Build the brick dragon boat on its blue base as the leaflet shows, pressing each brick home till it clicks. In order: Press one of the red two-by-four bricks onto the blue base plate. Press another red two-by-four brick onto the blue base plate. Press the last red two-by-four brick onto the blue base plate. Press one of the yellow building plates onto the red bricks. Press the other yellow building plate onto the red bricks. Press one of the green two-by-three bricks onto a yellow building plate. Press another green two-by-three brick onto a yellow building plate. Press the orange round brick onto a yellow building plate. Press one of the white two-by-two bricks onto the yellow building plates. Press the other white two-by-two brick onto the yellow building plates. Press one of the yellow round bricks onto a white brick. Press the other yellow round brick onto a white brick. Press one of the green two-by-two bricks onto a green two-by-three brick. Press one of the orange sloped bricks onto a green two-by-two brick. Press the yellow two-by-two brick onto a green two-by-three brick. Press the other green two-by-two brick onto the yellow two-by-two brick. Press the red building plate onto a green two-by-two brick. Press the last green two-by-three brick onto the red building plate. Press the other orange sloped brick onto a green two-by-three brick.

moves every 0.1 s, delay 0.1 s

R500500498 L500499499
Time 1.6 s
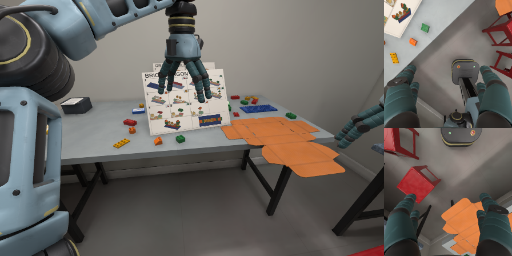C529 R597546313500600500416500555111t519434631i519566631m481566631r481434631e582514242 L494528354500600500584500445112t519566631i519434631m481434631r481566631e444504305 E533529

R500498498 L500498499
R500494498e500496502 L500494498e502495501
R499488499e500490502 L500489498e501489501
R499482499e500483502 L500482498e501482501
R499476499e499478502 L500476498e502477501
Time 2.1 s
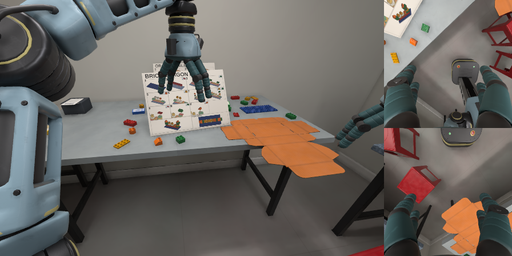C529 R597545313500600500416500555111t519434631i519566631m481566631r481434631e582513242 L494528354500600500584500445112t519566631i519434631m481434631r481566631e444503305 E533529

R500470498e498475503 L500470499e504474501
R500466498e497475505 L500466499e505472501
R500468498e498474504 L500467499e504472501
R500469499e498474504 L500468498e504472501
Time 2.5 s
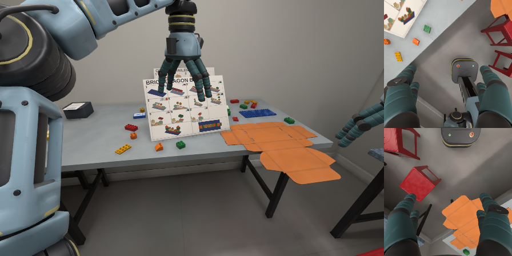C529 R597545313500600500416500555111t519434631i519566631m481566631r481434631e582514242 L494527354500600500584500445112t519566631i519434631m481434631r481566631e444504305 E533529

R500470499e499474503 L500469499e503472501
R500470498e499473502 L500470499e502472501
R500472498e500473501 L500472499e501472501
R500472498e500473501 L500472498e501472501
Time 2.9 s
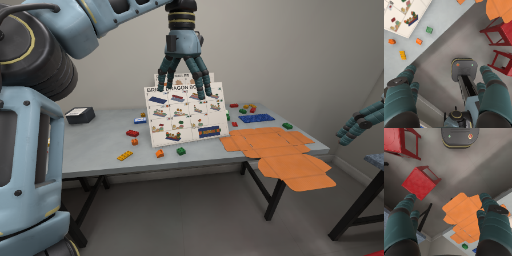C529 R597544313500600500416500555111t519434631i519566631m481566631r481434631e581513242 L494526354500600500584500445112t519566631i519434631m481434631r481566631e445503305 E533529

R500471498e500473502 L499471498e501472501
R500472498e500473501 L499471498e501472501
R500472498e500473502 L500471498e502472501
R500472499e500474502 L500471499e502472501
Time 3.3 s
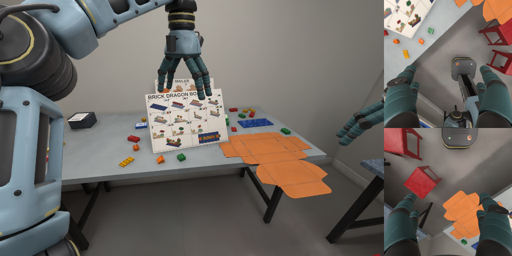C529 R597544313500600500416500555111t519434631i519566631m481566631r481434631e581514242 L494526354500600500584500445112t519566631i519434631m481434631r481566631e445504305 E533529

R500471499e500473502 L500471499e502472501
R499471498e499473502 L500470499e502471501
R500472498e500473501 L500472498e501472501
R500472498e500473501 L500472498e501472501
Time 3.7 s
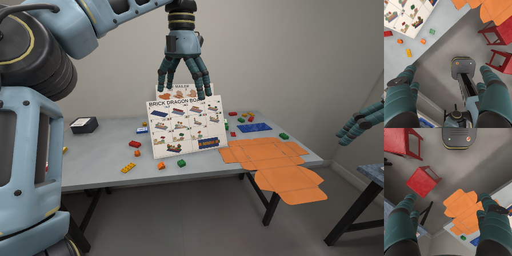C529 R597544313500600500416500555111t519434631i519566631m481566631r481434631e582515242 L494526354500600500584500445112t519566631i519434631m481434631r481566631e445504305 E533529

R500472498e500473502 L500472498e501472501
R500471498e499473502 L500471498e502472501
R499472498e500473502 L500472498e502472501
R499475498e501473500 L500475498e500473501
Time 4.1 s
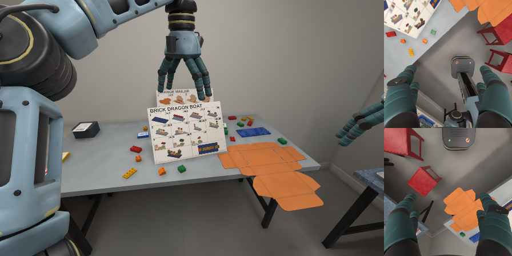C529 R597544313500600500416500555111t519434631i519566631m481566631r481434631e582514242 L494526354500600500584500445112t519566631i519434631m481434631r481566631e444504305 E533529

R499480498e502475499 L500480499e498475501
R500486498e502482500 L500486499e499483501
hold
hold
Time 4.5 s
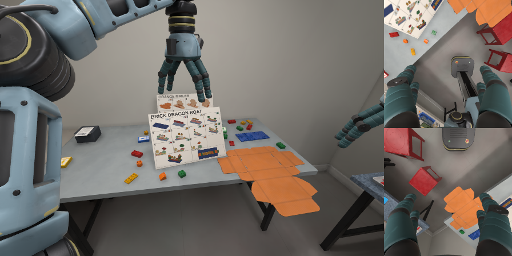C529 R597546313500600500416500555111t519434631i519566631m481566631r481434631e582514241 L494528354500600500584500445112t519566631i519434631m481434631r481566631e444504305 E533529

hold
hold
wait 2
R501502496500502501500
R505507492499505503500
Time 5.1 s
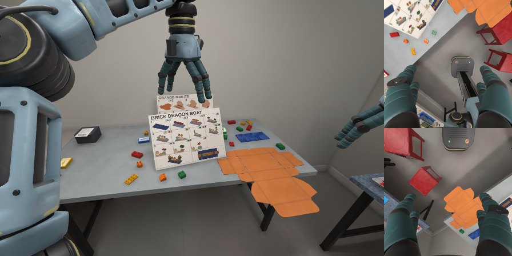C529 R597546313500600500416500555111t519434631i519566631m481566631r481434631e582514241 L494528354500600500584500445112t519566631i519434631m481434631r481566631e444504305 E533529

R509513487498510506500e517507493
R514519480496515509500e527510487 L500499498
R517524473495519511500e535514480
R519527466494524513500e542518473
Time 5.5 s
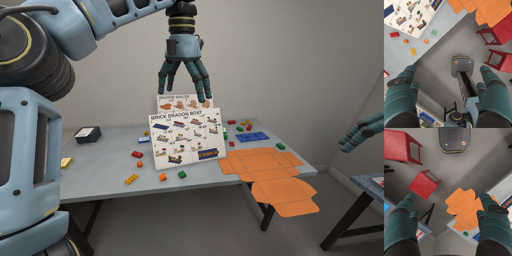C529 R599549310495600498422497562111t519434631i519566631m481566631r481434631e587515239 L494528354500600500584500445112t519566631i519434631m481434631r481566631e444504305 E533529

R519530459494527514500e547523465
R520531453493530514500e549529456
R522533447493531513500e548535447
R526536441494532511500e546542441
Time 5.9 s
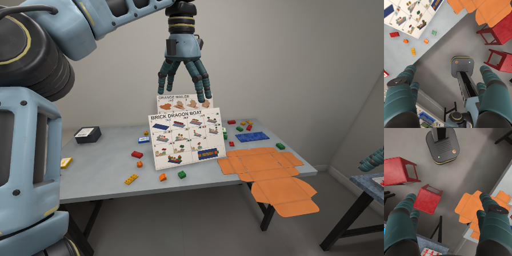C529 R605559298479598495443492582111t519434631i519566631m481566631r481434631e601521227 L494528354500600500584500445112t519566631i519434631m481434631r481566631e443504305 E533529

R531542435495531507500e540547433
R536548429496529503500e532552427
R538553424496526500500e522555424
R538555420497525496500e510554421
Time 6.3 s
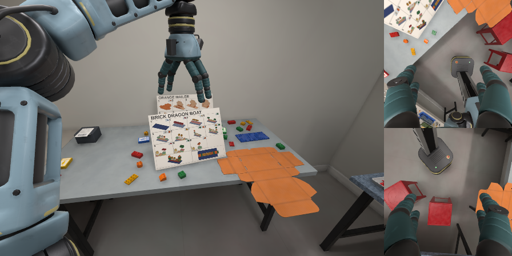C529 R614572279469595499475493597111t519434631i519566631m481566631r481434631e615535206 L494528354500600500584500445112t519566631i519434631m481434631r481566631e443504305 E533529

R534554418496525493500e498549420
R528549417496525490500e488543422
R522542418495524489500
R516535422495523487500
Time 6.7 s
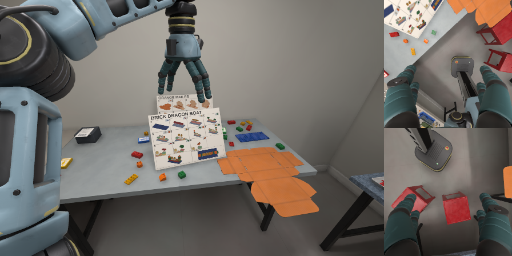C529 R625589254475597505503496600111t519434631i519566631m481566631r481434631e616552180 L494528354500600500584500445112t519566631i519434631m481434631r481566631e443504305 E533529

R511528427495521487500
R507521435495519487500e467514449
R504515444494516489500
R501510455495513490500
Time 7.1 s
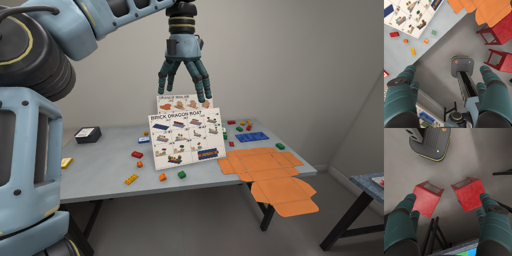C529 R631600230489599505527498596111t519434631i519566631m481566631r481434631e606561159 L494528354500600500584500445112t519566631i519434631m481434631r481566631e444504306 E533529

R500506467496510492500
R499503479497506495500
R499501489
hold
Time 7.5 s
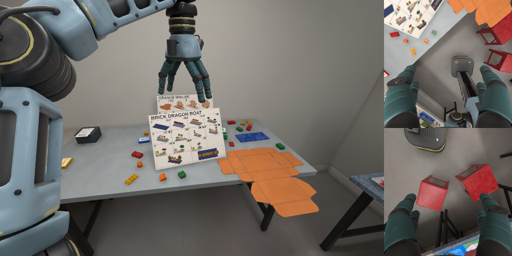C529 R631602218499600501539499592111t519434631i519566631m481566631r481434631e598562150 L494528354500600500584500445112t519566631i519434631m481434631r481566631e444504306 E533529

hold
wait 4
R498498499
hold
hold
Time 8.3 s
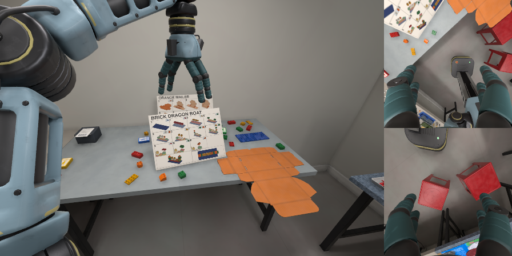C529 R631603217500600500539500592111t519434631i519566631m481566631r481434631e598562150 L494528354500600500584500445112t519566631i519434631m481434631r481566631e444504306 E533529

hold
R498499500t500501500i500499500m500499500r500501500 L498500499t500499500i500501500m500501500r500499500
R494498501500503500500t500512500i500488500m500488500r500512500 L494504501501500499500t500488500i500512500m500512500r500488500
R488496502500506500500 L488509503502500498500e480509506
R477493504500512500500t500511500i500489500m500489500r500511500 L476519508505500497500t500489500i500511500m500511500r500489500e462520512
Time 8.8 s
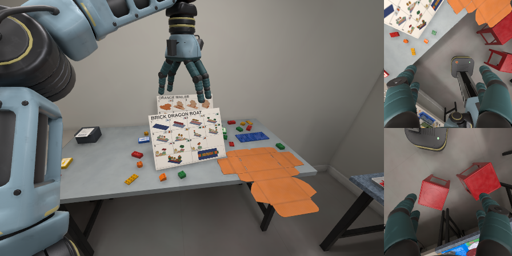C529 R630602217500600500541500591103t519441632i519560632m481560632r481440632e597562150 L494528354500600500584500445103t519559632i519440632m481440632r481560632e441505306 E533529

R466489507500518500500t500511499i500490499m500490499r500510499 L465528513507500495500t500489500i500511500m500511500r500489500e447532516
R456486509500523500500t500511500i500489500m500489500r500511500 L454537517509500493500t500489500i500511500m500511500r500489500e436546517
R452485510500525500500t500511500i500489500m500489500r500511500 L449542519511500492500t500489500i500511500m500511500r500489500e434558515
R455487509500524500500t500511500i500489500m500489500r500511500 L447544520512500492500t500489500i500511500m500511500r500489500e437567511
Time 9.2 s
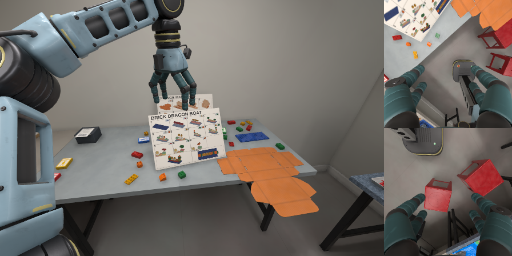C529 R622600219500600500555500584079t519453631i519549631m481549631r481451631e596563149 L485536358504600506584500445080t519547631i519451632m481451632r481549632e428513310 E533529

R462489507500520500500t500505500i500491500m500491500r500509500 L447545520512500492500t500496500i500510500m500510500r500490500e443572505
R472492505500515501500t500504500i500496500m500496500r500504500 L447544520512500492500t500496500i500504500m500504500r500496500e450571498
R481494503500510501500t500501500 L449543519511500492500t500500499i500500499m500500499r500500499e457569491
R489497501500506501500t500508499i500490499m500490499r500510499 L454538516510499493500t500492499i500509499m500509499r500490499
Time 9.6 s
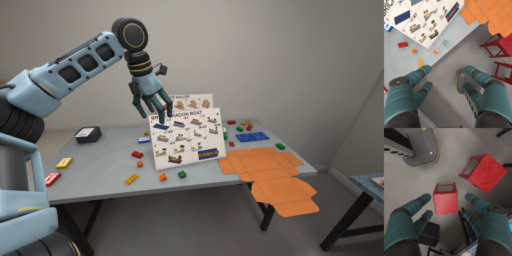C529 R610596222501600500573499568060t519462631i519538631m481538631r481462631e597562149 L469550365514597519583499445060t519539631i519462632m481462632r481538632e409535313 E533529

Rt500501500i500498500m500498500r500502500 L461532513508499495500t500499500i500501500m500501500r500499500
Rt500507499i500489498m500489498r500511498 L472523509506499497500t500491499i500514498m500514498r500486498
Rt500497500i500502500m500502500r500498500 L482516506504500498500t500502500i500498500m500498500r500502500
Ri500503500m500503500r500497500 L490509503
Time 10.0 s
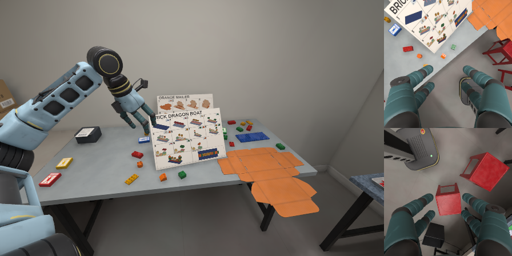C529 R607595222500600500577500564047t519468631i519532631m481532631r481468631e598562150 L455562371521593529584498445047t519532631i519469631m481469631r481531631e399553308 E533529

hold
hold
hold
hold
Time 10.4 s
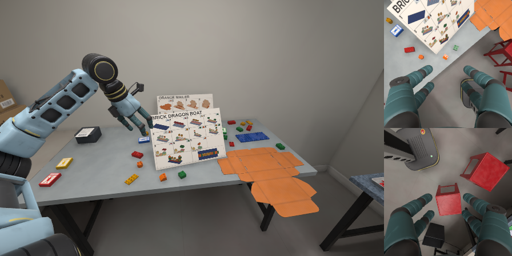C529 R607595222500600500577500564056t519464631i519536631m481536631r481464631e598562150 L453564371522593531584499445056t519536631i519464631m481464631r481536631e398555307 E533529

hold
hold
L500498498
R500500499 L499498498
hold
L499499498
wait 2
B501501502
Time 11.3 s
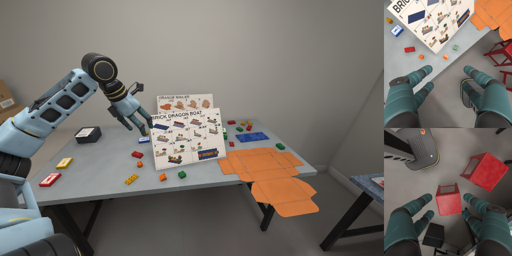C529 R607595222500600500577500564056t519464631i519536631m481536631r481464631e598562150 L453564371522593531584499445056t519536631i519464631m481464631r481536631e398555307 E533529

B504505507
B508511514
R499499501 B513517523
B518522531
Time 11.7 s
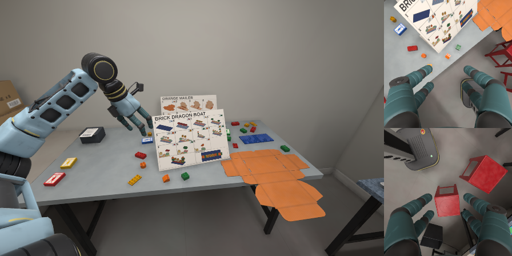C529 R607596223500600500577500564056t519464631i519536631m481536631r481464631e597562151 L453563371521593531584499445056t519536631i519464631m481464631r481536631e398555308 E533529

B522528538
B525533544
B528538551
B531543557
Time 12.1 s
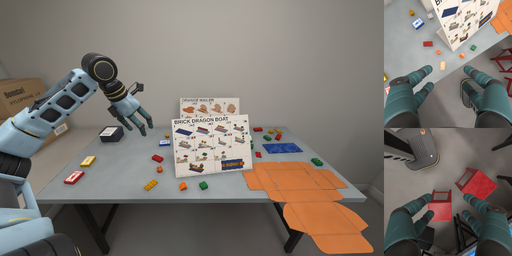C529 R607595223500600500577500564056t519464631i519536631m481536631r481464631e597562150 L453564371521593531584499445056t519536631i519464631m481464631r481536631e398555308 E533529

B534547562
B536550566
B538553571
B540556574
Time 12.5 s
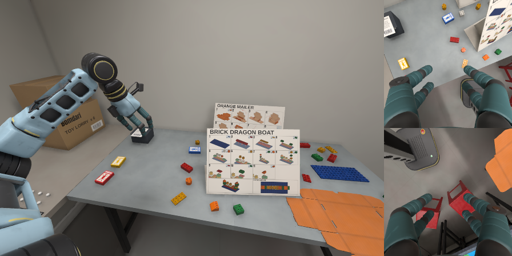C529 R607595222500600500577500564056t519464631i519536631m481536631r481464631e597562144 L453564371521593531584499445056t519536631i519464631m481464631r481536631e401555306 E533529

B541558576
B541559578
B542560579
B542560579
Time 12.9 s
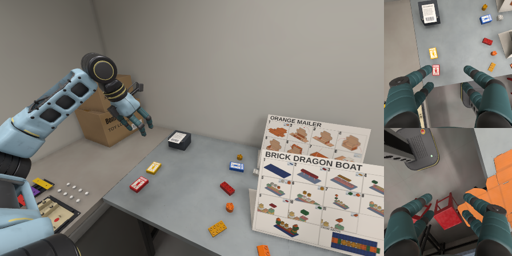C529 R607595222500600500577500564056t519464631i519536631m481536631r481464631e596562143 L453564371521593530584499445056t519536631i519464631m481464631r481536631e402555306 E533529

B542560579
B541559577
B540557575
B538554571
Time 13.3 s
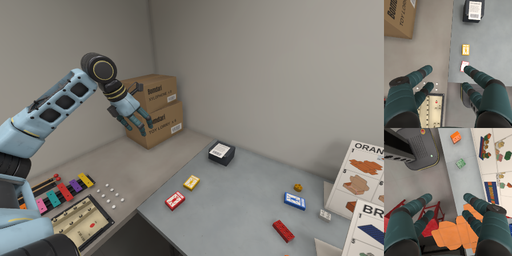C529 R607595222500600500577500564056t519464631i519536631m481536631r481464631e596562143 L453564371522593530584499445056t519536631i519464631m481464631r481536631e401555305 E533529

B536551568
B534547563
B532543558
B529539552
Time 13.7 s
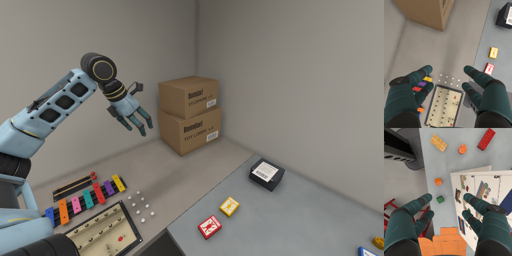C529 R607595222500600500577500564056t519464631i519536631m481536631r481464631e597562144 L453564371522593530584498445056t519536631i519464631m481464631r481536631e401555306 E533529

B526534546
B522529539
B518524532
B514518525
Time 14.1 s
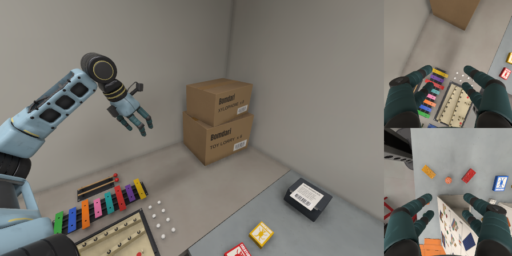C529 R607595222500600500577500564056t519464631i519536631m481536631r481464631e598562146 L453564371522593530584498445056t519536631i519464631m481464631r481536631e400555306 E533529

L501498497 B510512517
B505506509
hold
hold
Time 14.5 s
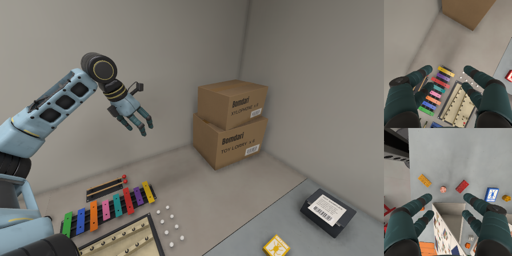C529 R607595222500600500577500564056t519464631i519536631m481536631r481464631e598562149 L453564371522593530584499445056t519536631i519464631m481464631r481536631e399555306 E533529

hold
hold
hold
hold
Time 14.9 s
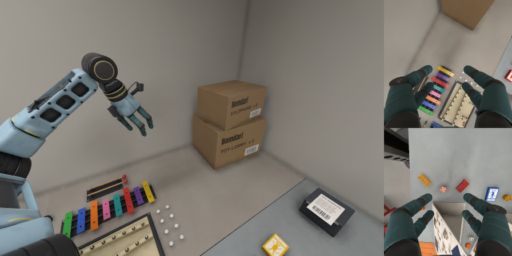C529 R607595222500600500577500564056t519464631i519536631m481536631r481464631e598562150 L453564371521593531584499445056t519536631i519464631m481464631r481536631e398555307 E533529

hold
hold
E498500
E486503
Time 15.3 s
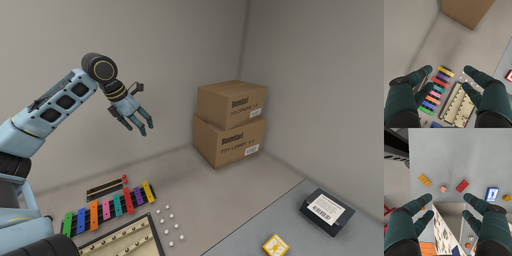C529 R607595222500600500577500564056t519464631i519536631m481536631r481464631e598562150 L453564371522593531584499445056t519536631i519464631m481464631r481536631e398555307 E533529

E463508
E432515
E401522
E373528
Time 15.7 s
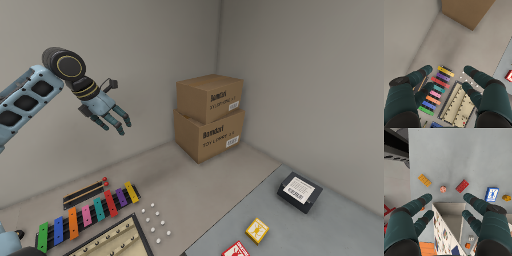C531 R607594242500600500564500577056t519464631i519536631m481536631r481464631e610562169 L429563361516593534592499461056t519536631i519464631m481464631r481536631e386554288 E523531

E353532
E341534
E338535
E344534
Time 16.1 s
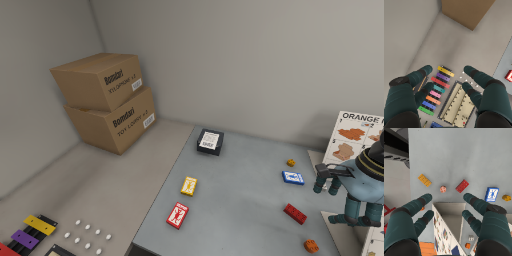C539 R579592303500600500507500600056t519464631i519536631m481536631r481464631e624559246 L365560297493593537598499521056t519536631i519464631m481464631r481536631e373551213 E487539

E358531
E381526
E411520
E445512
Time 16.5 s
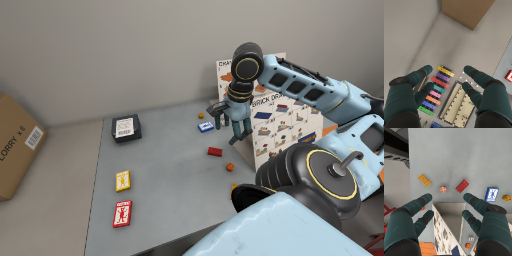C546 R525589337500600500450500587056t519464631i519536631m481536631r481464631e594556314 L351558212474593527569499572056t519536631i519464631m481464631r481536631e404549146 E453546

hold
hold
hold
hold
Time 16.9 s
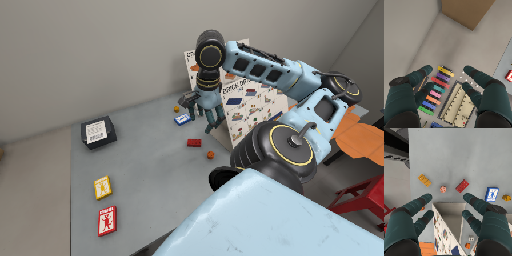C548 R510589340500600500439500579056t519464631i519536631m481536631r481464631e582556327 L355557192470593523558499581056t519536631i519464631m481464631r481536631e416548134 E445548

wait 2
R500505502500503500500
R499512506500507500500
R496526512500515500500
R494539518500522500500
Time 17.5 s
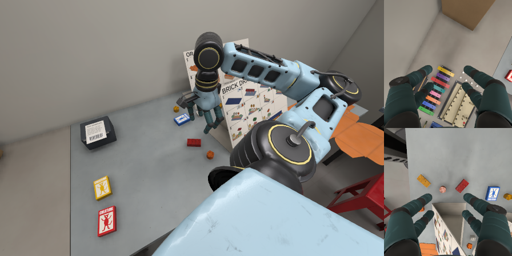C548 R509591341500600500442500582056t519464631i519536631m481536631r481464631e582556327 L355557192470593523558499581056t519536631i519464631m481464631r481536631e417548134 E445548

R492550524500528500500
R490558527501532500500
R490560529501534501500
R490560528501533501500
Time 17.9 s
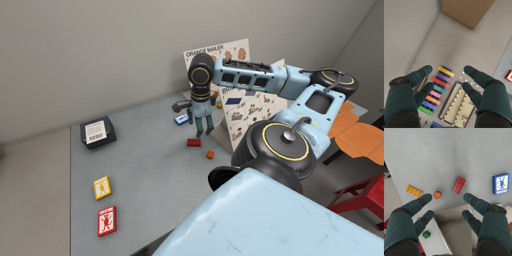C548 R506609350501600499474501597056t519464631i519536631m481536631r481464631e579554330 L355557192470593523558499581056t519536631i519464631m481464631r481536631e417548134 E445548

R493554524501529501500
R494545519501524500500
R497533512501516500500
R498523507
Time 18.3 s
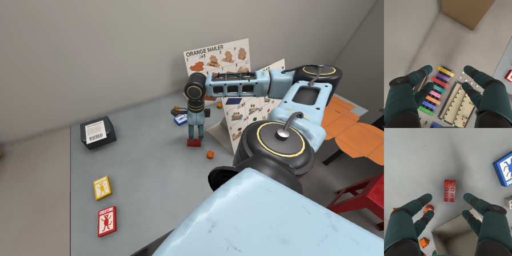C548 R504624356501600499501501600056t519464631i519536631m481536631r481464631e576553334 L355557192470593523558499581056t519536631i519464631m481464631r481536631e417548134 E445548

R500513503
R500506501501501501500
hold
hold
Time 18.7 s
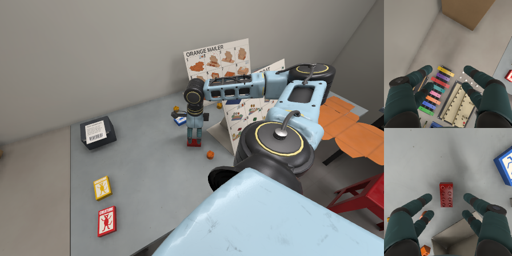C548 R503628357500600500506500600056t519464631i519536631m481536631r481464631e574553335 L355557192470593523558499581056t519536631i519464631m481464631r481536631e417548134 E445548

hold
R500510497t500505500i500495500m500495500r500505500
R499520496
R499528496t500505500i500495500m500495500r500505500
R500529497t500505500i500495500m500495500r500505500
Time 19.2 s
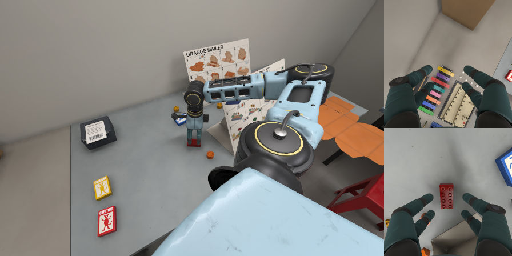C548 R503631357500600500506500600050t519467631i519533631m481533631r481467631e573554336 L355557192470593523558499581056t519536631i519464631m481464631r481536631e417548134 E445548

R500521499t500505500i500495500m500495500r500505500
R501512499t500505500i500495500m500495500r500505500
Rt500505500i500495500m500495500r500505500
Rt500505500i500495500m500495500r500505500
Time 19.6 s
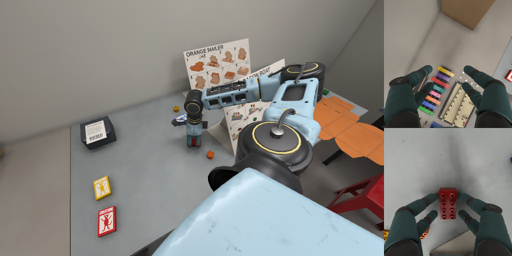C548 R503638356500600500506500600039t519473631i519528631m481528631r481472631e571554338 L355557192470593523558499581056t519536631i519464631m481464631r481536631e417548134 E445548

Rt500505500i500495500m500495500r500505500
Rt500504500i500495500m500495500r500505500
Rt500504500i500495500m500495500r500505500
Rt500501500i500498500m500498500r500502500
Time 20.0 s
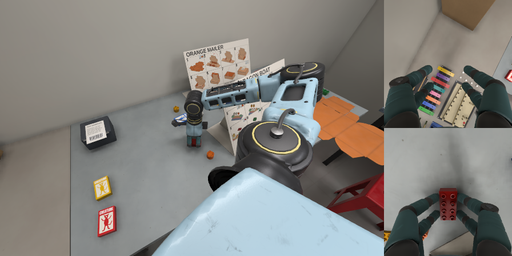C548 R503639356500600500506500600028t519478631i519523631m481523631r481477631e571554338 L355557192470593523558499581056t519536631i519464631m481464631r481536631e417548134 E445548

Rt500512496i500482493m500482493r500518493
Rt500522490i500466483m500466483r500534483
Rt500529485i500457473m500457473r500542473
Ri500458474r500541474
R501496499
R501490500r500540475
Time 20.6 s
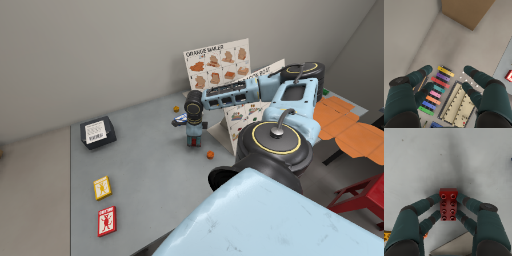C548 R503639356500600500506500600024t519481630i519521631m481521631r481480630e571554338 L355557192470593523558499581056t519536631i519464631m481464631r481536631e417548134 E445548

R500478503500498501500e507501494
R500463509500494501500e508500493
R499451517500490500500e506501495
R499443526500486500500
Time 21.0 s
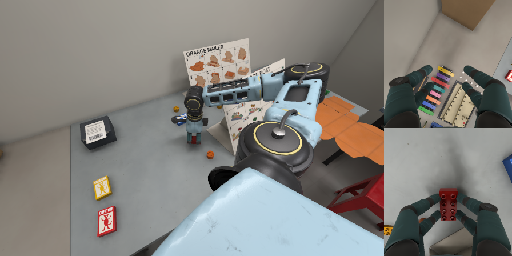C548 R502633357499600500504500600024t519481630i519521631m481521631r481480630e573554336 L355557192470593523558499581056t519536631i519464631m481464631r481536631e417548134 E445548

R498439532500484500500
R498438537500482500500
R498438539500482500500
R498439539500482499500
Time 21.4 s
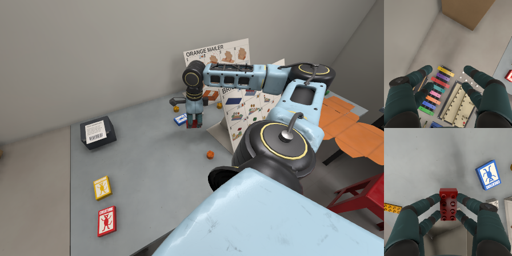C548 R502614367499600500487500599024t519481630i519521631m481521631r481480630e572554336 L355557192470593523558499581056t519536631i519464631m481464631r481536631e417548134 E445548

R498443536500483500500
R498451531500485500500
R498462524500488500500
R499473517501492500500
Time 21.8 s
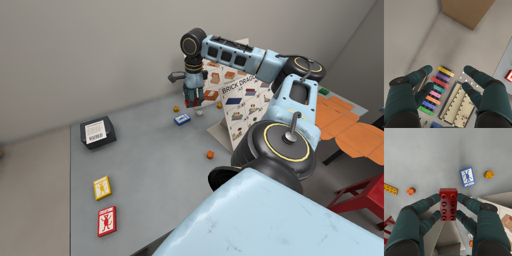C548 R501596379499600499469500595024t519481630i519521631m481521631r481480630e567552340 L355557192470593523558499581056t519536631i519464631m481464631r481536631e417548134 E445548

R500483510501495499500
hold
hold
hold
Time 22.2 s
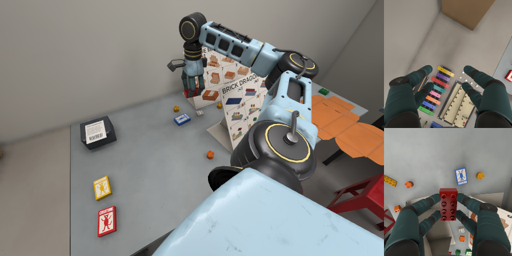C548 R501589383499600500462500592024t519481630i519521631m481521631r481480630e564551342 L355557192470593523558499581056t519536631i519464631m481464631r481536631e417548134 E445548

hold
hold
B500497499
B500491498
B500484496
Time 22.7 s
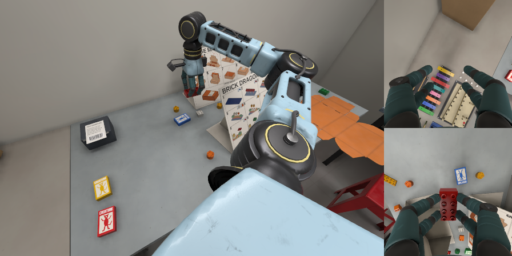C548 R501588383500600500462500592024t519481630i519521631m481521631r481480630e564551343 L355557192470593523558498581056t519536631i519464631m481464631r481536631e417548135 E445548

R502501502 B500478495
B500472493
B500466491
Rt500526487i500458473 B500461490
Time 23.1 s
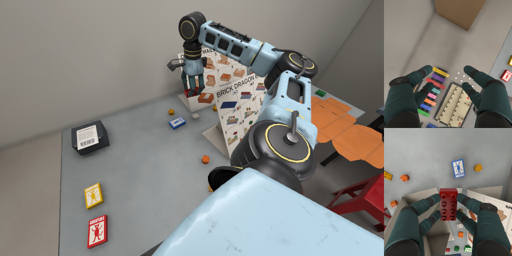C548 R501589383500600500462500592024t519481630i519521631m481521631r481480630e564551343 L355557192470593523558499581056t519536631i519464631m481464631r481536631e417548135 E445548

B500456489
B500451488
B500446486
B500442485
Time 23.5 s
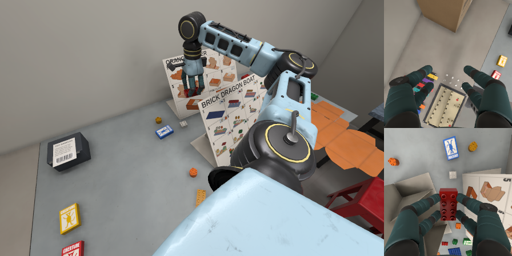C548 R501588383500600500462500592024t519481630i519521631m481521631r481480630e564551343 L355557192470593523558498581056t519536631i519464631m481464631r481536631e417548135 E445548

B499438484
B499435484
B500433483
B500431482
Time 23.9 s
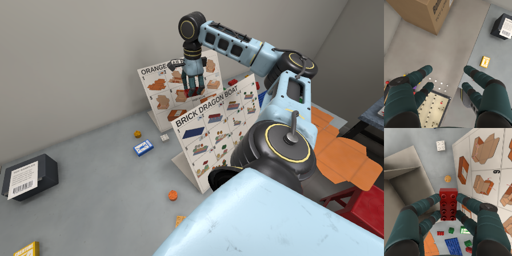C548 R501589383500600500462500592024t519481630i519521631m481521631r481480630e566551345 L355557192470593523558499581056t519536631i519464631m481464631r481536631e418548138 E445548

B499429482
B499428482
B500428482
B500429482
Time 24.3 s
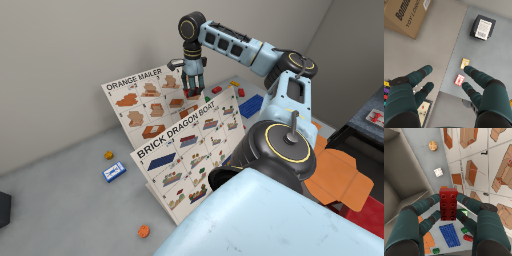C548 R501589383500600500462500592024t519481630i519521631m481521631r481480630e564551342 L355557192470593523558499581056t519536631i519464631m481464631r481536631e417548134 E445548

B499430482
B499431482
B500433483
B500436484
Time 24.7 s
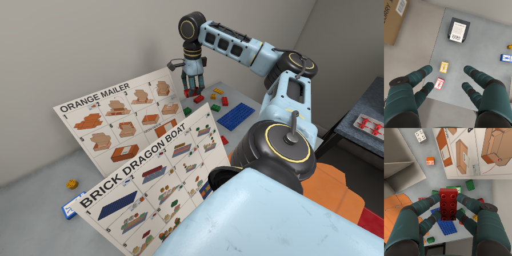C548 R501589383500600500462500592024t519481630i519521631m481521631r481480630e566551345 L355557192470593523558499581056t519536631i519464631m481464631r481536631e418548137 E445548

B499439485
B499443486
B500447487
B500451487
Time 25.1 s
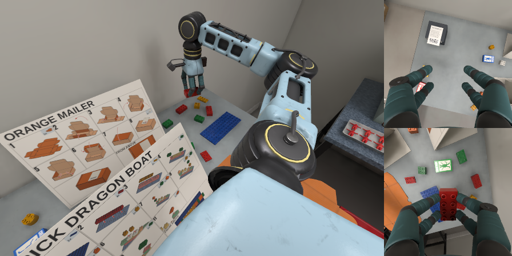C548 R501589383500600500462500592024t519481630i519521631m481521631r481480630e565551344 L355557191470593523558499581056t519536631i519464631m481464631r481536631e418548136 E445548

B500456488
B500462490
B500468492
B500473494
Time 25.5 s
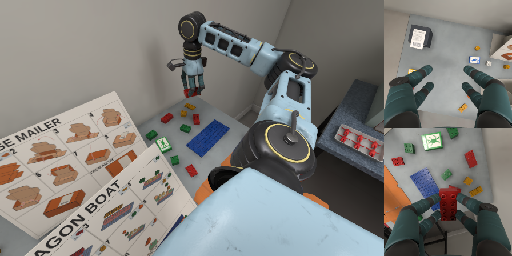C548 R501589383500600500462500592024t519481630i519521631m481521631r481480630e563551342 L355557191470593522558499581056t519536631i519464631m481464631r481536631e416548133 E445548

B500479495
B500486496
B500492498
hold
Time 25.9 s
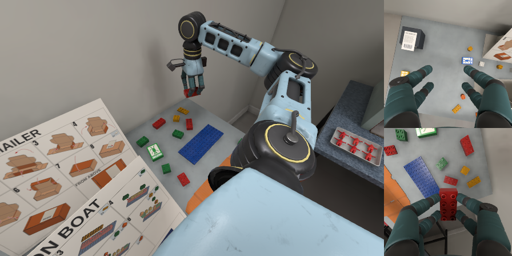C548 R500589383500600500462500592024t519481630i519521631m481521631r481480630e563551342 L355557191470593523558499581056t519536631i519464631m481464631r481536631e416548133 E445548

hold
hold
hold
hold
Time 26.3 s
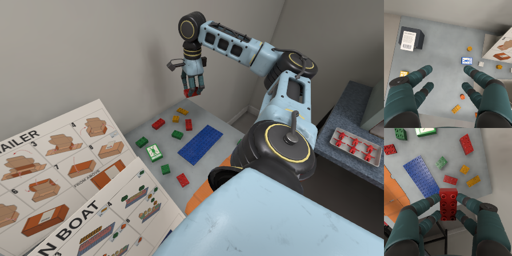C548 R501589383500600500462500592024t519481630i519521631m481521631r481480630e563551343 L355557192470593523558499581056t519536631i519464631m481464631r481536631e417548134 E445548

R501504496500499500500
R501508491500497500500
R501517481500494500500
R502525472500491500500
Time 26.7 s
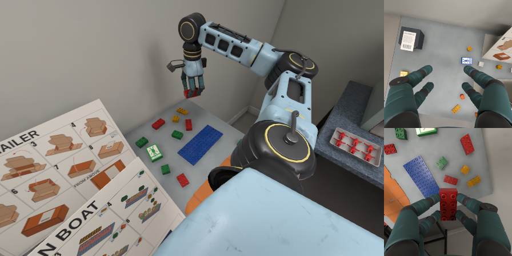C548 R501590382500600500460500592024t519481630i519521631m481521631r481480630e565551342 L355557192470593523558499581056t519536631i519464631m481464631r481536631e417548134 E445548

R502534463500489500500
R502540457500487500500
R502544454499486501500
R502546452499485501500
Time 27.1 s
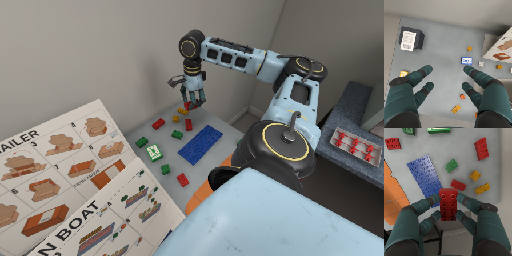C548 R501599372500600501451500587024t519481630i519521631m481521631r481480630e569552339 L355557192470593523558499581056t519536631i519464631m481464631r481536631e417548134 E445548

R502546452499484501500
R503546452499484500500
R503545454499485500500
R502544459499487501500
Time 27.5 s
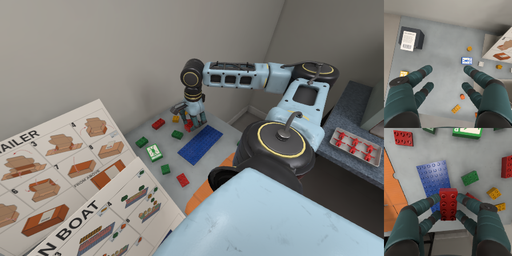C548 R501615357500600501436500577024t519481630i519521631m481521631r481480630e574553335 L355557192470593523558499581056t519536631i519464631m481464631r481536631e417548134 E445548

R502540467500489501500
R502535476500491501500
R501526486
R501518493
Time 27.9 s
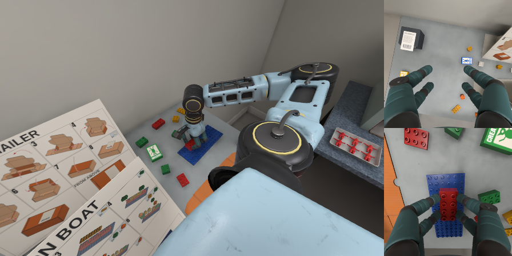C548 R501628346500600501427500568024t519481630i519521631m481521631r481480630e574553335 L355557192470593523558499581056t519536631i519464631m481464631r481536631e417548134 E445548

R501510497t500526488m500458472r500540476
hold
hold
R501500500
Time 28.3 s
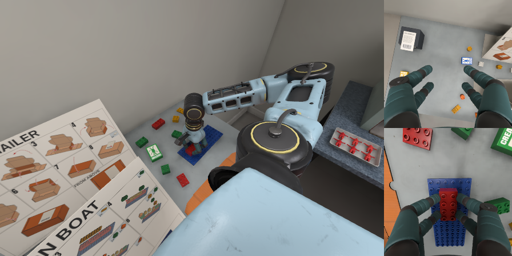C548 R501633344499600500425499566024t519481630i519521631m481521631r481480630e574553335 L355557192470593523558499581056t519536631i519464631m481464631r481536631e417548134 E445548

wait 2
R500504501500499500500
R499508502500498500500
R499509502
R499507501
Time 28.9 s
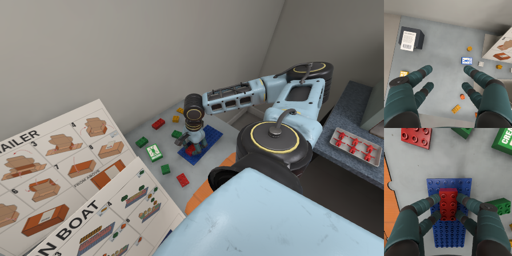C548 R501634345499600500425499566024t519481630i519521631m481521631r481480630e573553336 L355557192470593523558499581056t519536631i519464631m481464631r481536631e417548134 E445548

R500505501
R500504500
R501504500
R501505499
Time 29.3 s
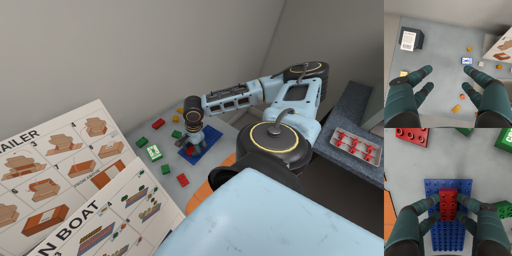C548 R501636345499600500424499565024t519480630i519521631m481521630r481480630e572553337 L355557192470593523558499581056t519536631i519464631m481464631r481536631e417548134 E445548

R501507499
R501509500
R501511500
R501512500t500527487i500459475m500459475r500541475
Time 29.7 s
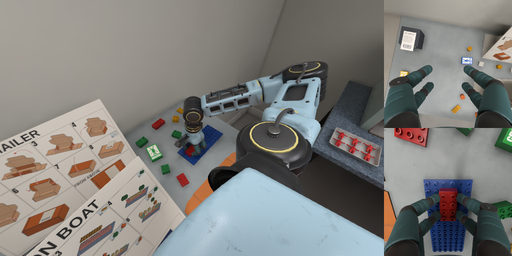C548 R501637346499600501424499565024t519480630i519521630m481520630r481480630e571554338 L355557192470593523558499581056t519536631i519464631m481464631r481536631e416548135 E445548

R501512500
hold
hold
R501505500t500521491i500467483m500467483r500532483
R501501500t500507498i500488496m500488496r500512496
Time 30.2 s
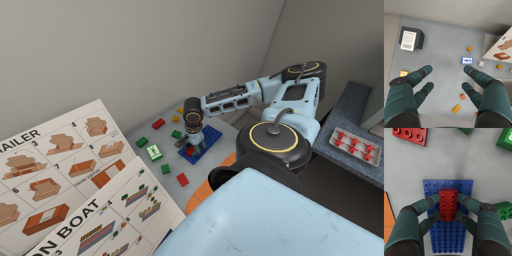C548 R501637346499600501424499565024t519480630i519521630m481521630r481480630e571554338 L355557192470593523558498581056t519536631i519464631m481464631r481536631e416548135 E445548

R501500500t500499500i500501500m500501500r500499500
R501498500t500497500i500503500m500503500r500497500
R501493500t500496500i500505500m500505500r500495500
R499486501t500494500i500506500m500506500r500494500
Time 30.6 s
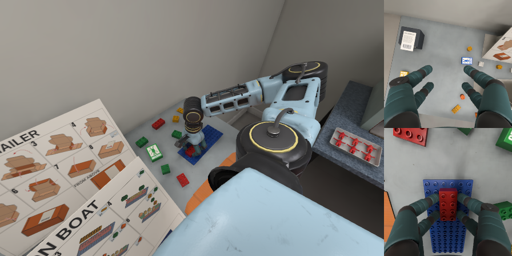C548 R501637345499600500424499565030t519477630i519524631m481523631r481477631e572553337 L355557192470593523558499581056t519536631i519464631m481464631r481536631e417548134 E445548

R492479508
R482475517t500496501
R469479530
R458486540500499500500
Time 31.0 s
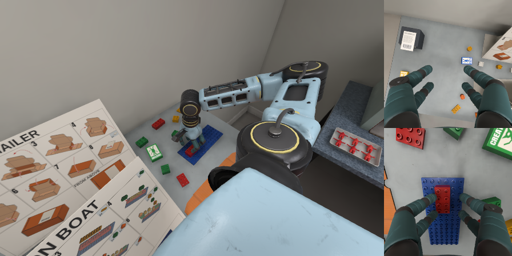C548 R497631349499600500424499565041t519472631i519529631m481528631r481472631e571553338 L355557192470593523558499581056t519536631i519464631m481464631r481536631e416548134 E445548

R451493547
R448496549500499500500e443502526 Le500500500
R447498550
R447498551
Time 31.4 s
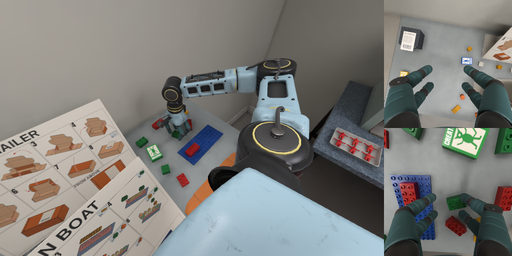C548 R482628363500600499423501564041t519471631i519529631m481529631r481472631e557555345 L355557192470593523558499581056t519536631i519464631m481464631r481536631e417548134 E445548

R449499550501500500500
R451500548
R456501542
R463503535
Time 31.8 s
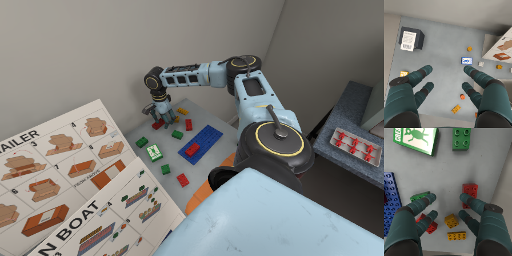C548 R466628379501600498423502564041t519471631i519529631m481529631r481472631e537556351 L355557192470593523558499581056t519536631i519464631m481464631r481536631e417548134 E445548

R475506524
R485507515
R494506507
hold
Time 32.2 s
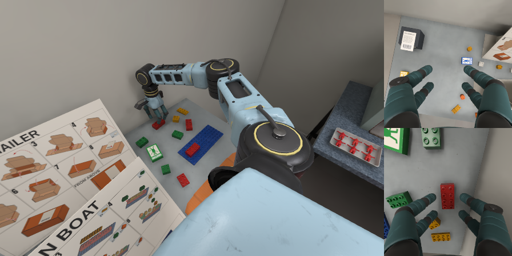C548 R458630387501600499423501564041t519471631i519529631m481529631r481472631e522558350 L355557191470593523558499581056t519536631i519464631m481464631r481536631e417548134 E445548

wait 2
R501500500
hold
R502504498500499500500
R503511496500497500500
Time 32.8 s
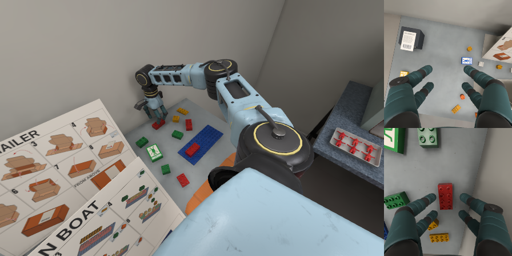C548 R457631388500600500423500564041t519471631i519529631m481529631r481472631e522558350 L355557191470593523558499581056t519536631i519464631m481464631r481536631e417548134 E445548

R503518495501496500500
R502521496
R501518497
R501511498
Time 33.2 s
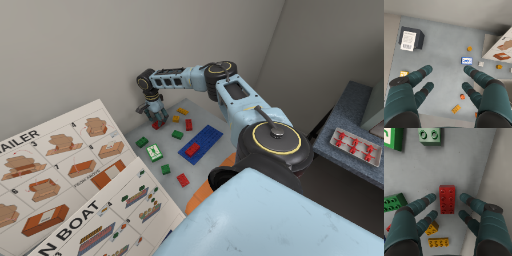C548 R458636386500600500421500562041t519471631i519529631m481529631r481472631e522560350 L355557191470593523558499581056t519536631i519464631m481464631r481536631e417548134 E445548

hold
hold
hold
hold
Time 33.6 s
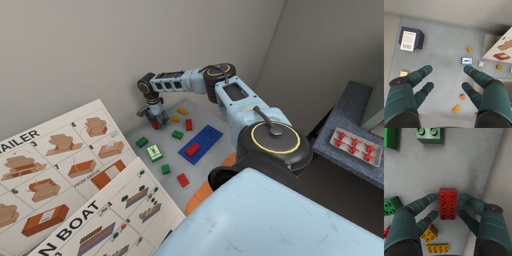C548 R458638386500600500421500561041t519471631i519529631m481529631r481472631e522561350 L355557191470593523558499581056t519536631i519464631m481464631r481536631e417548134 E445548

R501501500t500505500i500496500m500496500r500504500
hold
R501501500t500505500i500496500
Rt500505500i500496500m500496500r500504500
Rt500505500i500496500m500496500r500504500
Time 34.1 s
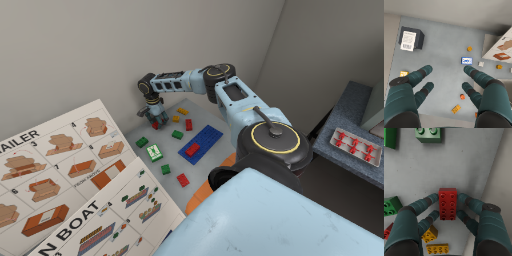C548 R458639386500600500421500561033t519476631i519525631m481525631r481475631e522561350 L355557191470593523558499581056t519536631i519464631m481464631r481536631e417548134 E445548

Rt500505500i500496500
Rt500499500i500501501m500496501r500504501
Rt500506498i500491498m500492498r500508498
Rt500517493i500474490m500475490r500525490
Rt500528486i500460478m500461478r500538478
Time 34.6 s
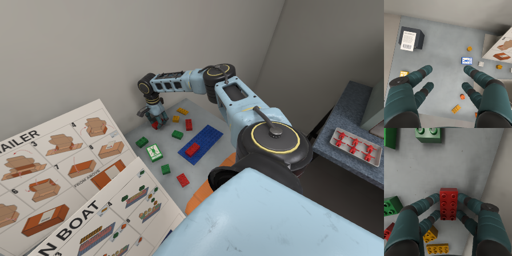C548 R458638386500600500421500561027t519480631i519523631m481522631r481478631e522561350 L355557191470593523558499581056t519536631i519464631m481464631r481536631e417548134 E445548

Rt500529485i500458475m500459475r500541475
hold
Rt500527486i500458474m500459474r500539476
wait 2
R501494499e498496501
R502488499e502492501
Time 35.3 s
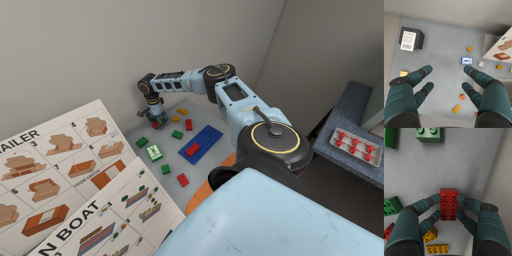C548 R458639386500600500421500561024t519481630i519522631m481521631r481480630e522561350 L355557191470593523558499581056t519536631i519464631m481464631r481536631e417548134 E445548

R510480497
R521476494
R536477489500501500500
R549482485
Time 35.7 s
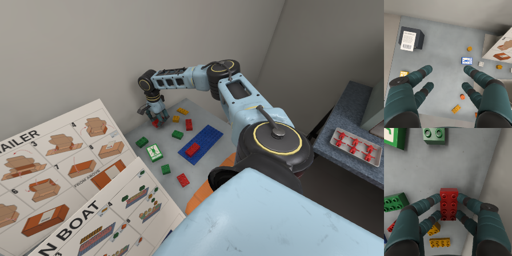C548 R460634386500600501421500561024t519481630i519522631m481521631r481480630e526558351 L355557191470593523558499581056t519536631i519464631m481464631r481536631e417548134 E445548

R559489481
R563494478499501501500
R564497474
R563498470500501500500
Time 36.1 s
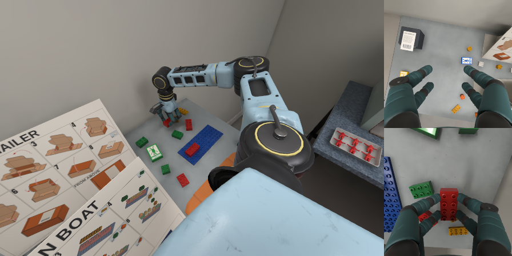C548 R479629379499600501422499562024t519481630i519522631m481521631r481480630e550555348 L355557191470593523558499581056t519536631i519464631m481464631r481536631e417548134 E445548

R561498466500501500500
R558499462
R554500461499501500500
R550502462e546497466 Le501500500
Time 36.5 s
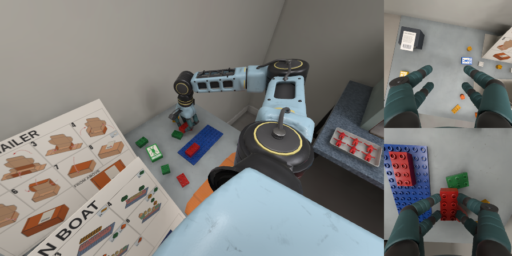C548 R498629369499600502422498563024t519481630i519522631m481521631r481480630e569553339 L355557192470593523558499581056t519536631i519464631m481464631r481536631e417548134 E445548

R541507467499502499500t500526487
R532513474
R520515483
R511514491
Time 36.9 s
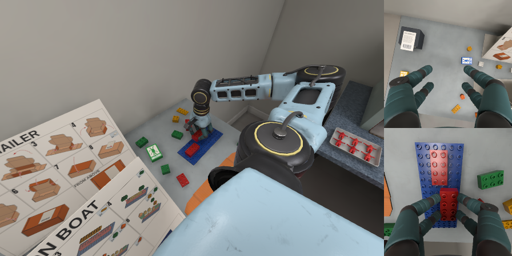C548 R510631359499600502423498564024t519481630i519522631m481521631r481480630e579553331 L355557192470593523558499581056t519536631i519464631m481464631r481536631e416548134 E445548

R505509496500500500500
hold
hold
hold
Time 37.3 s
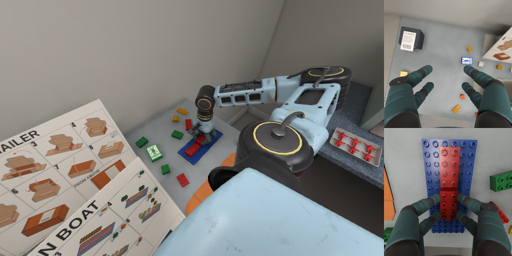C548 R512634357499600501423499564024t519481630i519522631m481521631r481480630e579553330 L355557192470593523558499581056t519536631i519464631m481464631r481536631e417548134 E445548

hold
hold
R499502499
R499504499501499500500
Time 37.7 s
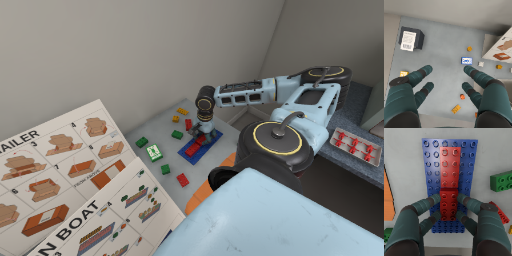C548 R512634357499600501423499564024t519481630i519522631m481521631r481480630e579553330 L355557192470593523558499581056t519536631i519464631m481464631r481536631e417548134 E445548

R499506499
R500505499
R500504499
R501504499
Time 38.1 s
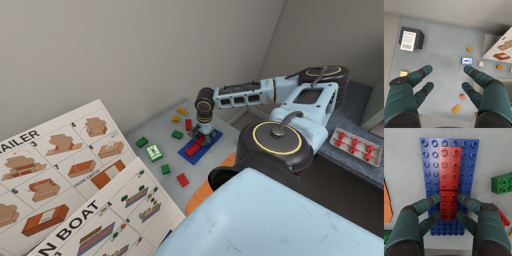C548 R512636357499600502423498564024t519481630i519522631m481521631r481480630e578553331 L355557192470593523558499581056t519536631i519464631m481464631r481536631e417548134 E445548

R501504499
R501505500
R501507500
R501509500
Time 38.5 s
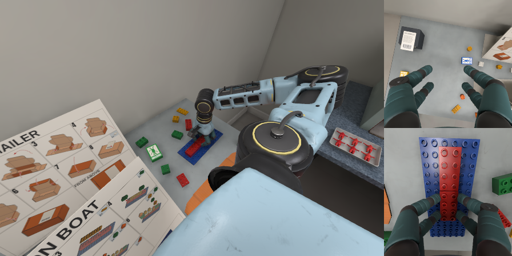C548 R511637357499600503423498564024t519481630i519522631m481521630r481480630e578553331 L355557192470593523558499581056t519536631i519464631m481464631r481536631e417548135 E445548

R501511500
R501513500t500527486i500459475m500460475
hold
hold
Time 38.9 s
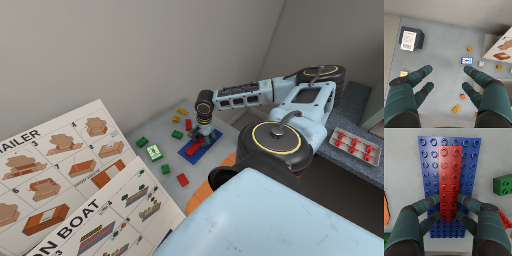C548 R511638358499600503423497564024t519482629i519522630m481521630r481480630e578553332 L355557192470593523558499581056t519536631i519464631m481464631r481536631e417548135 E445548

hold
R501510500499500500500
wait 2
R501505500t500514495i500477491m500477491r500522491
R501501500t500499500i500499500m500499500r500499500
R501500500t500498500i500502500m500502500r500498500
R501498500t500496500i500504500m500504500r500496500
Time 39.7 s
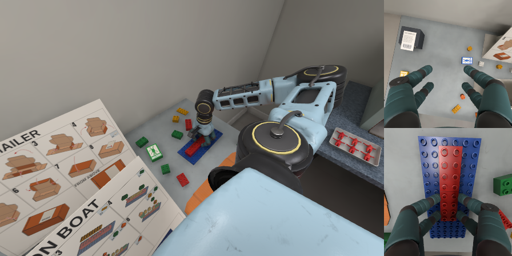C548 R511637358499600503423498564026t519481629i519523631m481522631r481480630e578553332 L355557192470593523558499581056t519536631i519464631m481464631r481536631e417548135 E445548

R501493500t500489500i500510500m500510500r500490500
R500486501500499500500t500484501i500514500m500514500r500484500
R495479509500492500500t500488501i500509500m500510500r500488500
R489475520500484500500t500494501r500493501
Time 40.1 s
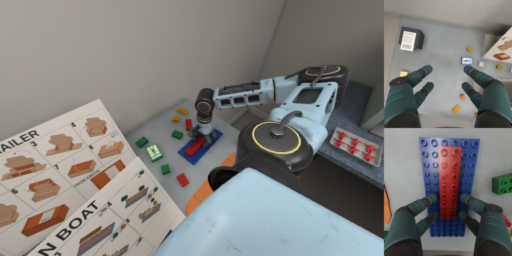C548 R512636357499600502423498563045t519470630i519532631m481531631r481471630e579553331 L355557192470593523558499581056t519536631i519464631m481464631r481536631e417548134 E445548

R482479533499473499500
R477486543499466499500
R473492549499461499500
R472496550499459499500
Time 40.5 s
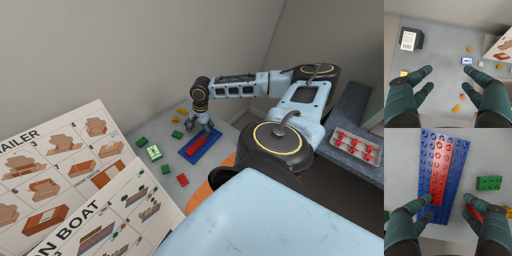C548 R507629366500600501410499543055t519464631i519536631m481536631r481464631e574553335 L355557192470593523558499581056t519536631i519464631m481464631r481536631e417548134 E445548

R475500546499462499500
R478502539499468500500
R485506528500479500500
R491507517
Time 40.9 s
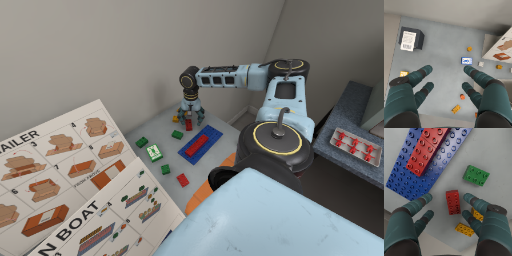C548 R499629381501600499400501502055t519464631i519536631m481536631r481463631e562554343 L355557192470593523558499581056t519536631i519464631m481464631r481536631e417548134 E445548

R496506508
hold
hold
hold
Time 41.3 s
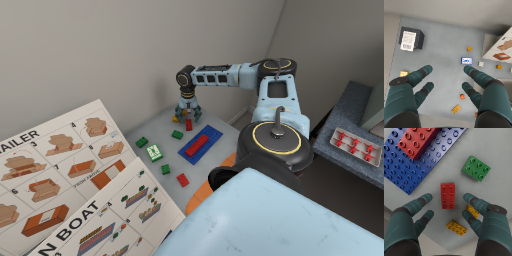C548 R496631386501600499400501493055t519464631i519536631m481536631r481463631e557555345 L355557192470593523558499581056t519536631i519464631m481464631r481536631e417548134 E445548

R502508497501499501500t500505500i500495500m500495500r500505500
R502516495502498501500
R502522495t500505500r500505500
R501522497t500505500i500495500m500495500r500505500
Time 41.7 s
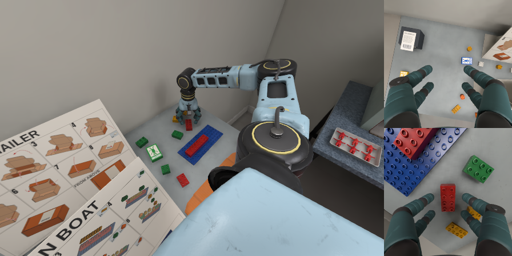C548 R496634385500600500400500491048t519468631i519533631m481532631r481467631e558555345 L355557192470593523558499581056t519536631i519464631m481464631r481536631e417548134 E445548

R500516498t500505500i500495500m500495500r500505500
R501509499t500505500r500505500
Rt500505500i500495500m500496500r500505500
Rt500505500i500495500m500496500r500506500
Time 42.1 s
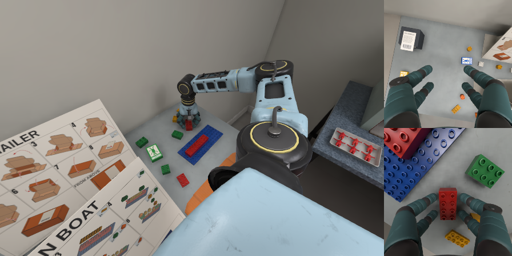C548 R496639384500600500400500491038t519474631i519528631m481528631r481472631e557556345 L355557192470593523558499581056t519536631i519464631m481464631r481536631e417548134 E445548

Rt500505500m500496500r500506500
Rt500505500i500495500m500496500r500506500
Rt500505500i500496500m500496500r500506500
Rt500499500i500501500m500499500r500503500
Rt500511496i500483495m500484495r500517494
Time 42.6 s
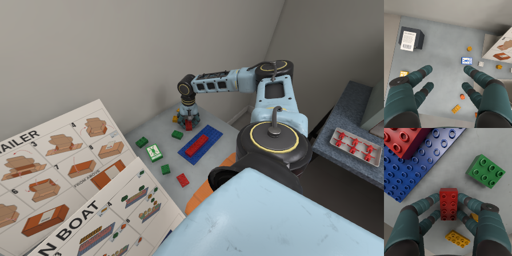C548 R496639385500600501400500491028t519479631i519524631m481524631r481478632e557556346 L355557192470593523558499581056t519536631i519464631m481464631r481536631e417548134 E445548

Rt500522490i500467484m500467485r500532483
Rt500529485i500456474m500457475r500542473
Rm500458475
R501496499
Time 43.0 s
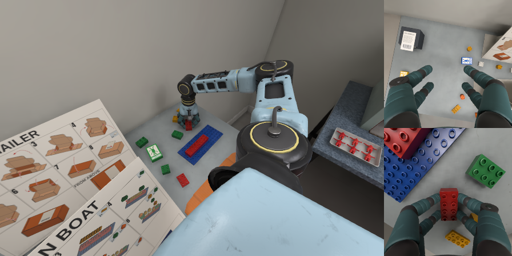C548 R496639385500600501400500491024t519481630i519522631m481522631r481481631e557556345 L355557192470593523558499581056t519536631i519464631m481464631r481536631e417548134 E445548

R501489499
R506481499500505500500
R516474498500513500500
R530474495500523500500
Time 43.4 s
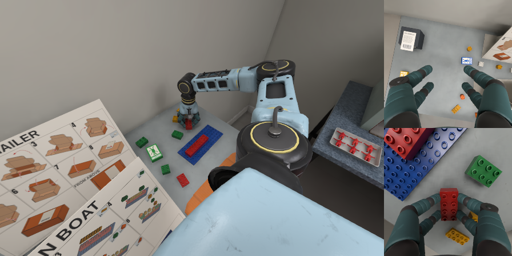C548 R497636384500600501400500492024t519482630i519522631m481522631r481481631e558556345 L355557192470593523558499581056t519536631i519464631m481464631r481536631e417548134 E445548

R545480490500533500500
R552488482500539501500e545495471 Le500500500
R552493471500543501500e547497465
R545500465500541501500
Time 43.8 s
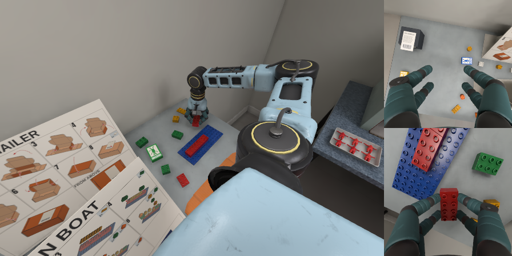C548 R508629382500600501403500523024t519482630i519522631m481522631r481481631e569553339 L355557192470593523558499581056t519536631i519464631m481464631r481536631e417548134 E445548

R536508464499537501500
R525514472499528500500
R515516482499517500500
R507513492
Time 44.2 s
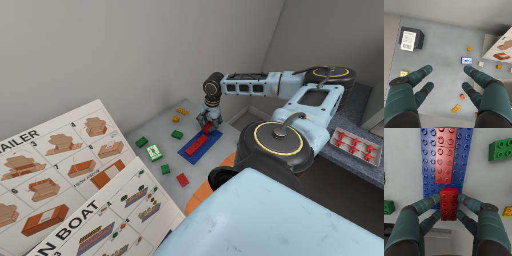C548 R521631371499600502422498563024t519482630i519522631m481522631r481481631e581552328 L355557192470593523558499581056t519536631i519464631m481464631r481536631e416548134 E445548

R503508497
hold
hold
hold
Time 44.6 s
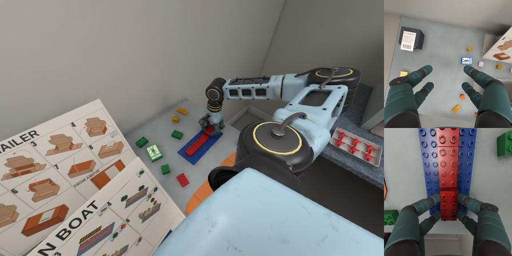C548 R522634370499600501425499566024t519482630i519522631m481522631r481481631e581552328 L355557192470593523558499581056t519536631i519464631m481464631r481536631e417548134 E445548

R500502498500499500500
R500505497501499500500
R500506498
R500505498t500526487m500458474
R500504499
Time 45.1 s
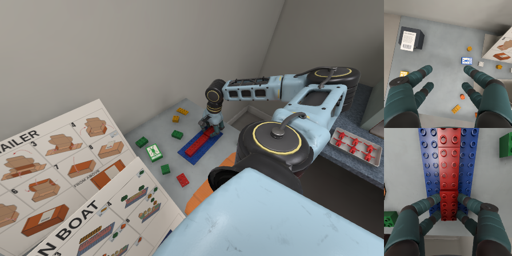C548 R522635369499600502424498565024t519482630i519522631m481522631r481481631e581552328 L355557192470593523558499581056t519536631i519464631m481464631r481536631e417548134 E445548

R501504499
R501504500
R501504500
R501507500
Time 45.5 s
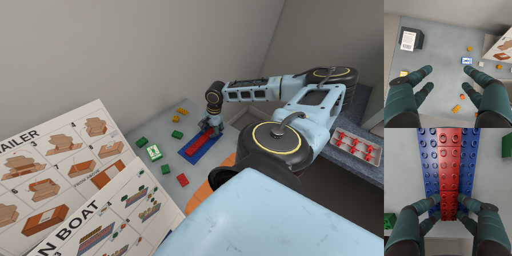C548 R522636369499600502424498565024t519482630i519522631m481522631r481481631e581552328 L355557192470593523558499581056t519536631i519464631m481464631r481536631e417548134 E445548

R501510500
R501512500
R501513500
hold
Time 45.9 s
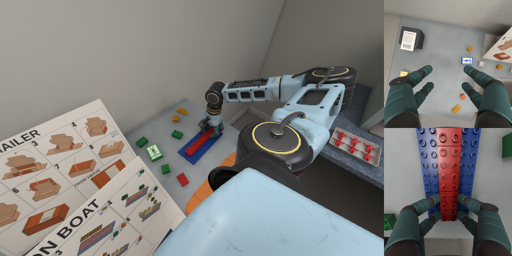C548 R522637370499600503424498565024t519482630i519522631m481522630r481481630e581552330 L355557192470593523558498581056t519536631i519464631m481464631r481536631e417548135 E445548

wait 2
R501505500t500521491i500466484m500467484r500532483
R501501500t500507498i500488497m500488497r500512496
R501500500t500499500i500501500m500501500r500499500
R501499500t500497500i500503500m500503500r500497500
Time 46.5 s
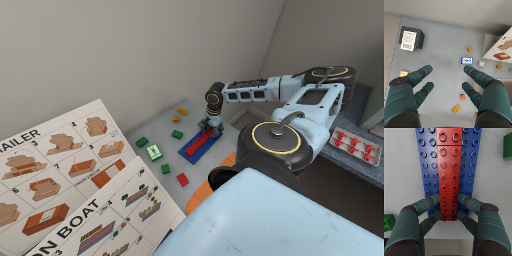C548 R522637369499600502424498565026t519481630i519523631m481523631r481480631e581552329 L355557192470593523558499581056t519536631i519464631m481464631r481536631e417548135 E445548

R501495500t500495500i500505500m500505500r500495500
R501490500499500500500t500485501i500514500m500514500r500484500
R501482499498500500500t500485501
R501478499498500499500t500490501i500508500m500508500r500489500e503501497
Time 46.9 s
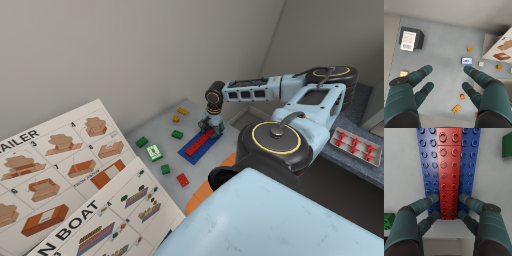C548 R522636369499600502424498565044t519471631i519532631m481531631r481471631e581552328 L355557192470593523558499581056t519536631i519464631m481464631r481536631e417548134 E445548

R500479499498500499500i500502500e503502498
R500484500e502502499
R500490500e501501499
hold
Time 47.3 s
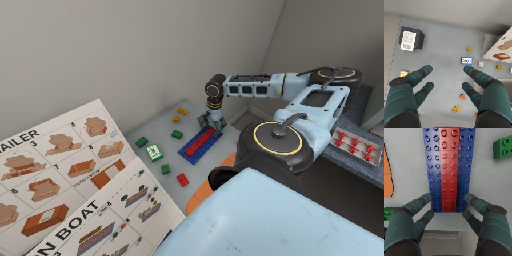C548 R522629369500600500424500565056t519464631i519536631m481536631r481464631e582552327 L355557192470593523558499581056t519536631i519464631m481464631r481536631e417548134 E445548

hold
hold
R501500499
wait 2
Rt500499500
Rt500495501i500504501m500504501r500495501
Rt500486502i500514502m500514502r500486502
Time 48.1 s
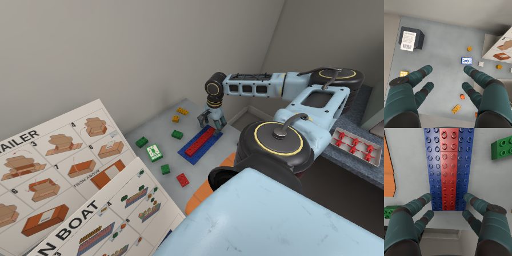C548 R522629369500600499424501565056t519464631i519536631m481536631r481464631e582552327 L355557192470593523558499581056t519536631i519464631m481464631r481536631e417548134 E445548

Rt500477501i500524501m500524501r500476501
Rt500476499i500525499m500525499r500475499
Rt500483498i500518498m500518498r500482498
Ri500510498
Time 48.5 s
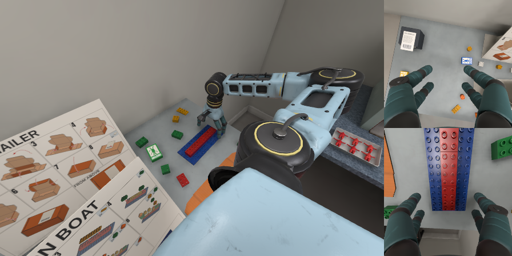C548 R522629369500600499424501565104t519439632i519559633m481559632r481440632e582552327 L355557192470593523558499581056t519536631i519464631m481464631r481536631e417548134 E445548

hold
hold
R497500504500495500500t500506500i500494500m500494500r500506500
R493500510500488500500t500512500i500488500m500488500r500512500
R485501519500478500500i500488500m500488500r500512500
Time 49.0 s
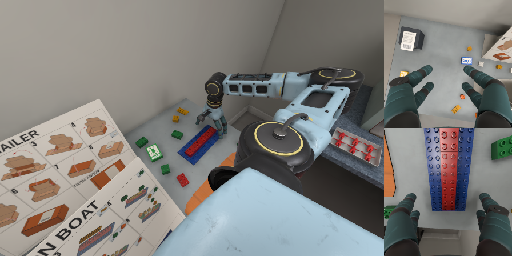C548 R522629369500600499424501565111t519435631i519565631m481564631r481436631e582552327 L355557192470593523558499581056t519536631i519464631m481464631r481536631e416548134 E445548

R479502526500469500500t500510500i500489500m500489500r500511500
R475503532500462500500t500511500i500489500m500489500r500511500
R473503534500459500500t500511498i500489497m500489496r500511496
R472503535500459501500t500510492i500489492m500489491r500511491
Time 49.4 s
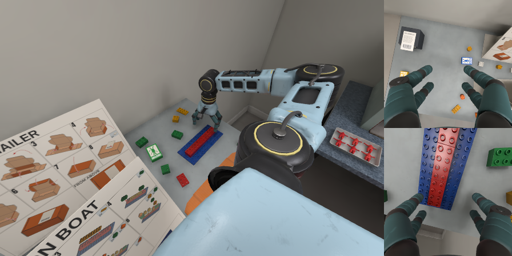C548 R515630378501600499406501534080t519452632i519549631m481548631r481452631e572553336 L355557192470593523558499581056t519536631i519464631m481464631r481536631e417548134 E445548

R472503535501459501500t500513485i500487486m500485485r500515485
R472503535501458501500t500515483i500485483m500485484r500515484
R472503535501458501500t499512487i500487486m500488487r500512487
R472503535501458500500t500503499i500493498m500494498r500506498
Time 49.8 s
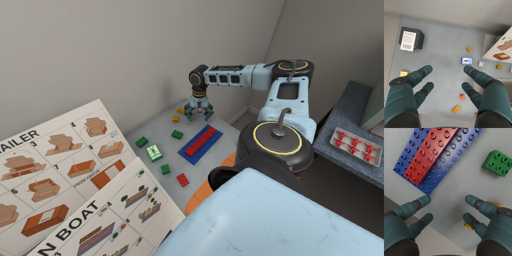C548 R507631388501600499400500494051t519467618i519534620m481533619r481467619e564554342 L355557192470593523558499581056t519536631i519464631m481464631r481536631e417548134 E445548

R471503535501458500500t500502498i500497497m500498497r500502497e456502517
R471503535501458501500t500506497i500492497m500493497r500508497
R472502535501459501500t500514491i500482489m500482489r500518489
R474503534502461501500t500501499i500498498m500498498r500502498
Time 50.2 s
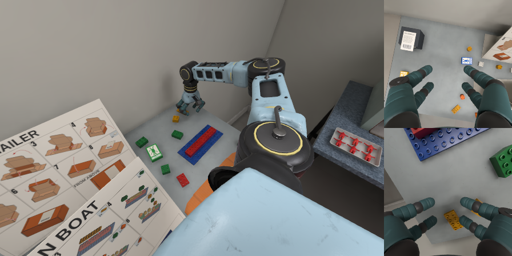C548 R498632400501600498414500449036t519473613i519526613m481526613r481474613e549556348 L355557192470593523558499581056t519536631i519464631m481464631r481536631e417548134 E445548

R476505530502465500500t500495501i500506500m500506500r500494500
R482508522502476500500m500510503r500490503
R489508514501487500500
Rt500499500
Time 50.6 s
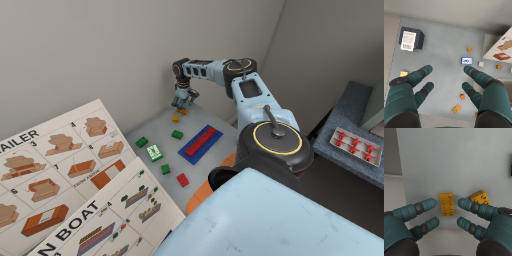C548 R490634410501600499440500420033t519474611i519524611m481524610r481476610e534558351 L355557191470593523558499581056t519536631i519464631m481464631r481536631e417548134 E445548

R499503503
hold
hold
hold
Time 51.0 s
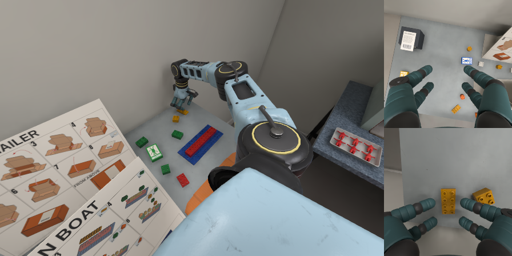C548 R489635412500600499443500418037t519473611i519526611m481526611r481474611e530560351 L355557191470593523558499581056t519536631i519464631m481464631r481536631e417548134 E445548

hold
R502508499
R502517499501500501500
R502524499
R501525499
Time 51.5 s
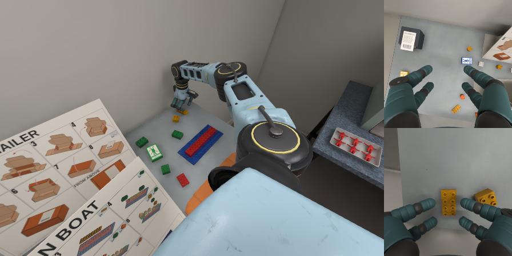C548 R489639412500600500443500418037t519473611i519527611m481526611r481474611e529562350 L355557191470593523558499581056t519536631i519464631m481464631r481536631e417548134 E445548

R500519499
hold
R501504499
hold
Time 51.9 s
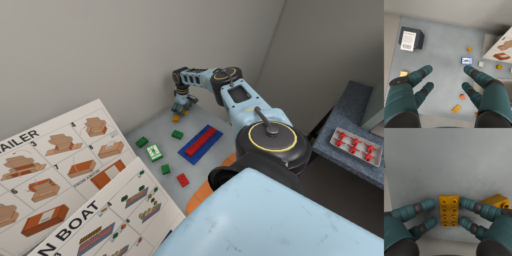C548 R489644412500600500443500418037t519473611i519527611m481526611r481474611e528564350 L355557191470593523558499581056t519536631i519464631m481464631r481536631e417548134 E445548

hold
hold
Rt500503498i500497498m500497498r500503498
hold
Rt500503498
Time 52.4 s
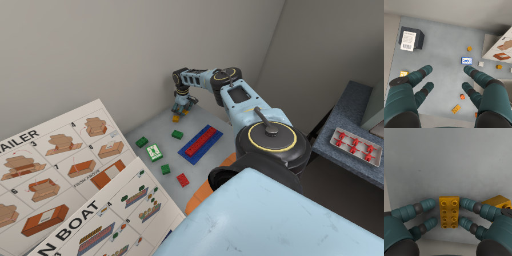C548 R489645412500600500443500418034t519475610i519526610m481525610r481475610e528564350 L355557191470593523558499581056t519536631i519464631m481464631r481536631e417548134 E445548

Rt500504499i500496499m500497499r500504499
Rt500505500i500495500m500495500r500505500
Rt500505500i500495500m500495500r500505500
Rt500505500i500495500m500495500r500505500
Rt500501500i500495500m500495500r500505500
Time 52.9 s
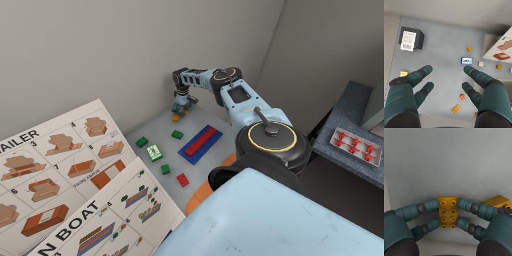C548 R489645412500600500443500418023t519480609i519520609m481520609r481480609e528564350 L355557191470593523558499581056t519536631i519464631m481464631r481536631e417548134 E445548

Ri500499500m500499500r500501500
Rt500502498i500496497m500497497r500503497
Rt500503498m500496497r500504497
hold
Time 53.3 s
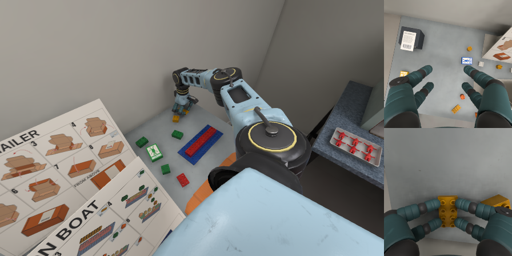C548 R489644412500600500443500418020t519481609i519518609m481518609r481482609e528564350 L355557192470593523558499581056t519536631i519464631m481464631r481536631e417548134 E445548

Rt500504499i500495498m500495498r500505498
Rr500506497
Rt500504498i500494497m500494497
R500501499t500505497i500493496m500493496r500507496
hold
Ri500492495m500491495r500508495
hold
R501496499t500506496i500490494m500490494r500510494
R501491499
R503482496500504500500
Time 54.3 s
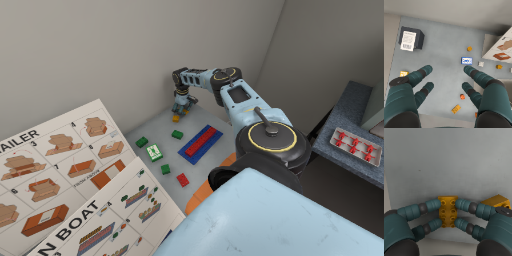C548 R489644412500600500443500418020t519482609i519518609m481518609r481482609e528564350 L355557192470593523558499581056t519536631i519464631m481464631r481536631e417548134 E445548

R506472489500511500500
R511469480500521500500
R516472471500530500500
R521479464500537500500
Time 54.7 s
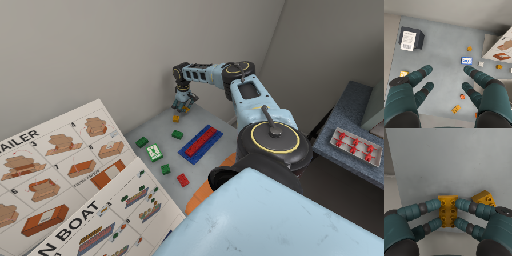C548 R491635407500600501429501429020t519482609i519518609m481518609r481482609e539558350 L355557191470593523558499581056t519536631i519464631m481464631r481536631e417548134 E445548

R523486459499540501500
R524490457499542501500
R525494455499542501500
R525495455499542500500
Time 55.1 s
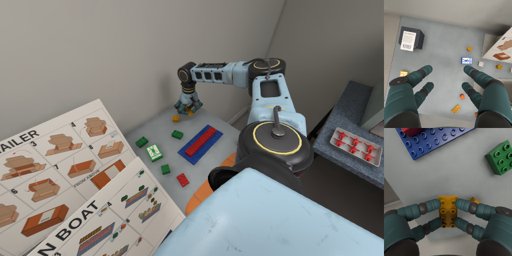C548 R497632396500600501408500462020t519482609i519518609m481518609r481482609e552556347 L355557192470593523558499581056t519536631i519464631m481464631r481536631e417548134 E445548

R525496455498542500500
R525496455498542500500
R525496455498542501500
R525497455499542501500e534496476
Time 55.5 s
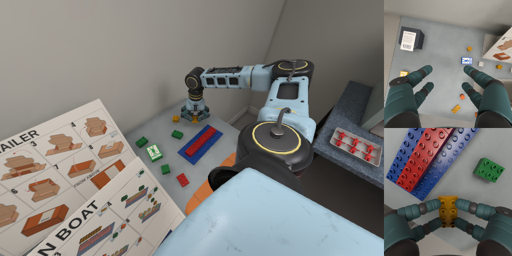C548 R506630380500600501401500513020t519482609i519518609m481518609r481482609e568554339 L355557192470593523558499581056t519536631i519464631m481464631r481536631e417548134 E445548

R525498455499542501500e533497475
R523502458499540500500e529499476 Le499500501
R521508463498535500500
R515513472498527500500
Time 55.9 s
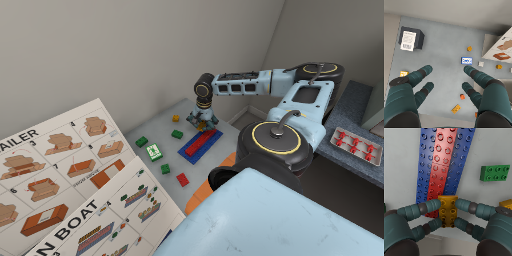C548 R512630368499600501414499550020t519482609i519518609m481518609r481482609e576552333 L355556192470593523558499581056t519536631i519464631m481464631r481536631e416548134 E445548

R510514482
R505512491
hold
R501503499500501500500
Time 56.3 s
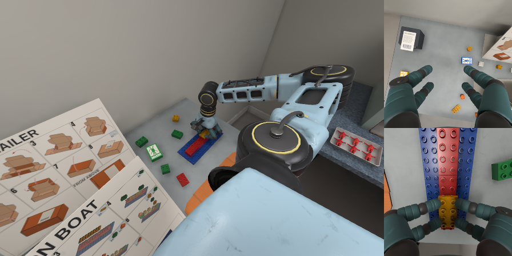C548 R515634362499600500424500565020t519482609i519518609m481518609r481482609e580552330 L355556192470593523558499581056t519536631i519464631m481464631r481536631e416548134 E445548

hold
hold
hold
R501502500
R502505500500501499500
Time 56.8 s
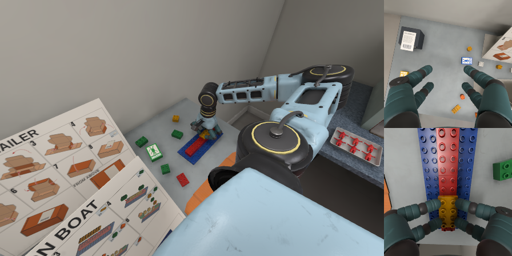C548 R515634362500600500425500566020t519482609i519518609m481518609r481482609e579552330 L355556192470593523558499581056t519536631i519464631m481464631r481536631e416548134 E445548

R502506500
R501506500
R501504500
R501503500
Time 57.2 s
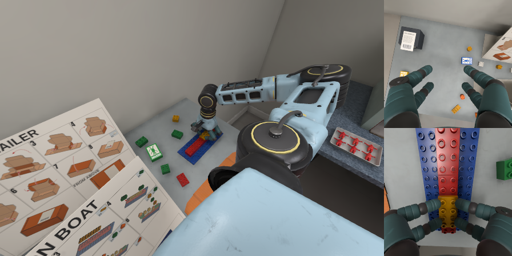C548 R516636362501600500425500566020t519482609i519518609m481518609r481482609e579552331 L355556192470593523558499581056t519536631i519464631m481464631r481536631e416548134 E445548

R501504500
R501505499
R501507499
R501510499
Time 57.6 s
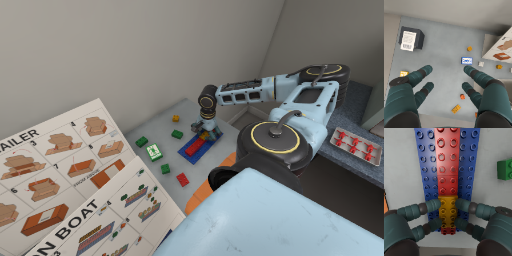C548 R516637363500600501425500566020t519482608i519518609m481518609r481482609e578552331 L355556192470593523558499581056t519536631i519464631m481464631r481536631e416548135 E445548

R501512499
R501513500
hold
hold
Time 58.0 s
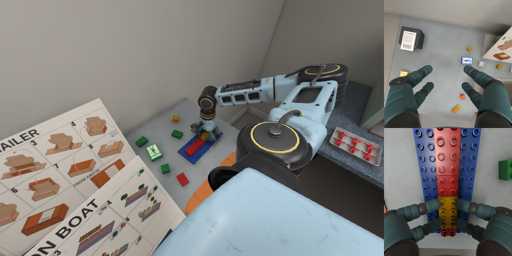C548 R516638363500600501425500566020t519482608i519518608m481518608r481482608e578552332 L355557192470593523558499581056t519536631i519464631m481464631r481536631e416548135 E445548

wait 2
R501505499t500503499i500495498m500495498r500505498
R501501499t500500501i500500501m500500501r500500501
R501499499t500498500i500502500m500502500r500498500
R501498499t500495500i500505500m500505500r500495500
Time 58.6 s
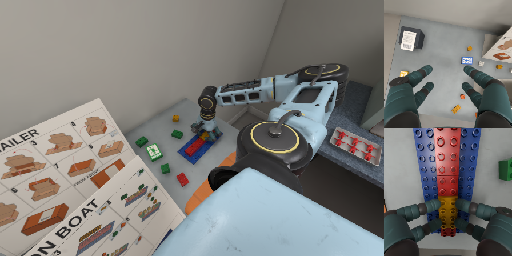C548 R516638363500600500425500566020t519482608i519518608m481518608r481482608e578552332 L355556192470593523558499581056t519536631i519464631m481464631r481536631e416548135 E445548

R501493499t500491503i500509503m500509503r500491503
R501488499t500492504i500509504m500508504r500491504
R501485500i500506504
R501486500499500500500r500497502
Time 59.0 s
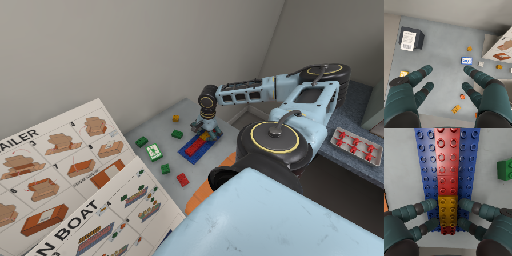C548 R516636362500600500425500566035t519474611i519525610m481525610r481475610e579552331 L355556192470593523558499581056t519536631i519464631m481464631r481536631e416548134 E445548

R500490500t500499501
hold
hold
hold
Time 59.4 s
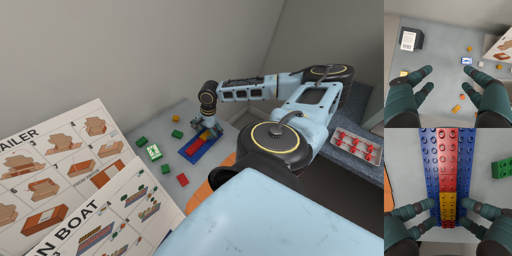C548 R516633362501600499425501566040t519472612i519528612m481528612r481472612e579551330 L355556192470593523558499581056t519536631i519464631m481464631r481536631e416548134 E445548

hold
R501498499e501501499 L501498499e500497500
R501494499e501496500 L501494499e500493500
R501487500e500488500 L501486499e500486500
R501479500e500481500 L501478499e500479500
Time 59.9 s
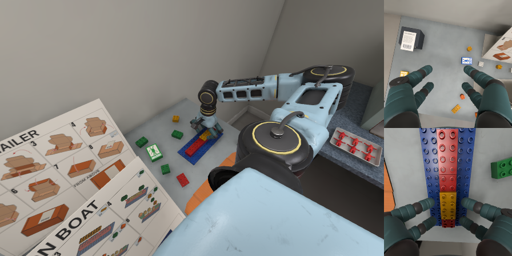C548 R516633362500600499425501566040t519472612i519528613m481528612r481472612e580552330 L355556192470593523558499581056t519536631i519464631m481464631r481536631e417548134 E445548

R501471500e501475499 L501470500e499472501
R501467499e501473499 L501467500e499469501
R501467499e501471499 L501467500e499469501
R501470499e500472500 L501471499e500471500
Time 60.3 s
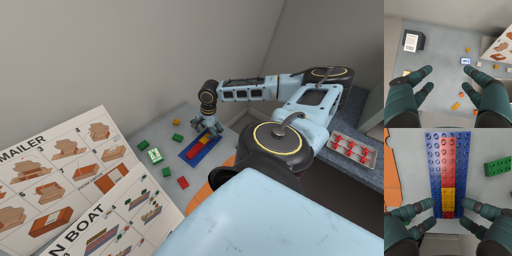C548 R516632362501600499425501566040t519472612i519528613m481528612r481472612e580552329 L355555192470593523558499581056t519536631i519464631m481464631r481536631e416547135 E445548

R501471500e499471501 L501471499e500471500
R500471500e499471501 L501472499e500471500
R500470500e499470501 L501470499e500471500
R501471499e500471500 L501471499e500472500
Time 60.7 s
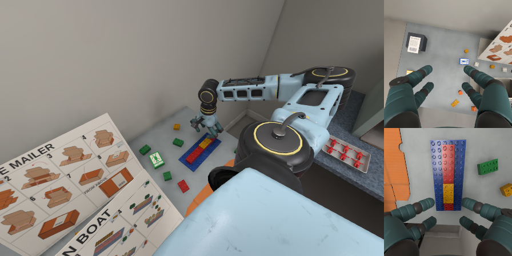C548 R516631362501600499425501566040t519472612i519528613m481528612r481472612e580553329 L355555192470593523558499581056t519536631i519464631m481464631r481536631e416547135 E445548

R501472499e500472500 L501471499e500472500
R501473499e500473500 L501472499e500472500
R501472499e500472500 L501471499e500471500
R501473500e499471501 L501473500e500472500
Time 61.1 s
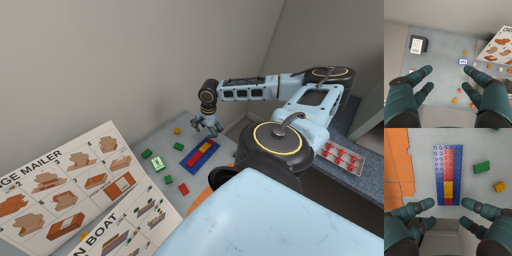C548 R516631362501600499425501566040t519472612i519528613m481528612r481472612e580551329 L355555192470593523558499581056t519536631i519464631m481464631r481536631e416546135 E445548

R501477500e498472502 L501477500e501475499
R501484500e498479502 L501485499e501483498
R501492499
hold
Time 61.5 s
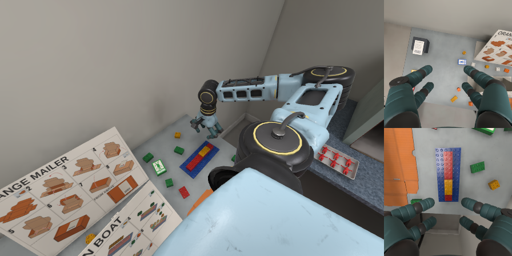C548 R516633362501600499425501566040t519472612i519528613m481528612r481472612e580552330 L355556192470593523558499581056t519536631i519464631m481464631r481536631e416548134 E445548

hold
hold
R500493499
R499485498500499500500
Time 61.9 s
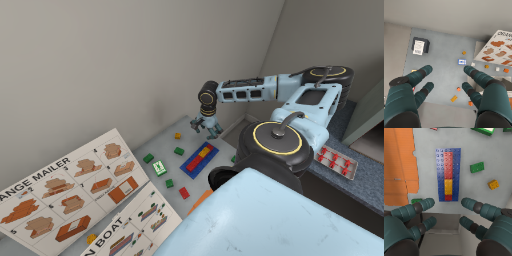C548 R516633362501600499425501566040t519472612i519528613m481528612r481472612e580552330 L355557192470593523558499581056t519536631i519464631m481464631r481536631e417548134 E445548

R497471497
R495457496
R492444495501498500500
R491437495
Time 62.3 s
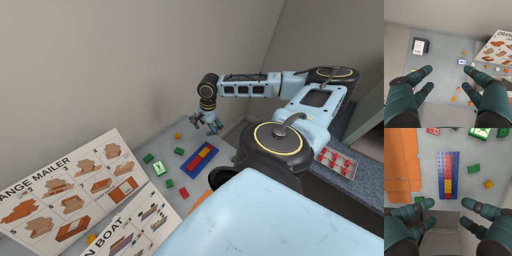C548 R514624361500600499425501566040t519472612i519528613m481528612r481472612e581552328 L355557192470593523558499581056t519536631i519464631m481464631r481536631e417548134 E445548

R491434494500498500500e499502502
R491435494e496503505
R492442494500498500500e494503507
R494451495
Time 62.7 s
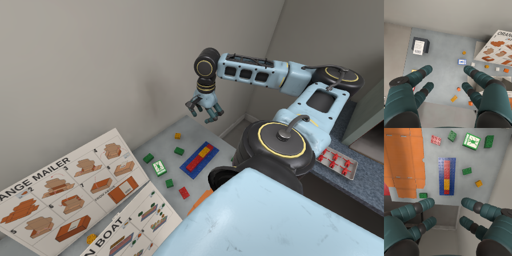C548 R511601360500600500423500564040t519472612i519528613m481528612r481472612e581552329 L355557192470593523558499581056t519536631i519464631m481464631r481536631e417548134 E445548

R496464496500499500500
R498475497
R499486498
hold
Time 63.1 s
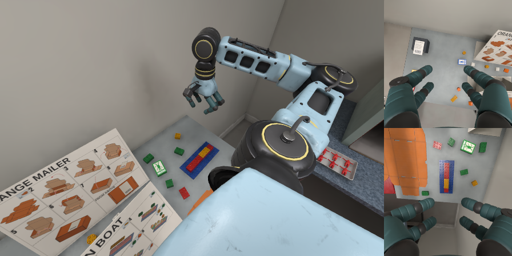C548 R510592359500600500423500563040t519472612i519528613m481528612r481472612e579553330 L355557192470593523558499581056t519536631i519464631m481464631r481536631e417548134 E445548

hold
hold
hold
B499502502
B498507506
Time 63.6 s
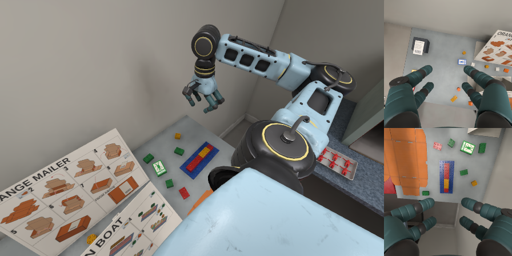C548 R509591359500600500423500563040t519472612i519528613m481528612r481472612e579552331 L355557192470593523558499581056t519536631i519464631m481464631r481536631e417548134 E445548

R501499499 B496515513
B493523520
B490530527
L499501494 B488537533
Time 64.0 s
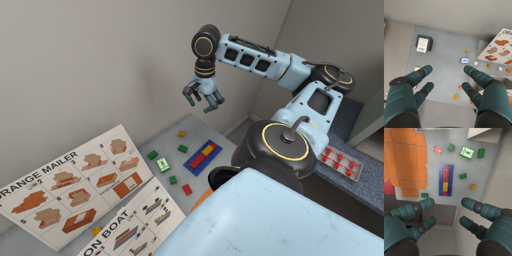C548 R509591358500600500423500563040t519472612i519528613m481528612r481472612e578552329 L355557191470593522558499581056t519536631i519464631m481464631r481536631e416548132 E445548

B486543539
B483549544
B481554548
B480558552
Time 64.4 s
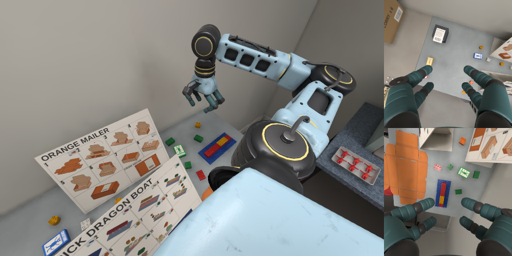C548 R510591358500600500423500563040t519472612i519528613m481528612r481472612e579552330 L355557191470593523558499581056t519536631i519464631m481464631r481536631e417548133 E445548

B479561555
B478564558
B477566559
B476566560
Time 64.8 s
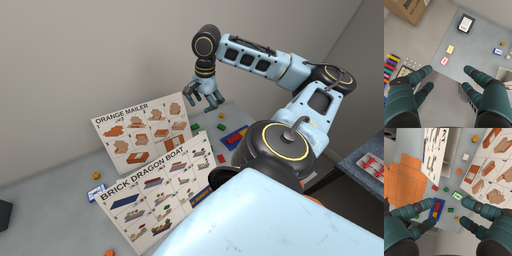C548 R510591359500600500423500563040t519472612i519528613m481528612r481472612e576552328 L355557191470593523558499581056t519536631i519464631m481464631r481536631e418548128 E445548

B476565559
B477564558
B478562556
B480559554
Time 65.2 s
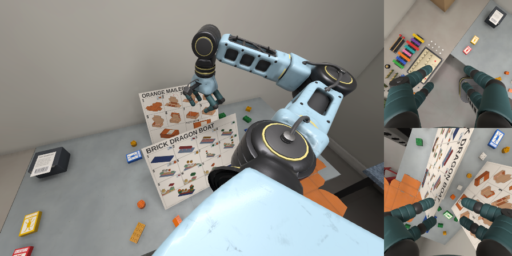C548 R510591359500600500423500563040t519472612i519528613m481528612r481472612e579552331 L355557192470593523558498581056t519536631i519464631m481464631r481536631e417548134 E445548

B481555550
B483551545
B485546540
B487539535
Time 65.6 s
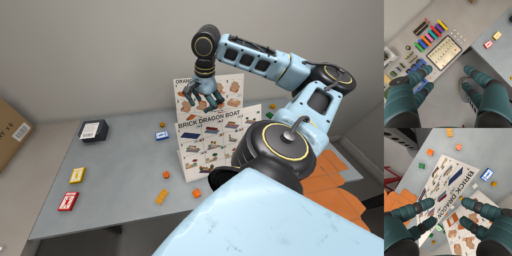C548 R510591359500600500423500563040t519472612i519528613m481528612r481472612e579552331 L355557192471593523558498581056t519536631i519464631m481464631r481536631e417548135 E445548

B489532529
B492525523
B495518516
B497510509
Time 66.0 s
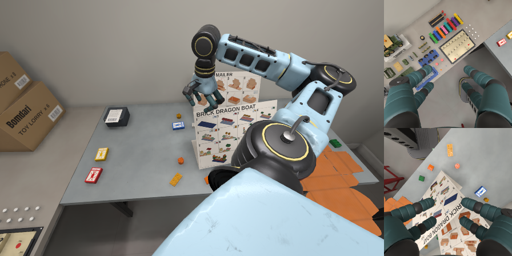C548 R510591359500600501423500563040t519472612i519528613m481528612r481472612e578552332 L355557192470593523558498581056t519536631i519464631m481464631r481536631e417548134 E445548

hold
hold
hold
hold
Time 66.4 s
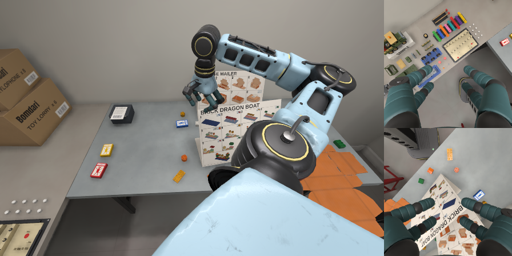C548 R510591359500600500423500563040t519472612i519528613m481528612r481472612e579552331 L355557192470593523558499581056t519536631i519464631m481464631r481536631e417548134 E445548

hold
hold
R499505497
R497512495
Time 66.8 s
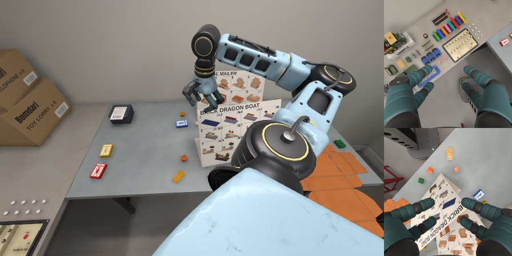C548 R509591359500600500423500563040t519472612i519528613m481528612r481472612e579552331 L355557192470593523558499581056t519536631i519464631m481464631r481536631e417548134 E445548

R493526491500499500500
R489538487
R485549482
R482556479500499501500
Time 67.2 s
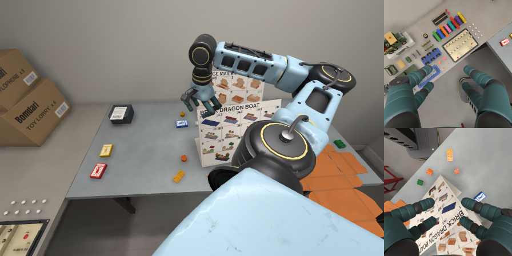C548 R507598357501600500422500563040t519472612i519528613m481528612r481472612e578552331 L355557192470593523558499581056t519536631i519464631m481464631r481536631e417548134 E445548

R481561478500498501500
R481563477
R481564477500498501500
R481564477500498501500
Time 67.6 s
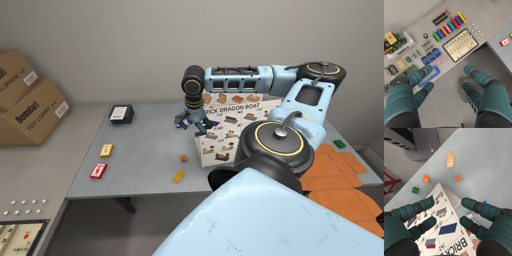C548 R500619350501600500421500562040t519472612i519528613m481528612r481472612e573552336 L355557192470593523558499581056t519536631i519464631m481464631r481536631e417548134 E445548

R481564477
R480563477500498501500
R480563477
R480563477500498501500
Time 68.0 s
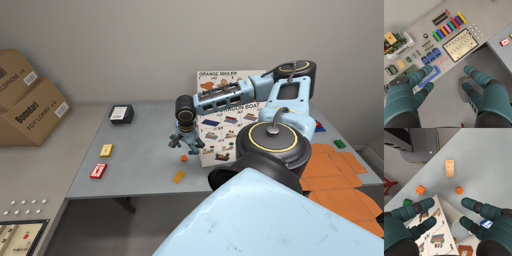C548 R494640342501600500420501560040t519472612i519528613m481528612r481472612e562556343 L355557192470593523558499581056t519536631i519464631m481464631r481536631e417548134 E445548

R481562478e455523516
R482560479e453524513
R485552482500499501500e459521509
R488544485
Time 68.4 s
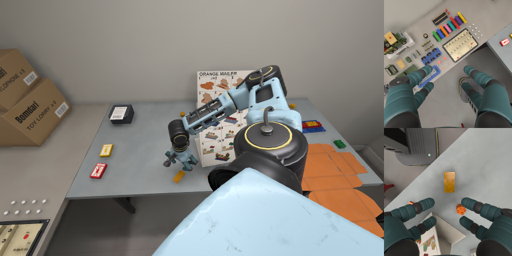C548 R488658336501600500419501559040t519472612i519528613m481528612r481472612e552562347 L355557192470593523558499581056t519536631i519464631m481464631r481536631e417548134 E445548

R493532490500499501500
R496522494
R499512498
hold
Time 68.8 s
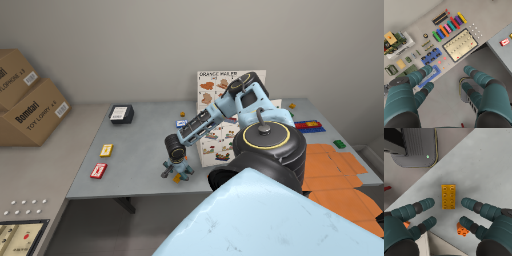C548 R485671332500600500419500558040t519472612i519528613m481528612r481472612e542568348 L355557192470593523558499581056t519536631i519464631m481464631r481536631e417548134 E445548

hold
hold
hold
R501509499
R500518499501500500500
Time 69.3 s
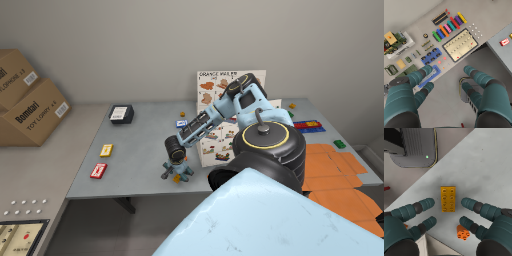C548 R484672333500600500419500558040t519472612i519528613m481528612r481472612e542569348 L355557192470593523558499581056t519536631i519464631m481464631r481536631e417548134 E445548

R500526499
R500527500
R501520500
R501511500
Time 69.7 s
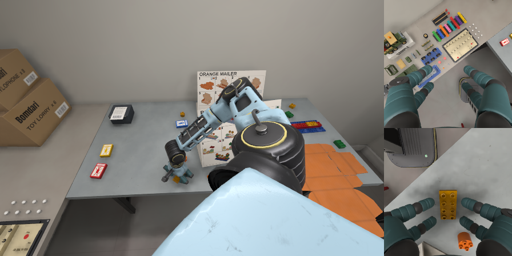C548 R484678332500600500419500558040t519472612i519528613m481528612r481472612e539572348 L355557192470593523558499581056t519536631i519464631m481464631r481536631e417548134 E445548

hold
hold
hold
hold
Rt500503497i500497497m500497497r500503497
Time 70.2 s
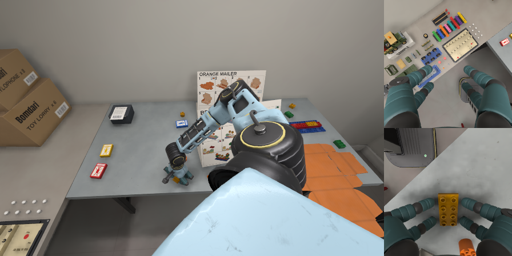C548 R484681332500600501419500558040t519472612i519528612m481528612r481472612e537573348 L355557192470593523558499581056t519536631i519464631m481464631r481536631e417548134 E445548

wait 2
Rt500504499i500497499m500496499r500504499
Rt500504499i500496499m500495499r500504499
Rt500505500m500495500r500505500
Rt500505500i500495500m500495500r500505500
Rt500505500i500495500m500495500r500505500
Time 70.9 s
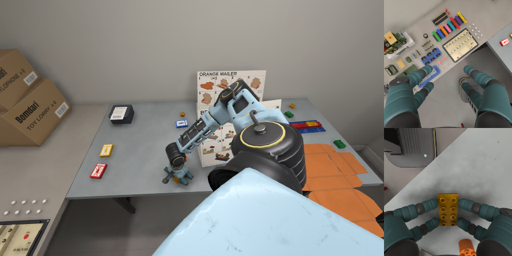C548 R484681332500600501419500558028t519478609i519523609m481521609r481478609e537573348 L355557192470593523558499581056t519536631i519464631m481464631r481536631e417548134 E445548

Rt500505500i500495500m500495500r500505500
Rt500501499i500498499m500498499r500502499
R501502500t500503498i500495497m500495497r500505497
R501502500m500494496
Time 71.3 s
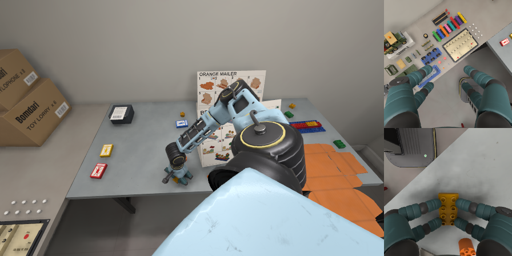C548 R484681332500600501419500558020t519483609i519519609m481518609r481482609e537573348 L355557192470593523558499581056t519536631i519464631m481464631r481536631e417548134 E445548

R501501500t500504498i500494497m500493497r500507497
Rt500505498i500493497m500493496r500507496
R501500500t500505497i500493496m500492495r500508495
Rt500506497i500492496m500491495r500509495
hold
Rt500507496i500491495m500490494r500510494
hold
Ri500490494m500489493r500511494
R501499500
R501494500
R501486500
R501472500
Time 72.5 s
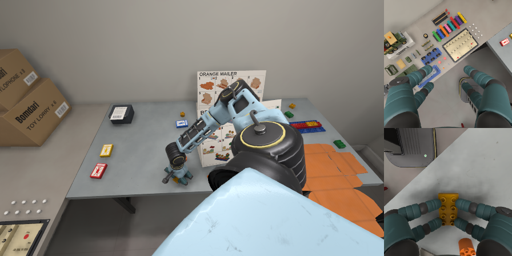C548 R484680332500600501419500558019t519483609i519519609m481518609r481482609e539572348 L355557192470593523558499581056t519536631i519464631m481464631r481536631e417548134 E445548

R501457500
R501444500
R501435500
R501431500
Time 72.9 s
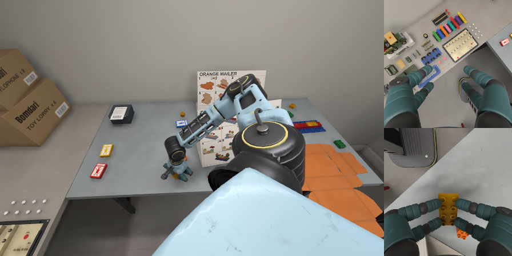C548 R484669332500600501419499558019t519483609i519519609m481518609r481482609e544568348 L355557192470593523558499581056t519536631i519464631m481464631r481536631e417548134 E445548

R501429499
R501428499
R501428499499500499500
R501428500
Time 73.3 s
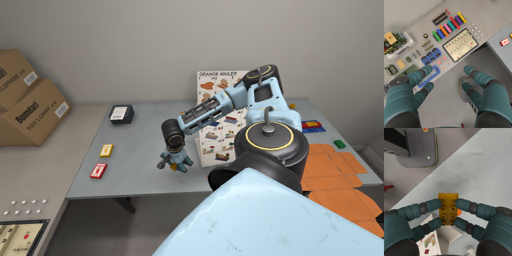C548 R484644333499600501419499558019t519483609i519519609m481518609r481482609e555559346 L355557192470593523558499581056t519536631i519464631m481464631r481536631e417548134 E445548

R501428500
R501428500
R502428499
R502429499
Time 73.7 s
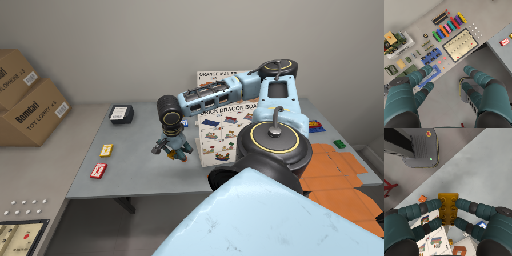C548 R484623333500600500419499558019t519483609i519519609m481518609r481482609e559555345 L355557192470593523558499581056t519536631i519464631m481464631r481536631e417548134 E445548

R502432499
R501441499
R501450499
R501464500
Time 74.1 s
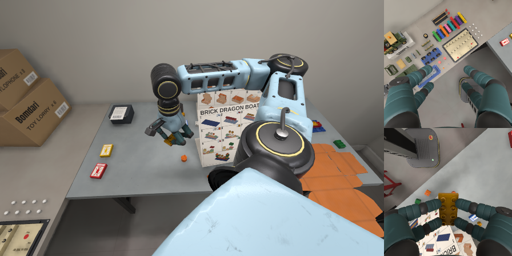C548 R484600332500600500419500558019t519483609i519519609m481518609r481482609e559551345 L355557192470593523558499581056t519536631i519464631m481464631r481536631e417548134 E445548

R501475500
R501486500
hold
hold
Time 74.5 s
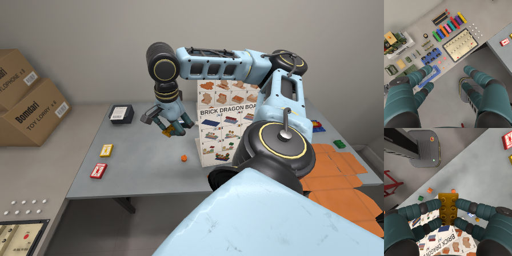C548 R484592333500600500419500558019t519483609i519519609m481518609r481482609e558550345 L355557192470593523558499581056t519536631i519464631m481464631r481536631e417548134 E445548

hold
hold
B501498498
B503493492
B505485483
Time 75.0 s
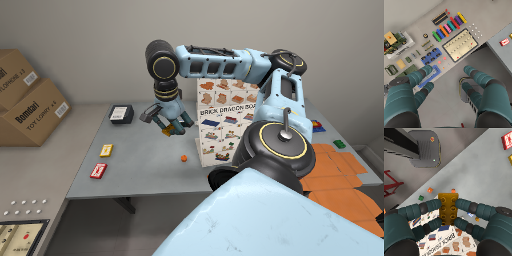C548 R484591333500600500419500558019t519483609i519519609m481518609r481482609e558550345 L355557192470593523558499581056t519536631i519464631m481464631r481536631e417548134 E445548

B508476473
Ri500491495m500488492r500511493 B511468463
B514460455
B515454448
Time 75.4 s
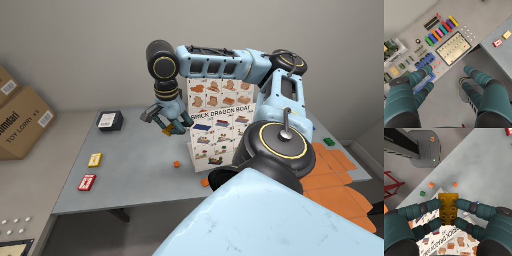C548 R484591333501600500419500558019t519483609i519519609m481518609r481482609e559550347 L355558192470593523558498581056t519536631i519464631m481464631r481536631e417548136 E445548

B517448442
B518443436
B519438431
B519435427
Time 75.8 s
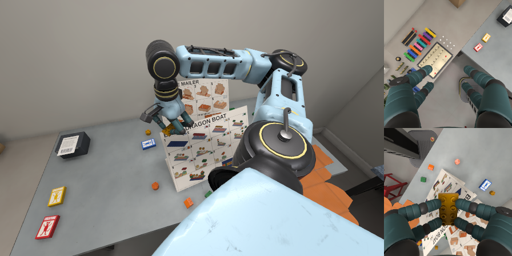C548 R484591333501600500419500558019t519483609i519519609m481518609r481482609e563550348 L355558192471593523558498581056t519536631i519464631m481464631r481536631e416548141 E445548

B520433424
B521432423
B521432423
B520432424
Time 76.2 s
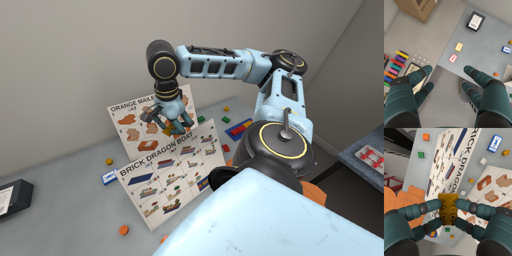C548 R484591332500600500419500558019t519483609i519519609m481518609r481482609e559550345 L355557192470593523558499581056t519536631i519464631m481464631r481536631e417548134 E445548

B519434426
B519438430
B518442435
B517447440
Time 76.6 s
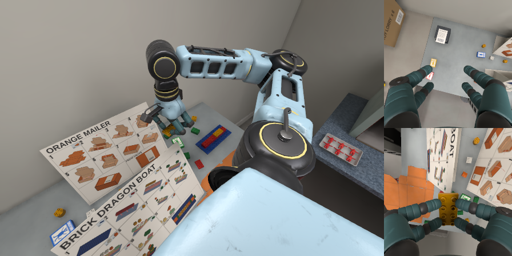C548 R484591332500600500419500558019t519483609i519519609m481518609r481482609e559550344 L355557191470593523558499581056t519536631i519464631m481464631r481536631e417548133 E445548

R500499497 B515453446
B514459454
B512466462
B509474471
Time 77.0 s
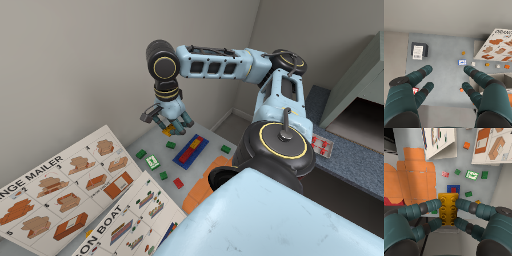C548 R484592332500600500419500558019t519483609i519519609m481518609r481482609e558550344 L355557191470593522558499581056t519536631i519464631m481464631r481536631e417548133 E445548

B506483480
B503491489
hold
hold
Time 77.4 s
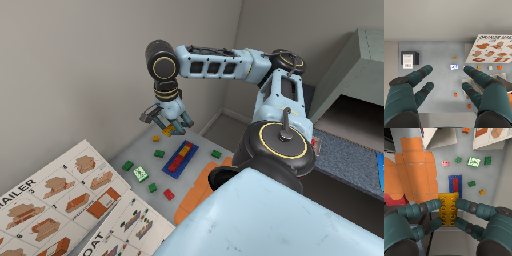C548 R484592332500600500419500558019t519483609i519519609m481518609r481482609e558550344 L355557191470593522558499581056t519536631i519464631m481464631r481536631e417548132 E445548

hold
hold
hold
hold
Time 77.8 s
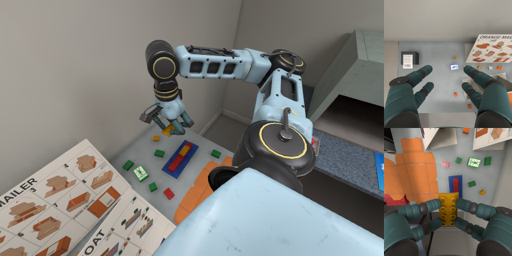C548 R484591333500600500419500558019t519483609i519519609m481518609r481482609e558550346 L355557192470593523558499581056t519536631i519464631m481464631r481536631e417548135 E445548

hold
hold
hold
R501506501
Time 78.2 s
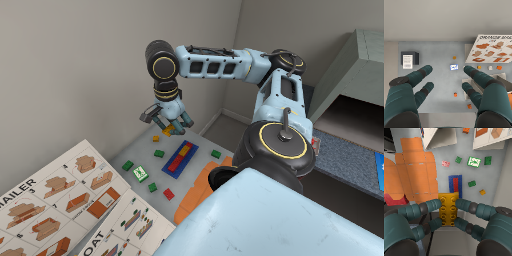C548 R484591332500600500419500558019t519483609i519519609m481518609r481482609e558550345 L355557192470593523558499581056t519536631i519464631m481464631r481536631e417548134 E445548

R500515504
R500530508500499500500
R499544511500498500500
R499557514500498501500
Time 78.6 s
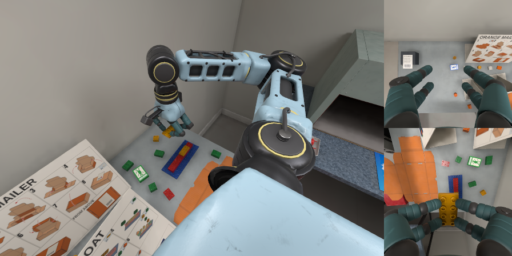C548 R484595334501600500419500558019t519483609i519519609m481518609r481482609e558551345 L355557192470593523558499581056t519536631i519464631m481464631r481536631e417548134 E445548

R499565515500497501500
R499569517i500491496m500488491
R499571517501497501500
R499572518
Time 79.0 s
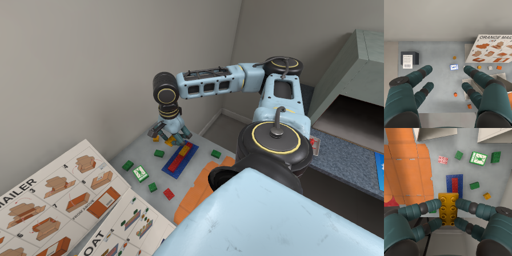C548 R483618339501600499417501556019t519483609i519519609m481518609r481482609e558555345 L355557192470593523558499581056t519536631i519464631m481464631r481536631e417548134 E445548

R499572517501497501500
R499572517501497501500
R498572517501497501500e479517506
R498571517e477519505
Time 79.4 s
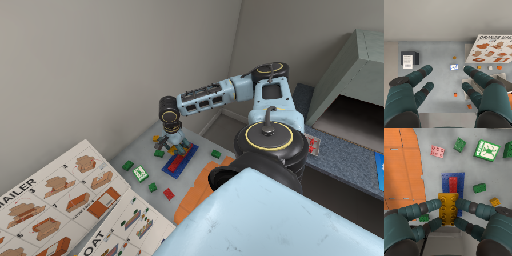C548 R482638344501600500416501554019t519483609i519519609m481518609r481482609e554559346 L355557192470593523558499581056t519536631i519464631m481464631r481536631e417548134 E445548

R498568516501498502500e474521504
R499561513501498501500e477521502
R500551509501498501500e479519501
R501538505e484515500
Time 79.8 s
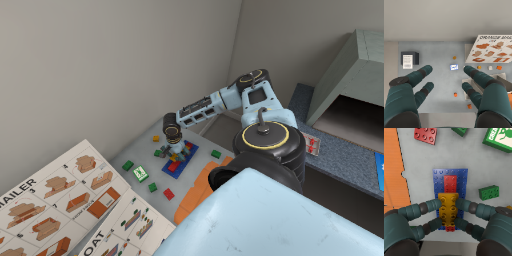C548 R481663350500600500414500551019t519483609i519519609m481518609r481482609e545567348 L355557192470593523558499581056t519536631i519464631m481464631r481536631e417548134 E445548

R500525502e489510500
R501514501
hold
hold
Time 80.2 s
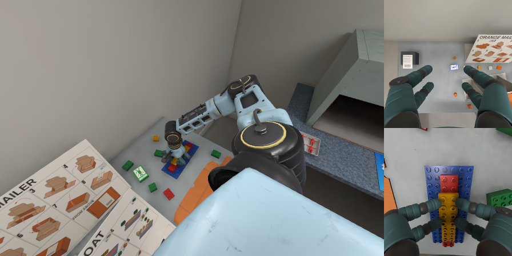C548 R481671351500600500414500551019t519483609i519519609m481518609r481482609e542569348 L355557192470593523558499581056t519536631i519464631m481464631r481536631e417548134 E445548

hold
hold
R501502502
R502504504
R502505504
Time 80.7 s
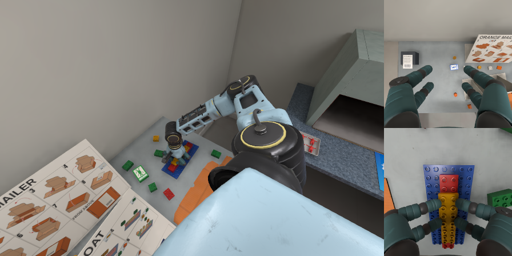C548 R481672351500600500414499551019t519483609i519519609m481518609r481482609e542570348 L355557192470593523558499581056t519536631i519464631m481464631r481536631e417548134 E445548

R502505503
R502504501
R501504500
R501504499
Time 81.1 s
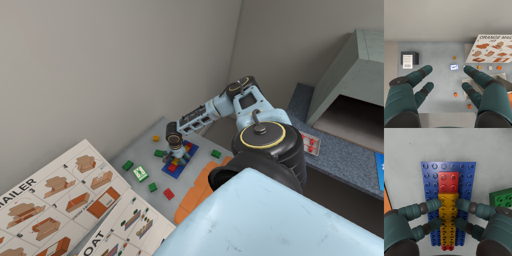C548 R482673352500600500414500551019t519483609i519519609m481518609r481482609e542570348 L355557192470593523558499581056t519536631i519464631m481464631r481536631e417548134 E445548

R501504499
R501507500
R501510500
R501511500
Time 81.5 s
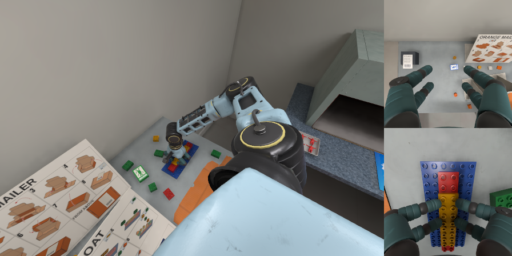C548 R481674353499600501414499551019t519483609i519519609m481518609r481482609e541571348 L355557192470593523558499581056t519536631i519464631m481464631r481536631e417548135 E445548

R501513500i500490494m500489494r500510494
R501512500500500500500
hold
Rt500504498i500494497m500493497r500506497
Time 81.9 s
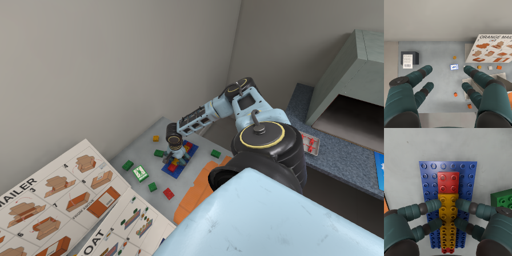C548 R481675353499600501414499551019t519483608i519519608m481518609r481482608e540571349 L355557192470593523558499581056t519536631i519464631m481464631r481536631e416548135 E445548

Rt500503499i500496498m500495498r500504498
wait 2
R501505499t500502500i500498499m500497499r500502499
R501500499t500500501i500500501m500500501r500500501
R501499499t500498500i500502500m500502500r500498500
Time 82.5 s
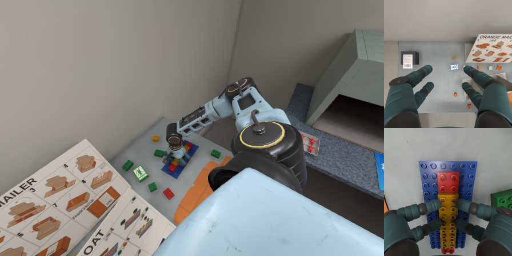C548 R481675353499600501414499551020t519482607i519519608m481518608r481482607e540571348 L355557192470593523558499581056t519536631i519464631m481464631r481536631e416548135 E445548

R501498499t500495500i500504500m500505500r500495500
R501494499t500491503i500509503m500509503r500491503
R501489499t500491504i500508504m500508504r500491504
R501482500500500499500t500494504r500494504
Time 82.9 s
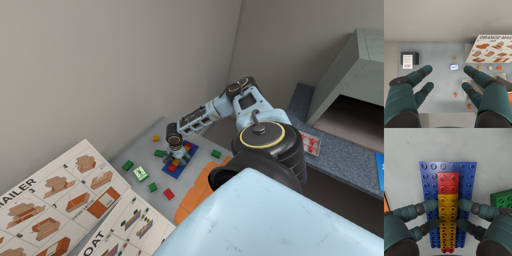C548 R482674352499600501414499551031t519476609i519524609m481524609r481476609e542571347 L355557192470593523558499581056t519536631i519464631m481464631r481536631e417548134 E445548

R501478500m500503502
R501479501499500499500i500501501
R500484500
hold
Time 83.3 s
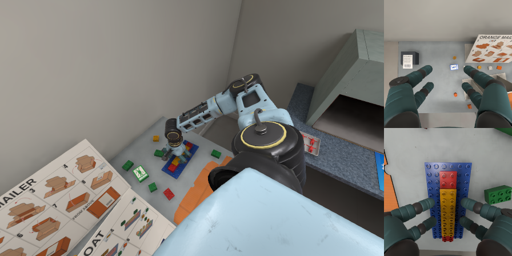C548 R482667352500600500414500551039t519472612i519528612m481528612r481472612e544568348 L355557192470593523558499581056t519536631i519464631m481464631r481536631e417548134 E445548

hold
hold
R501499500
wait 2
Rt500498502i500502502m500502502r500498502
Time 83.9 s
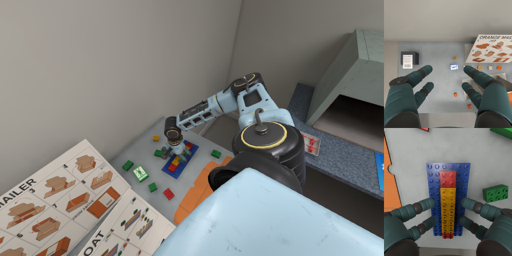C548 R482666352500600500414500551039t519472612i519528612m481528612r481472612e544567348 L355557192470593523558499581056t519536631i519464631m481464631r481536631e417548134 E445548

Rt500490511i500510511m500510511r500490511
Rt500477518i500524518m500524518r500476518
Rt500469515i500532516m500532516r500468516
Rt500475508i500527509m500527509r500473509
Ri500517503m500518503r500483503
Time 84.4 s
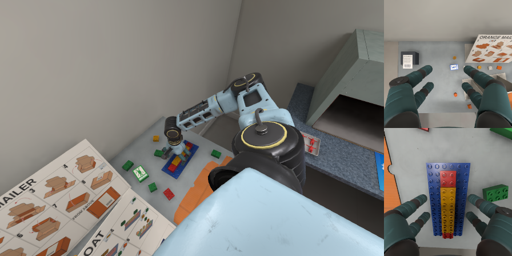C548 R482666352500600500414500551082t518450629i519548629m481548629r481452628e544567348 L355557192470593523558499581056t519536631i519464631m481464631r481536631e417548134 E445548

Rt500493500i500508500r500492500
hold
Rm500501500
R504499500500497500500t500512500i500488500m500488500r500512500
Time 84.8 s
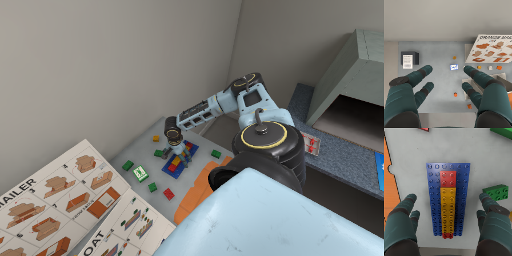C548 R482666352500600500414500551111t518434631i519565631m481566631r481435631e544567348 L355557192470593523558499581056t519536631i519464631m481464631r481536631e417548134 E445548

R510498501500492500500
R522497504500483500500t500511500i500488500r500512500
R535496508500473500500t500511500i500489500m500491499r500511500
R545495510500464500500t500511500i500489500m500490500r500512500
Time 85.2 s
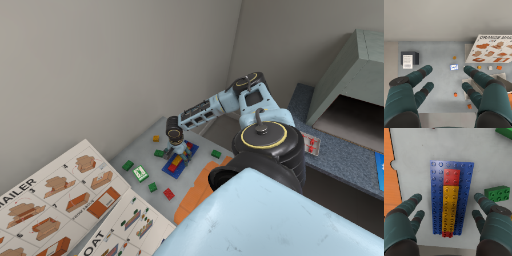C548 R484665352500600500410500544092t518446631i519554631m481555632r481446631e547566348 L355557192470593523558499581056t519536631i519464631m481464631r481536631e417548134 E445548

R551494511500459500500t500511500i500489500m500489500r500512500
R554493511500457500500t500511500i500489500m500489500r500511500
R554493512500456500500t500504500i500496500m500489500r500504500
R554493512500456500500t500504500i500496500m500496500r500505500
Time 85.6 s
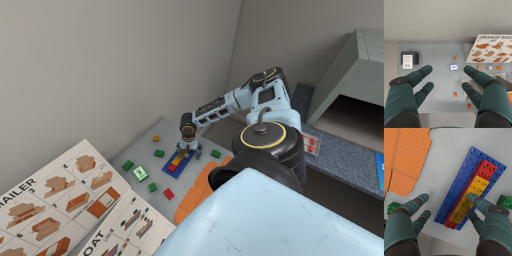C548 R499664356500600500400500503067t518459631i519542631m481544632r481459631e558561345 L355557192470593523558499581056t519536631i519464631m481464631r481536631e417548134 E445548

R554493512500456500500t500503500i500496500m500496500
R555494512500456499500r500504500
R555495513500456499500t500507499i500489499m500490499r500510499
R551500512500457500500t500503499i500497499m500496499r500504499
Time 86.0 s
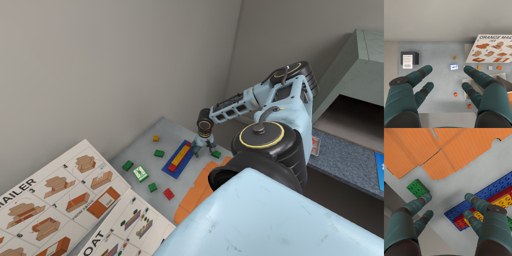C548 R518661360500600500413500451057t518464631i519537631m481538632r481464631e571553338 L355557192470593523558499581056t519536631i519464631m481464631r481536631e417548134 E445548

R545509510500460500500t500499500i500501500m500500499r500499500
R534514507500468500500m500503500
R521517504
R510513502i500501500
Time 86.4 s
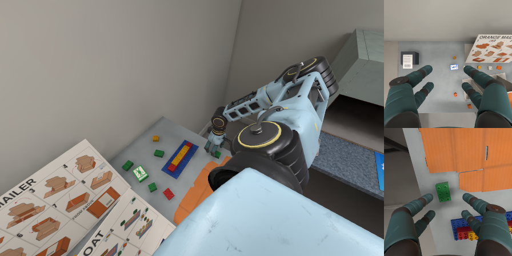C548 R531663363500600500438500422054t518465631i519535631m481535631r481466631e573551336 L355557192470593523558499581056t519536631i519464631m481464631r481536631e416548134 E445548

hold
hold
hold
R501500499
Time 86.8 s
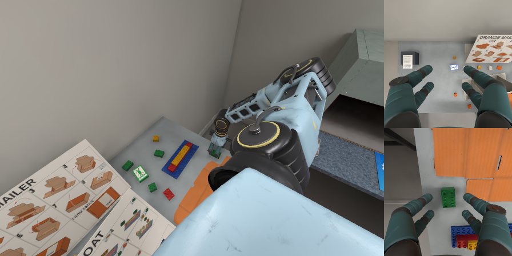C548 R533667364500600500444500417055t518464631i519536631m481536631r481464631e572552336 L355557192470593523558499581056t519536631i519464631m481464631r481536631e417548134 E445548

hold
R500501499500499500500t500505500i500495500m500495500r500505500
R500507499500496500500
R500515498500493500500t500505500i500495500m500495500r500505500
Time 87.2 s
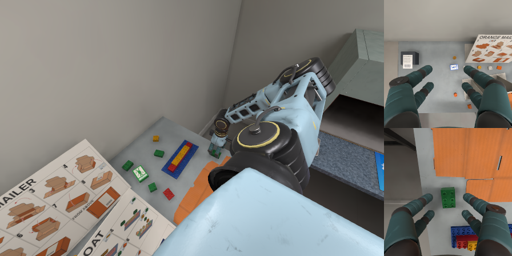C548 R533667364500600500445500417051t518466631i519534631m481534631r481466631e572552336 L355557192470593523558499581056t519536631i519464631m481464631r481536631e417548134 E445548

R501520498500493500500t500505500i500495500m500495500r500505500
R501522498t500505500i500495500m500495500r500505500
R501516499t500505500i500495500m500495500r500505500
Rt500506500i500495500m500495500r500505500
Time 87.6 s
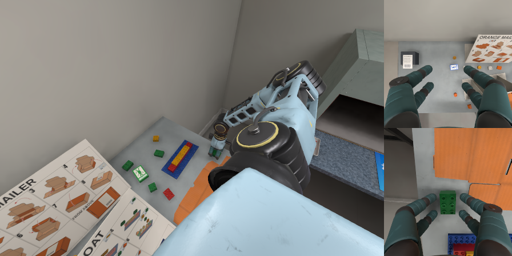C548 R533674363500600500450500413038t518473631i519528631m481528631r481472631e569556339 L355557192470593523558499581056t519536631i519464631m481464631r481536631e417548134 E445548

Rt500506500i500495500m500495500r500506500
R501500499501500500500t500506500i500495500m500495500r500506500
Rt500506500i500495500m500495500r500506500
Rt500501500i500499500m500495500r500506500
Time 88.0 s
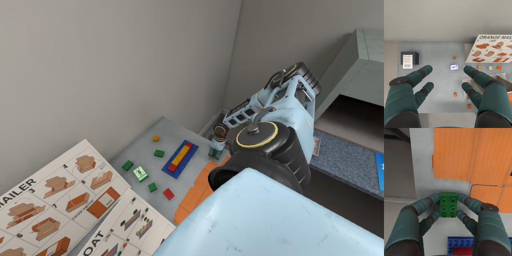C548 R533675363500600500451500413029t518479631i519524631m481524631r481477631e568556339 L355557192470593523558499581056t519536631i519464631m481464631r481536631e417548134 E445548

Rt500507498i500489497m500490497r500510497
Rt500518492i500472488m500473488r500526488
Rt500528486i500458476m500460477r500540476
Rt500529484i500456473m500458474r500542473
Rt500528485
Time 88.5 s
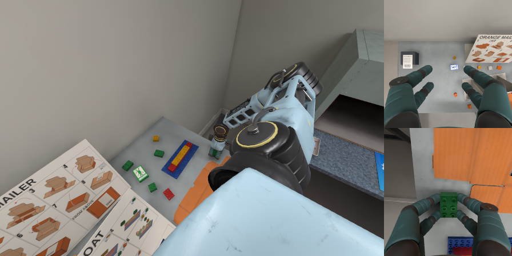C548 R533675363500600500451500413025t518481630i519522631m481522631r481480631e568556339 L355557192470593523558499581056t519536631i519464631m481464631r481536631e417548134 E445548

Rr500540474
R500496500t500527486
R500490500m500458473
R497483501500505500500
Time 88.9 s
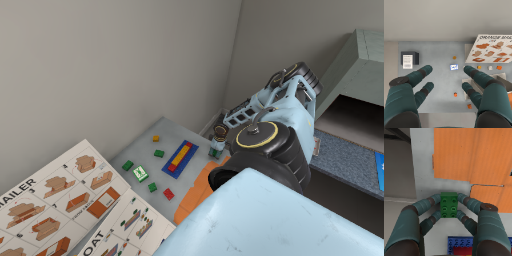C548 R533674363500600500451500413024t518482630i519522631m481522631r481481631e569555339 L355557192470593523558499581056t519536631i519464631m481464631r481536631e417548134 E445548

R490477503500513500500
R483476507500524500500
R475478510500533501500
R471483512500539501500
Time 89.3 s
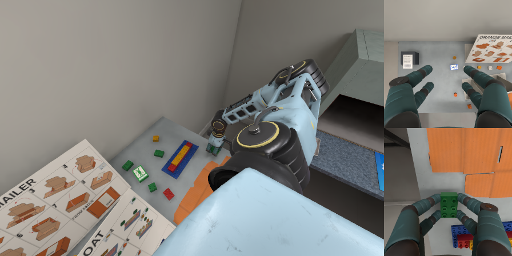C548 R530667365500600500437500422024t518482630i519522631m481522631r481481631e570554338 L355557192470593523558499581056t519536631i519464631m481464631r481536631e417548134 E445548

R468488512500542501500
R467491513500543501500
R467492513500543501500
R467493513500543501500
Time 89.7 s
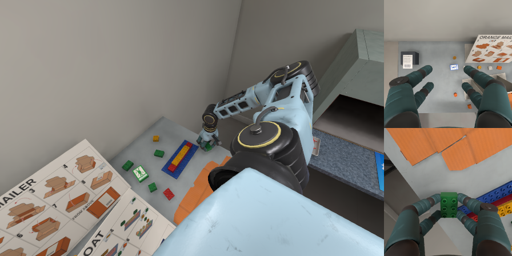C548 R518663370500600500407500464024t518482630i519522631m481522631r481481631e567556340 L355557192470593523558499581056t519536631i519464631m481464631r481536631e417548134 E445548

R466493513500543501500
R466494513500543501500e478510512
R466495513501543501500e477507511
R467499513501542501500
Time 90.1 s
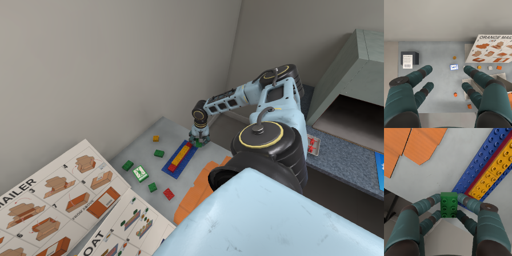C548 R507661374499600501401499511024t518482630i519522631m481522631r481481631e560559344 L355557192470593523558499581056t519536631i519464631m481464631r481536631e417548134 E445548

R469504513501540501500
R475509510500532501500
R484512506500520501500
R493511502
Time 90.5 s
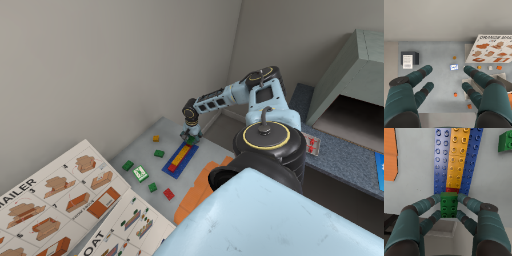C548 R499663378499600501411498545024t518482630i519522631m481522631r481481631e554562346 L355557192470593523558499581056t519536631i519464631m481464631r481536631e417548134 E445548

hold
hold
hold
hold
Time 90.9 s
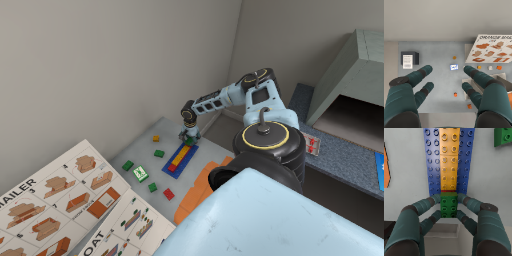C548 R498666378498600501413498550024t518482630i519522631m481522631r481481631e551563347 L355557192470593523558499581056t519536631i519464631m481464631r481536631e417548134 E445548

hold
R500502499
R500504498500500499500
R500505497
R500505498
R500504499
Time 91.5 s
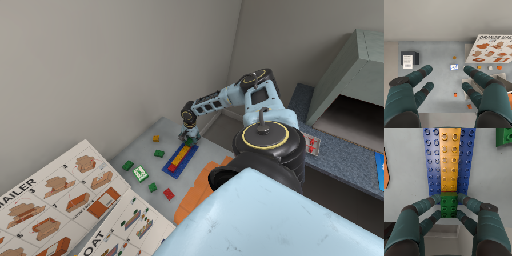C548 R498667378499600501413499550024t518482630i519522631m481522631r481481631e550564347 L355557192470593523558499581056t519536631i519464631m481464631r481536631e417548134 E445548

R500504499
R500504499
R501504499
R501506499
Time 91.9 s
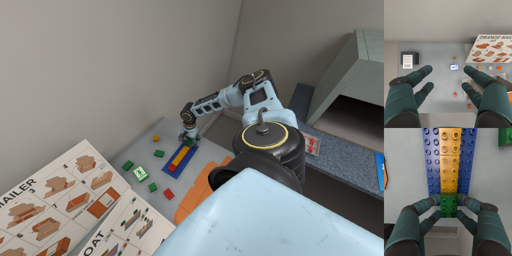C548 R497668378499600501413499550024t518482630i519522631m481522631r481481631e549565347 L355557192470593523558499581056t519536631i519464631m481464631r481536631e417548134 E445548

R501508499
R501509499
R501509500
hold
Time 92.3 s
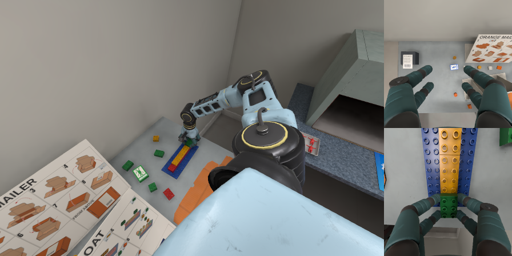C548 R497669378499600502413498550024t518482630i519522631m481521631r481481631e549565348 L355557192470593523558499581056t519536631i519464631m481464631r481536631e417548135 E445548

R501508499
hold
hold
R501504500t500521490i500466483m500467483r500533483
R501501499t500508497i500487496m500488496r500512496
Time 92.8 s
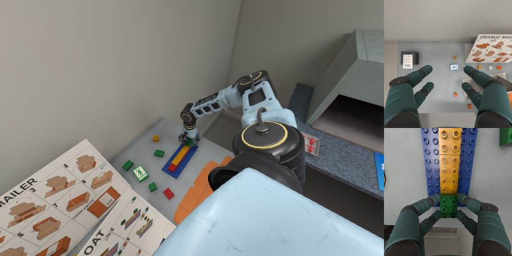C548 R497669378499600502413498550024t518482630i519522631m481521631r481481631e548565348 L355557192470593523558499581056t519536631i519464631m481464631r481536631e417548135 E445548

R501500499t500499500i500501500m500501500r500499500
R501498499t500497500i500503500m500503500r500497500
R501493499t500495500i500505500m500505500r500495500
R499487499500502500500t500484501i500515500m500515500r500484500
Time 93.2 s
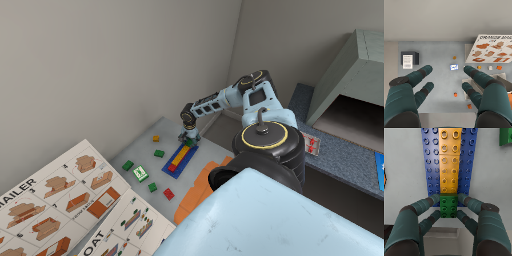C548 R497669377499600501413499550030t518478630i519525631m481524631r481478631e549565347 L355557192470593523558499581056t519536631i519464631m481464631r481536631e417548134 E445548

R491480496500509500500i500513500m500513500
R480478493500518500500t500490501i500508500m500508500r500490500
R469482489500528500500t500497500i500502500
R462489487500535500500
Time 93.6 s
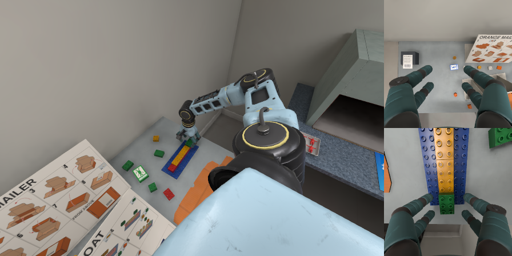C548 R495664377499600501417499556056t518464631i519537631m481536631r481465631e550564347 L355557192470593523558499581056t519536631i519464631m481464631r481536631e417548134 E445548

R457496486499540501500
R455501486499542501500
R456504485499543501500e463510504
R456504485500543500500
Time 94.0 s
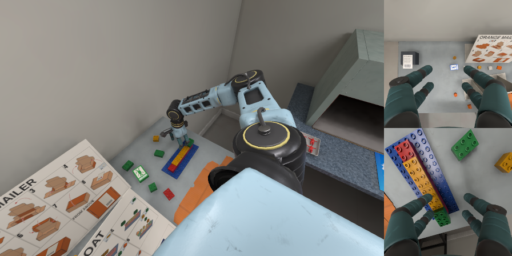C548 R482661373500600501447499585056t518464631i519536631m481536631r481464631e543566349 L355557192470593523558499581056t519536631i519464631m481464631r481536631e417548134 E445548

R456504485500543500500
R456504485500543500500
R458506485499541501500
R462507486499537501500
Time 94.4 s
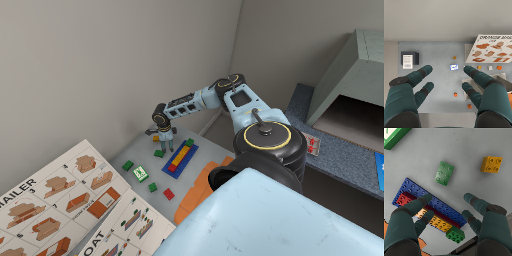C548 R467663368501600500492500600056t518464631i519536631m481536631r481464631e531569349 L355557191470593523558499581056t519536631i519464631m481464631r481536631e417548134 E445548

R472509490500526501500
R482509493
R492507497
hold
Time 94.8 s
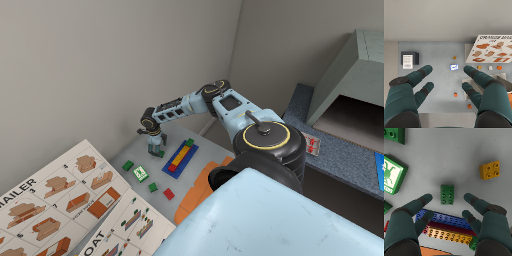C548 R457666365500600500525500597056t518464631i519536631m481536631r481464631e522573347 L355557191470593523558499581056t519536631i519464631m481464631r481536631e417548134 E445548

hold
hold
R501507500t500505500i500495500m500495500r500505500
R501515500
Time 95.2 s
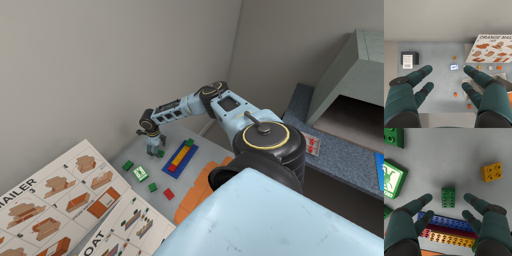C548 R456667365500600500526500596056t518464631i519536631m481536631r481464631e520574347 L355557191470593523558499581056t519536631i519464631m481464631r481536631e417548134 E445548

R501521500t500505500i500495500m500495500r500505500
R501522500t500505500i500495500m500495500r500505500
R501516501t500505500i500495500m500495500r500505500
R501509500t500505500i500495500m500495500r500505500
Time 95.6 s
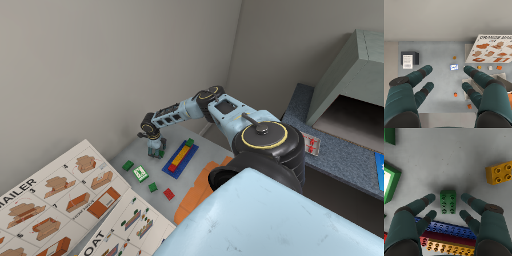C548 R456673365500600500526500596043t518471631i519531631m481530631r481470631e518577346 L355557191470593523558499581056t519536631i519464631m481464631r481536631e417548134 E445548

Rt500505500i500495500m500495500r500505500
Rt500505500i500495500m500495500r500505500
Rt500505500i500495500m500495500r500505500
Rt500505500i500495500m500495500r500505500
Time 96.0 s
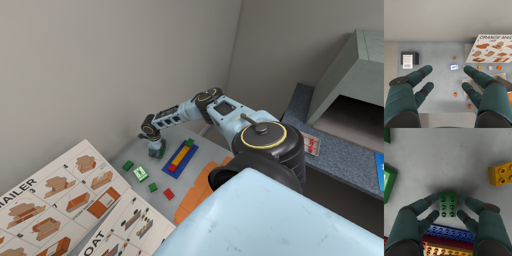C548 R456675365500600500526500596032t518477631i519525631m481524631r481476631e517578345 L355557191470593523558499581056t519536631i519464631m481464631r481536631e417548134 E445548

Rt500505500i500495500m500495500r500505500
Rt500505498i500492498m500492498r500507498
Rt500516494i500474490m500475490r500524490
Rt500526487i500460478m500461478r500538478
Rt500529485i500457473m500458473r500542474
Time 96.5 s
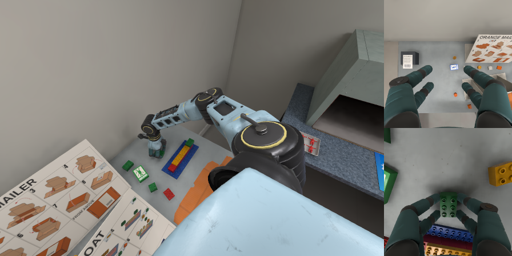C548 R456675365500600500526500596026t518480631i519523631m481522631r481479631e517578345 L355557191470593523558499581056t519536631i519464631m481464631r481536631e417548134 E445548

Rm500458474r500541475
R501496499t500527486r500540475
R501490499
R504483497500495500500
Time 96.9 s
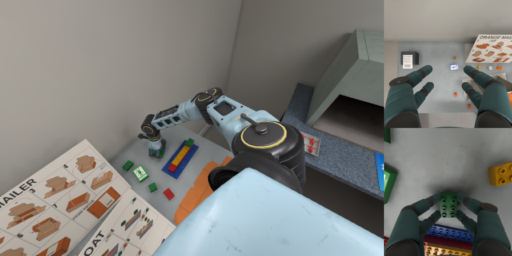C548 R456675365500600500526500596024t518481630i519522631m481521631r481480630e518578345 L355557191470593523558499581056t519536631i519464631m481464631r481536631e417548134 E445548

R507476492500487500500e513484508
R512475485500477500500e519482509
R517478479500468500500e523483508
R520482475500462500500e522485507
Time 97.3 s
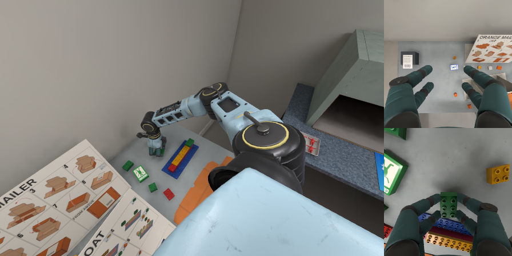C548 R457668363500600500515500599024t518481630i519522631m481521631r481480630e522574347 L355557191470593523558499581056t519536631i519464631m481464631r481536631e417548134 E445548

R522486473500459500500
R522489471500457500500
R522491471500457499500
R522493470500457499500
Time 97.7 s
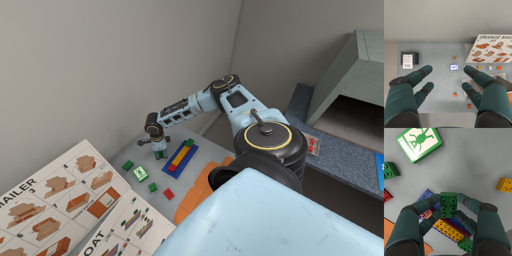C548 R463663355499600501472499596024t518481630i519522631m481521631r481480630e530569349 L355557191470593523558499581056t519536631i519464631m481464631r481536631e417548134 E445548

R523495470500457499500
R523499471500458499500
R521504473499461499500
R517509478499469500500
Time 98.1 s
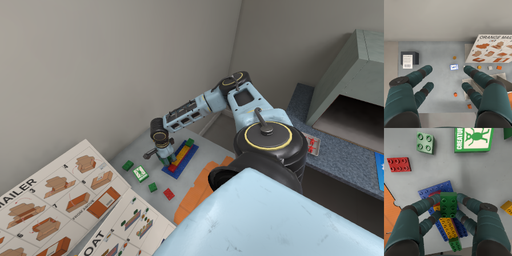C548 R471661344499600501427499568024t518481630i519522631m481521631r481480630e537567349 L355557192470593523558499581056t519536631i519464631m481464631r481536631e417548134 E445548

R511512486499481500500
R506510492
R503506497500497500500
R502503499
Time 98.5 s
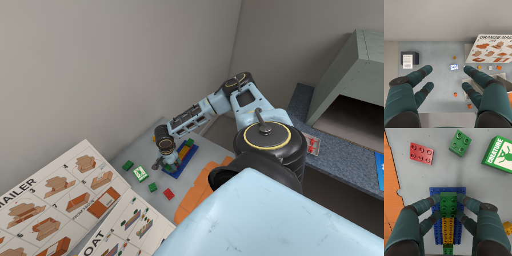C548 R474664340499600501414499551024t518481630i519522631m481521631r481480630e538568349 L355557192470593523558499581056t519536631i519464631m481464631r481536631e417548134 E445548

hold
hold
hold
R501502501
R502505502500499501500
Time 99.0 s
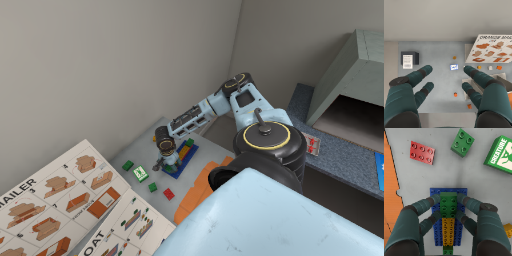C548 R474665339499600501413499550024t518481630i519522631m481521631r481480630e538568349 L355557192470593523558499581056t519536631i519464631m481464631r481536631e417548134 E445548

R502506502
R502506501
R501504501
R501503500
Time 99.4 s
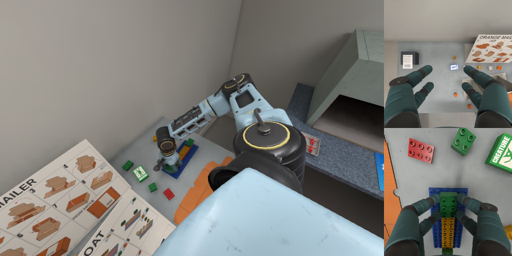C548 R475667340499600500413499549024t518481630i519522631m481521631r481480630e538569349 L355557192470593523558499581056t519536631i519464631m481464631r481536631e417548134 E445548

R501504500
R501505500
R501506500
R501508500
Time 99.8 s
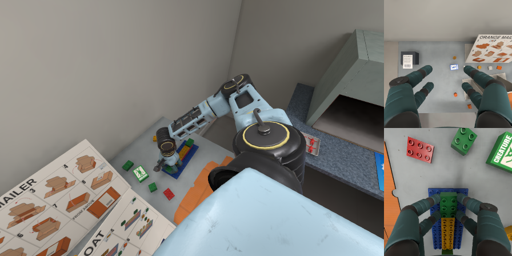C548 R474668340499600501413498549024t518481630i519522631m481521631r481480630e537569349 L355557192470593523558499581056t519536631i519464631m481464631r481536631e417548134 E445548

R501509500
R501509500
hold
hold
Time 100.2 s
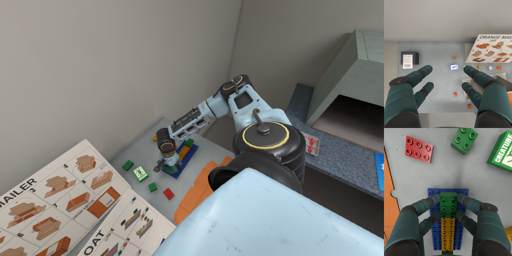C548 R474669341499600501413498549024t518481630i519522631m481521631r481480630e537570349 L355557192470593523558499581056t519536631i519464631m481464631r481536631e417548135 E445548

hold
R501503500t500521491i500466483m500467483r500532484
R501500500t500508497i500488496m500488496r500512496
R501499500t500499500i500501500m500501500r500499500e499496501
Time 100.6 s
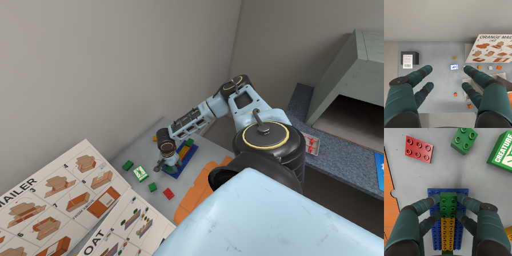C548 R474669341499600501413498549024t518481630i519522631m481521631r481480630e537570349 L355557192470593523558499581056t519536631i519464631m481464631r481536631e417548135 E445548

R501498500t500497500i500503500m500503500r500497500
R501493500t500496500i500505500m500505500r500496500
R499485499t500487500i500512500m500512500r500488500
R492475493500501500500t500488501r500488500
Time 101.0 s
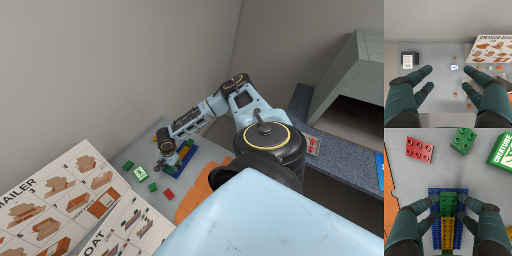C548 R475668340499600501413499549033t518476630i519526631m481525631r481476630e537569349 L355557192470593523558499581056t519536631i519464631m481464631r481536631e417548134 E445548

R482468487i500507500m500508500r500492500
R474469482499502499500t500497501i500502500m500503500
R470474480
R474482484
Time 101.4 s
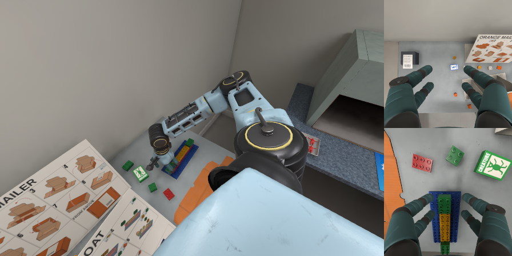C548 R469658336499600500414499551052t518466631i519534631m481534631r481467630e536567350 L355557192470593523558499581056t519536631i519464631m481464631r481536631e417548134 E445548

R481489487r500499501
hold
hold
R500499499
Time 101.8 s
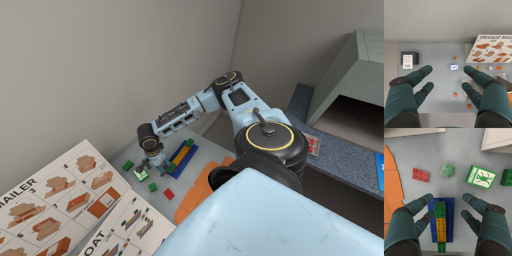C548 R463655332500600500414500551052t518466631i519534631m481534631r481466631e530567350 L355558192470593523558499581056t519536631i519464631m481464631r481536631e417548134 E445548

hold
hold
B500501501
B499505508
B498513522
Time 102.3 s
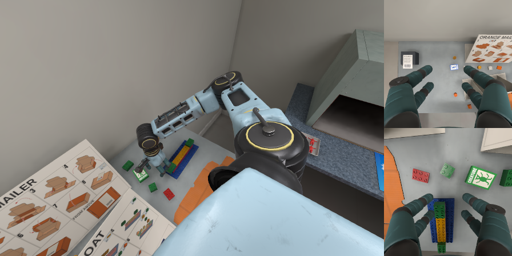C548 R462655332500600500414500551052t518466631i519534631m481534631r481465631e529567349 L355557191470593523558499581056t519536631i519464631m481464631r481536631e417548133 E445548

B497522539
B496530553
B495536563
B494539568
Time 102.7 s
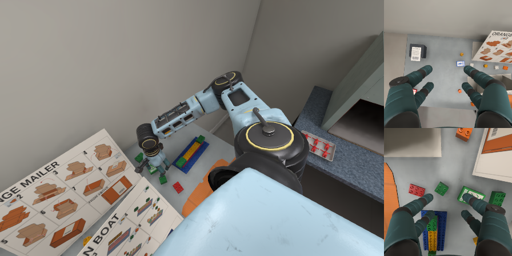C548 R462655331499600500414500551052t518466631i519534631m481534631r481465631e525567347 L355557191470593522558499581056t519536631i519464631m481464631r481536631e418549128 E445548

B494540570
B494539568
B494535562
B495529552
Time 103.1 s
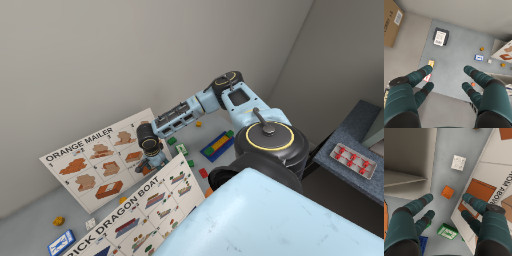C548 R463655332500600500414500551052t518466631i519534631m481534631r481465631e527567349 L355558191470593523558498581056t519536631i519464631m481464631r481536631e419549131 E445548

B497521539
B499513523
R502501503499500500500
hold
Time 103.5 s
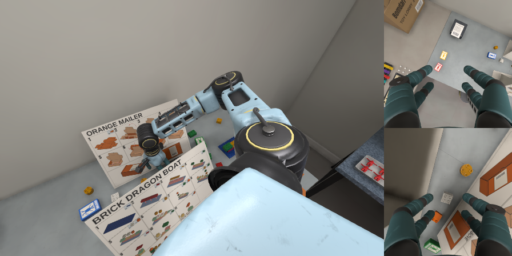C548 R463655333500600500414500551052t518466631i519534631m481534631r481465631e531567352 L356558192470593523558498581056t519536631i519464631m481464631r481536631e418548136 E445548

hold
hold
hold
hold
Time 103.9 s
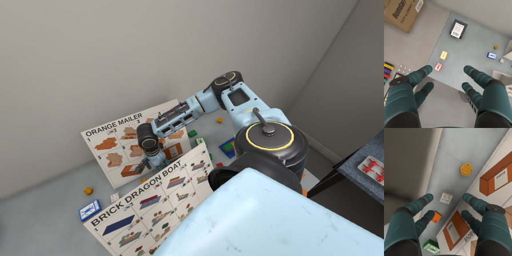C548 R462655332500600499414500551052t518466631i519534631m481534631r481465631e529567349 L355557191470593523558499581056t519536631i519464631m481464631r481536631e417548133 E445548

hold
hold
hold
E505502
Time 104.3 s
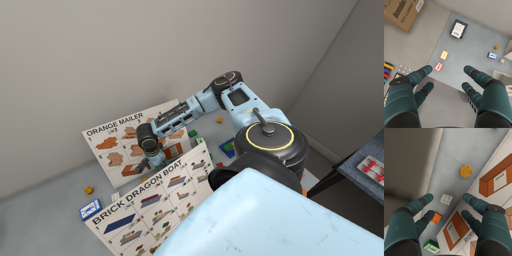C548 R462655332500600499414500551052t518466631i519534631m481534631r481465631e530567350 L355558192470593523558499581056t519536631i519464631m481464631r481536631e417548134 E445548

E526507
E556514
E582519
E589521
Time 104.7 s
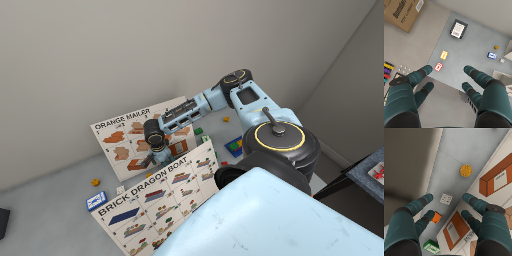C549 R471654335500600499419500558052t518466631i519534631m481534631r481465631e540567347 L352557205473593525565499576056t519536631i519464631m481464631r481536631e409548142 E450549

E572517
hold
hold
hold
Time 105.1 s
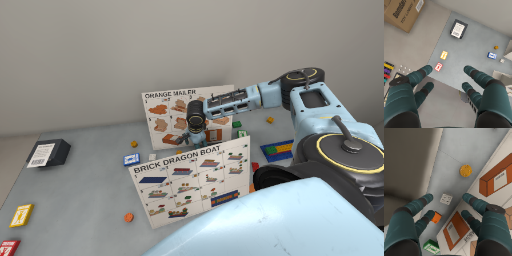C554 R505653340500600499442500581052t518466631i519534631m481534631r481465631e574565329 L351556254482593533586499551056t519536631i519464631m481464631r481536631e385547176 E469554

hold
hold
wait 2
R495499497
R487498494
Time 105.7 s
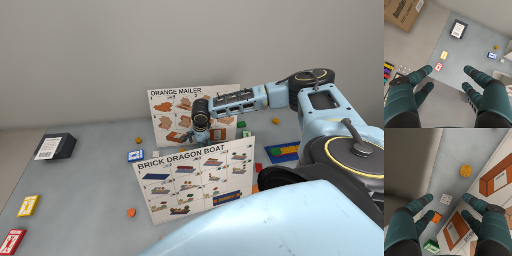C554 R508653340500600499443500582052t518466631i519534631m481534631r481465631e576565327 L352556257483593533587499549056t519536631i519464631m481464631r481536631e384547179 E470554

R473497489
R458495483500501500500
R443493477
R431491473e439509511
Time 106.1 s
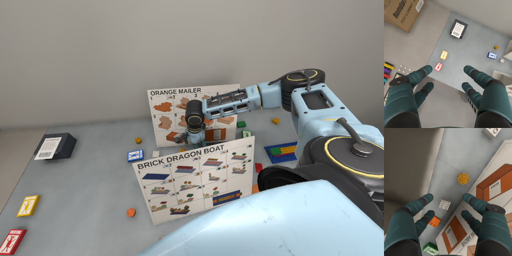C554 R501652337500600499444500583052t518466631i519534631m481534631r481465631e570567329 L352556257483593533587499549056t519536631i519464631m481464631r481536631e383547179 E470554

R424489471500501500500e431508507
R421488471501502501500e426507502
R420487471e425506495
R421486472
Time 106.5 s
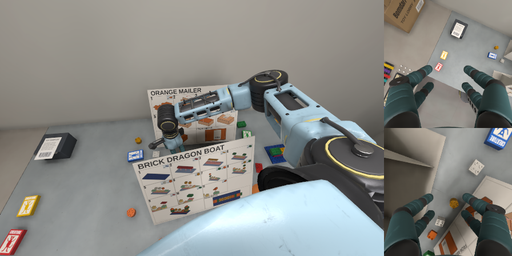C554 R477649329501600499445501583052t518466631i519534631m481534631r481465631e550570332 L352556257483593533587499549056t519536631i519464631m481464631r481536631e384547179 E470554

R422484474500501501500
R425483476500501501500
R433485476
R442489475500501501500
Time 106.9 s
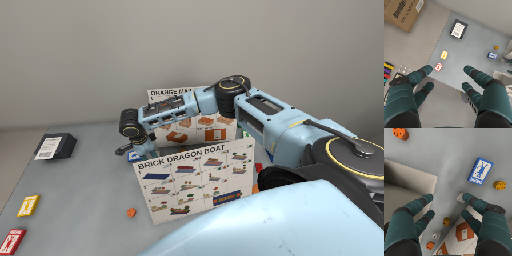C554 R452645321501600500446501584052t518466631i519534631m481534631r481465631e526571328 L352556257483593533587499549056t519536631i519464631m481464631r481536631e384547179 E470554

R455496470e454499472
R466502465501501501500
R479510459501501501500
R491517454
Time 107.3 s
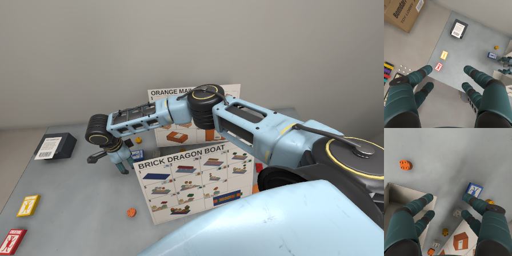C554 R435643312501600499447501585052t518466631i519534631m481534631r481465631e510571319 L352556257483593533587499549056t519536631i519464631m481464631r481536631e384546179 E470554

R505525447500501501500
R516531443500501501500
R523535442500501501500e502520491
R525535444e501520489
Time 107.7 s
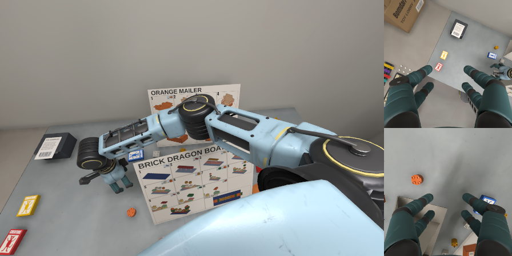C554 R434650296500600500448500585052t518466631i519534631m481534631r481465631e506576314 L352555257483593533587499549056t519536631i519464631m481464631r481536631e384546179 E470554

R523532451499501500500e501518489
R520528460499501500500
R514522473
R509516484
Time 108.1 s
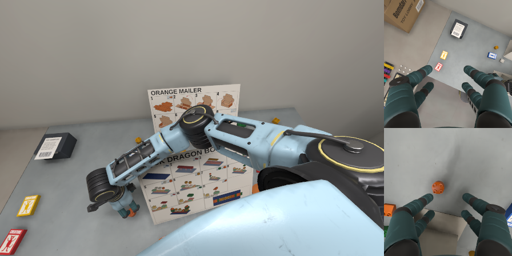C554 R441661280500600500449500586052t518466631i519534631m481534631r481465631e507582311 L352556257483593533587499549056t519536631i519464631m481464631r481536631e384546179 E470554

R505509492
hold
hold
hold
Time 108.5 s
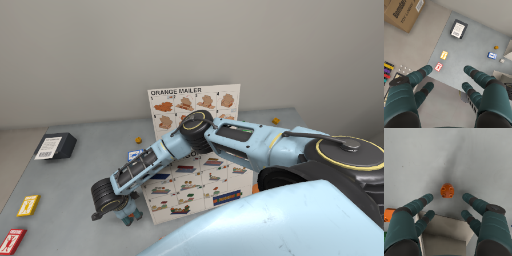C554 R443665276500600500449500586052t518466631i519534631m481534631r481465631e507584309 L352555257483593533587499549056t519536631i519464631m481464631r481536631e384546179 E470554

hold
R502507499t500505500i500495500m500495500r500505500
R502515499
R502521499t500505500i500495500m500495500r500505500
R502521500t500505500i500495500m500495500r500506500
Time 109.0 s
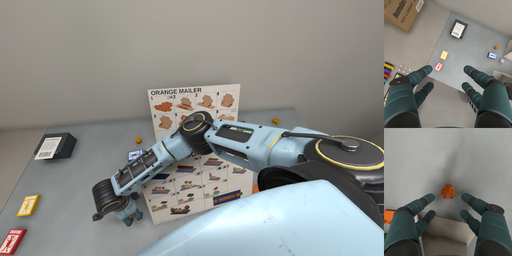C554 R443667276500600500449500586046t518469631i519531631m481531631r481468631e507585308 L352555257483593533587499549056t519536631i519464631m481464631r481536631e384546179 E470554

R502516500t500506500i500495500m500495500r500506500
Rt500506500i500495500m500495500r500506500
Rt500506500i500495500m500495500r500506500
Rt500506500i500495500m500495500r500506500
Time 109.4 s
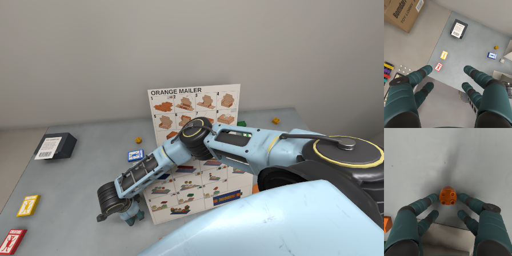C554 R443673276500600500449500586034t518475631i519526631m481526631r481474632e507588306 L352555257483593533587499549056t519536631i519464631m481464631r481536631e384546179 E470554

Rt500506500i500495500m500495500r500506500
Rt500501500i500499500m500495500r500506500
Rm500495500r500506499
Rm500495500r500506499
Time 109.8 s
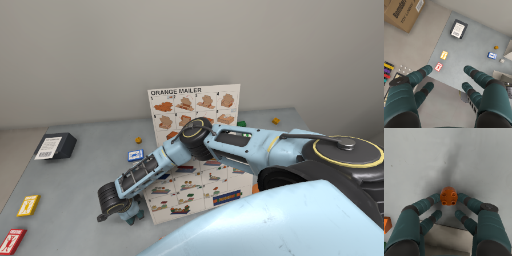C554 R443673276500600500449500586028t518479632i519524632m481520631r481481632e507588306 L352555257483593533587499549056t519536631i519464631m481464631r481536631e384546179 E470554

R501499500500501500500m500495500r500506499
Rm500495500r500505500
Rm500495500r500504500
Rm500495500r500504500
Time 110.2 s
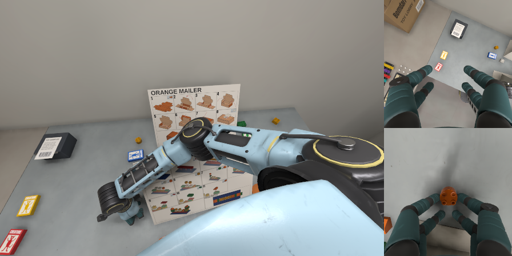C554 R443673276500600500450500586029t518478632i519524632m481514631r481488631e507588306 L352556257483593533587499549056t519536631i519464631m481464631r481536631e384546179 E470554

Rm500495500r500504500
Rm500495500r500504500
Rm500495500r500504500
Rm500495500r500504500
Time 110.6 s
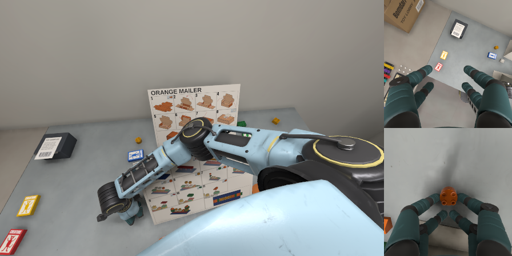C554 R443673276500600500450500586029t518478632i519524632m481509631r481492631e507588306 L352555257483593533587499549056t519536631i519464631m481464631r481536631e384546179 E470554

Rt500508498i500489497m500492497r500507497
Rt500519492i500472489m500477486r500523486
Rt500529485i500459477m500465472r500535472
Rt500530484i500456473m500463469r500537469
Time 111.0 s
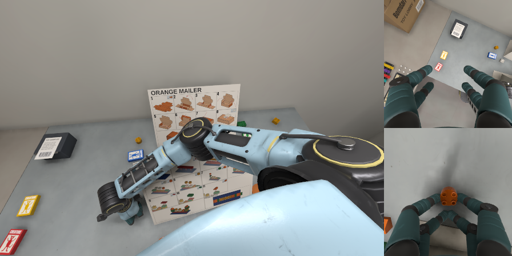C554 R443673276500600500450500586025t518482630i519523631m481505630r481495630e507588306 L352555257483593533587499549056t519536631i519464631m481464631r481536631e384546179 E470554

Ri500455472
hold
Rt501527486
hold
hold
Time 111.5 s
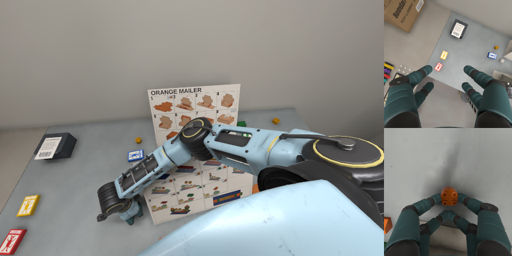C554 R443673276500600500450500586024t518482630i519523631m481505630r481495630e507588306 L352555257483593533587499549056t519536631i519464631m481464631r481536631e384546179 E470554

R501494499
R501485499
R501469500e499485512
R502454500501501500500e500478517
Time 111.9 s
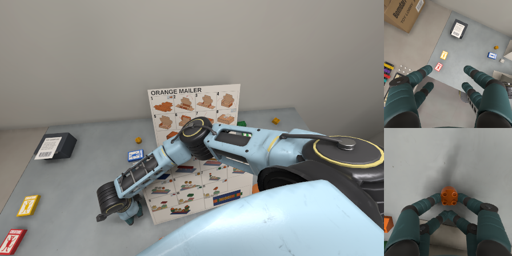C554 R443670275500600500450500586024t519482630i519523631m481505630r481495630e507586308 L352556257483593533587499549056t519536631i519464631m481464631r481536631e384546179 E470554

R503437501501502500500e501472521
R504426501500503500500e502469522
R506420503500503500500e503467522
R508419505500503500500e504466521
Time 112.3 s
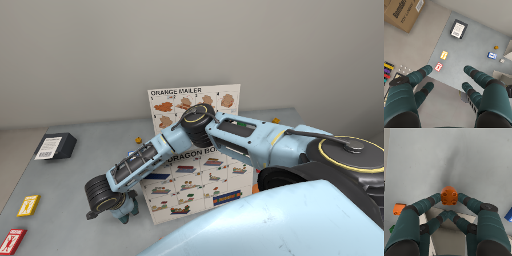C554 R443654276499600500451499587024t519482630i519523631m481505630r481495630e508580313 L352556257483593533587499549056t519536631i519464631m481464631r481536631e384546179 E470554

R512421508501503500500
R516424511501503499500
R520429515500503499500
R524433518500503499500
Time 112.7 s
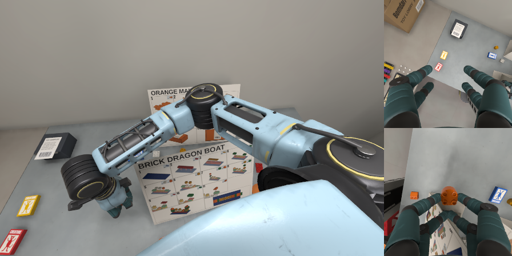C554 R447626279499600501455499589024t519482630i519523631m481505630r481495630e512567322 L352556257483593533587499549056t519536631i519464631m481464631r481536631e384546179 E470554

R529440522
R532446524500503499500
R536454527e532478519
R540461530501503499500
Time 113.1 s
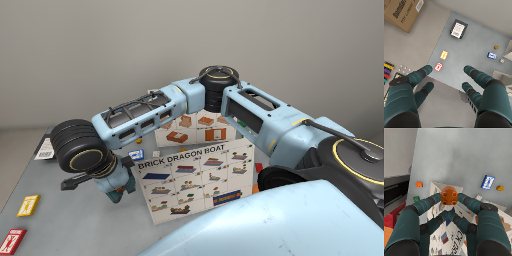C554 R454608284499600501457499590024t519482630i519523631m481505630r481495630e518561327 L352556257483593533587499549056t519536631i519464631m481464631r481536631e384546179 E470554

R544468534t499527486i501455471
R549473537501503499500e556478518
R556478541500503499500e567477515
R564480544500503499500i501455471
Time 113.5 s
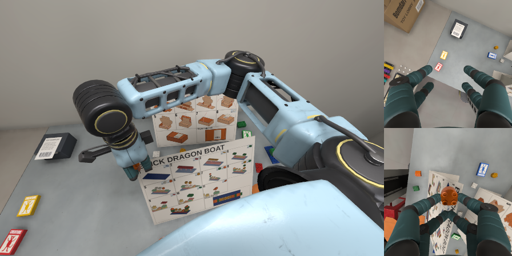C554 R467597295499600502459498591024t518482630i519523631m481505630r481495630e532555333 L352556257483593533587498549056t519536631i519464631m481464631r481536631e384547179 E470554

R570484546500503500500i501455471
R574487545500504500500i501455471
R576492544500504499500
R578495541500504499500
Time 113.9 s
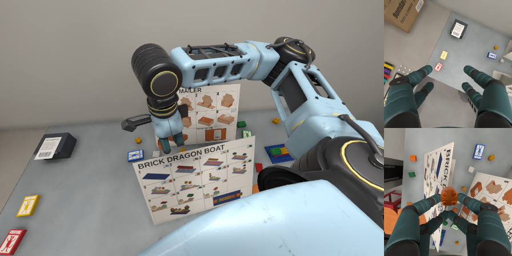C554 R487591309498600502462498593024t518482630i519523631m481505630r481495630e559551334 L352555257483593533587498549056t519536631i519464631m481464631r481536631e384546179 E470554

R579499539501503499500
R580502537501503499500
R581506535501503499500
R582509533501504499500
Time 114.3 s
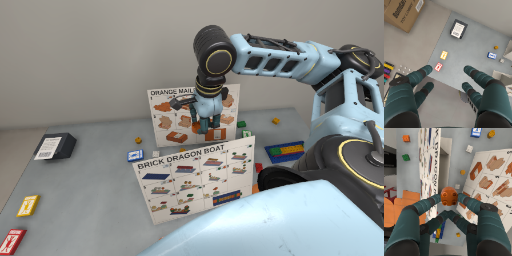C554 R511591322498600502466497594024t518482630i519523631m481505630r481495630e588551323 L352555257483593533587498549056t519536631i519464631m481464631r481536631e384546179 E470554

R582513531501504499500
R581517528501504499500
R580521525
R578525522500503499500
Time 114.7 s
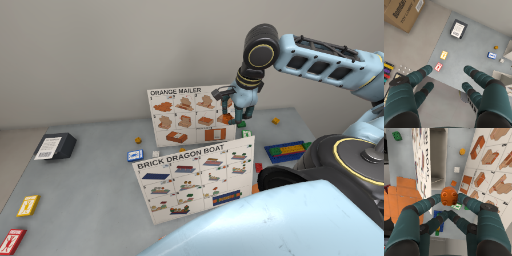C554 R537594332498600503470497595024t518482630i519523631m481505630r481495630e608548301 L351555257483593533587499549056t519536631i519464631m481464631r481536631e383546179 E470554

R577531519501503499500e518490446
R576536516501504499500e512492454
R575541513501504499500e509494460
R574546510501504499500
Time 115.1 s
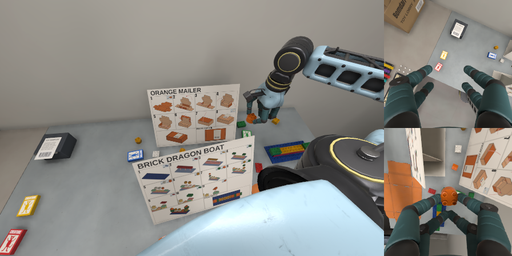C554 R563605340498600503473497596024t518482630i519523631m481505630r481495630e615544280 L351556257483593533587499549056t519536631i519464631m481464631r481536631e383546179 E470554

R572551506501503499500
R570555502501503499500
R567559499501503499500
R565561497501504499500e501504497
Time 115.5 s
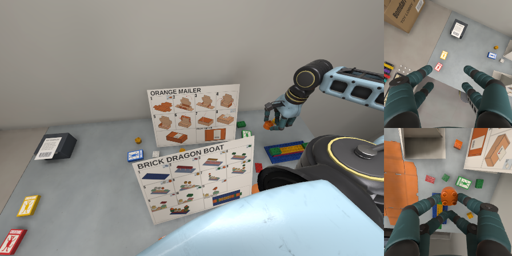C554 R583619342498600503477497597024t518482630i519523631m481505630r481495630e616543274 L351556257483593533587499549056t519536631i519464631m481464631r481536631e383546179 E470554

R563563496501504499500
R561564495t500527487i501455470
R557562495501503499500
R552558495501503499500
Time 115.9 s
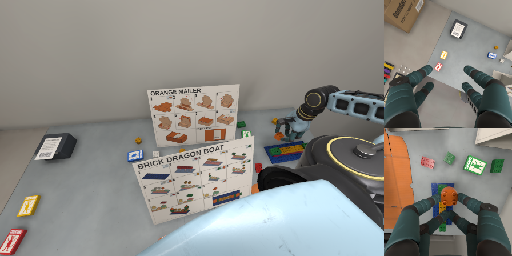C554 R604642341497600503481496598024t518482630i519523631m481505630r481495630e616546277 L351556257483593533587499549056t519536631i519464631m481464631r481536631e383547179 E470554

R543550496i501456471
R533542496501502499500
R522531497
R513522498
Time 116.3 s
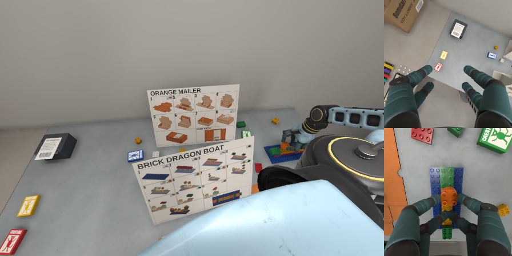C554 R617658340497600504483496599024t518482630i519523631m481505630r481495630e614550284 L351556257483593533587499549056t519536631i519464631m481464631r481536631e383547179 E470554

R506512499
hold
hold
hold
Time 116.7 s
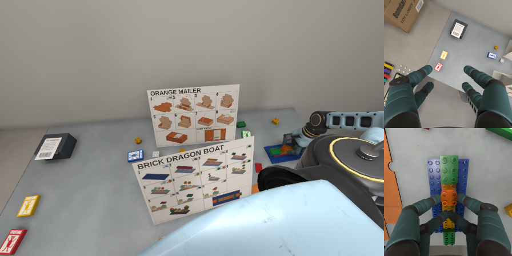C554 R619663340498600504484496599024t518482630i519523631m481505630r481495630e614551286 L351556257483593533587499549056t519536631i519464631m481464631r481536631e383547179 E470554

R498502499499500499500
R496504499
R496505499499501499500
R498505499
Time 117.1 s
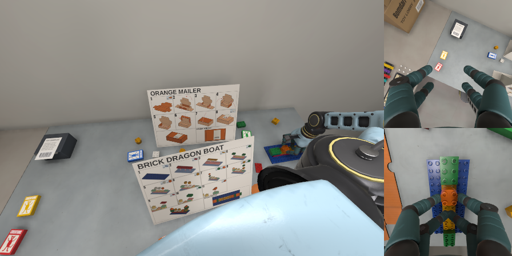C554 R619664340499600503484497599024t518482630i519523631m481505630r481495630e614551287 L351556257483593533587499549056t519536631i519464631m481464631r481536631e383547179 E470554

R499504499
R500504499
R500504499
R500504499
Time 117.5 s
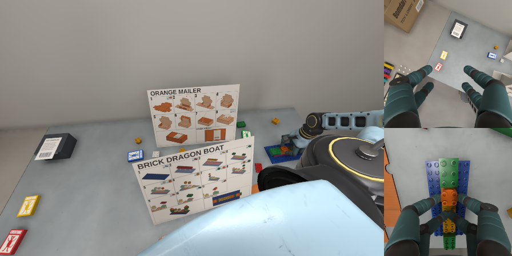C554 R618665340499600503485497599024t518482630i519523631m481505630r481495630e613552289 L351556257483593533587499549056t519536631i519464631m481464631r481536631e383547179 E470554

R501506499
R501508499
R501509499
R501509499
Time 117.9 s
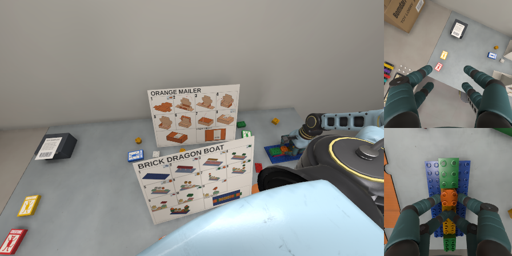C554 R618666340499600503485497599024t518482630i519523631m481505630r481495630e613552290 L351556258483593533587499549056t519536631i519464631m481464631r481536631e384547180 E470554

hold
Rt501528485i500456474
hold
hold
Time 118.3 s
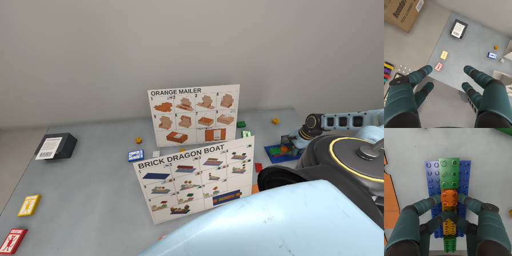C554 R619666340498600503485496599024t518483629i519523631m481505630r481495630e613553291 L351556258483593533587498549056t519536631i519464631m481464631r481536631e384547180 E470554

R500504500t500515494i500475490m500479487r500521487
R500500500t499500500i500499500m500499500r500499500e499497503 Le500501500
Rt500498500i500502500m500502500r500498500
R500499500t500496500i500504500m500504500r500496500
R500493500t500489501i500509500m500516500r500485500
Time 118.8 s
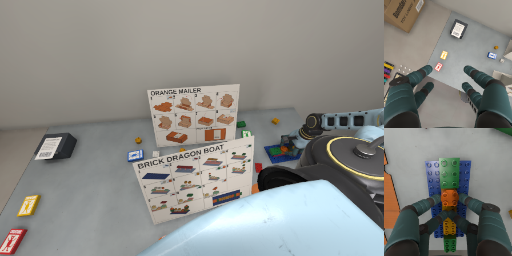C554 R618666340498600503485497599029t518481630i519526631m481507631r481493630e612551291 L351556257483593533587499549056t519536631i519464631m481464631r481536631e383546179 E470554

R498487499t500486501i500511500m500520500r500480501
R489479500t501491501i500506500m500518500r500482501
R476476500t501499500i500499500
R457480502499501500500i500494500m500505500
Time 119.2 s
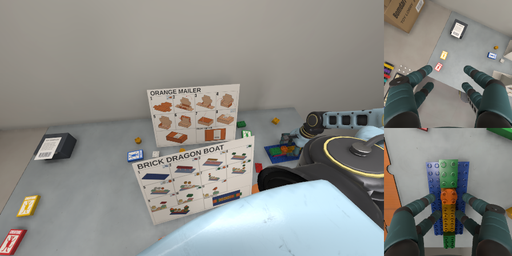C554 R617663340499600503485497599049t518468631i519534631m481523631r481477631e613550288 L351555257483593533587499549056t519536631i519464631m481464631r481536631e383546179 E470554

R440487504t500503500
R426495505499502500500
R419499505
R417502504500502500500
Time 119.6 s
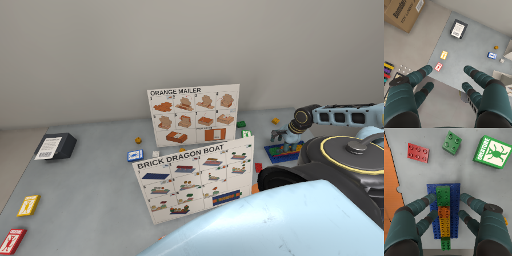C554 R597658341500600502486498599041t519471631i519529631m481528631r481472631e613548290 L351556257483593533587499549056t519536631i519464631m481464631r481536631e383546179 E470554

R416502504500502500500
R416503503
R416502503500502501500
R416502502500502501500
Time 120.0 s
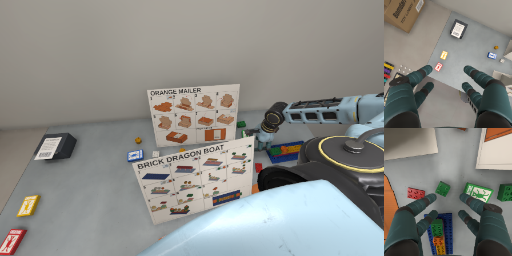C554 R574658343500600502487498599041t519472631i519529631m481528631r481472631e609552298 L351556257483593533587499549056t519536631i519464631m481464631r481536631e383546179 E470554

R415502501500503501500
R415503500e458522545
R415503499499502500500e452519545
R416502498499502500500
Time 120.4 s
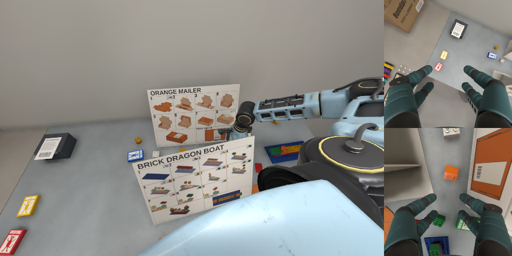C554 R543660344500600501490499600041t519472631i519529631m481528631r481472631e595560315 L351556257483593533587499549056t519536631i519464631m481464631r481536631e383546179 E470554

R417502497
R417502495500502500500
R416502494
R416502492500502501500e431518522
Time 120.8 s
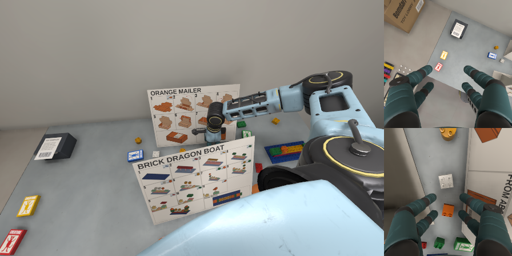C554 R520661344501600500492500600041t519472631i519529631m481528631r481472631e582565325 L352556257483593533587499549056t519536631i519464631m481464631r481536631e384547179 E470554

R416502492500502501500e429517516
R416502491500502501500e426515510
R417502492500502501500e425515503
R422501492500502501500e428515496
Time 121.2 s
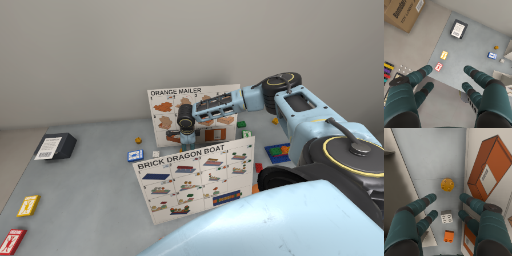C554 R492662342501600500494500600041t519472631i519529631m481528631r481472631e559571331 L352556257483593533587499549056t519536631i519464631m481464631r481536631e384547179 E470554

R429502492e431512491
R441503493500501501500
R452504495500501501500
R468506497
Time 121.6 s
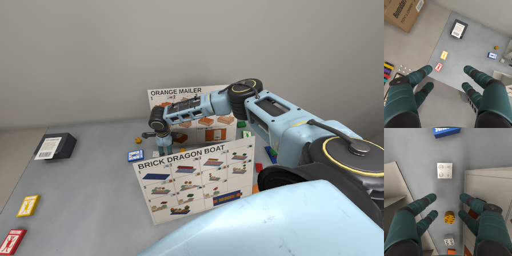C554 R468662339501600499496501600041t519472631i519529631m481528631r481472631e537575329 L352556257483593533587499549056t519536631i519464631m481464631r481536631e384547179 E470554

R482508498
hold
R498503500
hold
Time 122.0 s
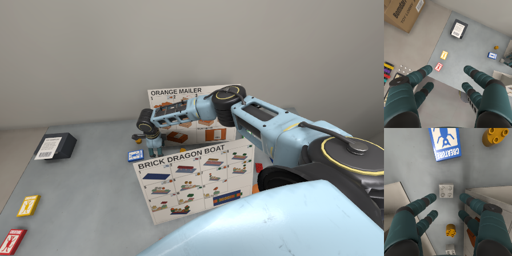C554 R460665339501600499497501600041t519472631i519529631m481528631r481472631e528578326 L352556257483593533587499549056t519536631i519464631m481464631r481536631e384547179 E470554

R501500500
hold
hold
R503507497501501500500
R504515495
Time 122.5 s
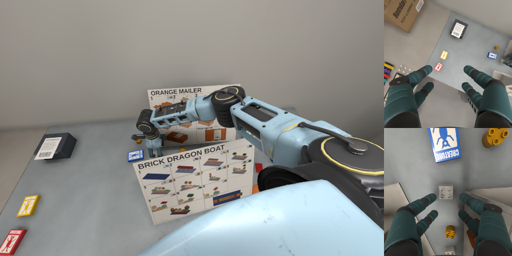C554 R459665339501600499497501600041t519472631i519529631m481528631r481472631e528578326 L352556257483593533587499549056t519536631i519464631m481464631r481536631e384547179 E470554

R504521495502501501500
R503521496501501501500
R502514498
R502508499
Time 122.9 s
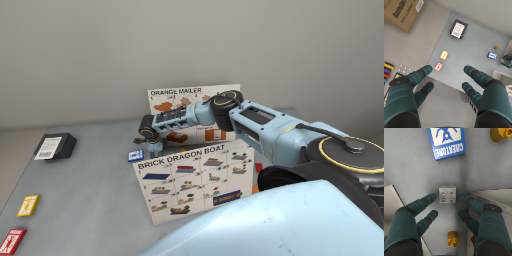C554 R460671338500600500498500600041t519472631i519529631m481528631r481472631e527580324 L352556257483593533587499549056t519536631i519464631m481464631r481536631e384547179 E470554

hold
hold
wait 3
Rt500504500i500495500m500495500r500505500
R501501500
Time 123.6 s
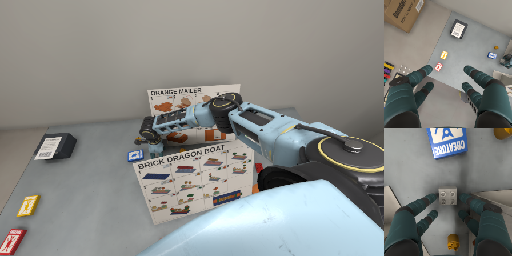C554 R460673338500600500498500600040t519472631i519529631m481528631r481472631e527581324 L352556257483593533587499549056t519536631i519464631m481464631r481536631e384547179 E470554

Rt500504500i500495500r500505500
Rt500504500i500495500m500496500r500505500
Rt500504500i500495500m500496500r500505500
Rt500504500i500495500m500496500r500505500
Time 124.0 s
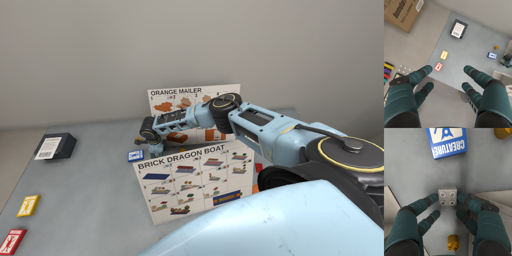C554 R460673338500600500499500600031t519476631i519523631m481523631r481477631e527582323 L352556257483593533587499549056t519536631i519464631m481464631r481536631e384547179 E470554

Rt500499500i500501500m500496500r500505500
Ri500501500m500496500r500505500
Rm500496500r500505500
Rm500496500r500505500
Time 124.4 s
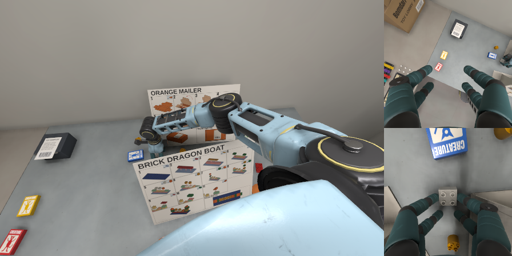C554 R460673338500600500498500600030t519477631i519523631m481519631r481483631e527582323 L352556257483593533587499549056t519536631i519464631m481464631r481536631e384547179 E470554

Rm500496500r500505500
Rm500496500r500505500
Rm500496500r500505500
Rm500502500r500505500
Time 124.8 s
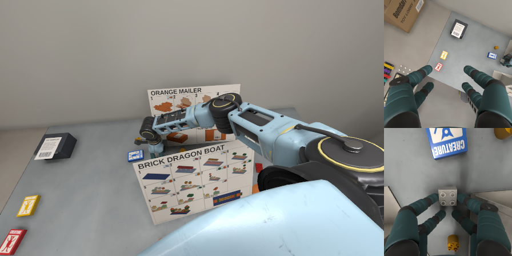C554 R460673338500600500498500600031t519476631i519523631m481514631r481489631e527582323 L352556257483593533587499549056t519536631i519464631m481464631r481536631e384547179 E470554

Rr500505500
Rt500505498i500490497m500492497r500508496
Rt500517494i500473489m500474488r500522486
Rt500499501i500499500m500497501r500501501
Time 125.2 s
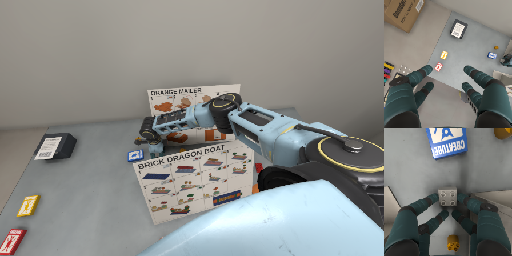C554 R460673338500600500498500600029t519477631i519522631m481514630r481495631e527582323 L352556257483593533587499549056t519536631i519464631m481464631r481536631e384547179 E470554

Rt500498501i500502500m500499502
Rm500498502r500499502
R501496499m500496500
R502490499t500501500i500498500m500495499r500503499
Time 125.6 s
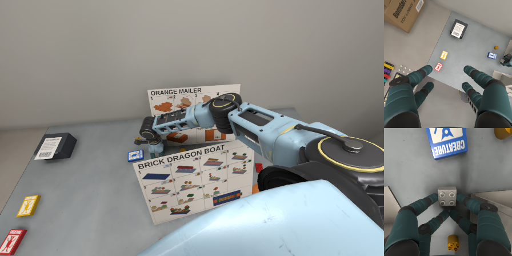C554 R460673338500600500498500600030t519476631i519522631m481510631r481495631e527582323 L352556257483593533587499549056t519536631i519464631m481464631r481536631e384547179 E470554

R508482500t500514496i500480493m500481490r500520489
R520475502t500524490i500465483m500467477r500533476
R537474503500499500500t500530485i500458474m500461467r500539465e539481519
R557478506t500528486m500462468r500538466e555480520
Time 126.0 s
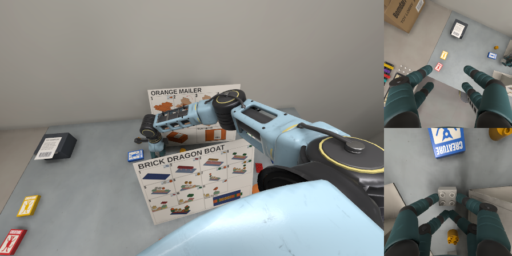C554 R462669338500600501498499600025t519478630i519520630m481507631r481497631e530579326 L352556257483593533587499549056t519536631i519464631m481464631r481536631e384547179 E470554

R573484507500498499500m500462468r500538466e566479516
R582488508499498499500t500527487i500458473
R586491508499498499500
R587492508499498500500
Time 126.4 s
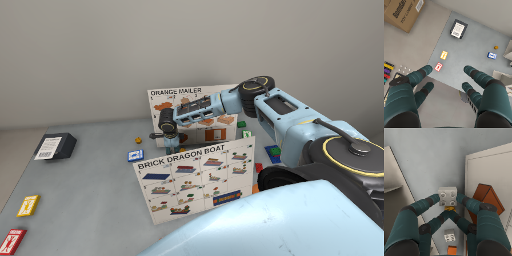C554 R482663340500600501497499600024t519480630i519520630m481507631r481497630e550573331 L352556257483593533587499549056t519536631i519464631m481464631r481536631e384547179 E470554

R588494508
R588494507499498499500
R589494506500498499500
R588494506500497499500
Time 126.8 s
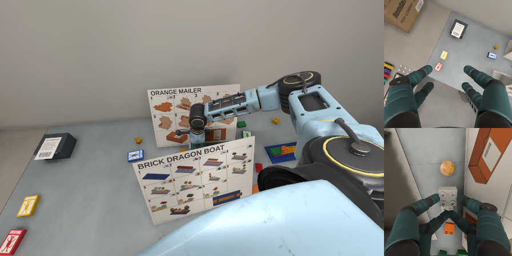C554 R509660343499600501495499600024t519480630i519520630m481507631r481497630e574567328 L352556257483593533587499549056t519536631i519464631m481464631r481536631e384547179 E470554

R588494505
R588494504500498499500
R588493503500498499500
R587493502
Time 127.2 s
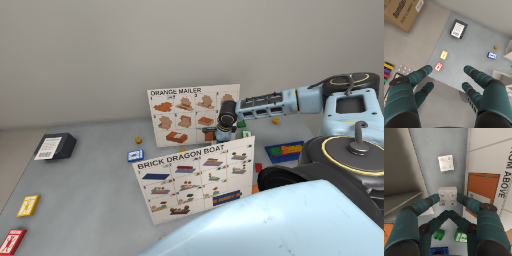C554 R537658344500600501492499600024t519480630i519520630m481507631r481497630e594561316 L352556257483593533587499549056t519536631i519464631m481464631r481536631e383547179 E470554

R587493501500498499500
R587494499500498499500
R587493498500498499500e525483458 Le500499501
R587493498500498500500e521486460
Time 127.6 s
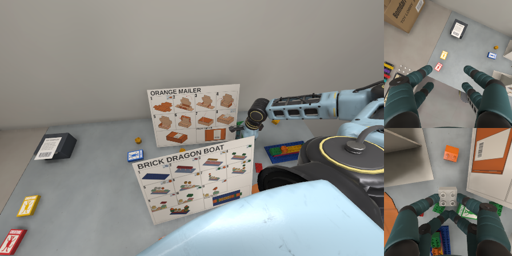C554 R564656345500600501490499599024t519480630i519520630m481507631r481497630e607553302 L351556257483593533587499549056t519536631i519464631m481464631r481536631e383547179 E470554

R586493497500498500500
R586494496500498500500
R586494496500498499500
R585494496500498499500
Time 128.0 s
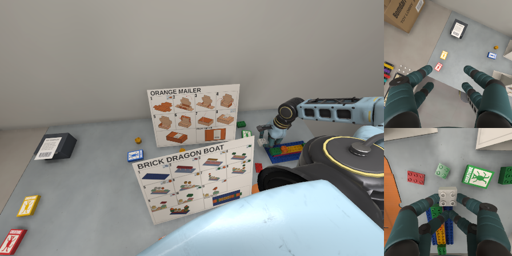C554 R596654344499600501487499599024t519480630i519520630m481507631r481497630e613548288 L351556257483593533587499549056t519536631i519464631m481464631r481536631e383546179 E470554

R581497496500497499500
R573502496e502505496
R559511497e500510504
R543521497
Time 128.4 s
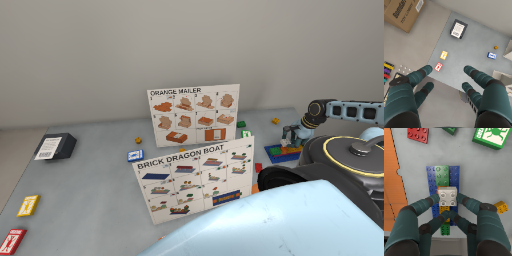C554 R618653343499600500485500599024t519480630i519520630m481507631r481497630e614548286 L351556257483593533587499549056t519536631i519464631m481464631r481536631e383546179 E470554

R527525498500499499500
R514522499
R506515500
hold
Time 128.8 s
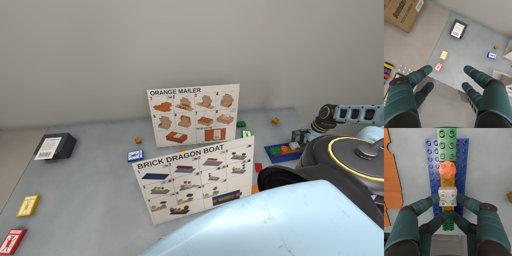C554 R629660342499600500484500599024t519480630i519520630m481507631r481497630e612552290 L351555257483593533587499549056t519536631i519464631m481464631r481536631e383546179 E470554

hold
Rt500526488i500458472
hold
hold
hold
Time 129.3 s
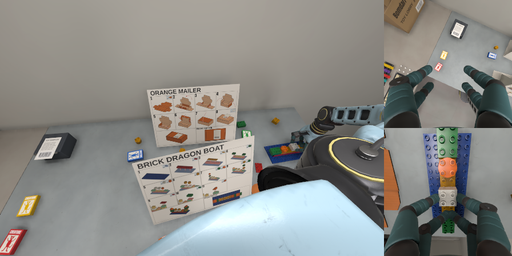C554 R630662342500600500484500599024t519480630i519520630m481507631r481497630e612553292 L351555257483593533587499549056t519536631i519464631m481464631r481536631e383546179 E470554

hold
hold
R499499499
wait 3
R500502499501500501500
R500504499e498499505
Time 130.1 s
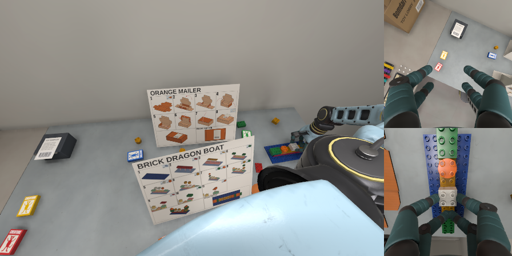C554 R630662342500600500484500599024t519480630i519520630m481507631r481497630e612553292 L351555257483593533587499549056t519536631i519464631m481464631r481536631e383546179 E470554

R500505499501499501500e497498507
R500505499
R500505499
R500504499
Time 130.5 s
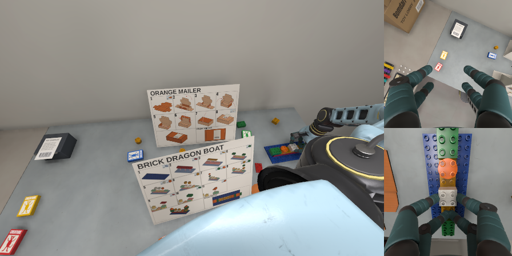C554 R630664342499600501484499599024t519480630i519520630m481507631r481497630e611553293 L351556257483593533587499549056t519536631i519464631m481464631r481536631e383547179 E470554

R500504499
R500504499
R500506499
R500508499e496500510
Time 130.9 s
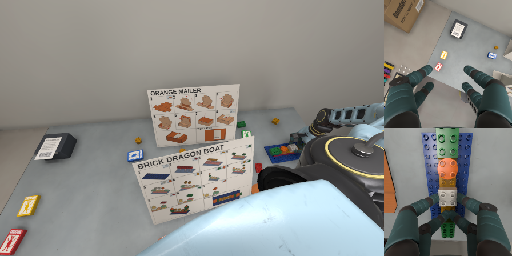C554 R630665343499600501484498599024t519480630i519520630m481507631r481497630e611553295 L351556257483593533587499549056t519536631i519464631m481464631r481536631e383547179 E470554

R501509499
R501509499
R500508499
hold
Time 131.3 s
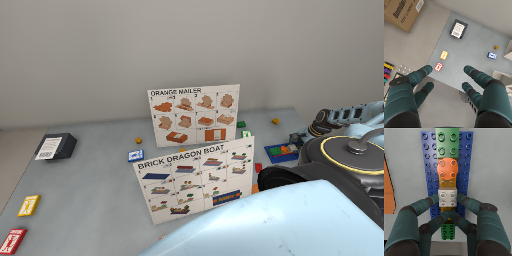C554 R630666343499600501484498599024t519480630i519520630m481507631r481497630e610554297 L351556258483593533587499549056t519536631i519464631m481464631r481536631e384547180 E470554

Rt500527487i500459474
hold
hold
R500504499t500514495i500477490m500478487r500522486
R500501499t500499500i500499500m500500501r500501500
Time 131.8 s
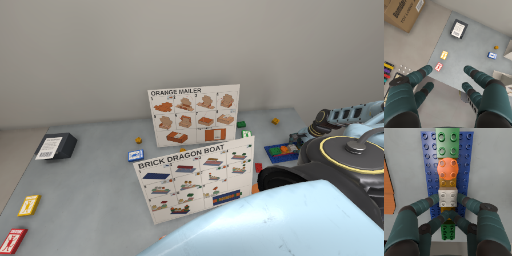C554 R630666343499600502484498599024t519480629i519521630m481507631r481497631e610554298 L351556258483593533587498549056t519536631i519464631m481464631r481536631e384547180 E470554

R500499499t500497500i500502500m500502500r500498500
R500498500t500496500i500503500m500504500r500496500
R500494499t500489501i500510500m500515500r500484500
R498487499t500485501i500513500m500521500r500475500
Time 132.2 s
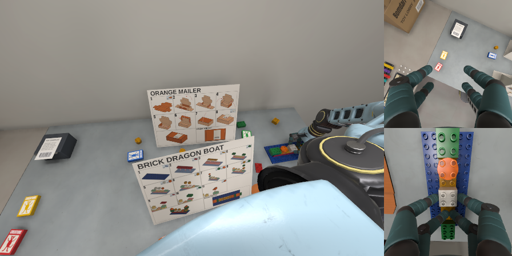C554 R630666342499600501483499599031t519476629i519524630m481510631r481494631e610553296 L351556257483593533587499549056t519536631i519464631m481464631r481536631e383547179 E470554

R489479498t500491501i500508500
R476475499t500499501i500501501
R460478499t500505501
R445485500
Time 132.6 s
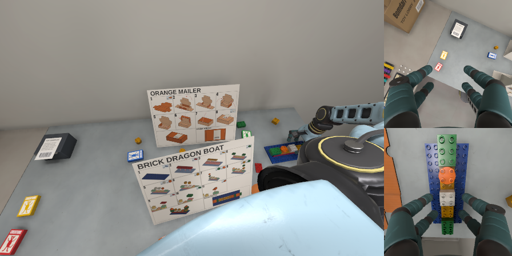C554 R625660342499600501483499599050t519466631i519532631m481529631r481471631e612550292 L351556257483593533587499549056t519536631i519464631m481464631r481536631e383547179 E470554

R435492500500499500500t500502500i500499500
R431497500r500499500
R429499500500499500500
R429500499500499500500
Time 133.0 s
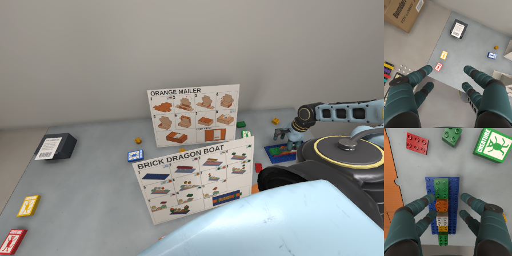C554 R605657343500600501483499598045t519469631i519531631m481530631r481470631e613546290 L351556257483593533587499549056t519536631i519464631m481464631r481536631e383547179 E470554

R429500499
R429500498500499501500
R429500499500499501500
R429500499
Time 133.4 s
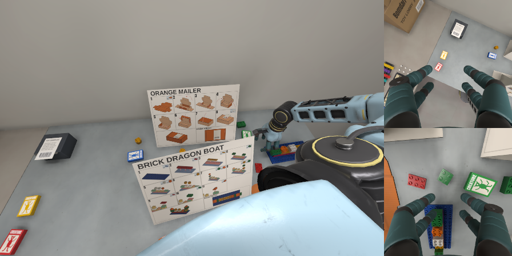C554 R579657343500600501481499598045t519469631i519531631m481530631r481469631e610549297 L351556257483593533587499549056t519536631i519464631m481464631r481536631e383547179 E470554

R429500499499499500500
R429500499
R429500499500499500500
R429500499
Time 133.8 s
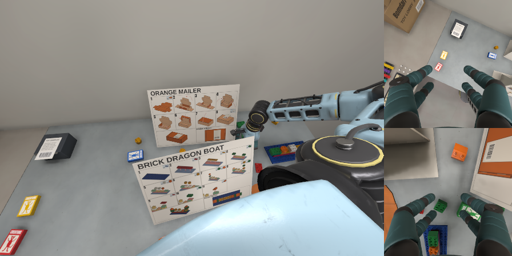C554 R559658343501600500480500598045t519469631i519531631m481530631r481469631e606554303 L351556257483593533587499549056t519536631i519464631m481464631r481536631e383547179 E470554

R429500499500499500500
R430500499
R432502499
R435505499500499501500e458523529
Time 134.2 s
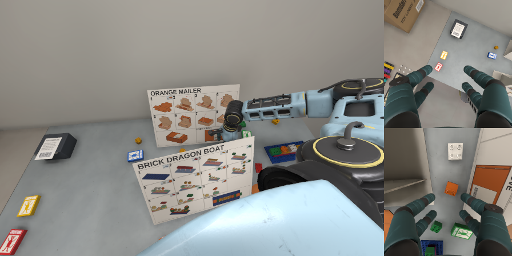C554 R534658343501600500480500598045t519469631i519531631m481530631r481469631e594564316 L352556257483593533587499549056t519536631i519464631m481464631r481536631e384547179 E470554

R447512499e460520524
R460517499
R476519499
R489516499
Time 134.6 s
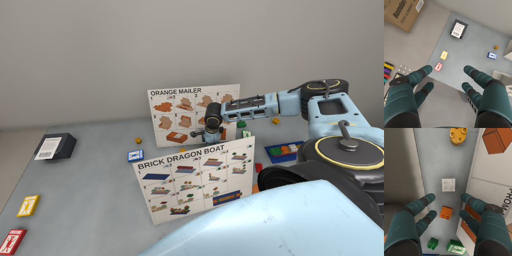C554 R520662343501600500479500598045t519469631i519531631m481530631r481469631e584569322 L352556257483593533587499549056t519536631i519464631m481464631r481536631e384547179 E470554

R496510499
R500505499
hold
hold
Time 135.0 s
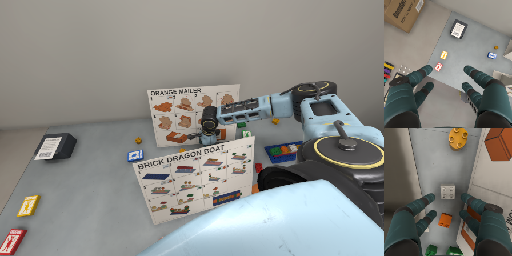C554 R518665343500600500479500598045t519469631i519531631m481530631r481469631e581571323 L352556257483593533587499549056t519536631i519464631m481464631r481536631e384547179 E470554

hold
hold
hold
R502500500
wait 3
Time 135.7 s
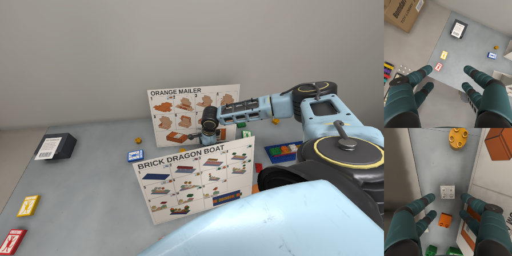C554 R518665343500600500479500598045t519469631i519531631m481530631r481469631e581571323 L352556257483593533587499549056t519536631i519464631m481464631r481536631e384547179 E470554

R502507499500499500500
R502514499
R502520499
R502520500
R502514499
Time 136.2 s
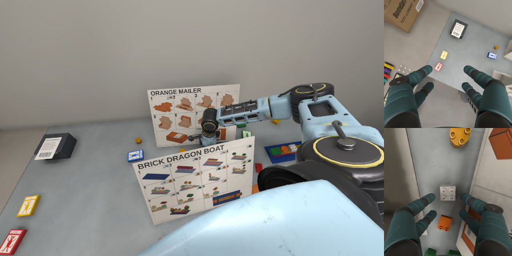C554 R518669343500600500478500598045t519469631i519531631m481530631r481469631e580573323 L352556257483593533587499549056t519536631i519464631m481464631r481536631e384547179 E470554

R501507499
hold
hold
hold
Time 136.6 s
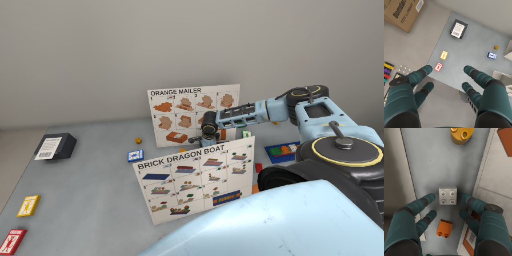C554 R518672343500600500478500598045t519469631i519531631m481530631r481469631e579575323 L352556257483593533587499549056t519536631i519464631m481464631r481536631e384547179 E470554

R501501500t500505500i500495500m500495500r500505500
R501502500
Rt500505500i500495500m500495500r500505500
Rt500505500i500495500m500494500r500505500
Rt500505500i500495500m500494500r500505500
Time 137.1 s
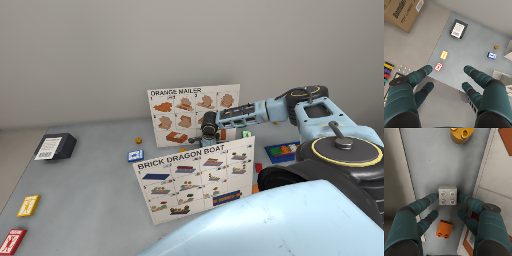C554 R518673343500600500478500598037t519474631i519527631m481526631r481474631e578575323 L352556257483593533587499549056t519536631i519464631m481464631r481536631e384547179 E470554

Rt500505500i500494500m500494500r500505500
Rt500505500i500494500m500494500r500505500
Rt500500499i500499500m500494500r500505500
Rm500494500r500505500
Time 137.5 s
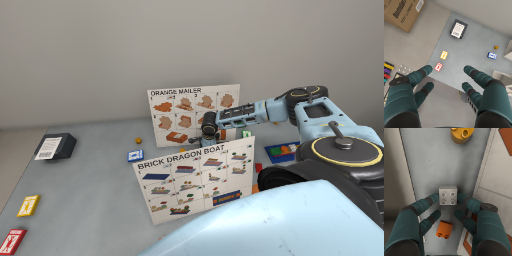C554 R518673343500600500478500598028t519478632i519523632m481519631r481480631e578575323 L352556257483593533587499549056t519536631i519464631m481464631r481536631e384547179 E470554

Ri500500499m500494500r500505500
Rm500494500r500505500
Rt500499501m500494500r500505500
Rm500494500r500505500
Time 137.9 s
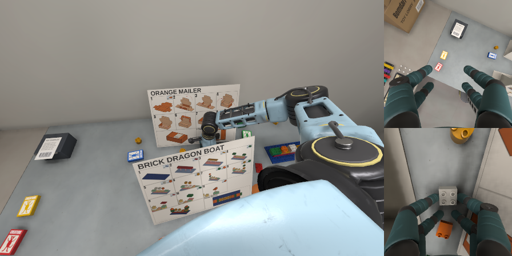C554 R518673343500600500478500598030t519477630i519524631m481512631r481485631e578575323 L352556257483593533587499549056t519536631i519464631m481464631r481536631e384547179 E470554

Rm500494500r500505500
Rm500494500r500505500
Rr500505500
Rr500505500
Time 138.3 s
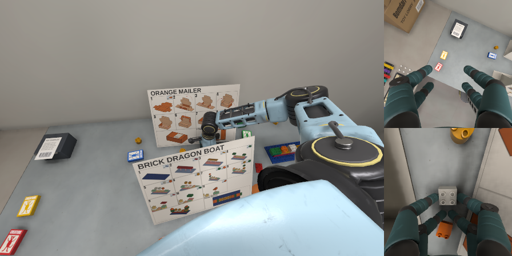C554 R518673343500600500478500598031t519476632i519523631m481506631r481490631e578575323 L352556257483593533587499549056t519536631i519464631m481464631r481536631e384547179 E470554

Rt500507498i500492498m500491496r500508497
Rt500519493i500474490m500475484r500524486
Rt500504499i500495499m500493497r500507497
Rt500513496i500478492m500478487r500522488
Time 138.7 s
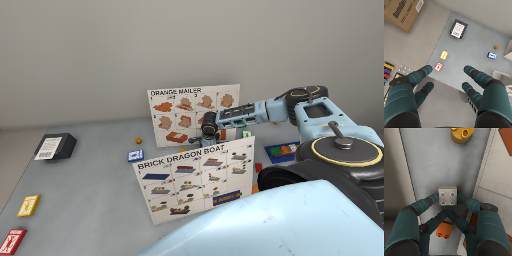C554 R518673343500600500478500598026t519479631i519522631m481504631r481493631e578575323 L352556257483593533587499549056t519536631i519464631m481464631r481536631e384547179 E470554

Rt500524489i500463480m500465473r500535474
Rt500523491m500498497r500501497
Rm500507499r500492500
Rr500491500
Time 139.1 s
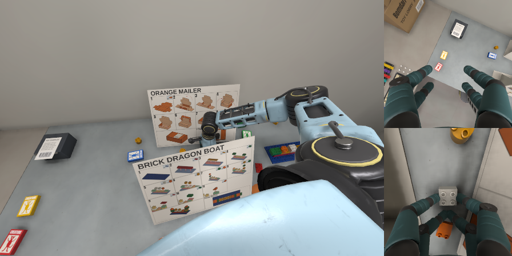C554 R518673343500600500478500598025t519480630i519521631m481504631r481493631e578575323 L352556257483593533587499549056t519536631i519464631m481464631r481536631e384547179 E470554

Rm500509500r500489501
Rm500511501r500488501
Rm500512502r500488501
Rm500512501r500488500
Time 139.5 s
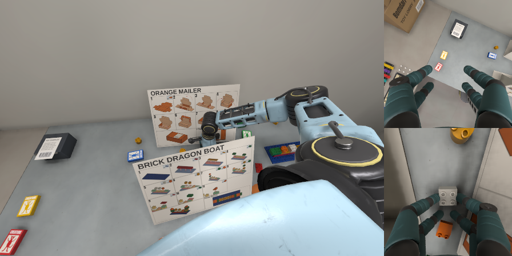C554 R518673343500600500478500598025t519480630i519521631m481513630r481482631e578575323 L352556257483593533587499549056t519536631i519464631m481464631r481536631e384547179 E470554

hold
hold
hold
hold
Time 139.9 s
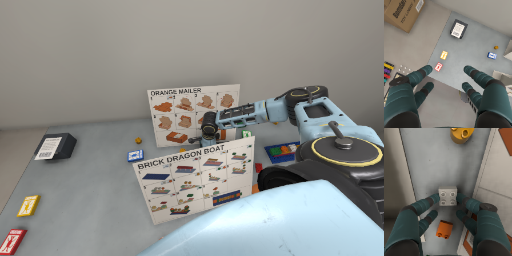C554 R518673343500600500478500598025t519480630i519521631m481525631r481470631e578575323 L352556257483593533587499549056t519536631i519464631m481464631r481536631e384547179 E470554

R501494499
R502487499
R511478499
R524473500
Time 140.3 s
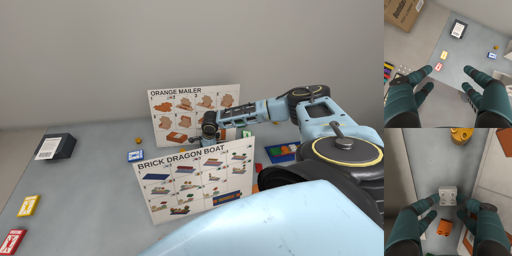C554 R519671343500600500478500598025t519480630i519521631m481525631r481470631e579574323 L352556257483593533587499549056t519536631i519464631m481464631r481536631e384547179 E470554

R543474500
R560479501
R573485500500501500500
R579489500
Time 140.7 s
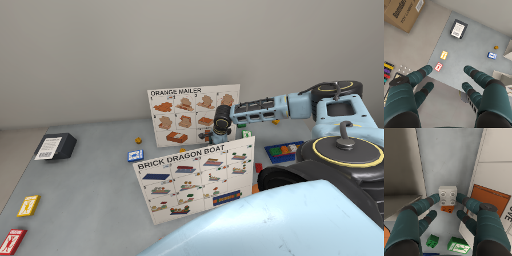C554 R535662343500600500478500598025t519480630i519521631m481525631r481470631e593565316 L352556257483593533587499549056t519536631i519464631m481464631r481536631e384547179 E470554

R582490500500502500500
R583491501
R583491501
R584491500500501500500
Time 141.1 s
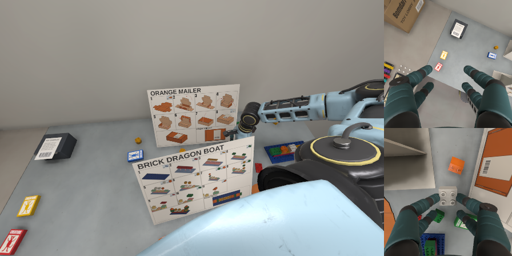C554 R558660344500600500480500598025t519480630i519521631m481525631r481470631e603557307 L351556257483593533587499549056t519536631i519464631m481464631r481536631e383547179 E470554

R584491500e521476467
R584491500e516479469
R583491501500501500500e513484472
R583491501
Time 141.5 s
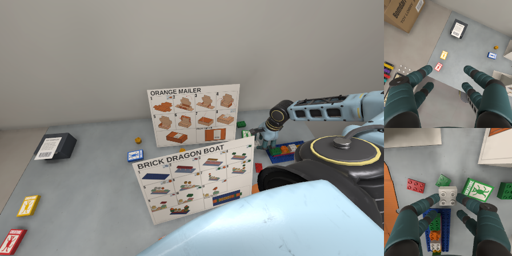C554 R585657344499600500480500598025t519480630i519521631m481525631r481470631e610549297 L351556257483593533587499549056t519536631i519464631m481464631r481536631e383546179 E470554

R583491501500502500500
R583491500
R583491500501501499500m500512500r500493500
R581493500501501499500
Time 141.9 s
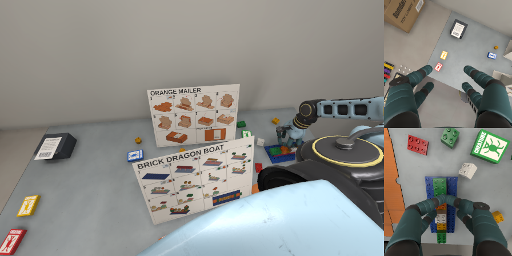C554 R611654344499600500482500598000t519492626i519502623m481525631r481470631e612545290 L351556257483593533587499549056t519536631i519464631m481464631r481536631e383546179 E470554

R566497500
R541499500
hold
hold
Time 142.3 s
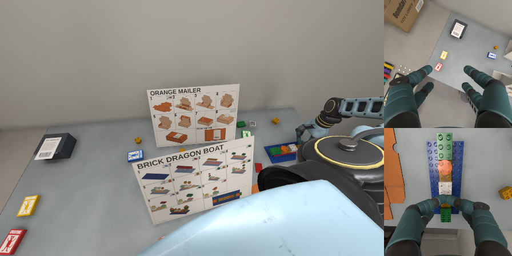C554 R631653344499600500483499599000t519492626i519502623m481536631r481464631e612547290 L351555257483593533587499549056t519536631i519464631m481464631r481536631e383546179 E470554

R501499499
hold
Rt500503499i500490494m500493500r500507500
R496498500500498500500t500476505i500530508m500494500r500506500
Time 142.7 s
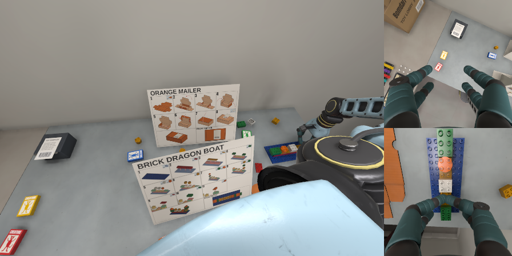C554 R632653344499600501483499599000t519492627i519502623m481536632r481464631e612547290 L351556257483593533587499549056t519536631i519464631m481464631r481536631e383546179 E470554

R491497502500494500500
R478493506500486500500
R465488509500478500500
R451484513500471500500t500498500i500505500
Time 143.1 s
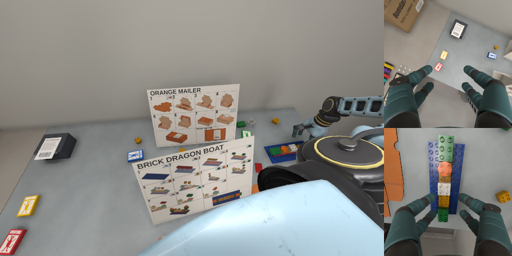C554 R627652345499600500474499597043t519469631i519528631m481531632r481469631e612546290 L351555257483593533587499549056t519536631i519464631m481464631r481536631e383546179 E470554

R442481515500465500500
R438480517500462500500t500501500
R438480517500462500500
R444482515500466500500i500499500
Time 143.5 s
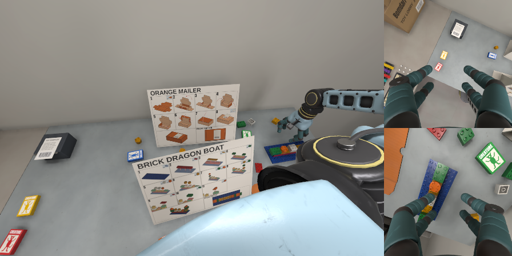C554 R607645351500600500436500577046t519469631i519531631m481531631r481469631e612545290 L351556257483593533587499549056t519536631i519464631m481464631r481536631e383546179 E470554

R452484513500470500500
R464488509500477500500
R475491506500484500500
R486495503
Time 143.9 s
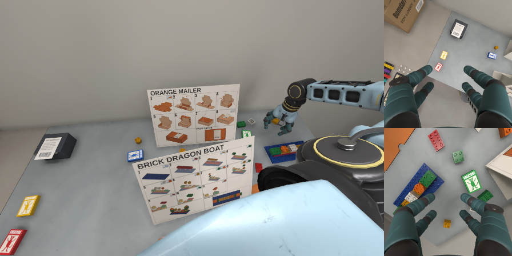C554 R595641355500600500418500557045t519469631i519531631m481531631r481469631e612545292 L351556257483593533587499549056t519536631i519464631m481464631r481536631e383546179 E470554

R493497501500496501500
hold
hold
R500500499
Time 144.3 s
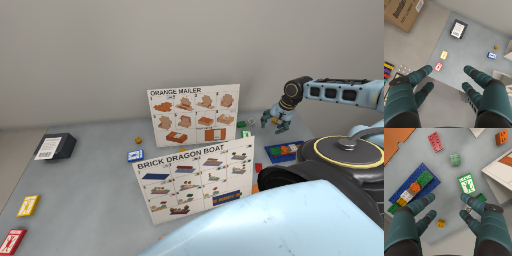C554 R592641356500600500415500552045t519469631i519531631m481531631r481469631e611546293 L351556257483593533587499549056t519536631i519464631m481464631r481536631e383546179 E470554

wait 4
R500500498
hold
hold
R500499499
hold
hold
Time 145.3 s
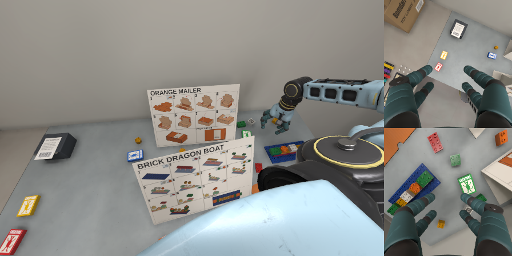C554 R592641355500600500415500553045t519469631i519531631m481531631r481469631e611546293 L351556257483593533587499549056t519536631i519464631m481464631r481536631e383546179 E470554

B500498498
B501490490
B501476477
B501462463
B501452454
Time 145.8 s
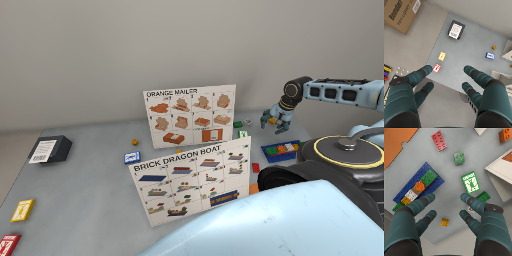C554 R593640356500600500415500553045t519469631i519531631m481531631r481469631e614546295 L352557258483593534587498549056t519536631i519464631m481464631r481536631e386547181 E470554

B501449451
B501452454
B501460461
B500472473
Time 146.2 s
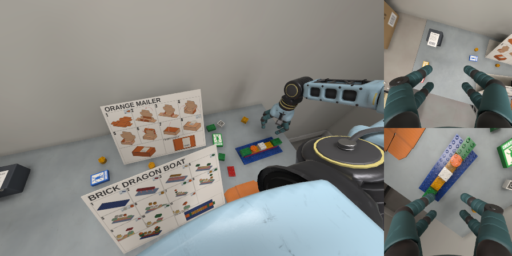C554 R591642355499600499415500553045t519469631i519531631m481531631r481469631e610546291 L351555257482593533587499549056t519536631i519464631m481464631r481536631e382546177 E470554

B500488487
hold
hold
hold
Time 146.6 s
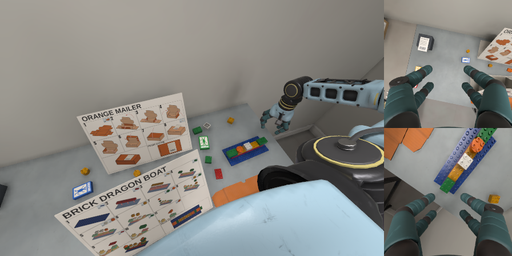C554 R591641355499600500415500553045t519469631i519530631m481531631r481469631e610545292 L350555257482593533587499549056t519536631i519464631m481464631r481536631e382547178 E470554

hold
hold
hold
hold
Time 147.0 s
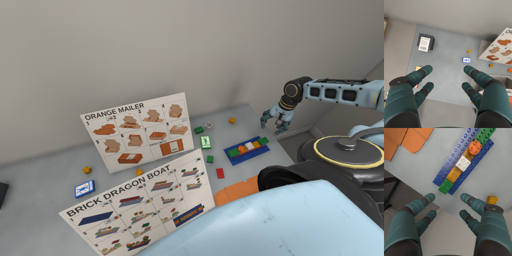C554 R592641355500600500415500552045t519469631i519530631m481531631r481469631e611546293 L351556257483593533587499549056t519536631i519464631m481464631r481536631e383546179 E470554

hold
hold
hold
hold
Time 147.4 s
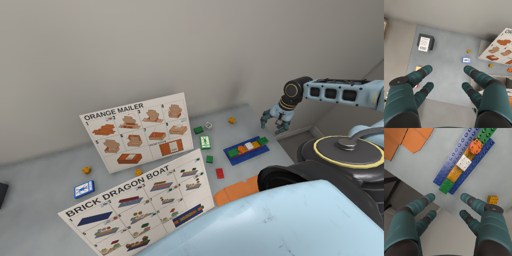C554 R592641356500600500415500553045t519469631i519530631m481531631r481469631e611546293 L351556257483593533587499549056t519536631i519464631m481464631r481536631e383546179 E470554

hold
R495500501500497500500
R487500504500493500500
R473500510500485500500
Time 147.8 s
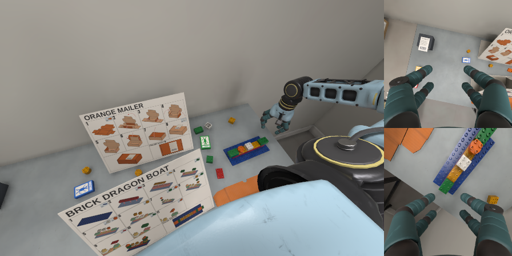C554 R591641356500600500414500551045t519469631i519530631m481531631r481469631e611546294 L351555257483593533587499549056t519536631i519464631m481464631r481536631e383546179 E470554

R461500515500478500500
R449501521500471500500
R441501524500466500500
R437501525501464500500
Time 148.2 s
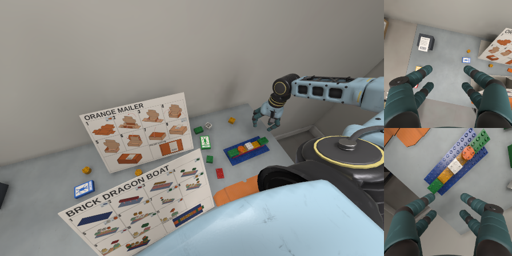C554 R581641360500600499406500533045t519469631i519530631m481531631r481469631e608549299 L351556257483593533587499549056t519536631i519464631m481464631r481536631e383546179 E470554

R435501525501463500500
R435500525501463501500
R435500525500463501500
R435500526500463501500
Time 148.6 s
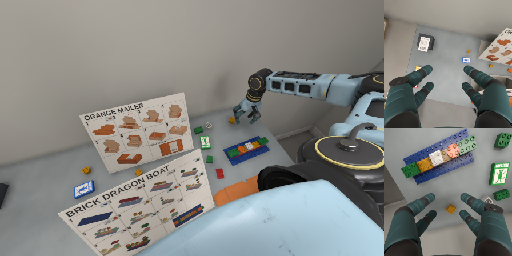C554 R560642369500600499400500493045t519469631i519530631m481531631r481469631e600557311 L351556257483593533587499549056t519536631i519464631m481464631r481536631e383546179 E470554

R435501526501463500500
R436501525501464500500e451515532
R439501523501465500500
R447500520501470500500
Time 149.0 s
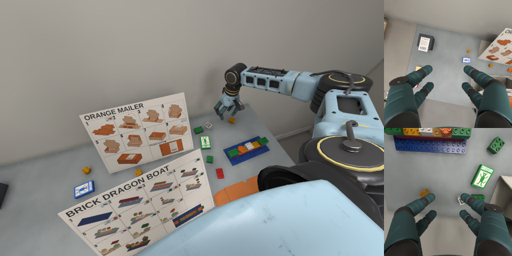C554 R540642377500600499412499453045t519469631i519530631m481531631r481469631e587564322 L352556257483593533587499549056t519536631i519464631m481464631r481536631e383547179 E470554

R456500517501475500500
R468500512501482501500
R479500508501487501500
R489499504
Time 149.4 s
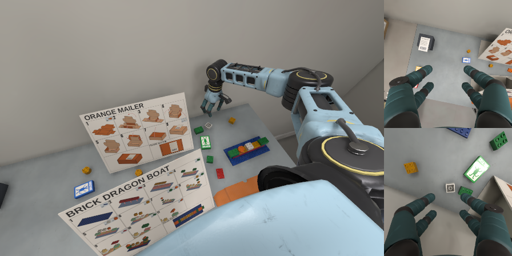C554 R524642384500600499430500429045t519469631i519530631m481531631r481469631e573566328 L352556257483593533587499549056t519536631i519464631m481464631r481536631e384547179 E470554

hold
hold
hold
R501500499
hold
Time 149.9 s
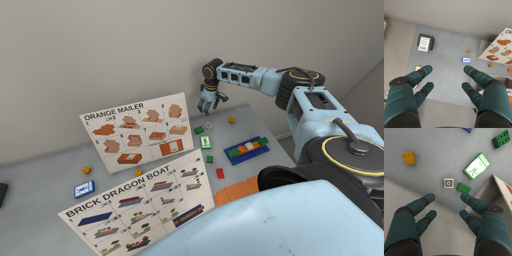C554 R521642385500600500434500425045t519469631i519530631m481531631r481469631e570567329 L352556257483593533587499549056t519536631i519464631m481464631r481536631e384547179 E470554

hold
R502500499
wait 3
L501500499
R501504500e498504501 L501504499e500503501
R501512500e498512501 L501512499e500511501
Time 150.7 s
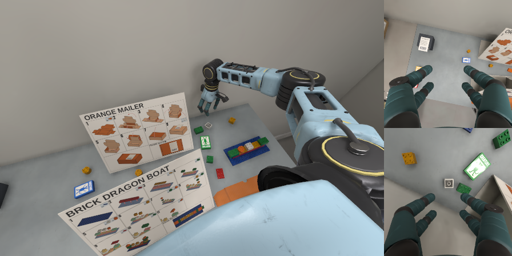C554 R522642385500600500434500425045t519469631i519530631m481531631r481469631e570567329 L352556257483593533587499549056t519536631i519464631m481464631r481536631e384547179 E470554

R501522499e497521501 L501522499e500520500
R500530499e496527501 L501530499e500526499
R500529499e497528500 L501529499e500527500
R500529499e497528501 L501528499e500527500
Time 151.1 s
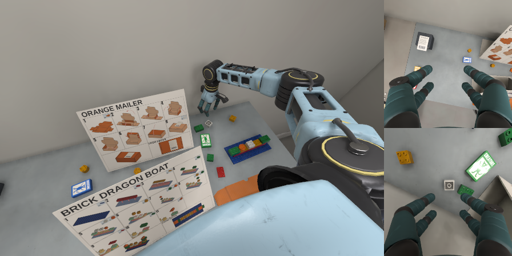C554 R522644385500600500434499425045t519469631i519530631m481531631r481469631e570566329 L352557257483593533587499549056t519536631i519464631m481464631r481536631e384546179 E470554

R501526499e498527501 L501526499e500526501
R501525499e499527501 L501525499e500525501
R501520499e500525501 L501521499e499523502
R501513499e500518501 Le499515503
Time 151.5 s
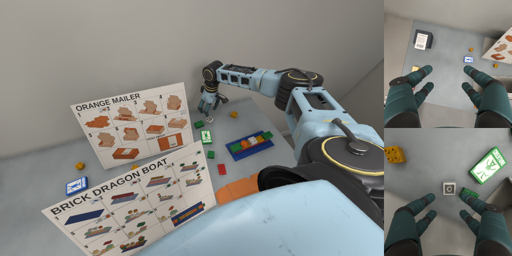C554 R522644385500600500434500425045t519469631i519530631m481531631r481469631e570566329 L352557257483593533587499549056t519536631i519464631m481464631r481536631e384547178 E470554

hold
hold
R501500499
hold
hold
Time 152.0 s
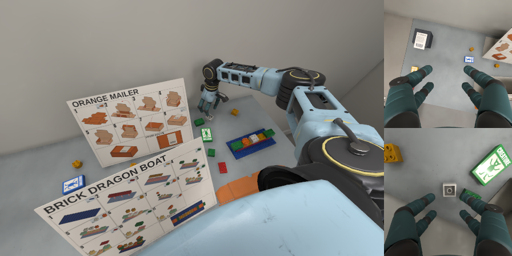C554 R521642385500600500434500425045t519469631i519530631m481531631r481469631e570567329 L352555257483593533587499549056t519536631i519464631m481464631r481536631e384547179 E470554

R502500498504500504500
R504500496509500509500
R507499494513500514500
R508499492515500517500
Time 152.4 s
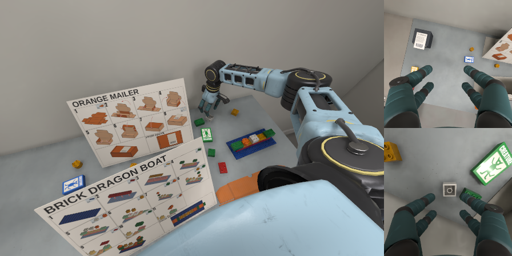C554 R522643384493599507434501425045t519469631i519530631m481531631r481469631e577566327 L352556257483593533587499549056t519536631i519464631m481464631r481536631e384547179 E470554

R508499492515500518500
R507499492515500519500
R506499492515500519500
R506499492516500519500
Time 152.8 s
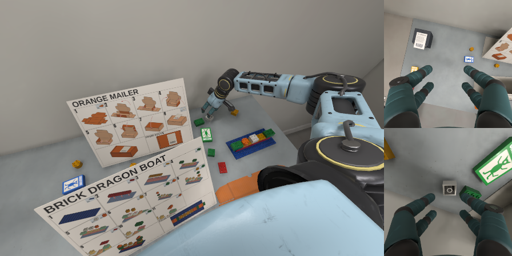C554 R523642383476594522434501425045t519469631i519530631m481531631r481469631e587565321 L352556257483593533587499549056t519536631i519464631m481464631r481536631e383547179 E470554

R507499492516500519500
R507499492516500518500
R507499492515500518500
R505501493513500516500
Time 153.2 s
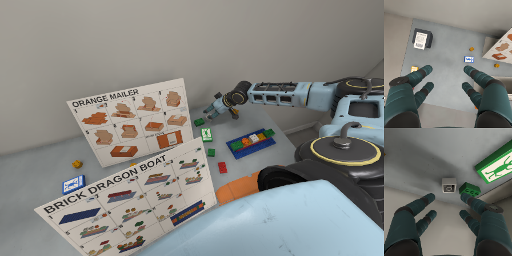C554 R525642381458582538434501425045t519469631i519530631m481531631r481469631e597562314 L352556257483593533587499549056t519536631i519464631m481464631r481536631e383547179 E470554

R502512496509499512500
R498523499
R495528503
R494526505501500501500
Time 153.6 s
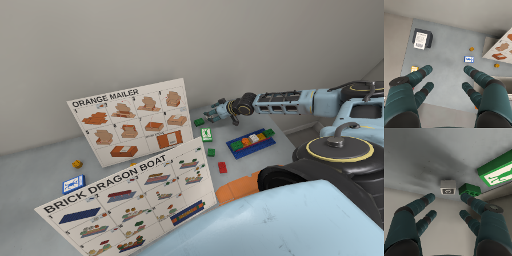C554 R525647381448572545434500425045t519469631i519530631m481531631r481469631e598563312 L351556257483593533587499549056t519536631i519464631m481464631r481536631e383546179 E470554

R495518504
R497511503
hold
hold
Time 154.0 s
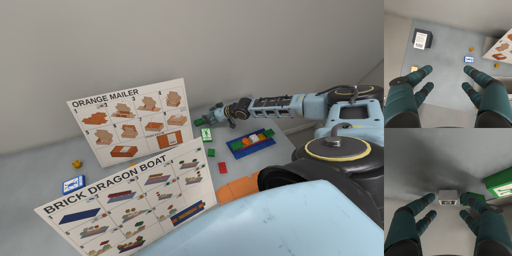C554 R523652382448572546434500425045t519469631i519530631m481531631r481469631e596566313 L352556257483593533587499549056t519536631i519464631m481464631r481536631e383547179 E470554

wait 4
R500499499
hold
hold
R500499499t500506500i500495500m500494500r500505500
hold
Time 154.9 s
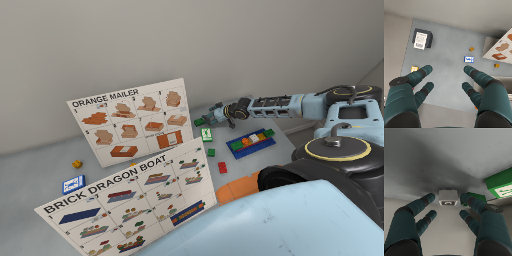C554 R523652382448572546434500425043t519470632i519530631m481530632r481470631e595567314 L351556257483593533587499549056t519536631i519464631m481464631r481536631e383547179 E470554

Rt500506500i500495500m500494500r500505500
Rt500506500i500495500m500494500r500506500
Rt500506500i500495500m500494500r500506500
Rt500506500i500495500m500494500r500506500
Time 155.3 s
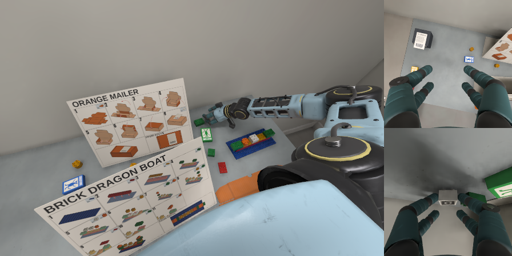C554 R523652382448572546434500425031t519477632i519524631m481523632r481476631e595567314 L352556257483593533587499549056t519536631i519464631m481464631r481536631e383547179 E470554

Rt500501500i500500501m500494500r500506500
Ri500500499m500494500r500506500
Rt500500499i500500499m500494499r500506499
Rm500494499r500506499
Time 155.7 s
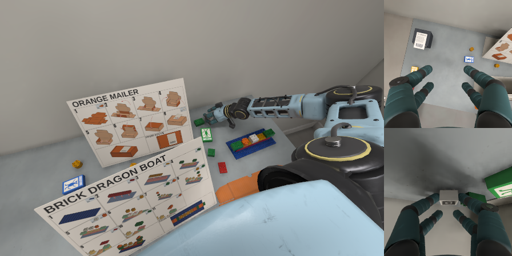C554 R523652382448572546434500425030t519478632i519525631m481516631r481483631e595567314 L351556257483593533587499549056t519536631i519464631m481464631r481536631e383547179 E470554

Rm500494500r500505500
Rm500495500r500504500
Ri500501500m500495500r500504500
Rm500495500r500505500
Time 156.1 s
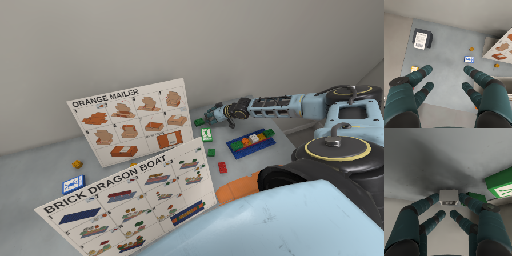C554 R523652382448572546434500425030t519479631i519525631m481510631r481488631e595567314 L352556257483593533587499549056t519536631i519464631m481464631r481536631e383547179 E470554

Rm500495500
Rm500496500r500504500
Rr500505500
Rt500504499i500494499m500494497r500505498
Rt500510497i500484496m500485492r500514493
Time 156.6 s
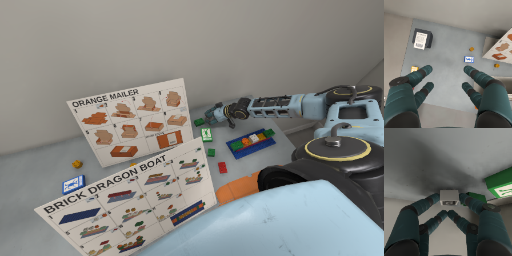C554 R523652382448572546434500425031t519479631i519526631m481506632r481492631e595567314 L351556257483593533587499549056t519536631i519464631m481464631r481536631e383547179 E470554

Rt500516494i500476491m500477486r500521487
Rt500516494i500476491m500477486r500522487
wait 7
R500496500
R500494499499501499500
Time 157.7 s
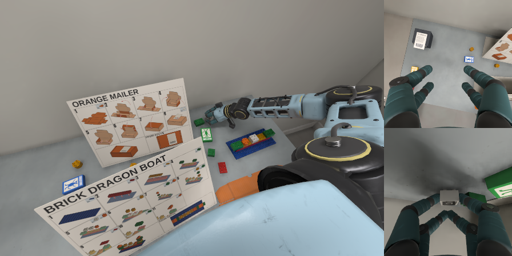C554 R523652382448572546434500425025t519481630i519523630m481504630r481494630e595567314 L352556257483593533587499549056t519536631i519464631m481464631r481536631e383547179 E470554

R501493499496506496500
R503493498493512493500
R506494498491516491500
R507494498490518490500
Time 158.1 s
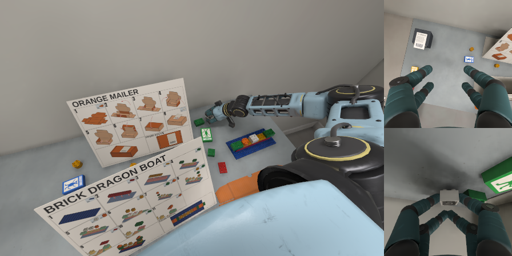C554 R524650382455577546429500430025t519481630i519523630m481504630r481494630e596566313 L351556257483593533587499549056t519536631i519464631m481464631r481536631e383547179 E470554

R509496498489519490500
R509497497488519491500
R510498496487519491500
R511498496487519492500
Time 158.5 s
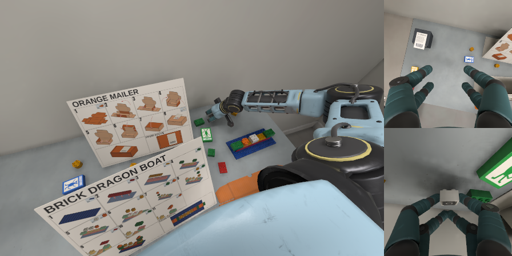C554 R527650381472586543416500446025t519481630i519523630m481504630r481494630e595566315 L352556257483593533587499549056t519536631i519464631m481464631r481536631e383547179 E470554

R512499496486519493500
R513500495486519494500
R514500495485519494500
R514500494485519495500
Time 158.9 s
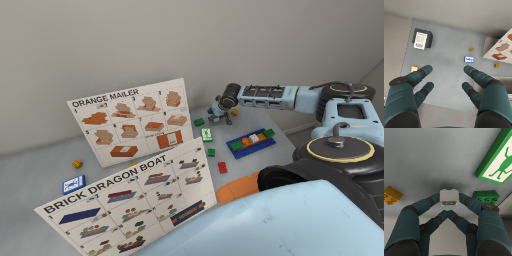C554 R532650380489594532405500468025t519481630i519523630m481504630r481494630e592567317 L352556257483593533587499549056t519536631i519464631m481464631r481536631e384547179 E470554

R515500494485519496500
R516500494485518497500
R516501494484518497500
R516501494484518498500
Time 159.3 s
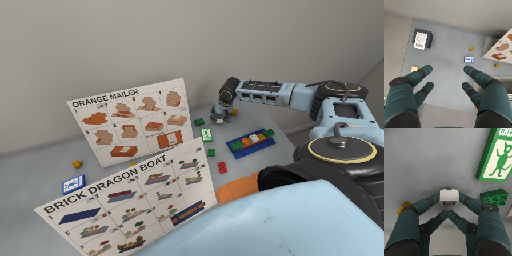C554 R536650378497598519401500486025t519481630i519523630m481504630r481494630e590568318 L352556257483593533587499549056t519536631i519464631m481464631r481536631e384547179 E470554

R515501494484519499500
R515501494485519500500e492500506
R515501493485519501500
R516501493485519501500
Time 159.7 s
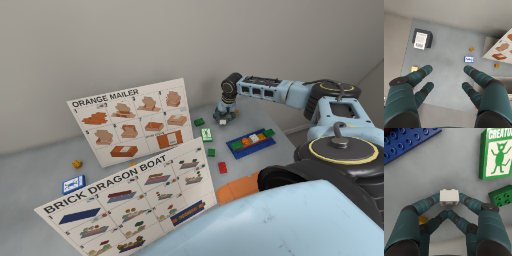C554 R541651376500600501400500506025t519481630i519523630m481504630r481494630e587569320 L352556257483593533587499549056t519536631i519464631m481464631r481536631e384547179 E470554

R515501494484519502500
R515502494484519503500
R514504494485519504500
R514505494486519505500
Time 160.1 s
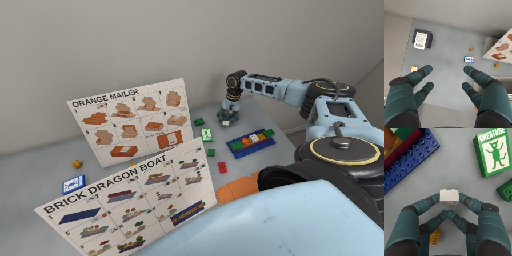C554 R546651373495598482405500530025t519481630i519523630m481504630r481494630e585570321 L352556257483593533587499549056t519536631i519464631m481464631r481536631e384547179 E470554

R512506494486518506500
R511506494486518507500
R509507495486518507500
R506506497487518507500
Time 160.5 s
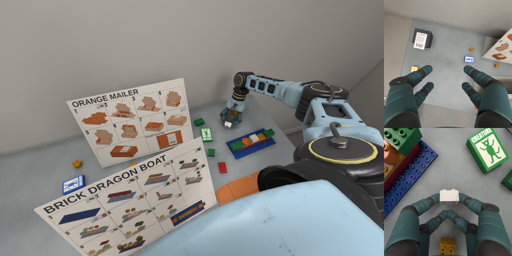C554 R549653371484594470412500547025t519481630i519523630m481504630r481494630e584572321 L352556257483593533587499549056t519536631i519464631m481464631r481536631e383547179 E470554

R504505498491513505500
hold
hold
hold
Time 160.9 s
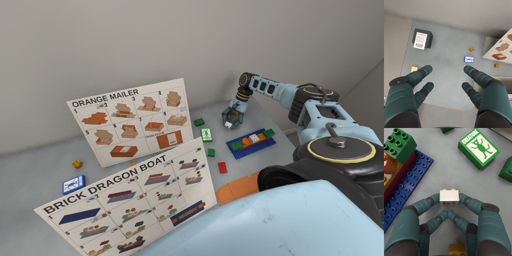C554 R550654371475590464419501558025t519481630i519523630m481504630r481494630e581574322 L352556257483593533587499549056t519536631i519464631m481464631r481536631e384547179 E470554

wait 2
Rt500507498i500487496m500488494r500511494
Rt500499500i500499500m500501500r500501500
Rt500498500i500502500m500502500r500498500
Rt500496500i500504500m500504500r500496500
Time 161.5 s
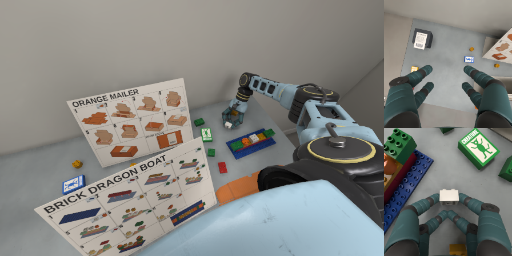C554 R550654371475590464419501559029t519479631i519525631m481506631r481493631e581574322 L352556257483593533587499549056t519536631i519464631m481464631r481536631e384547179 E470554

Rt500490500i500511500m500516500r500484500
Rt500482500i500518500m500532500r500471500
R500500499500500501500t500488500i500512500m500535499r500469499
Rt500496500i500503500m500531498r500473498
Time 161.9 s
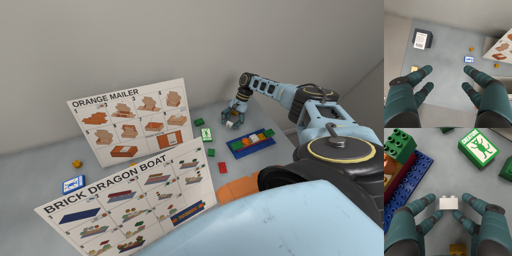C554 R550654371475590464419501559057t519464631i519538631m481528631r481471631e581574322 L352556257483593533587499549056t519536631i519464631m481464631r481536631e384547179 E470554

Ri500496500m500522497r500488499
Rm500505499r500501500
Rm500493501r500507501
Rm500488502
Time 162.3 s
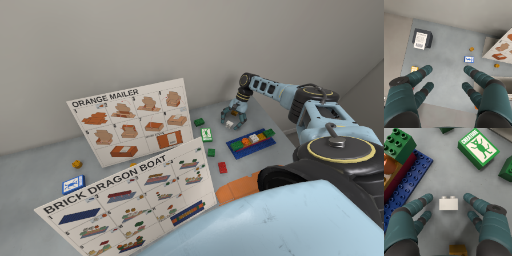C554 R550654371474590464419500559053t519466631i519535631m481544629r481461630e581574322 L352556257483593533587499549056t519536631i519464631m481464631r481536631e383547179 E470554

Rr500505501
Rr500504501
R501496500
R502490502m500499501r500503501
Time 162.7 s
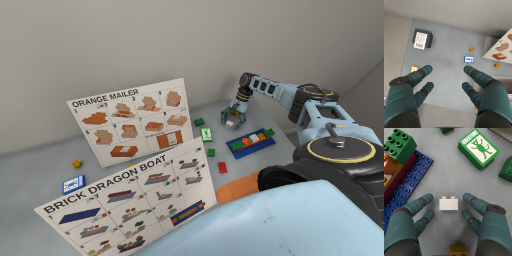C554 R550654371474590464419500559053t519466631i519535631m481535630r481465631e581574322 L352556257483593533587499549056t519536631i519464631m481464631r481536631e383547179 E470554

R504480504r500501500
R505470505r500499500
R505466504
R503468502
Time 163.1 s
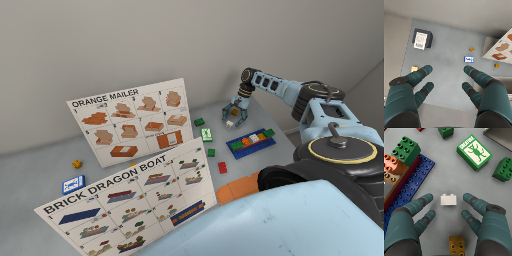C554 R551648372474590464419500559052t519466631i519535631m481534631r481467631e582572322 L352556257483593533587499549056t519536631i519464631m481464631r481536631e383547179 E470554

R502475500
hold
hold
hold
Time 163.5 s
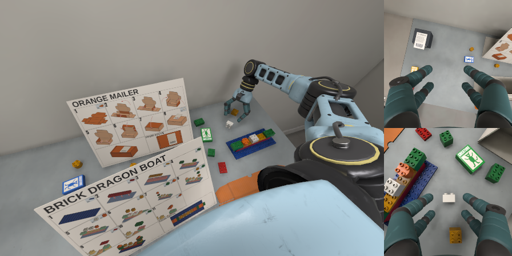C554 R551641373474590464419500559052t519466631i519535631m481534631r481466631e585569321 L352556257483593533587499549056t519536631i519464631m481464631r481536631e383547179 E470554

hold
R500499499
R500499499501500499500r500501500
R499499498505500496500t500505500i500493499m500492499r500508499
R499499497510500492500t500502500i500497500m500498500r500502500
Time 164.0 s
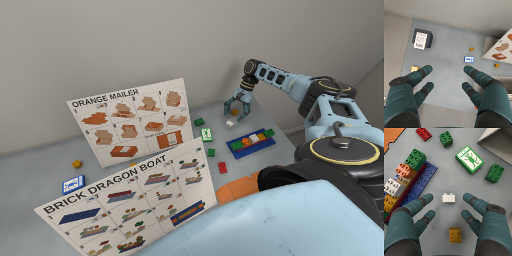C554 R551640373475590465419500559052t519466631i519535631m481534631r481466631e585569321 L352556257483593533587499549056t519536631i519464631m481464631r481536631e383547179 E470554

R498498496515500489500t500506500i500490499m500490499r500509499
R497498494518500488500t500499500i500501500m500502500r500498500
R496498494520500487500m500502500
R496498494521500486500
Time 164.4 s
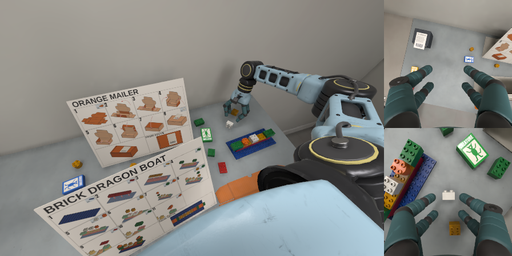C554 R551640372486597480419501559043t519470631i519529630m481529631r481472631e591566318 L352556257483593533587499549056t519536631i519464631m481464631r481536631e383547179 E470554

R496498494521500486500
R496498494521500486500
R496499494521500486500
R496499494521500486500
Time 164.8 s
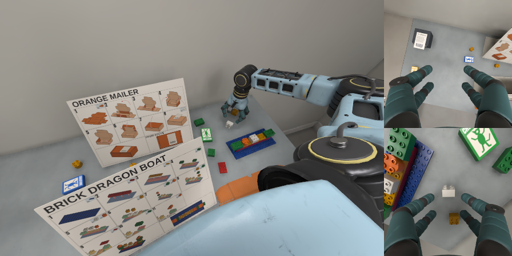C554 R550640371503600503419500559047t519468631i519532631m481532631r481469631e596562314 L351556257483593533587499549056t519536631i519464631m481464631r481536631e383547179 E470554

R497499495521500485500
R497499495520500485500
R496499495520500485500
R496499495521500486500
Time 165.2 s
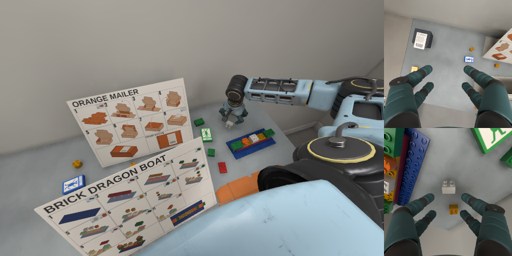C554 R549640370521594528419501559048t519468631i519532631m481532631r481469631e597562314 L351556257483593533587499549056t519536631i519464631m481464631r481536631e383547179 E470554

R496499495521500486500e491509506
R496499495521499486500
R497500495520499486500
R497502496518500488500
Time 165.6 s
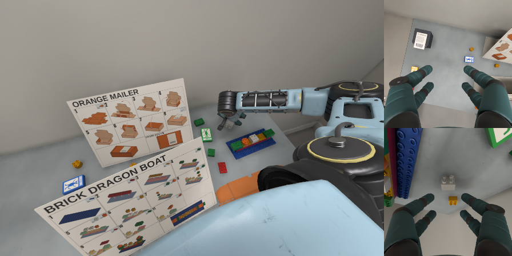C554 R548640369535581548419500559048t519468631i519532631m481532631r481468631e594566315 L352556257483593533587499549056t519536631i519464631m481464631r481536631e384547179 E470554

R500512499512500492500
R502523502507500495500
R505528505
R506526506
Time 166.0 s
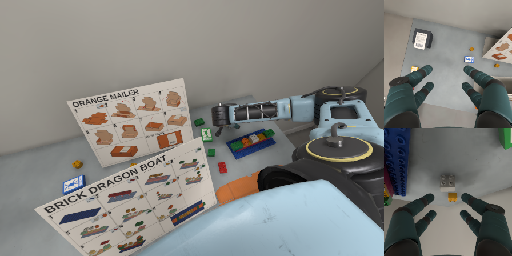C554 R548644369541572556419500559048t519468631i519532631m481532631r481469631e591569317 L352556257483593533587499549056t519536631i519464631m481464631r481536631e384547179 E470554

R505518505
R504511504
hold
hold
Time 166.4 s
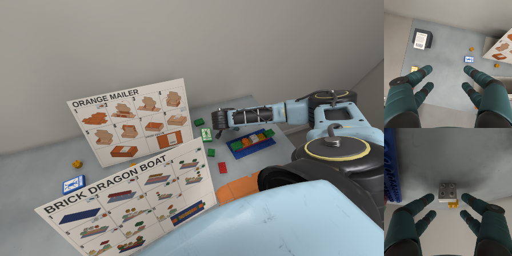C554 R549650371541572556419500559048t519468631i519532631m481532631r481469631e589573317 L352556257483593533587499549056t519536631i519464631m481464631r481536631e384547179 E470554

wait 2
Rt500505500i500495500m500495500r500505500
hold
Rm500495500
Rt500504500i500496500m500495500r500505500
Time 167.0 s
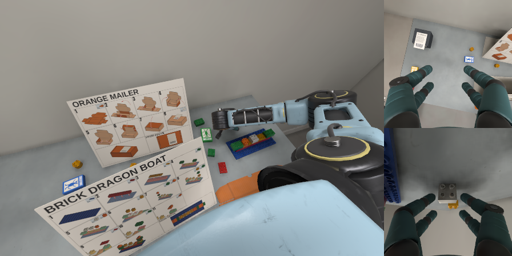C554 R550650371541572556419500559042t519471631i519529631m481529631r481471631e589573317 L352556257483593533587499549056t519536631i519464631m481464631r481536631e384547179 E470554

Rt500504500i500496500m500495500r500505500
Rt500504500i500496500m500495500r500505500
Rt500504500i500496500m500495500r500505500
Rt500504500i500496500m500495500r500505500
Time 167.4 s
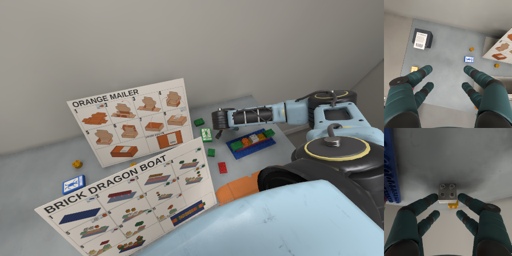C554 R550650371541572556419500559033t519476631i519525631m481523631r481477631e589573317 L352556257483593533587499549056t519536631i519464631m481464631r481536631e384547179 E470554

Rt500504500i500496500m500495500r500505500
Rt500499500i500501500m500495500r500505500
Rm500495500r500505500
Rm500495500r500505500
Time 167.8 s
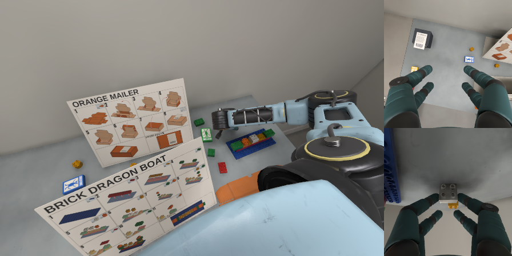C554 R550650371541572556419500559029t519478631i519523631m481518631r481482631e589573317 L352556257483593533587499549056t519536631i519464631m481464631r481536631e384547179 E470554

Rm500495500r500505500
Rm500495500r500505500
Rm500495500r500505500
Rm500495500r500505500
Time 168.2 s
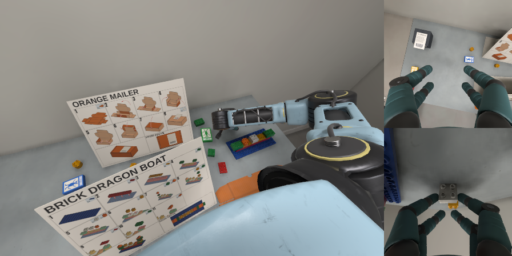C554 R550650371541572556419500559031t519477631i519524631m481512631r481488631e589573317 L352556257483593533587499549056t519536631i519464631m481464631r481536631e384547179 E470554

Rm500495500r500505500
Rm500495500r500505500
Rt500501500i500499500m500499500r500501500
Rt500507498i500489497m500491495r500509495
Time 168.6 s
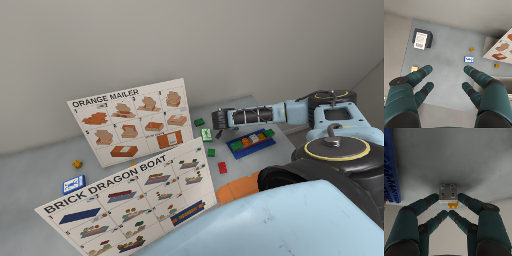C554 R550650371541572556419500559031t519477631i519524631m481507631r481493631e589573317 L352556257483593533587499549056t519536631i519464631m481464631r481536631e384547179 E470554

Rt500504500i500496500m500497499r500503499
Rt500501500i500498500m500497499
Rt500506498i500490497m500489495r500511495
Rt500513495i500480492m500480489r500520489
Rt500515494i500476490m500477486r500523486
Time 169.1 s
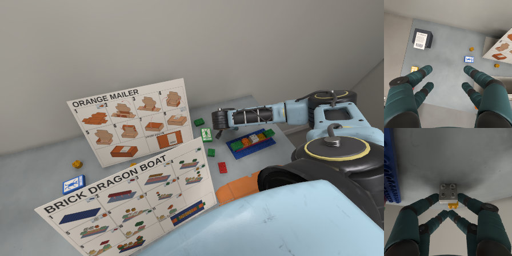C554 R550650371541572556419500559026t519479630i519522630m481506631r481494631e589573317 L352556257483593533587499549056t519536631i519464631m481464631r481536631e384547179 E470554

Ri500476491
Rt500514495m500477487
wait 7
R501497499
R501494499499500501500
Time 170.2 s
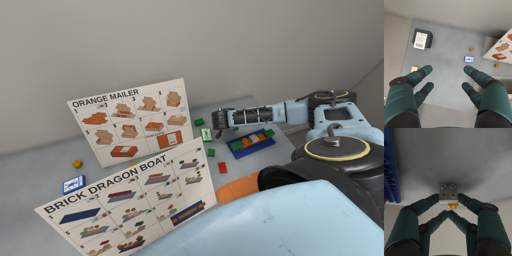C554 R550650371541572556419500559025t519480630i519522630m481505631r481495630e589573317 L352556257483593533587499549056t519536631i519464631m481464631r481536631e384547179 E470554

R502493501494500505500
R502494502488500509500
R503495503483500512500
R503496503481500514500
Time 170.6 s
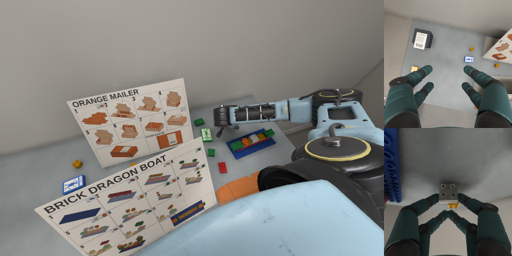C554 R550648372537578551419500559025t519480630i519522630m481505631r481495630e592569316 L352556257483593533587499549056t519536631i519464631m481464631r481536631e384547179 E470554

R503498503481500514500
R503500503480500514500
R503501503480500514500
R503502504480500515500
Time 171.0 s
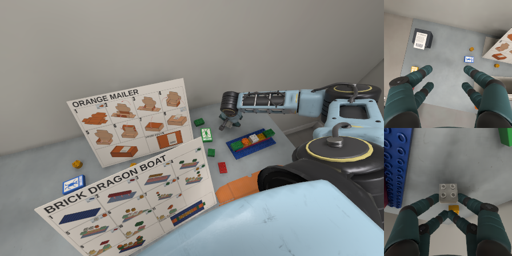C554 R550648372526590534419501559025t519480630i519522630m481505631r481495630e594566315 L351556257483593533587499549056t519536631i519464631m481464631r481536631e383547179 E470554

R503503503481500515500
R502504503481500515500
R502505502481500514500
R502507502481500514500
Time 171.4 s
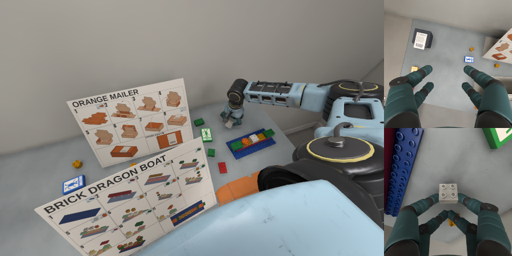C554 R551650373509599511419501559025t519480630i519522630m481505631r481495630e594565316 L351556257483593533587499549056t519536631i519464631m481464631r481536631e383547179 E470554

R502508502480500514500
R502510501480500515500
R501510501481500515500
R501510501482500514500e476514513
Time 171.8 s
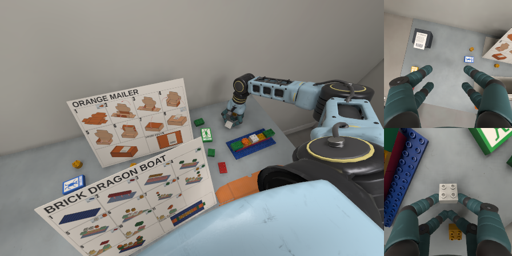C554 R551652373495599491419501559025t519480630i519522630m481505631r481495630e591568318 L352556257483593533587499549056t519536631i519464631m481464631r481536631e383547179 E470554

R501507500487500510500
hold
hold
hold
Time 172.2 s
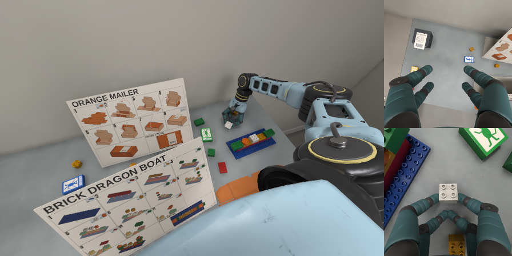C554 R551655373482595475419500559025t519480630i519522630m481505631r481495630e585571321 L352555257483593533587499549056t519536631i519464631m481464631r481536631e383546179 E470554

hold
hold
Rt500507498i500487496m500488494r500512494
Rt500499500i500499500m500501500r500501500
Rt500498500i500502500m500502500r500498500
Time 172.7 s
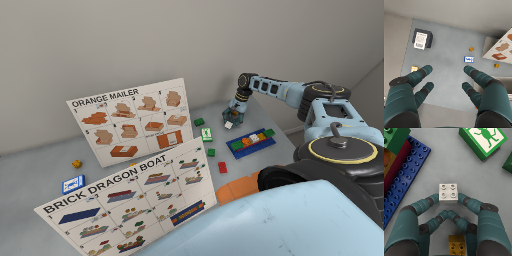C554 R551655373482595475419500559027t519479630i519522631m481505631r481494631e585571321 L352555257483593533587499549056t519536631i519464631m481464631r481536631e383546179 E470554

Rt500496500i500504500m500504500r500496500
Rt500490500i500511500m500515500r500484500
Rt500483501i500517500m500530500r500473500
Rt500489501i500511500m500533499r500470499
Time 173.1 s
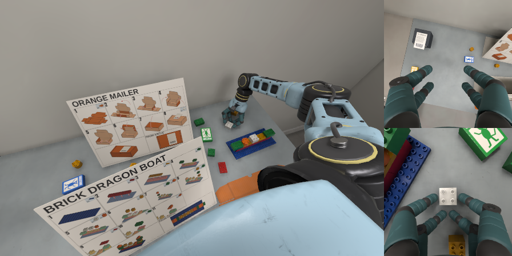C554 R551655373482595475419500559046t519469631i519532631m481517631r481482631e585571321 L352555257483593533587499549056t519536631i519464631m481464631r481536631e383546179 E470554

Rt500497500i500502500m500530497r500474498
Rt500502500i500498500m500521497r500488499
Rm500503500r500500501
Rm500493502r500505501
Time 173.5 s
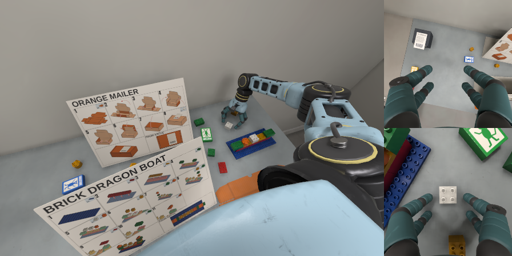C554 R551655373482595475419500559053t519465631i519535631m481545629r481460630e584571321 L352555257483593533587499549056t519536631i519464631m481464631r481536631e383546179 E470554

Rm500489502r500505501
Rr500504500
Rr500504500
R500496500m500497500r500502500
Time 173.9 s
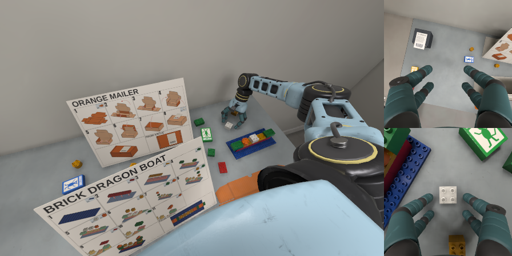C554 R551655373482595475419500559053t519466631i519535631m481536631r481465631e584571321 L352555257483593533587499549056t519536631i519464631m481464631r481536631e383546179 E470554

R501490501
R502480502
R503470503
R504465503
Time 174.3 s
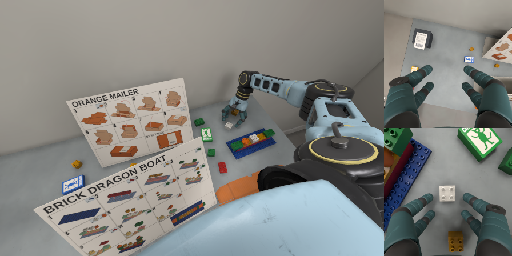C554 R551650374482595475419500559053t519466631i519535631m481534631r481466631e586569320 L352555257483593533587499549056t519536631i519464631m481464631r481536631e383546179 E470554

R503467502
R501475500
R501485499
hold
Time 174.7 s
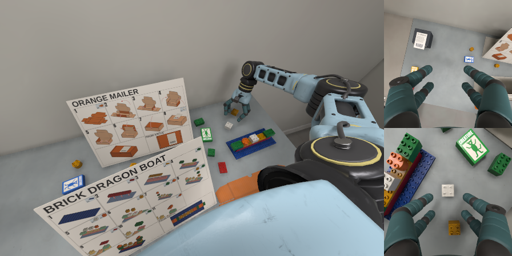C554 R552641375482595475419500559053t519466631i519535631m481534631r481466631e588566320 L352555257483593533587499549056t519536631i519464631m481464631r481536631e383546179 E470554

hold
hold
hold
R499504497505500497500
R498509495509500493500
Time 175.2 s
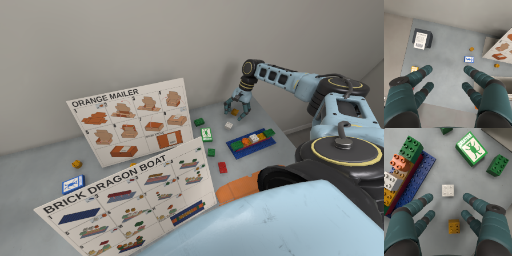C554 R552640375482595475419500559053t519466631i519535631m481534631r481466631e588566320 L352555257483593533587499549056t519536631i519464631m481464631r481536631e383546179 E470554

R497512493513500491500
R496513493515500490500
R496513493515499490500
R495514493515499491500
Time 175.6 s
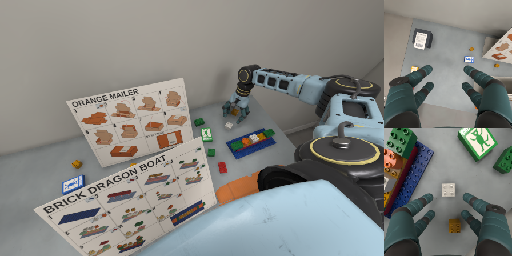C554 R551645373494599491419501559052t519466631i519535631m481534631r481466631e593564317 L352555257483593533587499549056t519536631i519464631m481464631r481536631e383546179 E470554

R497517494511499493500
R498519496
R500519498
R500517499
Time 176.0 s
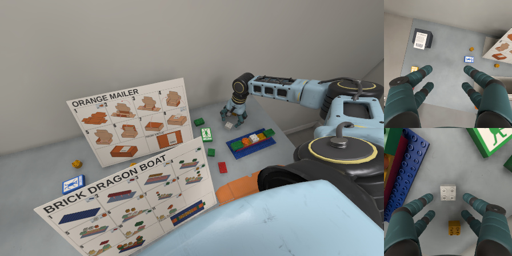C554 R550651372500600500418500558052t519466631i519535631m481534631r481466631e593565316 L351555257483593533587499549056t519536631i519464631m481464631r481536631e383546179 E470554

R500512499
hold
hold
hold
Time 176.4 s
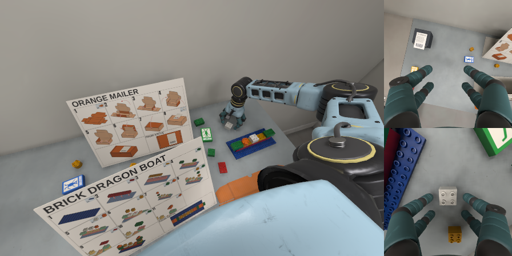C554 R550654372500600500418500558052t519466631i519535631m481534631r481466631e592566317 L352555257483593533587499549056t519536631i519464631m481464631r481536631e383546179 E470554

hold
R501500499t500505500i500495500m500495500r500505500
R501501499
Rt500505500i500495500r500505500
Rt500505500i500495500m500495500r500505500
R500500500t500505500i500495500m500495500r500505500
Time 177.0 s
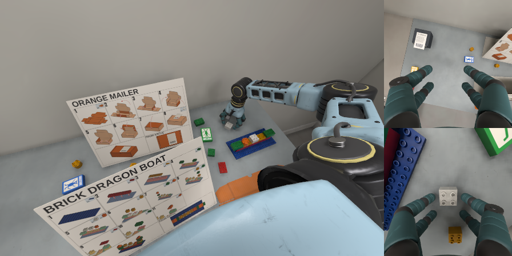C554 R550654372500600500418500558043t519471631i519530631m481530631r481471631e592567317 L352555257483593533587499549056t519536631i519464631m481464631r481536631e383546179 E470554

Rt500505500i500495500r500505500
Rt500505500i500495500m500496500r500505500
Rt500505500i500495500m500496500r500505500
Rt500505500i500495500m500496500r500505500
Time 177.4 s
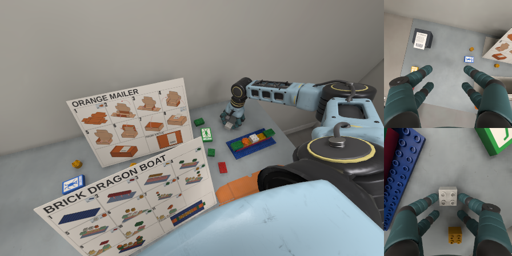C554 R550654372500600500418500558031t519477631i519525631m481525631r481476631e592567317 L352555257483593533587499549056t519536631i519464631m481464631r481536631e383546179 E470554

Rt500502500i500498500m500496500r500505500
Rt500499500i500500499m500496500r500505500
Rm500496500r500505500
Rm500496500r500504500
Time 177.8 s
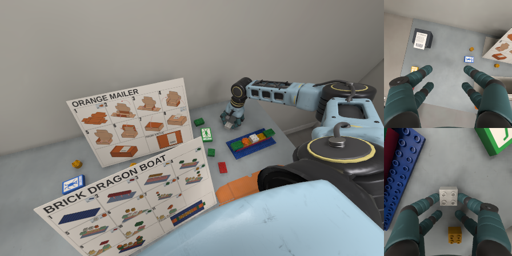C554 R550654372500600500418500558030t519478631i519524631m481520631r481482631e592567317 L352555257483593533587499549056t519536631i519464631m481464631r481536631e383546179 E470554

Rm500496500r500504500
Ri500501500m500496500r500504500
Rm500496500r500504500
Rm500502500r500504500
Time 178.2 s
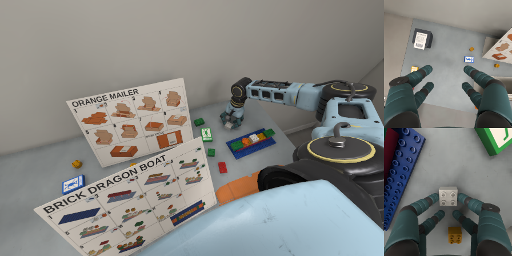C554 R550654372500600500418500558031t519477631i519524631m481516631r481487631e592567317 L352555257483593533587499549056t519536631i519464631m481464631r481536631e383546179 E470554

Rr500504500
Rr500504500
Rr500504500
Rr500505500
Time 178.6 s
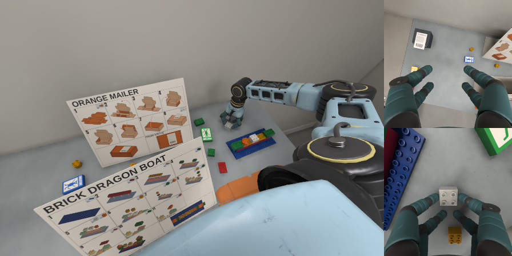C554 R550654372500600500418500558031t519477631i519525631m481518631r481491631e592567317 L352555257483593533587499549056t519536631i519464631m481464631r481536631e383546179 E470554

Rt500501500r500501500
Rt500513496i500483495m500483494r500515492
Rt500505499i500496500m500496500r500502500
Rt500499500i500502501m500497501
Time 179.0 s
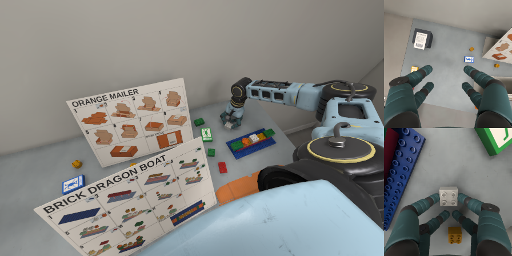C554 R550654372500600500418500558027t519480631i519523630m481512629r481499628e592567317 L352555257483593533587499549056t519536631i519464631m481464631r481536631e383546179 E470554

Rm500499502
Rm500497501
Rm500496500
Rm500495500
Rm500495500
Rm500495500
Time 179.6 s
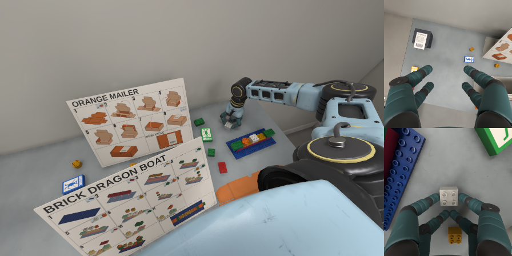C554 R550654372500600500418500558031t519478631i519525631m481509632r481495631e592567317 L352555257483593533587499549056t519536631i519464631m481464631r481536631e383546179 E470554

Rt500508498i500486496m500487494r500513494
Rt500520492i500469487m500473482r500528481
Rt500529485i500457475m500462468r500539467
Ri500458475m500462468r500539466
hold
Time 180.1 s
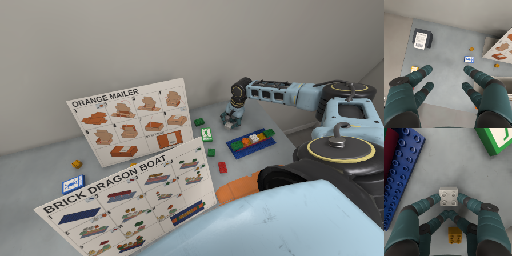C554 R550654372500600500418500558025t519481630i519522631m481506631r481497630e592567317 L352555257483593533587499549056t519536631i519464631m481464631r481536631e383546179 E470554

hold
Rt500525490m500496496r500508494
Rt500525489m500509500r500492499
Rm500509500r500492500
Rm500511501r500490501
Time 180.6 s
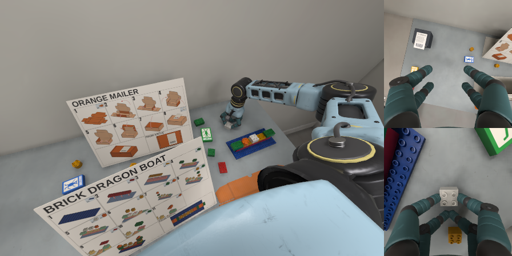C554 R550654372500600500418500558024t519481630i519522631m481510630r481494629e592567317 L352555257483593533587499549056t519536631i519464631m481464631r481536631e383546179 E470554

Rm500512502r500488502
Rm500512501r500488502
Rm500512500r500488501
hold
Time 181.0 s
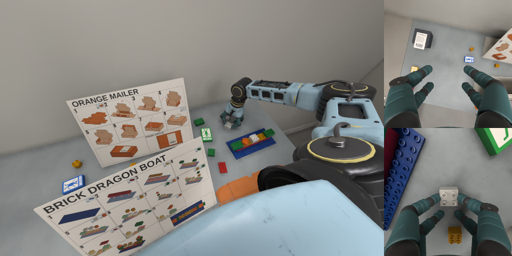C554 R550654372500600500418500558024t519481630i519522631m481522632r481483631e592567317 L352555257483593533587499549056t519536631i519464631m481464631r481536631e383546179 E470554

hold
hold
hold
R501493499
R503485498500501500500
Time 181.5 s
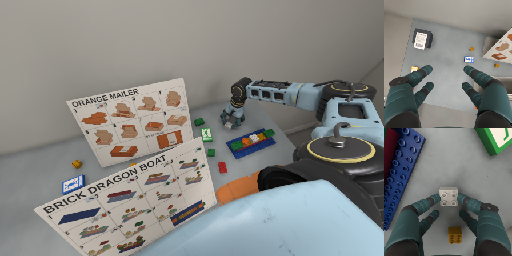C554 R550654372500600500418500558024t519481630i519522631m481530631r481475632e592567317 L352555257483593533587499549056t519536631i519464631m481464631r481536631e383546179 E470554

R511474492500505500500
R522467485500511501500
R536466476501517501500
R548469469501521501500
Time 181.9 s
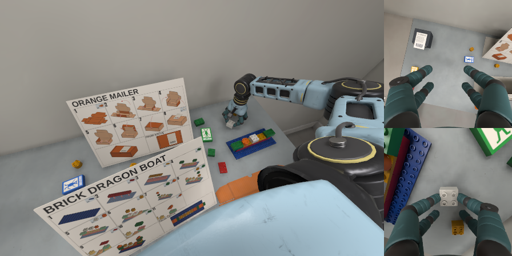C554 R553648370500600500421500562024t519481630i519522631m481530631r481475632e596563314 L352555257483593533587499549056t519536631i519464631m481464631r481536631e384546179 E470554

R556473465501524501500
R559478462500525501500
R558484463500525502500
R554492465500523502500e516466463
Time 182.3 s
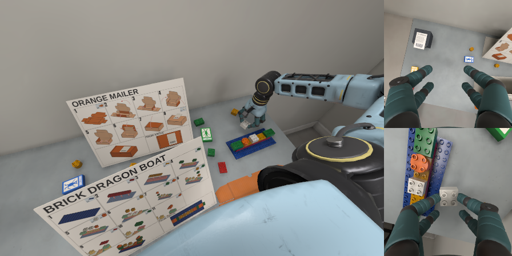C554 R569639360499600502438498579024t519481630i519522631m481530631r481475632e607549302 L351555257483593533587499549056t519536631i519464631m481464631r481536631e383546179 E470554

R544505472500520501500e510480474
R532516479500516501500
R518520488
R509518494499505500500
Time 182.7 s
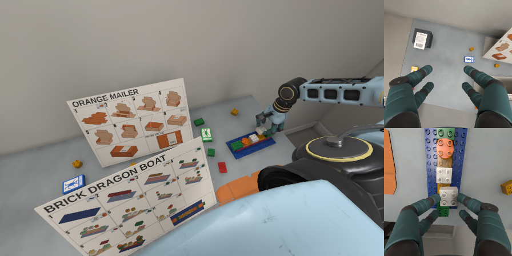C554 R584640351498600503460496592024t519481630i519522631m481530631r481475632e611541292 L351556257483593533587499549056t519536631i519464631m481464631r481536631e383546180 E470554

R504512497
R501506498500501500500
hold
hold
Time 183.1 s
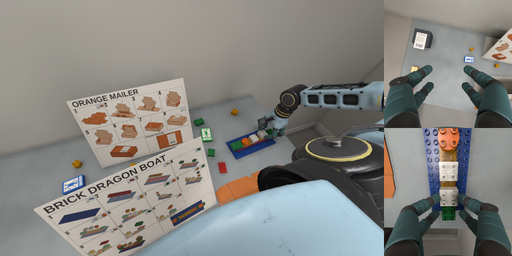C554 R586644350498600502463497593024t519481630i519522631m481530631r481475632e611542293 L351556257483593533587499549056t519536631i519464631m481464631r481536631e383546179 E470554

hold
hold
R502501501499500499500
R504503502
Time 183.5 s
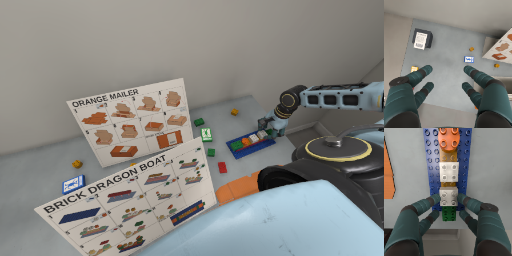C554 R586644350498600503463497593024t519481630i519522631m481530631r481475632e611542293 L351556257483593533587499549056t519536631i519464631m481464631r481536631e383546179 E470554

R504505502498500499500
R503505501
R502504500
R501503499
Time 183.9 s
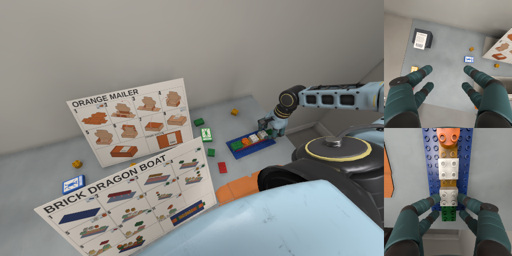C554 R587646350499600501463499593024t519481630i519522631m481530631r481475632e611543294 L351556257483593533587499549056t519536631i519464631m481464631r481536631e383546179 E470554

R501504499
R500504499
R500506499
R501508499
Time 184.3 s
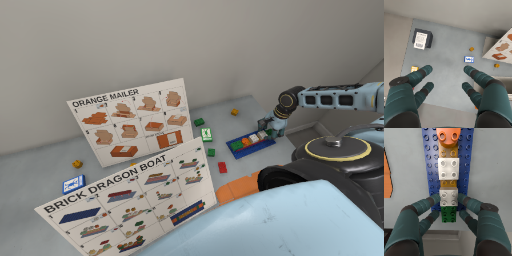C554 R587646350499600501463499593024t519481630i519522630m481530631r481475632e611544295 L351556257483593533587499549056t519536631i519464631m481464631r481536631e383546180 E470554

R501509499
R501509500
hold
hold
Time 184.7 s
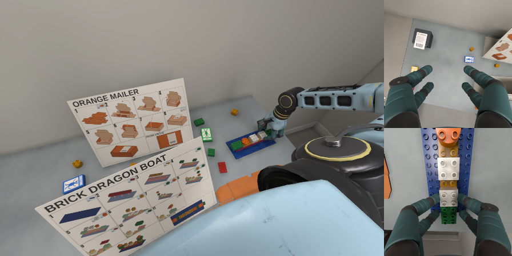C554 R587647351498600501463498593024t519481630i519522630m481530631r481475632e611544296 L351556258483593533587499549056t519536631i519464631m481464631r481536631e384547180 E470554

hold
hold
R501503499t500513495i500477491m500504500r500494500
R501500499t500501500i500501500m500501500r500501500
R501499499t500498500i500502500m500502500r500498500
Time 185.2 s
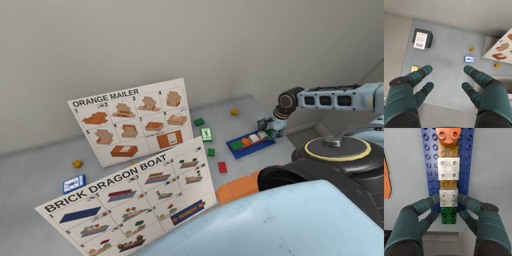C554 R587647351498600501463498593025t519481630i519522630m481531631r481473632e610544296 L351556258483593533587499549056t519536631i519464631m481464631r481536631e384546180 E470554

R500498500t500496500i500504500m500503500r500498500
R500492500t500487500i500509500m500509500r500491500
R498485499t500485500i500510500m500505500r500493499
R488474499t500490501i500507501m500500499
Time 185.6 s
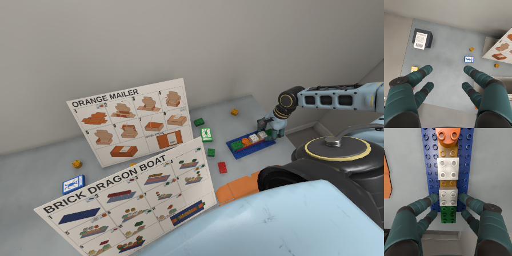C554 R587646350499600501463499593040t519472630i519529631m481536631r481469632e610544295 L351555257483593533587499549056t519536631i519464631m481464631r481536631e383546179 E470554

R474466500501502500500m500497500
R454464500500503500500
R438466499500504500500
R428465496500505500500
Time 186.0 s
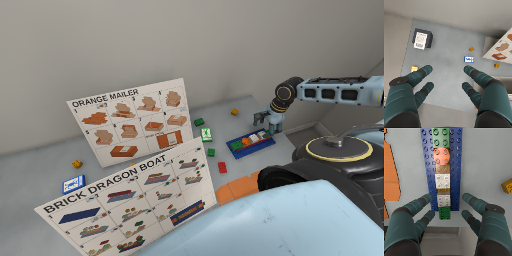C554 R575635351499600501465499594052t519465631i519534631m481534631r481466631e611542294 L351555257483593533587499549056t519536631i519464631m481464631r481536631e383546179 E470554

R425462492500506500500
R425458488500506500500
R426455485499506500500
R427453484499505500500
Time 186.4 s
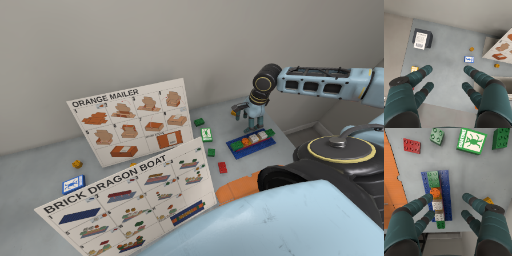C554 R553624348500600501471499596052t519465631i519534631m481534631r481466631e609545298 L351556257483593533587499549056t519536631i519464631m481464631r481536631e383546179 E470554

R428452484499505500500
R429452483500506500500
R429451483500506500500e455526547
R429451482500506501500e445521548
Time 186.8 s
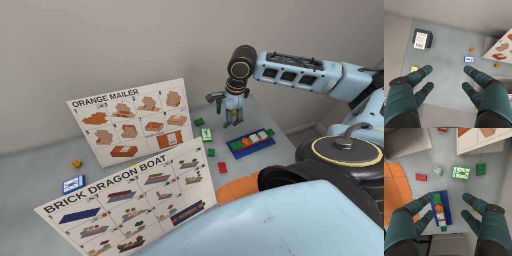C554 R530608344500600501477499597052t519465631i519534631m481534631r481466631e601554310 L351556257483593533587499549056t519536631i519464631m481464631r481536631e383546179 E470554

R428452481500505500500e436516548
R428455479499505500500e428502545
R427459478499505500500e427486539
R429466478499505500500e431471531
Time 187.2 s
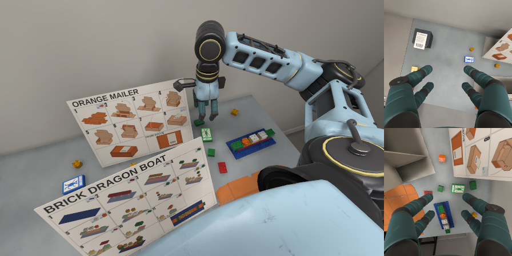C554 R507593338500600501483499599052t519465631i519534631m481534631r481466631e583559325 L352555257483593533587499549056t519536631i519464631m481464631r481536631e384546179 E470554

R433473479500505500500e435465522
R437481479500505500500e439471514 Le500498499
R440489480500504501500e439479508
R444499480500504501500e444490504
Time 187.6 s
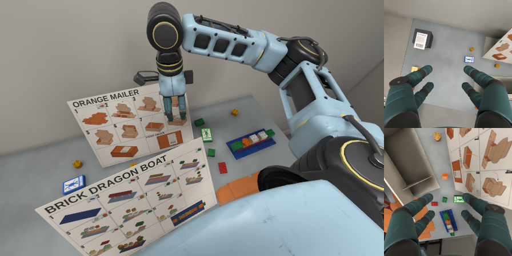C554 R485585332501600500489500599052t519465631i519534631m481534631r481466631e561551334 L352556257483593533587499549056t519536631i519464631m481464631r481536631e384547179 E470554

R447507480500504501500e446497500
R451515480e453503498
R454525480500503501500
R456537480500504501500
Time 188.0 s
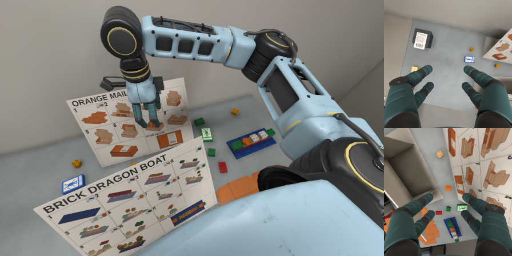C554 R468586326502600500493500600052t519465631i519534631m481534631r481466631e544547335 L352555257483593533587499549056t519536631i519464631m481464631r481536631e384546179 E470554

R457549479500505501500
R458560479500505501500
R460568479500505502500
R466575481500505502500
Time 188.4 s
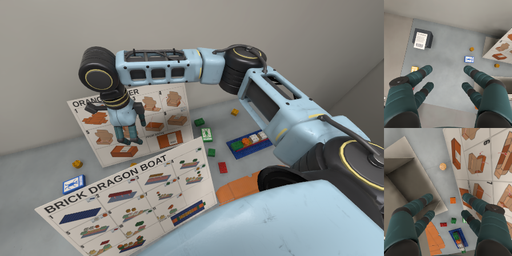C554 R452605319502600500499500600052t519465631i519534631m481534631r481466631e526556331 L352556257483593533587499549056t519536631i519464631m481464631r481536631e384547179 E470554

R472579484500505502500
R480579488500505501500
R487575492500505501500
R493566495500504501500
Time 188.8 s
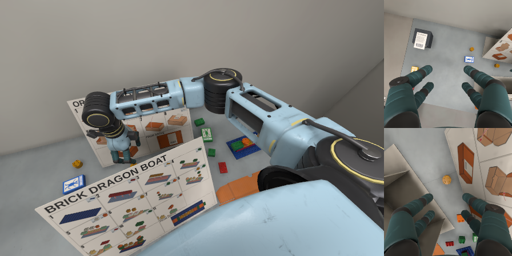C554 R444630314502600500505500600052t519465631i519534631m481534631r481466631e518567326 L352556257483593533587499549056t519536631i519464631m481464631r481536631e384547179 E470554

R497555497500503501500
R500541499
R502528500
R502516500
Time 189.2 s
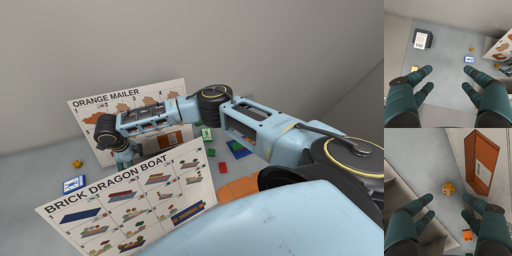C554 R443643314502600500508500600052t519465631i519534631m481534631r481466631e517573323 L352556257483593533587499549056t519536631i519464631m481464631r481536631e384547179 E470554

hold
R502503500500500501500
hold
R502500500
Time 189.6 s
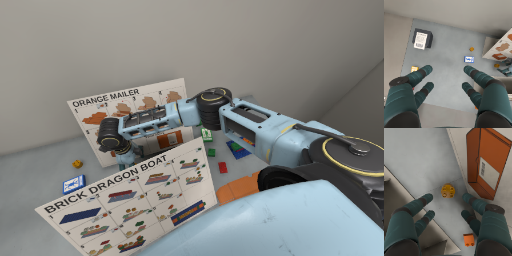C554 R443646314501600500508500600052t519465631i519534631m481534631r481466631e517575322 L352556257483593533587499549056t519536631i519464631m481464631r481536631e384547179 E470554

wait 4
R502499500
hold
hold
hold
R501507499500501501500t500505500i500495500m500495500r500505501
R501515499
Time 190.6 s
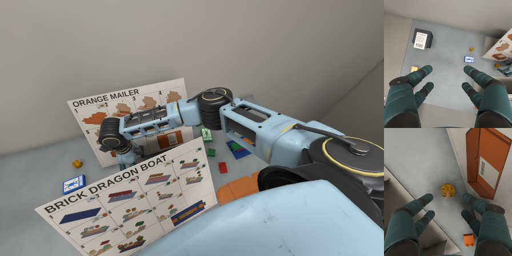C554 R443646314501600500508500600052t519466631i519534631m481534631r481466631e517576322 L352556257483593533587499549056t519536631i519464631m481464631r481536631e384547179 E470554

R501521499t500505500i500495500m500495500r500505500
R501522499t500505500i500494500m500495500r500505500
R501516499t500505500i500494500m500495500r500506500
Rt500505500i500494500m500495500
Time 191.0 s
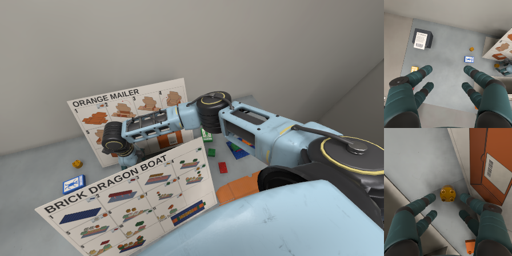C554 R443653314501600500509500600039t519472631i519528632m481528631r481472631e517579320 L352556257483593533587499549056t519536631i519464631m481464631r481536631e384547179 E470554

Rt500505500i500494500m500495500r500505500
Rt500505500i500494500m500495500r500506500
Rt500505500i500494500m500495500r500506500
Rt500500499i500499500m500495500r500505500
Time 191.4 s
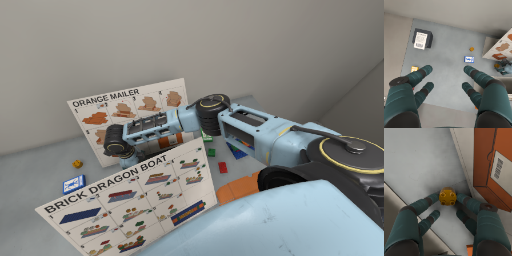C554 R443654314500600500509500600029t519477631i519523632m481523631r481477631e517579320 L352556257483593533587499549056t519536631i519464631m481464631r481536631e384547179 E470554

Ri500499499m500495500r500506500
Rm500495500r500506500
Rm500495500r500506500
Rt500499501m500495500r500506500
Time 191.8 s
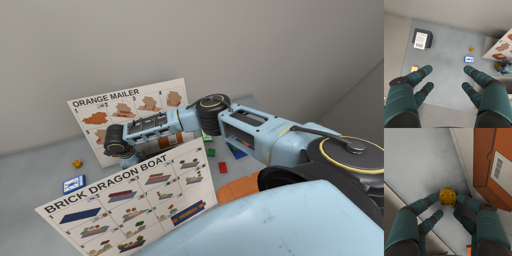C554 R443654314500600500509500600030t519476631i519522632m481518631r481484631e517579320 L352556257483593533587499549056t519536631i519464631m481464631r481536631e384547179 E470554

Rm500495500r500506500
Rm500495500r500506500
Rm500495500r500506500
Rm500495500r500505500
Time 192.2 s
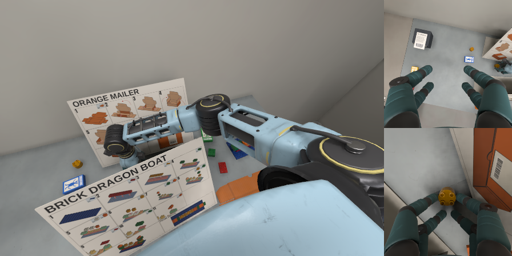C554 R443654314500600500509500600030t519475632i519522631m481511631r481491631e517579320 L352556257483593533587499549056t519536631i519464631m481464631r481536631e384547179 E470554

Rm500495500
Rt500502500r500501500
Rt500513496i500482494m500484492r500517491
Rt500524490i500466484m500469479r500532478
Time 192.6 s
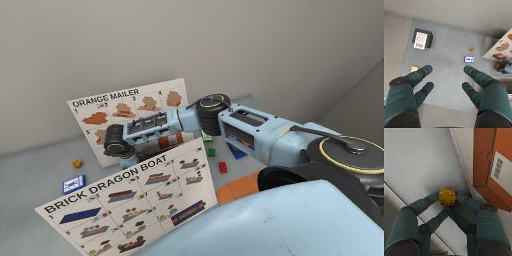C554 R443654314500600500509500600027t519477631i519521631m481507631r481495631e517579320 L352556257483593533587499549056t519536631i519464631m481464631r481536631e384547179 E470554

Rt500531485i500457473m500461468r500540466
Rt500529486m500462468r500538467
Ri500457472r500538467
hold
R502496500
R502490500
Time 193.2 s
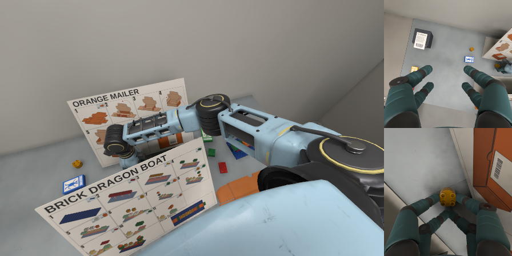C554 R443654314500600500509500600024t519479630i519520631m481506631r481497631e517579320 L352556257483593533587499549056t519536631i519464631m481464631r481536631e384547179 E470554

R508481502e508489510
R520474506500498501500
R537473512500496500500
R556477519500494500500
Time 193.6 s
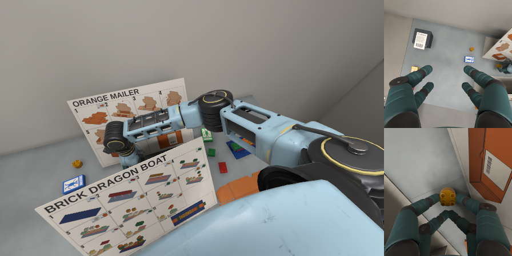C554 R446648315500600500508500600024t519479630i519520631m481506631r481497631e523575325 L352556257483593533587499549056t519536631i519464631m481464631r481536631e384546179 E470554

R571483524500493500500
R580488527500492500500e576484521
R584490527500492500500
R586491527500491499500
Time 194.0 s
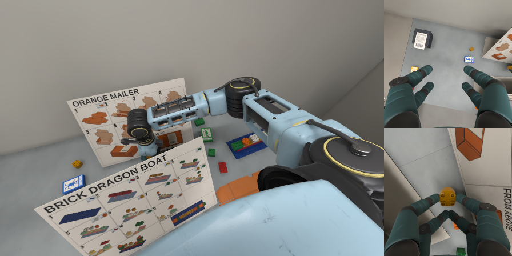C554 R464643321499600501501499600024t519479630i519520631m481506631r481497631e539572331 L352555257483593533587499549056t519536631i519464631m481464631r481536631e384546179 E470554

R586491526500491499500
R586492525500491499500
R587492523500491499500
R587493522500492499500
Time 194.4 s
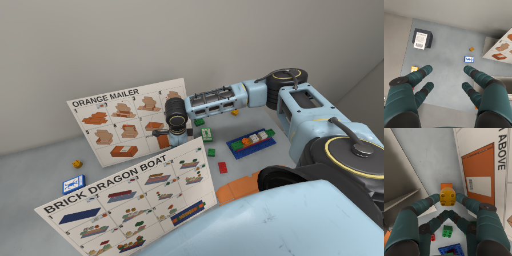C554 R491640330498600501491499600024t519479630i519520631m481506631r481497631e566567331 L352556257483593533587498549056t519536631i519464631m481464631r481536631e384547179 E470554

R588492520500492499500
R588492519500491499500
R588492517500491499500
R588492516500491499500
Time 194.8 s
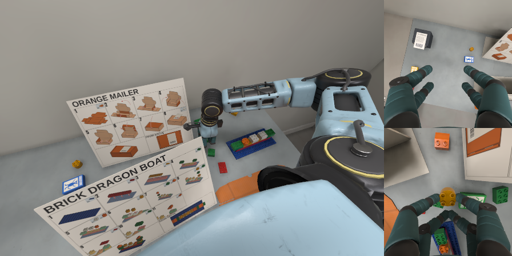C554 R518638337498600501482499598024t519479630i519520631m481506631r481497631e590560320 L352555257483593533587499549056t519536631i519464631m481464631r481536631e384547179 E470554

R589492515500491499500
R589492514501491499500
R587492513501492499500e532480447
R582493511501492499500e524485453
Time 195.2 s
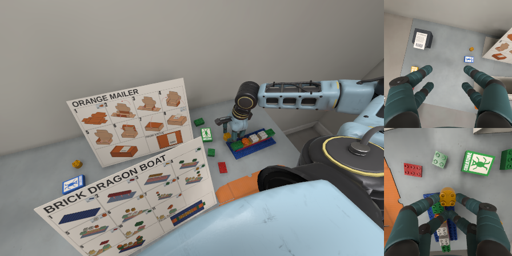C554 R546636342498600501472499596024t519479630i519520631m481506631r481497631e607552303 L351555257483593533587499549056t519536631i519464631m481464631r481536631e383546179 E470554

R571498510500493499500e517490462
R558505507500494499500
R541512505
R524514503
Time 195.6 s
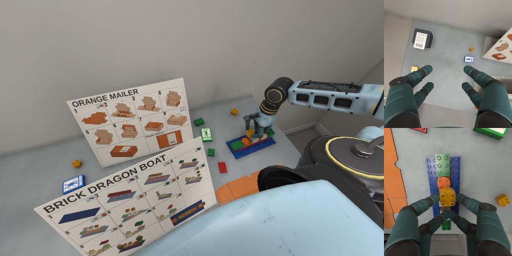C554 R569634345498600501464498593024t519479630i519520631m481506631r481497631e613548290 L351555257483593533587499549056t519536631i519464631m481464631r481536631e383546179 E470554

R512512501
hold
hold
Rt500527488i500457471
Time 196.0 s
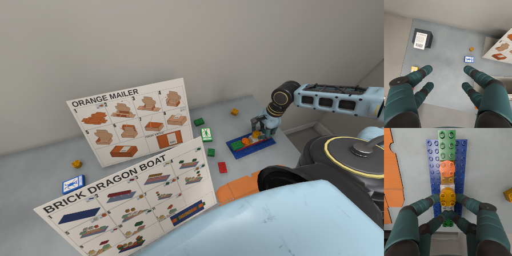C554 R576639346499600501463499593024t519479630i519520631m481506631r481497631e613547289 L351555257483593533587499549056t519536631i519464631m481464631r481536631e383546179 E470554

hold
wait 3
R499500499
hold
hold
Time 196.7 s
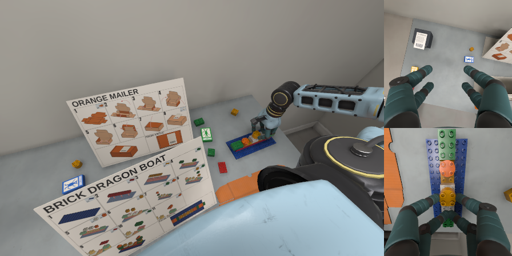C554 R576639346499600501463498593024t519479630i519520631m481506631r481497631e613547289 L351555257483593533587499549056t519536631i519464631m481464631r481536631e383546179 E470554

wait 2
R500501500500499501500
R500503500
R500504499
R500505499
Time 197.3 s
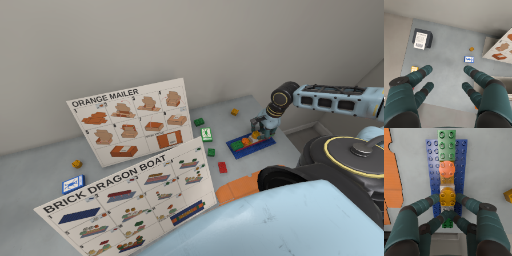C554 R575639346499600501462498593024t519479630i519520631m481506631r481497631e613548289 L351555257483593533587499549056t519536631i519464631m481464631r481536631e383546179 E470554

R500504499499500500500
R500504499
R500504499
R501504499
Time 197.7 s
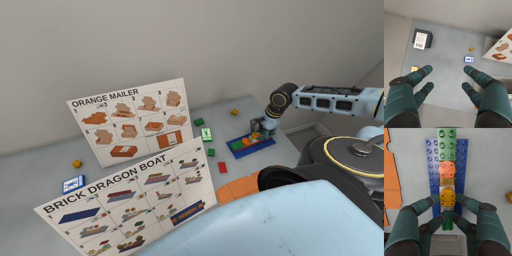C554 R575641346498600501462499593024t519479630i519520631m481506631r481497631e613548290 L351555257483593533587499549056t519536631i519464631m481464631r481536631e383546179 E470554

R501505499
R501507499
R501508499
R501509499
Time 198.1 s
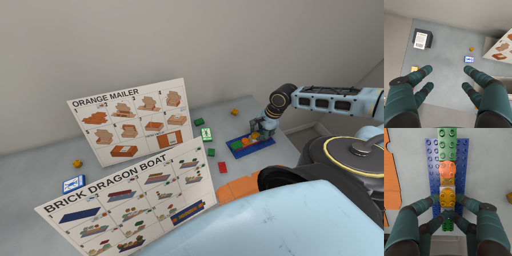C554 R575642347498600500462499593024t519479630i519520631m481506631r481497631e613548292 L351555258483593533587499549056t519536631i519464631m481464631r481536631e383546180 E470554

hold
hold
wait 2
R501503499t500514495i500475489m500478487r500522486
R501500499t500501500i500501500m500499500r500499500
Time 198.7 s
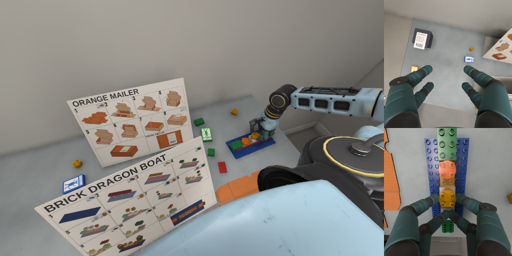C554 R575642347498600500463499593024t518479630i519520630m481506631r481497631e612548292 L351556258483593533587499549056t519536631i519464631m481464631r481536631e383546180 E470554

R501499499t500498500i500502500m500502500r500498500
R501498499t500496500i500504500m500504500r500496500
R501494499t500489500i500509500m500516499r500485499
R500488498t500481500i500518500m500525500r500473500
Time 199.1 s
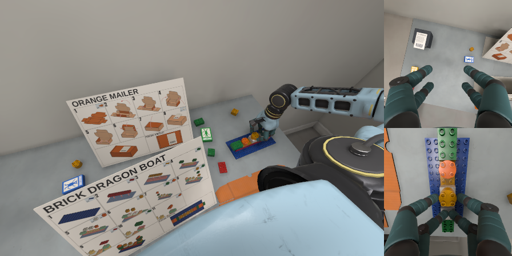C554 R575642346498600500462499593031t518476630i519524631m481509631r481493631e612548291 L351555257483593533587499549056t519536631i519464631m481464631r481536631e383546179 E470554

R496480495501502499500t500488501i500512500
R492475490500504499500t500497501i500505500m500515500
R486478484500506499500t500504500i500499500
R483484481500507499500t500504500
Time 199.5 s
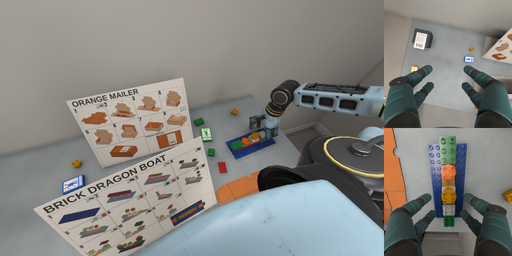C554 R574636345499600501465499594056t518463631i519536631m481532631r481468631e613547288 L351555257483593533587499549056t519536631i519464631m481464631r481536631e383546179 E470554

R484492482499507499500
R488496486499505499500r500499500
hold
hold
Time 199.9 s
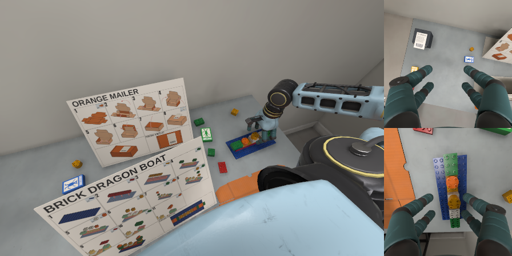C554 R569633340501600500471500596052t518466631i519535631m481534631r481466631e614546287 L351555257483593533587499549056t519536631i519464631m481464631r481536631e383546179 E470554

R499500498500501500500
hold
hold
hold
B500501502
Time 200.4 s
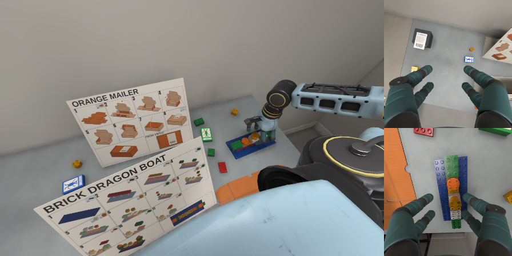C554 R568633339501600500472500596052t518466631i519535631m481534631r481466631e614546287 L351555257483593533587499549056t519536631i519464631m481464631r481536631e383546179 E470554

B500505509
R501499499 B501511520
B501517531
B501522541
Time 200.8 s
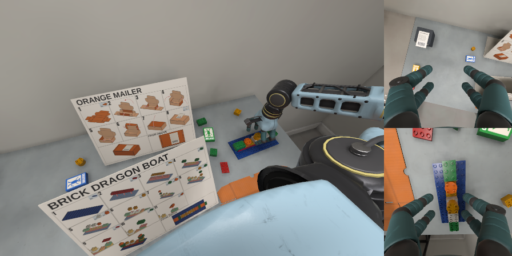C554 R568633339500600500472500596052t518466631i519535631m481534631r481466631e612546286 L351555257482593533587499549056t519536631i519464631m481464631r481536631e382546179 E470554

B501527550
B501531558
B500535564
B500538570
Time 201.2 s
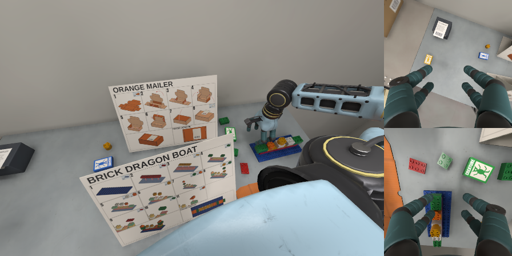C554 R568633339501600500472500596052t518466631i519535631m481534631r481466631e614546286 L351555257483593533587499549056t519536631i519464631m481464631r481536631e383546179 E470554

B500541576
B500543579
B500544581
L500500498 B500544581
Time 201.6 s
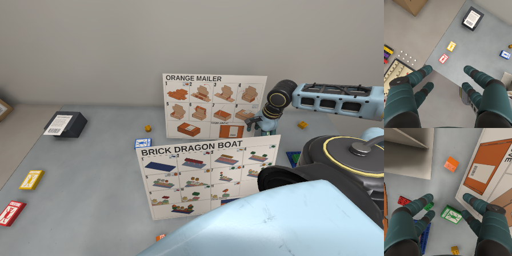C554 R568633339501600500472500596052t518466631i519535631m481534631r481466631e614546286 L351555257483593533587499549056t519536631i519464631m481464631r481536631e383546179 E470554

B500543580
B500542578
B500540574
B500537569
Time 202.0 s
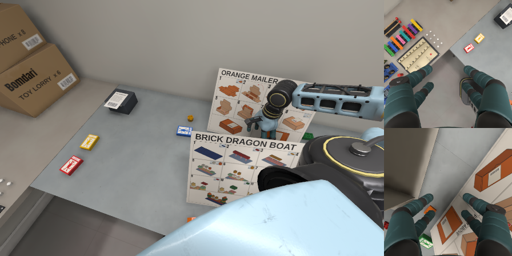C554 R569633339501600500472500596052t518466631i519535631m481534631r481466631e614546286 L352555257483593533587499549056t519536631i519464631m481464631r481536631e384546179 E470554

B500534562
B500530555
B501525546
B501520537
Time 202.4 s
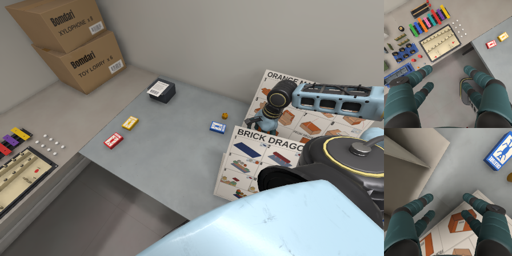C554 R569632339501600500472500596052t518466631i519535631m481534631r481466631e614546287 L352556257483593533587498549056t519536631i519464631m481464631r481536631e384546179 E470554

B501515527
B500509517
hold
hold
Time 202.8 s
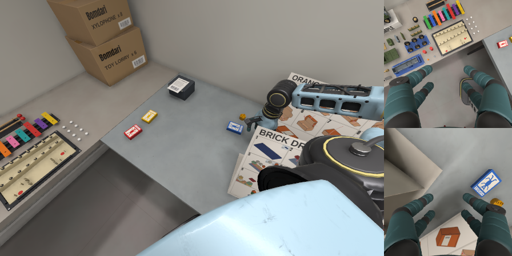C554 R569632339501600500472500596052t518466631i519535631m481534631r481466631e615546287 L352556258483593533587498549056t519536631i519464631m481464631r481536631e384546180 E470554

hold
hold
hold
hold
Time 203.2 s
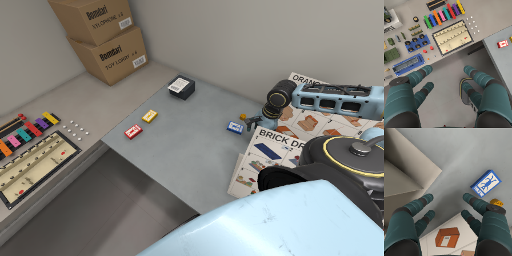C554 R568633339501600500472500596052t518466631i519535631m481534631r481466631e613546286 L351555257483593533587499549056t519536631i519464631m481464631r481536631e383546179 E470554

hold
hold
hold
hold
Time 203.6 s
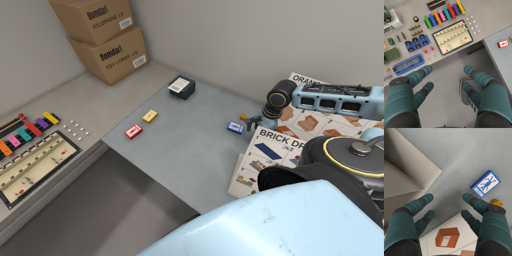C554 R568633339501600500472500596052t518466631i519535631m481534631r481466631e614546287 L351555257483593533587499549056t519536631i519464631m481464631r481536631e383546179 E470554

hold
R500500500
R501501504500501500500
R502502510500502500500
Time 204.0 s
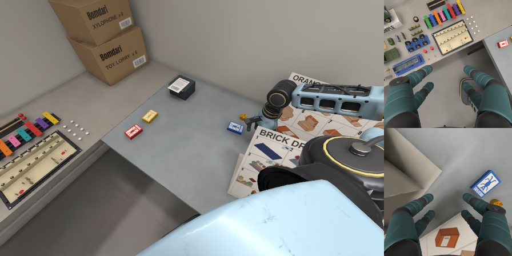C554 R568633339501600500472500596052t518466631i519535631m481534631r481466631e614546287 L351555257483593533587499549056t519536631i519464631m481464631r481536631e383546179 E470554

R504505522500504500500
R505508535500506500500
R507512547500508500500
R508514556501509500500
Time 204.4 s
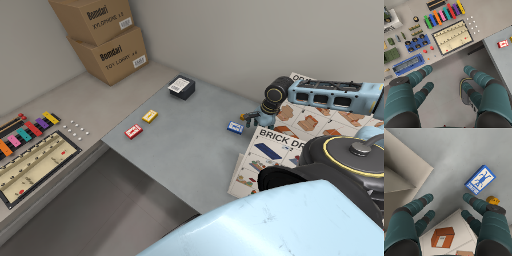C554 R569635347501600499477501597052t518466631i519535631m481534631r481466631e612547291 L351555257483593533587499549056t519536631i519464631m481464631r481536631e383546180 E470554

R508515561501510500500
R508514562501511501500
R508514560501511500500
R508514556502510500500
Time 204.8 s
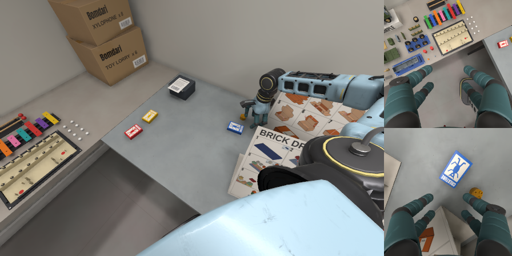C554 R572640366500600499488501599052t518466631i519535631m481534631r481466631e606552303 L351555257483593533587499549056t519536631i519464631m481464631r481536631e383546179 E470554

R507513548502508500500
R505513539502506500500
R504512526501504500500
R503510515
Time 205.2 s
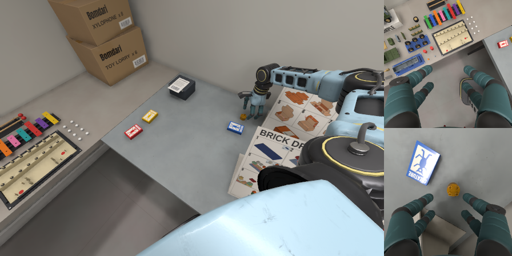C554 R574644381499600499497501600052t518466631i519535631m481534631r481466631e597558314 L351555257483593533587499549056t519536631i519464631m481464631r481536631e383546179 E470554

R502507506
R501503502
hold
hold
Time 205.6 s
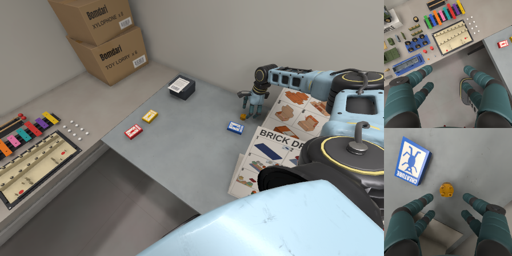C554 R575646384500600500498500600052t518466631i519535631m481534631r481466631e594560317 L352555257483593533587499549056t519536631i519464631m481464631r481536631e383546179 E470554

hold
R498507498501501500500t500505500i500495500m500495500r500505500
R497514496
R497520496t500505500i500495500m500495500r500505500
R499521497500501499500t500505500i500495500m500495500r500505500
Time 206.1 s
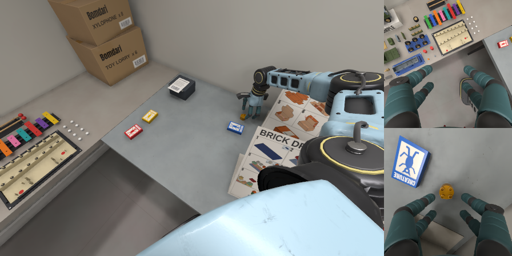C554 R574650383500600500499500600044t518470631i519531631m481530631r481470631e593561317 L351555257483593533587499549056t519536631i519464631m481464631r481536631e383546179 E470554

R500516498t500505500i500495500m500495500r500505500
Rt500505500i500495500m500495500r500506500
R500503499t500505500i500495500m500495500r500506500
R500500499t500505500i500495500m500495500r500506500
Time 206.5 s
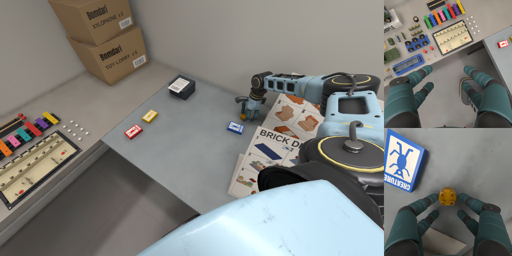C554 R574654383501600500499500600032t518476631i519525631m481525631r481476631e592562318 L352555257483593533587499549056t519536631i519464631m481464631r481536631e383546179 E470554

Rt500505500i500495500m500495500r500506500
Rt500501500i500499500m500495500r500506500
Rm500495500r500506500
Rt500499500m500495500r500506500
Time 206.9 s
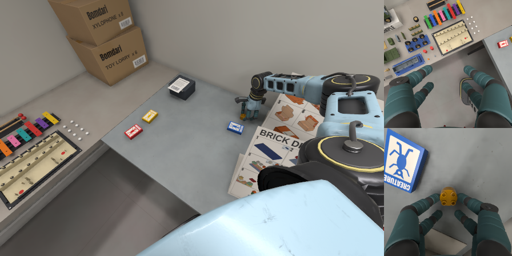C554 R574654383501600500499500600029t518478631i519524631m481520631r481482631e592562318 L351555257483593533587499549056t519536631i519464631m481464631r481536631e383546179 E470554

Rm500495500r500506500
Rm500495500r500506500
Rm500495500r500506500
Rm500495500r500506500
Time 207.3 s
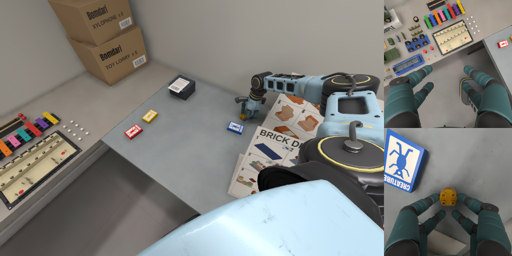C554 R574654383501600500499500600030t518478631i519524631m481514631r481489631e592562318 L352555257483593533587499549056t519536631i519464631m481464631r481536631e383546179 E470554

Rm500495500r500506500
Rm500495500
Rm500495500
Rm500495500
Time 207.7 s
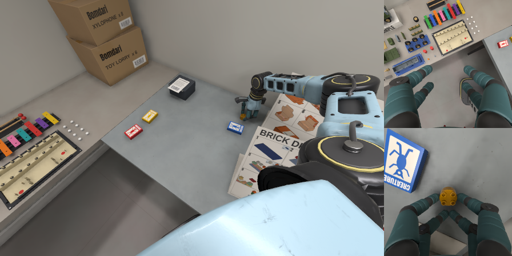C554 R574654383501600500499500600030t518477631i519524631m481508632r481494632e592562318 L352555257483593533587499549056t519536631i519464631m481464631r481536631e383546179 E470554

Rt500512496i500483494m500485492r500517491
Rt500523490i500467484m500471480r500531478
Rt500530484i500457473m500462467r500540465
Rt500528485i500458474m500463468r500539466
Rt500527486m500463469r500538467
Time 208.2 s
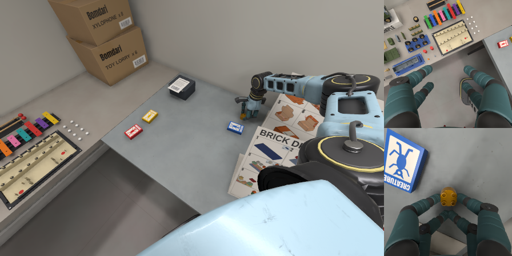C554 R574654383501600500499500600024t518481630i519522631m481505630r481496631e592562318 L352555257483593533587499549056t519536631i519464631m481464631r481536631e383546179 E470554

Rt500527487i500457474
R500496499
R500491499
R500479497
R499466494
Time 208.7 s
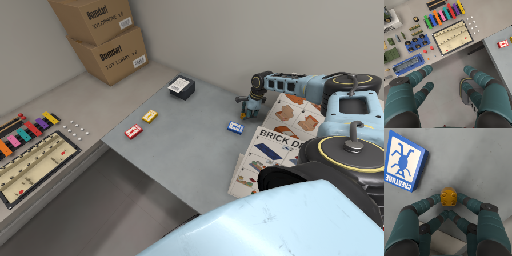C554 R574653383501600500499500600024t518481630i519522631m481505630r481496631e592562318 L352555257483593533587499549056t519536631i519464631m481464631r481536631e383546179 E470554

R499453489
R497443483500500501500
R496438478
R495435475
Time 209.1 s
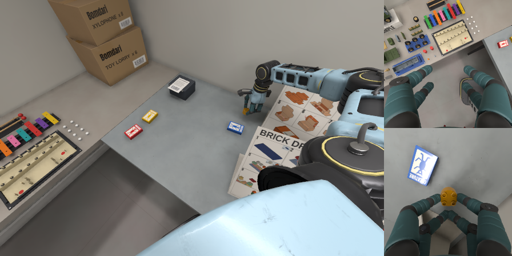C554 R573635379500600501499499600024t518481630i519522631m481505630r481496631e600555311 L352555257483593533587499549056t519536631i519464631m481464631r481536631e383546179 E470554

R495435473
R495437473
R496443475
R496451479
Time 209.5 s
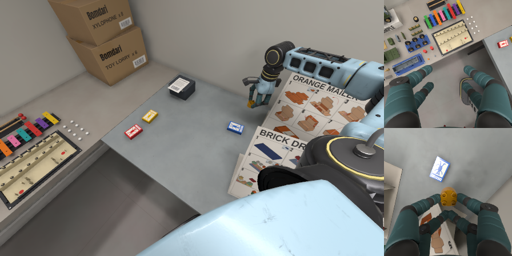C554 R571615371500600501499499600024t518481630i519522631m481505630r481496631e606550303 L351555257483593533587499549056t519536631i519464631m481464631r481536631e383546179 E470554

R497462483
R498473488
R499484492
hold
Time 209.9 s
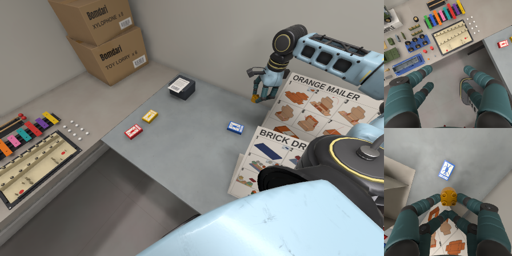C554 R570605367500600501499499600024t518481630i519522631m481505630r481496631e608549300 L351555257483593533587499549056t519536631i519464631m481464631r481536631e383546179 E470554

hold
hold
hold
B499499498
B497497490
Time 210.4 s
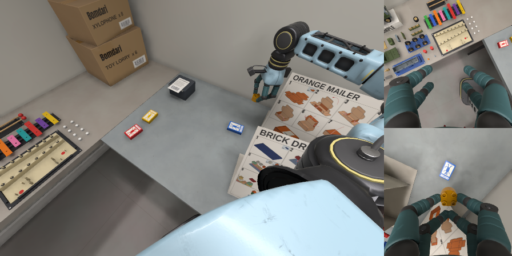C554 R570604366500600500499500600024t518481630i519522631m481505630r481496631e608549300 L351555257483593533587499549056t519536631i519464631m481464631r481536631e383546179 E470554

B493493480
B488489469
B484486459
B481483449
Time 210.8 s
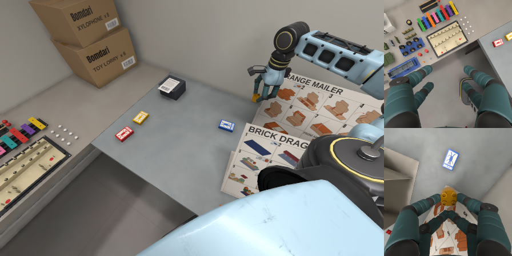C554 R571604366500600500499500600024t518481630i519522631m481505630r481496631e607549301 L352556257483593533587498549056t519536631i519464631m481464631r481536631e384546177 E470554

B478480441
B475478434
B473477428
B471476423
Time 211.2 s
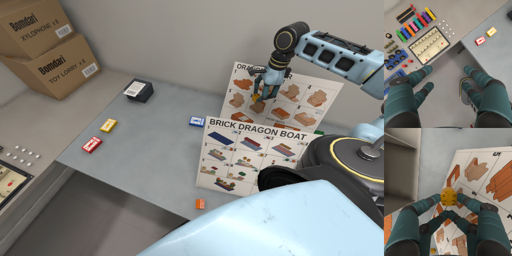C554 R570604366500600500499500600024t518481630i519522631m481505630r481496631e605549302 L352555257483593533587499549056t519536631i519464631m481464631r481536631e383546176 E470554

B470475421
B470474420
Rt500526488i500457473 B470474420
R500499499 B470474421
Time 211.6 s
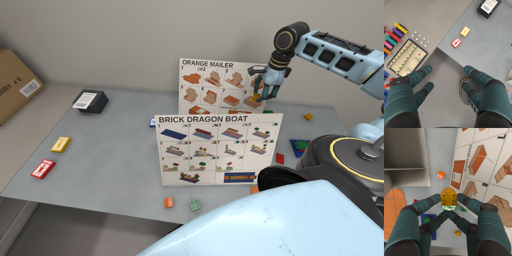C554 R570605366500600500499500600024t518481630i519522631m481505630r481496631e608549299 L351555257483593533587499549056t519536631i519464631m481464631r481536631e383546179 E470554

B471475424
B473477429
B476479435
B478481442
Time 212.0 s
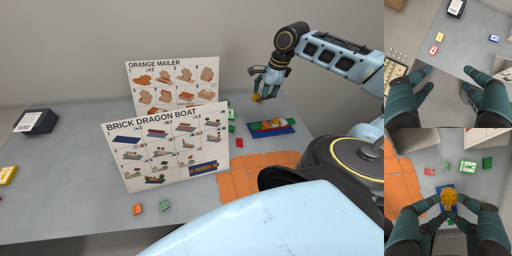C554 R570605366500600500499500600024t518481630i519522631m481505630r481496631e604549302 L351555257482593533587499549056t519536631i519464631m481464631r481536631e382546176 E470554

B482484451
B485487460
B489490470
B493493481
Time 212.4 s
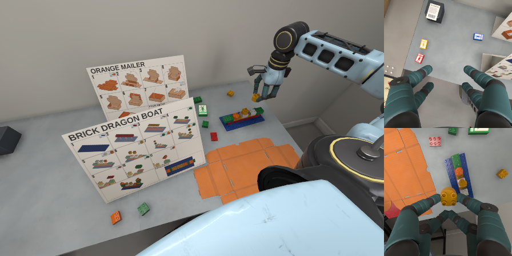C554 R570605366500600500499500600024t518481630i519522631m481505630r481496631e606549301 L351555257482593533587499549056t519536631i519464631m481464631r481536631e382546178 E470554

B497497492
hold
hold
hold
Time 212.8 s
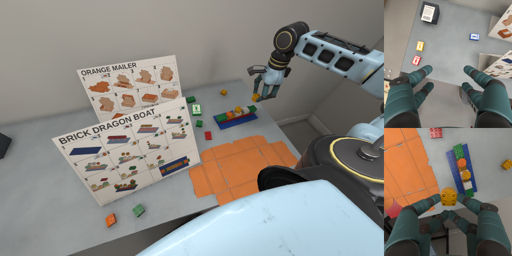C554 R570605366500600500499500600024t518481630i519522631m481505630r481496631e608549300 L351555257483593533587499549056t519536631i519464631m481464631r481536631e383546179 E470554

hold
hold
hold
hold
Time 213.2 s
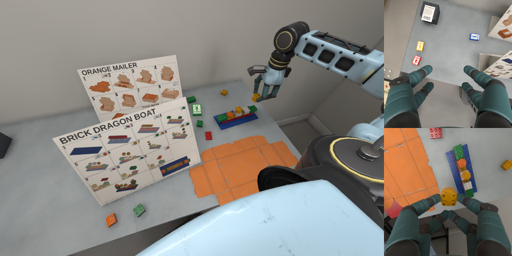C554 R570604366500600500499500600024t518481630i519522631m481505630r481496631e608549300 L351555257483593533587499549056t519536631i519464631m481464631r481536631e383546179 E470554

hold
R501504503500498500500
R503510507500496500500
R505521516501493500500
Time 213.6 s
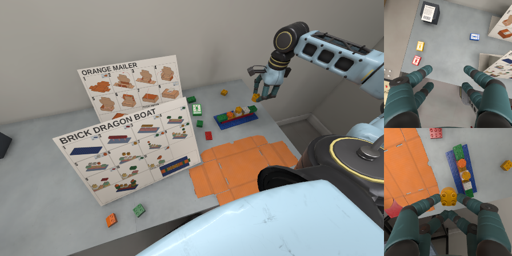C554 R570605367500600500498500600024t518481630i519522631m481505630r481496631e608549300 L351555257483593533587499549056t519536631i519464631m481464631r481536631e383546179 E470554

R507532525501489500500
R508542534502486500500
R509548539502483500500
R510551540502482500500
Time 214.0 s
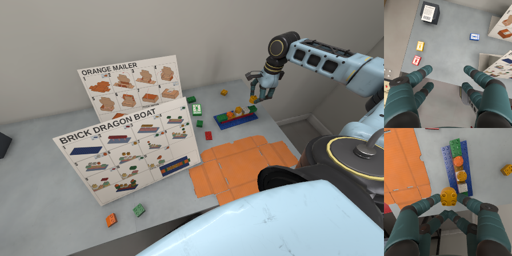C554 R572615375500600500486499599024t518481630i519522631m481505630r481496631e605551305 L351555257483593533587499549056t519536631i519464631m481464631r481536631e383546179 E470554

R509551538502482500500i499457472
R508547530502485500500
R506541522502488499500
R504531513
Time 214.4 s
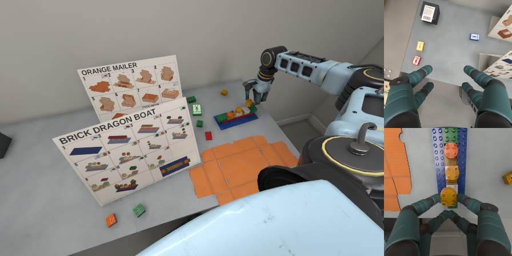C554 R575631387499600501469499595024t518481630i519522631m481505630r481496631e597556314 L351555257483593533587499549056t519536631i519464631m481464631r481536631e383546179 E470554

R502521506502496500500
R501512501
hold
hold
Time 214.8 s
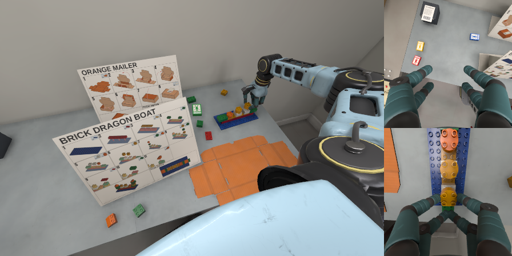C554 R576639389499600502464497593024t518481630i519522631m481505630r481496631e594560317 L352555257483593533587499549056t519536631i519464631m481464631r481536631e383546179 E470554

hold
hold
R500502500500497500500
R499504500499495500500
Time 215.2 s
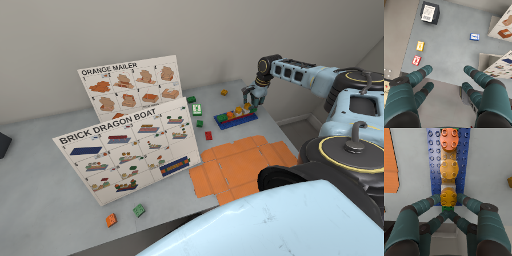C554 R576639389499600503463497593024t518481630i519522631m481505630r481496631e594560317 L351555257483593533587499549056t519536631i519464631m481464631r481536631e383546179 E470554

R499505500499495500500
R499505500
R500504500
R501503499
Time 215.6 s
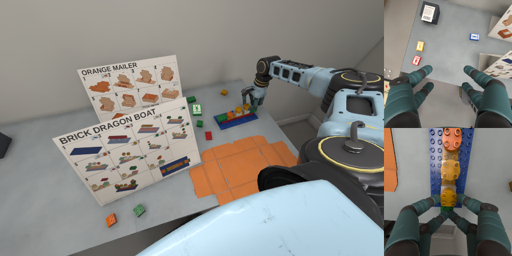C554 R575641390499600501459498591024t518481630i519522631m481505630r481496631e592560318 L351555257483593533587499549056t519536631i519464631m481464631r481536631e383546179 E470554

R501503499
R500504499
R500506499
R500509499
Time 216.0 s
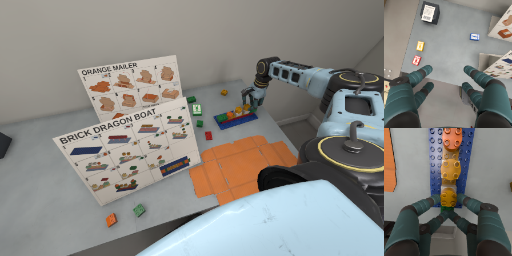C554 R575641390499600502459498591024t518481630i519522630m481505630r481496631e592561318 L352555257483593533587499549056t519536631i519464631m481464631r481536631e383546179 E470554

R501510499
R501511499
hold
hold
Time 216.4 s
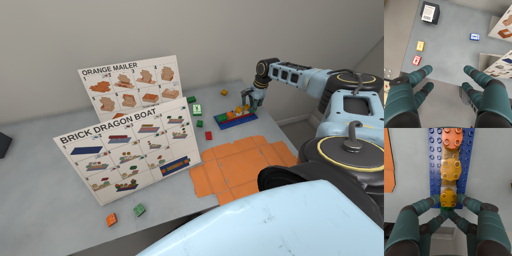C554 R575642390498600502459498591024t518481630i519522630m481505630r481496631e592562319 L351556257483593533587499549056t519536631i519464631m481464631r481536631e384546180 E470554

Rt501527487i500458475
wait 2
R501504499t500514494i500476490m500479487r500522486
R500501499t499500500i500499500m500501500r500501500
R500500499t500497500i500502500m500502500r500498500
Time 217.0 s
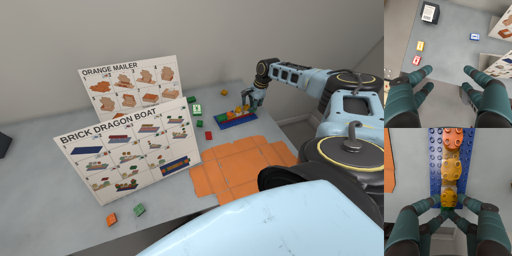C554 R575642390498600502459498591026t518481629i519523630m481507630r481496631e592562319 L351556258483593533587499549056t519536631i519464631m481464631r481536631e383546180 E470554

R500498500t500496501i500503500m500503500r500496500
R501492499t500489501i500510500m500515500r500484500
R500484498t500480501i500517500m500525500r500473500
R497475493t500485501i500512501r500475500
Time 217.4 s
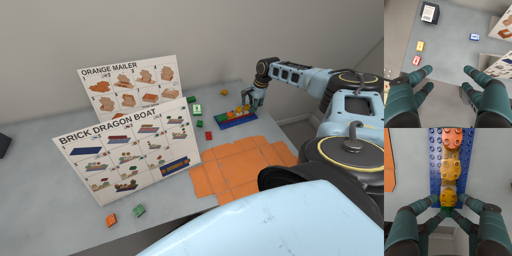C554 R575641389499600501459498591039t518473630i519529631m481515631r481487631e592561318 L351555257483593533587499549056t519536631i519464631m481464631r481536631e383546179 E470554

R492468488500499500500t501496500i500503500
R483468477500498500500t501503500i500497500
R475473464500497499500m500503500
R465483451499496500500t500502500i500498500
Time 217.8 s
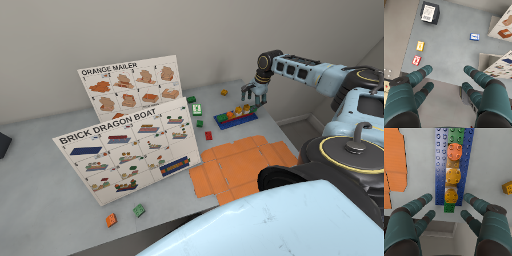C554 R571631384499600502458498591053t519465631i519535631m481533631r481466631e598556313 L352555257483593533587499549056t519536631i519464631m481464631r481536631e383546179 E470554

R458492440499496500500
R453500434499495500500
R451503430499495500500
R449505429499495500500
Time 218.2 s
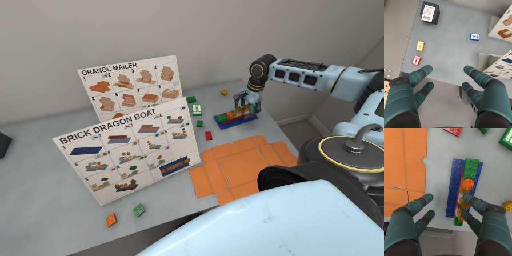C554 R559629367500600502454498589052t519466631i519534631m481534631r481466631e603554308 L351555257483593533587499549056t519536631i519464631m481464631r481536631e383546179 E470554

R448505429498495501500
R446506430498495501500
R445506431498495501500
R443506433499495500500
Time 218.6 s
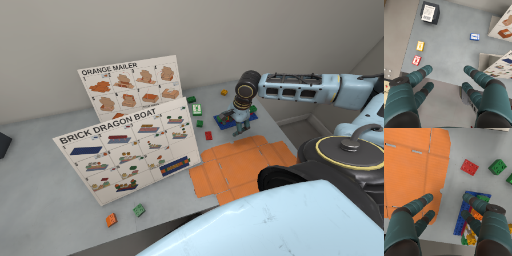C554 R539631343500600502448499586052t519466631i519534631m481534631r481466631e604554307 L351555257483593533587499549056t519536631i519464631m481464631r481536631e383546179 E470554

R442506435499496500500e475516528
R440506437499496500500e466521534
R438505439499495501500
R436506441499495501500
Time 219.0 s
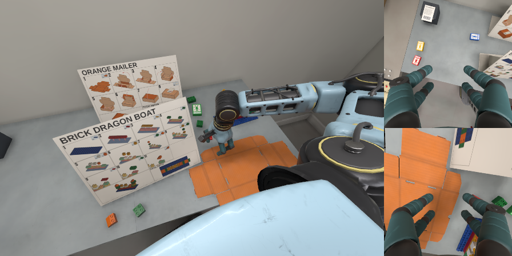C554 R523633325501600501445499583052t519466631i519534631m481534631r481466631e597558314 L351555257483593533587499549056t519536631i519464631m481464631r481536631e383546179 E470554

R435505443499495501500
R433506445499495500500
R432505447499495500500e414533524
R430505449499495500500e410529515
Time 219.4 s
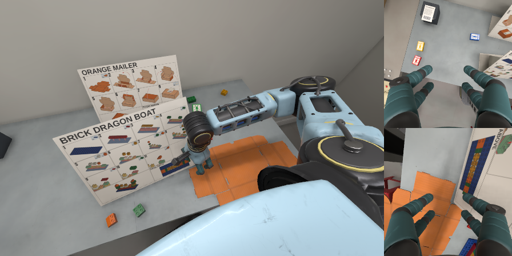C554 R501635308501600501440500580052t519466631i519534631m481534631r481466631e577569326 L352555257483593533587499549056t519536631i519464631m481464631r481536631e384546179 E470554

R430505450500495501500e409526504
R429505451500495501500e410523494
R430505451500495501500e413519485
R434507454499496501500e421515478
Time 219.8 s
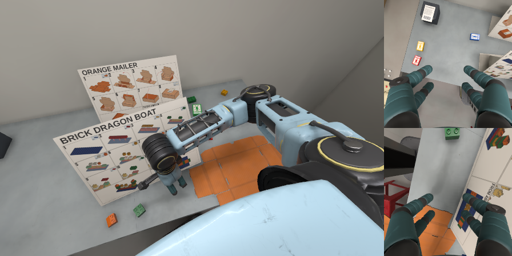C554 R479637292502600501436501577052t519466631i519534631m481534631r481466631e548578329 L352556257483593533587499549056t519536631i519464631m481464631r481536631e384546179 E470554

R440509458499496501500
R452515467499497501500
R465520476500497501500
R479521486
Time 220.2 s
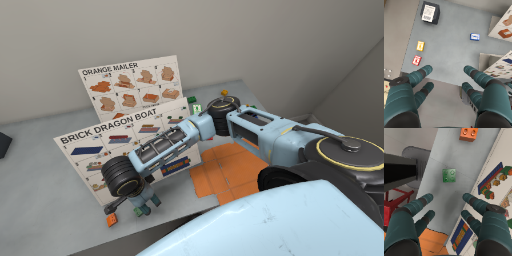C554 R460641280502600500433502574052t519466631i519534631m481534631r481466631e525583322 L352556257483593533587499549056t519536631i519464631m481464631r481536631e384547179 E470554

R491518493
hold
R500506500
R501502500
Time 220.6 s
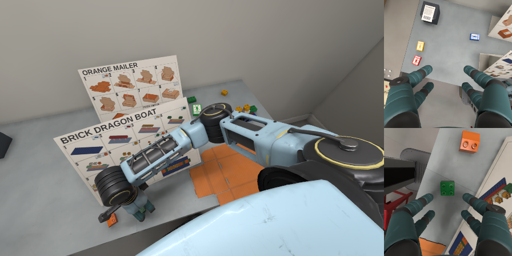C554 R456646277502600500432501573052t519466631i519534631m481534631r481466631e519585318 L352556257483593533587499549056t519536631i519464631m481464631r481536631e384546179 E470554

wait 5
R502500500
hold
hold
R501507498499500501500t500505500i500495500m500495500r500505500
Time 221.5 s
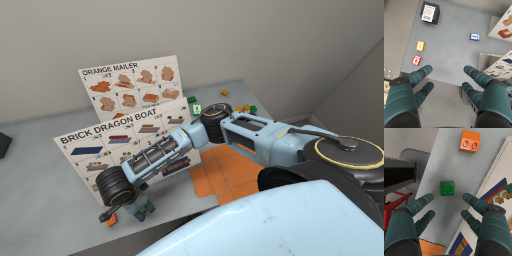C554 R456647277502600500432501573052t519466631i519534631m481534631r481466631e520586318 L352556257483593533587499549056t519536631i519464631m481464631r481536631e384547179 E470554

R500515496499500502500
R500521496t500505500i500495500m500495500r500505500
R500522497t500505500i500495500m500495500r500505500
R500516499t500505500i500495500m500495500r500505500
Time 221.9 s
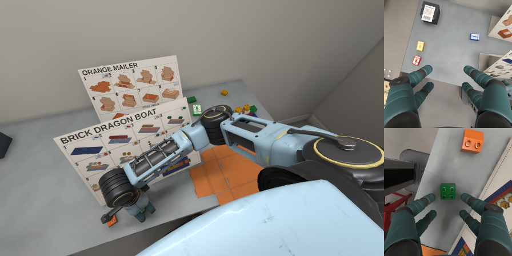C554 R456651276500600500432501573042t519471631i519530631m481529631r481470631e520588316 L352556257483593533587499549056t519536631i519464631m481464631r481536631e384546179 E470554

Rt500505500i500495500m500495500r500506500
Rt500505500i500495500m500495500r500506500
Rt500505500i500495500m500495500r500506500
Rt500505500i500495500m500495500r500506500
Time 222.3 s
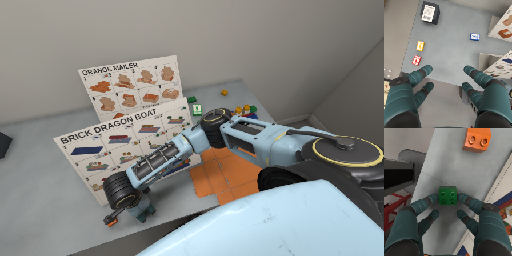C554 R455654276500600499432500573032t519476631i519525631m481525631r481476631e520589316 L352556257483593533587499549056t519536631i519464631m481464631r481536631e384546179 E470554

Rt500499500i500499500m500495500r500506500
Rt500499500m500495500r500506500
Rm500495500r500506500
Rm500495500r500506500
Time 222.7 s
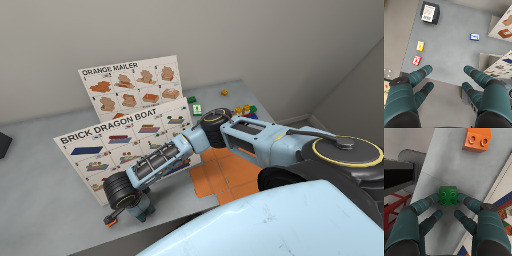C554 R455654276500600499432500573030t519477631i519524631m481519631r481482631e520589316 L352556257483593533587499549056t519536631i519464631m481464631r481536631e384547179 E470554

Rm500495500r500506500
Rm500495500r500506500
Rm500495500r500506500
Rm500495500r500506500
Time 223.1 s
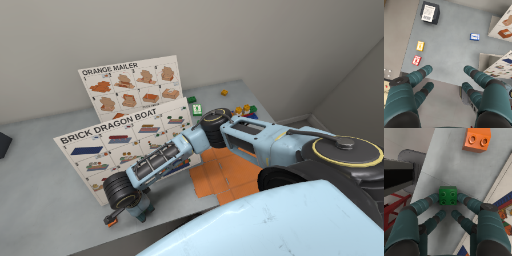C554 R455654276500600499432500573030t519477631i519524631m481513631r481489631e520589316 L352556257483593533587499549056t519536631i519464631m481464631r481536631e384547179 E470554

Rm500495500r500505500
Rm500495500
Rm500495500
Rt500511496i500483494m500485492r500516491
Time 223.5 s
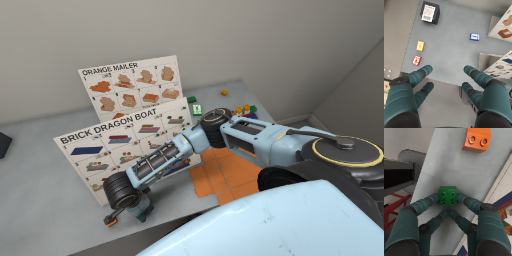C554 R455654276500600499432500573030t519477631i519524631m481508632r481494632e520589316 L352556257483593533587499549056t519536631i519464631m481464631r481536631e384547179 E470554

Rt500522491i500467484m500471480r500531478
Rt500530485i500457473m500462467r500540465
Rt500528486i500458474m500463469r500539466
hold
Rr500538467
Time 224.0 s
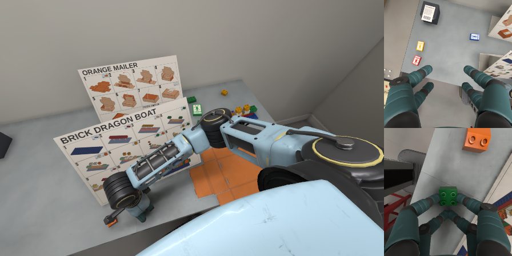C554 R455654276500600499432500573024t519480630i519521630m481505630r481496631e520589316 L352556257483593533587499549056t519536631i519464631m481464631r481536631e384547179 E470554

R502496499t500527487
R502490500
R508481504
R518474511500501500500e514488517
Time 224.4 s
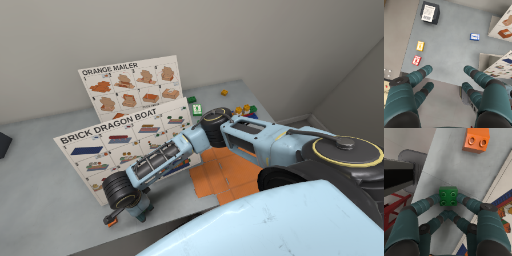C554 R456652276500600499432500573024t519480630i519521630m481505630r481496631e521588317 L352556257483593533587499549056t519536631i519464631m481464631r481536631e384547179 E470554

R535473521500503500500e531486525
R552477532500504500500e551485529
R565483540501505500500e569484529
R573488545501506500500e580480524
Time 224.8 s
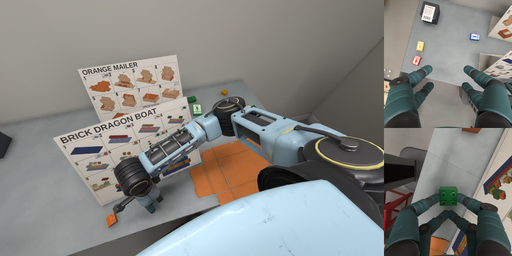C554 R467645283499600499434500575024t519480630i519521630m481505630r481496631e529584323 L352555257483593533587498549056t519536631i519464631m481464631r481536631e384546179 E470554

R576491547501506499500
R577492547500506499500
R576492548500505499500
R576492549500505499500
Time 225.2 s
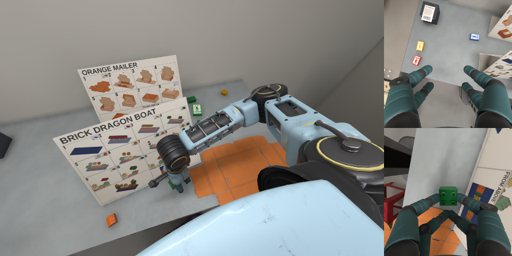C554 R493641300498600500440499580024t519480630i519521630m481505630r481496631e564575329 L352555257483593533587498549056t519536631i519464631m481464631r481536631e384546179 E470554

R575492551501506499500
R575492552501506499500
R573492554501506499500
R571491556501506499500
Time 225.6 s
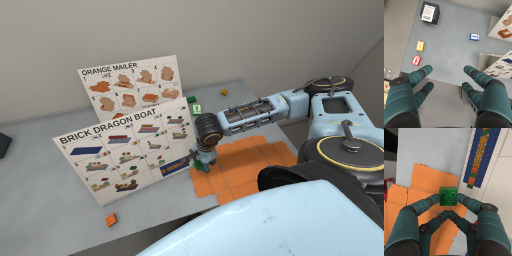C554 R513639314499600500444499583024t519480630i519521630m481505630r481496631e585567322 L351555257483593533587499549056t519536631i519464631m481464631r481536631e384546179 E470554

R569491558501506499500
R568491560501506500500
R566492562501505500500
R564492564501505500500
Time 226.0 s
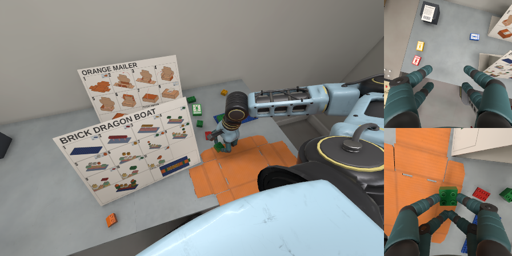C554 R538636335498600501450499587024t519480630i519521630m481505630r481496631e604554307 L351555257483593533587499549056t519536631i519464631m481464631r481536631e383546179 E470554

R562491565501506499500
R560491566501506499500
R559491567501506499500
R557492568501505500500
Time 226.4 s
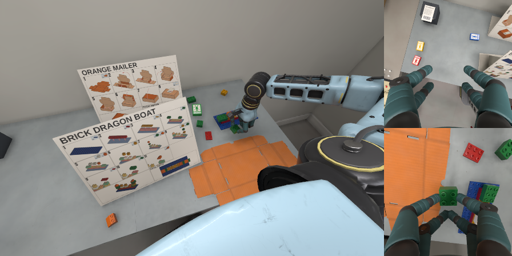C554 R555634354499600501455499589024t519480630i519521630m481505630r481496631e606551303 L351555257483593533587499549056t519536631i519464631m481464631r481536631e383546179 E470554

R556492569501505500500
R555492569501506500500
R552495565501506500500
R548500560501505499500e472512531
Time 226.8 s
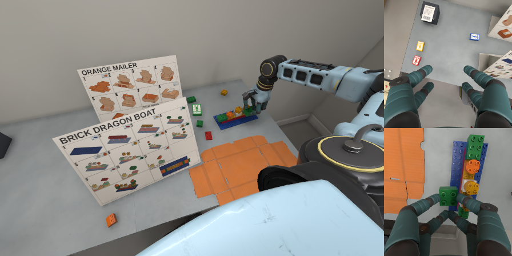C554 R575631379498600501461499592024t519480630i519521630m481505630r481496631e602554309 L351555257483593533587499549056t519536631i519464631m481464631r481536631e383546179 E470554

R539510549501504499500
R529519537502503499500
R518524523
R509523511
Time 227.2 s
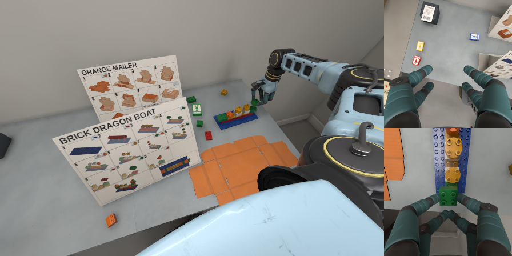C554 R586635391497600501465498594024t519480630i519521630m481505630r481496631e594558317 L351555257483593533587499549056t519536631i519464631m481464631r481536631e383546179 E470554

R503517504501501498500
hold
hold
hold
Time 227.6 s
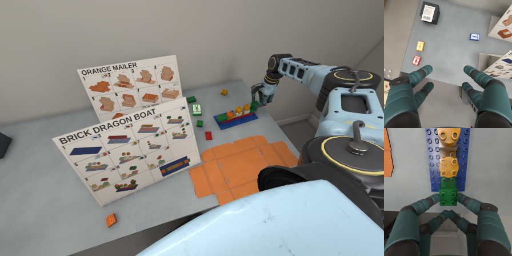C554 R587640394499600502466498594024t519480630i519521630m481505630r481496631e590561320 L352555257483593533587499549056t519536631i519464631m481464631r481536631e383546179 E470554

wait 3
Rt500526488i500458473
R499499499
R498499498
hold
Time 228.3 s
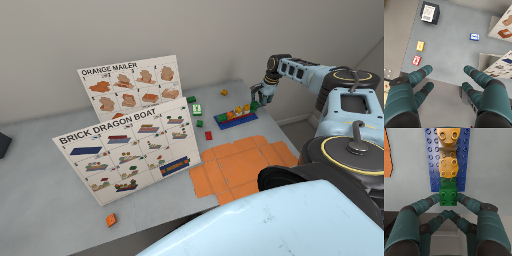C554 R587640394499600502466498594024t519480630i519521630m481505630r481496631e590561320 L351555257483593533587499549056t519536631i519464631m481464631r481536631e383546179 E470554

hold
hold
hold
R501501500499500501500
R501503500
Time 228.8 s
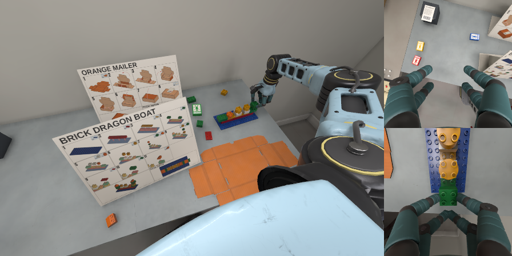C554 R587640393499600502466498594024t519480630i519521630m481505630r481496631e590561320 L352555257483593533587499549056t519536631i519464631m481464631r481536631e383546179 E470554

R501505500499499501500
R500505500499499501500
R500504499
R500503499
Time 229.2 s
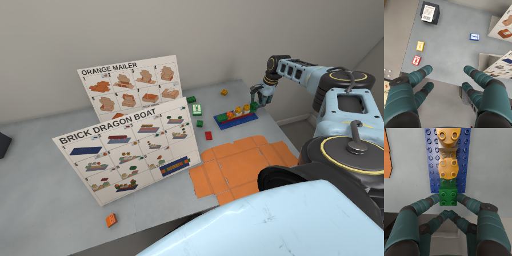C554 R587642394498600500465499594024t519480630i519521630m481505630r481496631e588562321 L351555257483593533587499549056t519536631i519464631m481464631r481536631e383546179 E470554

R500504499
R500504499
R500506499
R500508499
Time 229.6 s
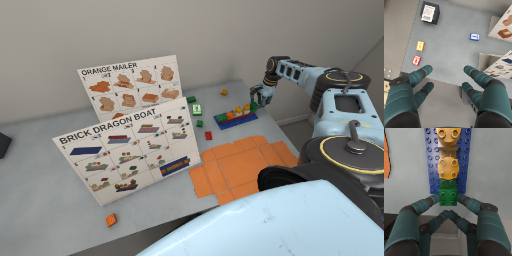C554 R587643394497600500465499594024t519480630i519521630m481505630r481496631e587563322 L352555257483593533587499549056t519536631i519464631m481464631r481536631e383546179 E470554

R500510499
R499510499
hold
hold
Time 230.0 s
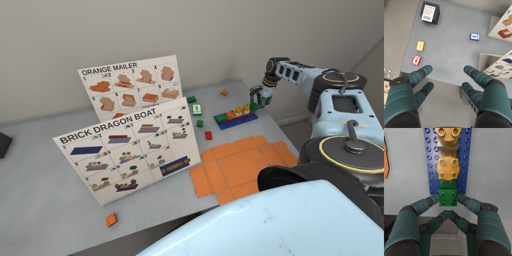C554 R587644394497600500465499594024t519480629i519521630m481505630r481496631e587563322 L351555257483593533587499549056t519536631i519464631m481464631r481536631e383546180 E470554

R499508499500500499500t500527487i500459475
hold
hold
hold
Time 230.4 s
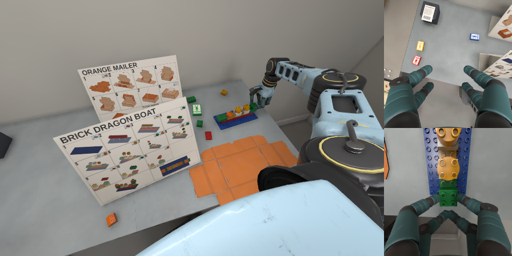C554 R587644395497600501465498594024t518481629i519521630m481505630r481496631e587563323 L351555258483593533587499549056t519536631i519464631m481464631r481536631e383546180 E470554

R500504499t500514495i500476491m500479488r500522487
R501500500t500499500i500499500m500500501r500500501
R501499500t500498500i500502500m500502500r500498500
R501498500t500496500i500504500m500504499r500496499
R501492499t500490501i500511500m500515499r500485499
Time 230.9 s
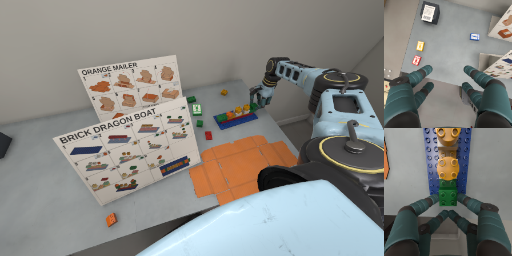C554 R587644394497600500465499594029t518478630i519523631m481508631r481494632e587563321 L351555257483593533587499549056t519536631i519464631m481464631r481536631e383546179 E470554

R500484497t500481501i500517500m500525500r500473500
R497474493t500486501i500511500
R491467487500499500500t500496500i500503500m500515500
R483468475t500504500m500507500
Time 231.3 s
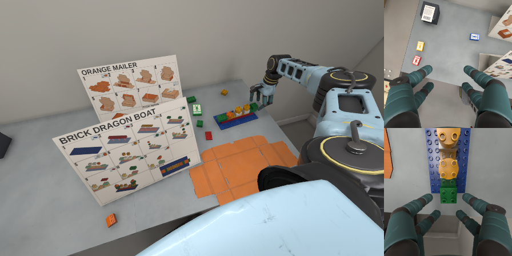C554 R586639393498600501465499594058t518462631i519536631m481529631r481470632e592560319 L352555257483593533587499549056t519536631i519464631m481464631r481536631e383546179 E470554

R473474462500498500500
R463484448500498500500
R455493438499497500500
R451500431499497500500
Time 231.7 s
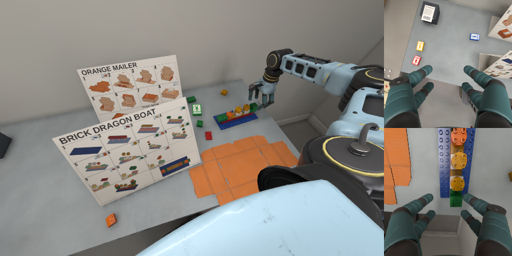C554 R579631384499600501464498593052t518466631i519535631m481533631r481466632e599555312 L351555257483593533587499549056t519536631i519464631m481464631r481536631e383546179 E470554

R448504428499497500500
R447506427499497501500
R447506427499497501500
R446506428498497501500
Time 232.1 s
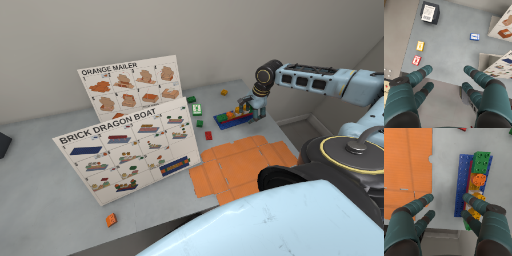C554 R563632362500600502461498592052t518466631i519534631m481534631r481466631e606551303 L351555257483593533587499549056t519536631i519464631m481464631r481536631e383546179 E470554

R445506429498497501500
R443507431499497501500
R441507432499497500500
R439507435499497500500
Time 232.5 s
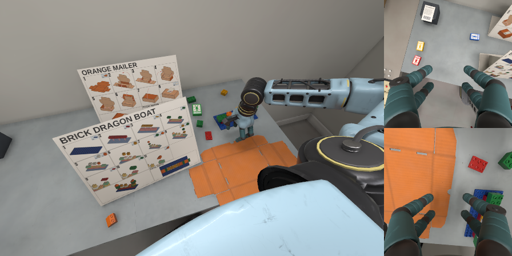C554 R543634338500600501457499590052t518466631i519534631m481534631r481466631e606552304 L351555257483593533587499549056t519536631i519464631m481464631r481536631e383546179 E470554

R437506437499497500500e469525537
R435506440499497501500e456528543
R433506442499497501500
R432506445499497500500
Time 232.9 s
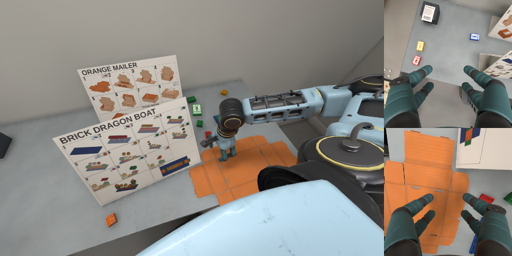C554 R525636320500600501455500589052t518466631i519534631m481534631r481466631e598559313 L351555257483593533587499549056t519536631i519464631m481464631r481536631e383546179 E470554

R430506447500497500500
R428506450500497500500
R426505452500497501500e407534519
R425505455499497501500e405529508
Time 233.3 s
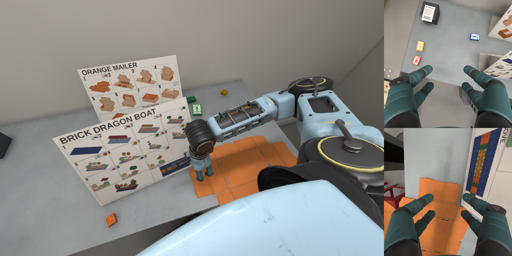C554 R502638304501600500452500588052t518466631i519534631m481534631r481466631e574571327 L352555257483593533587499549056t519536631i519464631m481464631r481536631e384546179 E470554

R424505457499497501500e406523498
R422506459499497501500
R421505460500497501500
R421505461500497501500
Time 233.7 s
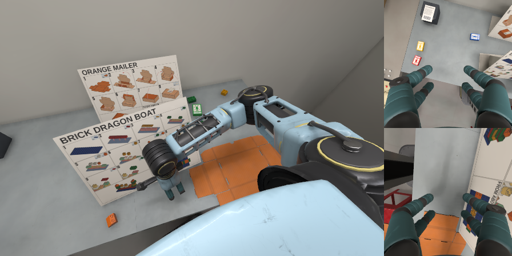C554 R478640290501600500449501586052t518466631i519534631m481534631r481466631e543580328 L352555257483593533587499549056t519536631i519464631m481464631r481536631e384546179 E470554

R422505462500497501500
R426505464500497501500
R432505466499497501500e438498458
R442506471
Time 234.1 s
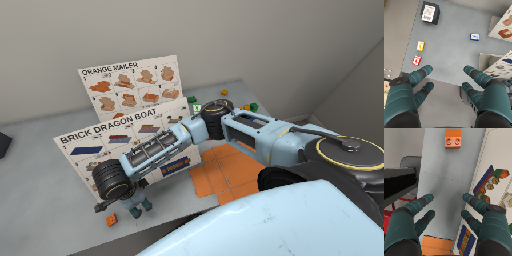C554 R450642277502600500446501584052t518466631i519534631m481534631r481466631e512583314 L352555257483593533587499549056t519536631i519464631m481464631r481536631e384546179 E470554

R453506478500498502500
R469508485500499502500
R482509492
R492507497
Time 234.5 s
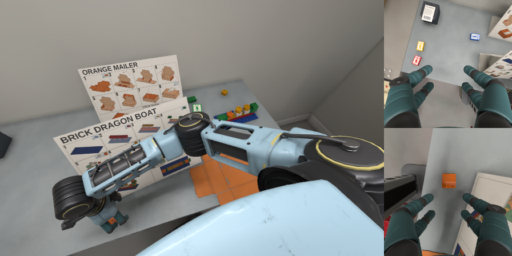C554 R435644269502600500444501583052t518466631i519534631m481534631r481466631e501582305 L352555257483593533587499549056t519536631i519464631m481464631r481536631e384546180 E470554

R497504500
hold
hold
hold
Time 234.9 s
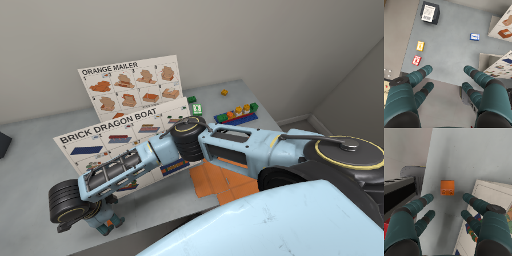C554 R433646269501600500444501583052t518466631i519534631m481534631r481466631e501583303 L352555257483593533587499549056t519536631i519464631m481464631r481536631e384546179 E470554

hold
hold
R502500500
R503500500
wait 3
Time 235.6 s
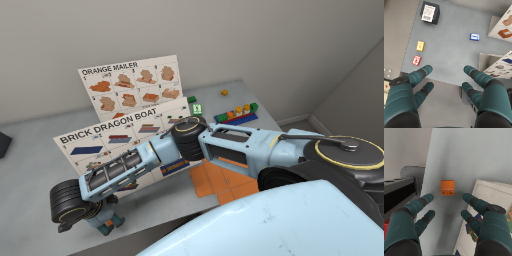C554 R434646269501600500444501583052t518466631i519534631m481534631r481466631e501583304 L352555257483593533587499549056t519536631i519464631m481464631r481536631e384546179 E470554

hold
R501507499500501501500t500505500i500495500m500495500r500505499
R500514497500502501500
R500521497t500505500m500495500r500505500
R500521498t500505500i500495500m500495500r500505500
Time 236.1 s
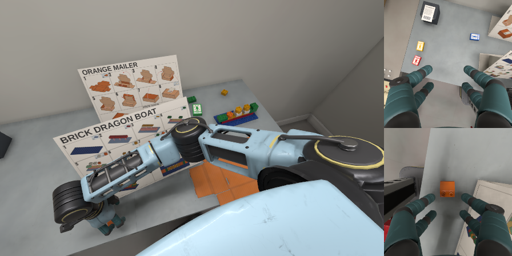C554 R433649269500600500445500584044t518470631i519531631m481530631r481470631e501584303 L352555257483593533587499549056t519536631i519464631m481464631r481536631e384546179 E470554

R501516499t500504500i500495500m500495500r500505500
Rt500505500m500495500r500505500
Rt500504500i500495500m500495500r500505500
Rt500504500i500496500m500495500r500505500
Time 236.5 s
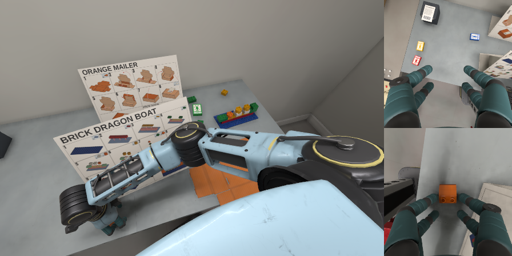C554 R433654268500600500445500584034t518476631i519526631m481525631r481475631e501586301 L352555257483593533587499549056t519536631i519464631m481464631r481536631e384546180 E470554

Rt500504500i500496500m500495500r500505500
Rt500504500i500496500m500495500r500505500
Rt500499500i500501500m500495500r500505500
Rm500495500r500505500
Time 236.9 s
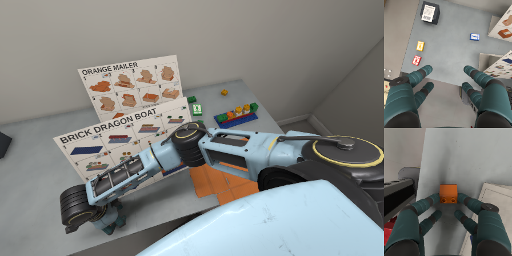C554 R433654268500600500445500584028t518479631i519524631m481519631r481481631e501586301 L352555257483593533587499549056t519536631i519464631m481464631r481536631e384546180 E470554

Rm500495500r500505500
Rm500495500r500505500
Rm500495500r500505500
Rm500495500r500505500
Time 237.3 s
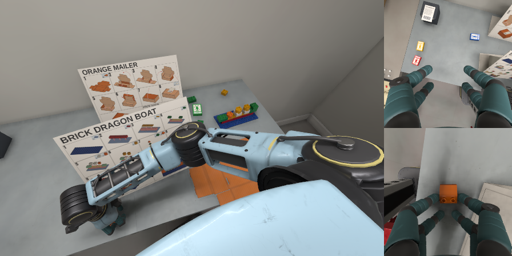C554 R433654268500600500445500584031t518477631i519525631m481514631r481486631e501586301 L352555257483593533587499549056t519536631i519464631m481464631r481536631e384546179 E470554

Rm500495500r500505500
Rm500495500r500505500
Rm500495500r500505500
Rm500495500r500505500
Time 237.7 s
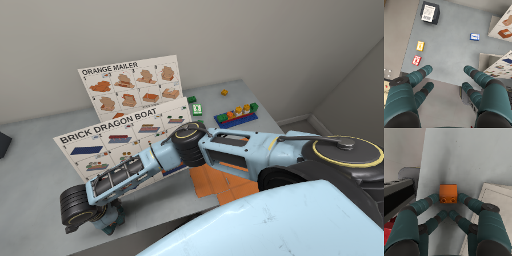C554 R433654268500600500445500584031t518477631i519525631m481508631r481492631e501586301 L352555257483593533587499549056t519536631i519464631m481464631r481536631e384546179 E470554

Rt500511497i500483495m500485492r500515493
Rt500504500i500495500m500497500r500503500
Rt500502499i500496499m500494497r500506497
Rt500513495i500479492m500478487r500522487
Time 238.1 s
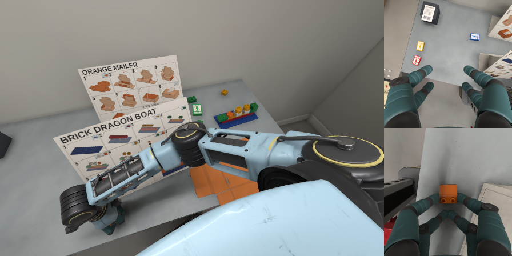C554 R433654268500600500445500584028t518479631i519523631m481506631r481494632e501586301 L352555257483593533587499549056t519536631i519464631m481464631r481536631e384546180 E470554

Rt500524488i500463480m500464473r500535473
Rt500528486i500458475m500460467r500539467
R501496500m500461467
R501490500
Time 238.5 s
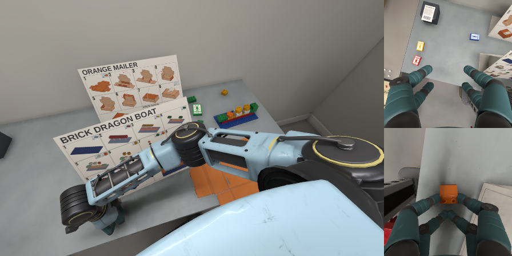C554 R433654268500600500445500584024t518481629i519522630m481504631r481495631e501586301 L352555257483593533587499549056t519536631i519464631m481464631r481536631e384546179 E470554

R507482503500501500500t500526488
R518475508
R535474515500502500500e525493533
R553478524e540495543
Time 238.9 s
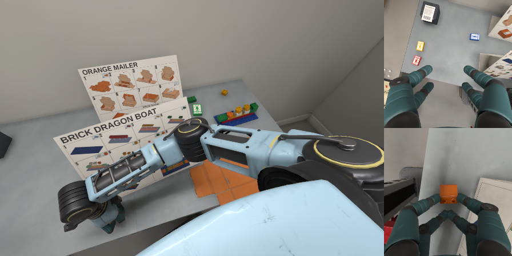C554 R436648270500600500446500584024t518481629i519522630m481504631r481495631e503585304 L352555257483593533587499549056t519536631i519464631m481464631r481536631e384546180 E470554

R567484531500502500500e554496547
R575489535500503499500e565497545
R579491536500503499500e571494540
R580492536500503499500e576491534
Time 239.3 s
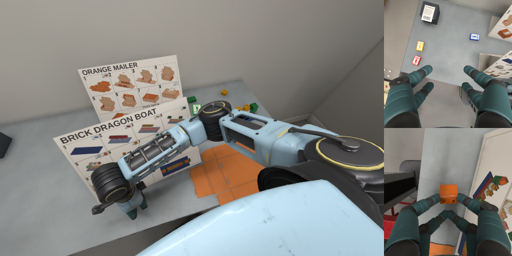C554 R456643279499600500448500586024t518481629i519522630m481504631r481495631e518584318 L352555257483593533587499549056t519536631i519464631m481464631r481536631e384546179 E470554

R580493536500503499500e581487528
R580493537500503499500e585483520
R580493538500503499500e588478511
R579493540500503498500e591473502
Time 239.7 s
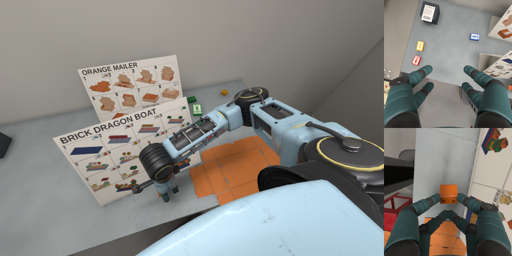C554 R481641291498600500451499587024t518481629i519522630m481504631r481495631e544580328 L352555257483593533587498549056t519536631i519464631m481464631r481536631e384546179 E470554

R577493542500503498500e592468492
R576493544500503498500
R574493547500503499500
R573493549501503499500
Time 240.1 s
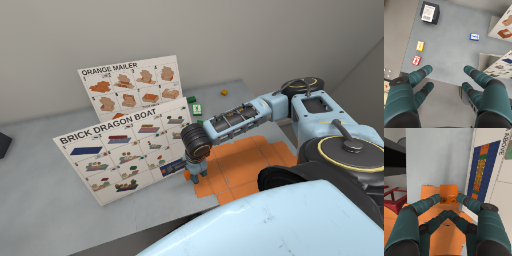C554 R505639304499600500454500589024t518481629i519522630m481504631r481495631e574571327 L352556257483593533587498549056t519536631i519464631m481464631r481536631e384547179 E470554

R571493552501503499500
R569493554501503499500
R567493557500503499500
R565493559500503500500
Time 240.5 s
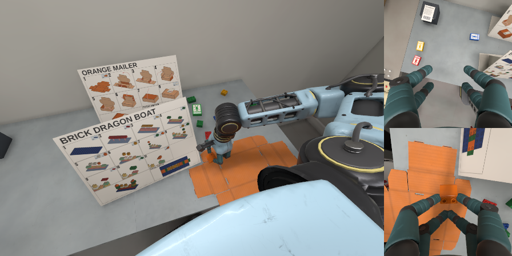C554 R527637321499600500457500590024t518481629i519522630m481504631r481495631e597559314 L351555257483593533587499549056t519536631i519464631m481464631r481536631e383546179 E470554

R562493561501503500500t500525488i500458474
R560493563501503500500
R558493565501503499500
R556493567501503499500
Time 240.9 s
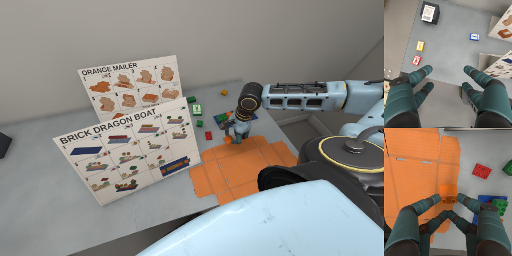C554 R547635341499600499460500592024t518481629i519522630m481504631r481495631e607552303 L351556257483593533587499549056t519536631i519464631m481464631r481536631e383546179 E470554

R555493568501503499500
R553492568501503500500
R553493568501503499500
R552493568501503499500
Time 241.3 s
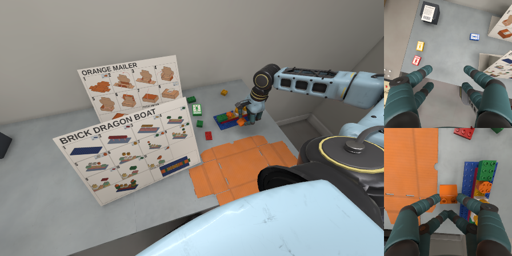C554 R566632365499600499463500593024t518481629i519522630m481504631r481495631e605552304 L351555257483593533587499549056t519536631i519464631m481464631r481536631e383546179 E470554

R550494566501503499500
R546495562
R540499554501502499500e469511533
R532506543501502499500
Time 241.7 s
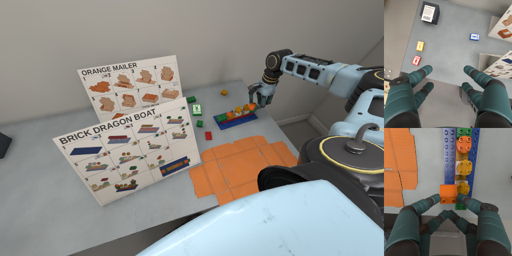C554 R582631386499600499466500594024t518481629i519522630m481504631r481495631e598556313 L351555257483593533587499549056t519536631i519464631m481464631r481536631e383546179 E470554

R523511530
R513513517
R505512508
hold
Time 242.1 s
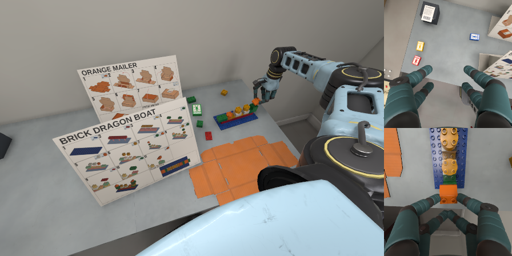C554 R588634393499600499467500594024t518481629i519522630m481504631r481495631e591558319 L352556257483593533587499549056t519536631i519464631m481464631r481536631e383547179 E470554

hold
R500501499
hold
hold
hold
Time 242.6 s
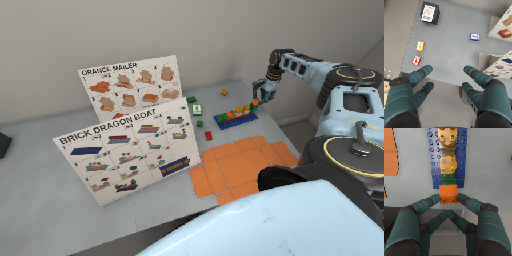C554 R588636394500600500467500594024t518481629i519522630m481504631r481495631e590559320 L351556257483593533587499549056t519536631i519464631m481464631r481536631e383547179 E470554

hold
R499499498
hold
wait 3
R499501499502500499500
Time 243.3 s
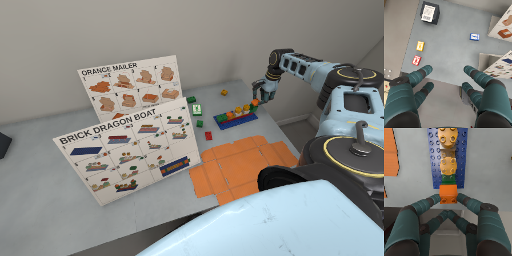C554 R588635394500600500467500594024t518481629i519522630m481504631r481495631e590559320 L352556257483593533587499549056t519536631i519464631m481464631r481536631e383547179 E470554

R499503499503500499500
R499504499
R499504499
R500504499
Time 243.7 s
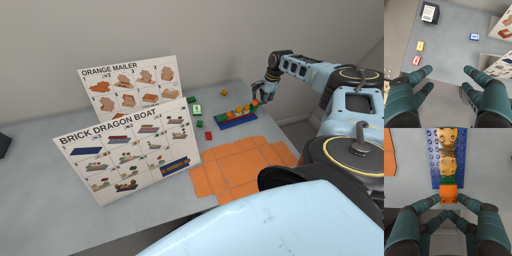C554 R588636394501600502467498594024t518481629i519522630m481504631r481495631e591559319 L352556257483593533587499549056t519536631i519464631m481464631r481536631e383547179 E470554

R500503499
R500504499
R500504499
R500506499
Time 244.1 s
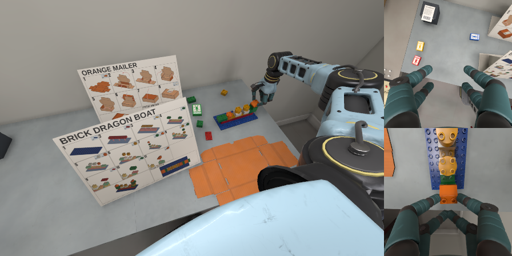C554 R588638394501600503467498594024t518481629i519522630m481504631r481495631e591560319 L351556257483593533587499549056t519536631i519464631m481464631r481536631e383547179 E470554

R499508499
R499509499t501525489i500458473
R499510499
R499508499
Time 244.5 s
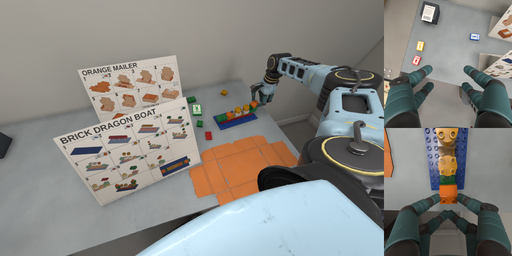C554 R587639394500600503467497594024t519481629i519521630m481504631r481495631e590560320 L351556257483593533587499549056t519536631i519464631m481464631r481536631e383547180 E470554

hold
Rt500526487i500459475
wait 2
R500503500t500514495i500477491m500478487r500522487
R501500500t500500501i500499500m500501500r500501500
R501499500t500498500i500502500m500502500r500498500
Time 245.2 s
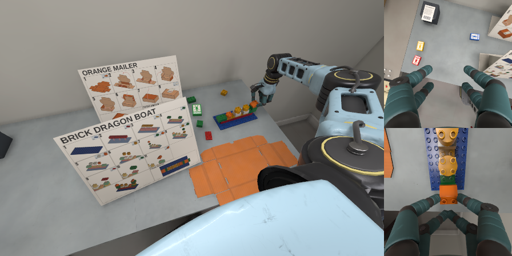C554 R587639395500600503467497594024t518481629i519522630m481504631r481495631e590561321 L351556258483593533587499549056t519536631i519464631m481464631r481536631e383546180 E470554

R501498500t500496500i500504500m500504500r500496500
R501493499500500499500t500490500i500510500m500515499r500484499
R501487499500498499500t500480501i500517500m500526500r500474500
R499479499499491499500t500486501i500511500
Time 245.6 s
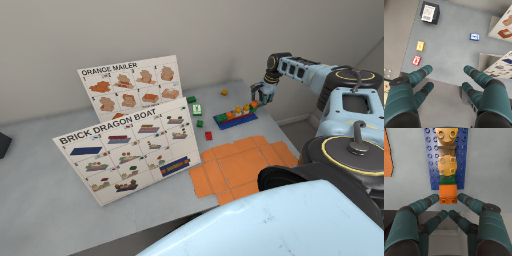C554 R587638394501600502467498594034t518475629i519526630m481510631r481489631e591560319 L351555257483593533587499549056t519536631i519464631m481464631r481536631e383546179 E470554

R498475499498484499500t500496501i500503501
R495477499498482500500t500503501r500493500
R494484499498484500500m500503500
R495491500t500502500
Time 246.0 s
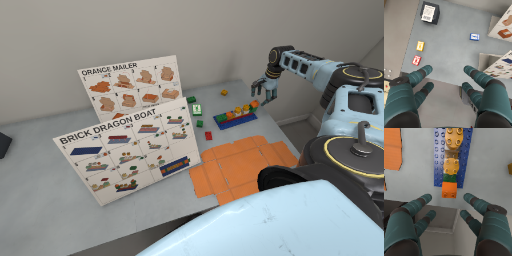C554 R587632394501600501455500589055t518464631i519536631m481533631r481467631e591558319 L351555257483593533587499549056t519536631i519464631m481464631r481536631e383547179 E470554

R497496500499495500500i500499500
hold
hold
hold
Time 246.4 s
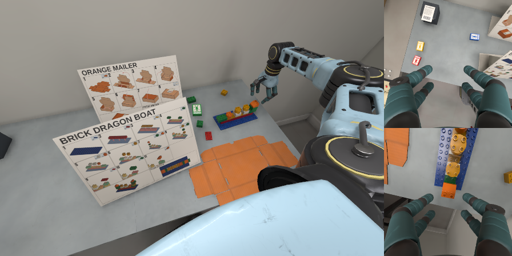C554 R585630394501600500447501585052t518466631i519534631m481534631r481466631e591558319 L352555257483593533587499549056t519536631i519464631m481464631r481536631e383547179 E470554

B501500500
B507499500
B517498501
B530497502
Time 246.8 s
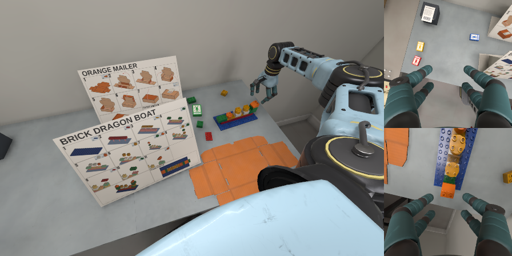C554 R585629395501600500447500585052t518466631i519534631m481534631r481466631e591558320 L351555258482593533587499549056t519536631i519464631m481464631r481536631e383547179 E470554

B540496503
B548495504
B551494504
B552494504
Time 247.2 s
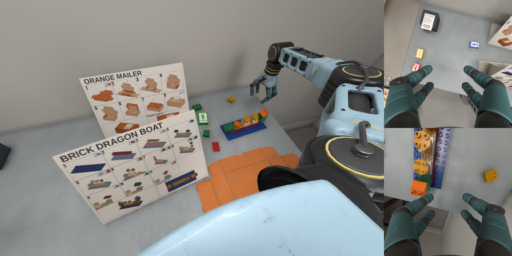C554 R585630394501600500447501585052t518466631i519534631m481534631r481466631e592558317 L351556257483593533587499549056t519536631i519464631m481464631r481536631e384546177 E470554

B548495503
B542496503
B532496502
B521497502
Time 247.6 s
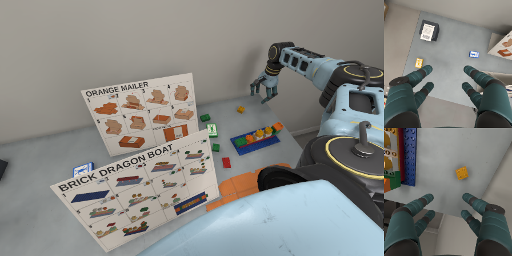C554 R586630393501600500447501585052t518466631i519534631m481534631r481466631e592558318 L352556257483593533587499549056t519536631i519464631m481464631r481536631e384547177 E470554

R502498496
hold
hold
hold
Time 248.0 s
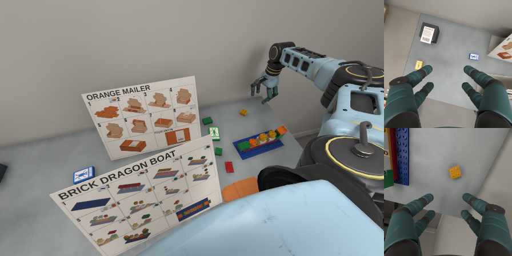C554 R586629394501600500447500585052t518466631i519534631m481534631r481466631e591558319 L352555257482593533587499549056t519536631i519464631m481464631r481536631e383547179 E470554

hold
hold
hold
hold
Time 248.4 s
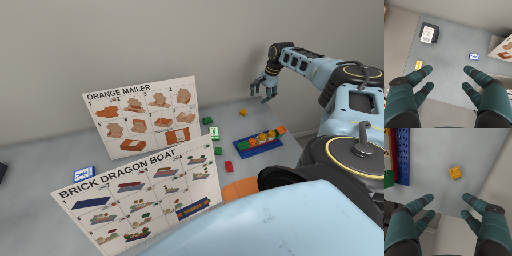C554 R586630394501600500447501585052t518466631i519534631m481534631r481466631e591558319 L351556257483593533587499549056t519536631i519464631m481464631r481536631e384546179 E470554

hold
hold
hold
hold
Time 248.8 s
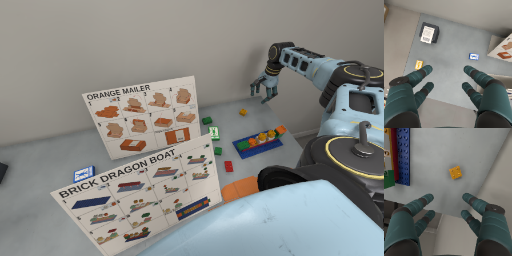C554 R586630394501600500447501585052t518466631i519534631m481534631r481466631e591558320 L351555257483593533587499549056t519536631i519464631m481464631r481536631e383547179 E470554

R496504500500497500500
R492510500500492500500
R483521500500485501500
R476531501500478501500
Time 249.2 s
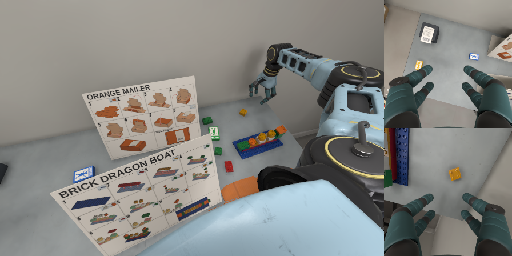C554 R584632394501600500443501582052t518466631i519534631m481534631r481466631e590558320 L352555257483593533587499549056t519536631i519464631m481464631r481536631e383547179 E470554

R473536502500475501500
R476535502500477501500
R482528501500484501500
R490520500
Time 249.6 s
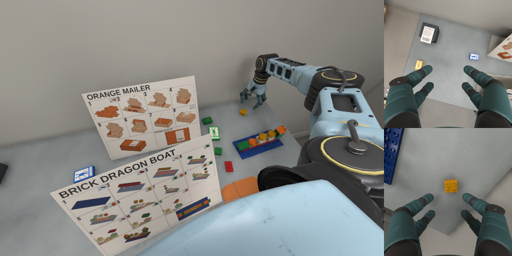C554 R576643395500600499424500565052t518466631i519534631m481534631r481466631e585563323 L352556257483593533587499549056t519536631i519464631m481464631r481536631e383547179 E470554

R496511499501497500500
R498505499
hold
hold
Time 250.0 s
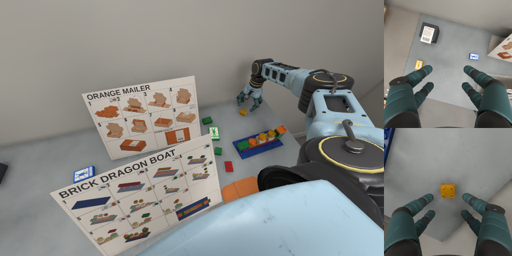C554 R574647395500600500421500562052t518466631i519534631m481534631r481466631e583565324 L352556257483593533587499549056t519536631i519464631m481464631r481536631e383547179 E470554

hold
R501507499t500505500i500495500m500495500r500505500
R501514499500499500500
R501520499t500505500i500495500m500495500r500505500
R500521499t500505500i500495500m500495500r500506500
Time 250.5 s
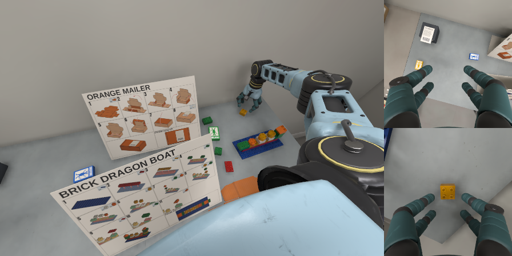C554 R574649395500600500421500561044t518470631i519531631m481530631r481470631e581567324 L352556257483593533587499549056t519536631i519464631m481464631r481536631e383547179 E470554

R500516498t500505500i500494500m500494500r500506500
R500508499t500505500i500494500m500494500r500506500
Rt500505500i500494500m500494500r500506500
Rt500505500i500494500m500494500r500506500
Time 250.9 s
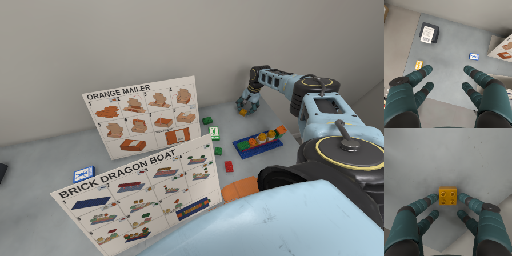C554 R574654395500600500421500561034t518475631i519526631m481525631r481475631e579569325 L352556257483593533587499549056t519536631i519464631m481464631r481536631e383547179 E470554

Rt500505500i500494500m500494500r500506500
Rt501500500i500499500m500494500r500506500
Rt500499500m500494500r500506500
Rm500494500r500506500
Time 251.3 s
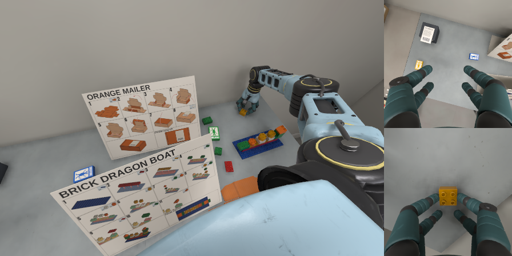C554 R574654395500600500421500561028t518478632i519523632m481518631r481482631e579569325 L352556257483593533587499549056t519536631i519464631m481464631r481536631e383547179 E470554

Ri500499499m500494500r500506500
Rm500494500r500506500
Rm500494500r500506500
Rm500494500r500506500
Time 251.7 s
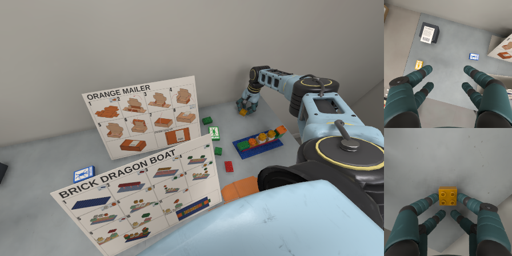C554 R574654395500600500421500561030t518477632i519523631m481511631r481489632e579569325 L352556257483593533587499549056t519536631i519464631m481464631r481536631e383547179 E470554

Rm500494500r500506500
Rt500512496i500482494m500485492r500516492
Rt500523490i500467484m500471479r500529479
Rt500531484i500457473m500463467r500537467
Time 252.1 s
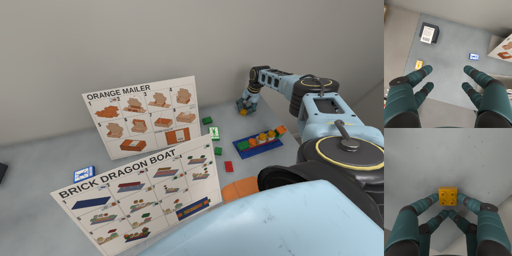C554 R574654395500600500421500561027t518478631i519522631m481506632r481494632e579569325 L352556257483593533587499549056t519536631i519464631m481464631r481536631e383547179 E470554

Rt500529486m500464469
Ri500457473r500536469
Rm500464470
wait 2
R500493499
R500486497500499500500
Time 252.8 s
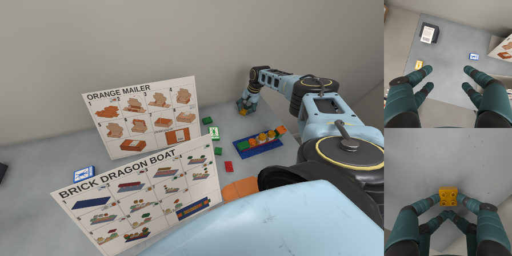C554 R574654395500600500421500561024t518480630i519521631m481505630r481496630e579569325 L352556257483593533587499549056t519536631i519464631m481464631r481536631e383547179 E470554

R497478491500491500500
R495474484500481500500
R492475475500471500500
R490480469500463500500
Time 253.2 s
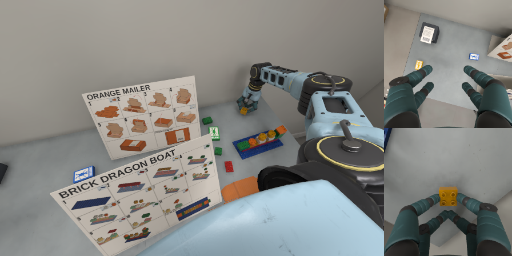C554 R574649393500600500416500554024t518480630i519521631m481505630r481496630e584566323 L352556257483593533587499549056t519536631i519464631m481464631r481536631e383547179 E470554

R489485465499459500500
R488489464499457500500
R487491463499457500500
R487492462499456500500
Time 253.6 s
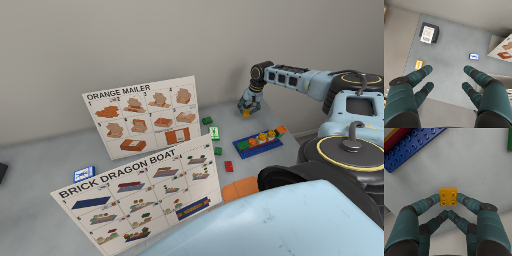C554 R570644384501600500401501515024t518480630i519521631m481505630r481496630e594560316 L351556257483593533587499549056t519536631i519464631m481464631r481536631e383547179 E470554

R487493462499456500500
R487493462499456500500
R487494462498456500500
R487493462498456500500
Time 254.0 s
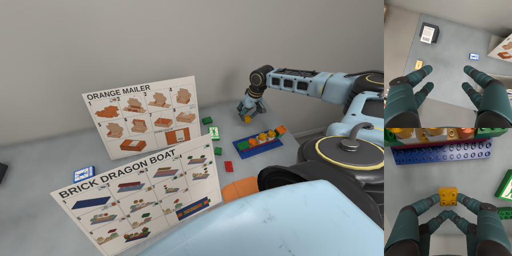C554 R566641372501600501405501467024t518480630i519521631m481505630r481496630e601556310 L351556257483593533587499549056t519536631i519464631m481464631r481536631e383547179 E470554

R487493462498456500500
R487493462499456500500
R488494462499457500500
R488494463499457501500
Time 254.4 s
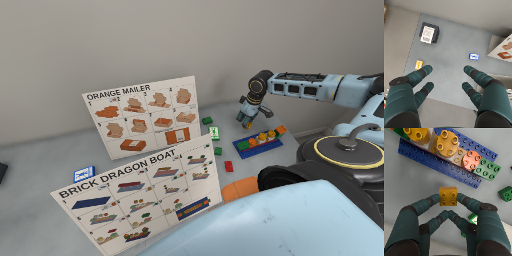C554 R561639360502600500432501427024t518480630i519521631m481505630r481496630e605553306 L351556257483593533587499549056t519536631i519464631m481464631r481536631e383546179 E470554

R487494463498457501500
R487494463498457500500
R487494462499457500500e507496488 Le501500500
R488496463499457500500
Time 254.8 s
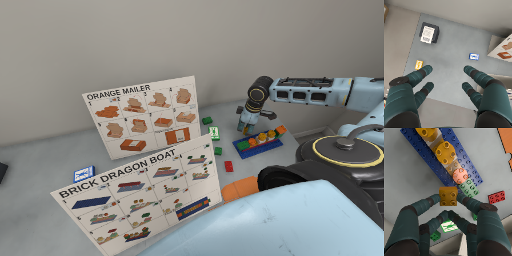C554 R557637348501600500474500403024t518480630i519521631m481505630r481496630e607550301 L351556257483593533587499549056t519536631i519464631m481464631r481536631e383546179 E470554

R488501464499459501500
R489507468498463500500
R492511477499474500500
R496512486
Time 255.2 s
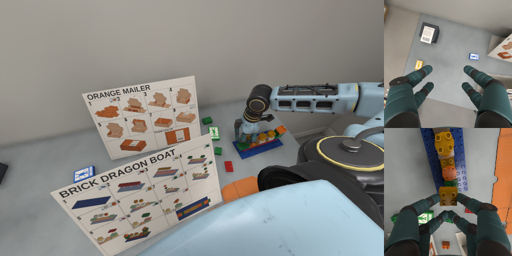C554 R553637337502600500520499402024t518480630i519521631m481505630r481496630e609549299 L351556257483593533587499549056t519536631i519464631m481464631r481536631e383546179 E470554

R499510494
hold
Ri500457472
hold
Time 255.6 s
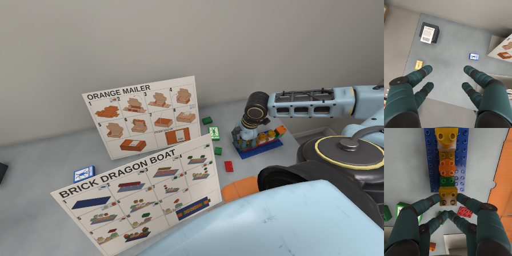C554 R552641334502600499532499405024t518480630i519521631m481505630r481496630e609550299 L351556257483593533587499549056t519536631i519464631m481464631r481536631e383546179 E470554

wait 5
R501501500499499501500
R502503501498499501500t500527488
R502504501
R502505500
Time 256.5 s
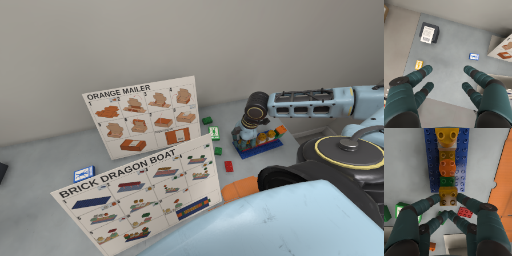C554 R552641334501600498532498405024t518480630i519521631m481505630r481496630e609550300 L351556257483593533587499549056t519536631i519464631m481464631r481536631e383546179 E470554

R501504500
R501504499
R501504499
R501505499
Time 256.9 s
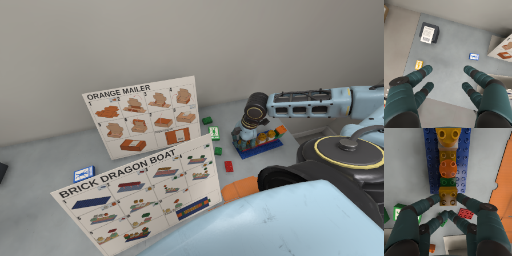C554 R552643334501600497533497406024t518480630i519521631m481505630r481496630e608550300 L351556257483593533587499549056t519536631i519464631m481464631r481536631e383546179 E470554

R501506499
R502507500
R502509500
R502508500
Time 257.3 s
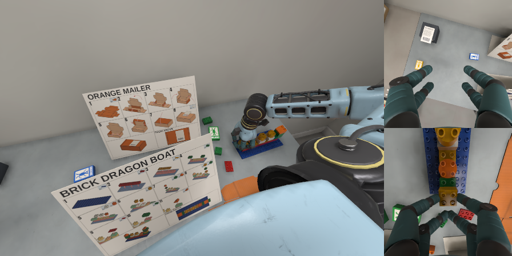C554 R552644335501600498533497405024t518480630i519521630m481505630r481496630e608551301 L351556258483593533587499549056t519536631i519464631m481464631r481536631e384547180 E470554

hold
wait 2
R502503500t500521492i500465481m500471479r500529479
R501500500t500507498i500487496m500489495r500511495
R501499500t500499500i500501500m500501500r500499500
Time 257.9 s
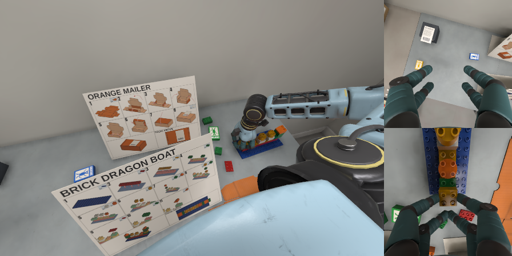C554 R552644335502600498532498405024t518480630i519521631m481505630r481495630e608551301 L351556258483593533587499549056t519536631i519464631m481464631r481536631e384547180 E470554

R501498500t500497500i500503500m500503500r500497500
R501494499t500495500i500504500m500505500r500495500
R500489499t500482500i500517500m500526500r500474500
R494484499500503500500t500484501
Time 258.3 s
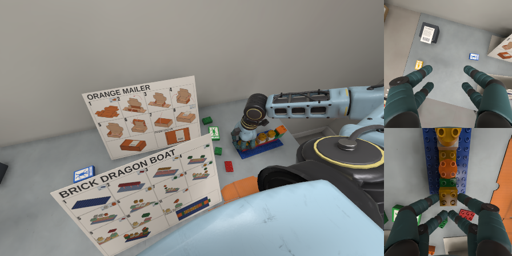C554 R552643334501600497533497405031t518477630i519524631m481508630r481492631e608551300 L351556257483593533587499549056t519536631i519464631m481464631r481536631e383546179 E470554

R485482499500507500500t500492501i500509500m500521500r500479500
R471489499501516500500t501501501i500499500
R459498500501524500500i500497500
R451508500502530501500
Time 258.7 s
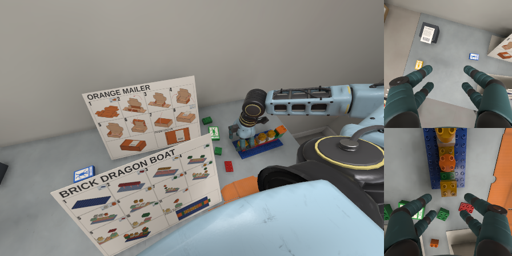C554 R546638335501600498523498403055t518464631i519536631m481533631r481467631e606552304 L351556257483593533587499549056t519536631i519464631m481464631r481536631e383546179 E470554

R450514500501531501500
R456516499501528501500
R464516498501523501500
R476514498
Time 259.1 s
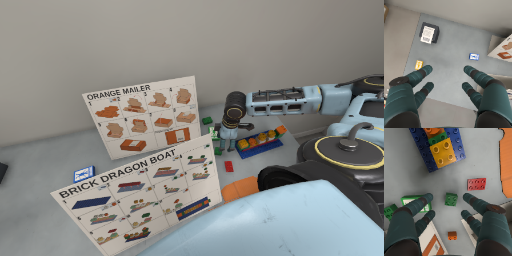C554 R533642335500600499494499400053t519465632i519535631m481534631r481467631e600558312 L351556257483593533587499549056t519536631i519464631m481464631r481536631e384546179 E470554

R486512499501507501500
hold
hold
hold
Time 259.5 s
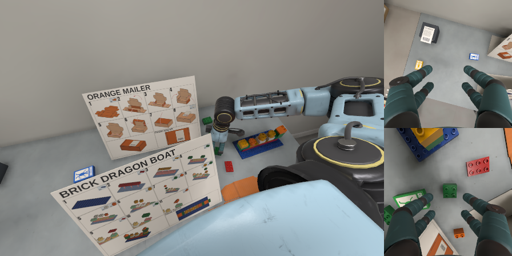C554 R526646335500600500481499402053t519466632i519535631m481534631r481466631e595562316 L352556257483593533587499549056t519536631i519464631m481464631r481536631e384547179 E470554

hold
R501508497t500505499i500495500m500495500r500505500
R500516495501501500500
R500522495t500505500i500495500m500495500r500505500e493505505
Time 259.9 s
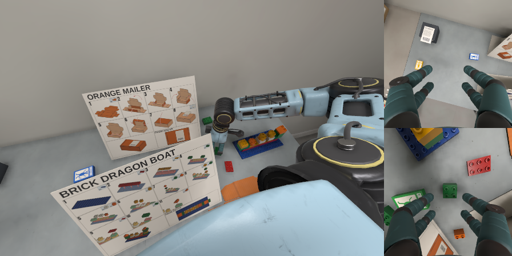C554 R526647334499600500481500402048t519468631i519533631m481532631r481468631e595563316 L351556257483593533587499549056t519536631i519464631m481464631r481536631e384547179 E470554

R500523496t500505500i500495500m500495500r500505500e492506505
R501516498500500500500t500505500i500495500m500495500r500505500
R501509499t500505500i500495500m500495500r500505500
Rt500505500i500495500m500495500r500505500
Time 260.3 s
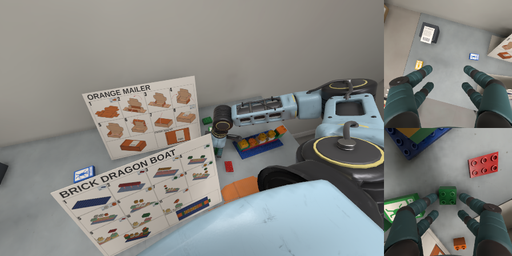C554 R526654333500600500480500402037t519474631i519527631m481526631r481474631e593565317 L352556257483593533587499549056t519536631i519464631m481464631r481536631e384547179 E470554

Rt500505500i500495500m500495500r500505500
Rt500505500i500495500m500495500r500505500
Rt500502500i500498500m500495500r500505500
Rt500499500i500500499m500495500r500505500
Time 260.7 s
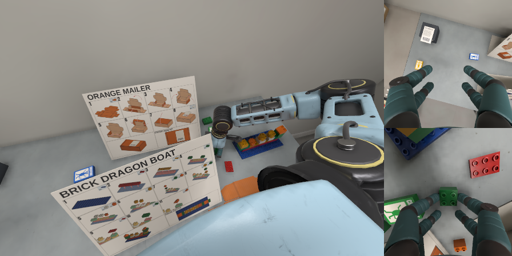C554 R526655333500600500480500402028t519479631i519524631m481521631r481479631e592565317 L352556257483593533587499549056t519536631i519464631m481464631r481536631e384547179 E470554

Rm500495500r500505500
Rm500495500r500505500
Rm500495500r500505500
Ri500501500m500495500r500505500
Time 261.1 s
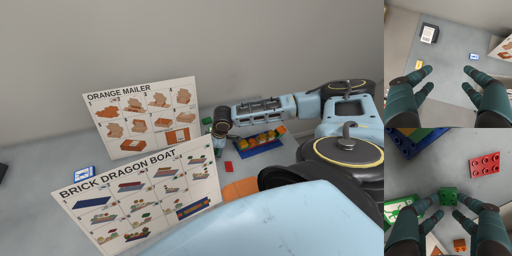C554 R526655333500600500480500402030t519477631i519524631m481515631r481485631e592565317 L351556257483593533587499549056t519536631i519464631m481464631r481536631e384547179 E470554

Rm500495500r500505500
Rm500495500r500505500
Rm500495500r500505500
Rm500495500r500505500
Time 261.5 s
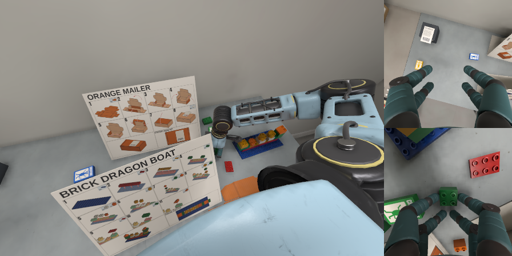C554 R526655333500600500480500402031t519477631i519525631m481509631r481491631e592565317 L352556257483593533587499549056t519536631i519464631m481464631r481536631e384547179 E470554

Rm500495500r500505500
Rt500512496i500484495m500485492r500515492
Rt500505500i500496501m500497500r500503500
Rt500503500i500496500m500494498r500506498
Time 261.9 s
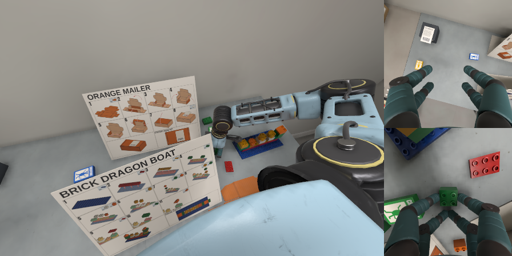C554 R526655333500600500480500402027t519480630i519523630m481506631r481494631e592565317 L352556257483593533587499549056t519536631i519464631m481464631r481536631e384547179 E470554

Rt500513495i500479492m500478487r500522487
Rt500524488i500463480m500465473r500536473
Rt500528485i500458474m500461466r500540466
R501497499
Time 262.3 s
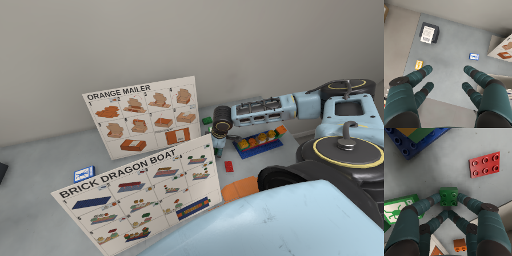C554 R526655333500600500480500402024t519482630i519522631m481505631r481495631e592565317 L352556257483593533587499549056t519536631i519464631m481464631r481536631e384547179 E470554

R501491499i500458474m500461467
R505481500500497500500
R513469500500491500500t499526487
R526461501500483500500
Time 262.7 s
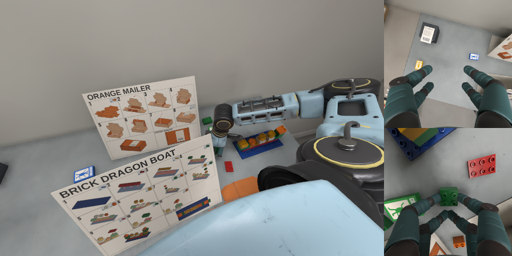C554 R527651333500600500482500402024t519482630i519522631m481504630r481495631e593564317 L352556257483593533587499549056t519536631i519464631m481464631r481536631e384547179 E470554

R540458501499475500500
R549460502499471500500
R552465502499470500500
R548474502499473500500
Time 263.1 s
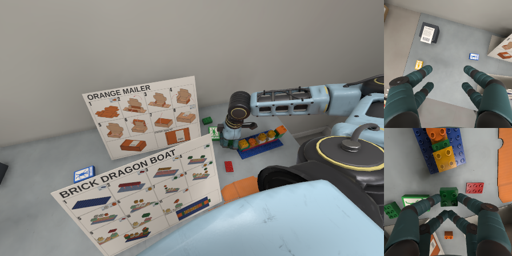C554 R539638334499600500508500400024t518482630i519522631m481504630r481495631e603555308 L352556257483593533587499549056t519536631i519464631m481464631r481536631e383547179 E470554

R541485502500478500500
R530497501500485500500
R518505500
R509508499
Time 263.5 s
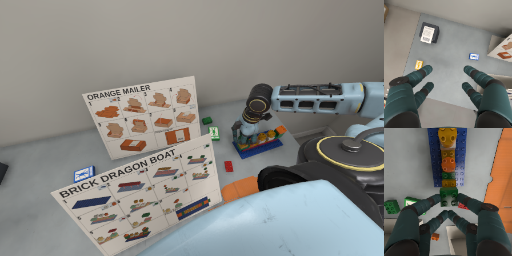C554 R551634335499600499532499405024t518482630i519522631m481504630r481495631e610548297 L351556257483593533587499549056t519536631i519464631m481464631r481536631e383547179 E470554

hold
hold
hold
hold
R501502501499501498500
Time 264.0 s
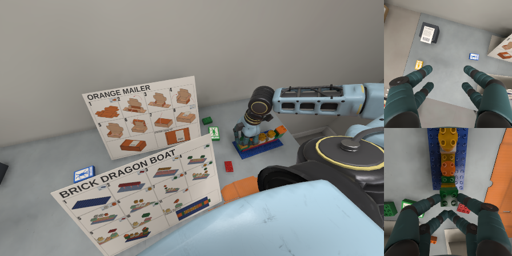C554 R552636335499600499532499405024t518482630i519522631m481504630r481495631e610548296 L351556257483593533587499549056t519536631i519464631m481464631r481536631e383547179 E470554

R500504501498502497500
R500506501
R500506501
R501505500
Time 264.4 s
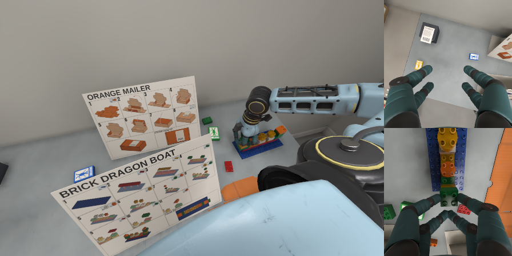C554 R552637335502600497531497405024t518482630i519522631m481504630r481495631e609549298 L351556257483593533587499549056t519536631i519464631m481464631r481536631e383547179 E470554

R501504499t501526487i499457473
R501503499
R500504499i499457473
R501506500i499458473
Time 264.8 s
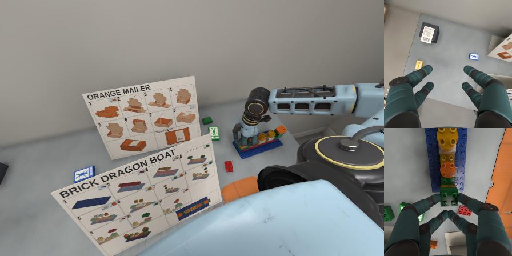C554 R552638335502600497531497405024t519482630i519522631m481504630r481495631e609549299 L351556257483593533587499549056t519536631i519464631m481464631r481536631e383547179 E470554

R501507500t500526488i499458474
R502508500
R502509500
Rt499527486i500459475
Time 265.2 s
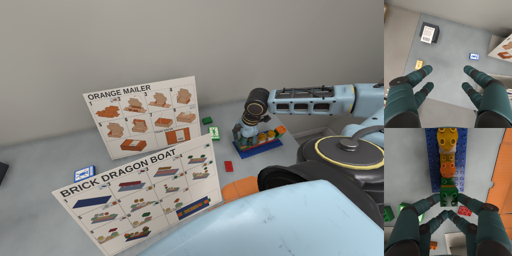C554 R553639336503600498531497405024t519482630i519522630m481504630r481495631e609550300 L351556258483593533587498549056t519536631i519464631m481464631r481536631e384547180 E470554

R502509500
hold
hold
hold
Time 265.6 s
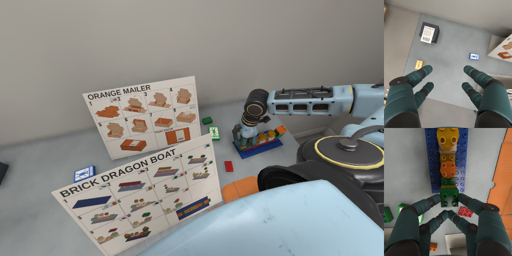C554 R552640336503600498531497405024t518482629i519523630m481504630r481495631e609550300 L351556258483593533587499549056t519536631i519464631m481464631r481536631e384547180 E470554

hold
R501503499t500514495i500476491m500478487r500523486
R501500499t500501500i500501500m500499500r500499500
Rt500498500i500502500m500502500r500498500
R501499499t500496500i500504500m500504500r500496500
R501495499t500489500i500510500m500515499r500486499
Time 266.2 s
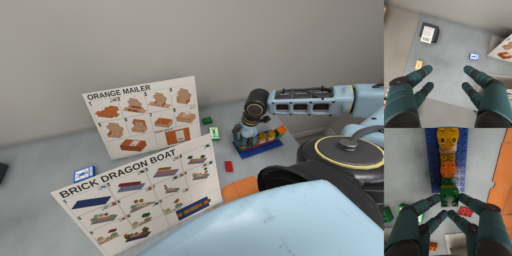C554 R552639335503600497531497405029t518480629i519526630m481507631r481492632e608550300 L351556257483593533587499549056t519536631i519464631m481464631r481536631e383546179 E470554

R501489499500500502500t500477501i500521500m500528500r500472500
R500482499501500502500t500484502i500514501m500526500r500474500
R500478499502500503500t501494501i500505500
R501479499i500496500
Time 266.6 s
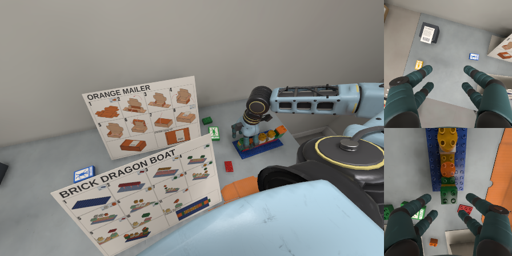C554 R552636335501600498531498405064t518461631i519541631m481531631r481469632e609549298 L351556257483593533587499549056t519536631i519464631m481464631r481536631e383547179 E470554

R501484499
R501491499t500501500
hold
hold
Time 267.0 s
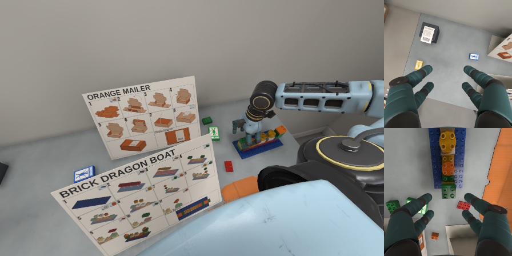C554 R552631335499600499531499405057t519464631i519537631m481536631r481464631e611547295 L351556257483593533587499549056t519536631i519464631m481464631r481536631e383547179 E470554

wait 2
Rt500496501i500504501m500505501r500496501
Rt500486502i500513502m500514502r500486502
Rt500477501i500523501m500524501r500476501
Rt500477499i500525499m500525499r500475499
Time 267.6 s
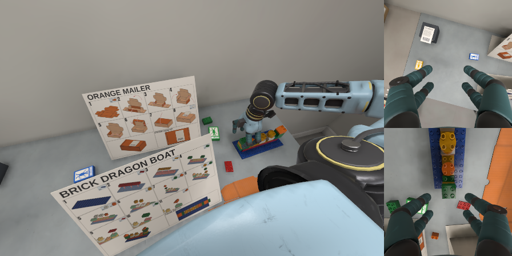C554 R552631335499600499531499405065t519459632i519541632m481540632r481460632e611547295 L351556257483593533587499549056t519536631i519464631m481464631r481536631e383547179 E470554

Rt500483498m500519498r500482498
Ri500510498m500510498r500490498
hold
hold
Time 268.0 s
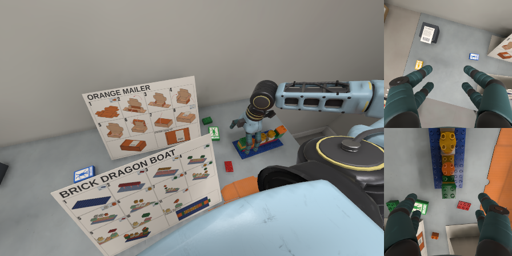C554 R552631335499600499531499405111t519435631i519564631m481565632r481436632e611547295 L351556257483593533587499549056t519536631i519464631m481464631r481536631e383547179 E470554

R496502497500509500500t500506500i500494500m500494500r500505500
R492504494500519500500t500512500i500488500m500488500r500512500
R487508490500529500500t500512500i500488500m500488500
R485510487500536500500t500511500i500489500m500489500r500510500
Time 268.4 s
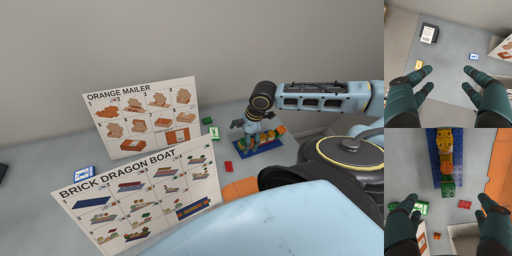C554 R551631334499600499523499403104t519440631i519560631m481560632r481439632e610547296 L351556257483593533587499549056t519536631i519464631m481464631r481536631e383547179 E470554

R483511485500541500500t500511500i500489500m500489500r500510500
R484512484500543500500t500511495i500489495m500489496r500510499
R484512483500543500500t500511490i500489491m500489492r500510496
R486512482500543500500t500517482i500485484m500486485r500510489
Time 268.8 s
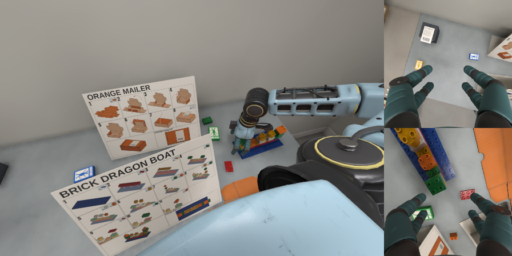C554 R546635330499600500481499402075t519454631i519546631m481547631r481452632e609549299 L351556257483593533587499549056t519536631i519464631m481464631r481536631e383547179 E470554

R488512481500543500500i500485485m500485484r500516482
R491512479500544500500t500500501i500495493m500495492r500514484
R493513478500544500500t500490509i500495494m500495494r500505493
R496513477500544500500t500491508i500499498m500499498r500502497
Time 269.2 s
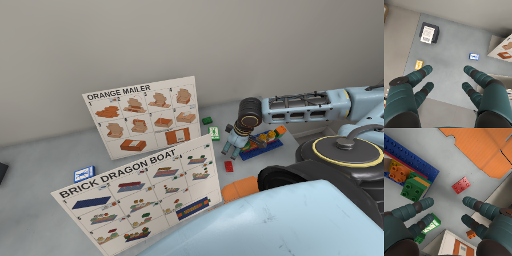C554 R542639325500600500438500422045t518469616i519531616m481531616r481468617e607551302 L351556257483593533587499549056t519536631i519464631m481464631r481536631e383547179 E470554

R498515478500543500500t500510492i500493498m500493498r500504501
R500516481500543500500t500506493i500498498m500498498r500502497
R500519484500542500500t500504493
R500521488500540499500t500501498i500500499m500500499r500500499
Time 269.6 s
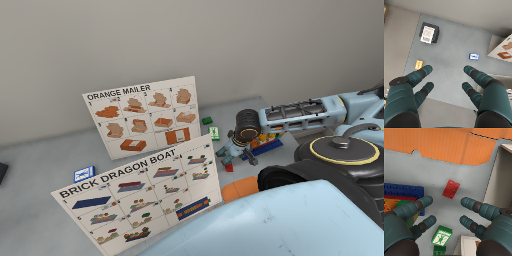C554 R540644318500600500408500460041t519470617i519527613m481527614r481472615e606553303 L351556257483593533587499549056t519536631i519464631m481464631r481536631e383547179 E470554

R501520492500529499500t500508497i500489495m500488494r500511495
R501517495500516500500t500503497i500501500m500500499r500500499
R501511498t500504498i500495498m500494498r500506497
Rt500498499i500506502m500506502r500495501
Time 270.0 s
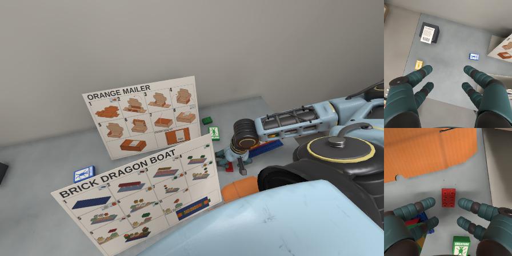C554 R540650315501600500400501494032t519474614i519522610m481522610r481477611e605556305 L351556257483593533587499549056t519536631i519464631m481464631r481536631e383547179 E470554

hold
hold
hold
hold
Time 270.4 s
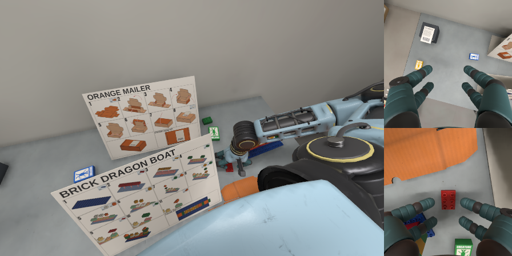C554 R540652315501600500400501496039t519472613i519527612m481527612r481473612e605556305 L351556257483593533587499549056t519536631i519464631m481464631r481536631e383547179 E470554

R500509500
R500518500
R500525500
R500526499
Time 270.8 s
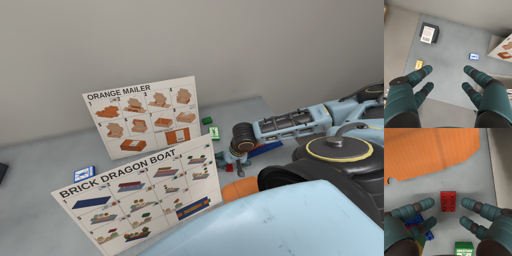C554 R540655315501600500400501496040t519472613i519528612m481528612r481472612e604558306 L351556257483593533587499549056t519536631i519464631m481464631r481536631e383547179 E470554

R500520499
hold
hold
hold
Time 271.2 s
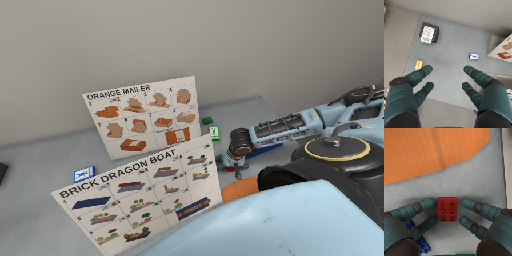C554 R540661315501600500400501496040t519472613i519528612m481528612r481472612e602561308 L351556257483593533587499549056t519536631i519464631m481464631r481536631e383547179 E470554

hold
R501500500t500503497i500497497m500498497r500503497
hold
Rm500497498
Rt500504499i500497499m500496499r500504499
Rt500504499i500496499m500496499r500505499
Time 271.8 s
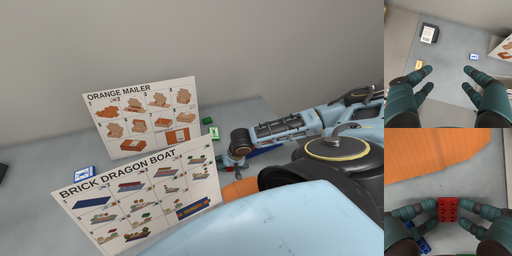C554 R540661315501600500400501496034t519475610i519525610m481525610r481475609e602561308 L351556257483593533587499549056t519536631i519464631m481464631r481536631e383547179 E470554

Rt500504499i500496499m500496499r500505500
Rt500505500i500495500m500495500r500505500
Rt500505500i500495500m500495500r500505500
Rt500505500i500495500m500495500r500505500
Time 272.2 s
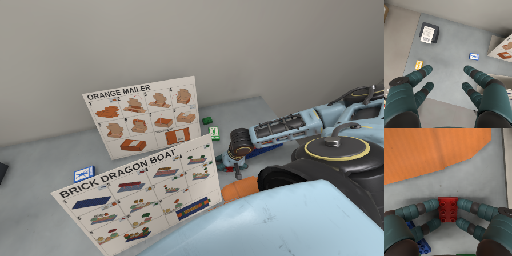C554 R540661315501600500400501496024t519480609i519521609m481520609r481481609e602561308 L351556257483593533587499549056t519536631i519464631m481464631r481536631e383547179 E470554

Rt500501500i500499500m500499500r500501500
Rt500502499i500496498m500496498r500503498
Rt500502498r500504497
Rt500503498i500495497m500495497r500505497
Rt500504498r500506497
Ri500495497m500494497
Ri500494497r500507496
Rt500505497i500493496m500493496
Rm500492496r500508495
hold
Rt500506496i500491495m500491494r500510494
hold
R501497499t500507496i500490494m500489494r500511493
R501491499
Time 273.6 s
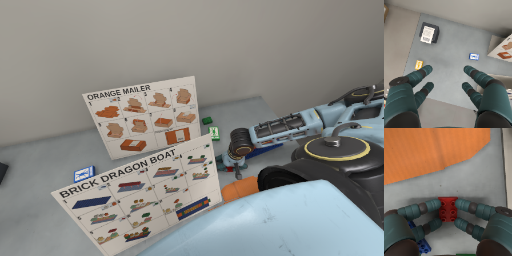C554 R540661315500600500400500496020t519482609i519518609m481518609r481482609e602561308 L351556257483593533587499549056t519536631i519464631m481464631r481536631e383547179 E470554

R501481500500505500500
R502471501500514501500
R504465504500524501500
R506462508500533501500
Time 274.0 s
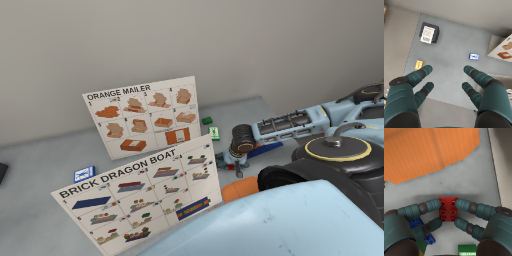C554 R540655315500600500400500504019t519482609i519518609m481518609r481482609e603559307 L351556257483593533587499549056t519536631i519464631m481464631r481536631e383547179 E470554

R510464512500538500500
R513466517500541500500
R516470521500543500500
R518473525500543500500
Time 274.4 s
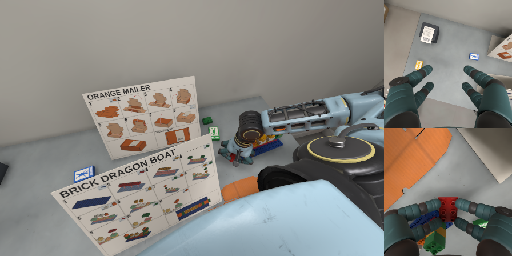C554 R544642320500600500413500549019t519482609i519518609m481518609r481482609e608550300 L351556257483593533587499549056t519536631i519464631m481464631r481536631e383547179 E470554

R520477527500543500500
R522480529500543500500
R522485528500541500500
R521492527500537500500
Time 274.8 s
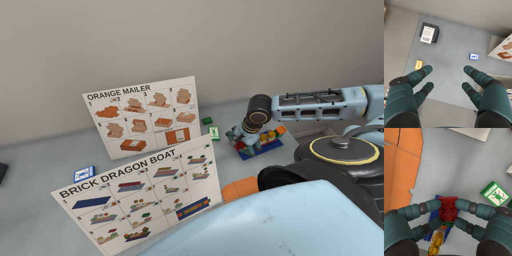C554 R550636328500600500441500581019t519482609i519518609m481518609r481482609e610546297 L351556257483593533587499549056t519536631i519464631m481464631r481536631e383547179 E470554

R517500522500528500500
R511507514500517500500
R506509506
hold
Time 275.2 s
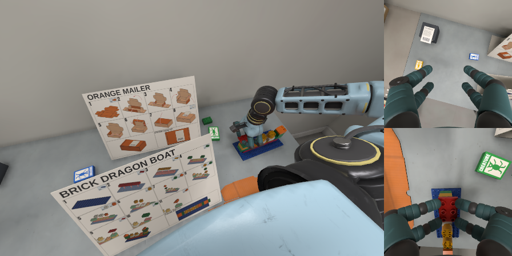C554 R555636335500600500467500595019t519482609i519518609m481518609r481482609e610545296 L351556257483593533587499549056t519536631i519464631m481464631r481536631e383547179 E470554

hold
hold
hold
R501502496501498501500
R501503493501496501500
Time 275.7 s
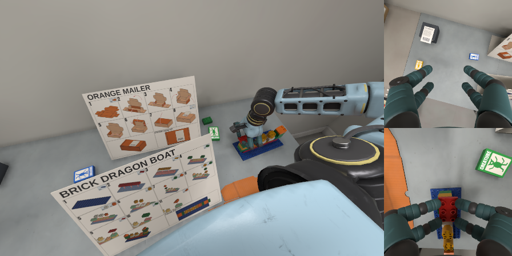C554 R555637335500600500468500595019t519482609i519518609m481518609r481482609e610546296 L351556257483593533587499549056t519536631i519464631m481464631r481536631e383547179 E470554

R501505493
R500505495
R500504497500499500500
R500504499
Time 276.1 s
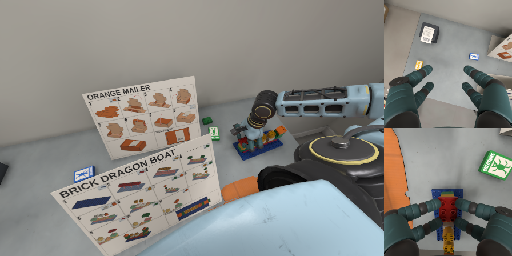C554 R555638333499600501465499594019t519482609i519518609m481518609r481482609e610545295 L351556257483593533587499549056t519536631i519464631m481464631r481536631e383547179 E470554

R501504499
R501505499
R501506499
R502509499
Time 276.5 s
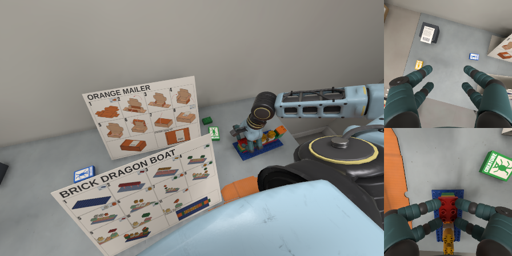C554 R555639333499600501465499594019t519482609i519518609m481518609r481482609e610546296 L351556257483593533587499549056t519536631i519464631m481464631r481536631e383547179 E470554

R502510500
R503509500
R503509500
hold
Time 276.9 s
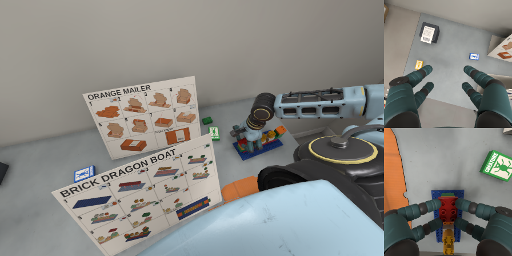C554 R555640334500600501465499594019t519482609i519518609m481519609r481482608e610546297 L351556258483593533587499549056t519536631i519464631m481464631r481536631e384547180 E470554

hold
R502505500t500505497i500492495m500491495r500508496
R501501499t500502499i500497499m500497499r500503499
R501500499t500499500i500501500m500501500r500499500
R501498500t500496500i500503500m500503500r500496500
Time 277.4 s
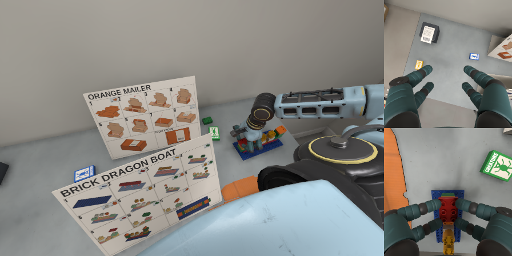C554 R555640334500600501465499594020t519483608i519519609m481519609r481483608e610546297 L352556258483593533587499549056t519536631i519464631m481464631r481536631e384547180 E470554

R501495499499500500500t500494500i500505500m500505500r500494500
R501489499t500490504i500510504m500510504r500490504
R500482499i500507504m500507504e503498493
R500478499499500500500i500505503e504498491
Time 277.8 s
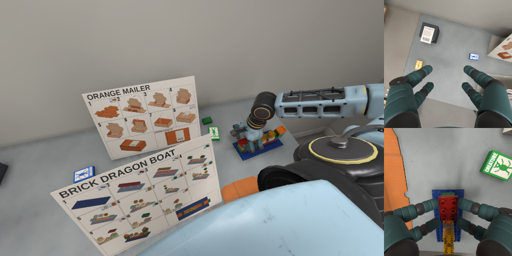C554 R555639333500600500465500594030t519476609i519523609m481523609r481477609e610545296 L351556257483593533587499549056t519536631i519464631m481464631r481536631e383546179 E470554

R500480499t500499501
R501484500
hold
hold
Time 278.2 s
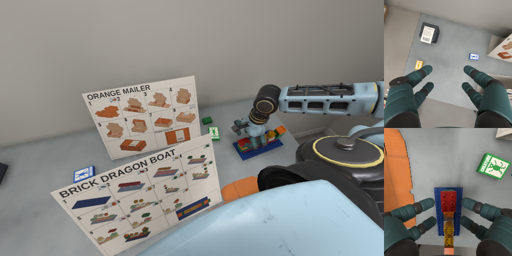C554 R555633333500600499465500594039t519472612i519528612m481528613r481472612e611545293 L351556257483593533587499549056t519536631i519464631m481464631r481536631e383546179 E470554

hold
R500499499
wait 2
Rt500498502i500502502m500502502r500498502
Rt500490511i500510511m500510511r500490511
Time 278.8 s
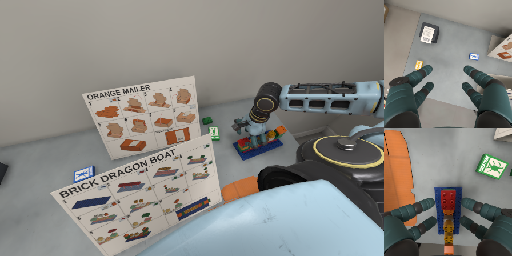C554 R555631333500600499465501594039t519472612i519528612m481528613r481472612e611544293 L351556257483593533587499549056t519536631i519464631m481464631r481536631e383546179 E470554

Rt500477517i500524517m500524517r500476517
Rt500469516i500532516m500532516r500468516
Rt500475508i500527509m500527509r500473509
Rt500486503i500517503m500517503r500483504
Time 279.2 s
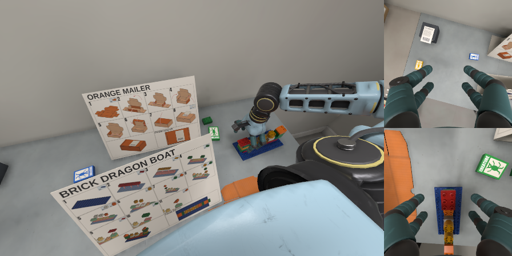C554 R555631333500600499465501594101t519441631i519558631m481558631r481442630e611544293 L351556257483593533587499549056t519536631i519464631m481464631r481536631e383546179 E470554

Rt500493500i500508500m500508500r500492501
hold
hold
R501494500500492500500t500512500i500487500m500488500r500511500
R500489501500482500500
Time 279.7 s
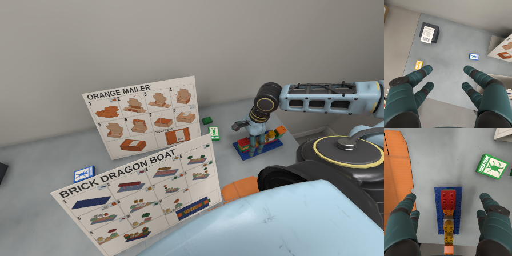C554 R555631333500600499465501594111t519434631i519566631m481566631r481434631e611544293 L351556257483593533587499549056t519536631i519464631m481464631r481536631e383546179 E470554

R497488508500471500500t500511500i500488500m500489500r500511500
R493492515500464500500t500510499i500489499m500490499r500510499
R490498521500460500500t500510500i500488500m500489500r500510500
R488503524500457500500t500511500i500488500m500489500r500510500
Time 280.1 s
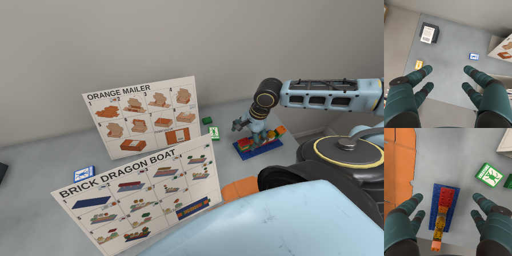C554 R554628336500600499438501578083t519450631i519550631m481551631r481449632e610545296 L351556257483593533587499549056t519536631i519464631m481464631r481536631e383546179 E470554

R488506526500456500500t500511500i500487500m500488500r500511500
R488507526500455500500t500511500i500488500m500489500r500510500
R488508525500455500500t500511500i500488500m500489500r500511500
R487508525501455500500t500505500i500495500m500489500r500511500
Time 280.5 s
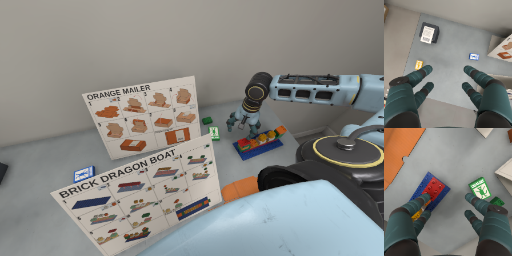C554 R550630345501600498408501539055t519464631i519536631m481538631r481461632e607550303 L351556257483593533587499549056t519536631i519464631m481464631r481536631e383547179 E470554

R486509524501456501500t500505500i500495500m500495500r500505500
R486509524501456501500t500504500m500495500r500505500
R485509523500456501500t500503499i500496499m500496499r500504499
R484509523500455500500t500507498i500489498m500489498r500512498
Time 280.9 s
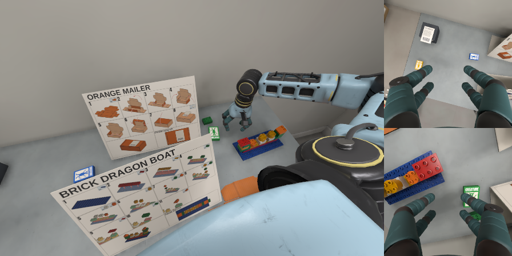C554 R546633352501600499400501497044t519470632i519530631m481531631r481468632e603554308 L351556257483593533587499549056t519536631i519464631m481464631r481536631e383547179 E470554

R483509522501455500500t500501500i500499500m500499500r500502500
R482509522501455500500e480511519
R482509521501455501500
R481508520501455501500r500498500
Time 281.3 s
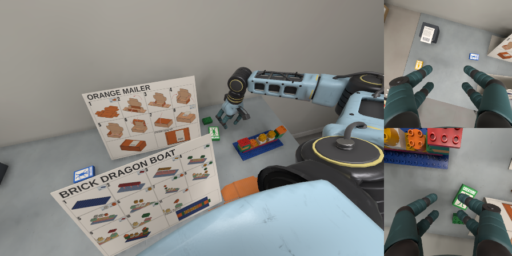C554 R541636359501600499414500450037t519473631i519526631m481526631r481473631e597559314 L351556257483593533587499549056t519536631i519464631m481464631r481536631e383547179 E470554

R480509519501456500500
R479508519501456500500
R479509518501456500500
R479509518500455501500
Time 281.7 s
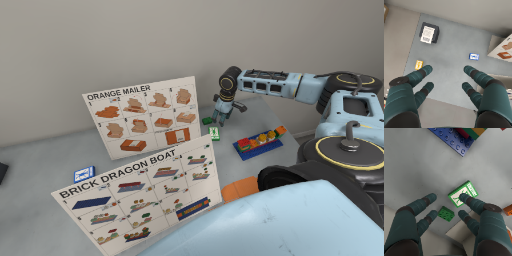C554 R534639366501600499448500414040t519472631i519528631m481528631r481471631e590563319 L352556257483593533587499549056t519536631i519464631m481464631r481536631e383547179 E470554

R478509517500455501500
R478509517501455501500
R478510517501456501500
R480511516501458501500
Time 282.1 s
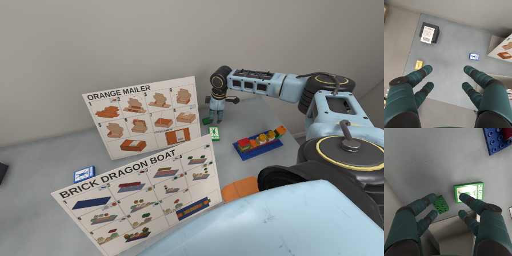C554 R527642372500600499496499400040t519472631i519528631m481528631r481471631e582566324 L352556257483593533587499549056t519536631i519464631m481464631r481536631e384547179 E470554

R485512513501470500500
R490511508501483500500
R495508504501493500500
hold
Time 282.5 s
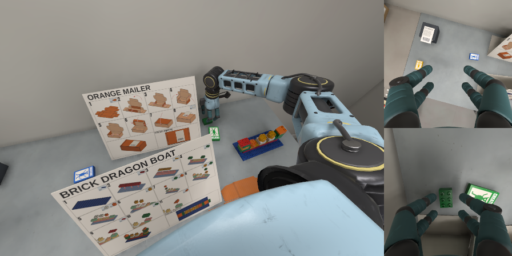C554 R521646377500600500533500406040t519472631i519528631m481528631r481471631e575570327 L352556257483593533587499549056t519536631i519464631m481464631r481536631e384547179 E470554

hold
hold
hold
R500507500e497500501
R500514500e494502502
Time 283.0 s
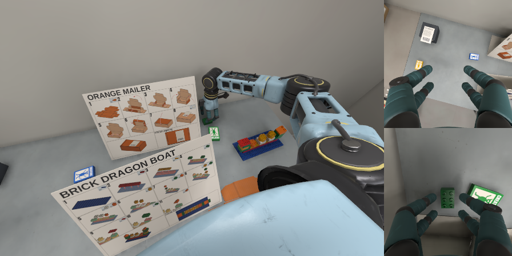C554 R521647377500600500534500406040t519472631i519528631m481528631r481471631e574570327 L352556257483593533587499549056t519536631i519464631m481464631r481536631e384547179 E470554

R500519500
R501519500
R501514499
hold
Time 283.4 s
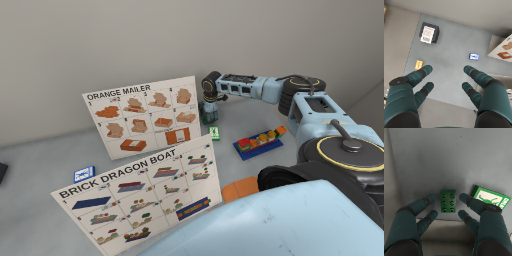C554 R521653377500600500534500406040t519472631i519528631m481528631r481471631e572571327 L352556257483593533587499549056t519536631i519464631m481464631r481536631e384547179 E470554

hold
hold
hold
R501501500t500505500i500495500m500495500r500505500
hold
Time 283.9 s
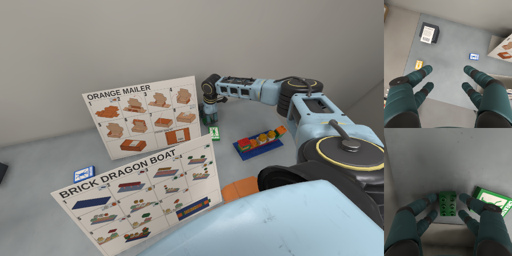C554 R521654377500600500534500406040t519472631i519528631m481528631r481471631e572572327 L352556257483593533587499549056t519536631i519464631m481464631r481536631e384547179 E470554

Rt500505500m500495500r500505500
R501501499t500505500i500495500m500495500r500505500
Rt500505500i500495500m500495500r500505500
R501500499t500501500i500500501m500498500r500505500
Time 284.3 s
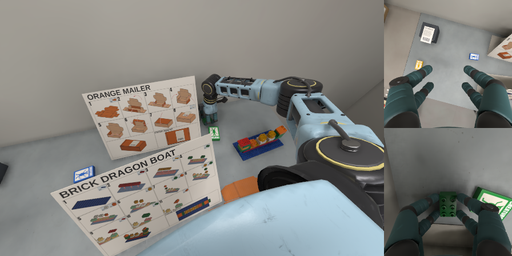C554 R521654378500600500534500406029t519478631i519523631m481523631r481477631e572572327 L352556257483593533587499549056t519536631i519464631m481464631r481536631e384547179 E470554

Rt500511496i500484494m500483494r500516494
Rt500522490i500468484m500468484r500532484
Rt500530484i500457472m500457472r500542473
Ri500458474r500541475
R501496499t500528486m500458473
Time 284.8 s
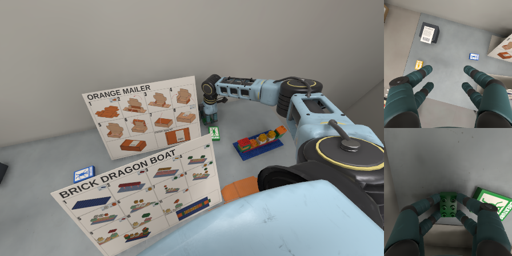C554 R521655377500600500534500406024t519481630i519521631m481521631r481480630e572572327 L352556257483593533587499549056t519536631i519464631m481464631r481536631e384547179 E470554

R501490499
R505479494t500527486
R511468485
R521462473
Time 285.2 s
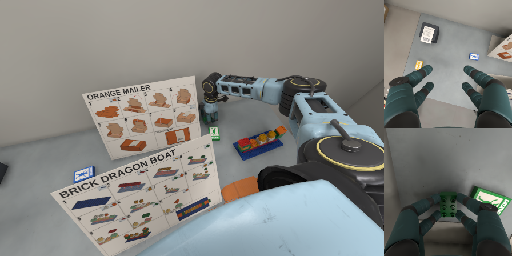C554 R521651377500600500534500406024t519481630i519521631m481521631r481480630e573571327 L352556257483593533587499549056t519536631i519464631m481464631r481536631e384547179 E470554

R531462461499499501500
R538465452
R542469446
R543471444
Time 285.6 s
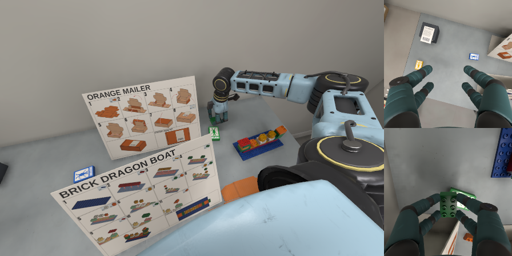C554 R531639365499600501535501406024t519481630i519521631m481521631r481480630e587564321 L352556257483593533587499549056t519536631i519464631m481464631r481536631e384547179 E470554

R544471444498499500500
R543473444
R542474446
R537480451
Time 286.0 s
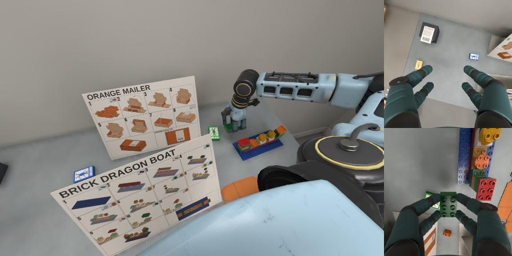C554 R544630347499600500536501407024t519481630i519521631m481521631r481480630e603554308 L351556257483593533587499549056t519536631i519464631m481464631r481536631e383547179 E470554

R532489458
R523500469499499499500
R515507481e507493484
R507509490e503500494
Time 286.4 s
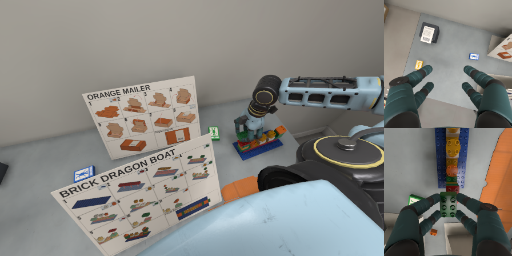C554 R554627334500600500536500407024t519481630i519521631m481521631r481480630e611544293 L351556258483593533587499549056t519536631i519464631m481464631r481536631e383546180 E470554

R503507496499500500500
hold
hold
hold
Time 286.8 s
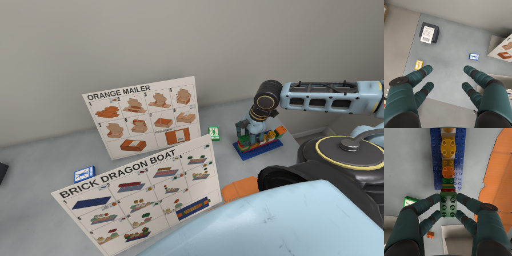C554 R555630333500600499536499407024t519481630i519521631m481521631r481480630e612545292 L351556257483593533587499549056t519536631i519464631m481464631r481536631e383547179 E470554

hold
R502501500
R502503501499500500500
R502505501t500527487i500458473
R501505500
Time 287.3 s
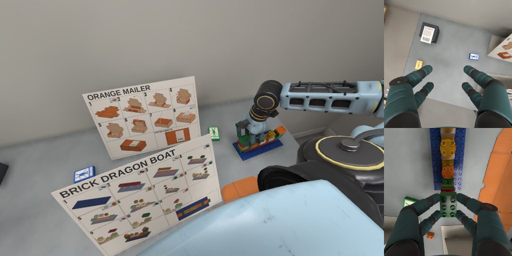C554 R555630334500600498536498407024t519481630i519521631m481521631r481480630e612545293 L351556257483593533587499549056t519536631i519464631m481464631r481536631e383547179 E470554

R501504499
R501503499
R501504499
R500504500
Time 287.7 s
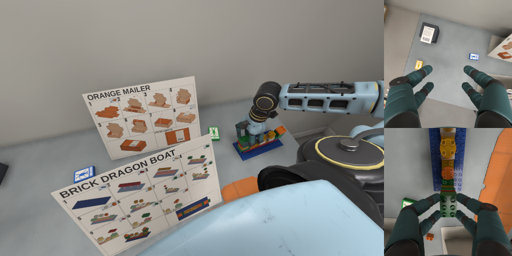C554 R555632334500600498536498407024t519481630i519521631m481521631r481480630e611545293 L351556257483593533587499549056t519536631i519464631m481464631r481536631e383547179 E470554

R501506500
R501507500
R502509500
R502510500500500500500
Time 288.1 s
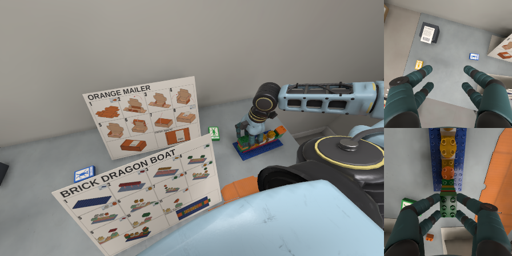C554 R555632334500600498536498407024t519481630i519521631m481521631r481480630e611546294 L351556258483593533587499549056t519536631i519464631m481464631r481536631e384547180 E470554

hold
Rt500528486i500459475m500458474r500540475
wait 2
R502503500t500515494i500477490m500476490r500523490
R501500500t500499500i500499500m500499500r500499500
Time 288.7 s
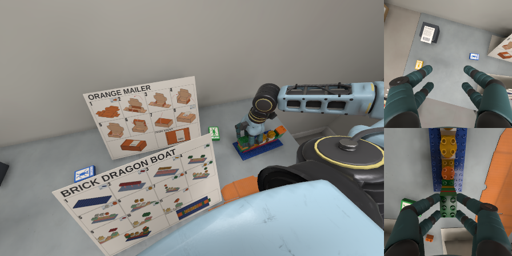C554 R555633334500600498537499407024t519481630i519521631m481521631r481480630e611546295 L351556258483593533587498549056t519536631i519464631m481464631r481536631e384547180 E470554

R501499500t500498500i500502500m500502500r500498500
R501498500t500496500i500504500m500504500r500496500
R501493499t500494500i500505500m500506500r500494500
R500487499t500493501i500506500m500506500r500494500
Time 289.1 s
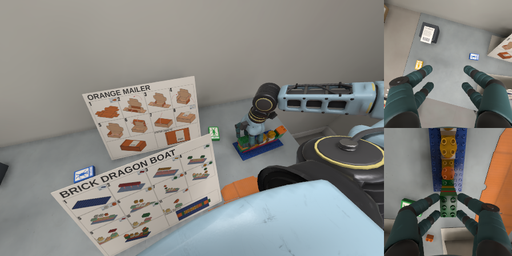C554 R555632334500600498536498407033t519476630i519526631m481525631r481476631e611545293 L351556257483593533587499549056t519536631i519464631m481464631r481536631e383547179 E470554

R495478498500501500500t500496501i500503500m500504500
R489473498500502500500
R476476498500504500500
R464485498500505500500
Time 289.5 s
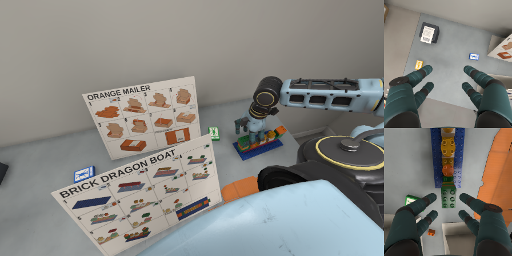C554 R552625334500600498534498406040t519472631i519529631m481529631r481471631e611545293 L351556257483593533587499549056t519536631i519464631m481464631r481536631e383547179 E470554

R451499498500507500500
R443510498501508500500t500499500
R438518498501509500500
R436522497501510501500
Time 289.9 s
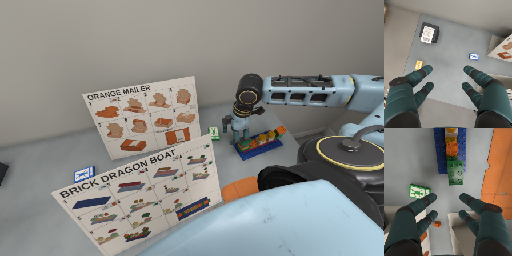C554 R537625333500600498528498404041t519472631i519529631m481529631r481471631e607550303 L351556257483593533587499549056t519536631i519464631m481464631r481536631e383547179 E470554

R436523496501510501500
R436524496501510501500
R436524496501509501500e444531536
R437525497501509501500e442530530
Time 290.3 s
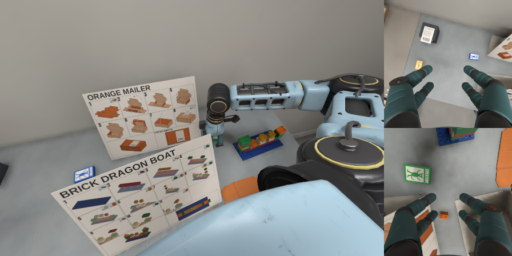C554 R514634333500600499516499401041t519471631i519529631m481529631r481471631e588565321 L352556257483593533587499549056t519536631i519464631m481464631r481536631e384547179 E470554

R438524497501509501500
R442523497501509501500
R450521497501508501500
R461520497501506500500
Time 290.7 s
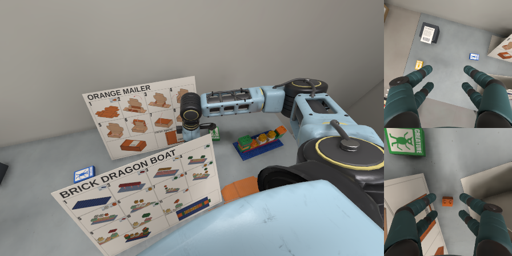C554 R495641332500600499506499400041t519471631i519529631m481529631r481471631e570573327 L352556257483593533587499549056t519536631i519464631m481464631r481536631e384547179 E470554

R474517498
R486514499
R494508500500501501500
hold
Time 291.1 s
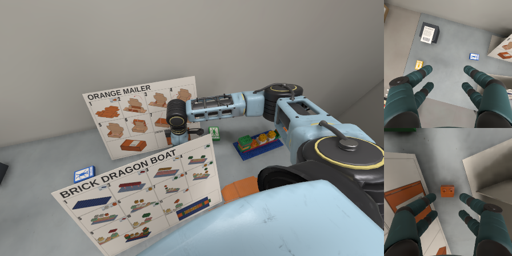C554 R488646332501600500503500400041t519471631i519529631m481529631r481471631e564576328 L352556257483593533587499549056t519536631i519464631m481464631r481536631e384547179 E470554

hold
hold
R502508500
R502516500501500501500
R502521500
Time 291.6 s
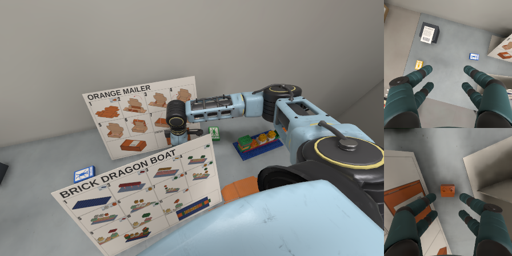C554 R488647332500600500502500400041t519471631i519529631m481529631r481471631e563577328 L352556257483593533587499549056t519536631i519464631m481464631r481536631e384547179 E470554

R502521500
R502515500
hold
hold
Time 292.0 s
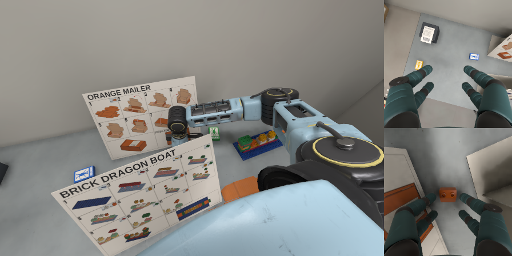C554 R488654332499600500502500400041t519471631i519529631m481529631r481471631e562579327 L352556257483593533587499549056t519536631i519464631m481464631r481536631e384547179 E470554

hold
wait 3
R501501500t500505500i500495500m500495500r500504500
hold
Rt500505500m500495500r500504500
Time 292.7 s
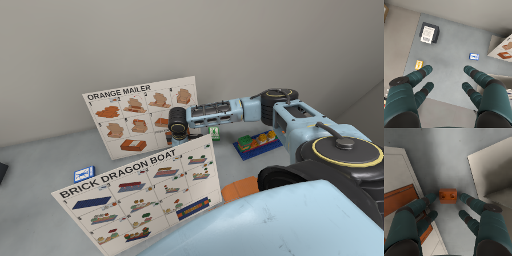C554 R488654332499600500502500400040t519472631i519528631m481528631r481472631e563580327 L352556257483593533587499549056t519536631i519464631m481464631r481536631e384547179 E470554

Rt500505500i500495500m500495500r500504500
R501500499t500505500i500496500m500495500r500504500
Rt500505500i500496500m500495500r500504500
Rt500499500i500501500m500495500r500504501
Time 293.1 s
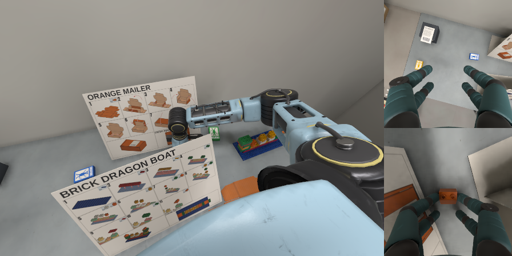C554 R488655332499600500502500400028t519478631i519523631m481521631r481477631e562580327 L352556257483593533587499549056t519536631i519464631m481464631r481536631e384547179 E470554

Rm500495500r500504501
Rm500495500r500504500
Rm500495500r500505500
Rm500495500r500506500
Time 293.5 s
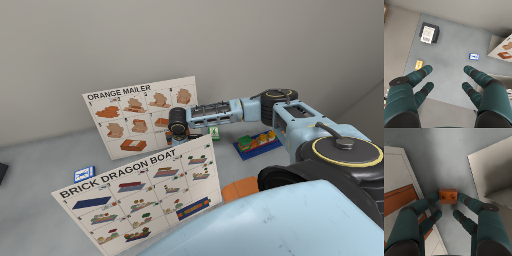C554 R488655332499600500502500400031t519477631i519524631m481516631r481481631e562580327 L352556257483593533587499549056t519536631i519464631m481464631r481536631e384547179 E470554

Rm500495500
Rm500495500r500505500
Rm500495500r500506500
Rm500495500
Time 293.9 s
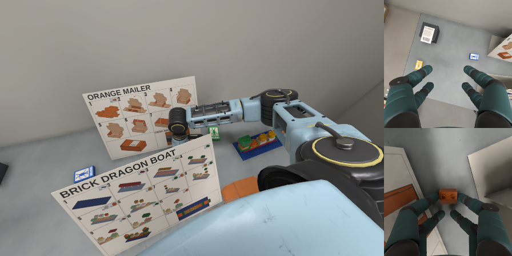C554 R488655332499600500502500400031t519477631i519524631m481511631r481487631e562580327 L352556257483593533587499549056t519536631i519464631m481464631r481536631e384547179 E470554

Rm500495500r500505500
Rm500496500r500506500
Rt500507498i500490497m500492496r500509496
Rt500519493i500472489m500476485r500525485
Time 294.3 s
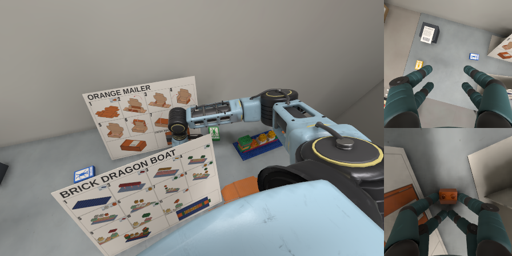C554 R488655332499600500502500400031t519477631i519524631m481506631r481492632e562580327 L352556257483593533587499549056t519536631i519464631m481464631r481536631e384547179 E470554

Rt500502499i500497499m500496498r500505498
Rt500512496i500481493m500480489r500520489
Rt500523490i500466482m500467476r500533476
R501496500t500529486i500458475m500461467r500540467
R501490500
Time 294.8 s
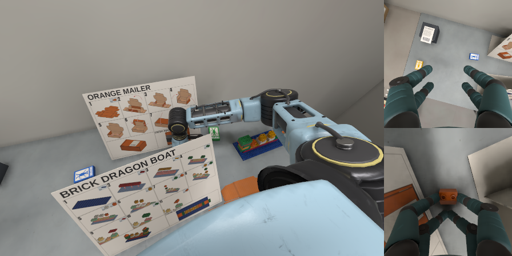C554 R488655332499600500502500400025t519480630i519522630m481504630r481495631e562580327 L352556257483593533587499549056t519536631i519464631m481464631r481536631e384547179 E470554

R503481500500505500500
R507471501500514500500t499527487
R514466502500525500500
R521465504500534500500
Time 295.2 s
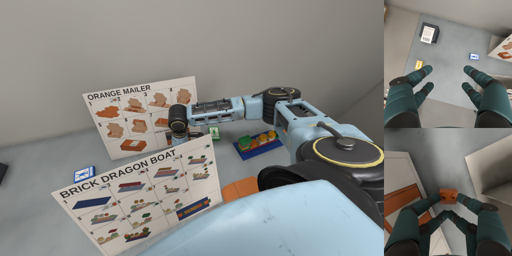C554 R489650332499600501497501400024t519481630i519521630m481504630r481495631e564578327 L352556257483593533587499549056t519536631i519464631m481464631r481536631e384547179 E470554

R529469506500540500500
R534474507500542500500
R537479508500543500500e533483493
R540482508499543500500
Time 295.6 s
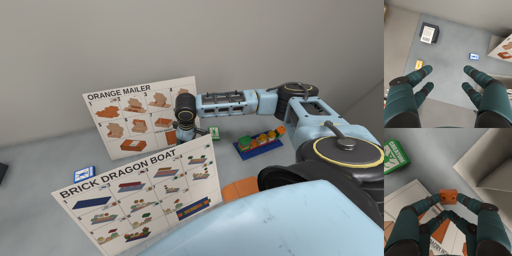C554 R496639334499600501458501409024t518481630i519521630m481504630r481495631e572574326 L352556257483593533587499549056t519536631i519464631m481464631r481536631e384547179 E470554

R541485508499544500500
R542486508499544500500
R542487507500543500500
R542487506500543500500
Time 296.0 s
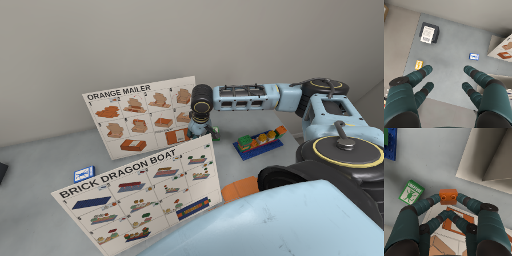C554 R509634336499600501420500439024t518481630i519521630m481504630r481495631e584568322 L352556257483593533587499549056t519536631i519464631m481464631r481536631e384547179 E470554

R542487504500543500500
R543488503500544500500
R543488501500544500500
R543488501500543500500
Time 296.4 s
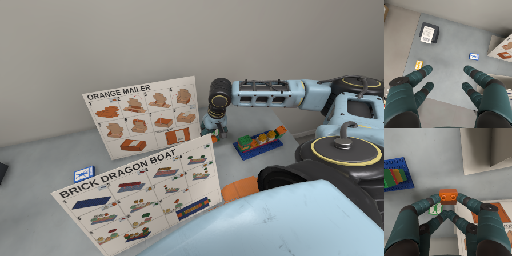C554 R522630338499600501401500484024t518481630i519521630m481504630r481495631e595562316 L352556257483593533587499549056t519536631i519464631m481464631r481536631e384547179 E470554

R543487499499543500500
R543487498499543500500
R542487497500544500500
R542488495500544500500
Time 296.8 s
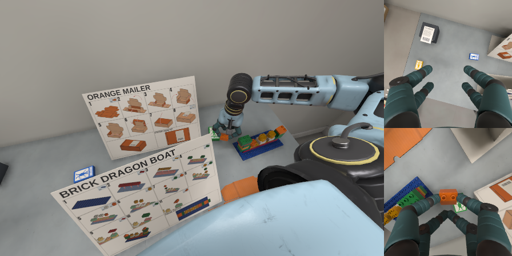C554 R536626338500600501405499532024t518481630i519521630m481504630r481495631e604553307 L351556257483593533587499549056t519536631i519464631m481464631r481536631e383547179 E470554

R542488495500543500500
R543489494500543500500i499459475e515475465
R542493495500542500500i499459475e513479466
R539499495500539501500i499459475
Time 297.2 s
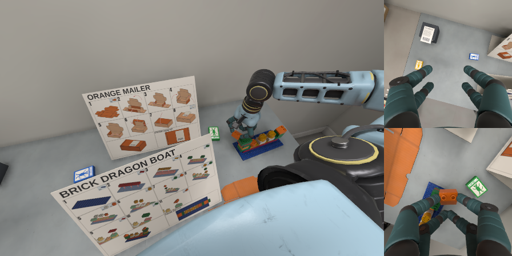C554 R551622337500600502436499576024t518481630i519521630m481504630r481495631e611542293 L351556257483593533587499549056t519536631i519464631m481464631r481536631e383547179 E470554

R532505495500531500500i499459475
R521510496i499459474
R510510498i499459474
R504507499500503500500i498459474
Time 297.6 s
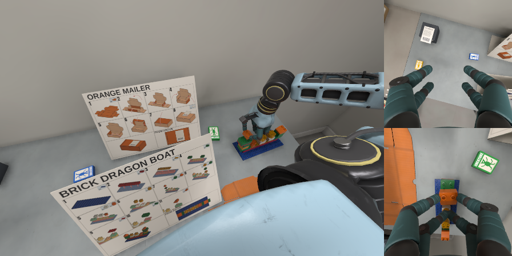C554 R560623336500600502462499593024t518481630i519521630m481504630r481495631e612539288 L351556257483593533587499549056t519536631i519464631m481464631r481536631e383546180 E470554

Rt501527487i498459475
Ri498459475
Ri498459474
Ri498459474
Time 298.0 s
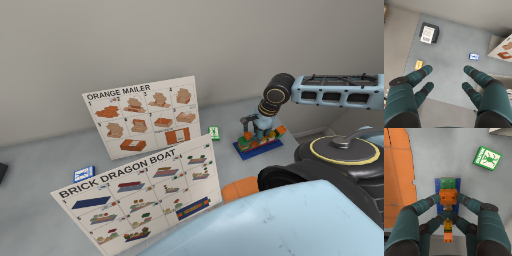C554 R561625335500600501465499594024t519481630i519521630m481504630r481495631e612538288 L351556257483593533587499549056t519536631i519464631m481464631r481536631e383546179 E470554

Ri498459474
R500502500499499500500i498459474
R500504499i498459474
R500506499i498459474
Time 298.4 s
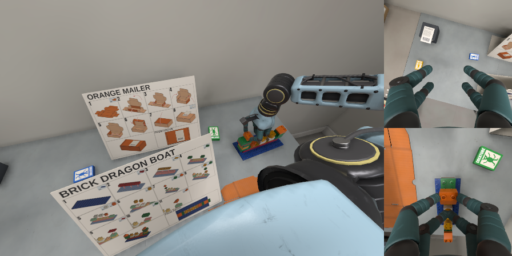C554 R561625336500600501464499593024t519481630i519521630m481504630r481495631e612539288 L351556257483593533587499549056t519536631i519464631m481464631r481536631e383546179 E470554

R500505499i498459474
R500504499i498459474
R500504499i498459474
R500504499i498459474
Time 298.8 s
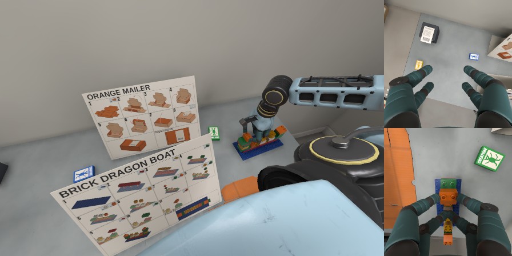C554 R560627335500600500464500593024t519481630i519521630m481504630r481495631e612539289 L351556257483593533587499549056t519536631i519464631m481464631r481536631e383546179 E470554

R501505499i498459474
R501506500i498459474
R502508500i498459474
R502508500i498459475
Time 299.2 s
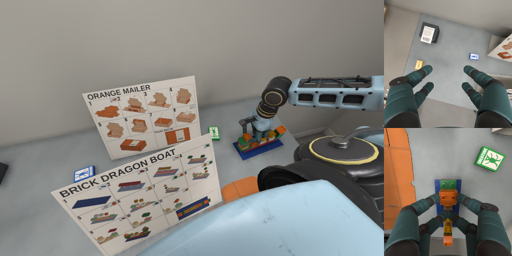C554 R560627336500600501464499593024t519481630i519521630m481504630r481495631e612539290 L351556258483593533587499549056t519536631i519464631m481464631r481536631e383546180 E470554

R503508500i498459474
Ri499459475
Rt499526487i499459475
Ri499459475
Ri499459475
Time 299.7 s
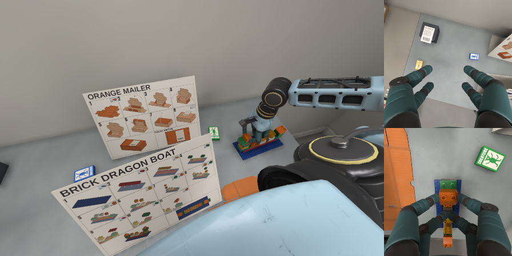C554 R561628336499600501464499593024t519481629i519521630m481504630r481495631e612540290 L351556258483593533587499549056t519536631i519464631m481464631r481536631e384546180 E470554

Rt500526488i499459475
Ri499459475
R502505500t500514496i499477491m500478487r500523487
R501501500t499500500i500500499m500501500r500501500
R501500500t500498500i500502500m500502500r500498500
R501499500t500496500i500504500m500504500r500496500
R501495499t500489501i500510501m500515500r500485500
R501489499t500474501i500524501m500532500r500468500
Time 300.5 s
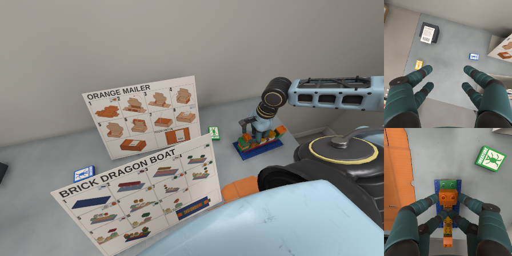C554 R560628336500600500464500593030t519477630i519524630m481507631r481492631e612539290 L351556257483593533587499549056t519536631i519464631m481464631r481536631e383546179 E470554

R501477499t500480501i500518501m500530500
R500463500t500492500i500508500
R501450501t500502500
R501441503e503497486
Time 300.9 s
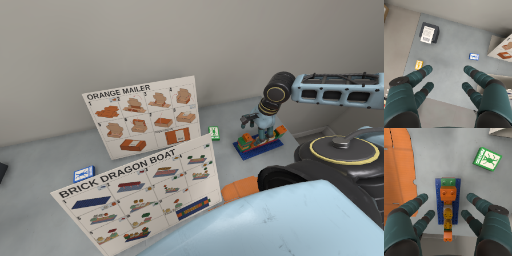C554 R560622335500600501464499593069t519456631i519542631m481536631r481464632e613538287 L351555257483593533587499549056t519536631i519464631m481464631r481536631e383546179 E470554

R501440503499500500500t500502500
R501445503
R502457502
R502469502499500499500
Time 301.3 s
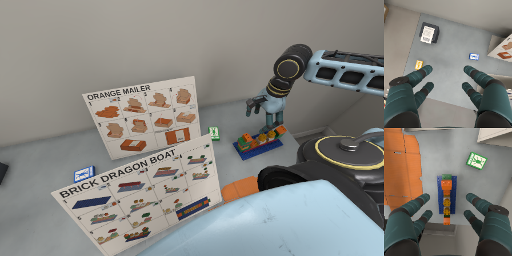C554 R560604337500600500464500593064t519460631i519541631m481540631r481460631e614537283 L351556257483593533587499549056t519536631i519464631m481464631r481536631e383547179 E470554

R501481501
hold
R501496499
hold
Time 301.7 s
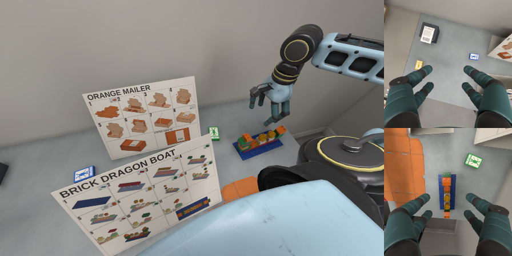C554 R561596337501600500464501593064t519460631i519541631m481540631r481460631e614537283 L351556257483593533587499549056t519536631i519464631m481464631r481536631e383547179 E470554

R501499499
hold
hold
hold
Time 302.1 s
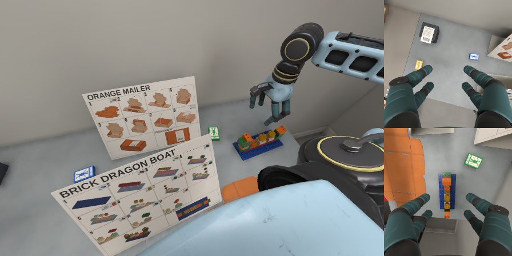C554 R561596337501600500464501593064t519460631i519541631m481540631r481460631e614537283 L351556257483593533587499549056t519536631i519464631m481464631r481536631e383547179 E470554

hold
hold
hold
hold
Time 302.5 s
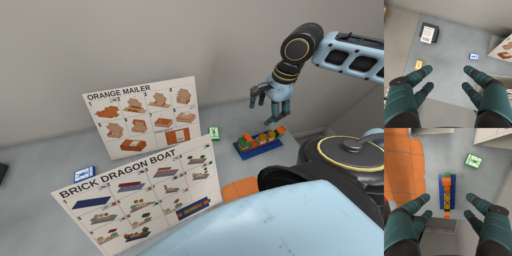C554 R561596337501600500464501593064t519460631i519541631m481540631r481460631e614537283 L351556257483593533587499549056t519536631i519464631m481464631r481536631e383547179 E470554

done
